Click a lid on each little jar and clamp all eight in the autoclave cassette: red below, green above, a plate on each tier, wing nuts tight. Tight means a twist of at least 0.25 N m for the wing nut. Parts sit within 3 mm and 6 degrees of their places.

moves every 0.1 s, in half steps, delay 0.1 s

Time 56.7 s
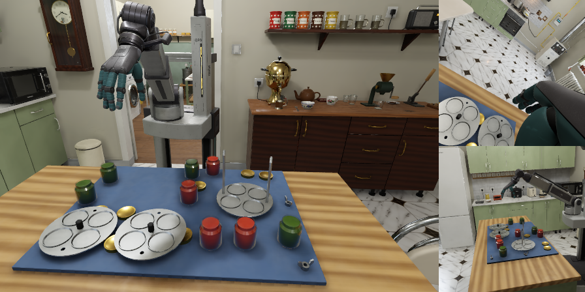C523 R440532404499600499476499403093t515490622i521603619m504605623r487605619l472601598e441495454

R498500499
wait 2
R496502499e499498502
Re499498502
Re499496502
Re501496502
Re501494504
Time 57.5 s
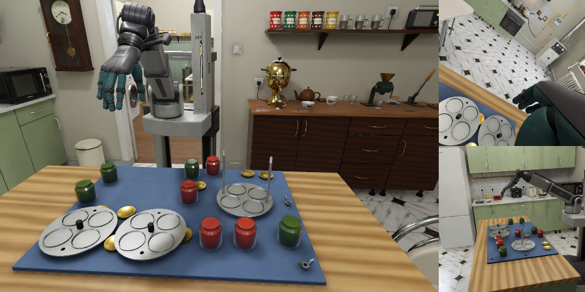C523 R440532404499600499476499403093t515490622i521603619m504605623r487605619l472601598e441494455

R498502501e501496504
Re499496502
Re499494502
Re501496502
Re499494502
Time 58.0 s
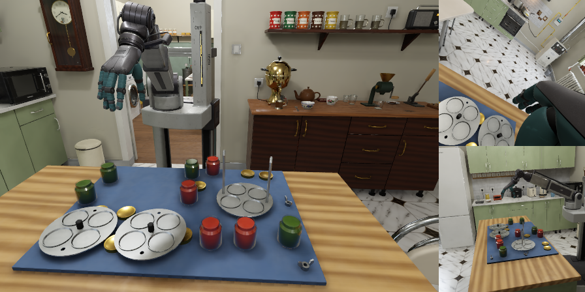C523 R440533405499600499476499403093t515490622i521603619m504605623r487605619l472601598e441493455

Re499494502
Re501492504
Re499494502
Re501496502
R496498499e499494502
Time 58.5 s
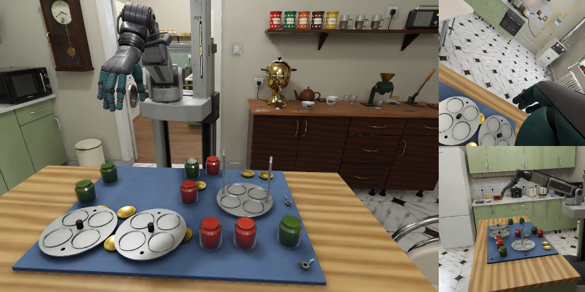C523 R440533405499600499476499403093t515490622i521603619m504605623r487605619l472601598e441491456

Re501496502
R498496499
Re500496500
hold
hold
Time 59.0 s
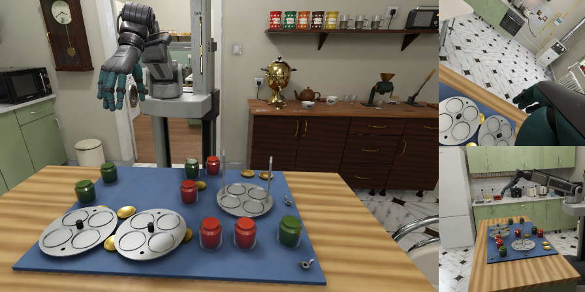C523 R440532404499600499476499403093t515490622i521603619m504605623r487605619l472601598e441491456

hold
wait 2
Ri499500500m500491501r500497501
Ri497500500m500472498r500478503l501490505
Ri495500500m501446483r501449493l503466506
Rm502443468r503434467l507442491
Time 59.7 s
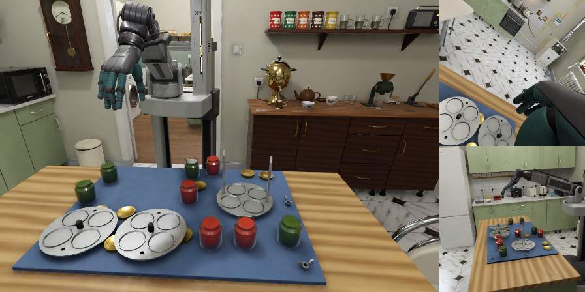C523 R440532404499600499476499403085t515490622i518603619m504576621r487582622l473590604e441491456

Ri497500500m502460467r503451460l508445473
Rr503476466l506464467
Rm501495490r501495488l504487479
Rr501499497l503496490
R496506499t500503500i500498501r500499496l502499496
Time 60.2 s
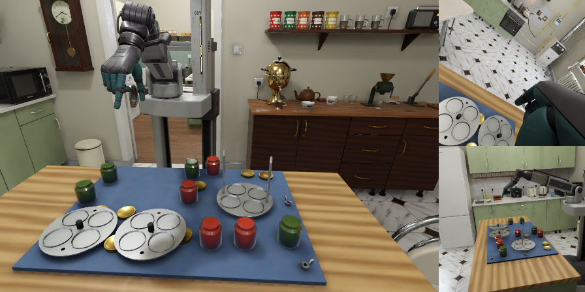C523 R440532404499600499476499403064t515490622i516603619m506536587r491533583l481533573e441491456

R491526498501498498500t500506500i500495502
R488552495501494498500t500509500i500492502
R481586491499488498500t500510500i500490503
R478610488500486500500t500510498i499491500
R476626488500486500500t500511491i500491495
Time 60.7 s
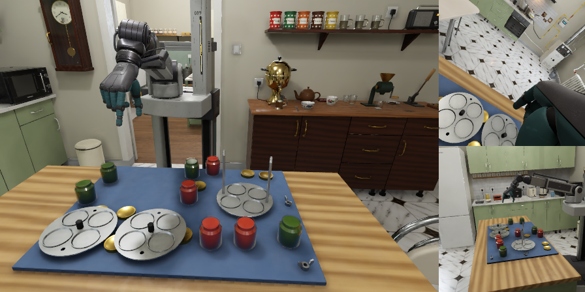C523 R437549403500600500483500401047t515502622i515592622m506536587r491532579l482532571e437505455

R474632489500484500500t500509490i500493493
R474634489499484498500t500502497i500495493
R474632489499484498500t500502496i500497495
R474632489498484501500t500504498i500497500m500500499r500499498
R476630488498484501500t500501498i500501501m499500500r500499499
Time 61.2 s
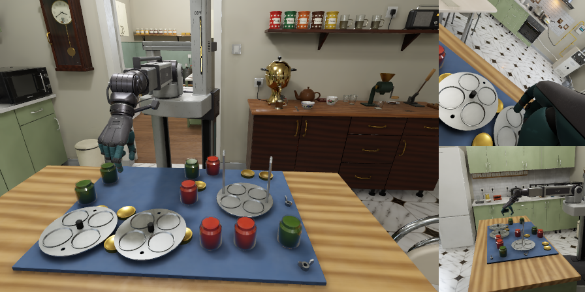C523 R431584400500600500498500400034t515511613i515584613m506536587r491532579l482532570e428533453

R478626490500486500500t500500499i500500499m499500500
R481614491499488498500i500501498m500500501r500500499
R486586494
R491554498500498500500
R498526501
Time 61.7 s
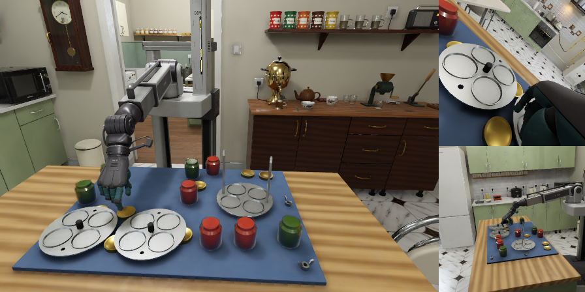C523 R428609398500600500506500400034t516511612i515584613m506536587r491532579l482532570e423555450

hold
hold
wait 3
R496498499
hold
hold
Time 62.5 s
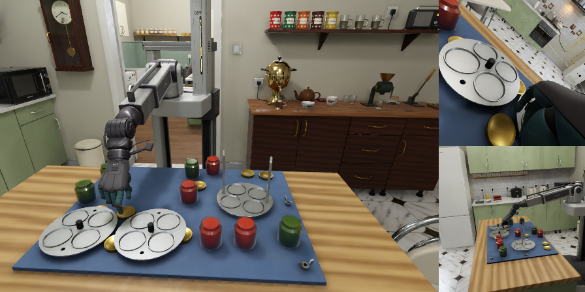C523 R427610398500600500506500400034t516511612i515584612m506536587r491532579l482532570e423555450

hold
R501516496
R502532493
R501536496
R499528498
R498518501
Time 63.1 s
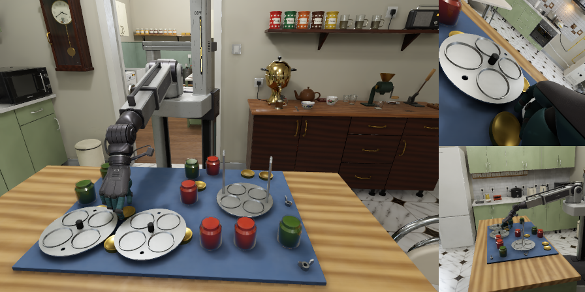C523 R428616397500600500506500400034t516511612i515584612m506536587r491532579l482532570e423561449

R498512501
hold
hold
R498506499t500503496i500496495
R498510499t501507495i501493493
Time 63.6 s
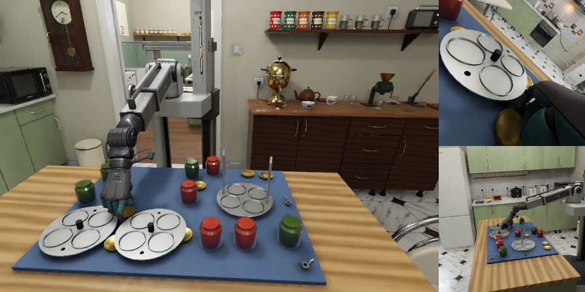C523 R428617397500600500506500400033t515512611i515584611m506536587r491532579l482532570e423562449

Rt501510494i501490494
Rt501509496i501493498
R498496501t499502501i500494501m500499498r500499498l500500499
R500488500t499506500i502487498m500498496r500499496l501499497
R505472503t499511499i503481495m500498496l501499496
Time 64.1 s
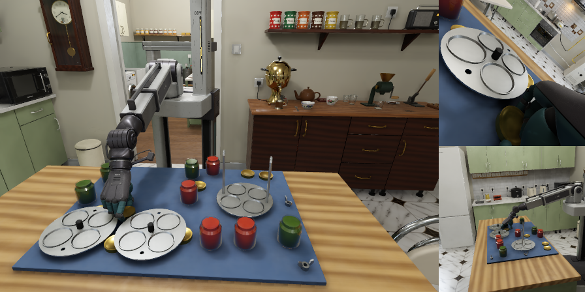C523 R428617397500600500506500400026t516516608i516580608m506535586r491531577l482532569e423562449

R513458509498502501500t500514498i502484496m500498496r500499496l502499496
R540446522498508501500t501516496i502485494m500498496r500499496l502500496
R568436533500514500500m500498496r500499496l502500496
R591436541502518499500m501499496r500499496l501499496
R601440542500520500500m501499496r500499496l500499496
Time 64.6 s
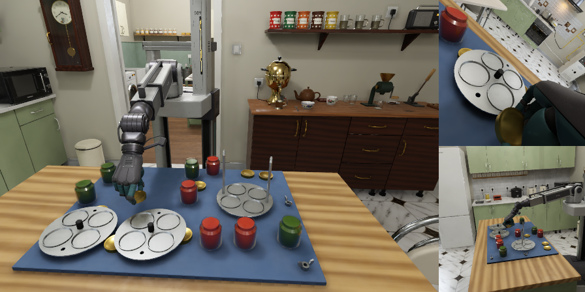C523 R441603404500600499497499400024t515517608i516579607m506533579r491530572l484531562e437550457

R608444542500520500500m500499496r500499496l500499496
R609446539502520499500m500499496r500499496
R602454535502520499500m500499496r500499496l500501498
R588468531502518499500m500500497r500500496
R562490522500512500500
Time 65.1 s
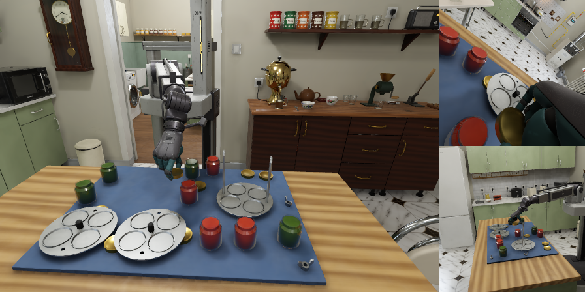C523 R468591414500600499479499402023t515517607i516579607m507531573r492528567l483531557e463540466

R537510512499506498500m500501498r500500497
R514514504
R502506501502500499500t502515496i502485495m500501498r500500497l501500500
R498500499502500499500
hold
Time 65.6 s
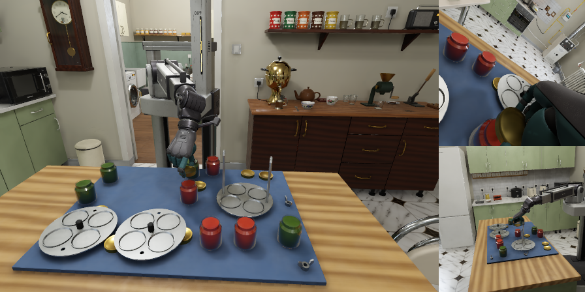C523 R474592416500600500476500403024t516517607i516579607m507533571r492528565l483531556e468541467

R498504499
R499530498
R501556496
R499554496
R497534497
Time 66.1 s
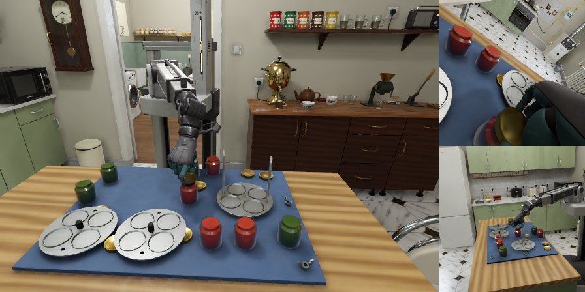C523 R474601415500600500476500403024t516517607i516579607m507533570r492528565l484531556e468548466

R496520499
R498516499
R498514499
R498516499
hold
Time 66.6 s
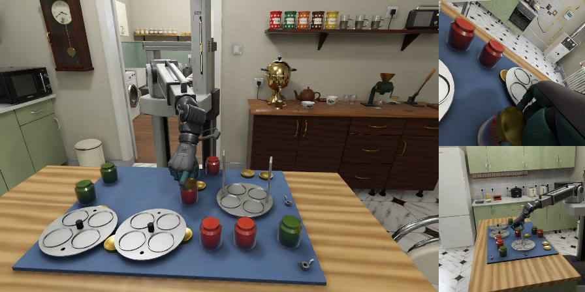C523 R474604415500600499477499403023t516517606i516579606m507533570r492528565l484531556e468551466

R499512498
R499512498
hold
R498508499
R498494499
R501476502
R515458515500504500500
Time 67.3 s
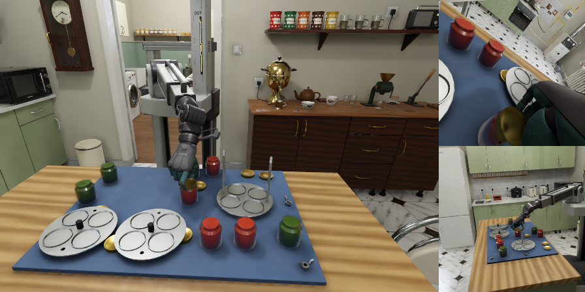C523 R474603415500600500476500403023t516517607i516579606m507533570r492528565l484531556e468549467

R531450535500508500500
R553456555500512500500
R572464571500516500500
R585470578500518500500
R589474577500516500500
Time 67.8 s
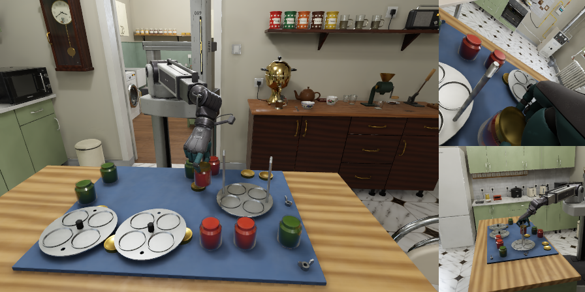C523 R489592430500600499465499406023t516517607i516579606m507533570r492528565l484531556e483541480

R592476565502514499500
R593478550502514499500
R587480521502510499500
R574482489502506499500
R547486455502512499500
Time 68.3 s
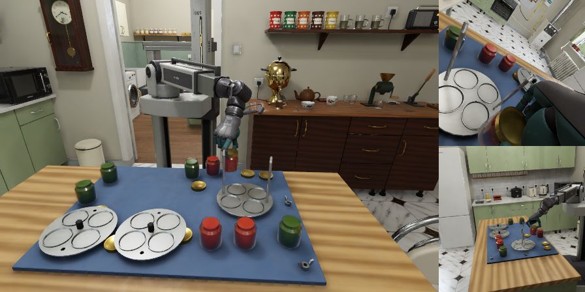C523 R512587439500600499456499410023t516517607i516579606m507533570r492528565l484531556e504536486

R523494435502520499500
R501514437501522498500
R491532453499520498500
R490540474500514500500
R495536489
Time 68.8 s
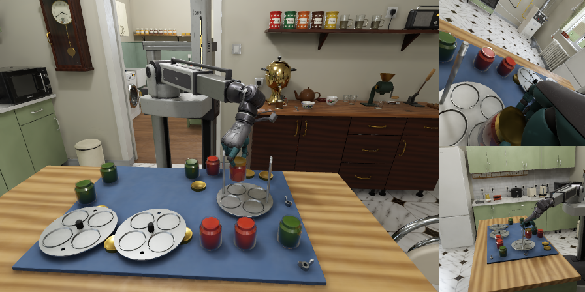C523 R514592427500600500441500419023t516517607i516579606m507533570r492528565l484531556e511540471

R498522499
hold
hold
hold
R496510501
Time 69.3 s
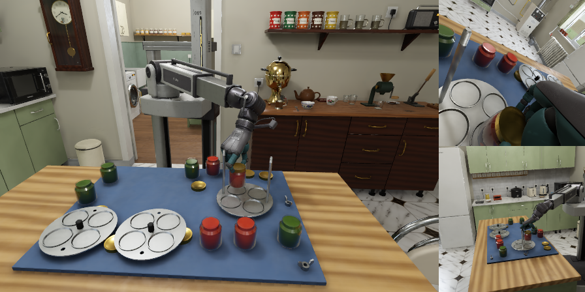C523 R514595426500600500441500419023t516517607i516579606m507533570r492528565l484531556e512543471

R496522501
R496524501
R498518499
R499510498
R499506498
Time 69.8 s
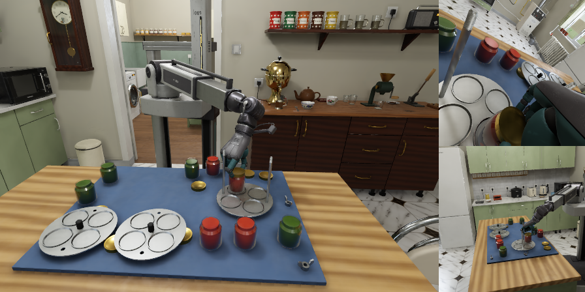C523 R514600427500600500441500419023t516517607i516579606m507533570r492528565l484531556e511547471

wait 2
R498502499t500510498i502489498
Rt500504499i501496499r500500499
Rt500499500i500500501r500500499l499500500
Ri500501501r499500500l499500500
Rt499499501i499500502r499500500l501500500
Rt499498501i499500503r501500500l501500500
Rt499496504i499502506r501500500
Rt499495504i500503506
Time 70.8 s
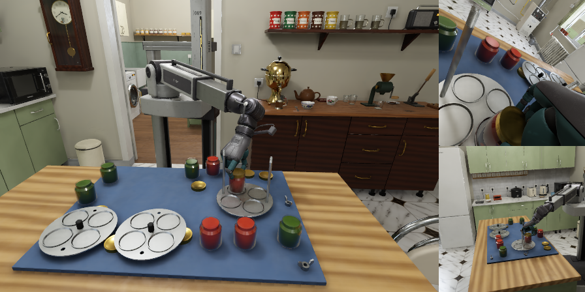C523 R514601427500600500441500419027t516515608i515582609m507533570r492528565l483531556e511548471

R498498499
Ri500501500m500501507r499501504l500500506
R498496499m500502511r499501506l500499507
R498482499m500502511l499500507
R500464500t500501500m499502508r500501503l500500506
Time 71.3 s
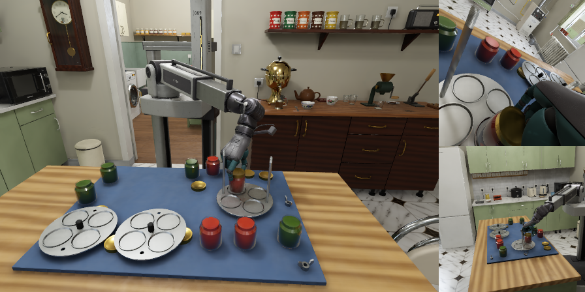C523 R514600427500600500441500419033t515510612i515584613m507534578r492529570l483530561e511547471

R507452510m499502506r500501503l499502508
R514454527r500501503
R526472555498502501500m500501503r500501503
R536498581500508500500r500501503
R540528595500512500500l500501502
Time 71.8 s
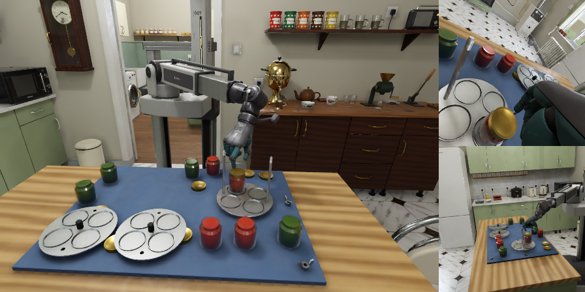C523 R518591435500600499440499420033t515512612i515584613m506536586r492531576l482532569e516540481

R536552596500514500500
R530568583502514499500
R523574566502512499500
R514564540l501500501
R506546519502504499500
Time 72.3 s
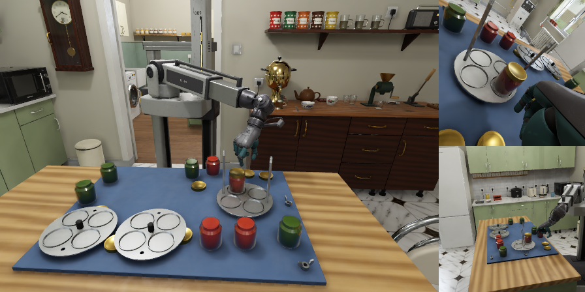C523 R527606456500600498432499427033t515512612i515584613m506536587r492531578l481533570e524553497

R499524504
hold
R498500499
hold
R498502499
R499514498
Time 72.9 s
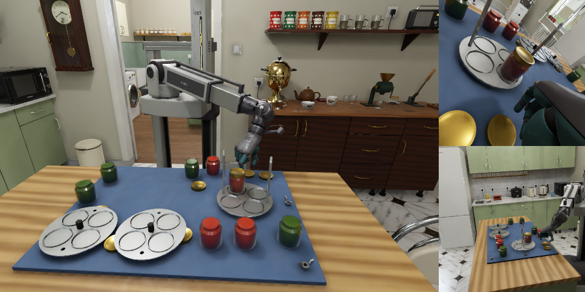C523 R527610458500600499431500428033t515512612i515584613m506536587r492531578l482532571e525556497

R499528498
R498530499
R498526499
R498518499
R498510499
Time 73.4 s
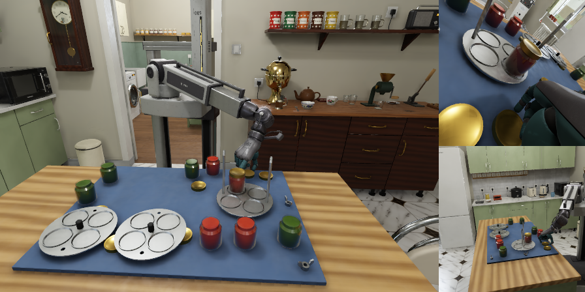C523 R528617458500600499431500428033t515511612i515584613m506536587r492531578l482532571e525562497

R498504499
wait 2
R498506499t501503496i501496495
R498508499t501507495i501493493
Rt502510494i502490493
Rt502509496i501494498
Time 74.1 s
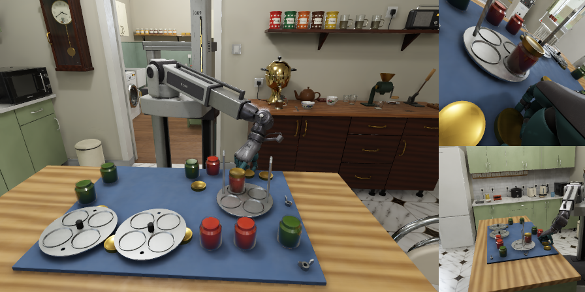C523 R527618458500600499431500428026t516516607i516580607m506536587r492531578l482532571e525563496

R498494499t499502501i500495501m500500499r500500498l500500499
R498486499t498506501i501487499m500498496r500499496l501499496
R494472500t499511499i503481496
R482456501i502484496m500498496r500499496l502499496
R453436503500504500500t502516495i503486494m501498496r500499496l502500496
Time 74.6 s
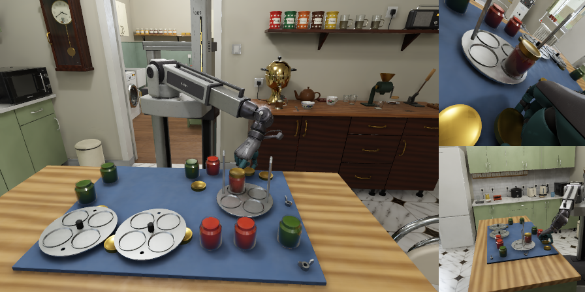C523 R526613458500600499431500428025t515516608i516578608m506534583r492530575l482531566e523558497

R423422506500508500500i502486494m501498496r500499496l502500496
R400420508500512500500m500499496r500499496l501499496
R393424510500512500500t501514497m500499496r500499496l500499496
R395436509501512502500m500499496r500499496l500499496
R404450507501510502500m500499496r500499496
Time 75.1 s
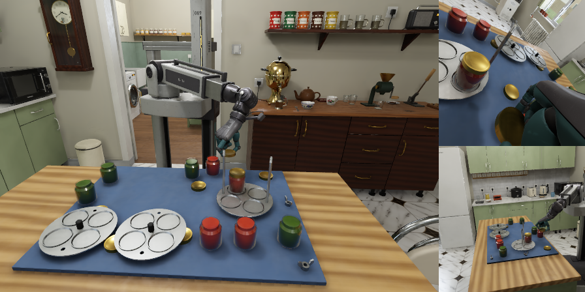C523 R503594460501600499425500434023t516517607i516579607m507532577r492529569l483530560e503542500

R431480505501508502500m500499496r500499496l501500498
R459506501
R481514499m500500497r500500497l500501499
hold
hold
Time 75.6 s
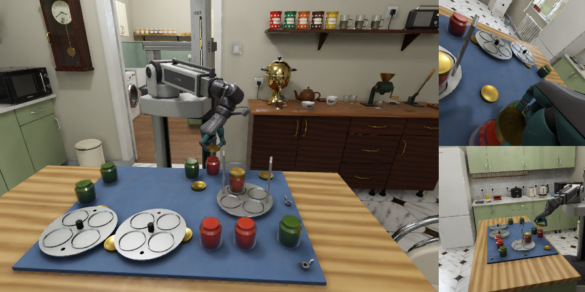C523 R493592461500600499422500437023t516517607i516579607m507532572r492528565l483531557e495541501

Rm500501498r500501498
R498504499
R498530499
R497556497
R497552497
R498532499
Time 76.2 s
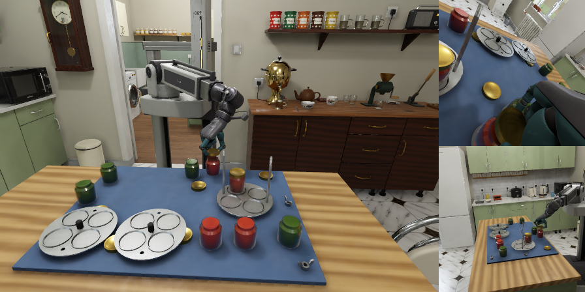C523 R493600461500600499422499437023t516517607i516579607m507532570r492529564l483531557e495548500

R498520499
R498518499
R498514499
R498514499
R498514499
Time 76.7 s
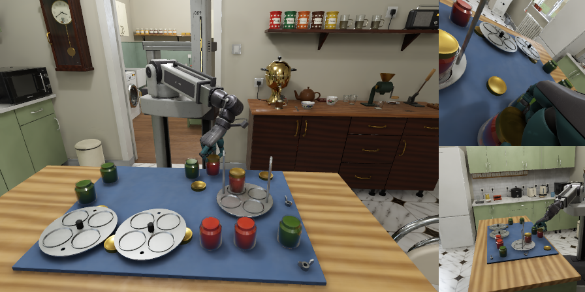C523 R493604461500600499422499437023t515517607i516578606m507532570r492529564l483531557e495550500

hold
hold
R499492498
R503470497
R519452488500496500500
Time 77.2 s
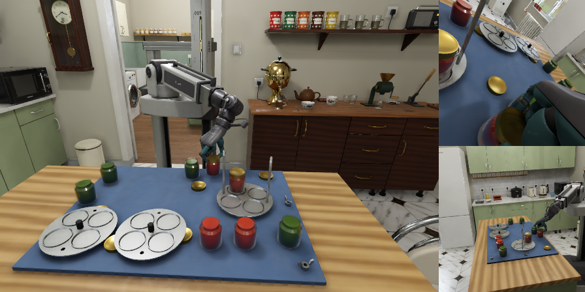C523 R493602461500600499422499437023t516517607i516578606m507532570r492529564l483531557e496548500

R541442478500492500500
R570444461500486500500
R589450447500482500500
R599458440499480498500
R600462436499478498500
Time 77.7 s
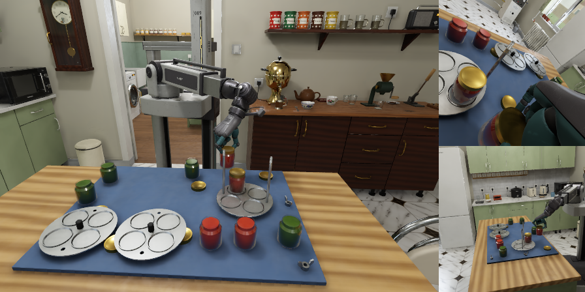C523 R512589451500600499431499428023t515517607i516578606m507532570r492529564l483531557e511538492

R595468425499476498500
R586476415499476498500t502515496i502486497r499500498
R564488405499476498500
R540502401499478498500
R513524415499482498500
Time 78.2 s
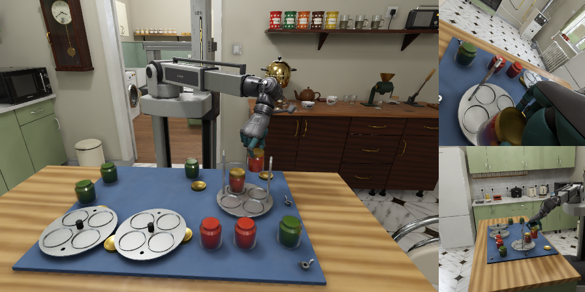C523 R532585429499600500447500415023t516518607i516579607m507532570r492529564l483531557e526534473

R497542440498488499500
R491548467498494499500
R492542488
R496524499
R496508501
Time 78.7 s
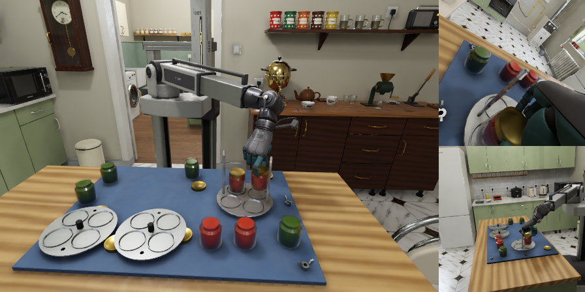C523 R532595420500600500452499412023t516518607i516579607m507532570r492529564l483531557e525543466

hold
R498498499
hold
hold
hold
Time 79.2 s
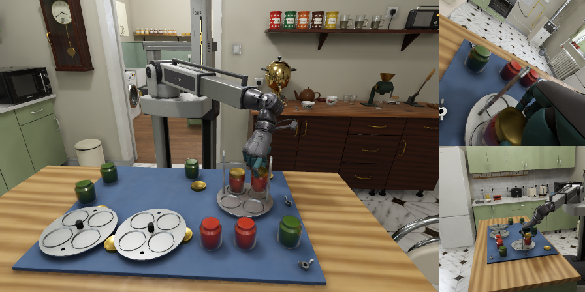C523 R531595420500600499452499412023t516518607i516579607m507532570r492529564l483531557e525543466

R498510499
R497520497
R497522497
R498516499
R498512501
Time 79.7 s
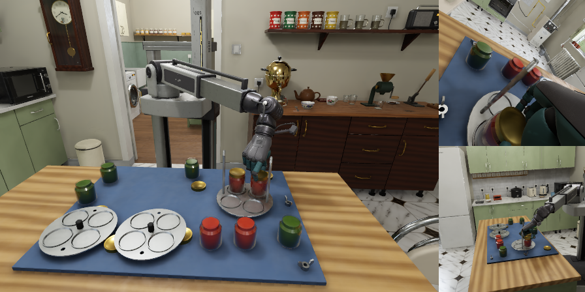C523 R531599420500600499452499412023t516518607i516579607m507532570r492529564l483531556e525547466

R498508501
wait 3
R498502499t500507498i501492498r500500499
Rt500500501i500501500r500500499l500500499
Rt500499500i500501501r499500500l499500500
Ri500500502r499500500l500500501
Rt500499500i500500503r500500501l501500501
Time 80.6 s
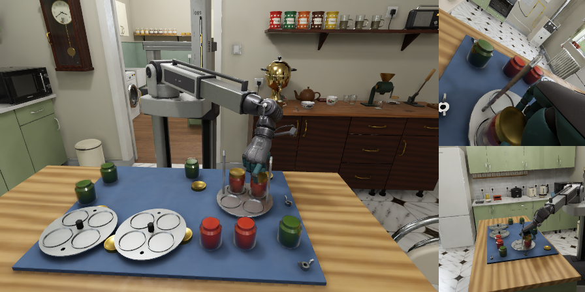C523 R531600421500600499452499412025t516516607i516581608m507532570r492529564l482531556e525548466

Rt499498501i499501503r501500500l501500500
Rt499495503i500503506
Rt499495504r500500499
R498498499t499496504i500501502m500500504r500500502l500500502
Rt500499502i500499499m500502509r500499505l500500508
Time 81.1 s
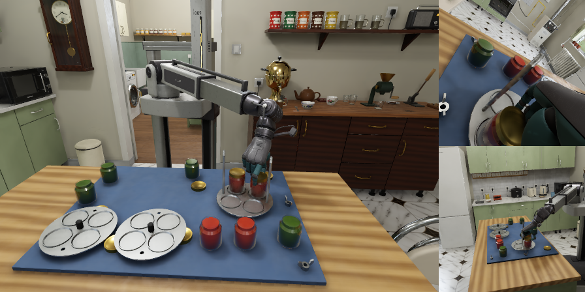C523 R531600420500600499452499412032t515511611i515584614m507532570r492529564l482531556e525548466

R498488499i500499498r499501509l500501510
R498470499t500501500m500503509r499502508l500500505
R500456506500496500500m500502508r499501505l500500505
R506452521500492500500i500501500m499502507r500501503l500500505
R518464547499486498500r500501503l500501502
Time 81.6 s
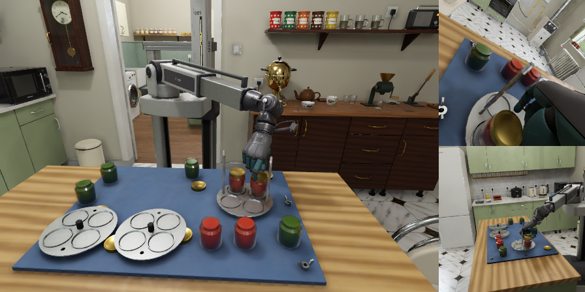C523 R532594421500600499453499412033t515511612i515583613m507535583r491530574l482531566e525541468

R530486577500476500500m500501502l500501502
R537514593500470500500m500500501r500501502l500501502
R539540599500466500500l500501503
R535560594502466499500
R529570581502470499500
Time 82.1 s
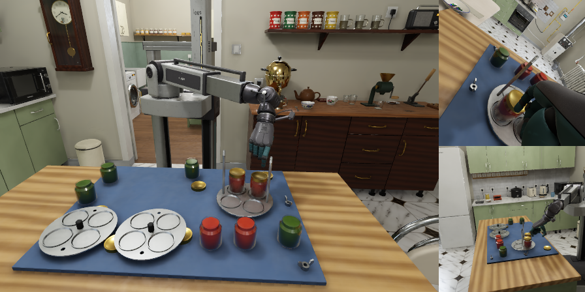C523 R541596443500600499476498403034t515511612i515584613m506536586r492531578l482532570e525546491

R521568558501478498500
R509556533501488498500
R501536512
hold
R499502498500500500500
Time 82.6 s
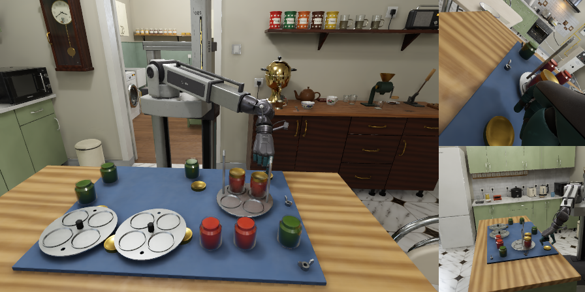C523 R545610454500600499489499401034t515511612i515584613m506536586r492531578l482532570e525556498

hold
hold
R498514499
R496528499
R498532499
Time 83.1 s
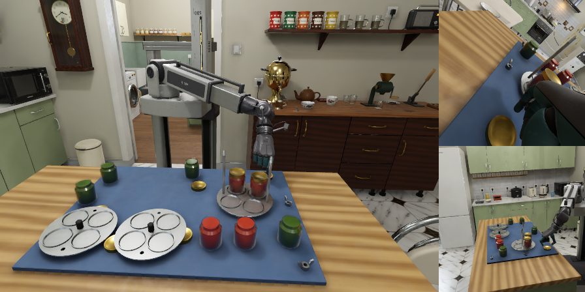C523 R545612454500600499489499401034t515511612i515584613m506536586r492531578l482532570e525558498

R498526499
R498518501
R498510499
R498504499
hold
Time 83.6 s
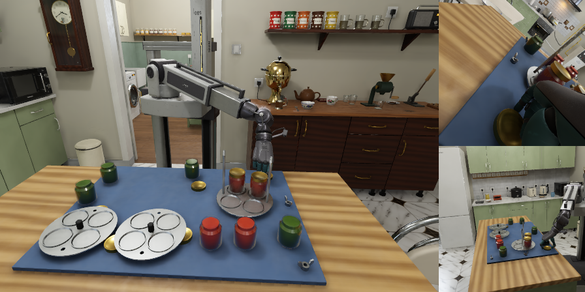C523 R545617454500600499489499401033t515511611i515584613m506536586r492531578l482532570e525562498

hold
R498506499t500503496i500497495
R498508499t501507495i501493493
Rt502510494i502490494
Rt502511496i502489497
R499494498t499502500i500495500m500500499r500500499l501500500
R498486499t499506500i501488498m500498496r500499496l501499497
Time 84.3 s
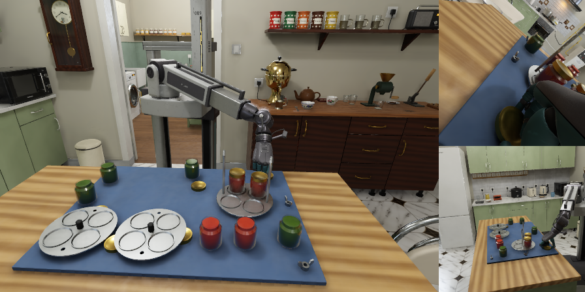C523 R545618454500600499489499401025t517518606i516581607m506536586r492531578l482532570e525562498

R495472495t499511499i502483496l502499496
R490454486500498500500t500513498m500498496r500499496
R479432469500496500500t501515496i502486494m501498496r500499496l502500496
R464414448500494500500m501499496r500499496l501499496
R454410428502492499500m501499496r500499496l501499496
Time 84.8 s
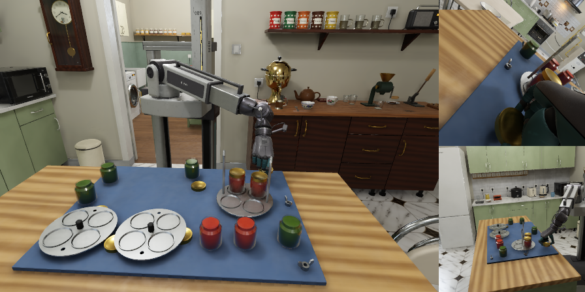C523 R542607450500600499491499400024t515517607i516578607m507533581r492530573l483531565e521551493

R450418412500492500500m500499496r500499496l501499496
R447436396500490500500t501513497m500499496r500499496l501500496
R447452386500488500500m500499496r500499496
R451468379500488500500m500499496r500499496l500500498
R454480376498486499500m500500496r500500496l500500498
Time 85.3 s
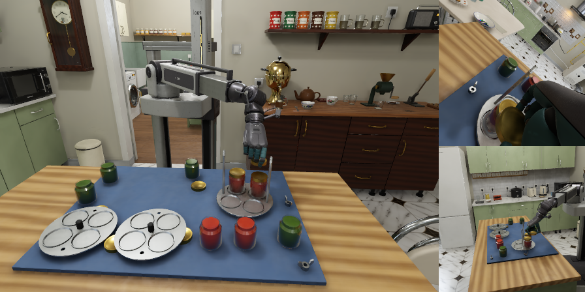C523 R529589425500600500500500400022t515518607i516579607m507532575r492529568l484530559e509537469

R459488372498484499500
R463494371498482501500
R467500370498480501500m500500498r500500497l500501500
R469504370498480499500
R470510375498480499500
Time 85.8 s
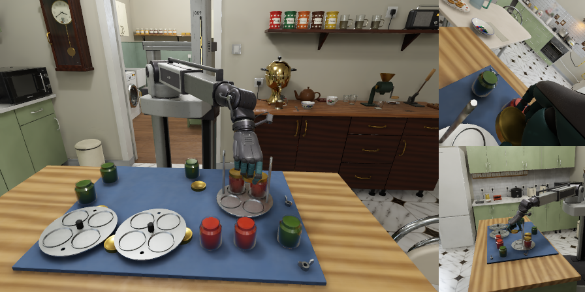C523 R520587392499600500516500401022t515518607i516579607m507532571r492528565l483531556e499536437

R474514387499482498500
R481522418499488498500
R489526453498492499500
R497520482
hold
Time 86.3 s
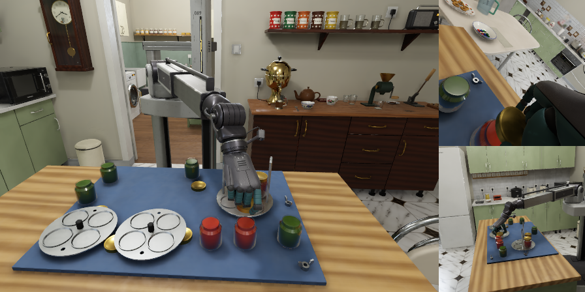C523 R515592370500600500528500404022t515518607i516579607m507532570r492528564l483531556e494541419

hold
hold
hold
R498532501
R496562501
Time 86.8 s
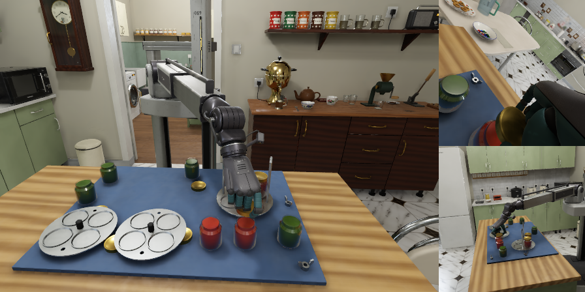C523 R515592370500600499528499404022t515518607i516579607m507532570r492528564l483531556e494543419

R496558501
R498534501
R498520501
R498516501
R498514499
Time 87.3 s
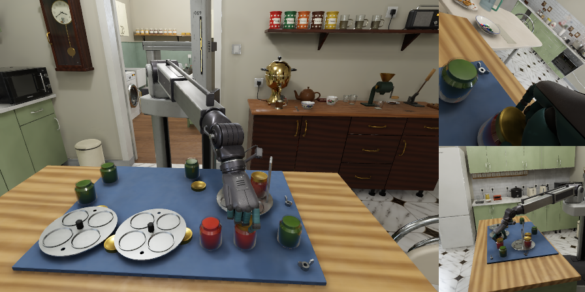C523 R515604370500600499528499404022t515518607i516579606m507532570r492528564l483531556e494551419

R498516499
hold
hold
R498492501
R497472505502498501500
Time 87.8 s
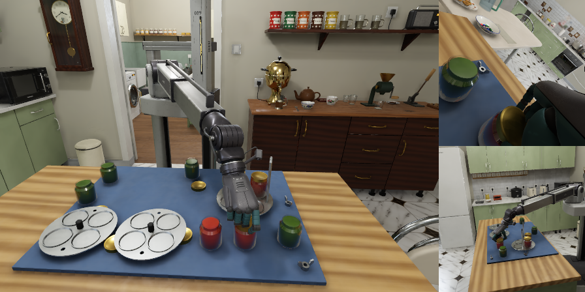C523 R515604370500600499528499404022t515518606i516579606m507532570r492528564l483531556e494552419

R493450521500486500500
R487438543500470500500
R482444570500454500500
R483454584500442500500
R481464593502436499500
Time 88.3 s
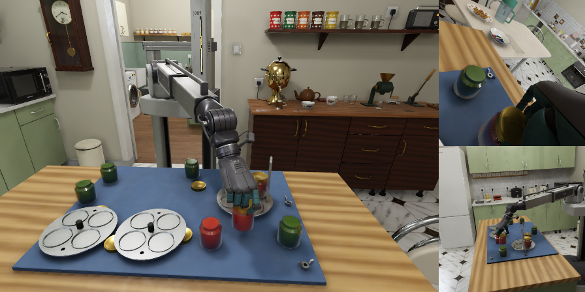C523 R513593381499600499550499414022t515518607i516579606m507532570r492528564l483531556e485541428

R481468593502436499500
R480474591501438498500
R481482587501440498500
R485504571502450499500
R487526549502464499500
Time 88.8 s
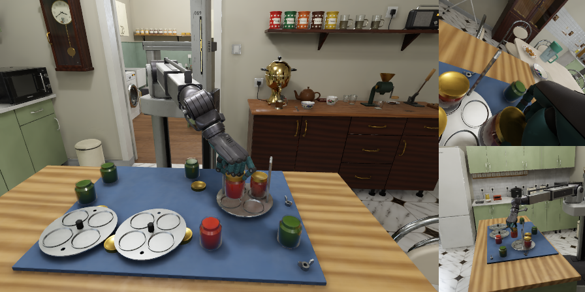C523 R509587404500600498588499452022t515518607i516579606m507532570r492528564l483531556e474537439

R493542525504480499500
R496542509
R498526501
hold
hold
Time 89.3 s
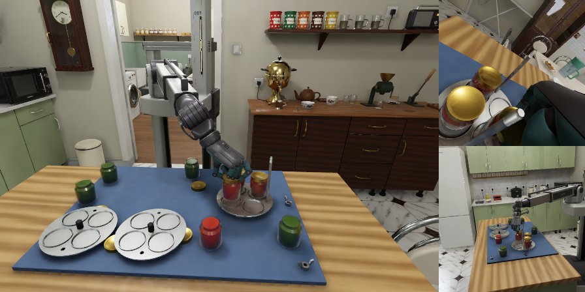C523 R508596409500600499593500464022t515518607i516579606m507532570r492528564l483531556e472544439

hold
R496508501
R494520500
R496522499
R498518501
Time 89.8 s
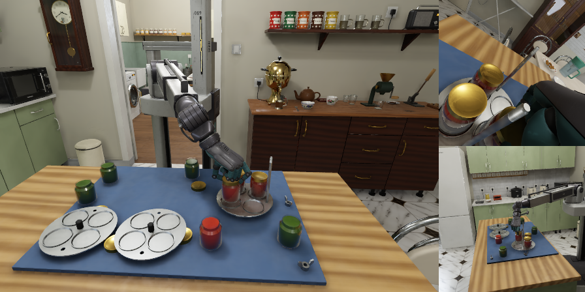C523 R507598409500600500593500464022t515518607i516579606m507532570r492528564l483531556e472546439

R501512502
R498506501
R498500501
hold
hold
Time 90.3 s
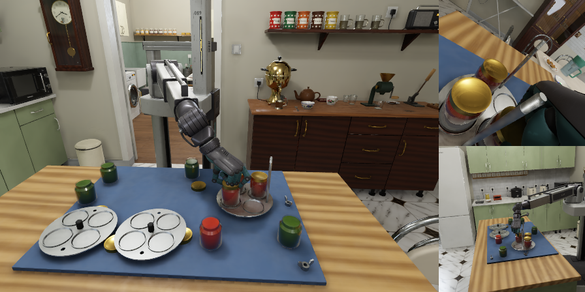C523 R507601409500600500593500464022t515518607i516579606m507532570r492528564l483531556e472548440

hold
R498500499t501507499i501492499r500500499
Rt500500501i500500499r500500501
Rt500499500i500500501r499500500
Ri500501502r500500499
Rt500499500i500500503r500500499
Rt499498501i499500503
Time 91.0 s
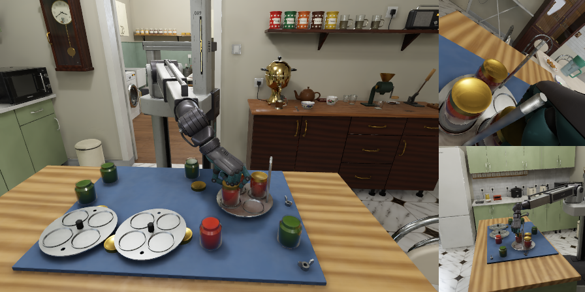C523 R507601409500600500593500464025t515516607i516581608m507532570r492528565l483531556e472548440

Rt498495504i499503506
Rt498495504i499503506
Rt499497503m500500501r500500501
Rt500499502i500500499m500501508r499501505l499501504
R498488501t501500501m500502509l500500505
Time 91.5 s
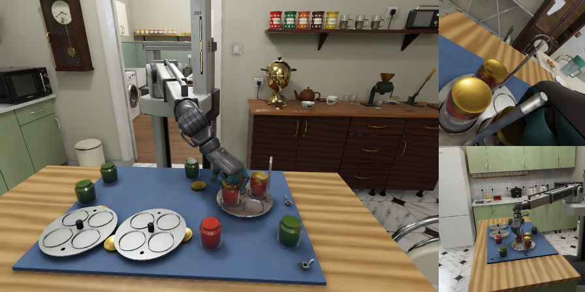C523 R507601409500600500593500464032t514511611i515584614m507532572r492529566l483531557e472548440

R498468501m499502509r499503507l500500510
R488454501500504500500m499503509r500502507l500500506
R470454504500510500500m499502508r500501507l500501508
R442468515500520500500l500501506
R413492531500528500500m500501503r500500502
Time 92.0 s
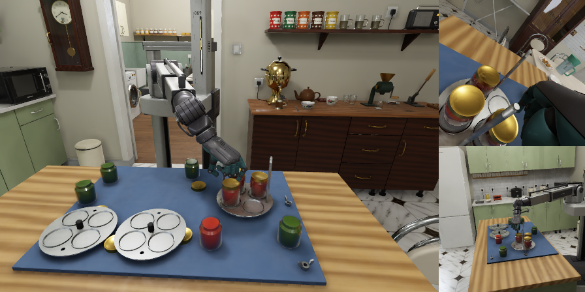C523 R501592411500600499590500457033t515511612i515584612m506535586r492531577l482532568e468540443

R402520551500530500500r500500501
R412544571500526500500
R433558584501516502500
R451566589501508502500
R468562571
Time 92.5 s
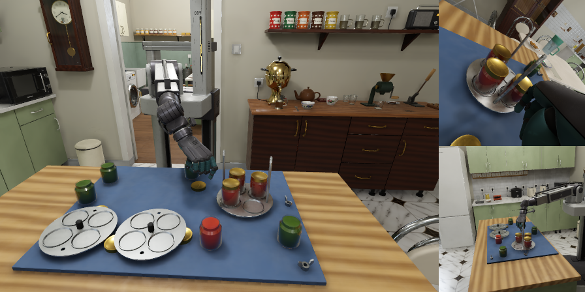C523 R482603429500600499580499440033t515511612i515584612m506536587r492531578l482532570e452549467

R483554542
R492536517
R495516505
hold
R498500499
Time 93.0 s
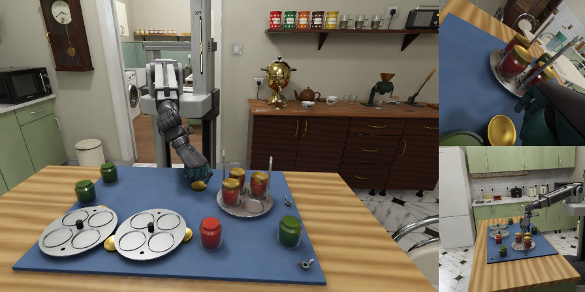C523 R480610435500600499580500440033t515511612i515584612m506536587r492531578l482532570e450555473

hold
hold
R498514499
R498528499
R498532499
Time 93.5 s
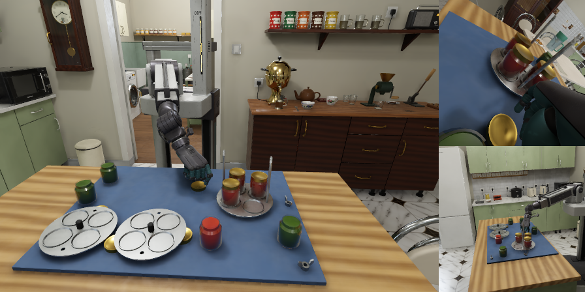C523 R480614435499600499580500441033t515511612i515584612m506536587r492531578l482532570e450558472

R500526500
R500518500
R498510499
R498504499
R498504499
hold
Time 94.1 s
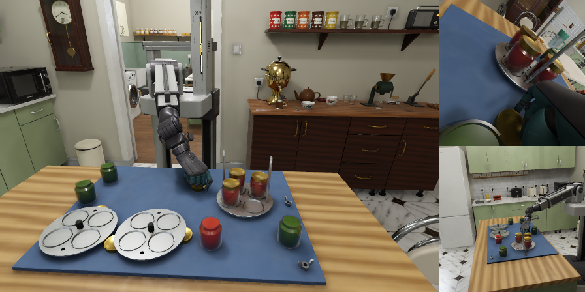C523 R480617435499600499580500440033t515511611i515584612m506536587r492531578l482532570e450561472

hold
R498506499t501503496i501497495
R498508499t502507495i502493493
Rt502510494i502490494
Rt501506498i500500501
R498496499t498503501i500494501m500500498r500500498l500500499
R498488499t499507500i502486498m500498496r500499496l501499497
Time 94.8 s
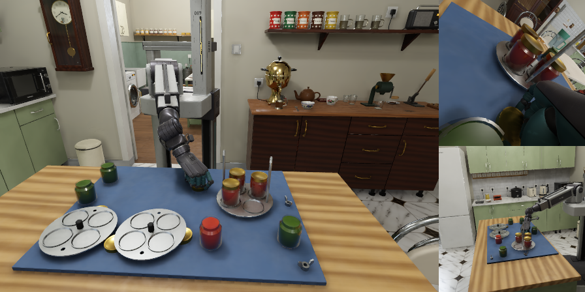C523 R480618435499600499580500441026t517517607i516582608m506536587r492531578l482532570e450562472

R499474490t500512499i503481495m500498496l501499496
R504460476500502500500t501514498m500498496r500499496l502499496
R509452445500506500500t501515496i502485494m501498496r500499496l502499496
R517446414500510500500m501499496r500499496l501500496
R520448390500512500500m501499496r500499496l501499496
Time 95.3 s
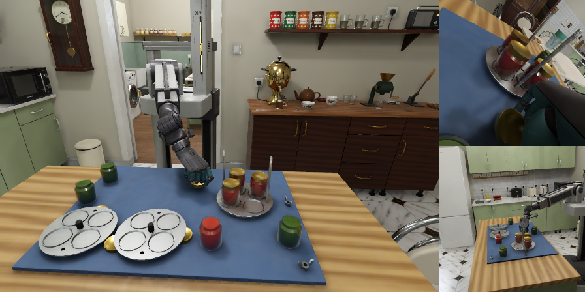C523 R481610427499600499579500438025t515516608i516578608m507533581r492530573l484530564e453554463

R522450381500514500500i502486495m500499496r500499496l500500497
R523454377499514498500m500499496r500499496l500500497
R523454377499514498500m500499496r500499496
R522456375498514499500m500499496r500499496l500500498
R521458377498514501500
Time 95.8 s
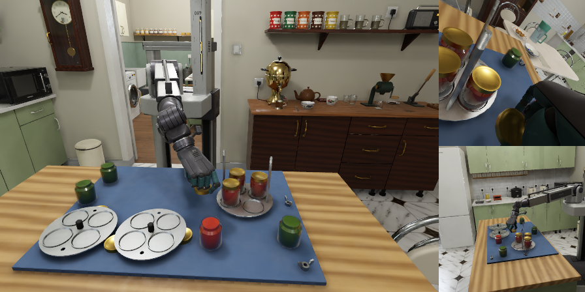C523 R488597396500600500571500429024t515516608i516579607m507532575r492528568l483530559e461544435

R521466384498514501500m500500497r500500497l500501498
R518474397498512499500
R512494426498510499500
R506510457m500501498r500501498
R501514481
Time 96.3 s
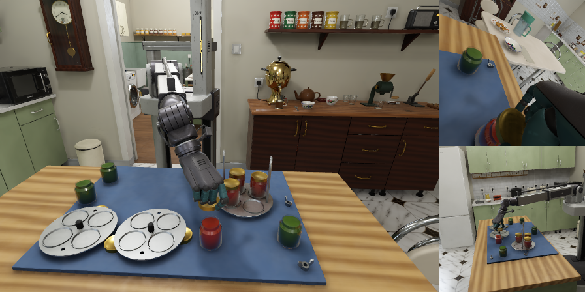C523 R493591371500600500563500422024t515516608i516579607m507532571r492528565l483531556e467540414

hold
hold
hold
hold
R500530500
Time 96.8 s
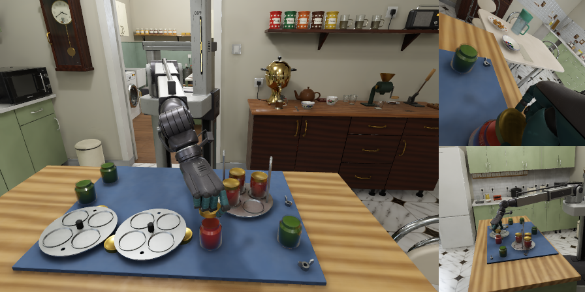C523 R493592370500600499563500422024t515516608i516579607m507533570r492529564l483531556e467541414

R500558500
R500556500
R500532500
R498520501
R498516501
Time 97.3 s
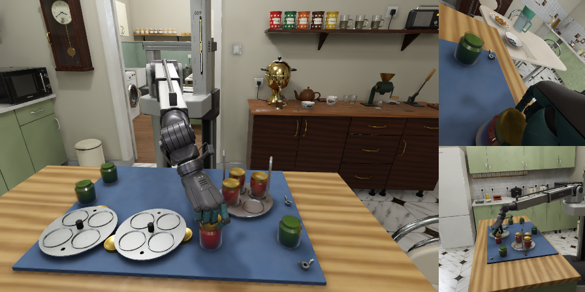C523 R493603370500600499563500422024t515516607i516579607m507533570r492529564l483531556e467551414

R498514499
R498518499
hold
hold
hold
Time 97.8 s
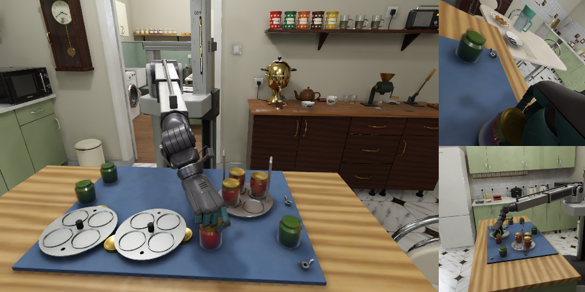C523 R493604370500600499563499422023t515517607i516579606m507533570r492529564l483531556e467552414

R498494499
R501474502500502500500
R514454513500504500500
R532440530500508500500
R557444552500512500500
R574452570500516500500
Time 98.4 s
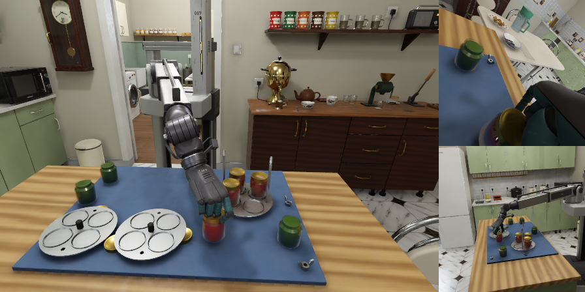C523 R498595374500600499560499420024t515517607i516579607m507533570r492529564l483531556e474543421

R585462580500518500500
R586468583500520500500
R580474583500518500500
R569484580502516499500
R547506563502514499500t502514497r500500498
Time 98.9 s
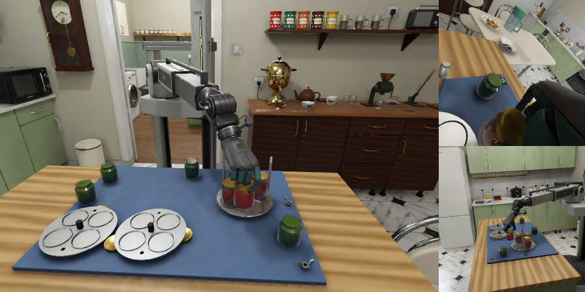C523 R520587395500600499546499411024t515517607i516579607m507533570r492529564l483531556e494536443

R527528544500510500500
R510540522
R502538508
R498524501
hold
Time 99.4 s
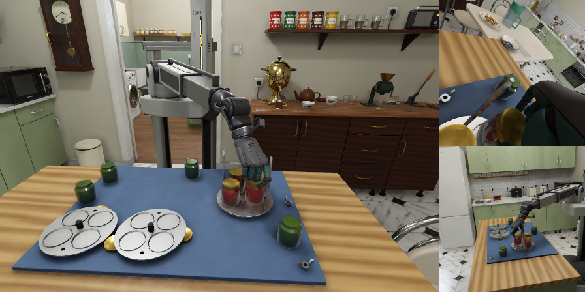C523 R525595403499600499540499408024t516517607i516579607m507533570r492529564l483531556e499543450

R498498499
hold
hold
hold
hold
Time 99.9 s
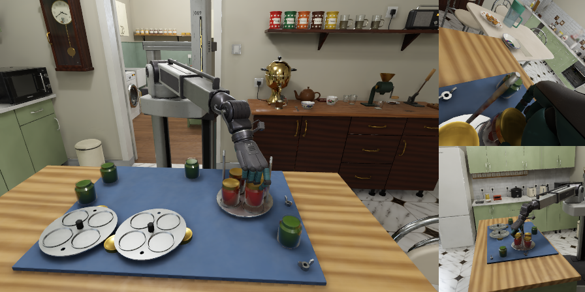C523 R525595403499600499541499409024t516517607i516579607m507533570r492529564l483531556e499543449

R498508501
R498518501
R498520501
R500516500
R500512500
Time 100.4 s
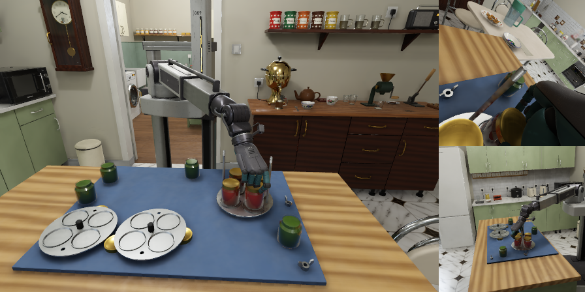C523 R525599403499600499541499409024t516517607i516579607m507533570r492529564l483531556e499547449

R499508498
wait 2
R498502499t500511498i501489498
Rt500504499i500496499r500500499
Rt500499500i500500501r500500501
Ri500500501r499500500
Rt500498501i500500502r500500499
Rt499498502i499500503r500500499
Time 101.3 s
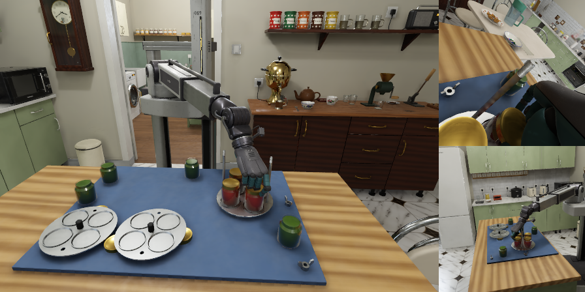C523 R526600403499600499541499409026t516515607i516581608m507533570r492529564l483531556e499548449

R498500499t499495505i500502506m500500501r501500500
Ri500503506r500500501
R498496499i500502504
R498480499t500500501i500501500m500501507r499500503l500500506
R496462499502502499500t500501500i500500498m500502511r499502506l500500509
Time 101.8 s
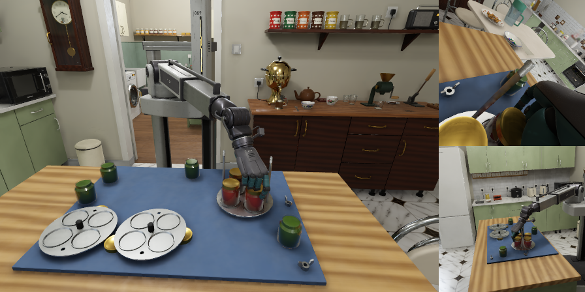C523 R526600403499600499541499409033t515510612i515584615m507533571r493528565l483531557e499547449

R479454493502508499500m499502511r499502508l499501510
R458460485500516500500m499503508r500501506l500500504
R430474474500526500500m499502506r500500505l500500502
R407492466500536500500r500501503l500501502
R393504460500542500500r499501503l500501505
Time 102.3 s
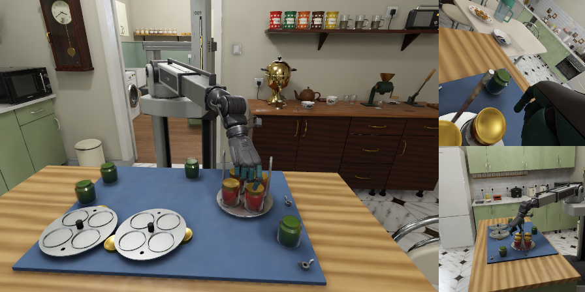C523 R515591399500600499527500404033t515511612i515584613m506536585r492530575l482531565e491540447

R388510457500546500500m500500501l500501505
R388512457500546500500
R388516457501546502500
R388518457501546502500
R388520457499546502500
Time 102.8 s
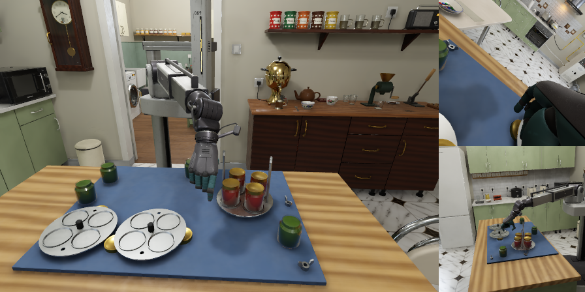C523 R487594389500600500487500401033t515511612i515584612m506536586r491531578l482532570e477543439

R386520458499546502500
R388522459501546502500
R395526461500544500500
R407530466498538501500
R433532476499528502500
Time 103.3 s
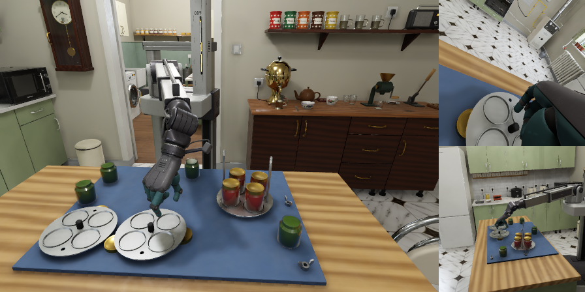C523 R459600379501600500450500414033t515511612i515584612m506536586r491531578l482532570e463548428

R463530486501516502500
R486520494
hold
hold
hold
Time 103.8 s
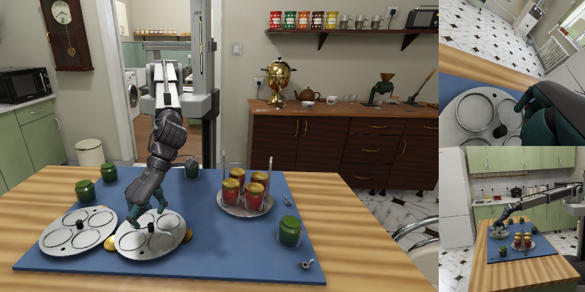C523 R452605376500600500441500419033t515511612i515584612m506536586r491531578l482532570e461552425

R498512501t500503495i500497495
R498524501t501507494i501494493
R498528501t501510494i501491494
R498526499t502510496i502490497
R498522499t501511498i501490499
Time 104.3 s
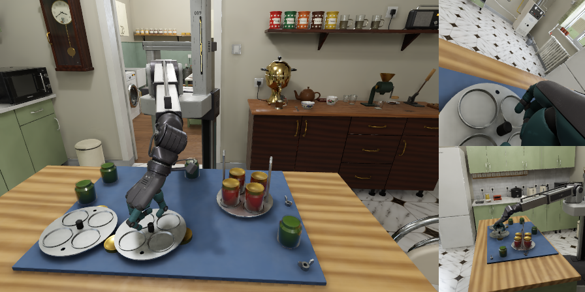C523 R452609376500600500441499419022t516519606i516576606m506536586r491531578l482532570e461556425

R498518501t501504498i501494499
R498512501t501503499i501495499
R498506501
R498502499t500502500
Rt500502500
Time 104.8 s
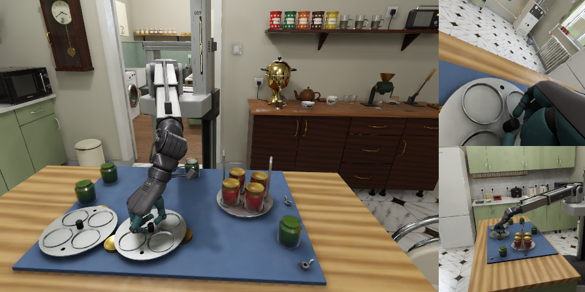C523 R452613376500600500441499419010t518527604i518567605m506536586r491531578l482532570e461559425

Rt500501499i500497499r500500499
Rt500499500i500499500
Rt500502500i500498500
Rt500504501i500496500
hold
Rt500504500i500495499
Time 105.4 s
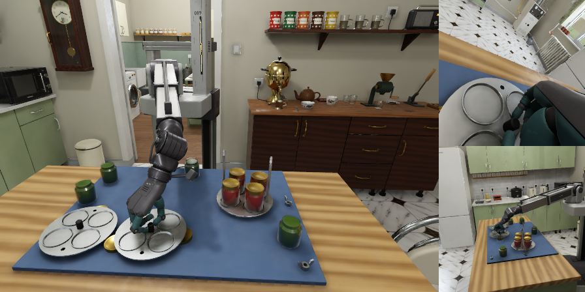C523 R452613376500600500441499419003t518531604i518563605m506536586r491531578l482532570e461559425

Rt500503500i501495499
Ri501495499
Rt501502498i501496498
Rt501510494i502490493m500499497r500499496l501500498
Rt502517490i504484488m501498496l501499496
Rt502518490i504483488m501498496r500499496
Rt502520489i504482487m500498496r500499496l501499496
Rm500498496r500499496l502500496
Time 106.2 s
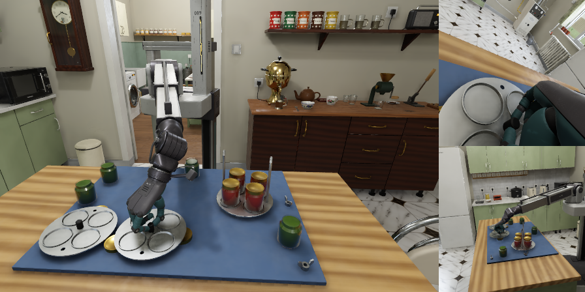C523 R452613376500600500441500419000t518534604i519559604m507534582r491530575l483531566e461559425

Rt502519488m500499496r500499496
R498498499i504481487m500499496r500499496l501500496
R498496499m500499496r500499496l500499496
R498492499m500499496r500499496
R500488500m500499496r500499496l500500497
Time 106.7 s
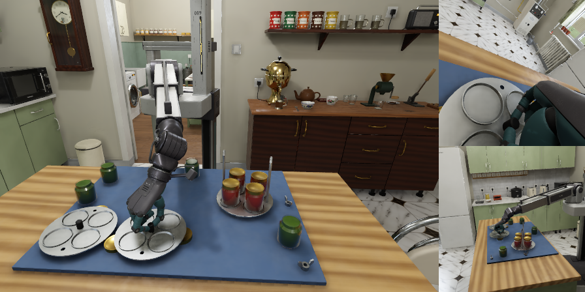C523 R452613376500600500441500419000t518534605i519559604m507532576r491529570l484531559e461559425

R500476500m500500496r500500496
R501462502
R510444507500492500500t502520486m500501498r500500497
R523426514500484500500
R537420519498478501500m500501498r500500497
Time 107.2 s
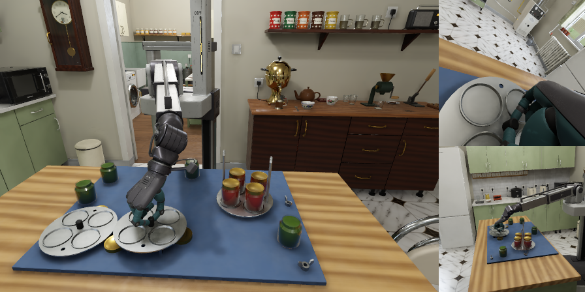C523 R454604377500600500444500417000t518534605i519559604m507532571r492528566l483531557e462549427

R546426522500472500500
R553432524500468500500
R553434526499466498500
R554436528499466498500
R553438526499468498500
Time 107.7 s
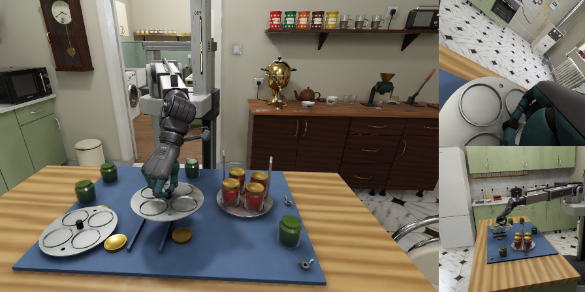C523 R467587383499600499468499405000t518534605i519559604m507533570r492528565l483531556e467535436

R553440526500468500500
R554442528502466499500
R554446530501466498500
R556448530499466498500
R557454532499466498500
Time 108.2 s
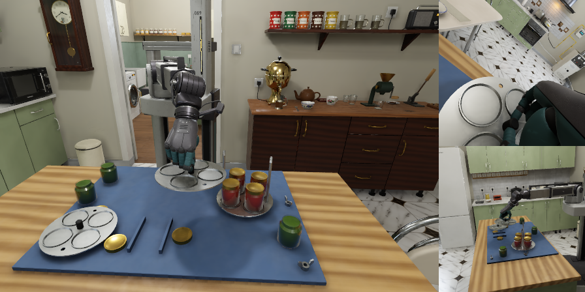C523 R482573390499600499497499400000t518534605i519559604m507533570r492528565l483531556e472523443

R559460533499466498500
R559468537502466499500
R561474539502466499500
R562484541501464498500
R562492543501464498500
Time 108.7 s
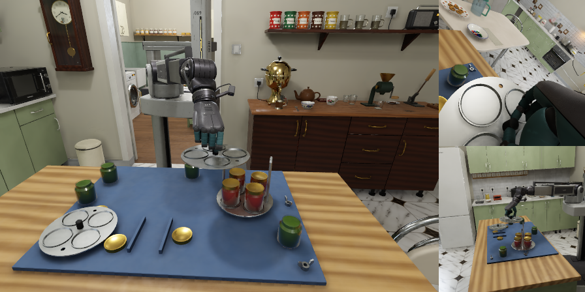C523 R498565400499600499528500404000t518534605i519559604m507533570r492528565l483531556e479518450

R563500544499466498500
R561504545499468498500
R556506542502470499500
R548504536502472499500
R535504527501480498500
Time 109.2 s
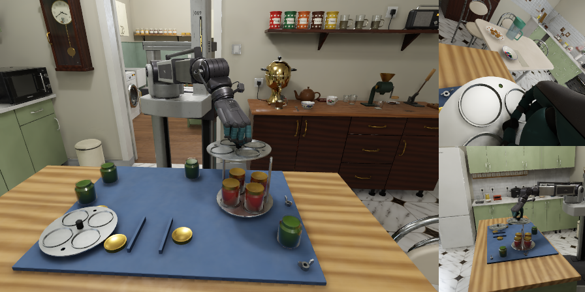C523 R514566411499600499555500416000t518534605i519559604m507533570r492528565l483531556e486519456

R522502519501486498500
R509498508
R502496501
hold
Rt503520484i504483487
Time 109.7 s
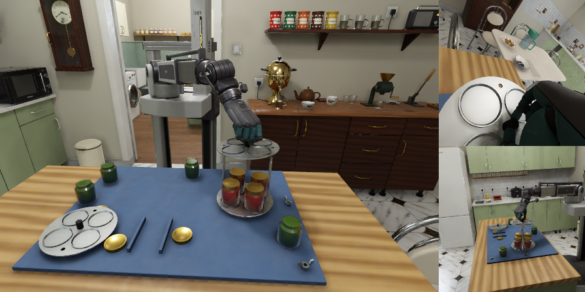C523 R519568414500600499562500421000t518534605i519559604m507533570r492528565l483531556e488520457

R496496499
R496504499505506503500
R498512499508512506500
R499512496508512506500
R499506498505508505500
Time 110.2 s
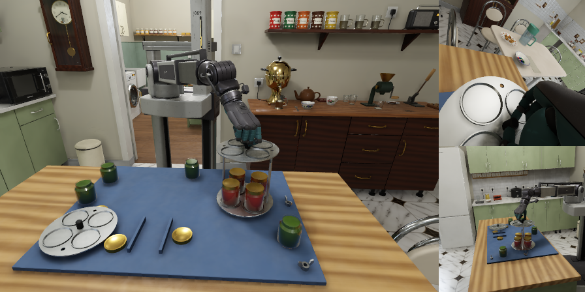C523 R519570414497600503558504418000t519535605i519559604m507533570r492528565l483531556e490521455

R498500499
hold
hold
hold
R498494501500494500500
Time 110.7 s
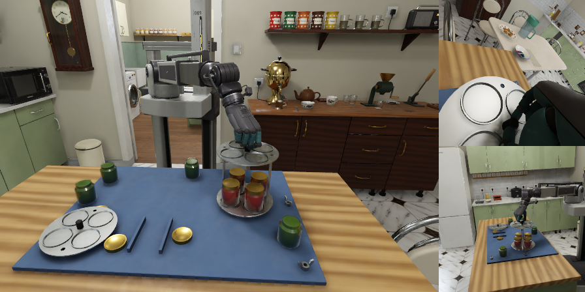C523 R519571414496600505555506417000t519535605i519559604m507533570r492528565l483531556e491521455

R498494501501490502500
R498494501501492502500
R498496499502494499500
hold
hold
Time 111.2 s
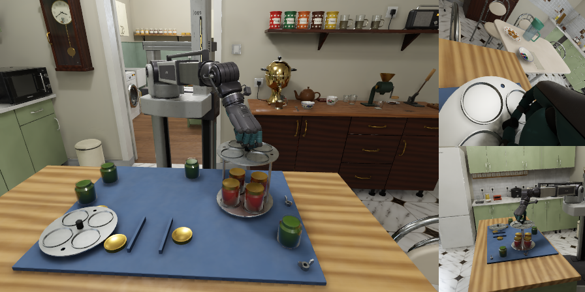C523 R519571414495600505560507421000t519535605i519559604m507533570r492528565l483531556e490521453

R498494501
hold
hold
hold
R498496499
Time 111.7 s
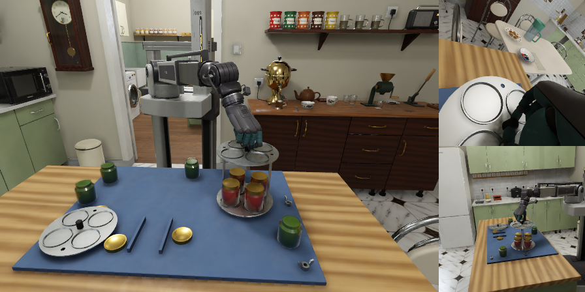C523 R519571414495600505560508421000t519535605i519559604m507533570r492528565l483531556e490521454

R498498499500498500500
R496502499
R496504499
R498506499
R498506501
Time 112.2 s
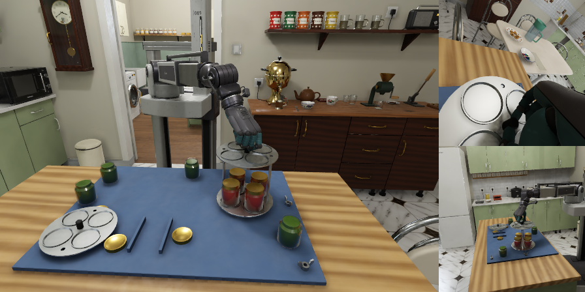C523 R518573414494600505561508421000t519535605i519559604m507533570r492528565l483531556e490522453

R498504501t500519484
hold
hold
hold
R498512499
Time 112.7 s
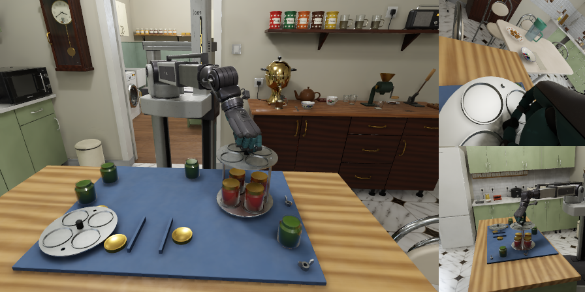C523 R518574414494600505561508421000t518535605i519559605m507533570r492528565l483531556e490523453

R498530499
R498546499
R498554501
R498562501
R498560501
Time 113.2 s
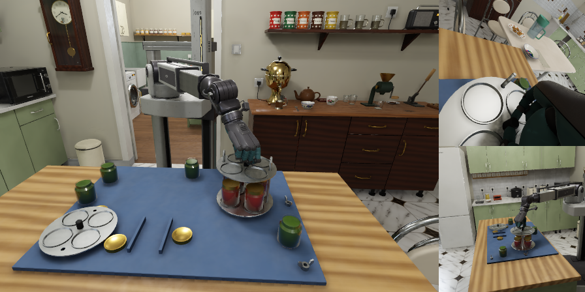C523 R518587414494600505561508421000t518535605i519560605m507533570r492528565l483531556e490535453

R498544499
R498526499
R498510499
R498504501
R498500501
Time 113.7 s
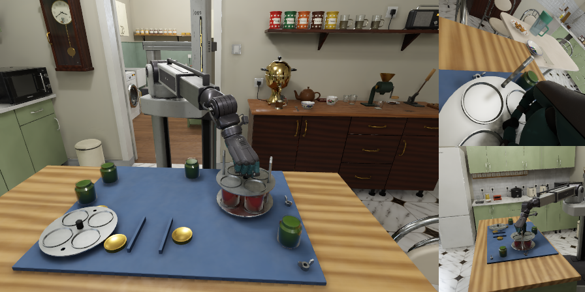C523 R518595414494600505561508421000t518535605i519560605m507533570r492528565l483531556e490541453

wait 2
R498502499t500510494i502490495r500500499
R498500499t500499500i500499500r500500501l500500501
Ri500501500r499500500l500500499
R498496501499500498500r500500499l500500499
R496480499494500493500t500499499i500501500r500500499l501500500
R495462495489504491500l500500501
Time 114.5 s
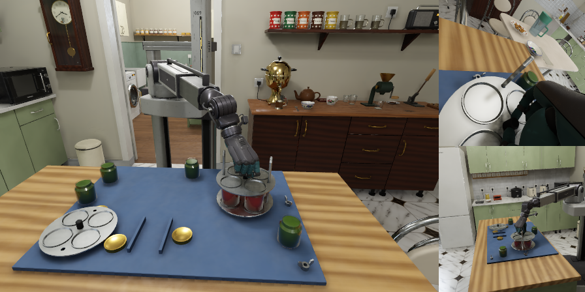C523 R518594414496600504561505421000t518533605i518562605m507533570r492528565l483531555e489541454

R489460476490520493500t499495499i499504500m500500501r500500501
R482472451495536497500t500493499i499507500m500501508r500501506l500499505
R461490428500546500500t499491500i499510500m500502507l500501507
R435504419500550500500t499491502i499510500m500501507r500500506l499501510
R407516421500544500500t499490503i499510500m500500507r500501503l499501508
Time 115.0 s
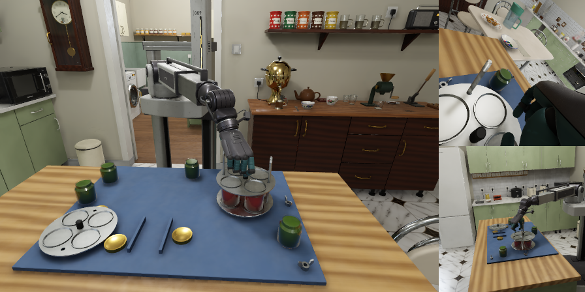C523 R511588401500600500535500406014t517524605i517572605m507534577r492529572l483531563e487537449

R390520430498534501500t498489504i498510504m499502509r500501503l500500504
R380522439498524501500t498490505i498509507r500501503l500501502
R376524446498518501500r500501503l500501502
R375526450501514502500t499497503m500501502l500501502
R374528453501512502500r500501502l500501502
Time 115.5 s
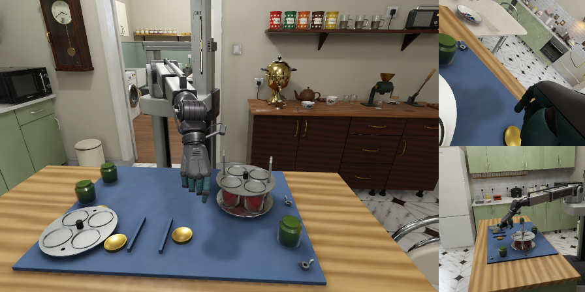C523 R481594385500600500513500401034t515511611i515584612m506536586r492530577l482532568e467542437

R374528453499510502500l500500503
R375528455498510501500
R375528455500508500500
R375532457500508500500
R382534459
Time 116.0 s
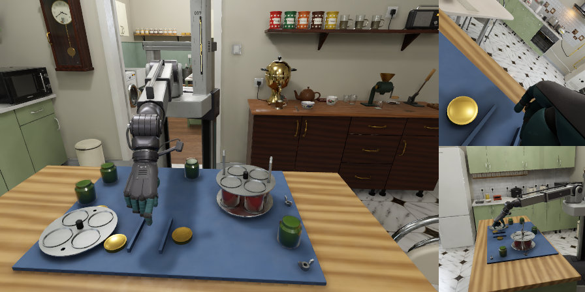C523 R449602374500600500505500400034t515511612i515584612m506536587r492531578l482532571e441549426

R394536464499506502500
R424536474
R456532485
R479520493500502500500
hold
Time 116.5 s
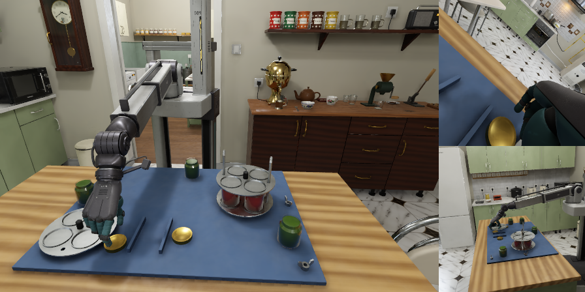C523 R432610368499600500503500400034t515511612i515584612m506536587r492531578l482532571e428556420

hold
hold
hold
R500514500
R500528500
R500532500
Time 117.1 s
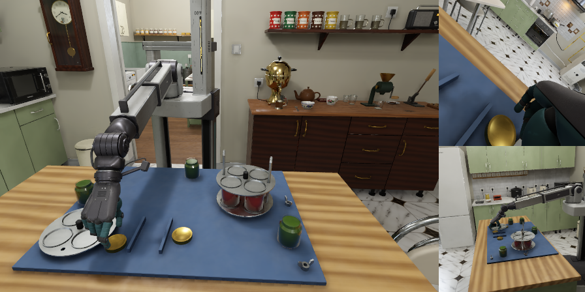C523 R432612368499600500502500400034t515511612i515584612m506536587r492531578l482532571e428559420

R498526501
R498518501
R498510501
hold
hold
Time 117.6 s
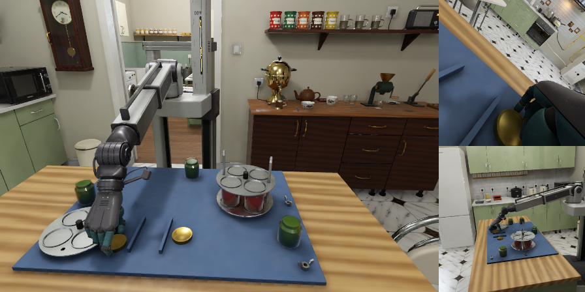C523 R432617368499600500502500400034t515511611i515584612m506536587r492531578l482532571e428563420

R498506499t501504496i501496495
R498508499t502508495i502493493
Rt502510494i502490494
R500502500t501507497i500499499
R504500499t499502501i500495501m500499498r500500498l501500499
R507498496t499506501i501487499m500498496r500499496l501499497
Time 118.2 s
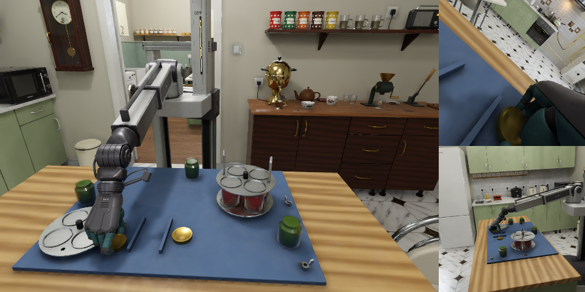C523 R432618368499600500502500400025t517518606i516581607m506536587r492531578l482532571e428564420

R505494496t500511500i503482496m500498496l502499496
R502488499t500514498m500498496r500499496l502499496
R497472503500498500500t501516495i502486494m501498496r500499496l502500496
R493454506500494500500m501499496r500499496l501499496
R483432521500488500500m500499496r500499496l501499496
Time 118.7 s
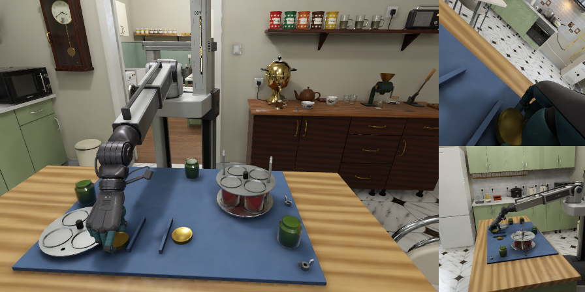C523 R433614368499600500503500400024t515517608i516578608m507533581r492530573l483531565e429559420

R474414541500480500500t501514497m500499496r500499496l501499496
R462420569499474498500m500499496r500499496
R451436591499470498500m500499496r500499496
R443456606502468499500m500499496r500499496l500501498
R441468613502468499500
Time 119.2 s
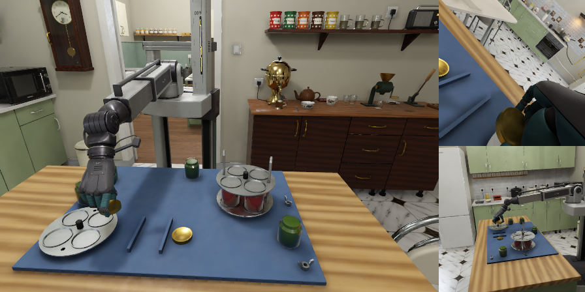C523 R425596383499600499524499403023t515517607i516578607m507532575r492528568l484530559e415544438

R442476617502468499500t502514497m500500497r499500497
R442480618502468499500l500501499
R442486617502470499500
R442488617502470499500m500501498r500501498
R442492618502468499500
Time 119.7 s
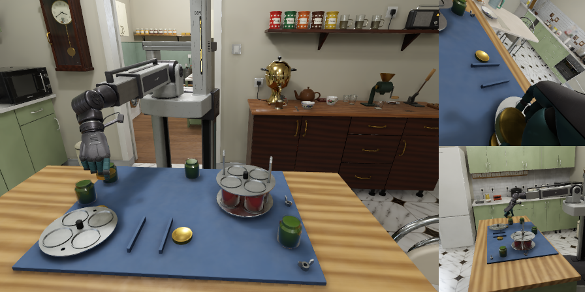C523 R410590414499600498549499413023t516517607i516578607m507532571r492528565l483531557e398539464

R442494618504468499500
R445498614504470499500
R450504602504474499500
R463514575502480499500
R477522544502488501500
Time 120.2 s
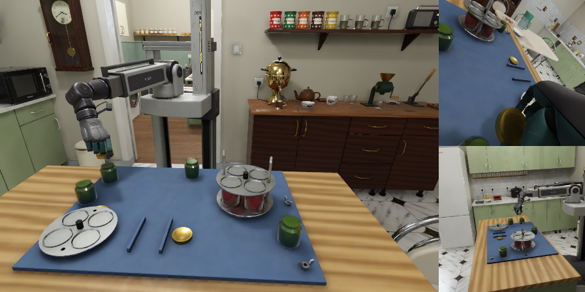C523 R397590442500600499570499428023t516517607i516578607m507533570r492529565l483531557e385539484

R488518518
R495508504
R498502499502500499500
hold
R499506498
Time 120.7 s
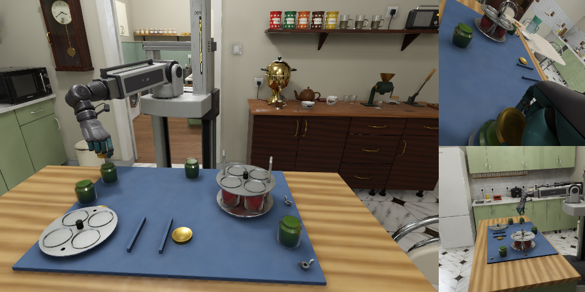C523 R395593446499600499572500431023t516517607i516578607m507533570r492529565l483531557e384541485

R499532498
R501558498
R499556498
R500536500
R498520501
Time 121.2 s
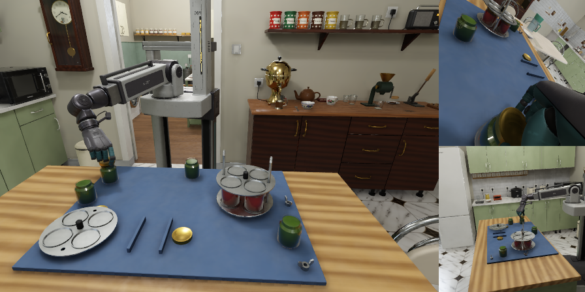C523 R395602446499600500572500431023t516517607i516578607m507533570r492529565l483531557e384549485

R500516500
R498514499
R498516499
hold
hold
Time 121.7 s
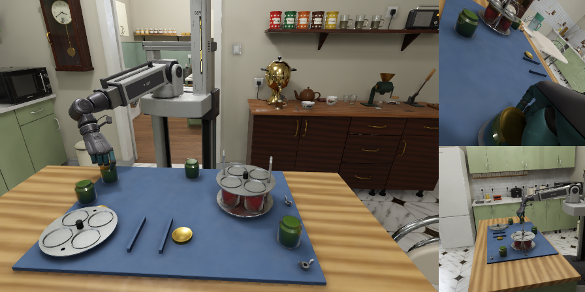C523 R395605446499600500572500431023t516517607i516578606m507533570r492529565l483531557e384551485

R499512498
hold
R499508498i502487497r500500498
R499492498
R505472496
R530454487500506500500
R560446477500512500500
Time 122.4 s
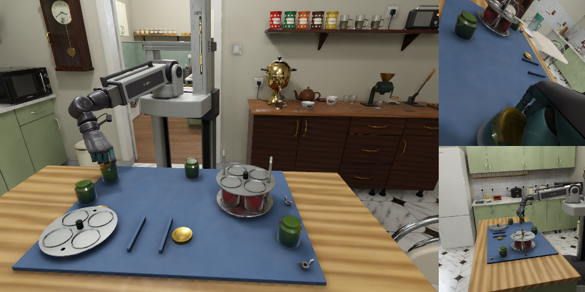C523 R398600445499600500571500430023t516517607i516578607m507533570r492529564l483531557e386546484

R590450466500516500500
R609456458500518500500
R616462454499520498500
R617466452499522498500
R618468454498522499500
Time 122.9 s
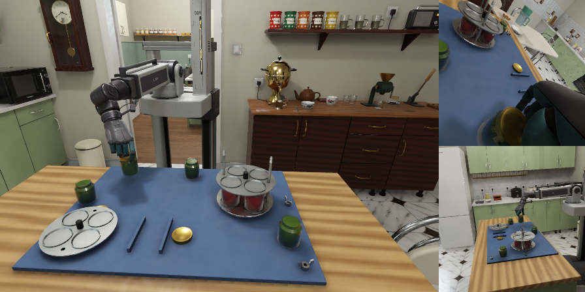C523 R425589434499600501558501419023t516517607i516578607m507533570r492529564l483531557e411537479

R620468453498520499500
R618468454499520498500
R618468454499522498500
R618468456498522499500
R620470455498522499500
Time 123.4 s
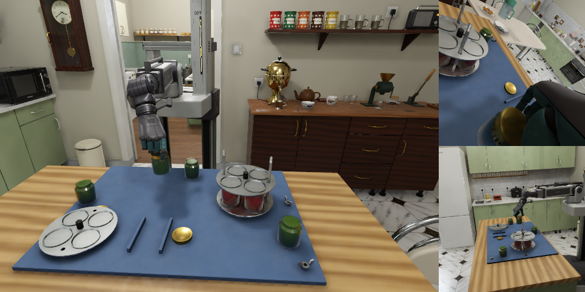C523 R457581423499600500542501409023t516517607i516578607m507533570r492529564l483531557e439531471

R620470455499520498500
R619470458499520498500
R618472460498522499500
R620472461498522499500
R622472461500520500500
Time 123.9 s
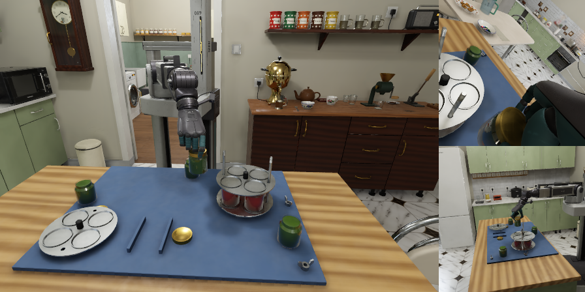C523 R488574412499600500523500403023t516517607i516578607m507533570r492529564l483531557e470525462

R623474465500520500500
R622478469499522498500
R617484473498520499500
R600500478498516499500
R577516484499512498500
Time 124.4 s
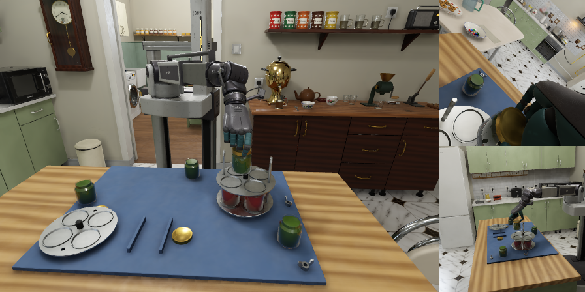C523 R519570404499600499506499400023t516517607i516578607m507533570r492529564l483531557e501522453

R541532492499508498500
R513536496
R499524498
R498508499
hold
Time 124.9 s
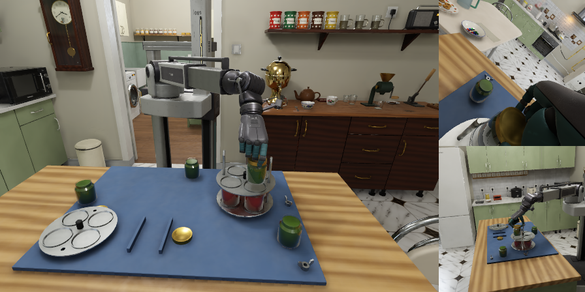C523 R525576403500600499502499400023t516517607i516578607m507533570r492529564l483531557e507527452

hold
hold
hold
hold
hold
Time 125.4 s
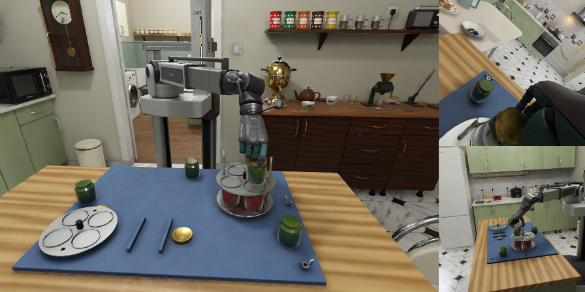C523 R525576403500600499502499400023t516517607i516578607m507533570r492529564l483531557e507527452

hold
R496510499
R496520499
R498522499
R499516498
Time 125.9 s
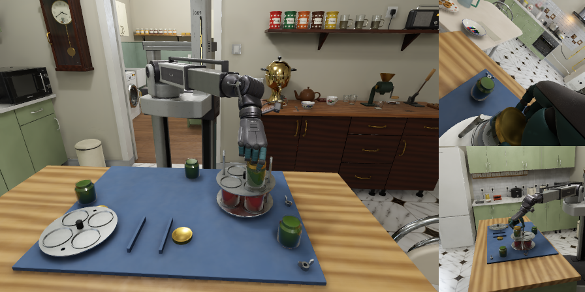C523 R525580403500600499502499400023t516517607i516578607m507533570r492529564l483531557e507530452

R499510498t501514496
R498506499
R498502499
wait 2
R498502501t501507499i501493499r500500499
Rt500499500i501500500r500500499
Ri500500501r499500500
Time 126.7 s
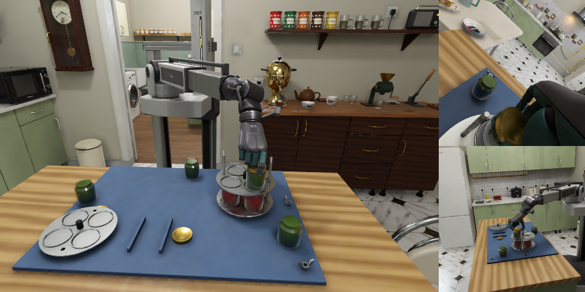C523 R525582403500600499502499400024t516516607i516580607m507533570r492529564l483531557e507532452

Ri500500502r499500500
Rt499499501i499500503r500500499
R498500499t499498501i499500503r500500499
Rt498495504i499503506
Rt499495504i500503506
Ri500502504m500500501r500500501l500500501
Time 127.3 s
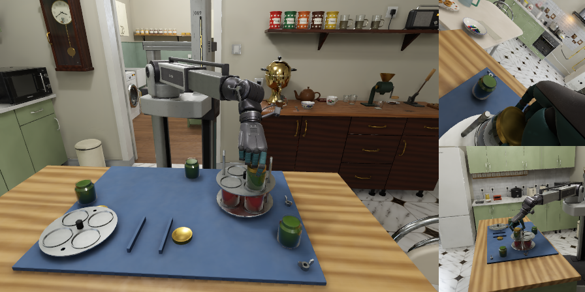C523 R525582403500600499502499400029t515513610i515583613m507533570r492529564l483531557e507532452

Ri500500499m500501508r500501505l500500502
R498488499t501500500m500502509r500501506l500501507
R498470499m500502509l500500507
R488460495500502500500i500500499m500503508r499502508l500500510
R474462489500504500500m500502507r499501503l500500506
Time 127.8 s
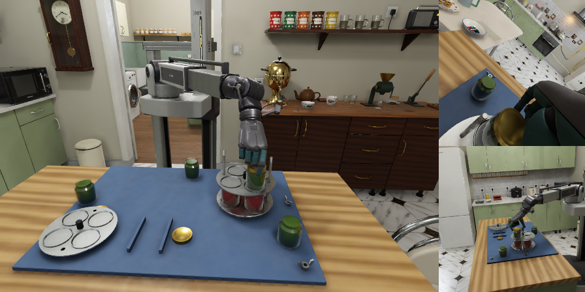C523 R525578403500600499502499400033t515511612i515583613m507534579r492529571l482531563e507528452

R450480479500508500500m499501506r499501503l500501503
R424508468500514500500r500501503l500501502
R406534456500520500500l500501502
R400552450500526500500m500501501l500501502
R404560447500528500500l500501503
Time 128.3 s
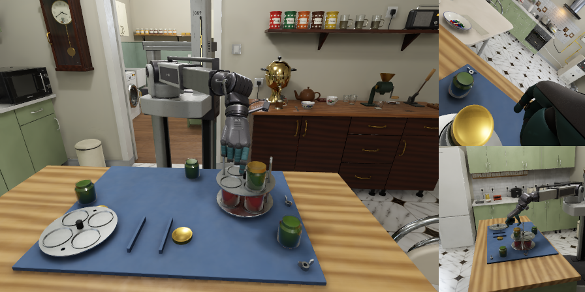C523 R508579395500600499490499400034t515511611i515583613m506536586r492531577l482532569e494531445

R405564446501530502500l500500502
R407568445501530502500
R409570445500530500500
R416570447498530501500
R422572452498528501500
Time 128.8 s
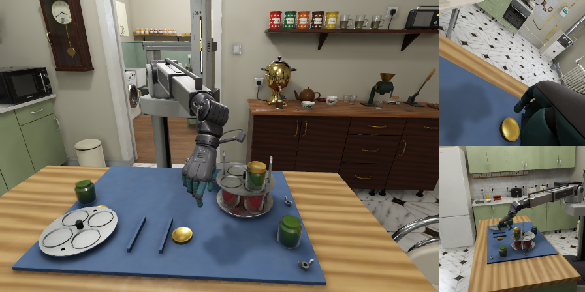C523 R485597381500600500464500407034t515511611i515583613m506537587r492532578l482532570e481546431

R439564461498520501500
R464552477501512502500
R483534490501506502500
hold
R498502501
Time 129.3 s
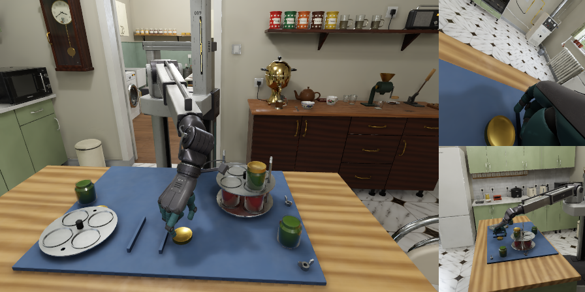C523 R474610374500600500452500412034t515511611i515583613m506537587r492532578l482532570e476557425

hold
hold
R498514501
R498530501
R499534498
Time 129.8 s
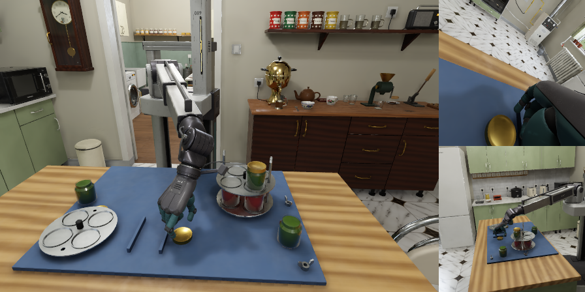C523 R474612375500600500452499412034t515511611i515583613m506537587r492532578l482532570e477559425

R499526498
R498516501
R498510501
hold
Ri500501500
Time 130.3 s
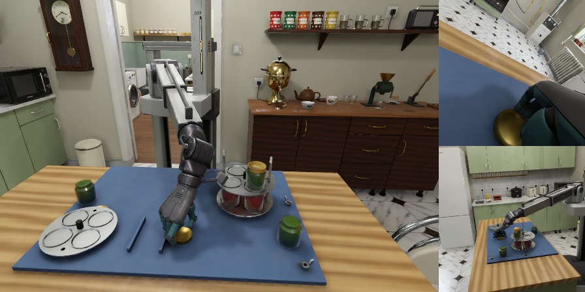C523 R474617374500600499452499412034t515511611i515583613m506537587r492532578l482532570e477563425

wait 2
R498506499t500504496i500497495
R498508499t501508495i501494493
R498508499t502510494i502490494
Rt501507497i500498499
R498494501t499502501i500494501m500499498r500499498l501500499
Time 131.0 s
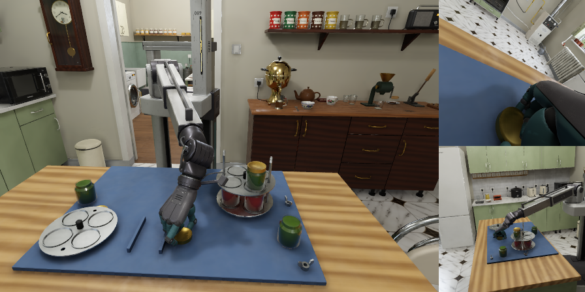C523 R474618374499600500452499412026t517518606i516581607m506537587r492532578l482532570e477564424

R499488502t498506501i501487499m500498496r500499496l501499497
R500474508500502500500t500511500i503481496l502499496
R504460520500506500500t501514498i503484496m501498496r500499496l502499496
R511450553500514500500t501516495i502486494m501498496r500499496l502500496
R514446585500522500500m500498496r500499496l501499496
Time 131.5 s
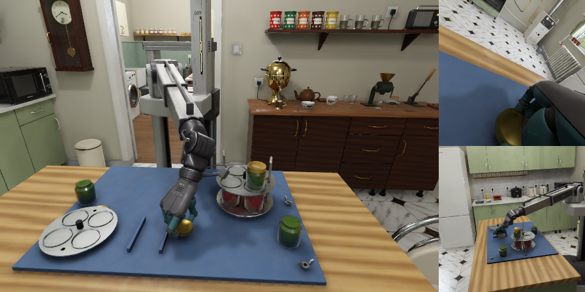C523 R475611380500600499448499414025t515516608i516578608m507534582r492530574l483531565e479557429

R509450610500526500500m500499496r500499496l501499496
R501454620502528499500t501514497m500499496r500499496l501499496
R494460624502530499500m500499496r500499496
R490464626502530499500m500499496r500499496l500500498
R488464626502530501500m500499496r500499496
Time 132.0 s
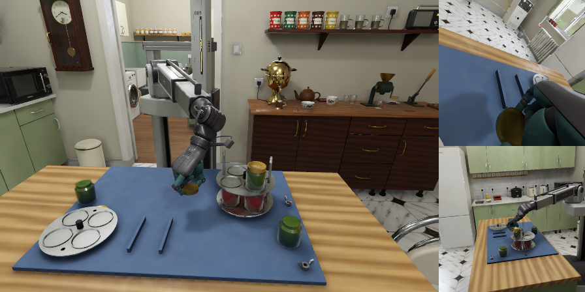C523 R476599410500600498429499430023t515517607i516579607m507532575r492529569l484530559e483547456

R486464627502530501500
R486466627502530501500m500500497r500500496l500501499
R486470627502530499500
R487476620502528499500
R487484608504526501500m500501498r500501498l501501499
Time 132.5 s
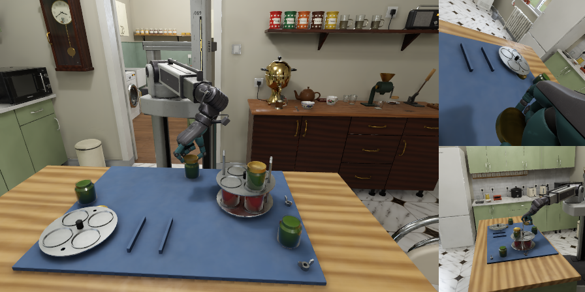C523 R473591443500600498413499451023t515517607i516579607m507532571r492528565l483530557e483540483

R491500577504520501500
R494512545
R495514520502506499500
hold
hold
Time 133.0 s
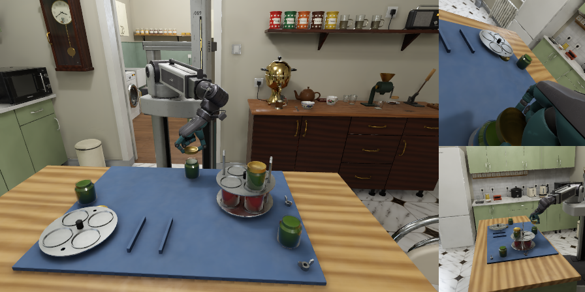C523 R472592455500600499408499460024t515517607i516579607m507533570r493529564l483531556e483541491

hold
R499532496
R499560496
R499558496
R499534498
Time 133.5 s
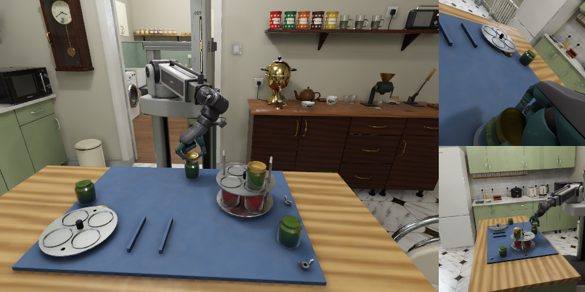C523 R472601454500600499408499460024t515517607i516579607m507533570r493529564l483531556e483548490

R498520499
R498516499
R498514499
R498516499
R498514499
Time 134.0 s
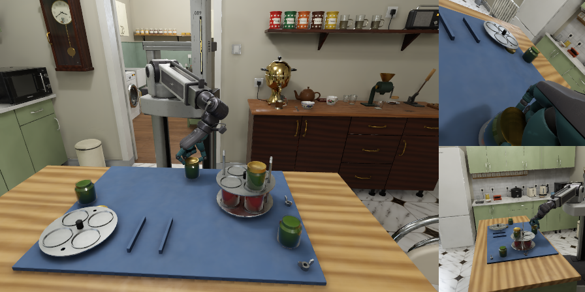C523 R472604454500600499409500460023t515517607i516578606m507533570r493529564l483531556e483550490

hold
hold
R498492499
R501472498502498499500
R515448487500494500500
R533430478500488500500t503514497i502486497r499500499
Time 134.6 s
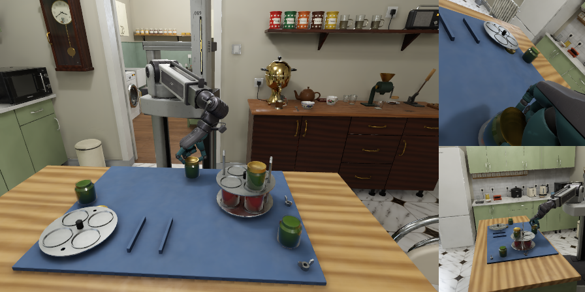C523 R473601454500600500409500459023t515517607i516578607m507533570r493529564l483531556e484546490

R554424464500480500500
R572426452500474500500
R582430445500470500500
R584434445500470500500
R583438443499468498500
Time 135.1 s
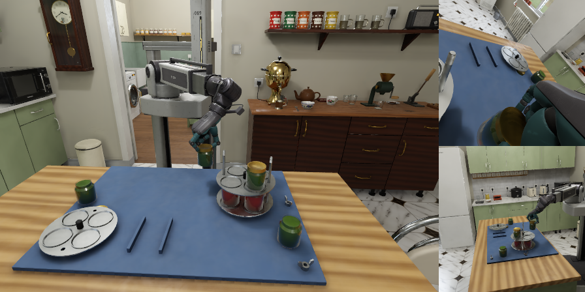C523 R490582443499600500419499441024t517517608i516579607m507533570r492529564l483531556e498531482

R582442443499468498500
R575448443499470498500t500514496
R568460445498472499500
R552486456498478499500
R532514468499486498500
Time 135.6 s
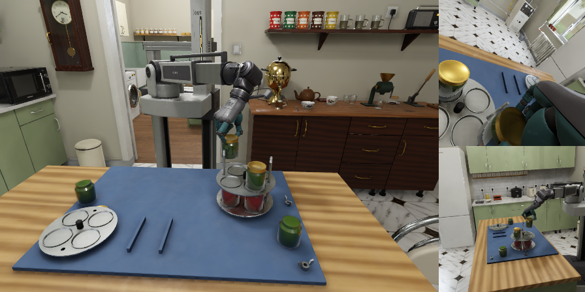C523 R510570429499600500437499422023t517517607i516579607m507533570r492529564l483531556e510522473

R514532484
R502536493499498498500
R498522499
hold
hold
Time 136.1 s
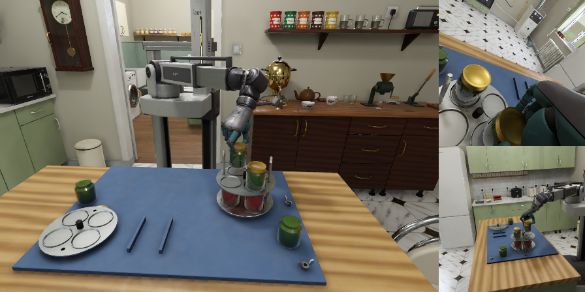C523 R514576426500600500441500419023t517517607i516579608m507533570r492529564l483531556e512527471

hold
R498500499
hold
hold
hold
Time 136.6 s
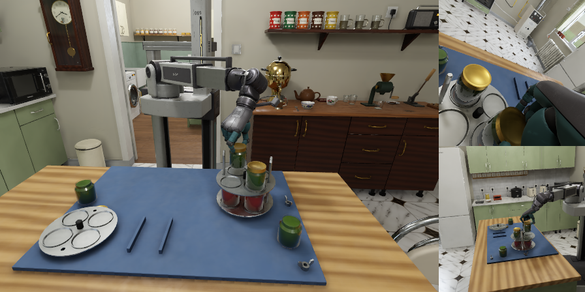C523 R514577426500600499441500419023t517517607i516579608m507533570r492529564l483531556e511527471

hold
R496510499
R496522499
R498524499
R499518498
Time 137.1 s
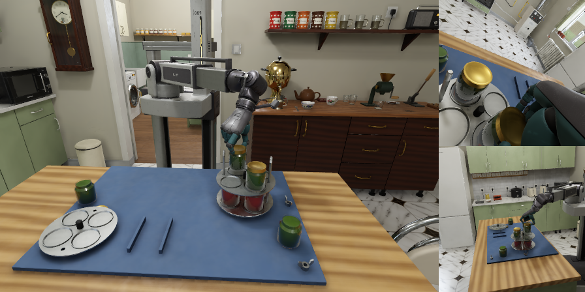C523 R513580426500600500441500419023t517517607i516579608m507533570r492529564l483531556e511531471

R500510500
R498506501
hold
R498502499
Rt499513496i502485495
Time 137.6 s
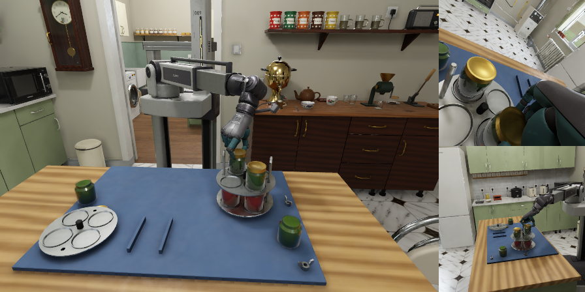C523 R514582426500600499441499419023t516517607i516579607m507533570r492529564l483531556e512532471

hold
R498498499
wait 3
R498500499t500511497i502487496
R498502499t500505499i501494499
Rt500499500i500500501r500500499l500500499
R498502499i500501501r500500499l500500499
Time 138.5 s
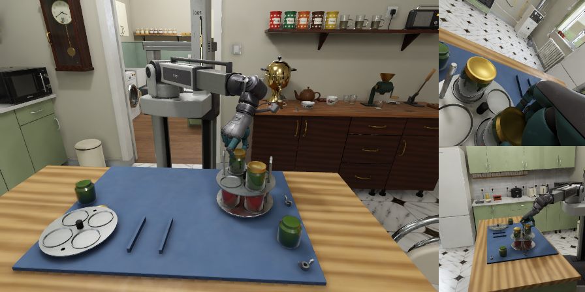C523 R514582426500600499441499419024t516517607i516580607m507533570r492529564l483531556e512532471

Rt500499500i500501502r500500501l500500501
Rt499499501i499501503r500500501l500500501
Rt499497502i500501505
Rt498496503i499502506
Rt499496503i500502504r500500499
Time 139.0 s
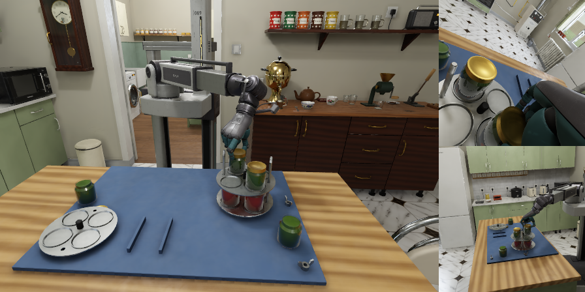C523 R514582426500600499441500419029t515513609i515583613m507533570r492529565l482531556e512532471

R498484499t500497503i500501500m500501508r500501506l500500502
R497464497i500500498m500501511r500501507l500500505
R484450486500496500500t501500501m500502511r499501505l500500508
R465446473500490500500m500503508r499501508l500500510
R433456457500488500500m500502506r499501507l500501509
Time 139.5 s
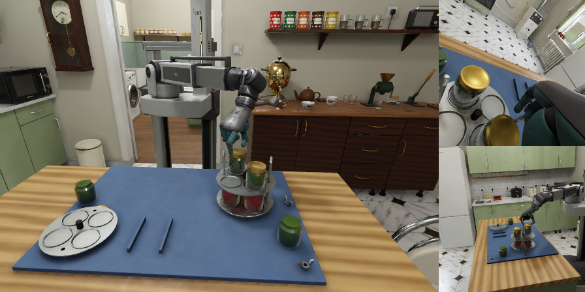C523 R511573424500600500444500417033t515511612i515583613m507535582r492530572l482531564e508525469

R407470445500488500500m500502505r500501503l500500505
R390490442r500501502l500501502
R385504446l500501502
R384518450498504501500
R382526453498508501500l500501502
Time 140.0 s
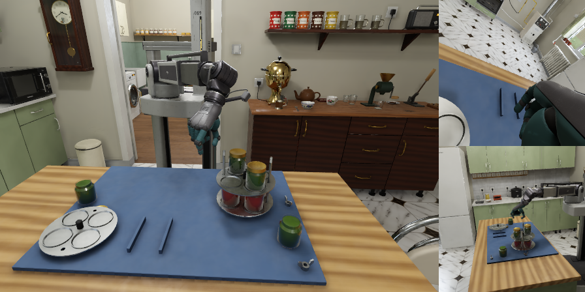C523 R484571410500600500447500415034t515511612i515583613m507536587r491531578l482532569e485523459

R382532453498512501500
R382534453500512500500
R385536454500512500500
R385540456498514501500
R387542455498514501500
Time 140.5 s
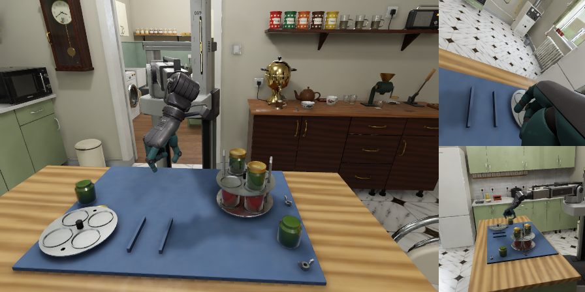C523 R454580399500600500439500421034t515511612i515584613m507537587r491532578l482532570e462531447

R387542455501514502500
R387544455501516502500
R387544455498516501500
R387546455498516501500
R387548455498514501500
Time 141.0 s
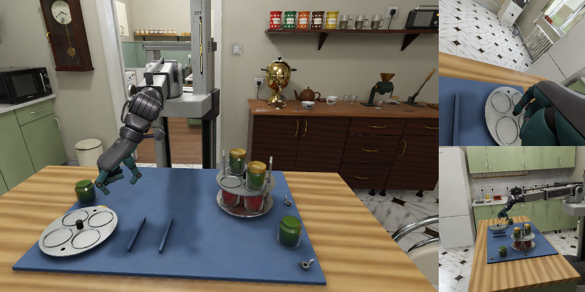C523 R425592387500600500429500430034t515511612i515584613m507537587r491532578l482532570e440540434

R394550458498514501500
R406550462501514502500
R432544472501510502500
R458538483498506501500
R479524493
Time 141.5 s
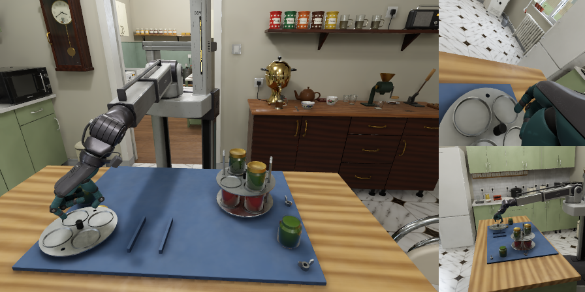C523 R404603379500600500423500437034t515511612i515584613m507537587r491532578l482532570e424551424

hold
hold
R500500500
Rt500501498i500500498
R500510500t501505495i501496493
R500522500t501508494i501493493
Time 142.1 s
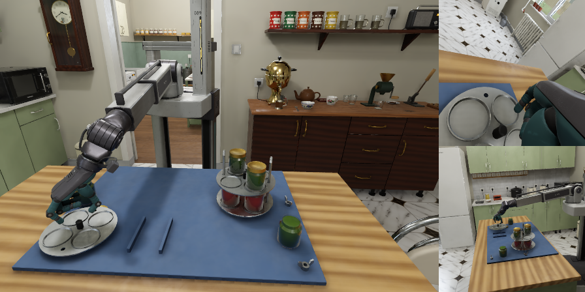C523 R404605379500600499422499437033t515512611i515583612m507537587r491532578l482532570e424552424

R500528500t502510494i502490495
R500526500t501510496i501490498
R500524500t501510498
R498520501t501504499i501495499
R498514501t501502500i501495500
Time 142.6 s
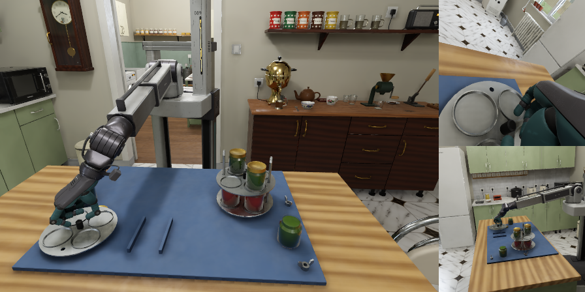C523 R404612379500600499422499437012t517526604i517571605m507537587r491532578l482532570e424558424

hold
R498502499t500501500
Rt499499500
Rt500503499i501495498m500499498r500499498l501500499
R498500501t500501500i499500500m499500500r500500499l500500501
Rt500501500i500499500l500500501
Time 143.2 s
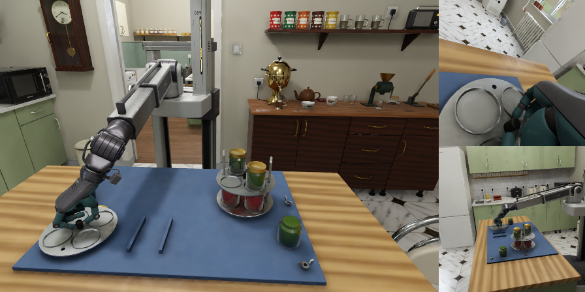C523 R404613379500600499422499437006t518529604i518564605m506536586r491531578l482532570e424559424

Rt500502500i500497500
Rt500505500i501495499m500500501
Ri501495499
Rt500504500i500499500
Rt500503500
Rt500500499i500497498
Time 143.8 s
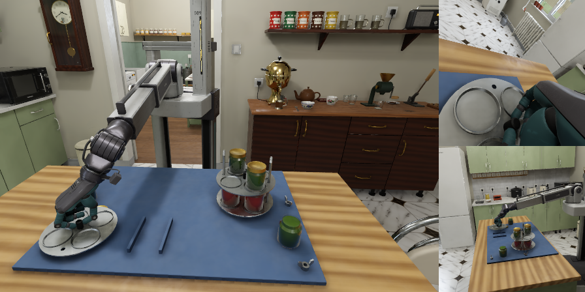C523 R404613379500600499422499437000t517534604i518562605m506536587r491532578l482532570e424559424

Rt501507496i502489494m500499497r500499497l501500498
Rt502514492i504483489m500498496r500499496l502499496
Rt502517490i504482487m500498496r500499496
Rm500498496r500499496l502499496
Rt502519489i504481487m500498496r500499496l501499496
Rm501498496r500499496l501499496
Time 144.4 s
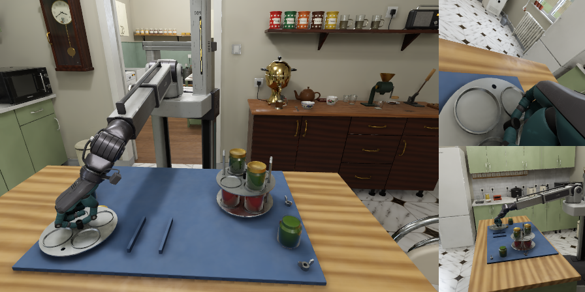C523 R404613379500600499422500437000t518534604i519559604m506533581r492530573l483531564e424559424

R498498501i504481486m501499496r500499496l501499496
R498496501m500499496r500499496l501500497
R500494500t502519488m500499496r500499496l501500497
R500490500m500499496r500499496
R498480501
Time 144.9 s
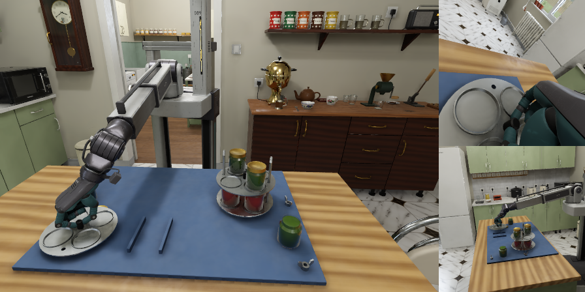C523 R404612379500600500422500437000t518535605i519559604m507532575r492529568l484530559e424558424

R498470501t502519487m500500497r500500496l500501499
R504460501500500500500
R516454499
R535462498i504482486m500501498r500500497l500501500
R555476497
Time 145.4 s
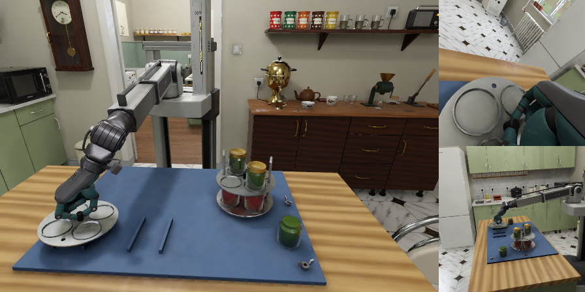C523 R408604378500600500422500437000t517535605i519559604m507532572r492529565l483531557e427551424

R574490497
R586498496
R593502496
R593504496
R591504497500500500500
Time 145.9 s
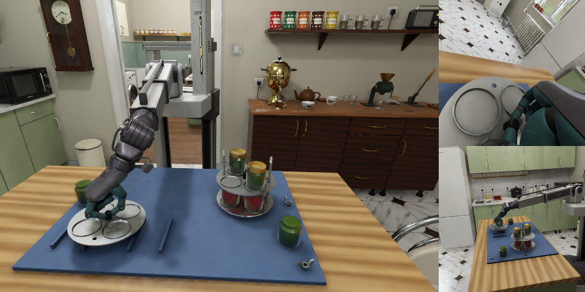C523 R430604377499600499422499437000t517535605i519559604m507533571r492529564l483531557e447552423

R589504497
R580502498
R570502497
R553500497t503519485i504482487m500500499
R537498498
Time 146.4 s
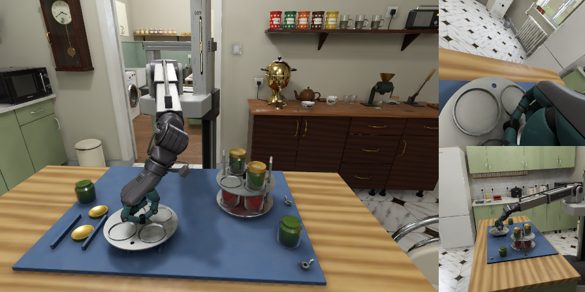C523 R450607376499600500422499437000t517535605i519559604m507533571r492529564l483531557e464553421

R518496499
R504496501
hold
hold
hold
hold
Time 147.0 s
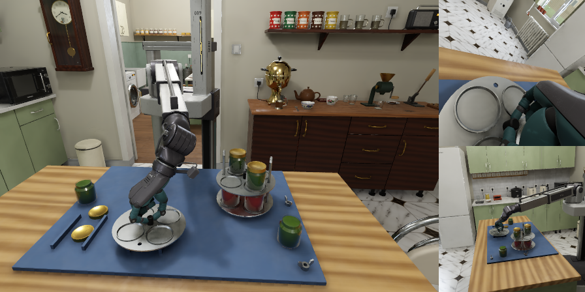C523 R453607376499600500422499437000t518535605i519559605m507533570r492529564l483531557e466554421

hold
R498492501
hold
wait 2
R497510503
R497522503
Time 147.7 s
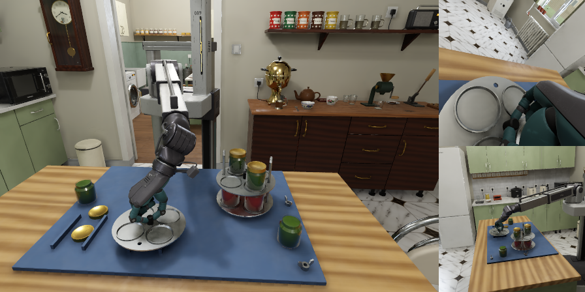C523 R453607376499600500422499437000t518535605i519559605m507533570r492529564l483531557e466554421

R499522502
R498514501
R499512502
R498508501
R498504501
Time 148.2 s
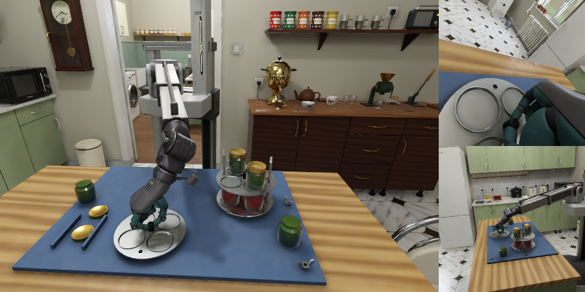C523 R453613377500600500422500437000t518535605i519560605m507533570r492529564l483531557e466559421

R498500501
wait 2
R498502501t500510494i502489494r500500499
Rt500500501i500500501r500500499
Rt500499500i500501500r499500500
R498498501r499500500
R498484501t500499499i500500499r500500499
R496466501t500498500i500501500r500500499
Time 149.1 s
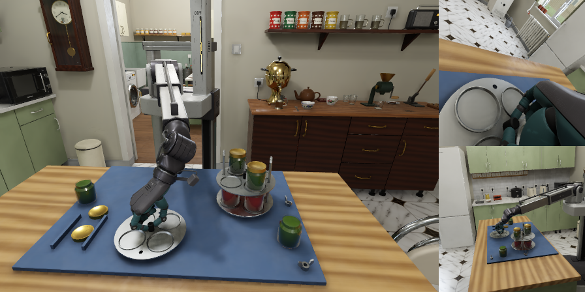C523 R453612377500600500422499437000t518534605i518562606m507533570r492529565l483531557e466558422

R485454506500498500500t500495499i500504500m500500501r501500500l500500501
R470452513500496500500t500492501i499508500m500501508r500500503l499501504
R443466525500490500500t499491501i499509500m500501511r499502509l500500506
R417486536500486500500t498490502i498510499m499502511l500500510
R399498546500484500500t498490501i499510499m499503508r500501506l500500506
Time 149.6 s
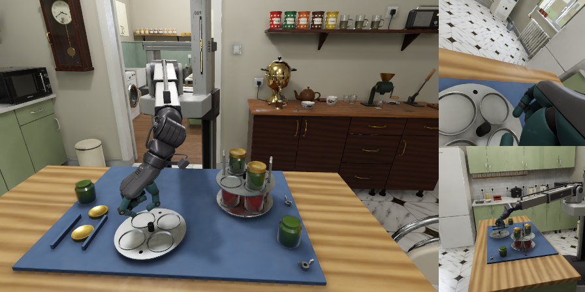C523 R442603382499600500426499432014t518523606i517572606m507533580r491530572l482531563e455550428

R392504550500484500500t497489504i498510504m499503506r500501503l500501504
R390508550500482500500t498491505i498509507m500502504r500501503l500501502
R392512550500482500500i499506506l500501502
R401516545500484500500r500501503l500501502
R414520539500488500500m500500501l500500504
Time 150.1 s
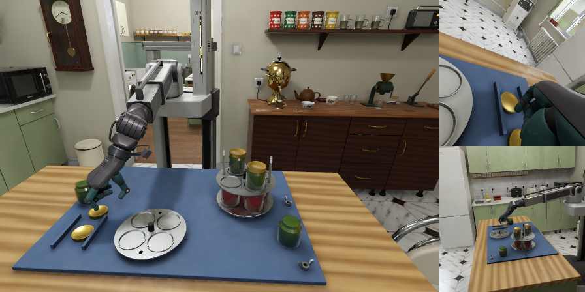C523 R415605395500600499438499422034t515511611i515584612m506536586r491531577l482533568e429552444

R441524525500492500500r500500501l500500503
R468528513500496500500
R488520503
hold
hold
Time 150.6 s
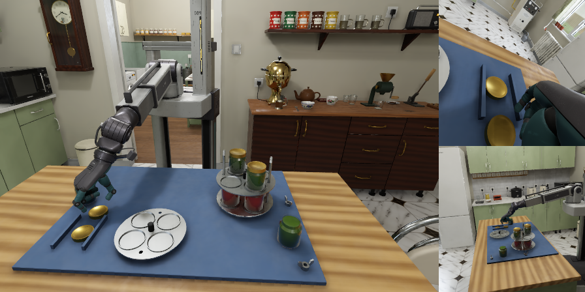C523 R407610398500600499441499419034t515511611i515584612m506536587r492531578l482532570e421556448

hold
R498514501
R498530501
R498534499
R498528499
R498518499
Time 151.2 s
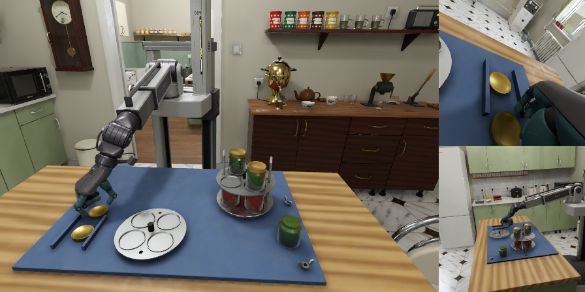C523 R406615398499600499441499419034t515511611i515584612m506536587r492531578l482532570e421561447

R498510501
R498504501
hold
Rt500500501
hold
Rt500502498i500498498
R498506501t501506495i501494493
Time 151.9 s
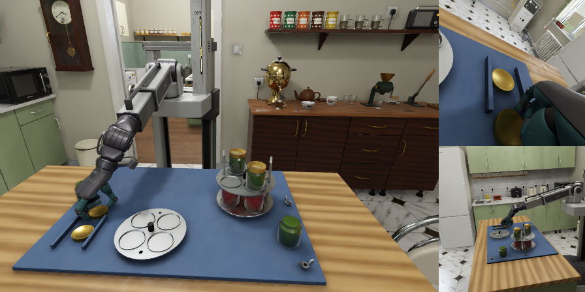C523 R407617398500600500441499419033t515512611i515584612m506536587r492531578l482532570e421562447

R498508499t501509494i501491493
Rt502510495i502490496
Rt499500501i500497501m500500499r500500499
R500494500t499504501i501489500m500499496r500499496l501499497
R500488500t499510500i502482497m500498496
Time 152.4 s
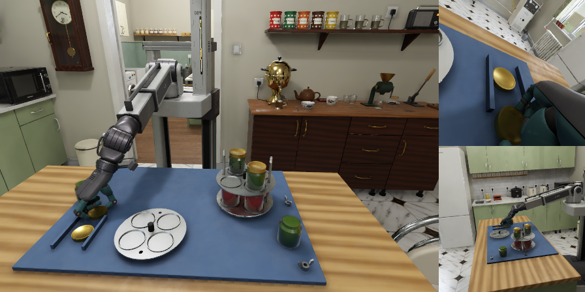C523 R406618398499600499441499419027t516516608i516581608m506536586r492531578l482532570e421563447

R498474501t500514498m500498496r500499496l502499496
R493458504t501516497m500498496r500499496l502500496
R483434513m500498496r500499496l502500496
R472412525m501499496r500499496l501499496
R458406541m501499496r500499496l501499496
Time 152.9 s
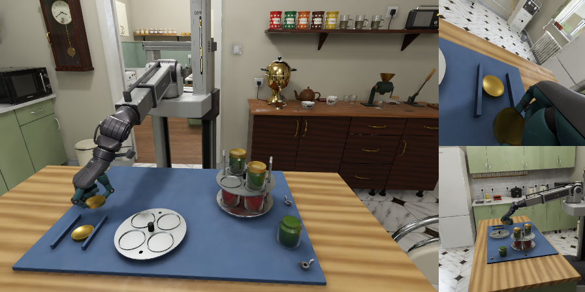C523 R404604401500600499441499419025t515516608i516578608m506533579r492530572l484531563e419551451

R445414553m500499496r500499496l500499496
R439436557m500499496r500499496
R445460553m500499496r500499496l500500498
R460492536m500499496r500500496l500501498
R475514522
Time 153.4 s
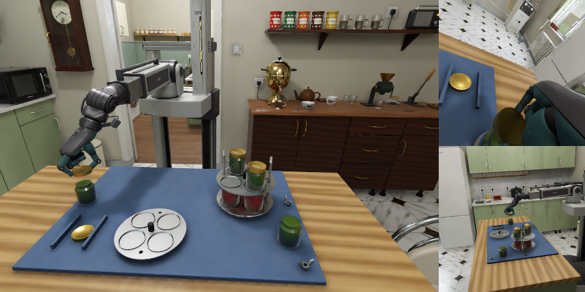C523 R391590414500600499441499419024t515516608i516578608m507532573r492528567l483530558e408539464

R490516507m500500497r500500497
hold
Rm500501498r500500497
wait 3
R498502499
hold
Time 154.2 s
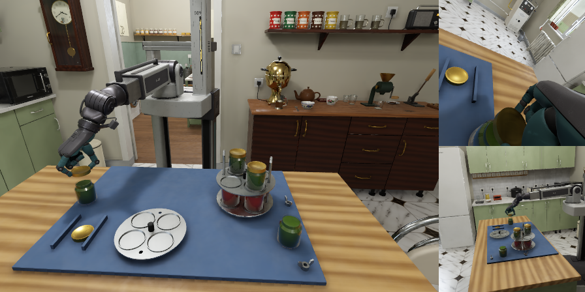C523 R390592415499600499441499419024t515516608i516578608m507532570r492529564l483531557e408541464

hold
hold
R498530499
R498558499
R498556499
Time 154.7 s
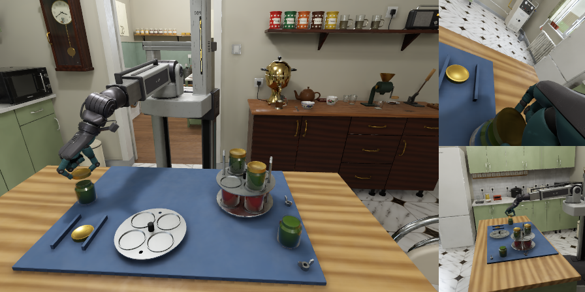C523 R389598415499600500441499419024t515516608i516578608m507532570r492529564l483531557e407546464

R498534501
R498520501
R498516501
R498516499
R498518499
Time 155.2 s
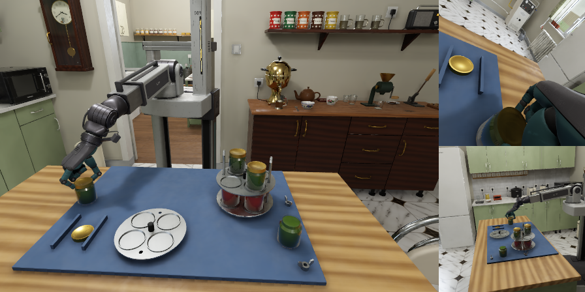C523 R389603415499600499441499419024t515516607i516578608m507532570r492529564l483531557e407550464

hold
Rt503514498i502486497
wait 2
R501492498
R506472498
R530456496500502500500
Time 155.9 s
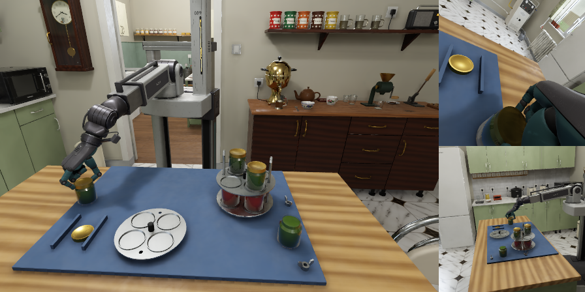C523 R389603415500600499441499419024t516516608i516579608m507532570r492529564l483531557e408549464

R559446496500506500500
R590446493500508500500
R609452489500510500500
R619460489502512499500
R621462488502512499500
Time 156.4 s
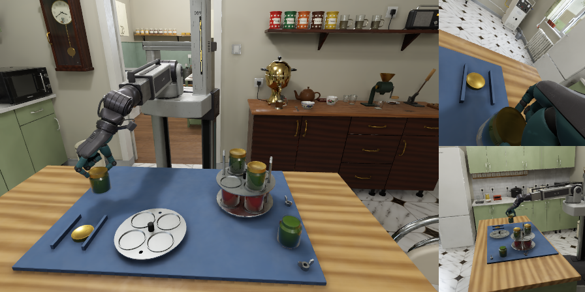C523 R410590413499600499436499423024t516516608i516579609m507532570r492529564l483531557e429538462

R623464487500512500500
R623466487499512498500
R624468489501510498500
R622466490501510498500
R622466490502512499500
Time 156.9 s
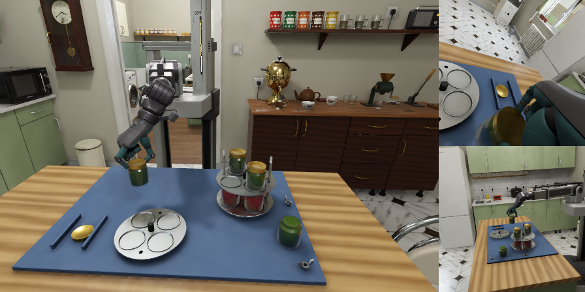C523 R443581411499600499428499431024t516516608i516579609m507532570r492529564l483531557e458531457

R622468490500512500500
R622470490499510498500
R622470490501512498500
R623470492501512498500
R623472494500512500500
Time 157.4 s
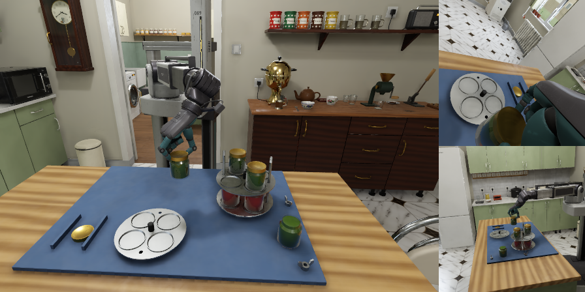C523 R475573408499600499420499439024t516516608i516579609m507532570r492529564l483531557e488524451

R622476498500510500500
R616484500501510498500
R597500503501508498500
R570518503501506498500t500514497i502485496
R536532502500504500500
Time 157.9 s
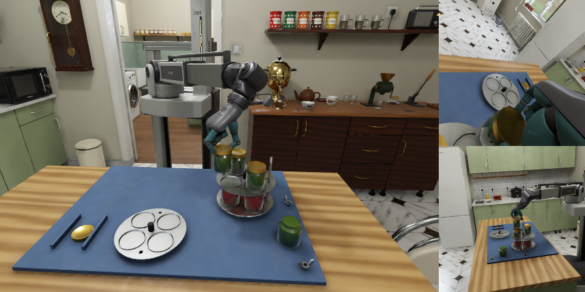C523 R505570408499600499415499447024t516516608i516579609m507532570r492529564l483531557e514523448

R511536501
R500522500
R498508499
R498500499
hold
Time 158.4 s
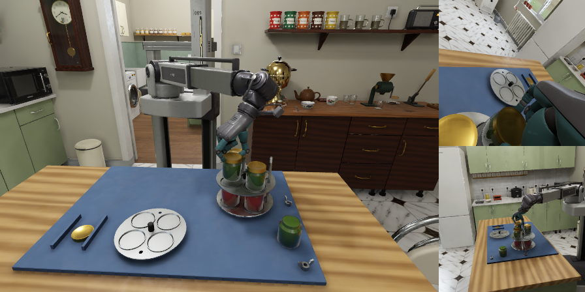C523 R508577409499600499415499448024t515516608i516579609m507532570r492529564l483531557e516528448

hold
hold
hold
hold
hold
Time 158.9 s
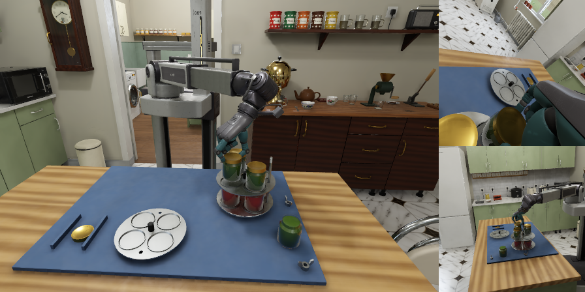C523 R508577409499600499415499448024t515516608i516579609m507532570r492529564l483531557e516528448

hold
hold
R498506499
R496516499
R496518501
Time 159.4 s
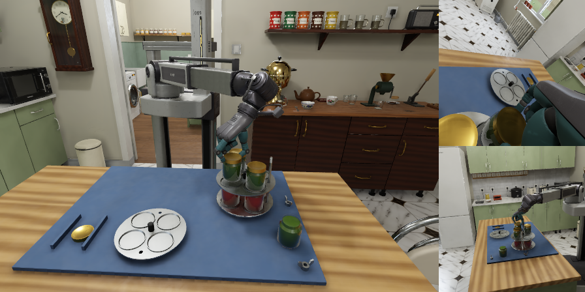C523 R508578409499600499415499448024t515516608i516579609m507532570r492529564l483531557e516529448

R498514501
R498510501
R498508501
hold
hold
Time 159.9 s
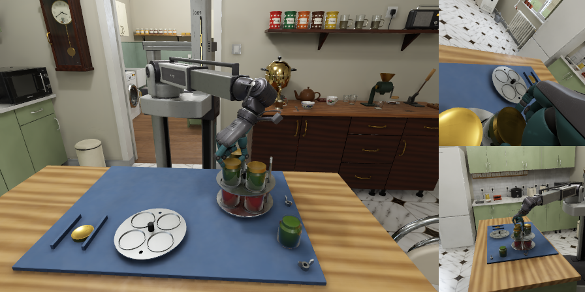C523 R508581409499600499415499448024t515516608i516579609m507532570r492529564l483531557e516532448

R498502499t501511498i502489497
Rt500504499i500496499r500500499
Rt500500501i500500501r500499500
R498500499t500499502i500500502r499500500
Ri500501502r500500499
Rt500500502i500501503r500500499
R498498499t500500502
R498480499t500499502i500500502
R493462498t500500502
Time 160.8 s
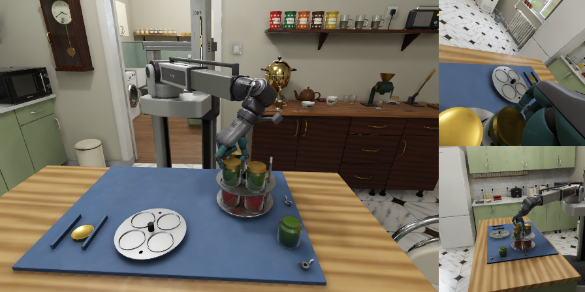C523 R508580409499600499415499448028t515514611i515581612m507532570r492528565l483531557e515530448

R475456493499494498500t500500501
R452464485499488498500t500499500i500501500m500501507r500501505l500500505
R420484475500480500500i500502500m500502509r500501506
R397502467500474500500t500498499m500502509r499500506l500501510
R383518463500470500500m499503509r499502507l500501506
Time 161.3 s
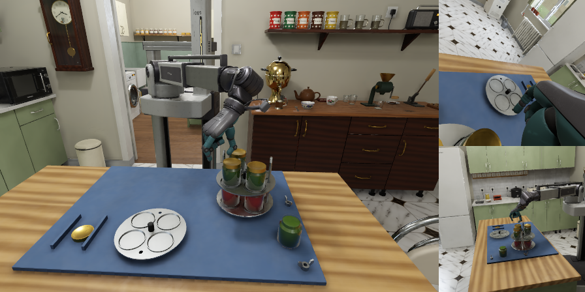C523 R493574404500600499422500437030t515513612i515583613m507534578r492529570l483531562e500525447

R381526461500470500500i500501500m499502508r499502506l500500503
R381534461500470500500t500499500m500502506r500502505l500501502
R381540461500470500500m500501504r500501503l500501505
R381542461498470501500
R383544461498470501500
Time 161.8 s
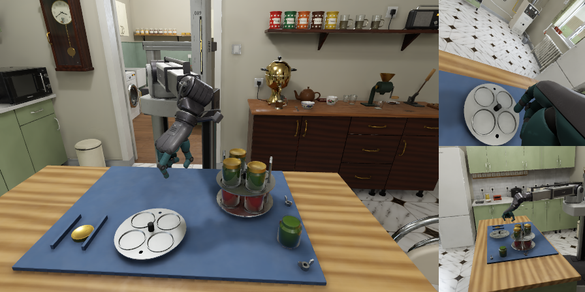C523 R463582395500600500442500418033t515511611i515583613m506536586r492531578l482532569e468532443

R383546463498470501500
R383546463500470500500
R383548463499470498500
R385548460498472499500
R385550462498472501500
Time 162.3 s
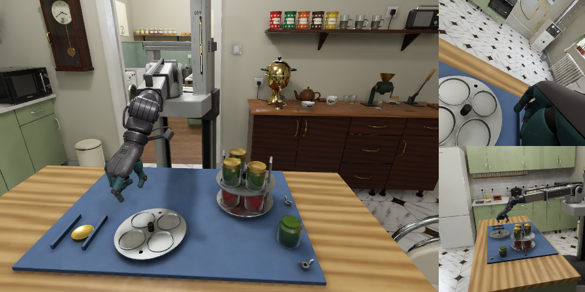C523 R433594385500600500466500406033t515511611i515584613m506536587r492531578l482532570e437543437

R388552464498472501500
R392552464500472500500
R404552469499476498500
R431546478498484499500
R461538488498492501500
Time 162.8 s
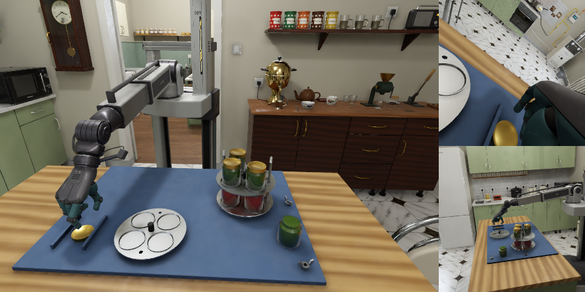C523 R408608377500600500488500401033t515511611i515584613m506536587r492531578l482532570e411554430

R484522494
hold
R498500501500500500500
hold
hold
R500514500
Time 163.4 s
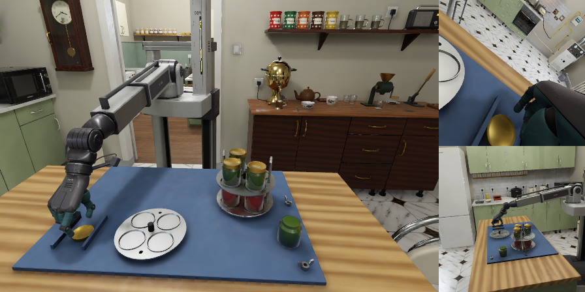C523 R406610376499600500489500401033t515511611i515584613m506536587r492531578l482532570e409556429

R502530499
R502534499
R500526500
R498518501
R498510501
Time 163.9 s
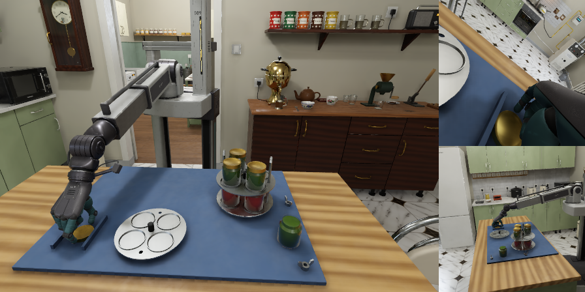C523 R407617376499600500489500401033t515511611i515584613m506536587r492531578l482532570e410562429

R498504499
hold
hold
R498506501t500502497i500499497
R498508501t501506495i501496492
R498508501t501509494i501492493
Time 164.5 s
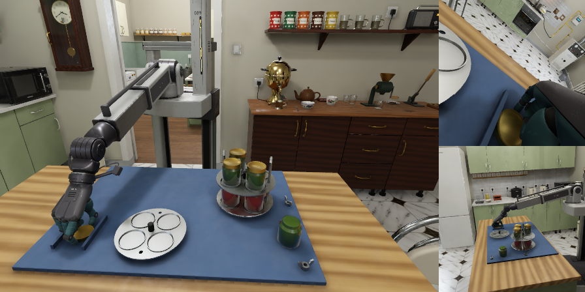C523 R407618376499600499489499401031t515513609i516583609m506536587r492531578l482532570e410563429

Rt502510496i502490496
R498496499t499501501i500497501
R498488499t499504501i501490500m500499496r500499496l500500498
R500474500t499510499i502483497m500498496l501499496
R500460500t500514497i502484496m500498496r500499496
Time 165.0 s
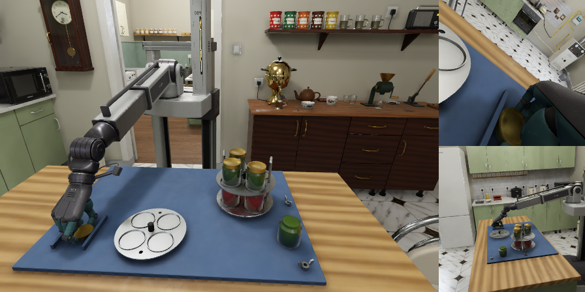C523 R407616376499600500489499401026t515516608i516578608m506535584r492531576l482532568e409561429

R498440501t501516496i502486495m500498496r500499496l502499496
R498426501m501498496r500499496l501500496
R498432499m501499496r500499496l501499496
R499454498m501499496r500499496l501499496
R498478499m500499496r500499496l501500496
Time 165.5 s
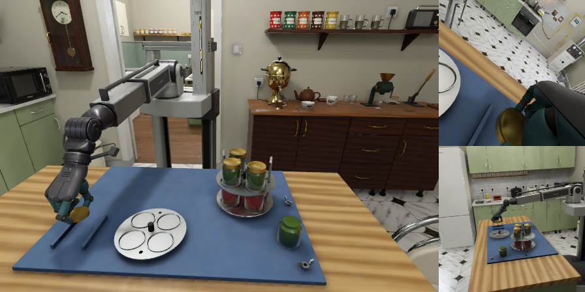C523 R407601376499600500489499401024t515517607i516579607m507533578r492529571l484530561e410548429

Rm500499496r500499496
R498498501i502485495m500499496r500499496l500500498
Rm500499496r500500496l500500498
hold
Rm500500497r500500497
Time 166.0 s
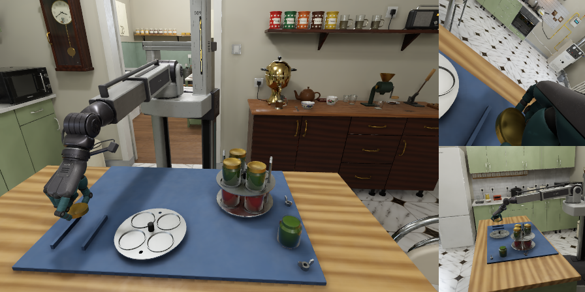C523 R407600376499600500489500401023t515517607i516578607m507531572r492528566l484531557e410547429

B500502500
Rt502515496m500501498r500500497 B499506500
B498513500
B497520500
B497527500
B496533501
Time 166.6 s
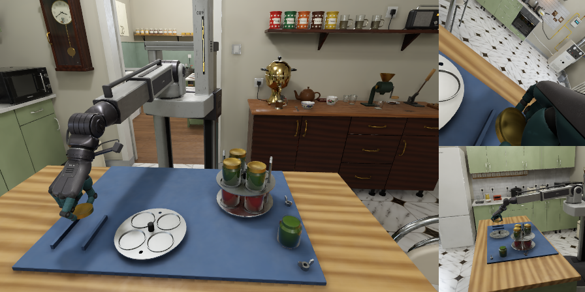C523 R413600376499600500489500401023t516517607i516579607m507532570r492528565l484531556e417547428

B495539501
B494545500
B493550500
B492554501
B492558501
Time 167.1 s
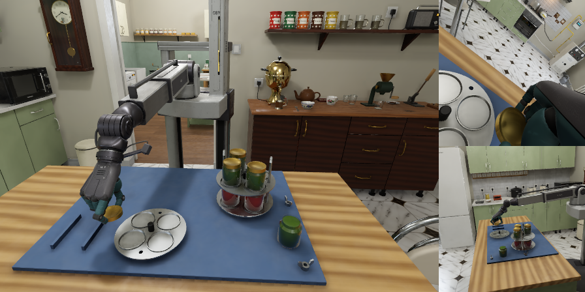C523 R436600373499600500489500401023t516517607i516579607m507532570r492528565l484531556e442547426

B492561501
B492563501
B491564501
B491564500
B491564500
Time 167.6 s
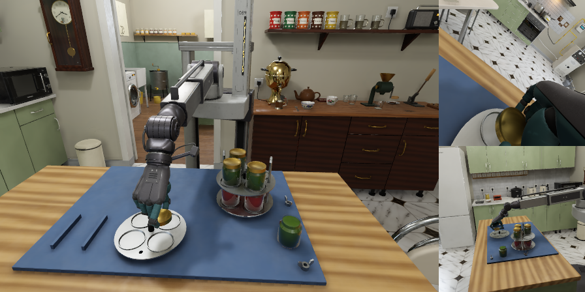C523 R469600370499600500490500401023t516517607i516579607m507532570r492528565l484531556e475547423

B492563501
B492561501
B492558501
B493554501
B493550500
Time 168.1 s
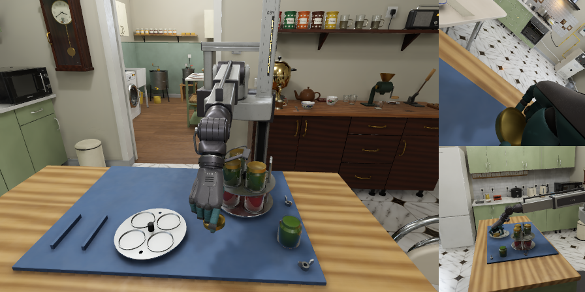C523 R501600367499600500490500401023t516517607i516579607m507532570r492528565l484531556e506547419

B494545500
B495540501
B496534501
B496528500
B497521500
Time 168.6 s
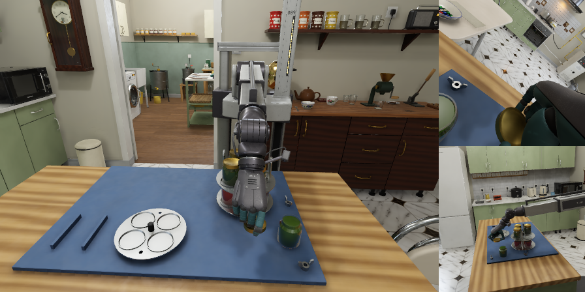C523 R523600364499600500490500400023t516517607i516579607m507532570r492528565l484531556e526547417

B498514500
hold
Rt500514497
hold
hold
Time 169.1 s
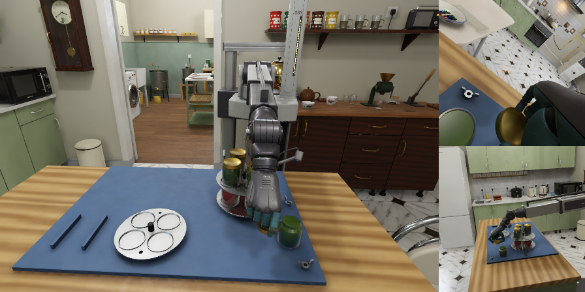C523 R527600364499600500490499401023t516517607i516579607m507532570r492528565l484531556e530547417

hold
R507492504500510500500
R515482508500520500500
R532476518500534500500
R548474524500546500500
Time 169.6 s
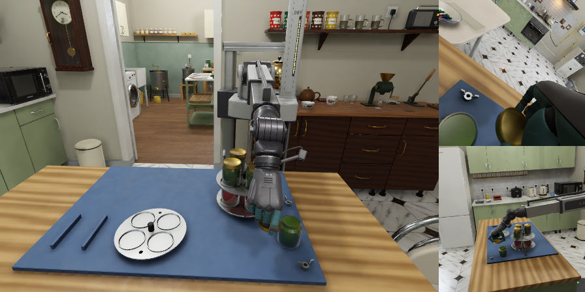C523 R530597365499600499480499402023t515517607i516579607m507532570r492528565l484531556e536545419

R560476527500552500500
R558480527500550500500
R545488520500538500500
R531492514500526500500
R514496506502514501500
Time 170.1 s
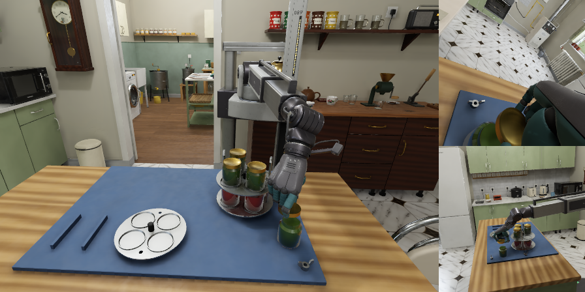C523 R543592371500600499444499417023t515517607i516579607m507532570r492528565l484531556e555541422

hold
hold
hold
R498534501
R498562501
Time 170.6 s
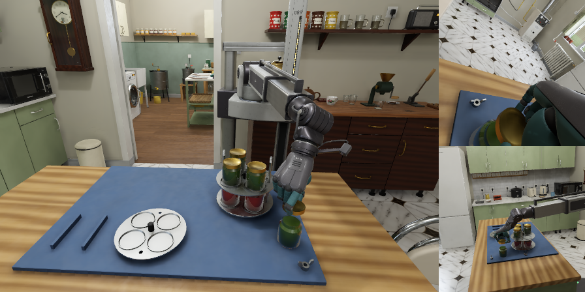C523 R545592372499600500441499419023t515517607i516579607m507532570r492528565l484531556e557543422

R498558499
R498534499
R498520501
R498516501
R498514501
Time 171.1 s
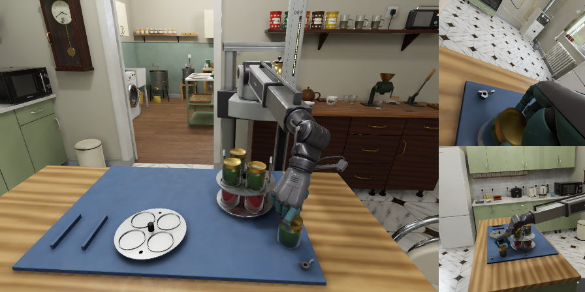C523 R545603372499600500441499419023t515517607i516579607m507532570r492528565l484531556e557551421

R498518501
hold
hold
hold
R498492501
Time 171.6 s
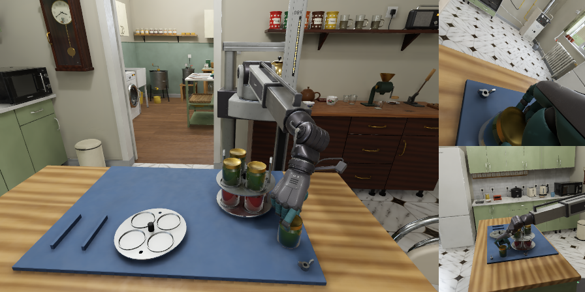C523 R545604372499600499441499419023t515517606i516579606m507532570r492528565l484531556e557551421

R497466503
R494428514499504498500
R490394530499508498500
R486378546500512500500
R482376555500514500500
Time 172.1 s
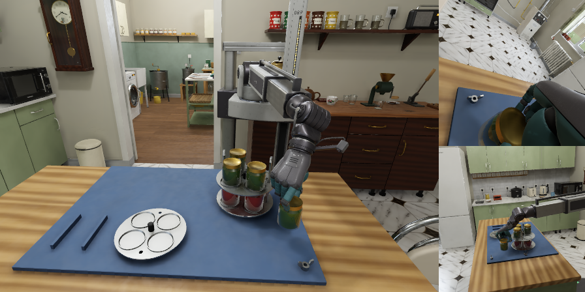C523 R543585378500600499437499422023t515517607i516579607m507532570r492528565l484531556e556535427

R476380563500514500500
R472388570500516500500
R467400582502518499500
R463416596502518501500
R458444608502518501500
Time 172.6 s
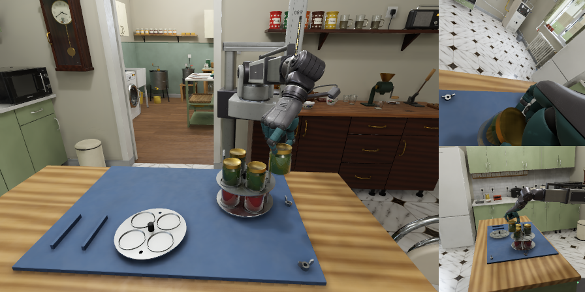C523 R536558397500600499426499432023t515517607i516579607m507532570r492528565l484531556e553512444

R458474614502520499500
R469510601502520499500
R483542578502518501500
R494576545502516501500t502515496i502486496
R502596520502512499500
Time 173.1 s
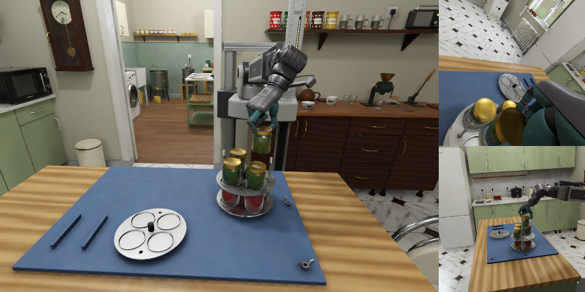C523 R530563420499600499417499445023t515517607i516579607m507532570r492528565l484531556e551517464

R504584505502508499500
R501558502
R498528501
hold
hold
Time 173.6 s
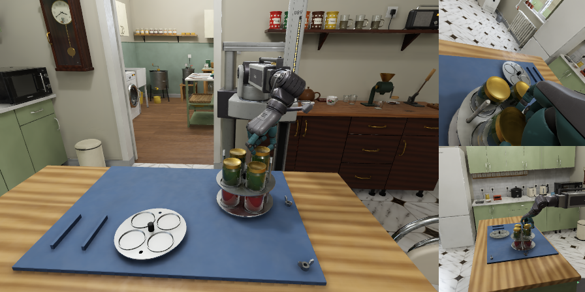C523 R531577421500600500415499448023t516517607i516579607m507532570r492528565l484531556e552528464

hold
hold
R498510501
R498520501
R498522499
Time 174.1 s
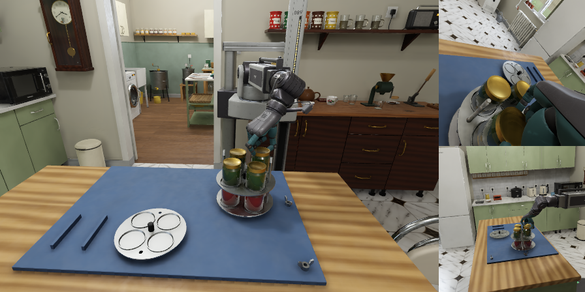C523 R531579421500600500415500448023t516517607i516579607m507532570r492528565l484531556e552530464

R498516499
R498512499
R499508498
hold
hold
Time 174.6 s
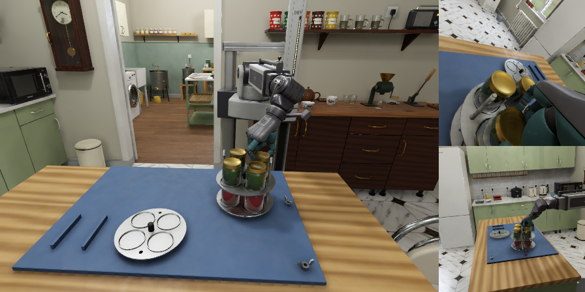C523 R531582421500600500415499448023t516518607i516579607m507532570r492528565l484531556e552532464

hold
R498504499t500507498i501492498r500500499
Rt500499500i500499500r500500499l500500499
R498502499i500500501r499500500l500500499
Rt500499501i500500502r499500500l500500501
Rt500499501i500500503r500501500l500500501
Rt499498501i499501503r501500500
Rt499495503i500503506
Rt499495504i500503506
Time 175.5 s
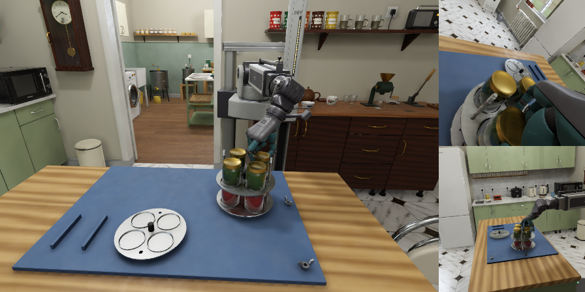C523 R531582421500600500415500448028t516514609i515583611m507532570r493528565l483531556e552532464

Rt499496504i500501503m500500504r499500502l500500502
Rt500499502i500500499m500502509r499500503l500500509
R498490499r499502509l500500507
R498472499i500500498m499503509l499501510
R488456493m499502508r500501505
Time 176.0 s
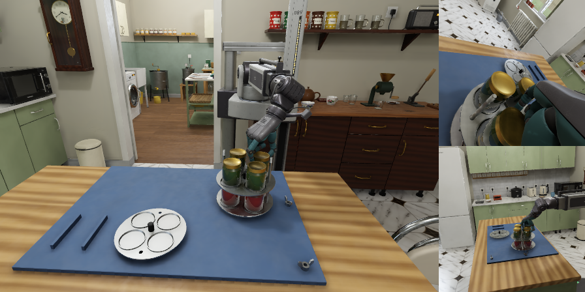C523 R531579421500600500415500448033t515511612i515584613m507534579r492530573l483531564e552530464

R470452484t500500499m499502507r500501503l500501505
R443462467m500501505r500501503
R417476449l500501502
R397488440500502500500l500501502
R388498436l500501502
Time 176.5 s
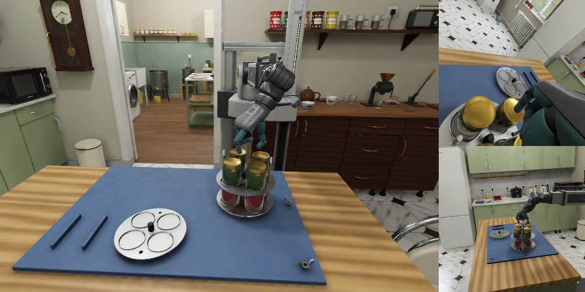C523 R515571412500600500414500448034t515511611i515584612m506536587r492531578l482532569e539523454

R388508434
R388518436
R391528438
R392542442
R394552443
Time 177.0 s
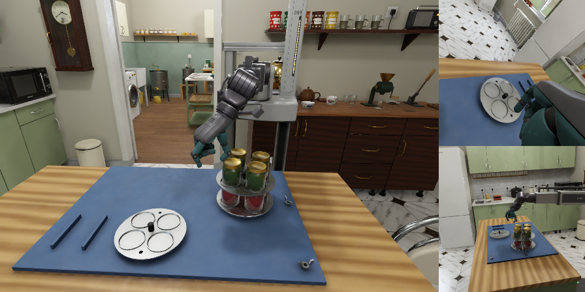C523 R487576396500600501414501448034t515511611i515584612m506536587r492531578l482532570e515527437

R399560446
R402566447
R404570448
R409572451
R419574457499498502500
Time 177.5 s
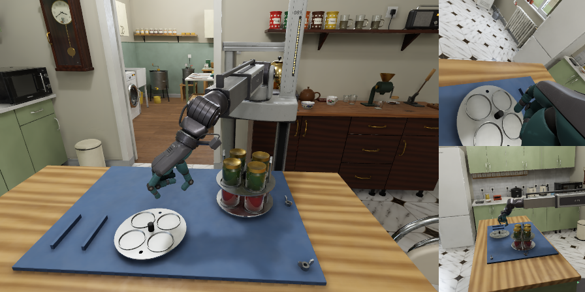C523 R462593382500600501414501448034t515511611i515584612m506536587r492531578l482532570e493541422

R436568466
R463554479
R483536490498500501500
R495516497
hold
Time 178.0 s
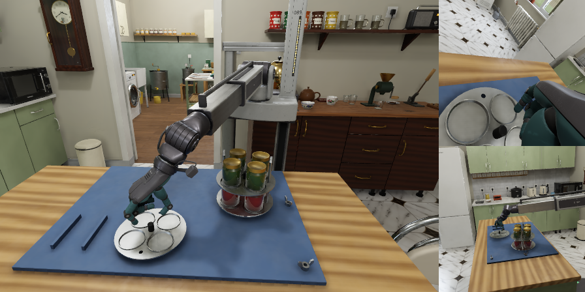C523 R452605377499600500415500448034t515511611i515584612m506536587r492531578l482532570e484552417

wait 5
R500500500
hold
hold
R500512500t500504496i500497495
R498522501t501508495i501493493
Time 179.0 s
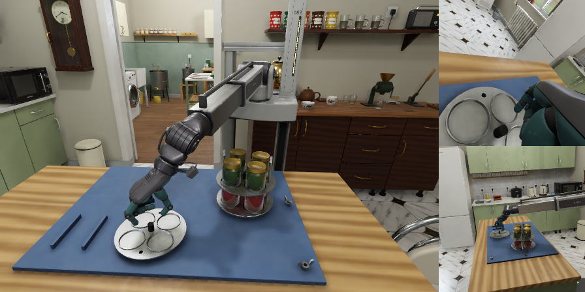C523 R453606377499600500415499448033t515512610i515583612m506536587r492531578l482532570e485553418

R498528501t502510494i502491494
R498526501t502511496i502490497
R500524500t501510498i501491499
R499520498t500504499
R499512498t500502499i500495499
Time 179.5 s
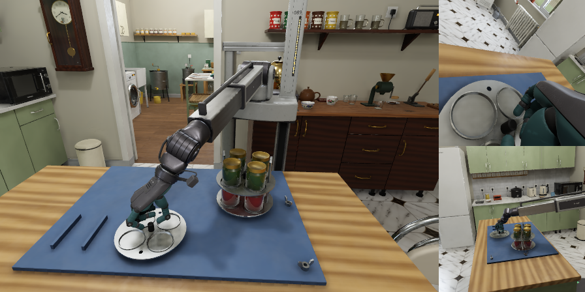C523 R453612377499600500415499448011t517526605i517570606m506536587r492531578l482532570e485558418

R500506500
Rt500501500
Rt500503500i500499500
Rt500500499i500498499
Rt501504498i501493497m500499497r500499497l501499498
Rt500501500i500498500m500501500r499500500l500500501
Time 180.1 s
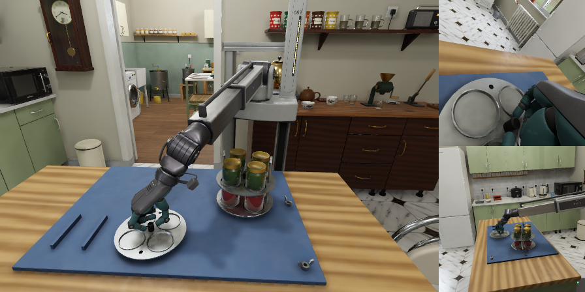C523 R453613377499600500415499448007t517528603i518565604m506536586r492531578l482532570e485559418

Rt500503501i500496500m500501501
Rt500503501i500497501m500501502r500501501
Rt500504501
Rt500504500i500501500
Rt500504500i500501500
Rt500502499i500499499
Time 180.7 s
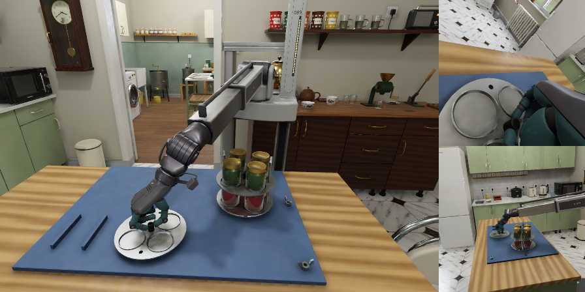C523 R453613377499600500415499448001t517534604i518563605m506537587r492532578l482532571e485559418

Rt501506496i502491495m500499498r500499498l501500498
Rt502512492i503484491m500498496r500499496l502499496
Rt502517489i504481487m500498496
Ri503483488m500498496r500499496l502499496
Rt502519489i502482488m500498496r500499496l502499496
Ri503482488m500498496r500499496
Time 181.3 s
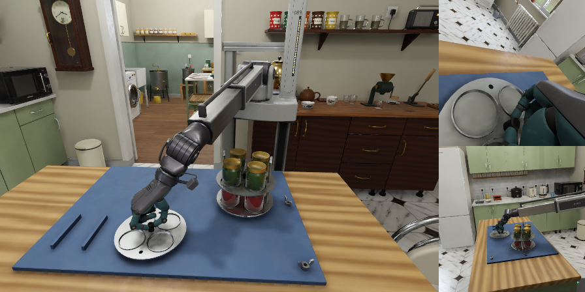C523 R453613377500600500415500448000t517535604i519560604m507534582r492530574l483531566e485559418

R498498501m500499496r500499496l501499496
R498496499t503519488m500499496r500499496l501500497
R500494500i504482487m500499496r500499496l500500497
R500488500t503519487m500499496r500499496l500500498
R500476500m500499496r500499496l500500498
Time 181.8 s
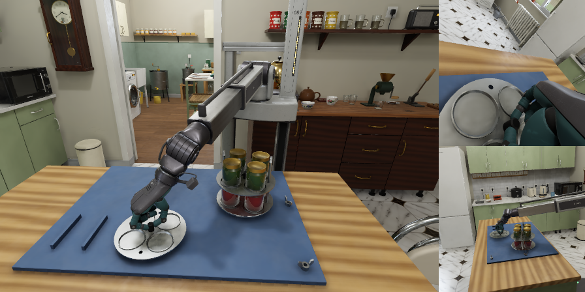C523 R453612377500600500415500448000t517535605i519559604m507532576r492529569l484530560e485558418

R501460502500498500500
R510442507500492500500m500500497r500500496l500501499
R522424512498484501500
R537418519498476501500
R542422523500470500500i504483487m500501498r500500497l501500500
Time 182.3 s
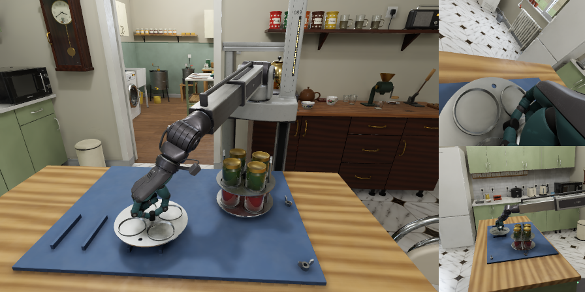C523 R456600379499600500419499441000t518535605i519559604m507532572r492528565l483531557e487546423

R547428526500468500500
R547430526500466500500
R549434527499466498500
R549436527501466498500
R551438527500466500500
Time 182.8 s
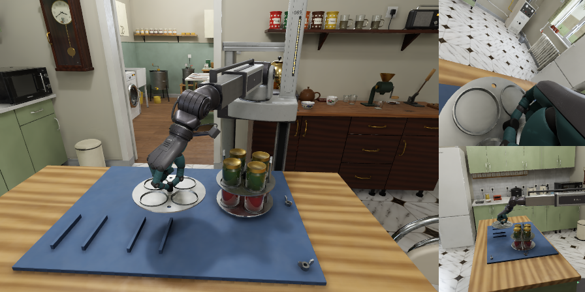C523 R468582386499600499440499420000t518535605i519559604m507533570r492528564l483531556e493531434

R552442529500464500500
R555448532499464498500
R556454534501464498500
R559460533501464498500
R562466534499464498500
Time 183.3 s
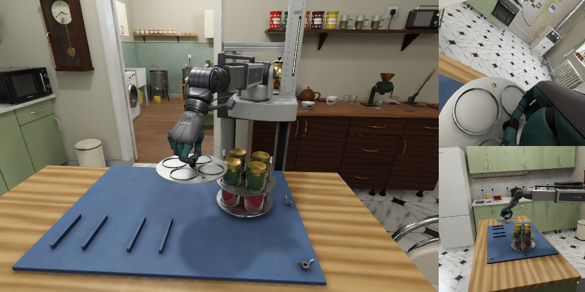C523 R483570394498600500468499405000t518535605i519559604m507533570r492528564l483531556e499521445

R565474538499466498500
R565482539501466498500
R566490541501464498500
R566494541499464498500
R568500543499464498500
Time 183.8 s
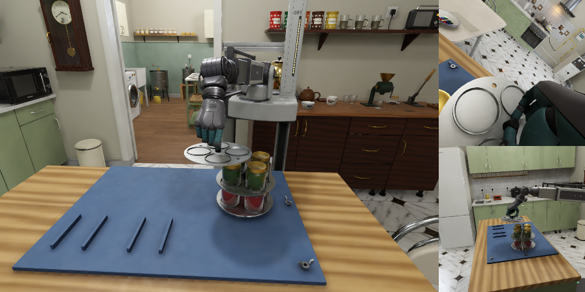C523 R500565404499600499499499400000t518535605i519559604m507533570r492528564l483531556e507518456

R568502541502466499500t502520485
R563506538502468499500
R554506535501472498500
R539506526501478498500
R526502518501486498500
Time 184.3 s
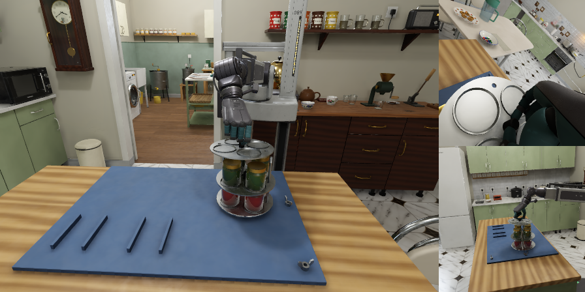C523 R516567414499600499526500404000t518535605i519559604m507533570r492528564l483531556e514520464

R512500507
hold
hold
hold
hold
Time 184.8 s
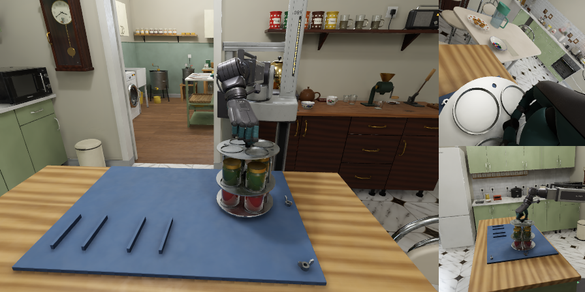C523 R519568415499600500530500405000t518535605i519559604m507533570r492528564l483531556e514521464

hold
R498504501504494501500
R498512499509488504500
R498512499509488504500
R499508498507492502500
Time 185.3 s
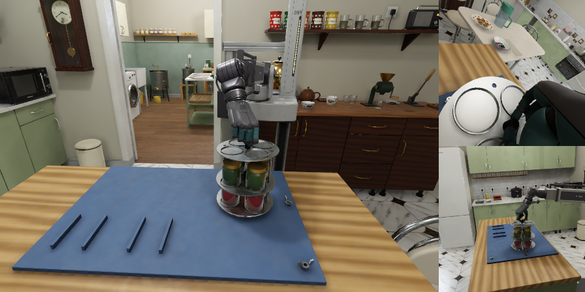C523 R518570415497600504535504407000t518535605i519559604m507533570r492528564l483531556e514521461

hold
hold
hold
hold
hold
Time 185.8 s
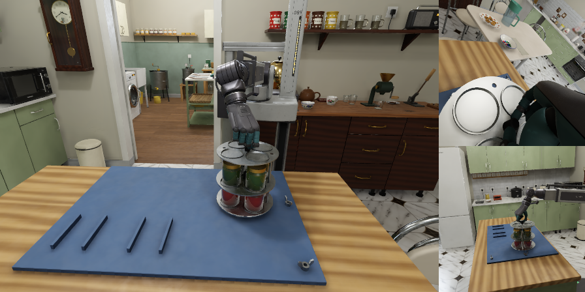C523 R518571415497600506537506407000t518535605i519559604m507533570r492528564l483531556e514522460

R496496501
hold
hold
hold
R499496498
R501498498
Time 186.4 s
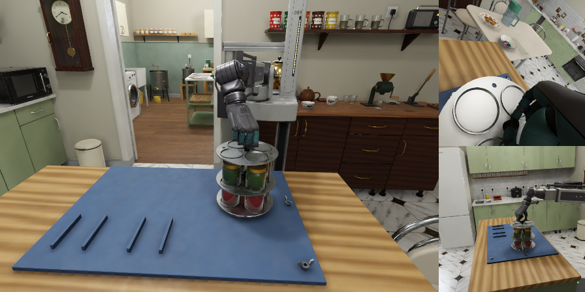C523 R518571415497600506537506407000t518535605i519559604m507533570r492528564l483531556e513522460

R501500498500498500500
R499502498
R498504499t501520484i504483488
R498504501
R498504501
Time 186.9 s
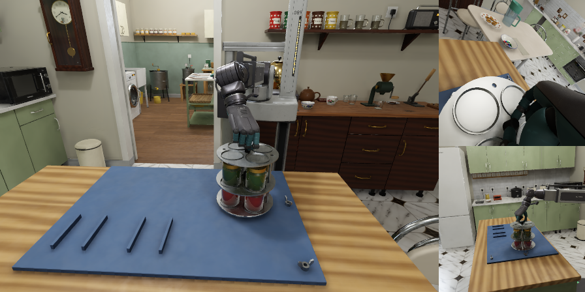C523 R518573415497600506538507408000t518535605i519559604m507533570r492528564l483531556e514523460

R498504499
R498502499
hold
hold
R500504500
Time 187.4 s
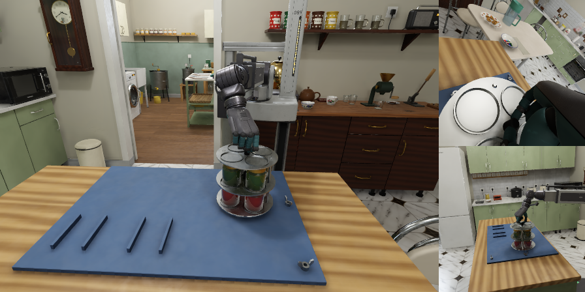C523 R518574415496600506538507408000t518535605i519559605m507533570r492528564l483531556e514524460

R500512500
R498512499
R498506499
R498502501
hold
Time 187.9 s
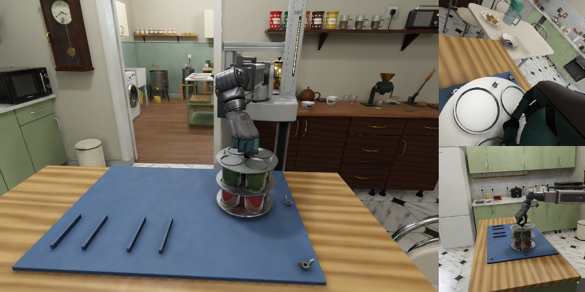C523 R518576415497600505538506408000t518536605i519560605m507533570r492528564l483531556e514526460

hold
R498502499t501515489i503486491
Rt500505497i501495498r500500499l500500501
Rt500499500i500501500r500500499l500500499
R499498498r499500500l501500500
R499488498t500499500r499500500l501500500
R499476498t500499499i500501500r500500501l500500501
R498470501t500497499i500502500r501500500
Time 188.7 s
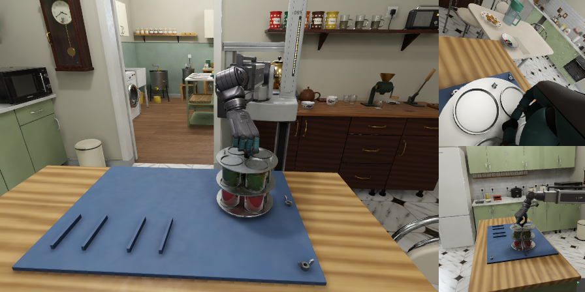C523 R518574415497600505538506408000t518534605i518562605m507533570r492528565l483530556e514524460

R498472501t500493500i499506500m500500505r500500503l500500505
R498484499t499491500i498508500m500501510r500500505
Rt499491501i498510500m500502511r499502508l500501509
Rt499491502i499510500m500502509r499501506l500501506
Rt498490503i498511502m500502507
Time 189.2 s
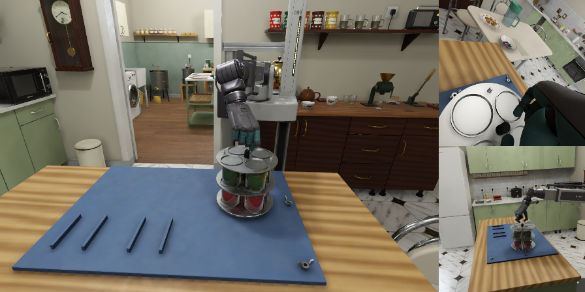C523 R518570415496600506538506408016t517522605i517573605m507534581r492529573l483531564e513521460

Rt498489506i498510507m499502505r499501503l500500502
Rr500501503l500500502
Ri499504505m500501502l500501502
Rt500495504i500506505l500501502
Rt501489508i500513507l500501504
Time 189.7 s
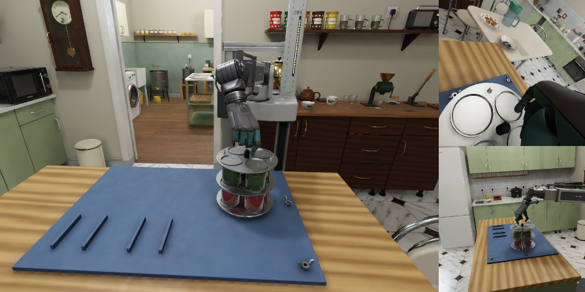C523 R518570415497600506538506408035t515511612i515585613m506536586r492530577l482532567e513521460

Rt499483510i501514506r500501501
Rt498485507i501511503
Rt500489503i501506500
Ri500505499
hold
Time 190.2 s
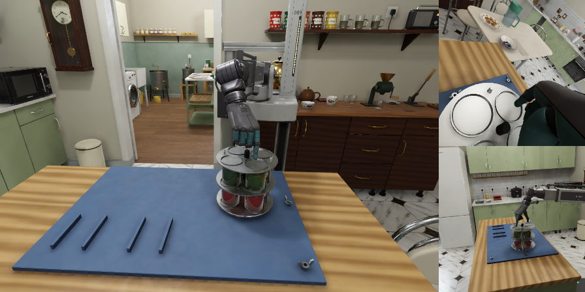C523 R518570415497600506538506408062t515491622i516601619m507536587r492531578l482532570e513521460

Rt500499500
R499492498498500499500t499504500i500498501
R500480494491502496500t499508500i500494502
R505470482488502495500t500511500i500491503
R516470460493504496500t500511500i500491502
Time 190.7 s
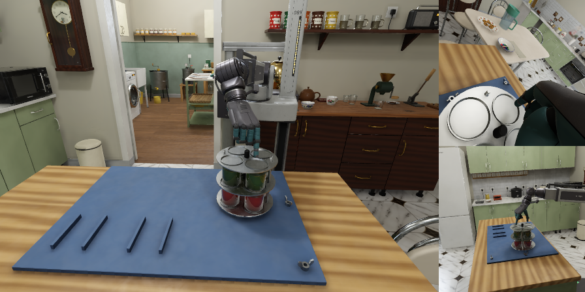C523 R519567413498600501537501407054t515498622i515598620m507536587r492531578l482532570e513520461

R528480438498506499500t500511500i500492502
R535498419500508500500t500511500i500491502
R541514409500510500500t500510500
R542526407500510500500t500507500i500492501
R541536411500510500500t500505500i500491501
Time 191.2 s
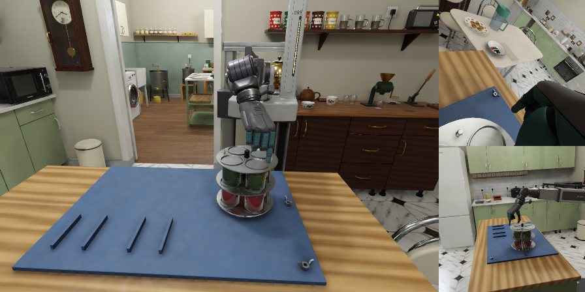C523 R528567393499600500531501405033t515513622i515586623m507536587r492531578l482532570e522519443

R538546414498508501500t500504500i500489500
R536554417498508499500t500504500i500489500
R536560421498510499500t500505500
R534564424498510501500t500506500i499495500
R533568428498508501500t500506500
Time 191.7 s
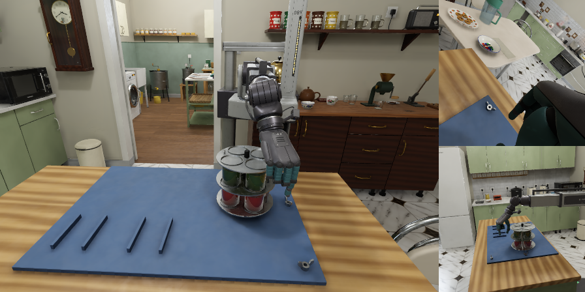C523 R539581372499600500523501403019t515520622i515572623m507536587r492531578l482532570e532531423

R533570428498508501500t500499499i500494499
R532574430498508501500t501512496i502484497m500499497r500499497l500500498
R529572435498508501500t500502500i500501500m499500500r499500500l500500501
R524568445t500502501i500505501m500500501
R518560460498504501500r500500501
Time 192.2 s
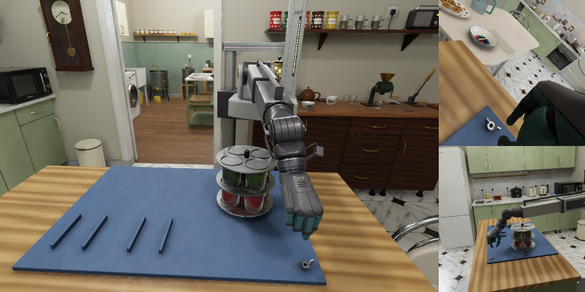C523 R547599355499600500517500401010t515526621i515567623m506536586r491531578l482532570e540547406

R508546477
R504528491499502498500
R499512498r500500499
hold
hold
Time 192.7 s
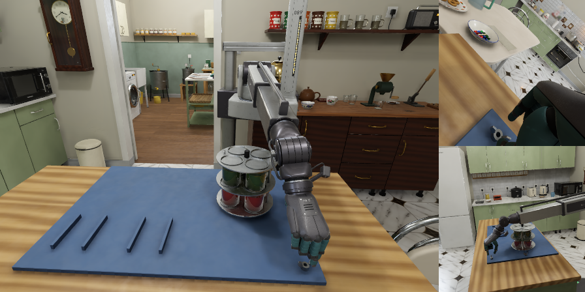C523 R549606351500600500516500401013t515525622i515570623m507536587r491531579l482532570e542553403

R498516499t500501500i500498500
R496530499
R496536499
R498530501t500501500
R498522501
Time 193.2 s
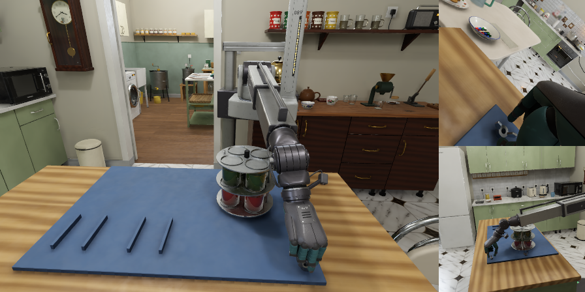C523 R548612351500600500516500401011t515526622i515568623m507536587r491531579l482532570e541559403

R498514501
hold
hold
hold
Rt500504500i500495500
Rt500505500i500494499
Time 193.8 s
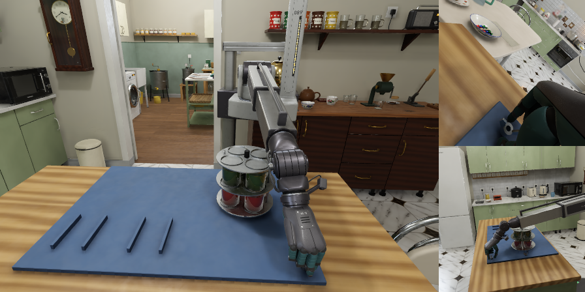C523 R548614351500600500516500401009t515527622i515567623m507536587r491531579l482532570e541560403

Rt500505500
Rt500505500i501497500
Rt500505500i500501500
Rt500501500i500505501
Rt500504498i500499500m500500499r500500498l500500499
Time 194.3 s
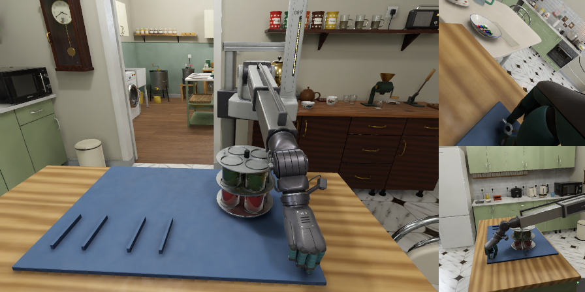C523 R548614351500600500516500401002t515533623i516565623m507536587r491531579l482532570e541560403

Rt501508497i501493499m500499496r500499496l501500497
Rt501514495i502487497m500498496l502499496
Rt501512496m500498496r500499496l502500496
Rt501512496m500498496r500499496l502499496
Rm500498496r500499496l501499496
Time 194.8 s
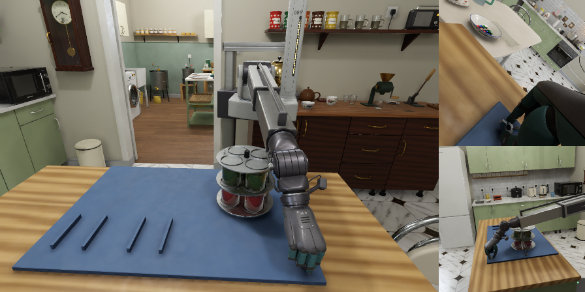C523 R548614351500600500516500401000t514536621i517563622m507534582r492530574l483531565e541560403

Rm500499496r500499496l501499496
Rt503512496m500499496r500499496l501499496
R498488501m500499496r500499496
R499470502500502500500m500499496r500499496l500500498
R496448516500512500500m500499496r500499496
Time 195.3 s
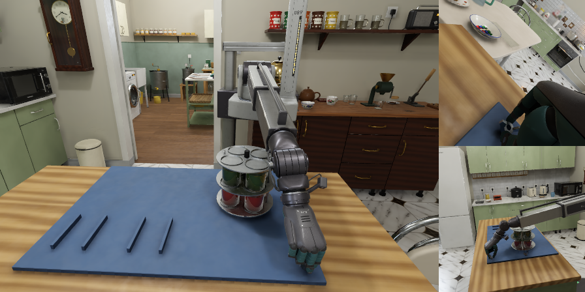C523 R548612351500600500515500401000t515536621i517563622m507532576r492529569l484530560e541558403

R493432535500526500500
R491422555500540500500t503511496m500500497r500500496l500501499
R488422568501550502500
R486424573501556502500
R484428575500558500500m500501498r500500497l501501499
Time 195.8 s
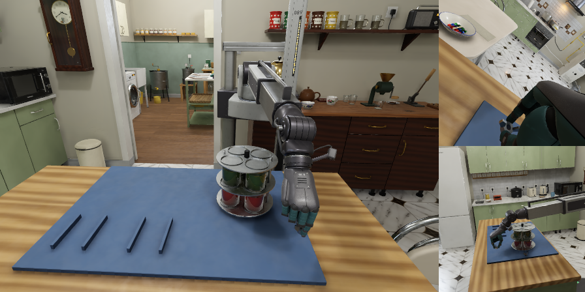C523 R546593365499600499479499402000t515536621i517563622m507532572r492528565l483531557e548541419

R487430577500558500500
R485432577502558501500
R485434579502558501500
R483438580502560501500
R482444582502560501500
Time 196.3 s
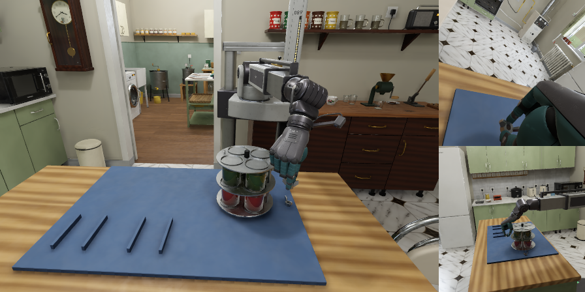C523 R543575386500600499433499426000t515536621i517563622m507533570r492528564l483531556e557527435

R478450583502560501500
R476458584502558501500
R477470579502554501500
R481488566502544501500
R485508544502530499500
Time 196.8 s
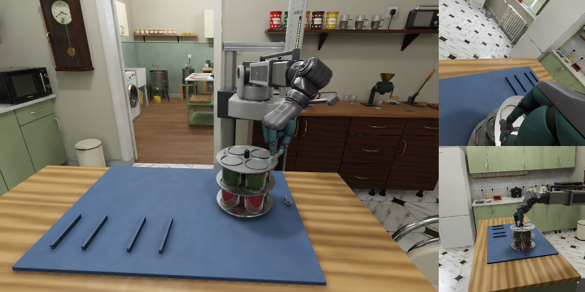C523 R538566406499600498406499465000t515536622i517563622m507533570r492528564l483531556e560519445

R490516522502516499500
hold
R496504501
hold
R498500499502500499500
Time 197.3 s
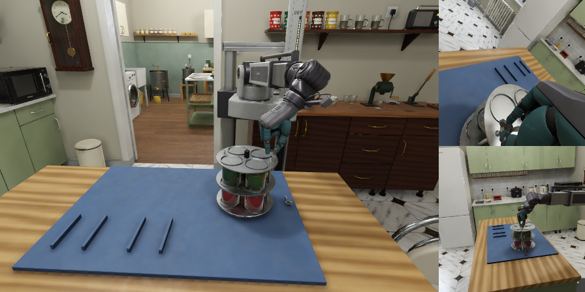C523 R537568409499600499404499472000t515536622i517563622m507533570r492528564l483531556e560521446

hold
hold
R498500501
Rt503511496i500489498r499501499
R500504500
R500508500
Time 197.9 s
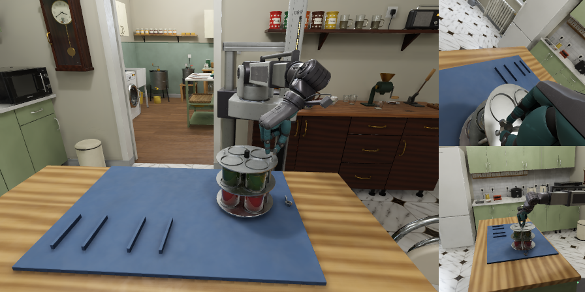C523 R537568409499600500404499472000t516536621i516564622m507533570r492528564l483531556e560521446

R500510500
R498510501
R498508501
R498508499
R498508499
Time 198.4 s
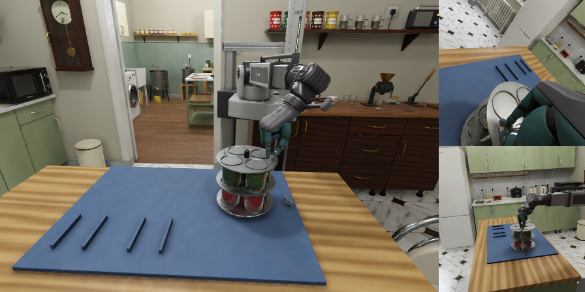C523 R537571410499600500404499472000t517536622i516563622m507533570r492529564l483531556e560523446

R498510499
R498510501
R498508501
hold
hold
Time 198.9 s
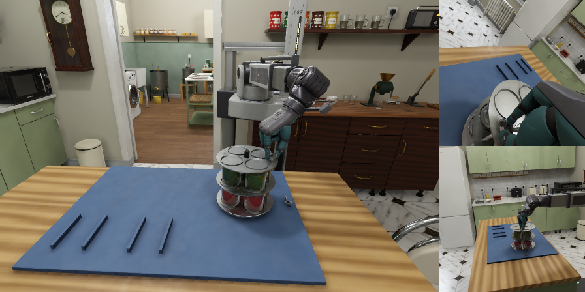C523 R537572410499600500404499472000t517536622i516563622m507533570r492529564l483531556e560524446

R498500499
hold
hold
Rt500512496
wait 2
R500500500t501507498i501494499r500500499l500500501
Rt500501500i500499500r500500499l500500501
Rt500499500i500501500r499500500l501500500
Rr499500500l501500500
Rt500499500r500501500
Rt501498500i500501500r501500500
Rt500496500i499503500r500500499
Rt499491500i499507500m500501504r500500504l500499504
Rt499488500i500511500m500501510r499501507l499500509
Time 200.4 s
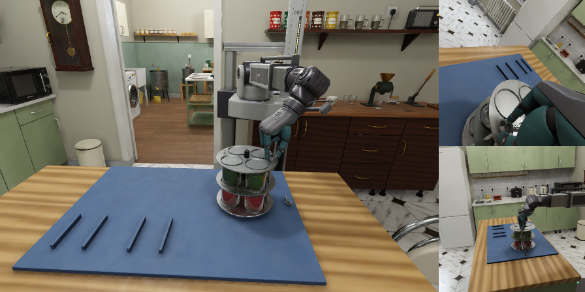C523 R537572410499600500404499472002t517532622i515567623m507533571r492529565l483531556e560524446

Rt499489500i500508500m500501507l500499509
Ri500504500m500502509l500501508
Rm499502507r500501503l500501505
Rm499502507r500501503l500502504
Ri500499500r500501503l500502504
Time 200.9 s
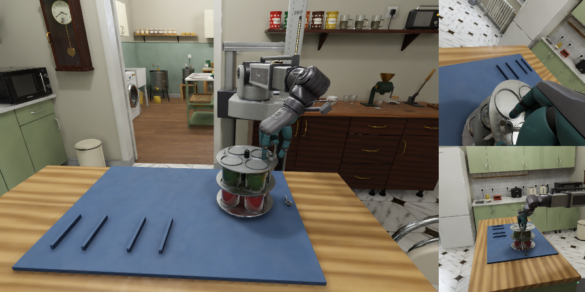C523 R537572410499600500404499472020t515520622i515576623m506535583r492530574l482531566e560524446

Rr500501503l500501502
Rl500501502
R498498501
R497490503m500500501
R498486509l500500501
R506490515
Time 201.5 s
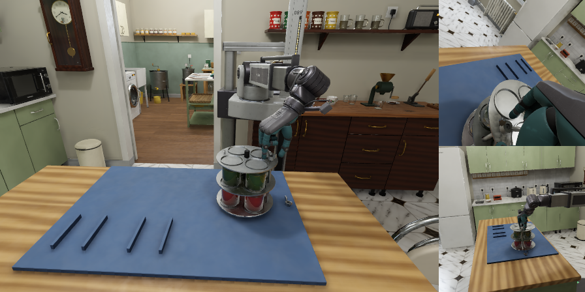C523 R537571410499600500404499472020t515520622i515575623m506536587r492532578l482533569e560523447

R514496519
R514498521
R513500517
R514500513
R519500507
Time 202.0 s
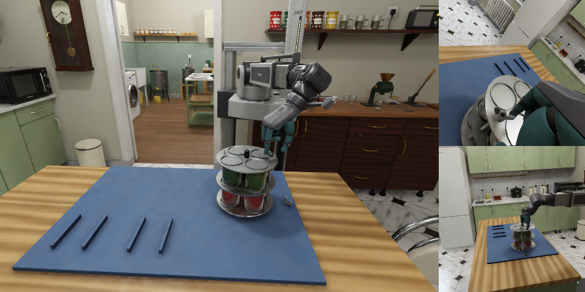C523 R541570415499600499404499472022t515520622i515578623m506536587r492532578l482533570e564523451

R521500502i500496500
R522500496
R519500488i500493499
R516500483
R511500480i501492499
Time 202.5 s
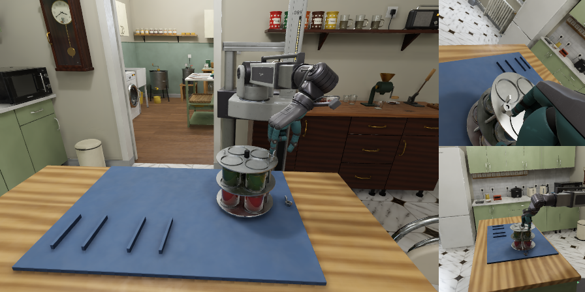C523 R546570414499600500404499472022t515520622i514578623m506536587r492532578l482533570e568523450

R506500477i502493500
R501502475
R495502474i501497500
R487502477i501500500
R482500480i500503500
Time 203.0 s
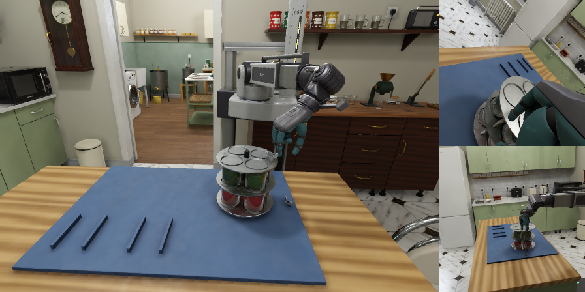C523 R547570409499600500404499472017t515520622i516568622m506536587r492532578l482533570e568523445

R477500486i500505501
R475500493i500507501
R475500499i499508501
R476500505i499508501
R476500511i499510500
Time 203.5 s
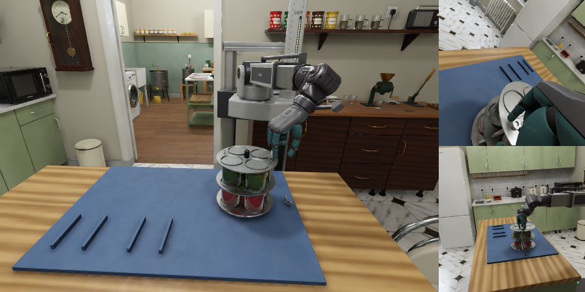C523 R542570407500600500404500472018t515520622i516570623m506536587r492532578l482533570e564523444

R479500514i499509500
R487500518
R492500521i498506499
R496500524i498504499
R502500522i498502499
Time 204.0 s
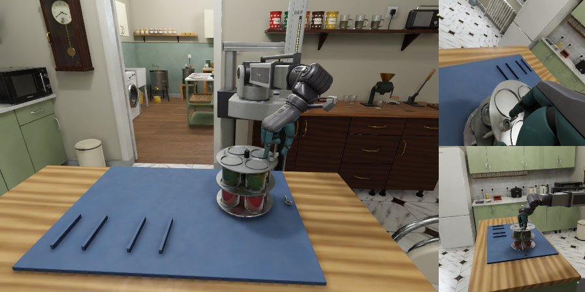C523 R539571411500600499404499471022t515520622i515579623m506536587r492532578l482533570e561523448

R509500518i499499499
R515500515i500495500
R518500512i500493500
R521500507i500492500
R520500498i500491500
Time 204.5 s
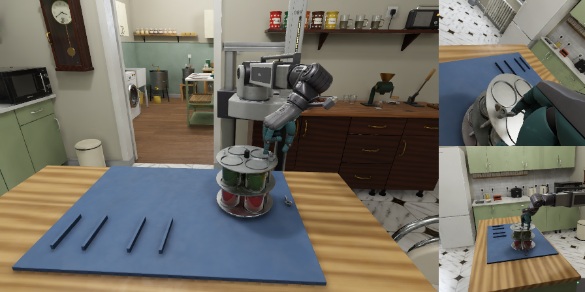C523 R542571416499600499404499472024t515520622i514582622m506536587r492532578l482533570e565523452

R520500490i501490500
R516500485i501490500
R513500482i502490500
R508500479i502491500
R504502476
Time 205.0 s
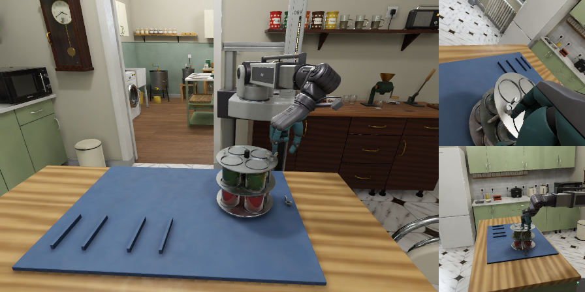C523 R547571413499600500404499472020t515520622i514574623m506536587r492532578l482533570e569523448

R497502476
R491500477i501499500
R486500479i500503501
R479500483i500505501
R476502488i500508501
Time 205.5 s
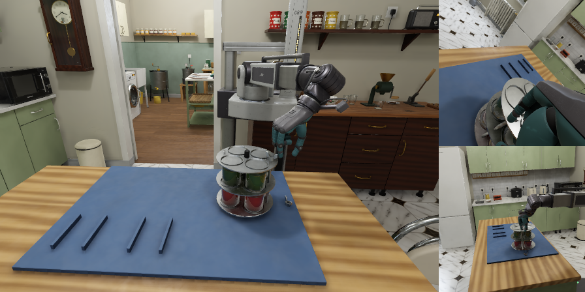C523 R546571408499600500404499472016t515520622i516567623m506536587r492532578l482533570e567523443

R474502495i499509500
R474500503i499509500
R476500509i499510500
R479500512i499510500
R484500517i498509499
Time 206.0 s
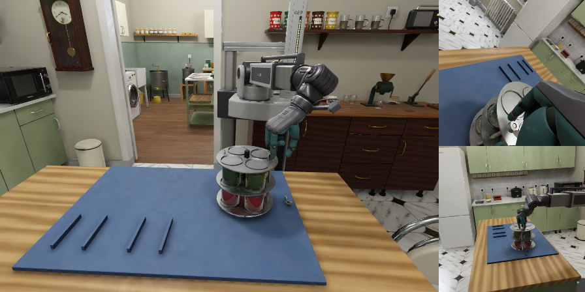C523 R541571408500600500404500472019t515520622i516572623m506536587r492532578l482533570e563523445

R489500520i498507499
R494500523i498506499
R498500523i498503499
R504500522
R511500518i499497500
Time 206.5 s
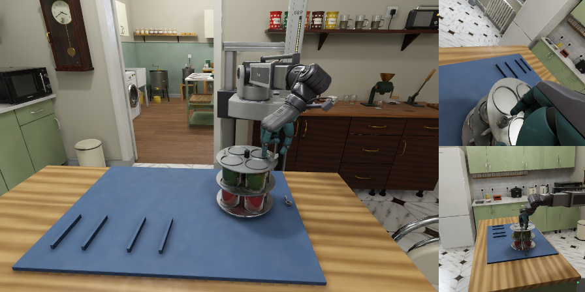C523 R539571413499600499404499472024t515520622i514582622m506536587r492532578l482533570e562523450

R516500514i500494500
R521500508i501491501
R523502500i502488501
R523502491i502486501
R523502485i503482501
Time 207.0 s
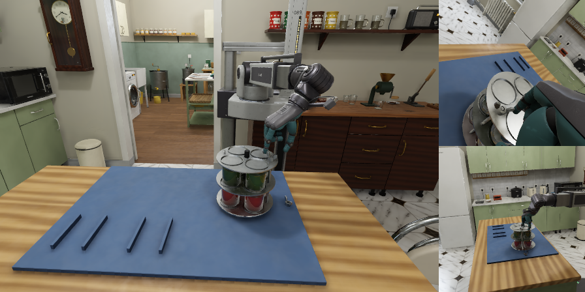C523 R543571416499600500404499473027t515520622i513588622m506536587r492532578l482533570e566523452

R521502477i503481500
R516502475i503485499
R507502473
R499502473i501499500
R493500475i501503501
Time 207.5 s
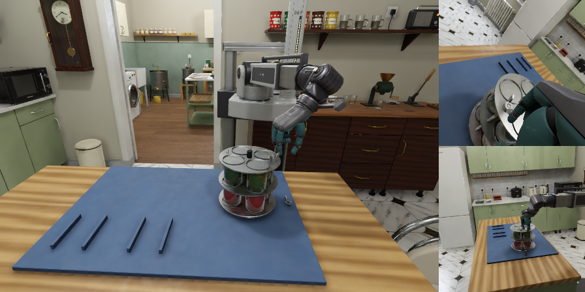C523 R548571412499600500404499472015t515520622i516564622m506536587r492532578l482533570e569523447

R487500477i500507502
R481500478i500510502
R477502484i499513501
R474502491i499513501
R472502498i498514500
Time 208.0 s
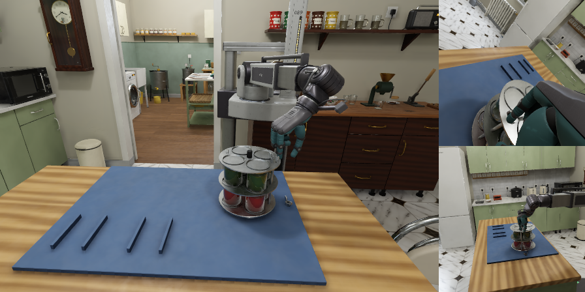C523 R545571407500600500404500471015t515520622i517566623m506536587r492532578l482533570e566523443

R472502504i498516500
R474502510i497517500
R477502515i497518499
R480502518i497521499
R481502522i496524499
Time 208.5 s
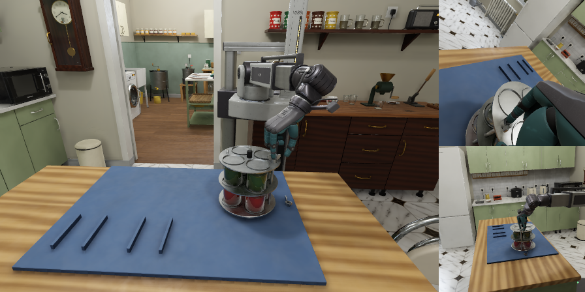C523 R541571409500600499404499471015t515520622i517564622m506536587r492532578l482533570e563523446

R486502523i496526498
R492504523
R507502519i500497500
R515500515i502488502
R513500511i502488502
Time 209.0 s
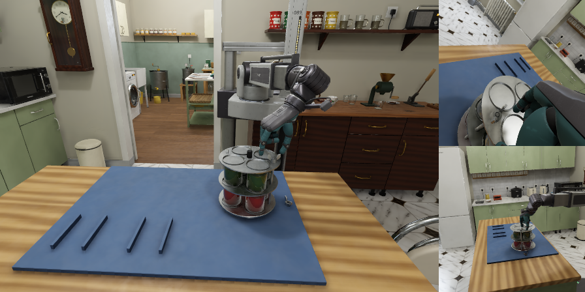C523 R540571415499600499404499472025t515520622i514585622m506536587r492532578l482533570e563523451

R505500505i501493501
R500500500
hold
hold
hold
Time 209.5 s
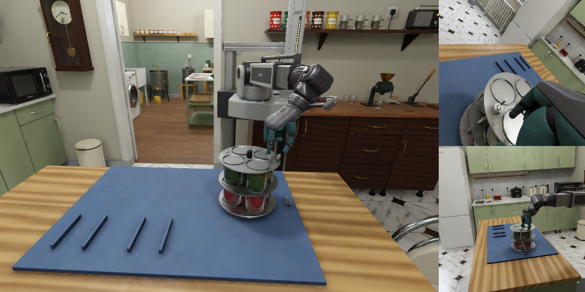C523 R542571416499600500404499472020t515520622i515576623m506536587r492532578l482533570e564523452

hold
R496500499
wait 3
R506502498
R516502498
R519500493
R518500489
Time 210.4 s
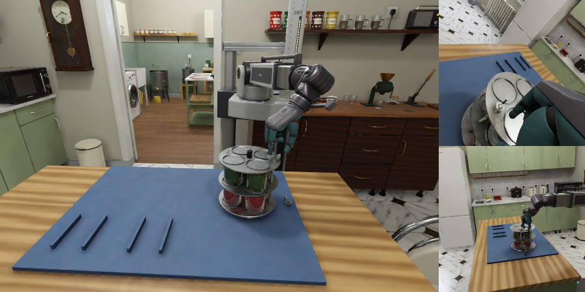C523 R544572415499600500404499472020t515520622i515576623m506536587r492532578l482533570e566524451

R514500484
R509500481
R502500479
R498500478
R493500477
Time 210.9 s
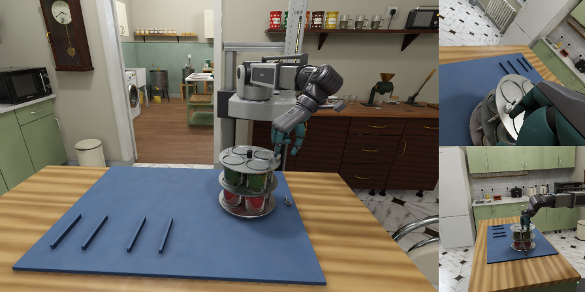C523 R547571411499600500404499472020t515520622i515574623m506536587r492532578l482533570e569523446

R489502476
R482502480
R477502484i501506500
R473502487i501510500
R471502494i500515500
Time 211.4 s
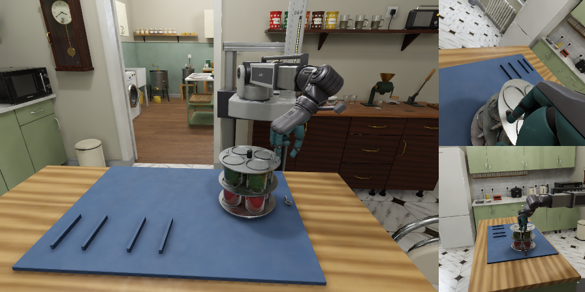C523 R545571407500600500404500472014t515520622i516563622m506536587r492532578l482533570e566523443

R472502504i499519501
R474502510i499520501
R477502515i498522501
R480502516i498525501
R483502520i497527500
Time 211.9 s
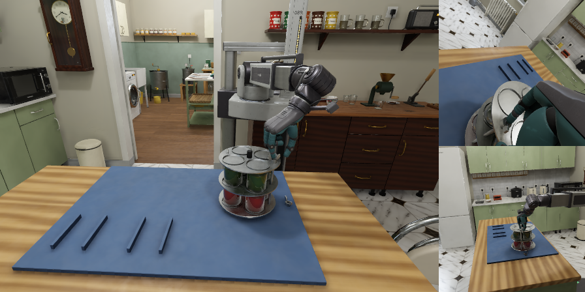C523 R541571409500600499404500471014t515520622i518564621m506536587r492532578l482533570e562523446

R485504521i497530500
R487502514i496527499
R499496504i499496500
R502490501i500485501
R500486500i501485501
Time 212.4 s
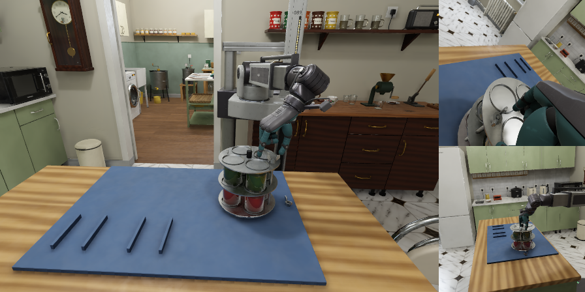C523 R539571412500600500404499472026t515520622i514587622m506536587r492532578l482533570e561523449

R498480499
R498476499
R505472503500502500500
R518472505500506500500
R545490510500514500500
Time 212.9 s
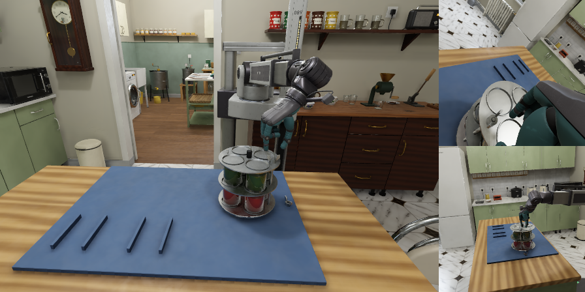C523 R540565413499600499404499473020t515520622i515576623m506536587r492532578l482533570e563518449

R565518515500520500500
R569556509500522500500
R560586497502524499500
R540610486502524499500
R519620480502522499500
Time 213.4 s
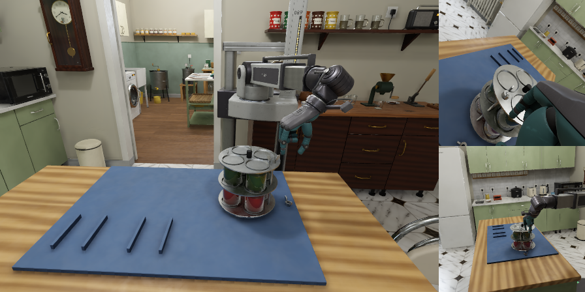C523 R556577414499600499400499491021t515520622i515576623m506536587r492532578l482533570e578531444

R498620480499518498500
R482610482499516498500
R480584489499512498500
R486556496
R494526500500502500500
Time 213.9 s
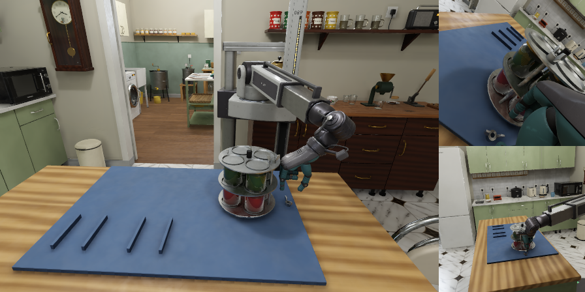C523 R555604410499600499400499505021t515520622i515576623m506536587r492532578l482533570e577552437

hold
R498500499
hold
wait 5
R498514501t500497500
R500528500t500501500i500496500
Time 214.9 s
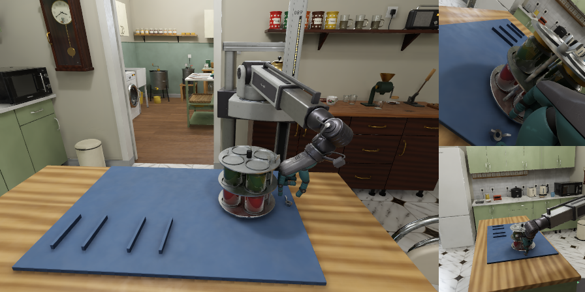C523 R554606410499600499400499506021t515520622i515576623m506536587r492532578l482533570e577554437

R500534500t500504500
R498530499
R498522499t500505500i500497500
R498514501t500504500
R498506501
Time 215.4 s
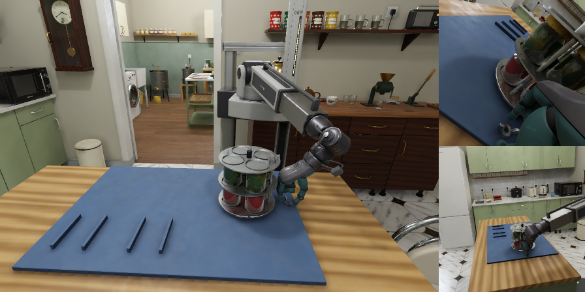C523 R554614410499600500400499506014t515524622i516571623m506536587r492532578l482533570e577559437

Ri500498500
Rt500507498i500494499m500500499r500499499
Rt499501500i499502500m500501500r500499500
Rt499501500i499500500
Rt500502501
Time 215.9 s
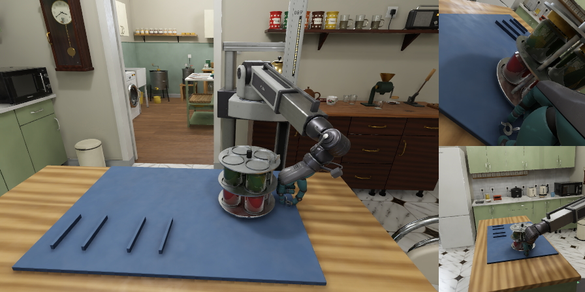C523 R554614410499600499400499506008t515529621i515568622m506536587r492531578l482533570e577560437

Rt500504500
Rt500504500i500498500
Rt500505500i500498500
Ri500498500
Rt500504500i500497500
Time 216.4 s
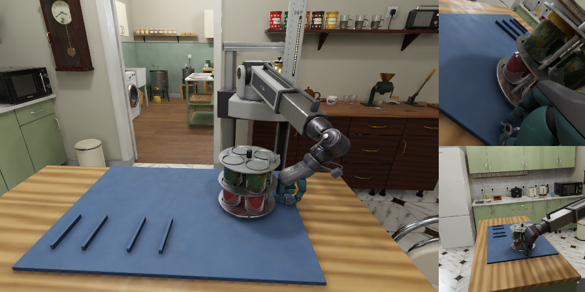C523 R554614410499600499400499506004t515533622i515567623m506537587r492531578l482533570e577560437

Rt500504500
Ri501497500
Rt500499500i500499500
Rt501504498i501495499m500499499r500500499
Rt501509496i501490498m500498496r500499496l501499497
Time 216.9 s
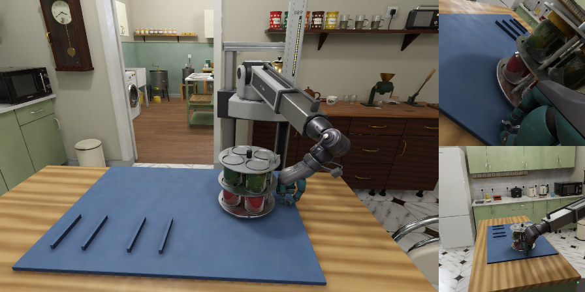C523 R554614410499600499400499506001t515535622i515565623m506537587r492531578l482533570e577560437

Rt501512495i501488497l502499496
Rm500498496r500499496
Ri502489498m501498496r500499496l502500496
Rm501498496r500499496l501499496
R499496498m500499496r500499496
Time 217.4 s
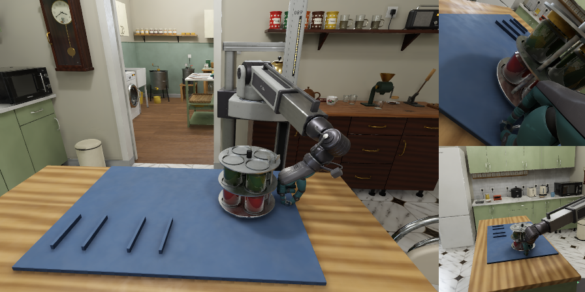C523 R554614410499600499400499506000t515537621i516564622m507534581r492530573l483532565e577560437

R500478500m500499496r500499496l501499496
R502454501500494500500t502511496m500499496r500499496l501500496
R510424507500480500500i501490498m500499496r500499496
R518402512500464500500m500499496r500499496l500500498
R513392517500450500500m500499496r500500496l500500498
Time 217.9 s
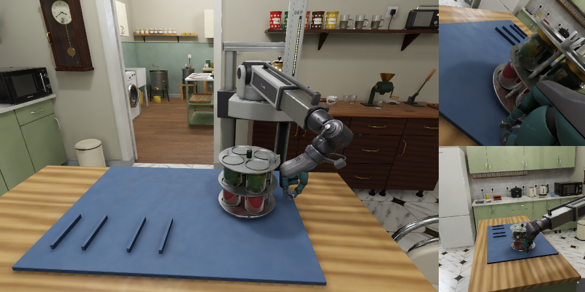C523 R556603411499600499400499496000t515536621i516563622m507532575r492528568l484531559e578547442

R502392520502442499500
R487396520500436500500m500500497
R474402518499434498500
R461410515499432498500m500501498r500501498
R451420512500432500500
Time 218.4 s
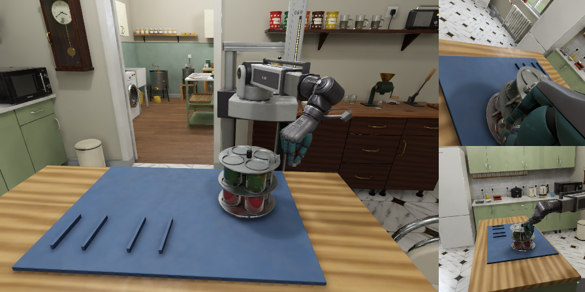C523 R554575416500600500416500445000t515536621i516563622m507532571r492528565l483531557e568525461

R440434507498432501500
R430446503498432501500
R421462500500432500500
R412476498500432500500
R406490500499432498500
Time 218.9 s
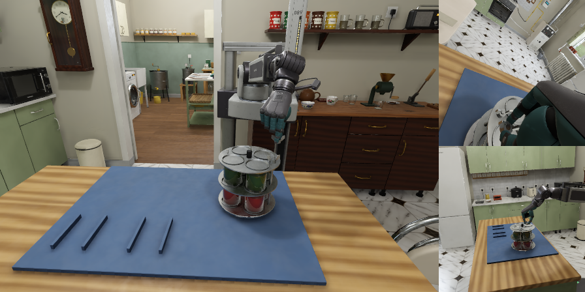C523 R538561418499600500463500407000t515536621i516563622m507532570r492529565l483531557e542515470

R402498501499432498500
R401506503500432500500
R402514507498434501500
R405522511500436500500
R413526510500442500500
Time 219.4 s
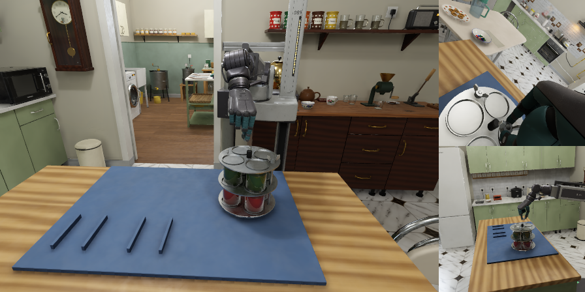C523 R513562419499600499522500403000t515536621i516563622m507532570r492529565l483531557e509517468

R437530506500458500500
R462530505500474500500
R484520502
R494506500
hold
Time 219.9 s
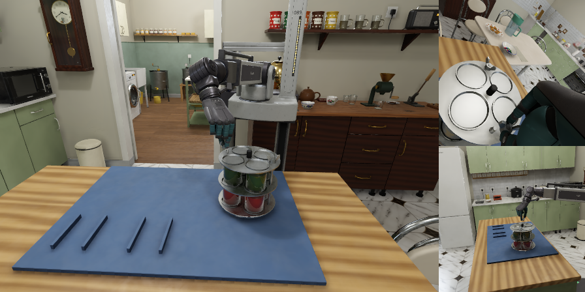C523 R501568421499600499548500412000t515536621i516563622m507532570r492529565l483531557e496521466

hold
hold
hold
R499502498
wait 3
R510500505500498500500
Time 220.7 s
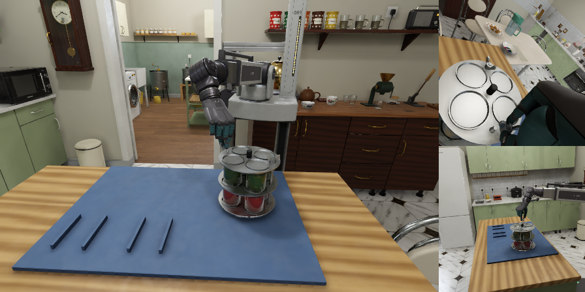C523 R502569421499600500548500412000t515536621i516563622m507532570r492529565l483531557e497521466

R518500512
R513500509
hold
R499500498
hold
Rt503511496r499500498
R496504501
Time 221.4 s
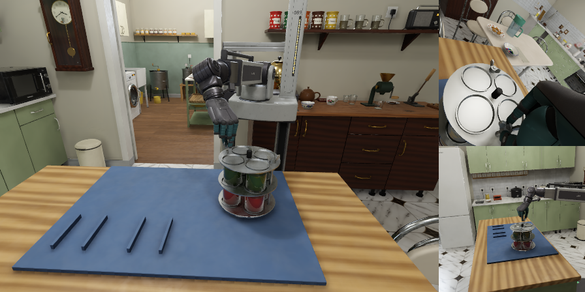C523 R504569422499600499548500412000t515536621i516563622m507532570r492529565l483531557e499521467

R497508503
R496508501
R498508501
R499510498
R499510498
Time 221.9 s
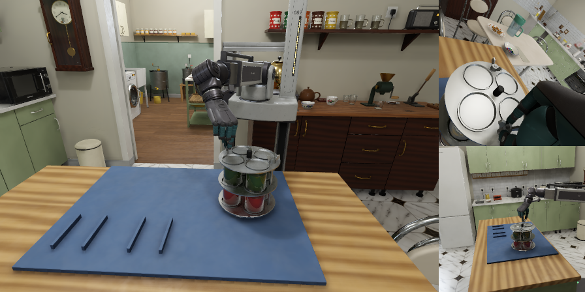C523 R504570423499600499548500412000t517536621i516563622m507532570r492528564l483531556e499523468

R499508498
R498508501
R498508501t500511496
R498508499
R499506498
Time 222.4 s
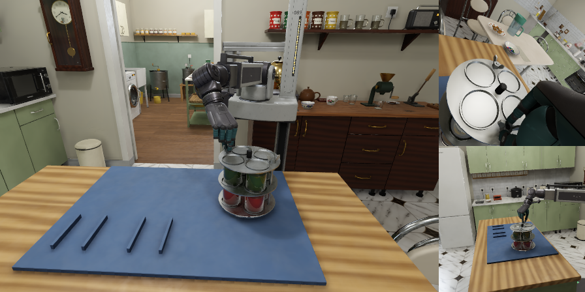C523 R504573423499600499548500412000t516536621i516563622m507532570r492528564l483531556e499525468

hold
R499500498
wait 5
Rt501507498i501494499r500500499
Rt500502500i500499500r500500499
Rt500499500i500501500r499500500
Rr499500500
Rt500499499i500501500r500500499
Ri500501500r500500499
R498500501t500496500i499504501
Rt500492500i499507500m500500505r500500503l500499504
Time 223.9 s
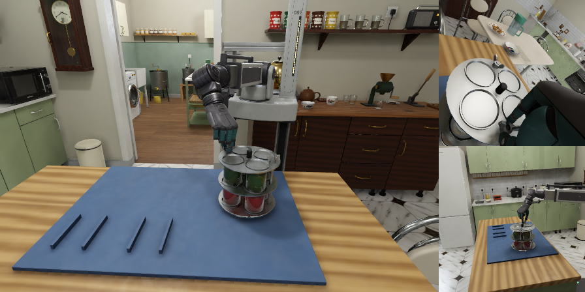C523 R504573423499600500548500412000t516533621i516564623m507533570r492528565l483531556e499525468

Rt499489500i499510500m500501506l500500508
Rt500490500i500508500m500502511r500502509l500500506
Rt500493500m500501506r500501506l500502509
Rm500501503r499501505l500502507
Rm500501503r499501503
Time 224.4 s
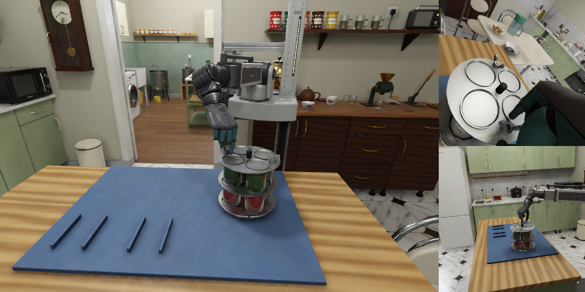C523 R504573423499600500548500412018t515521622i515575623m507534580r492530573l483531565e499525468

Rr499501503
Rr500501502l500501502
Rm499501503l500501502
Rm499501503
hold
Rm500501503l500500501
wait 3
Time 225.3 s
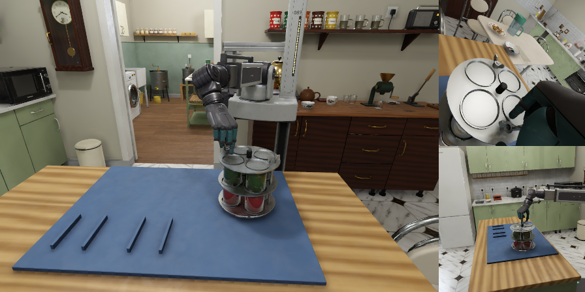C523 R504573423499600500548500412021t515520622i515575623m506536587r491531578l481532570e499525468

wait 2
R498498499
R495490497
R489484499
R483490505
R476496509
R476500509
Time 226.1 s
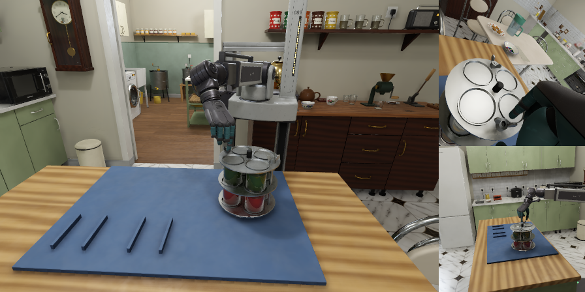C523 R501570424499600499548500412021t515520622i515575623m506536587r491531578l481532570e496523469

R478500510
R481502514
R484502517i499497499
R489502520
R496500522i500494499
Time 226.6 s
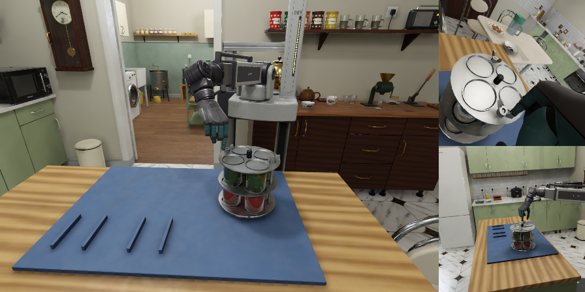C523 R497571428499600499548500412023t515520622i515580623m506536587r491531578l481532570e493523472

R502500522i500493499
R508500521i501492500
R513500517i501492500
R518500513i502492500
R523500508
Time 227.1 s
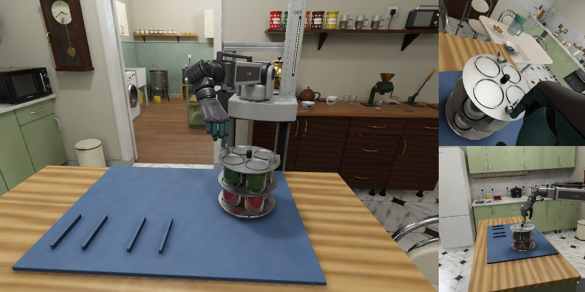C523 R499571432499600499548500412020t515520622i514574622m506536587r491531578l481532570e495523477

R523500502
R524502495
R520502490i500502501
R516502483i500504501
R510500478i500506501
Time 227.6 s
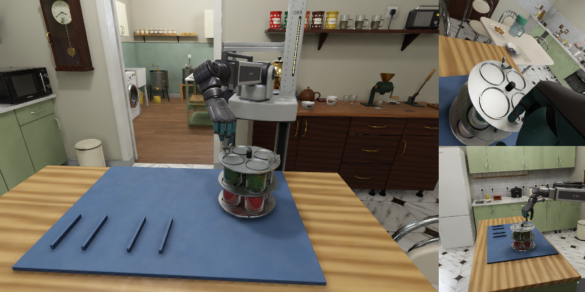C523 R504571431499600500548500412017t515520622i516568623m506536587r491531578l481532570e500523476

R505500476i500507500
R499502475i499508500
R493502475i499510500
R488500479i499511501
R482500482i499510500
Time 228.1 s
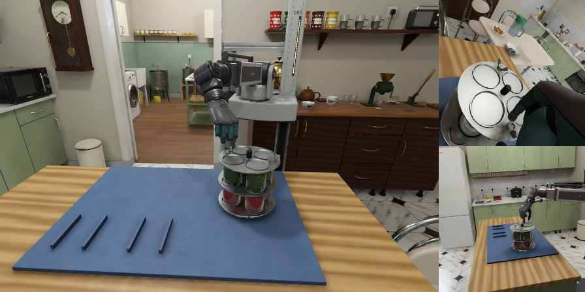C523 R504571426499600500549500413020t515520622i516573623m506536587r491531578l481532570e499523471

R479500485i498508500
R476500490
R474500497i498502500
R476502505i499498500
R478502510i499494500
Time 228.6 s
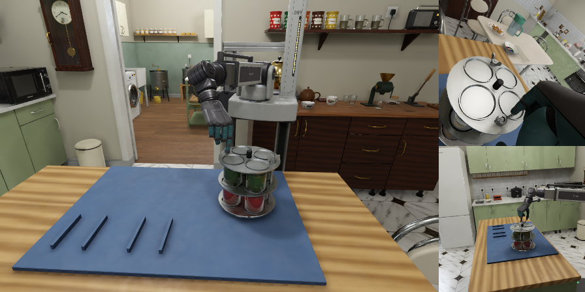C523 R499571425499600499549500413025t515520622i514585623m506536587r491531578l481532570e495523469

R482500516i500491500
R487500520i501489500
R494500523i502489500
R502500522i502490500
R508500521
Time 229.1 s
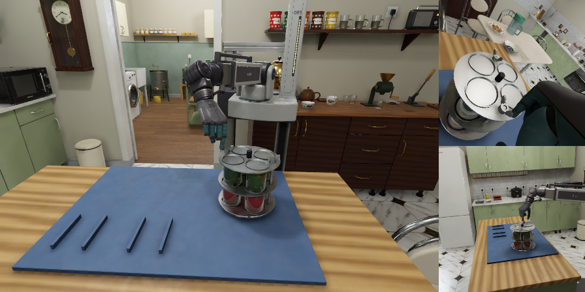C523 R497571429499600499548500412021t515520622i514577623m506536587r491531578l481532570e493523474

R512500519i501493500
R515500516i501493500
R520500511i501495500
R522500504
R522502498i501501500
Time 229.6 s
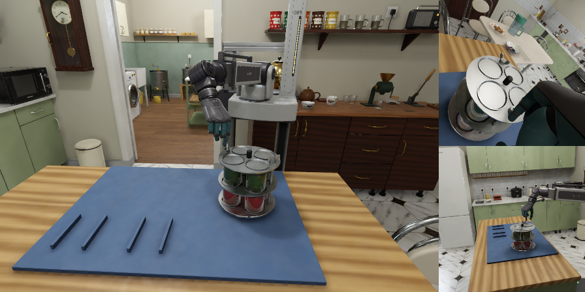C523 R501571433499600499548500412017t515520622i515569623m506536587r491531578l481532570e497523477

R521502492i501503500
R519500486i500505500
R515500481i500507500
R508500477i499508500
R502502477i499508501
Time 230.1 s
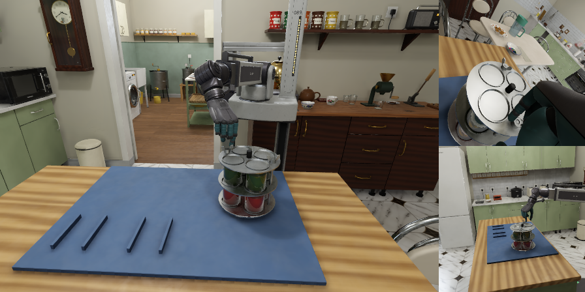C523 R505571430499600500548500412018t515520622i516569622m506536587r491531578l481532570e500523474

R497502476i499509501
R491500476i499509500
R486500479i499508500
R480500483
R478500488
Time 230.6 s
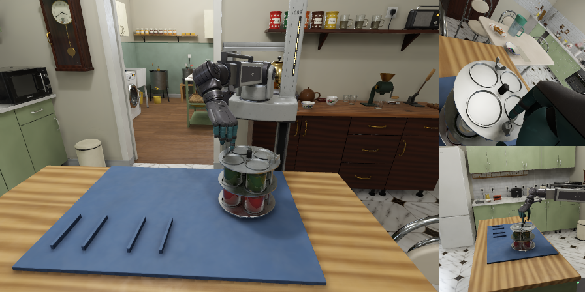C523 R503571425499600500549500413022t515520622i516577623m506536587r491531578l481532570e498523470

R476500495
R475502501i499501499
R475502507i499498499
R479500512i499496499
R486500516i499495500
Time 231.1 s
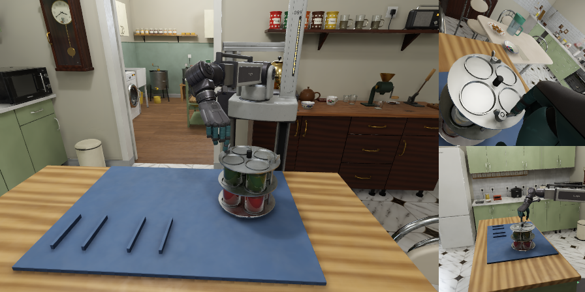C523 R498571426499600499548500413024t515520622i515581622m506536587r491531578l481532570e493523470

R491500519i500494500
R496500522i500492500
R502500522i501491500
R510500520i501491500
R515500516i502492500
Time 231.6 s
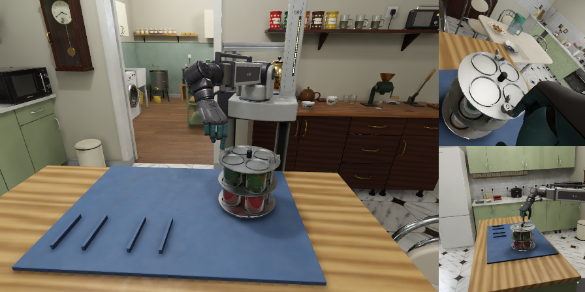C523 R497571431499600499548500412022t515520622i514577622m506536587r491531578l481532570e494523475

R518500513i502492500
R521500508
R523500502
R522502496
R520502490i500502501
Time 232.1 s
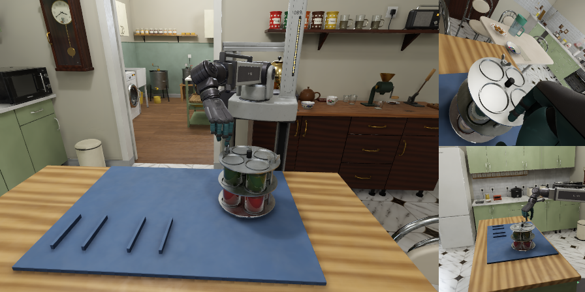C523 R502571433499600499548500412017t515520622i516568622m506536587r491531578l481532570e498523477

R518502484i500504501
R513500480i500506501
R506500477i500507500
R499500475i500508500
R495500474i499510500
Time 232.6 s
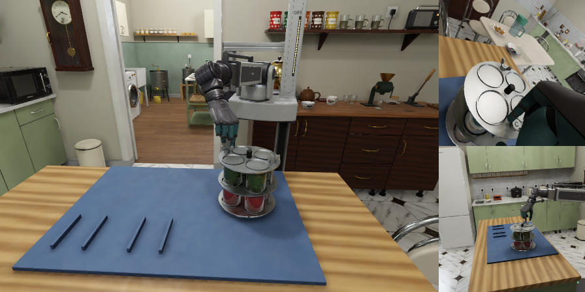C523 R505571428499600500548500412017t515520622i516568623m506536587r491531578l481532570e500523473

R489500476i499511500
R484502480i499510500
R477502486i498508500
R474500491
R474500497
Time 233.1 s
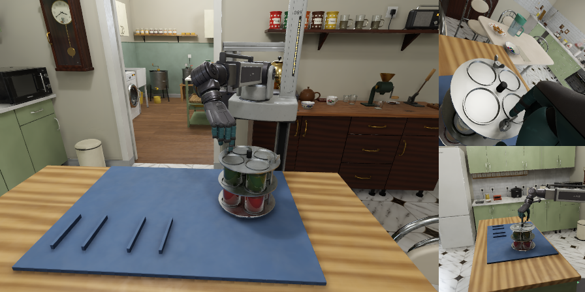C523 R502571425499600500549500413023t515520622i515581623m506536587r491531578l481532570e497523469

R476500503i499499500
R478502510i499496500
R482502511i500493500
R490500507i500492499
Ri500492499
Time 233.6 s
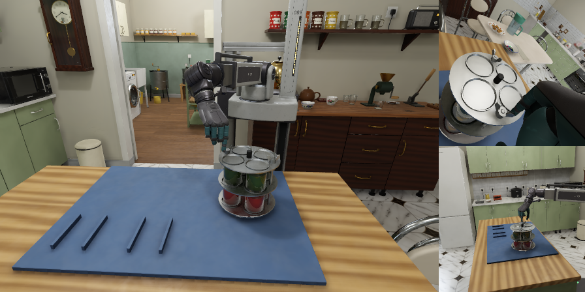C523 R497571426499600499548500412023t515520622i515580623m506536587r491531578l481532570e493524471

R498500501i500492499
Ri500493500
Ri501493500
hold
R498500507i501494500
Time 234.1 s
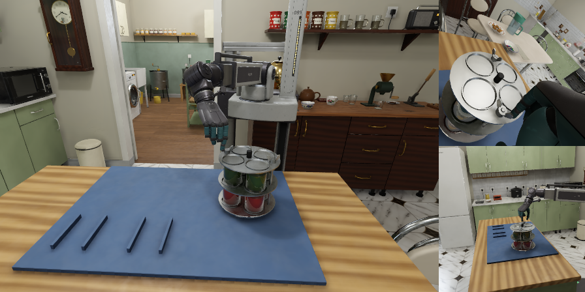C523 R497572426499600500548500412021t515520622i515576623m506536587r491531578l481532570e493524471

R496500516i501494500
R498500521
R502500522
R507500519
R513500517i501494500
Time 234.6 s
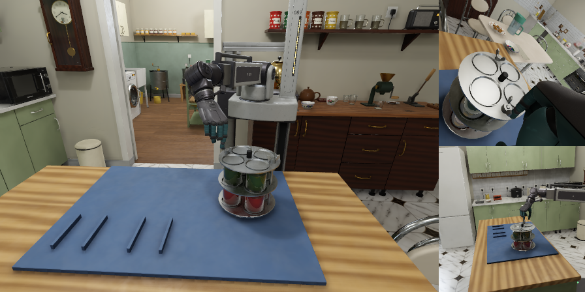C523 R497572431499600499548500412020t515520622i515574623m506536587r491531578l481532570e494524475

R518500512
R521500508
R521500502i500499500
R522500498i500501500
R520500490i500503500
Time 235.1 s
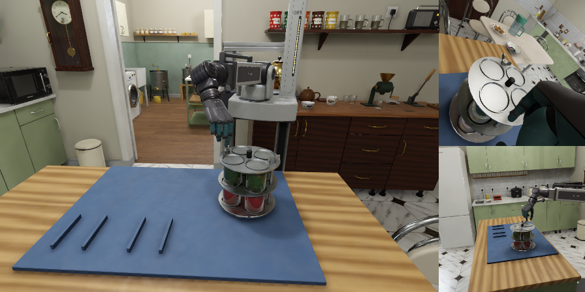C523 R502571433499600499548500412017t515520622i515569623m506536587r491531578l481532570e498524477

R518502484i500505500
R513502480i500507500
R506502477i500508501
R502500477i499508501
R496500478i499509501
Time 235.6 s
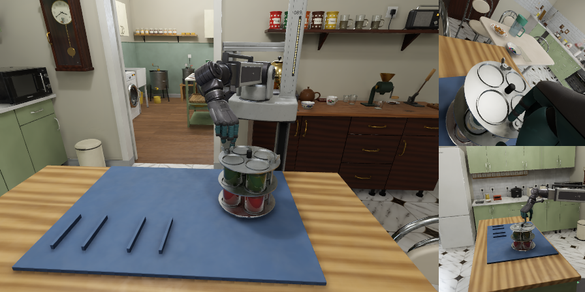C523 R505572429499600500548500412018t515520622i516570623m506536587r491531578l481532570e500524473

R495500483i499509500
R494498487i499509500
R496492493
R496486495i498508499
R497482497
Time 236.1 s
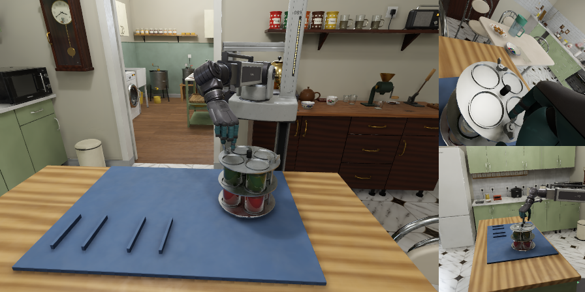C523 R505570426499600500549500413022t515520622i516577623m506536587r491531578l481532570e500522471

R497478497i498504499
R496484499i499501499
R498492499i500496500
Ri501495500
Ri501495500
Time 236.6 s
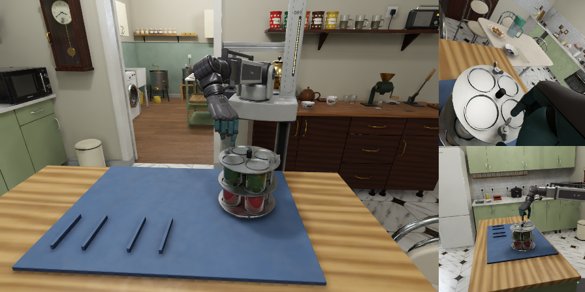C523 R505567426499600500548500412022t515520622i514578623m506536587r491531578l481532570e499520471

Rt500499500i501499500
R499500498499492502500t500502500i500497500
R499500498497478505500t500506500i500494500
R499500496494458508500t500509500i500491500
R498500494489440512500t500501500i500499500m500500499
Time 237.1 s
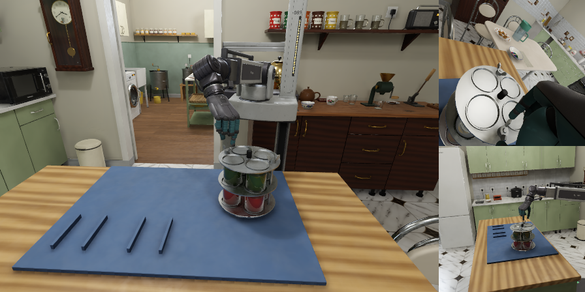C523 R505567426496600497561500421014t515524622i515571623m506536587r491531578l481532570e498520469

R500500492488430510500m500500499
R498502492493424506500t499500500i499500500m500500499
R496502493497424503500t500503500i500497500m500500501
R496502493498426501500t500504500m500500501
R496502493498440501500t500504501i500496500
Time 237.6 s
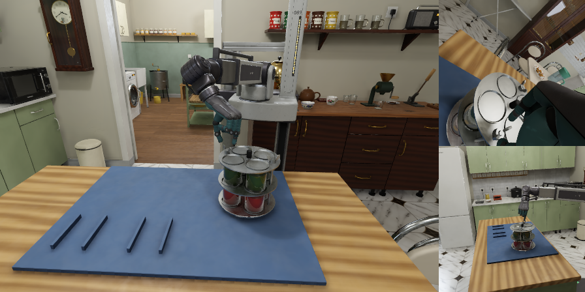C523 R505567424496599486597501475011t515526622i515569623m506536587r491531578l481532570e490519456

R498502494498458501500t500501500i500498500
R499502498500476500500t500499500i500501500
R499502498t500502500i500499500
Rt500505499i500495499m500500499r500500499l501500500
Rt499500500i500499500
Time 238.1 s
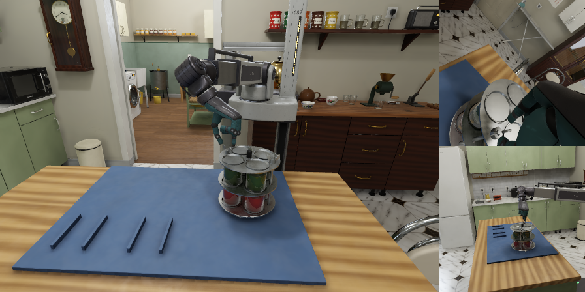C523 R505567423498599485600501496007t515529622i515566623m506536587r491531578l482532570e489520450

Rt500501500i500499500r500501500l501500501
R498508501500506500500t500504499i500496500m500499498r500500498l501500499
R498520501500514500500t501507498i501493499m500498496r500499496l501499496
R500526500500518500500t500499500i500501500m500500501r500499500l500500501
R500522500500520500500r500500501
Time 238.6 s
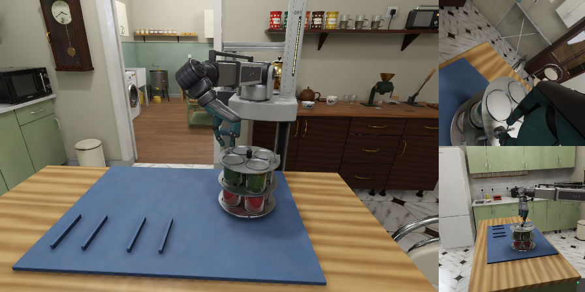C523 R504571423497599485599501488000t515534621i516561622m506535584r492531576l482531568e489523452

R499514498500530500500l500501502
R501506498500544500500t500498501l500501501
R502502499500552500500
R502500499500554500500
R501500498499556498500t501501500
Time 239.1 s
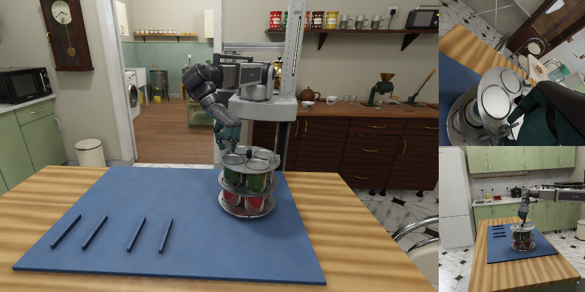C523 R505573423492599488588501452007t513528622i515565623m506536587r492531578l482532570e494524461

R501500498503556497500
R499498498505556495500t503502500
R499498496506556492500
R499500496507556490500t504503500
R499500496507554490500
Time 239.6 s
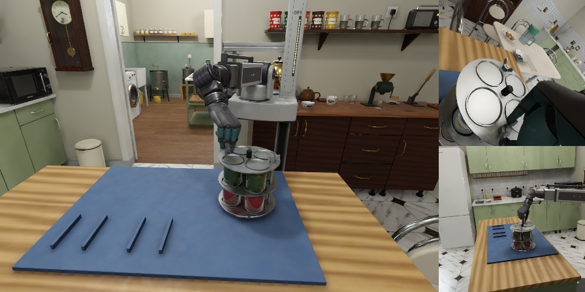C523 R505572423494600496554500416007t513528622i516566623m506536587r492531578l482532570e500524468

R499498496505554490500t505503499
R499498496502556493500t505503499
R499500498501556496500
R499500498499556498500t505504499i499500500
R499498498500556500500t506504499
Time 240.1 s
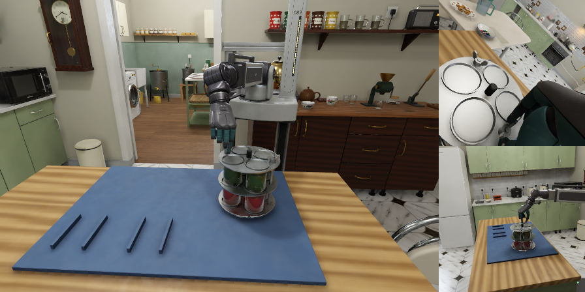C523 R505572423500600500508500400007t513528622i515566623m506536587r492531578l482532570e508524473

R499498498501556502500
R499500496501556502500t506504499
R499498496501556502500t506505499
R499498496501556502500
R499498496501556502500t506505498
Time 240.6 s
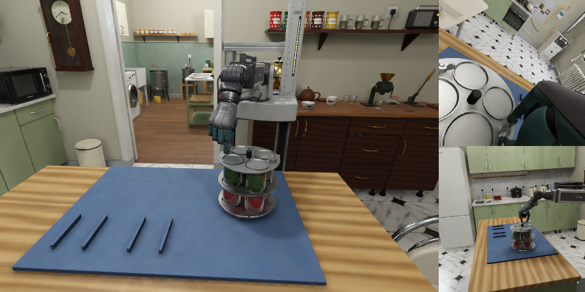C523 R504572423499600500460500409007t514528622i515566623m506536587r492531578l482532570e519524473

R499500496500558500500
R499500496500558500500t507506498
R499498498498556499500
R498498499495556497500
R496498499492558494500t508507499
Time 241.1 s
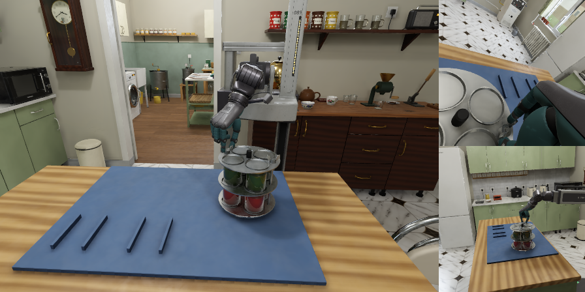C523 R505572423501600497421499439007t514528622i515566623m506536587r492531578l482532570e528525468

R498498499490558495500
R498498499490558495500
R498498499489556497500t509507498
R498500499491556498500t509508498
R498500499494558500500t510508498
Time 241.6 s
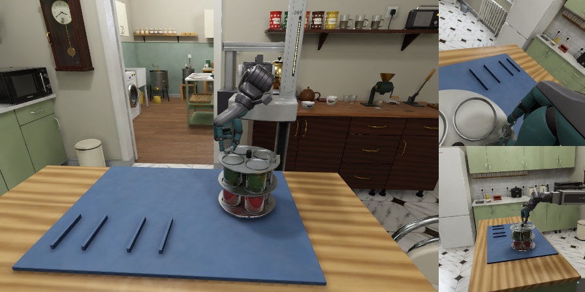C523 R505572423501599486401499484007t513528622i515566623m506536587r492531578l482532570e534525462

R498498499498548499500
R498498499500532500500t511508498
R496498499500524500500t512508498
R496498499500522500500t513508498
R496498499502522499500t513509497i499499500
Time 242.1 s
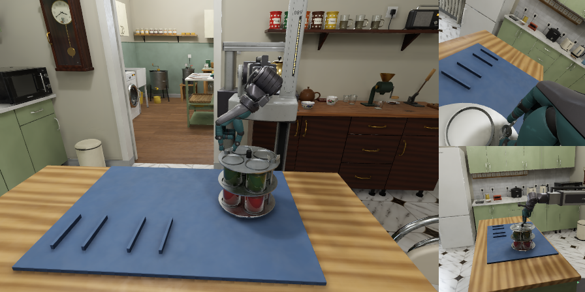C523 R504572423497599484401499513007t512528622i516566623m506536587r492531578l482532570e536525455

R497498497502520499500t514509497
R497498497500520500500
R496498499500520500500t515510497
R496498499500522500500
R495498497500522500500i498499500
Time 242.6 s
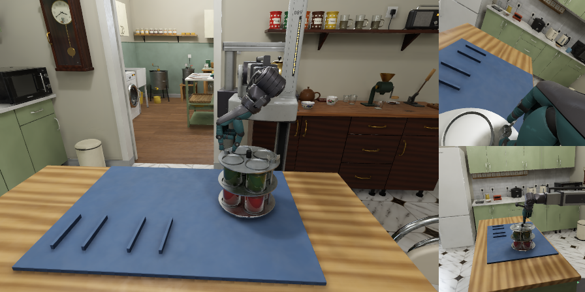C523 R504572423495599485404499528007t513528622i516566623m506536587r492531578l482532570e537525450

R495498497500522500500t515510496
R495498497500520500500t515511496
R495498497499520498500t515511496
R495498497501522498500
R495498497502522499500t515511496
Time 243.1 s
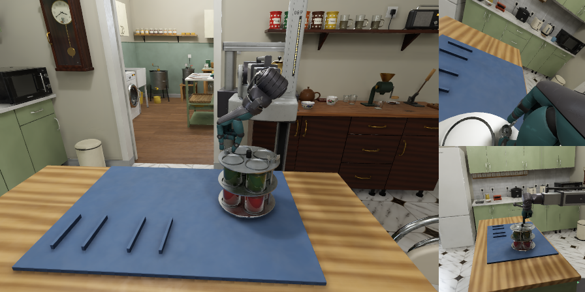C523 R505572423493599486410500544007t514528622i515566623m506536587r492531578l482532570e537525445

R495498497500520500500i499498500
R496498499500520500500t516512496
R496498499500522500500
R495498497500532500500
R495498497500546500500t515512496
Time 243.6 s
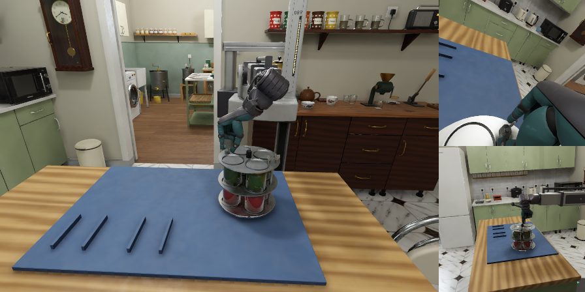C523 R505572423490599488420499560007t515529622i515566623m506536587r492531578l482532570e536525440

R495498497500540500500
R493498498500522500500
R498500499500498500500
hold
hold
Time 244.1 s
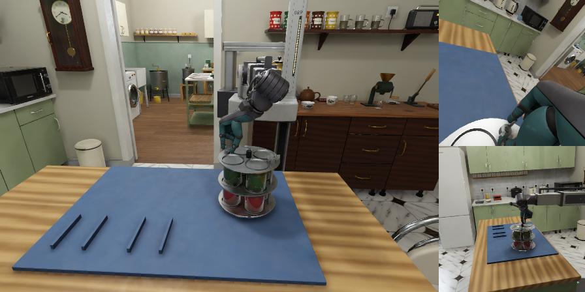C523 R505572423489599489428499569006t516529622i515566623m506536587r492531578l482532570e535525436

R496500499
hold
R496500499500500500500t514510496i499498500
R493498498499482498500t513509496i498499500
R489494499499462498500
R489490499498452499500t512508496
R491484498498452501500i499500500
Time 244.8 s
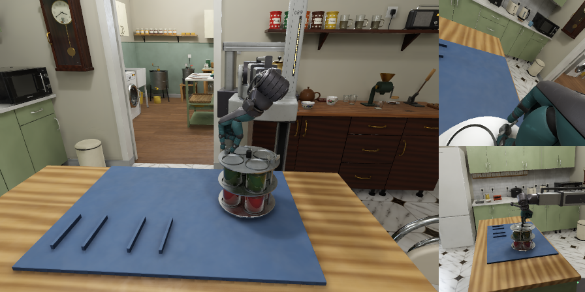C523 R505572423492599488417500555006t518529622i515566623m506536587r492531578l482532570e536525443

R493476498498458501500t509508497i500501500
R493472498500466500500t507507497
R493480498500466500500t504505498i500501500
R498492499500460500500t493497502
R498500501500442500500t489493503
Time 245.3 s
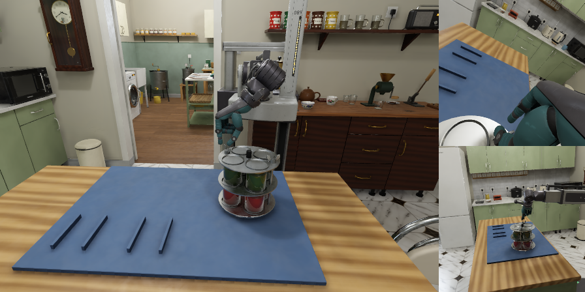C523 R504567422497599486403500522001t527536619i515567623m506536587r492531578l482532570e536521453

R498500499502424499500t490493503
R496498499509414502500t494495501
R498498499516410506500
R499498498515410508500
R499500498512408507500
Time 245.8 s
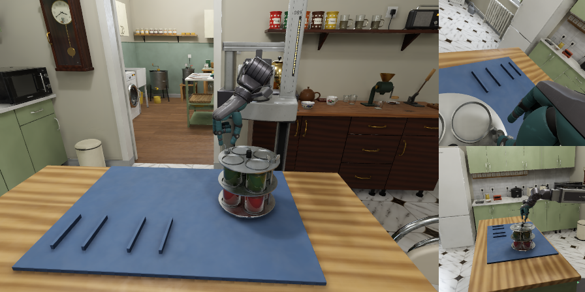C523 R504567423502600495411499454008t516528622i515567623m506536587r492531578l482532570e529520467

R498500499505408505500
R498500499501408502500
R498500501498408501500
R498500501500408500500
R498500501499410498500
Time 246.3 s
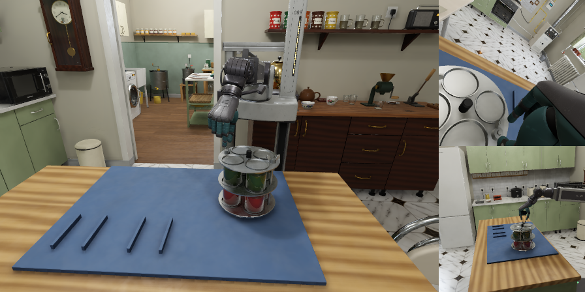C523 R504567423499600500473500404009t515528622i515567623m506536587r492531578l482532570e515520474

R498500499499410498500
R498500499497408505500
R500500500495408510500
R501500502491408513500
R501500502489408512500
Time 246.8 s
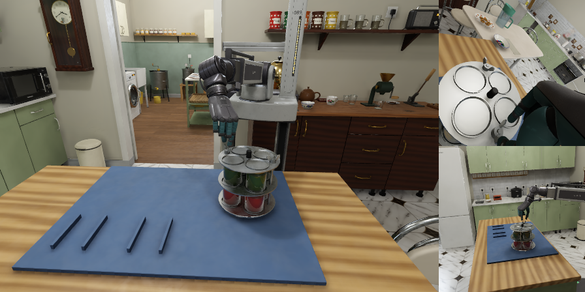C523 R504567423493600496551500414009t515528622i515567623m506536587r492531578l482532570e500520468

R499500502491408507500
R498500501495412504500
R498500499498430501500
R498500499502450499500
R498500501501472498500
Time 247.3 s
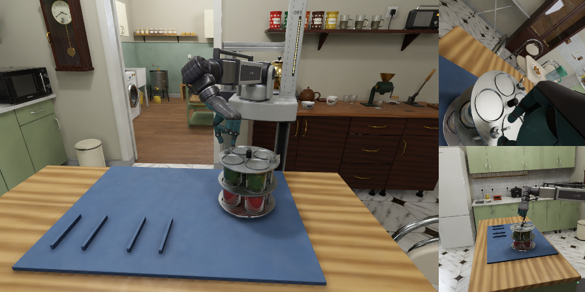C523 R504567423494599485595501469009t515528622i515567623m506536587r492531578l482532570e491520457

hold
R498500499502498499500
hold
R499500498
R500502500500502500500t500502500i500501500
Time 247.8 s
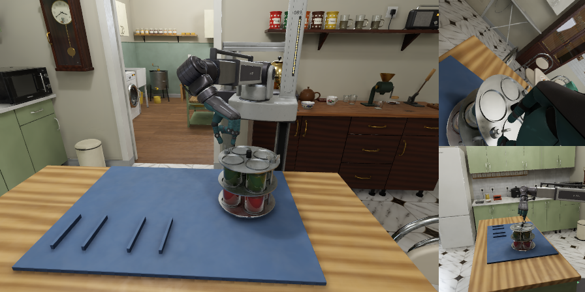C523 R504567423496599485597500477009t515528622i515567623m506536587r492531578l482532570e490520455

R500512500500508500500
R502524499500516500500t500506499i500496500m500499498r500499498l501500499
R502528499500522500500t500501500i500499500m500501500r499500500l501500501
R501522498500524500500t500502500m500501500
R499512498500534500500t500498500i500501500m500501501r500500501l500500501
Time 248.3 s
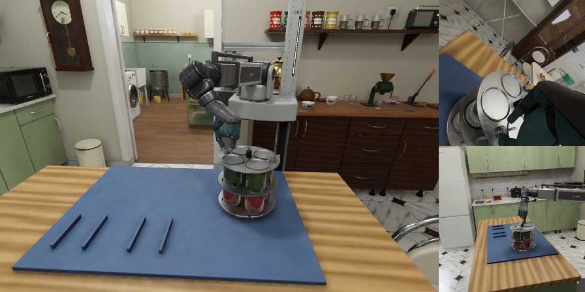C523 R505572423494599486594500466004t515531622i515566623m506536586r491531578l482532570e492524459

R501504498500548500500i500499500
R501500498502554499500i500499500
R501500498505554496500
R499500498507556494500
R499498498508556491500t502501501
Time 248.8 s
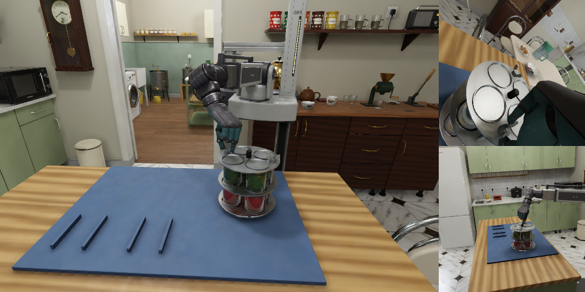C523 R505573423491599492571500430007t512528622i515566623m506537587r491531579l482532570e498524467

R499498496507556490500
R496500495505556490500t507502501
R495500495504556491500t509503500
R495500497502554493500t510504500
R495500497501544498500t512505499i497501500
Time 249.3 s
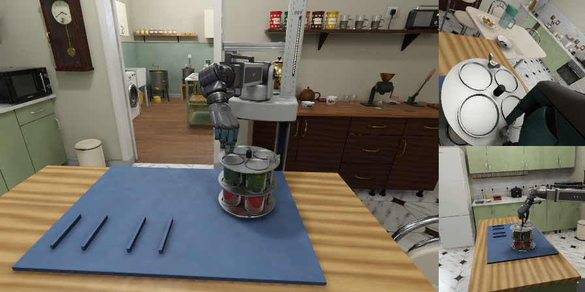C523 R505572423499600500530500405009t505527622i518565623m506537587r491531579l482532570e505524471

R498500499500490500500t517505500
Rt520506500i496502500
R495500497t522507499i496502500
Rt522508498
Rt523508498
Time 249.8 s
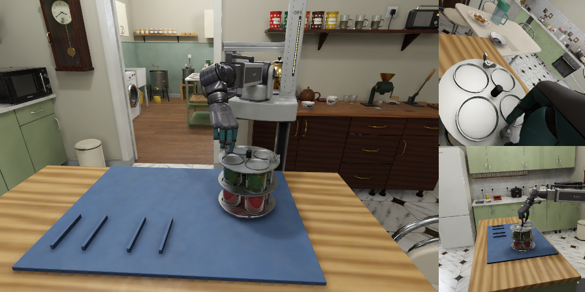C523 R505572423500600500531500405009t504527622i517565623m506537587r491531579l482532570e504524471

R495500497499496502500t526508498i496503500
R496500499496468509500t528507497i495504500
R496498499492442517500t529508497i495505500
R496492499490432517500t526508496i494504499
R498486501491436513500t523508496i495504500
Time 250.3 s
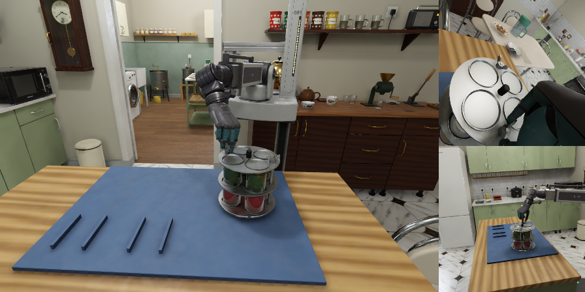C523 R504572423491599494563501422009t516527622i515567623m506537587r491531579l482532570e499524468

R501476502493450506500
R507468502497466503500t506506498i498502500r500500499
R525474493500472500500t492508498i501493499m500499498r500500497l501500499
R546488479500468500500t485505500i501491499m500498496r500499496l502499496
R572494463500454500500m500498496r500499496
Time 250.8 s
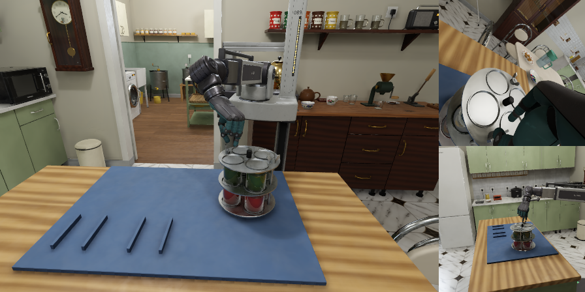C523 R509567421491599487586501450001t521534620i515565622m506536585r492531577l482532569e498520460

R594494452502440499500t495494502i500503500m500500502r500500501l500501502
R605498445502434499500t497493502i499505501l500501502
R600502449501438498500m500501503
R578506461499452498500i500501500l500501502
R552506472499468498500
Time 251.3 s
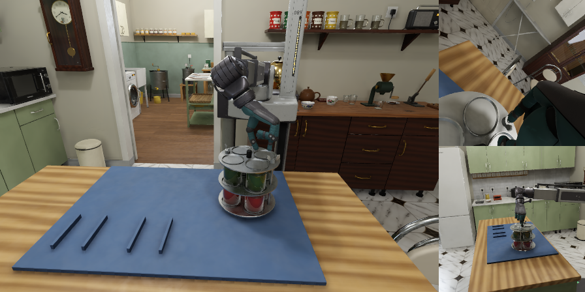C523 R534567409498599485600502499008t515528622i515568623m506536587r492531578l482532569e513519437

R525504487499484498500
Rl500500501
hold
R498500499500500500500
hold
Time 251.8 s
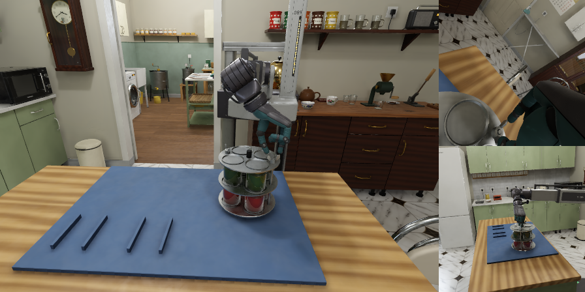C523 R537567407500599485600501506008t515528622i515567622m506536587r492531578l482532570e516520433

R498500499500504500500t500502500i500502500
R498500499500518500500i500499500
R500500500500536500500i500499500
R500500500502560499500i500499500
R499500498502580499500i500499500
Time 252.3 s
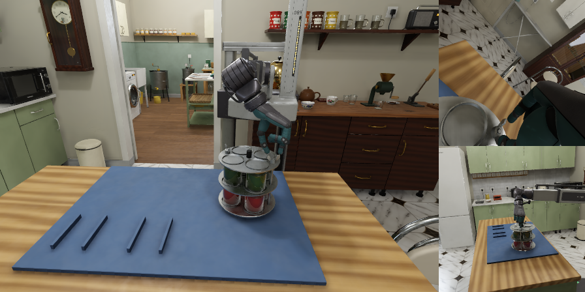C523 R537568407496599486598501482006t515530622i515566623m506536587r492531578l482532570e517520440

R499498498507590496500
R499498496510592493500
R499498496511592488500t500505499m500500499r500500499l501500499
R499498496511592487500t500500501i500502500m500501500l501500500
R499498496505592490500t500501500m500501500
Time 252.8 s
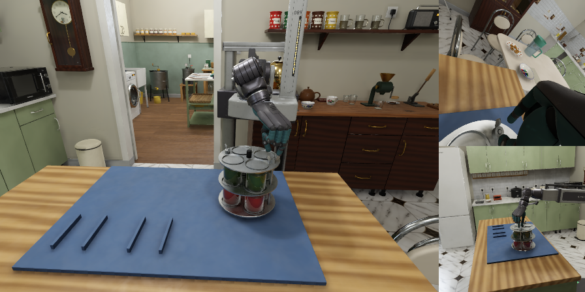C523 R537567407497600499554501416004t515532622i515566623m506536586r492531578l482532570e525520453

R499500498501590498500t500503499i500497500m500499499r500500498l501500500
R499500498498592501500t501507497i501494499m500498496r500499496l501499496
R499498498498592501500t501506498
R499498498499590502500t500495501i500503500m500501502r500500501l500501502
R499498498499584502500t499496501i499505501m500501503l500501504
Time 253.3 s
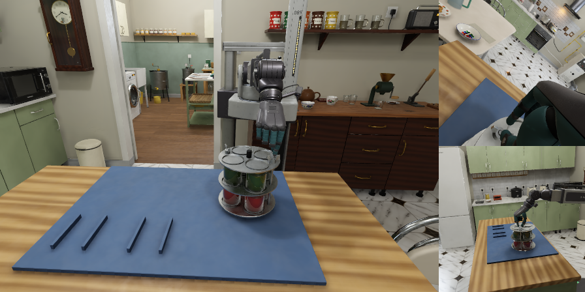C523 R537567407500600500476500403000t516536620i516562622m506535584r492530575l482531567e541520459

R499500498499566502500t500501500i500499500m500499500r500500499l500500501
R499500498498546501500t500505499m500498496r500499496l501499496
R499500498500524500500i501495499l502499496
Rt499494501i499503500m500502503r500501502l500501502
Ri499504501l499501505
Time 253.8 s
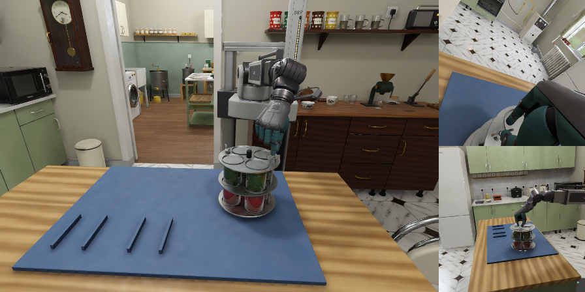C523 R538567406500600499444500417000t515536620i516562622m506535583r492530575l483531566e549520456

Ri500501500m500501503l499501504
R498502499t500497501i500499500m500500501l500501502
R498512499500506500500i500501500
R496522499498512499500
R498524499498514499500
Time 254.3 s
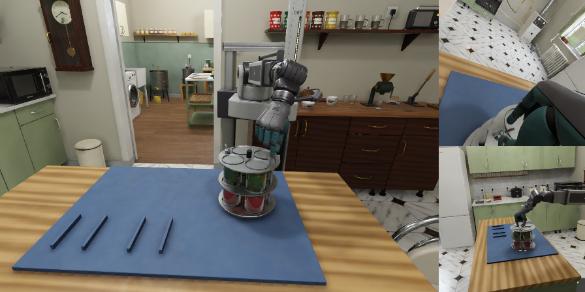C523 R538569406500600499440499420006t514529622i516565622m506536587r492532578l482532570e550522456

R498520501498518499500
R496512501496532495500
R496504501493544491500
R496500499491550492500
R496500501490552495500
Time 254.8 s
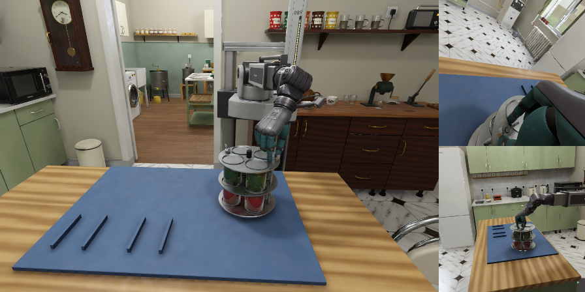C523 R537572406504600493419499442007t514529622i516566622m506536587r492532578l482532570e554524454

R496500501491552496500t501501500
R498500501493552496500t502503499i500502500
R498500499495552497500t503508498i500497500m500500498r500499498l501500499
R498500499498552501500t503510497i500496499m500498496r500499496l501499496
R498500499500552500500m500498496
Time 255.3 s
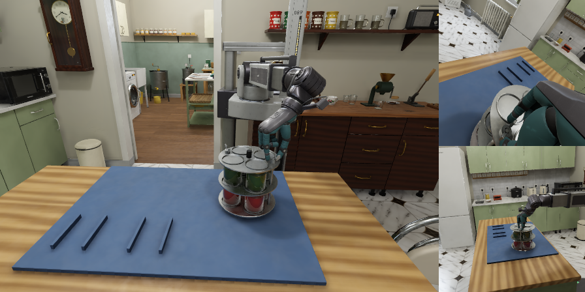C523 R537572406501599485401499484006t511529622i516566623m506536585r492531577l482532569e560525447

R498500499502554499500i500495499m500498496r500499496l501499496
R498500501502554499500m500498496r500499496l501499496
R498500501502552499500m500498496r500499496
R498500499500552500500m500499496r500499496l501500496
R498500499500552500500m500499496r500499496l501500497
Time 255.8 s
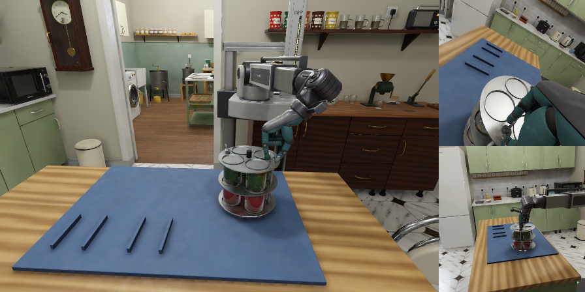C523 R537572407495599485405499531002t511531621i516565622m507533579r492530571l483531563e564525434

R498500499502552499500
R498500499502548499500m500500497r500499496l501500498
R498500499502530499500
Rm500500497
R498500501500502500500
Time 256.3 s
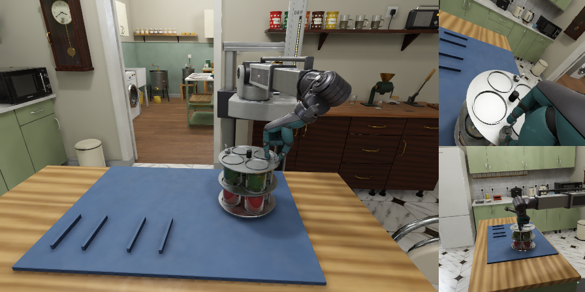C523 R537572407490599488419499559002t510531621i516565622m507533575r492529567l483531559e564525424

hold
Rm500500499r499501498
R498500499500496500500
R496500499500482500500t505503500i499498500m500501503r499501502l500500502
R496498501500470500500t505499500i499501500m500502507r499501505l500500505
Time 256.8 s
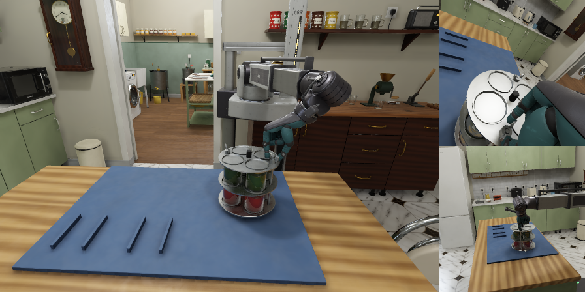C523 R537572407491599487416499555002t511531621i516564622m507533574r492529567l483531559e564525426

R496492501500464500500t504496501i499503500m500503512r500501505l499501510
R498486499500464500500t504496501
R498478499500466500500m499502507r500501503
R498476499500468500500r500501503l501501503
R498484499499466498500r499501503l501501502
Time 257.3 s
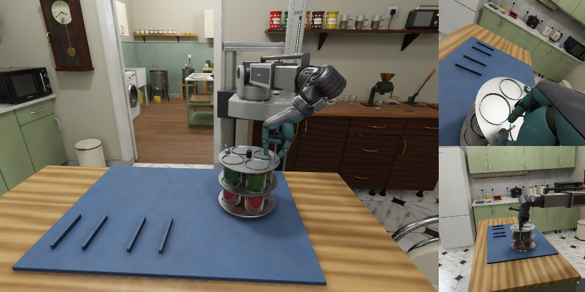C523 R537568407495599486404499526009t515527622i515567622m506536586r492531574l482531568e564522435

R498494499499458498500r499501503l501501502
R496500501500440500500t500501500
R496500501500422500500
R496498501504412501500
R496498499509410504500
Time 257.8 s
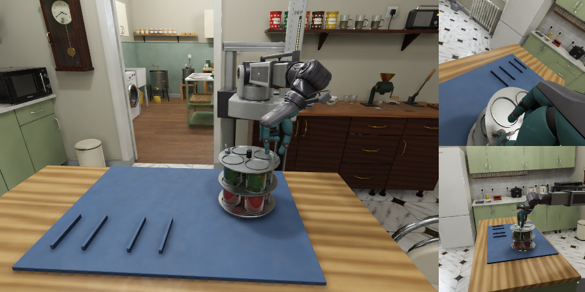C523 R537567407503599488405499469009t516528622i515567622m506536587r491532578l482532570e558521450

R498500499515408508500t499500500
R499500498513408511500
R499500498509408510500
R498500499504410505500
R498500499502410501500
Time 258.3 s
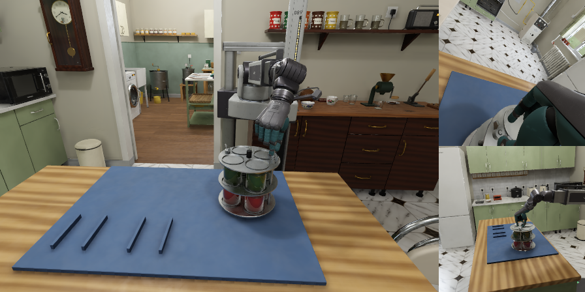C523 R538567407499600500458499409009t515528622i515567622m506536587r491532578l482532570e546520458

R496500501500410500500
R496500501499408498500
R498500501499408498500
R498498499499408498500
R498500499499408502500
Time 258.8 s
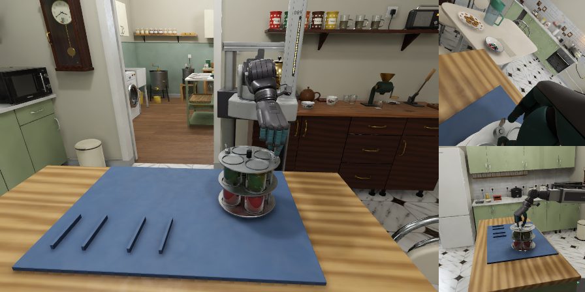C523 R537567407497600499537501407009t515528622i515567622m506536587r491532578l482532570e529520456

R498500501494408508500
R501500502488410510500
R501500502488410508500
R499502502491416505500
R496502501496434501500
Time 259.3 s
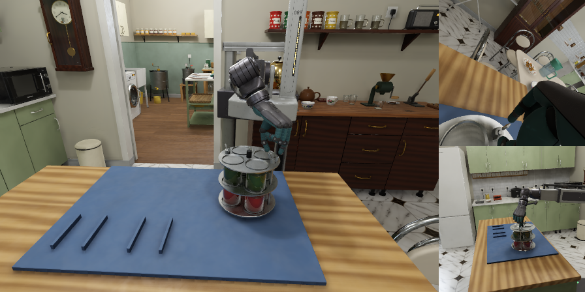C523 R538567407493599486592501461009t515528622i515567622m506536587r491532578l482532570e519520446

R496500499500454500500
R498500499502476499500
hold
hold
R498502501t500501500i500502501
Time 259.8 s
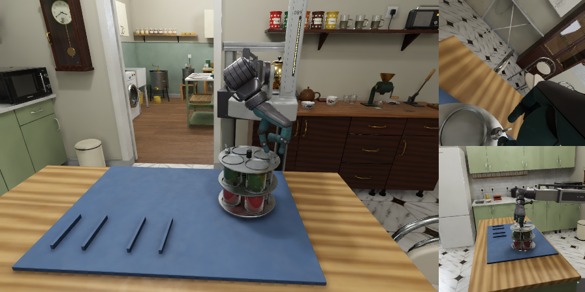C523 R538567407496599485598501482009t515528622i515567622m506536587r491532578l482532570e517520440

R498512501500504500500t500502500i500500501
R498522499500508500500i500498500
R498526499500510500500t500505499i500496500m500500499r500499500
R498520499502512499500t500501500i500498500m501500500
R500512500501528498500
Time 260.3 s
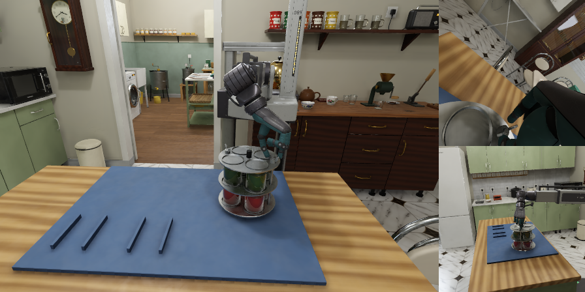C523 R537572407495599486597501475005t514531622i515566623m506536586r491531578l482532570e518523442

R502504499501546498500t501499500
R501500498505556496500t501499500
R499498498509558495500
R499498498510558493500t504500500m499500500
R499500498508558491500t505501500
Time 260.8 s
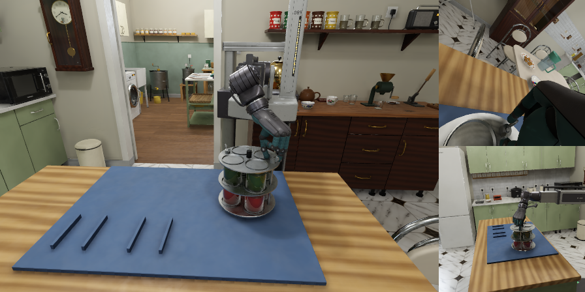C523 R538572407494600494575501434007t511528622i516566623m507536587r491531578l482532570e522524450

R499500496508558491500t507501500
R498498499506560492500
R498498499503560495500t508502500
R499498498499558498500t508502500
R499500498500558500500t508502500i499499500
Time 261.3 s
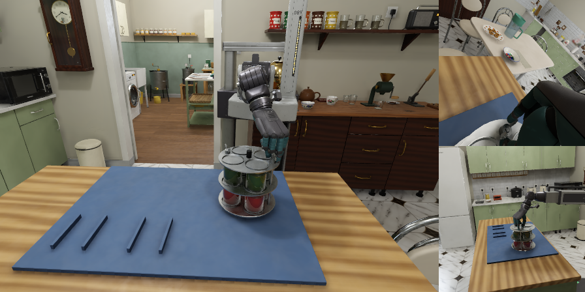C523 R537572407499600500533500406007t512528622i516566623m506536587r491531578l482532570e529524456

R499500498500560500500t509503499
R499498498500560500500
R500498500500560500500t509503499
R499498498499560502500
R499498498499558502500t509504499
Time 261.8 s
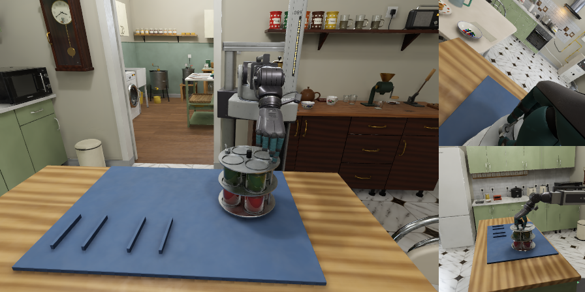C523 R537572407499600500482500402007t514528622i515566623m506536587r491531578l482532570e540524460

R499498498500558500500
R499498498500560500500
R499498498498560499500
R498498499496560495500t509505499i499500500
R498498499493560491500
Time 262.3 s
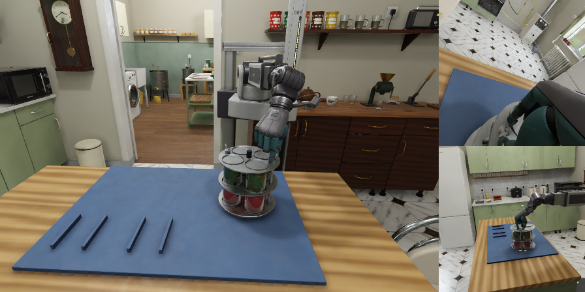C523 R537572407501600498436499423007t514528622i516566623m506536587r491531578l482532570e551524456

R498498501491560492500
R496498501490560493500t509506499
R498498501490560493500
R498498501491558496500
R498498499496556499500t509506498
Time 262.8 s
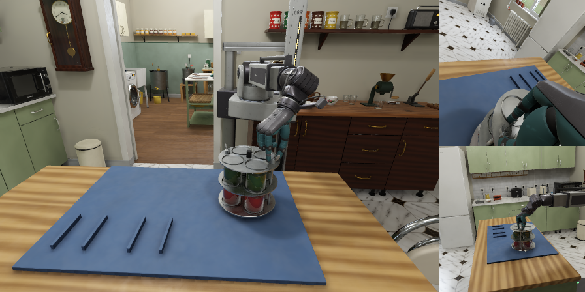C523 R537572407504599487406499465007t514528623i515566623m506536587r491531578l482532570e558525451

R498498499498544499500
R498498499500532500500t509507498i498499500
R498498499500524500500t510507498
R498498499500522500500
R496498499500520500500
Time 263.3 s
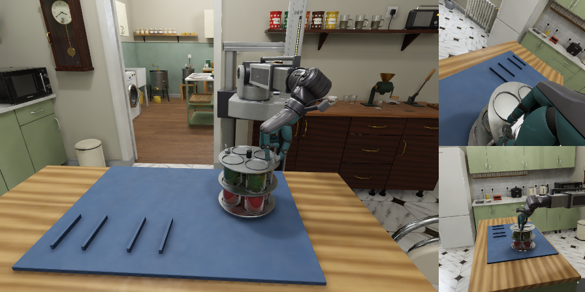C523 R537572407500599485400499492007t514528622i515566623m506536587r491531578l482532570e562525445

R496498499500520500500
R498498499499522498500t511508497
R498498499499522498500
R498498499500522500500t511509497
R498498499500520500500
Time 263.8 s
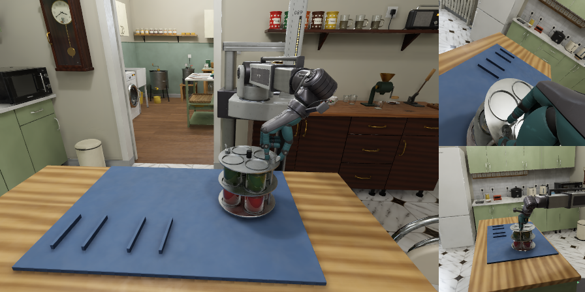C523 R537572407498599485400499509007t514528622i515565623m506536587r491531578l482532570e563525440

R498498499500520500500t505507498i500498499
R496498499500524500500t503510498i501494499m501499496r500499496l501500497
R496498499500538500500t502509498m501498496l502499496
R498498501499550498500m501498496r500499496
R498498501501558498500m500498496r500499496l502499496
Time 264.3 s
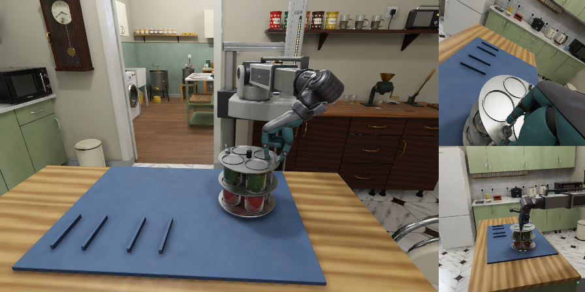C523 R537572406494599486407499536006t509528622i517564623m507534583r491530575l483531566e564525432

R499498502502556499500m500498496r500499496l501499496
R499498502500536500500m500499496r500499496
R499498502500514500500m500499496r500499496l501500497
Rm500499496r500499496
hold
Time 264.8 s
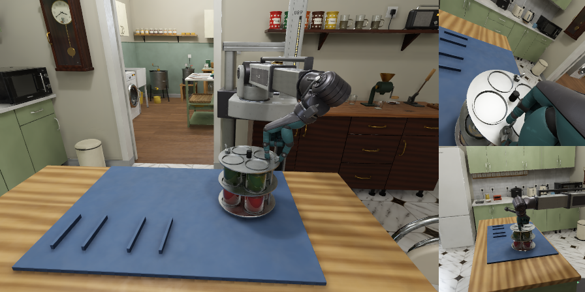C523 R537572406490599488419499559005t508528622i517564623m507532576r492529570l483530561e564525424

R498500501500500500500m500500497r500500496l500501498
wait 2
Rm500500498r500500497
Rr500500498
R499498502500486500500t507508498i499497499m500501501r500501500l500500502
R499496502500466500500t507503500i499500500m500502508r500500503l501499506
R499492502500454500500t506500500i498503500m500501509r500502509l500501510
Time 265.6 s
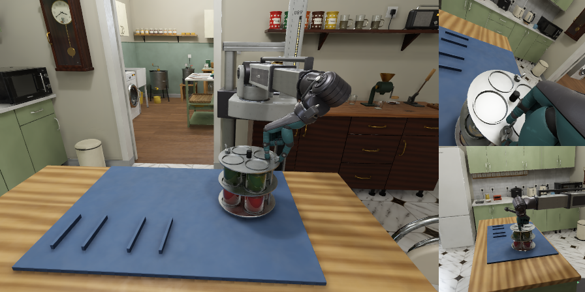C523 R537572406491599488415499553004t509529622i517564622m507533574r492529567l483531559e564525427

R498486501500454500500t505499500m499503510r500502506l500501506
R498478501499460498500t505499500i499503500m499503507r499502505l500501504
R498474501499466498500r499501503l500501502
R496482499500466500500l500501502
R496492499500460500500t499500500r500500502l500501502
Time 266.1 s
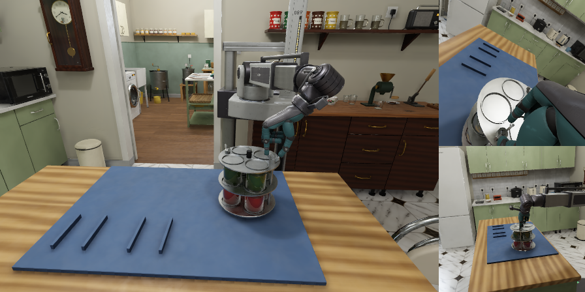C523 R537568407497599486402500519009t516528622i515568623m506536586r491531577l482532567e564521438

R496498501500444500500l500500502
R496500501500426500500l500500502
R498500499504414501500
R498500499509410504500l500500502
R497500497512408507500
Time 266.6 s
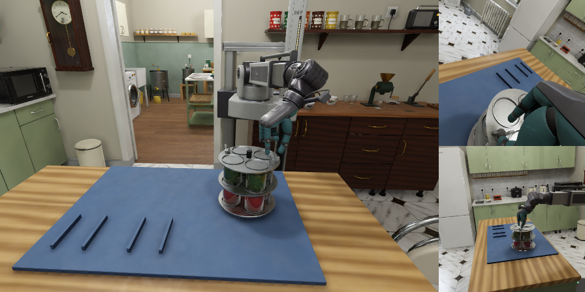C523 R537567407504599490408499460009t515528622i515568623m506537586r491531578l482532569e556521452

R498498499513408511500
R499498498509408510500
R498500499504408505500
R496500499501410502500
R496500501500410500500
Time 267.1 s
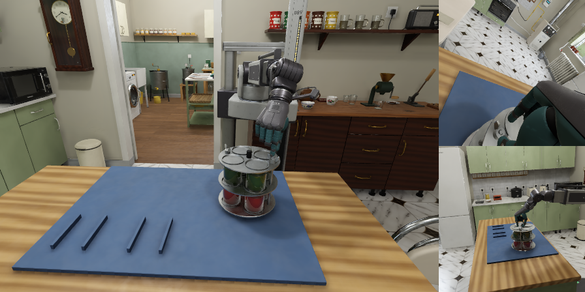C523 R538567407499600500467500406009t515528622i515568623m506537586r491531579l482532570e543520459

R498500501499408498500
R498498499499408496500
R498498499500408500500
R498500499497408503500
R500500500492408509500
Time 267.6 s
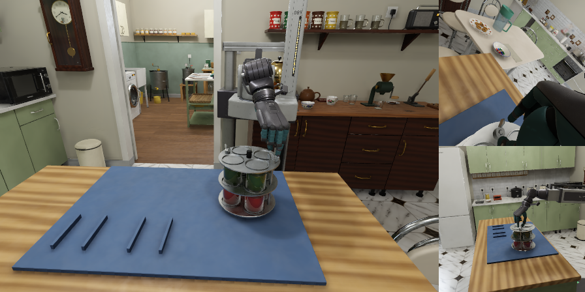C523 R537567407496600499546501411009t515528622i515568623m506537586r491531579l482532570e526520454

R501500502488408510500
R499500502488410508500
R496500501491412505500
R498500501496428501500
R498502501500448500500
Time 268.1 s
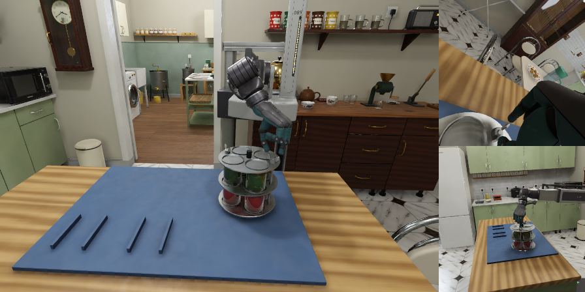C523 R538567407494599485595501470009t515528622i515568623m506537586r491531579l482532570e518519442

R498502499502470499500
hold
R498500499
hold
hold
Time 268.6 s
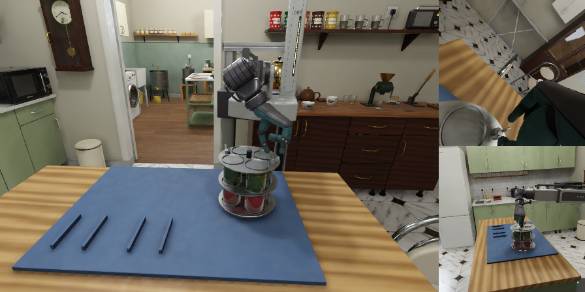C523 R538567407497599485599501488009t515528622i515568623m506537586r491531579l482532570e517520438

R498500501
hold
R496500501
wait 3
R499512498500504500500i500498500
R499524498499508498500t501505499i501493499m500499499r500500498l500500499
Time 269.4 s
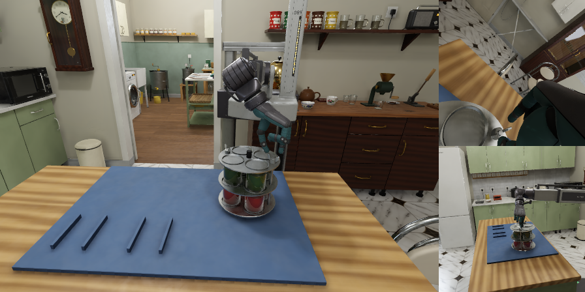C523 R537568407497599485599501487009t515528622i515568623m506537586r491531579l482532570e517520439

R499526498499510498500t500501500i500498500m500500501r500500499l500500501
R498520499500512500500t500503500i500497500m500499500l500500501
R499512498500528500500t501506498i501495499m501499497r500499496l501500498
R502504499502544499500t501501500i500501500m500500501r500500499l500501501
R502500499504554499500m500501501
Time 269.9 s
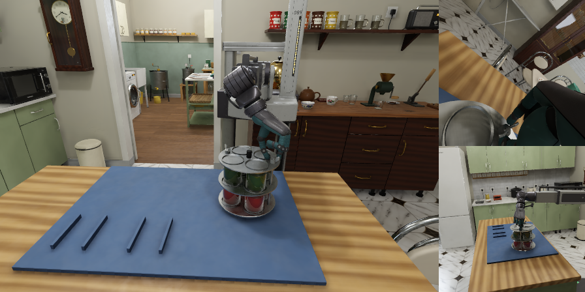C523 R537573407495599487594501467004t513530621i516562622m506535585r491531577l482532569e518524444

R501498498505556496500i499505500r500500501
R499498498507556496500t504506499i500498500m500500499r500499499l501500499
R499500496509556493500t506508498i500496499m500498496r500499496l502499496
R498500494508556491500
R496500495508554491500t507509498i499496499m500498496r500499496l502499496
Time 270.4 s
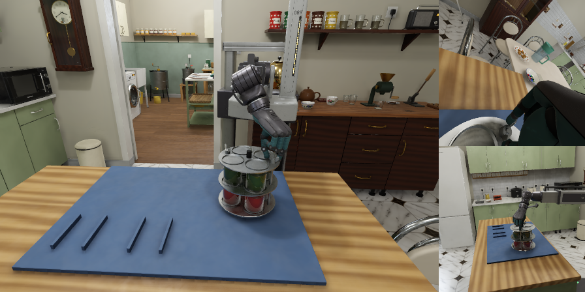C523 R538572407496600496567500426004t508529621i517562622m506535584r491531575l483532567e524524451

R497500497505542495500m501498496r500499496l501499496
R497498497501528498500m501498496r500499496
R497500497499522498500m500499496r500499496l501500496
R497500497499520498500m500499496r500499496
R498500499500520500500
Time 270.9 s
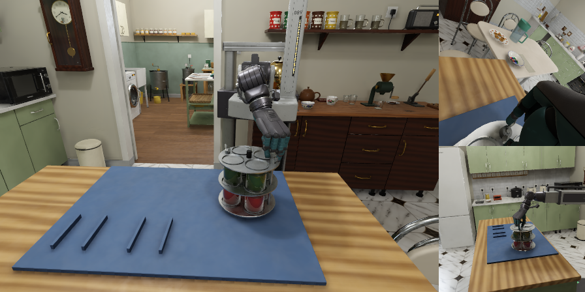C523 R538572407499600499546500411002t506530621i517562622m507533578r492529570l483531561e527524455

R497500497500520500500t510507499m500499496r500499496l500500498
R495500497500520500500
R496500499500520500500
R496500499500520500500m500501498r500500497
R495500497500522500500
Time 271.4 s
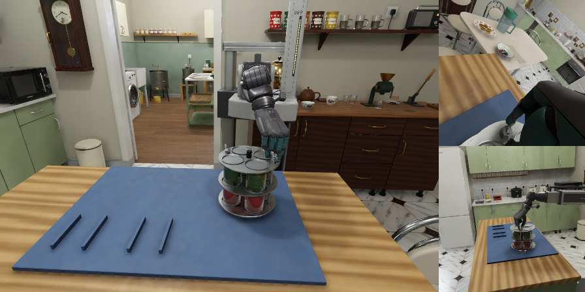C523 R538572407499600500531500405001t503531620i517562622m507532574r492528567l483531559e530524457

R498500499500496500500
hold
R496500499
hold
hold
R498500499500524500500
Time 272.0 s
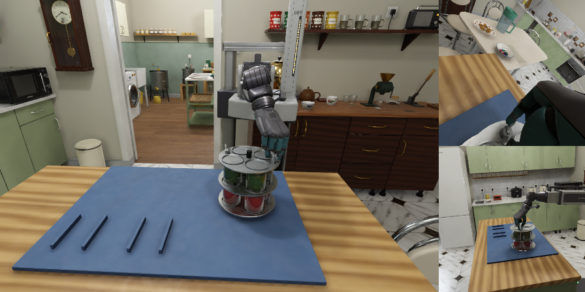C523 R538572407499600500534500406001t504531620i517562622m507533573r492528566l483531558e529524456

R497500497498546501500
R497500497498556501500
R497500497499554502500
R497498497501542502500
R496500501499486498500
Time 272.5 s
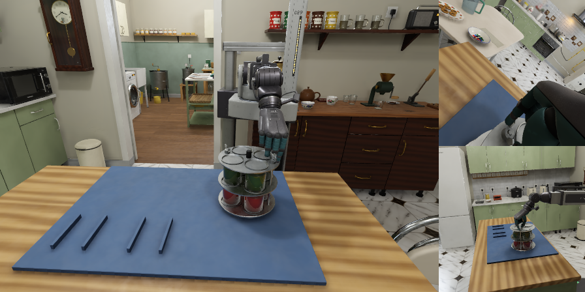C523 R539572406499600499496499400000t493531618i518560622m507533573r492528566l483531558e538524459

hold
hold
hold
hold
R496498501501462502500t517504501i499499500m500500502r500501499l500500502
R497496503501420504500t516496503i498507501m500501506r500501502l501500504
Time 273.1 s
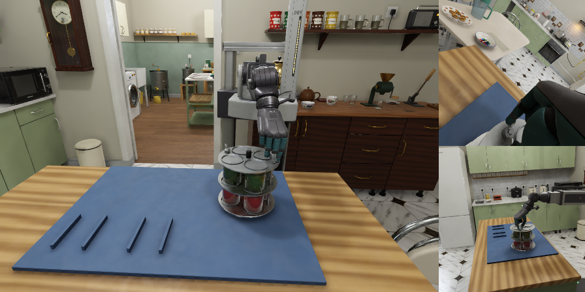C523 R538572406500600499512499401001t497532619i517562622m507533573r492528566l483531558e532524458

R497492503498406509500t512485503i498517501m500502509r500501505l500501508
R499486502493414510500t507478502i498522500m500503509r499502511l500502510
R501478502492436509500t507478501m500503508l499502509
R499474502495460504500t506488499m500501505r499502504
R498472509500492500500t504497500m500501502r500501501
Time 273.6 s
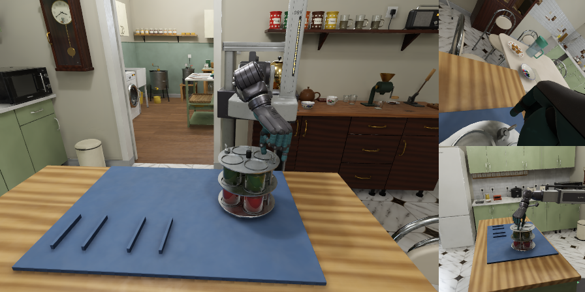C523 R538569407493600494574501432035t512510622i515584623m507536585r491531578l482532569e523520450

R497472518503518497500m499500502
R499464532507540494500t500502500
R499458542508554491500
R501458548506562492500
R501464546503560495500
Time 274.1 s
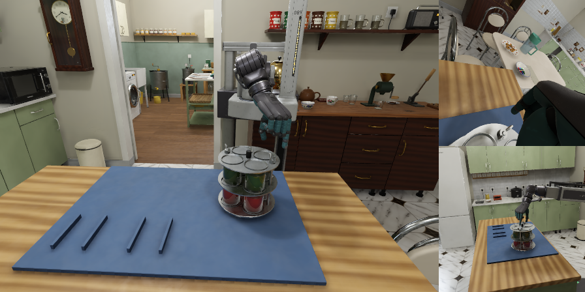C523 R538560415497600499553501415035t515510622i515585623m506536587r491532578l482532570e527513463

R500474537501548498500
R501486525499532498500
R499494511500516500500
hold
hold
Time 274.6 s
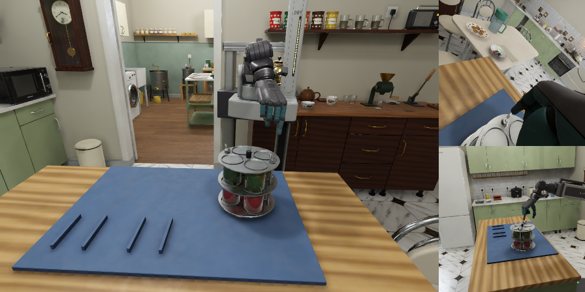C523 R539555422499600500524500403035t515510622i515585623m506536587r491532578l482532570e532510472

hold
hold
hold
hold
hold
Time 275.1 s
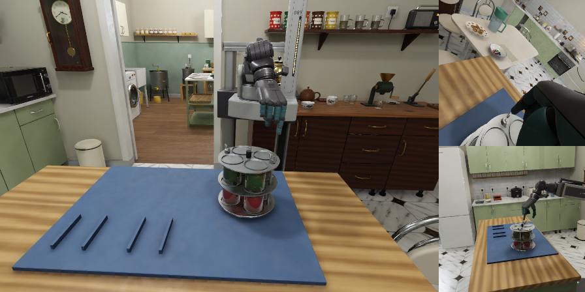C523 R539555422499600500524500403035t515510622i515585623m506536587r491532578l482532570e532510472

hold
hold
hold
hold
hold
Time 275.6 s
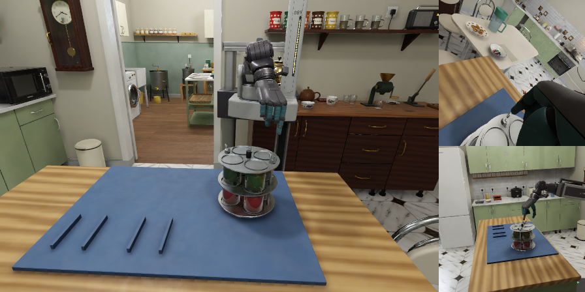C523 R539555422499600500524500403035t515510622i515585623m506536587r491532578l482532570e532510472

done
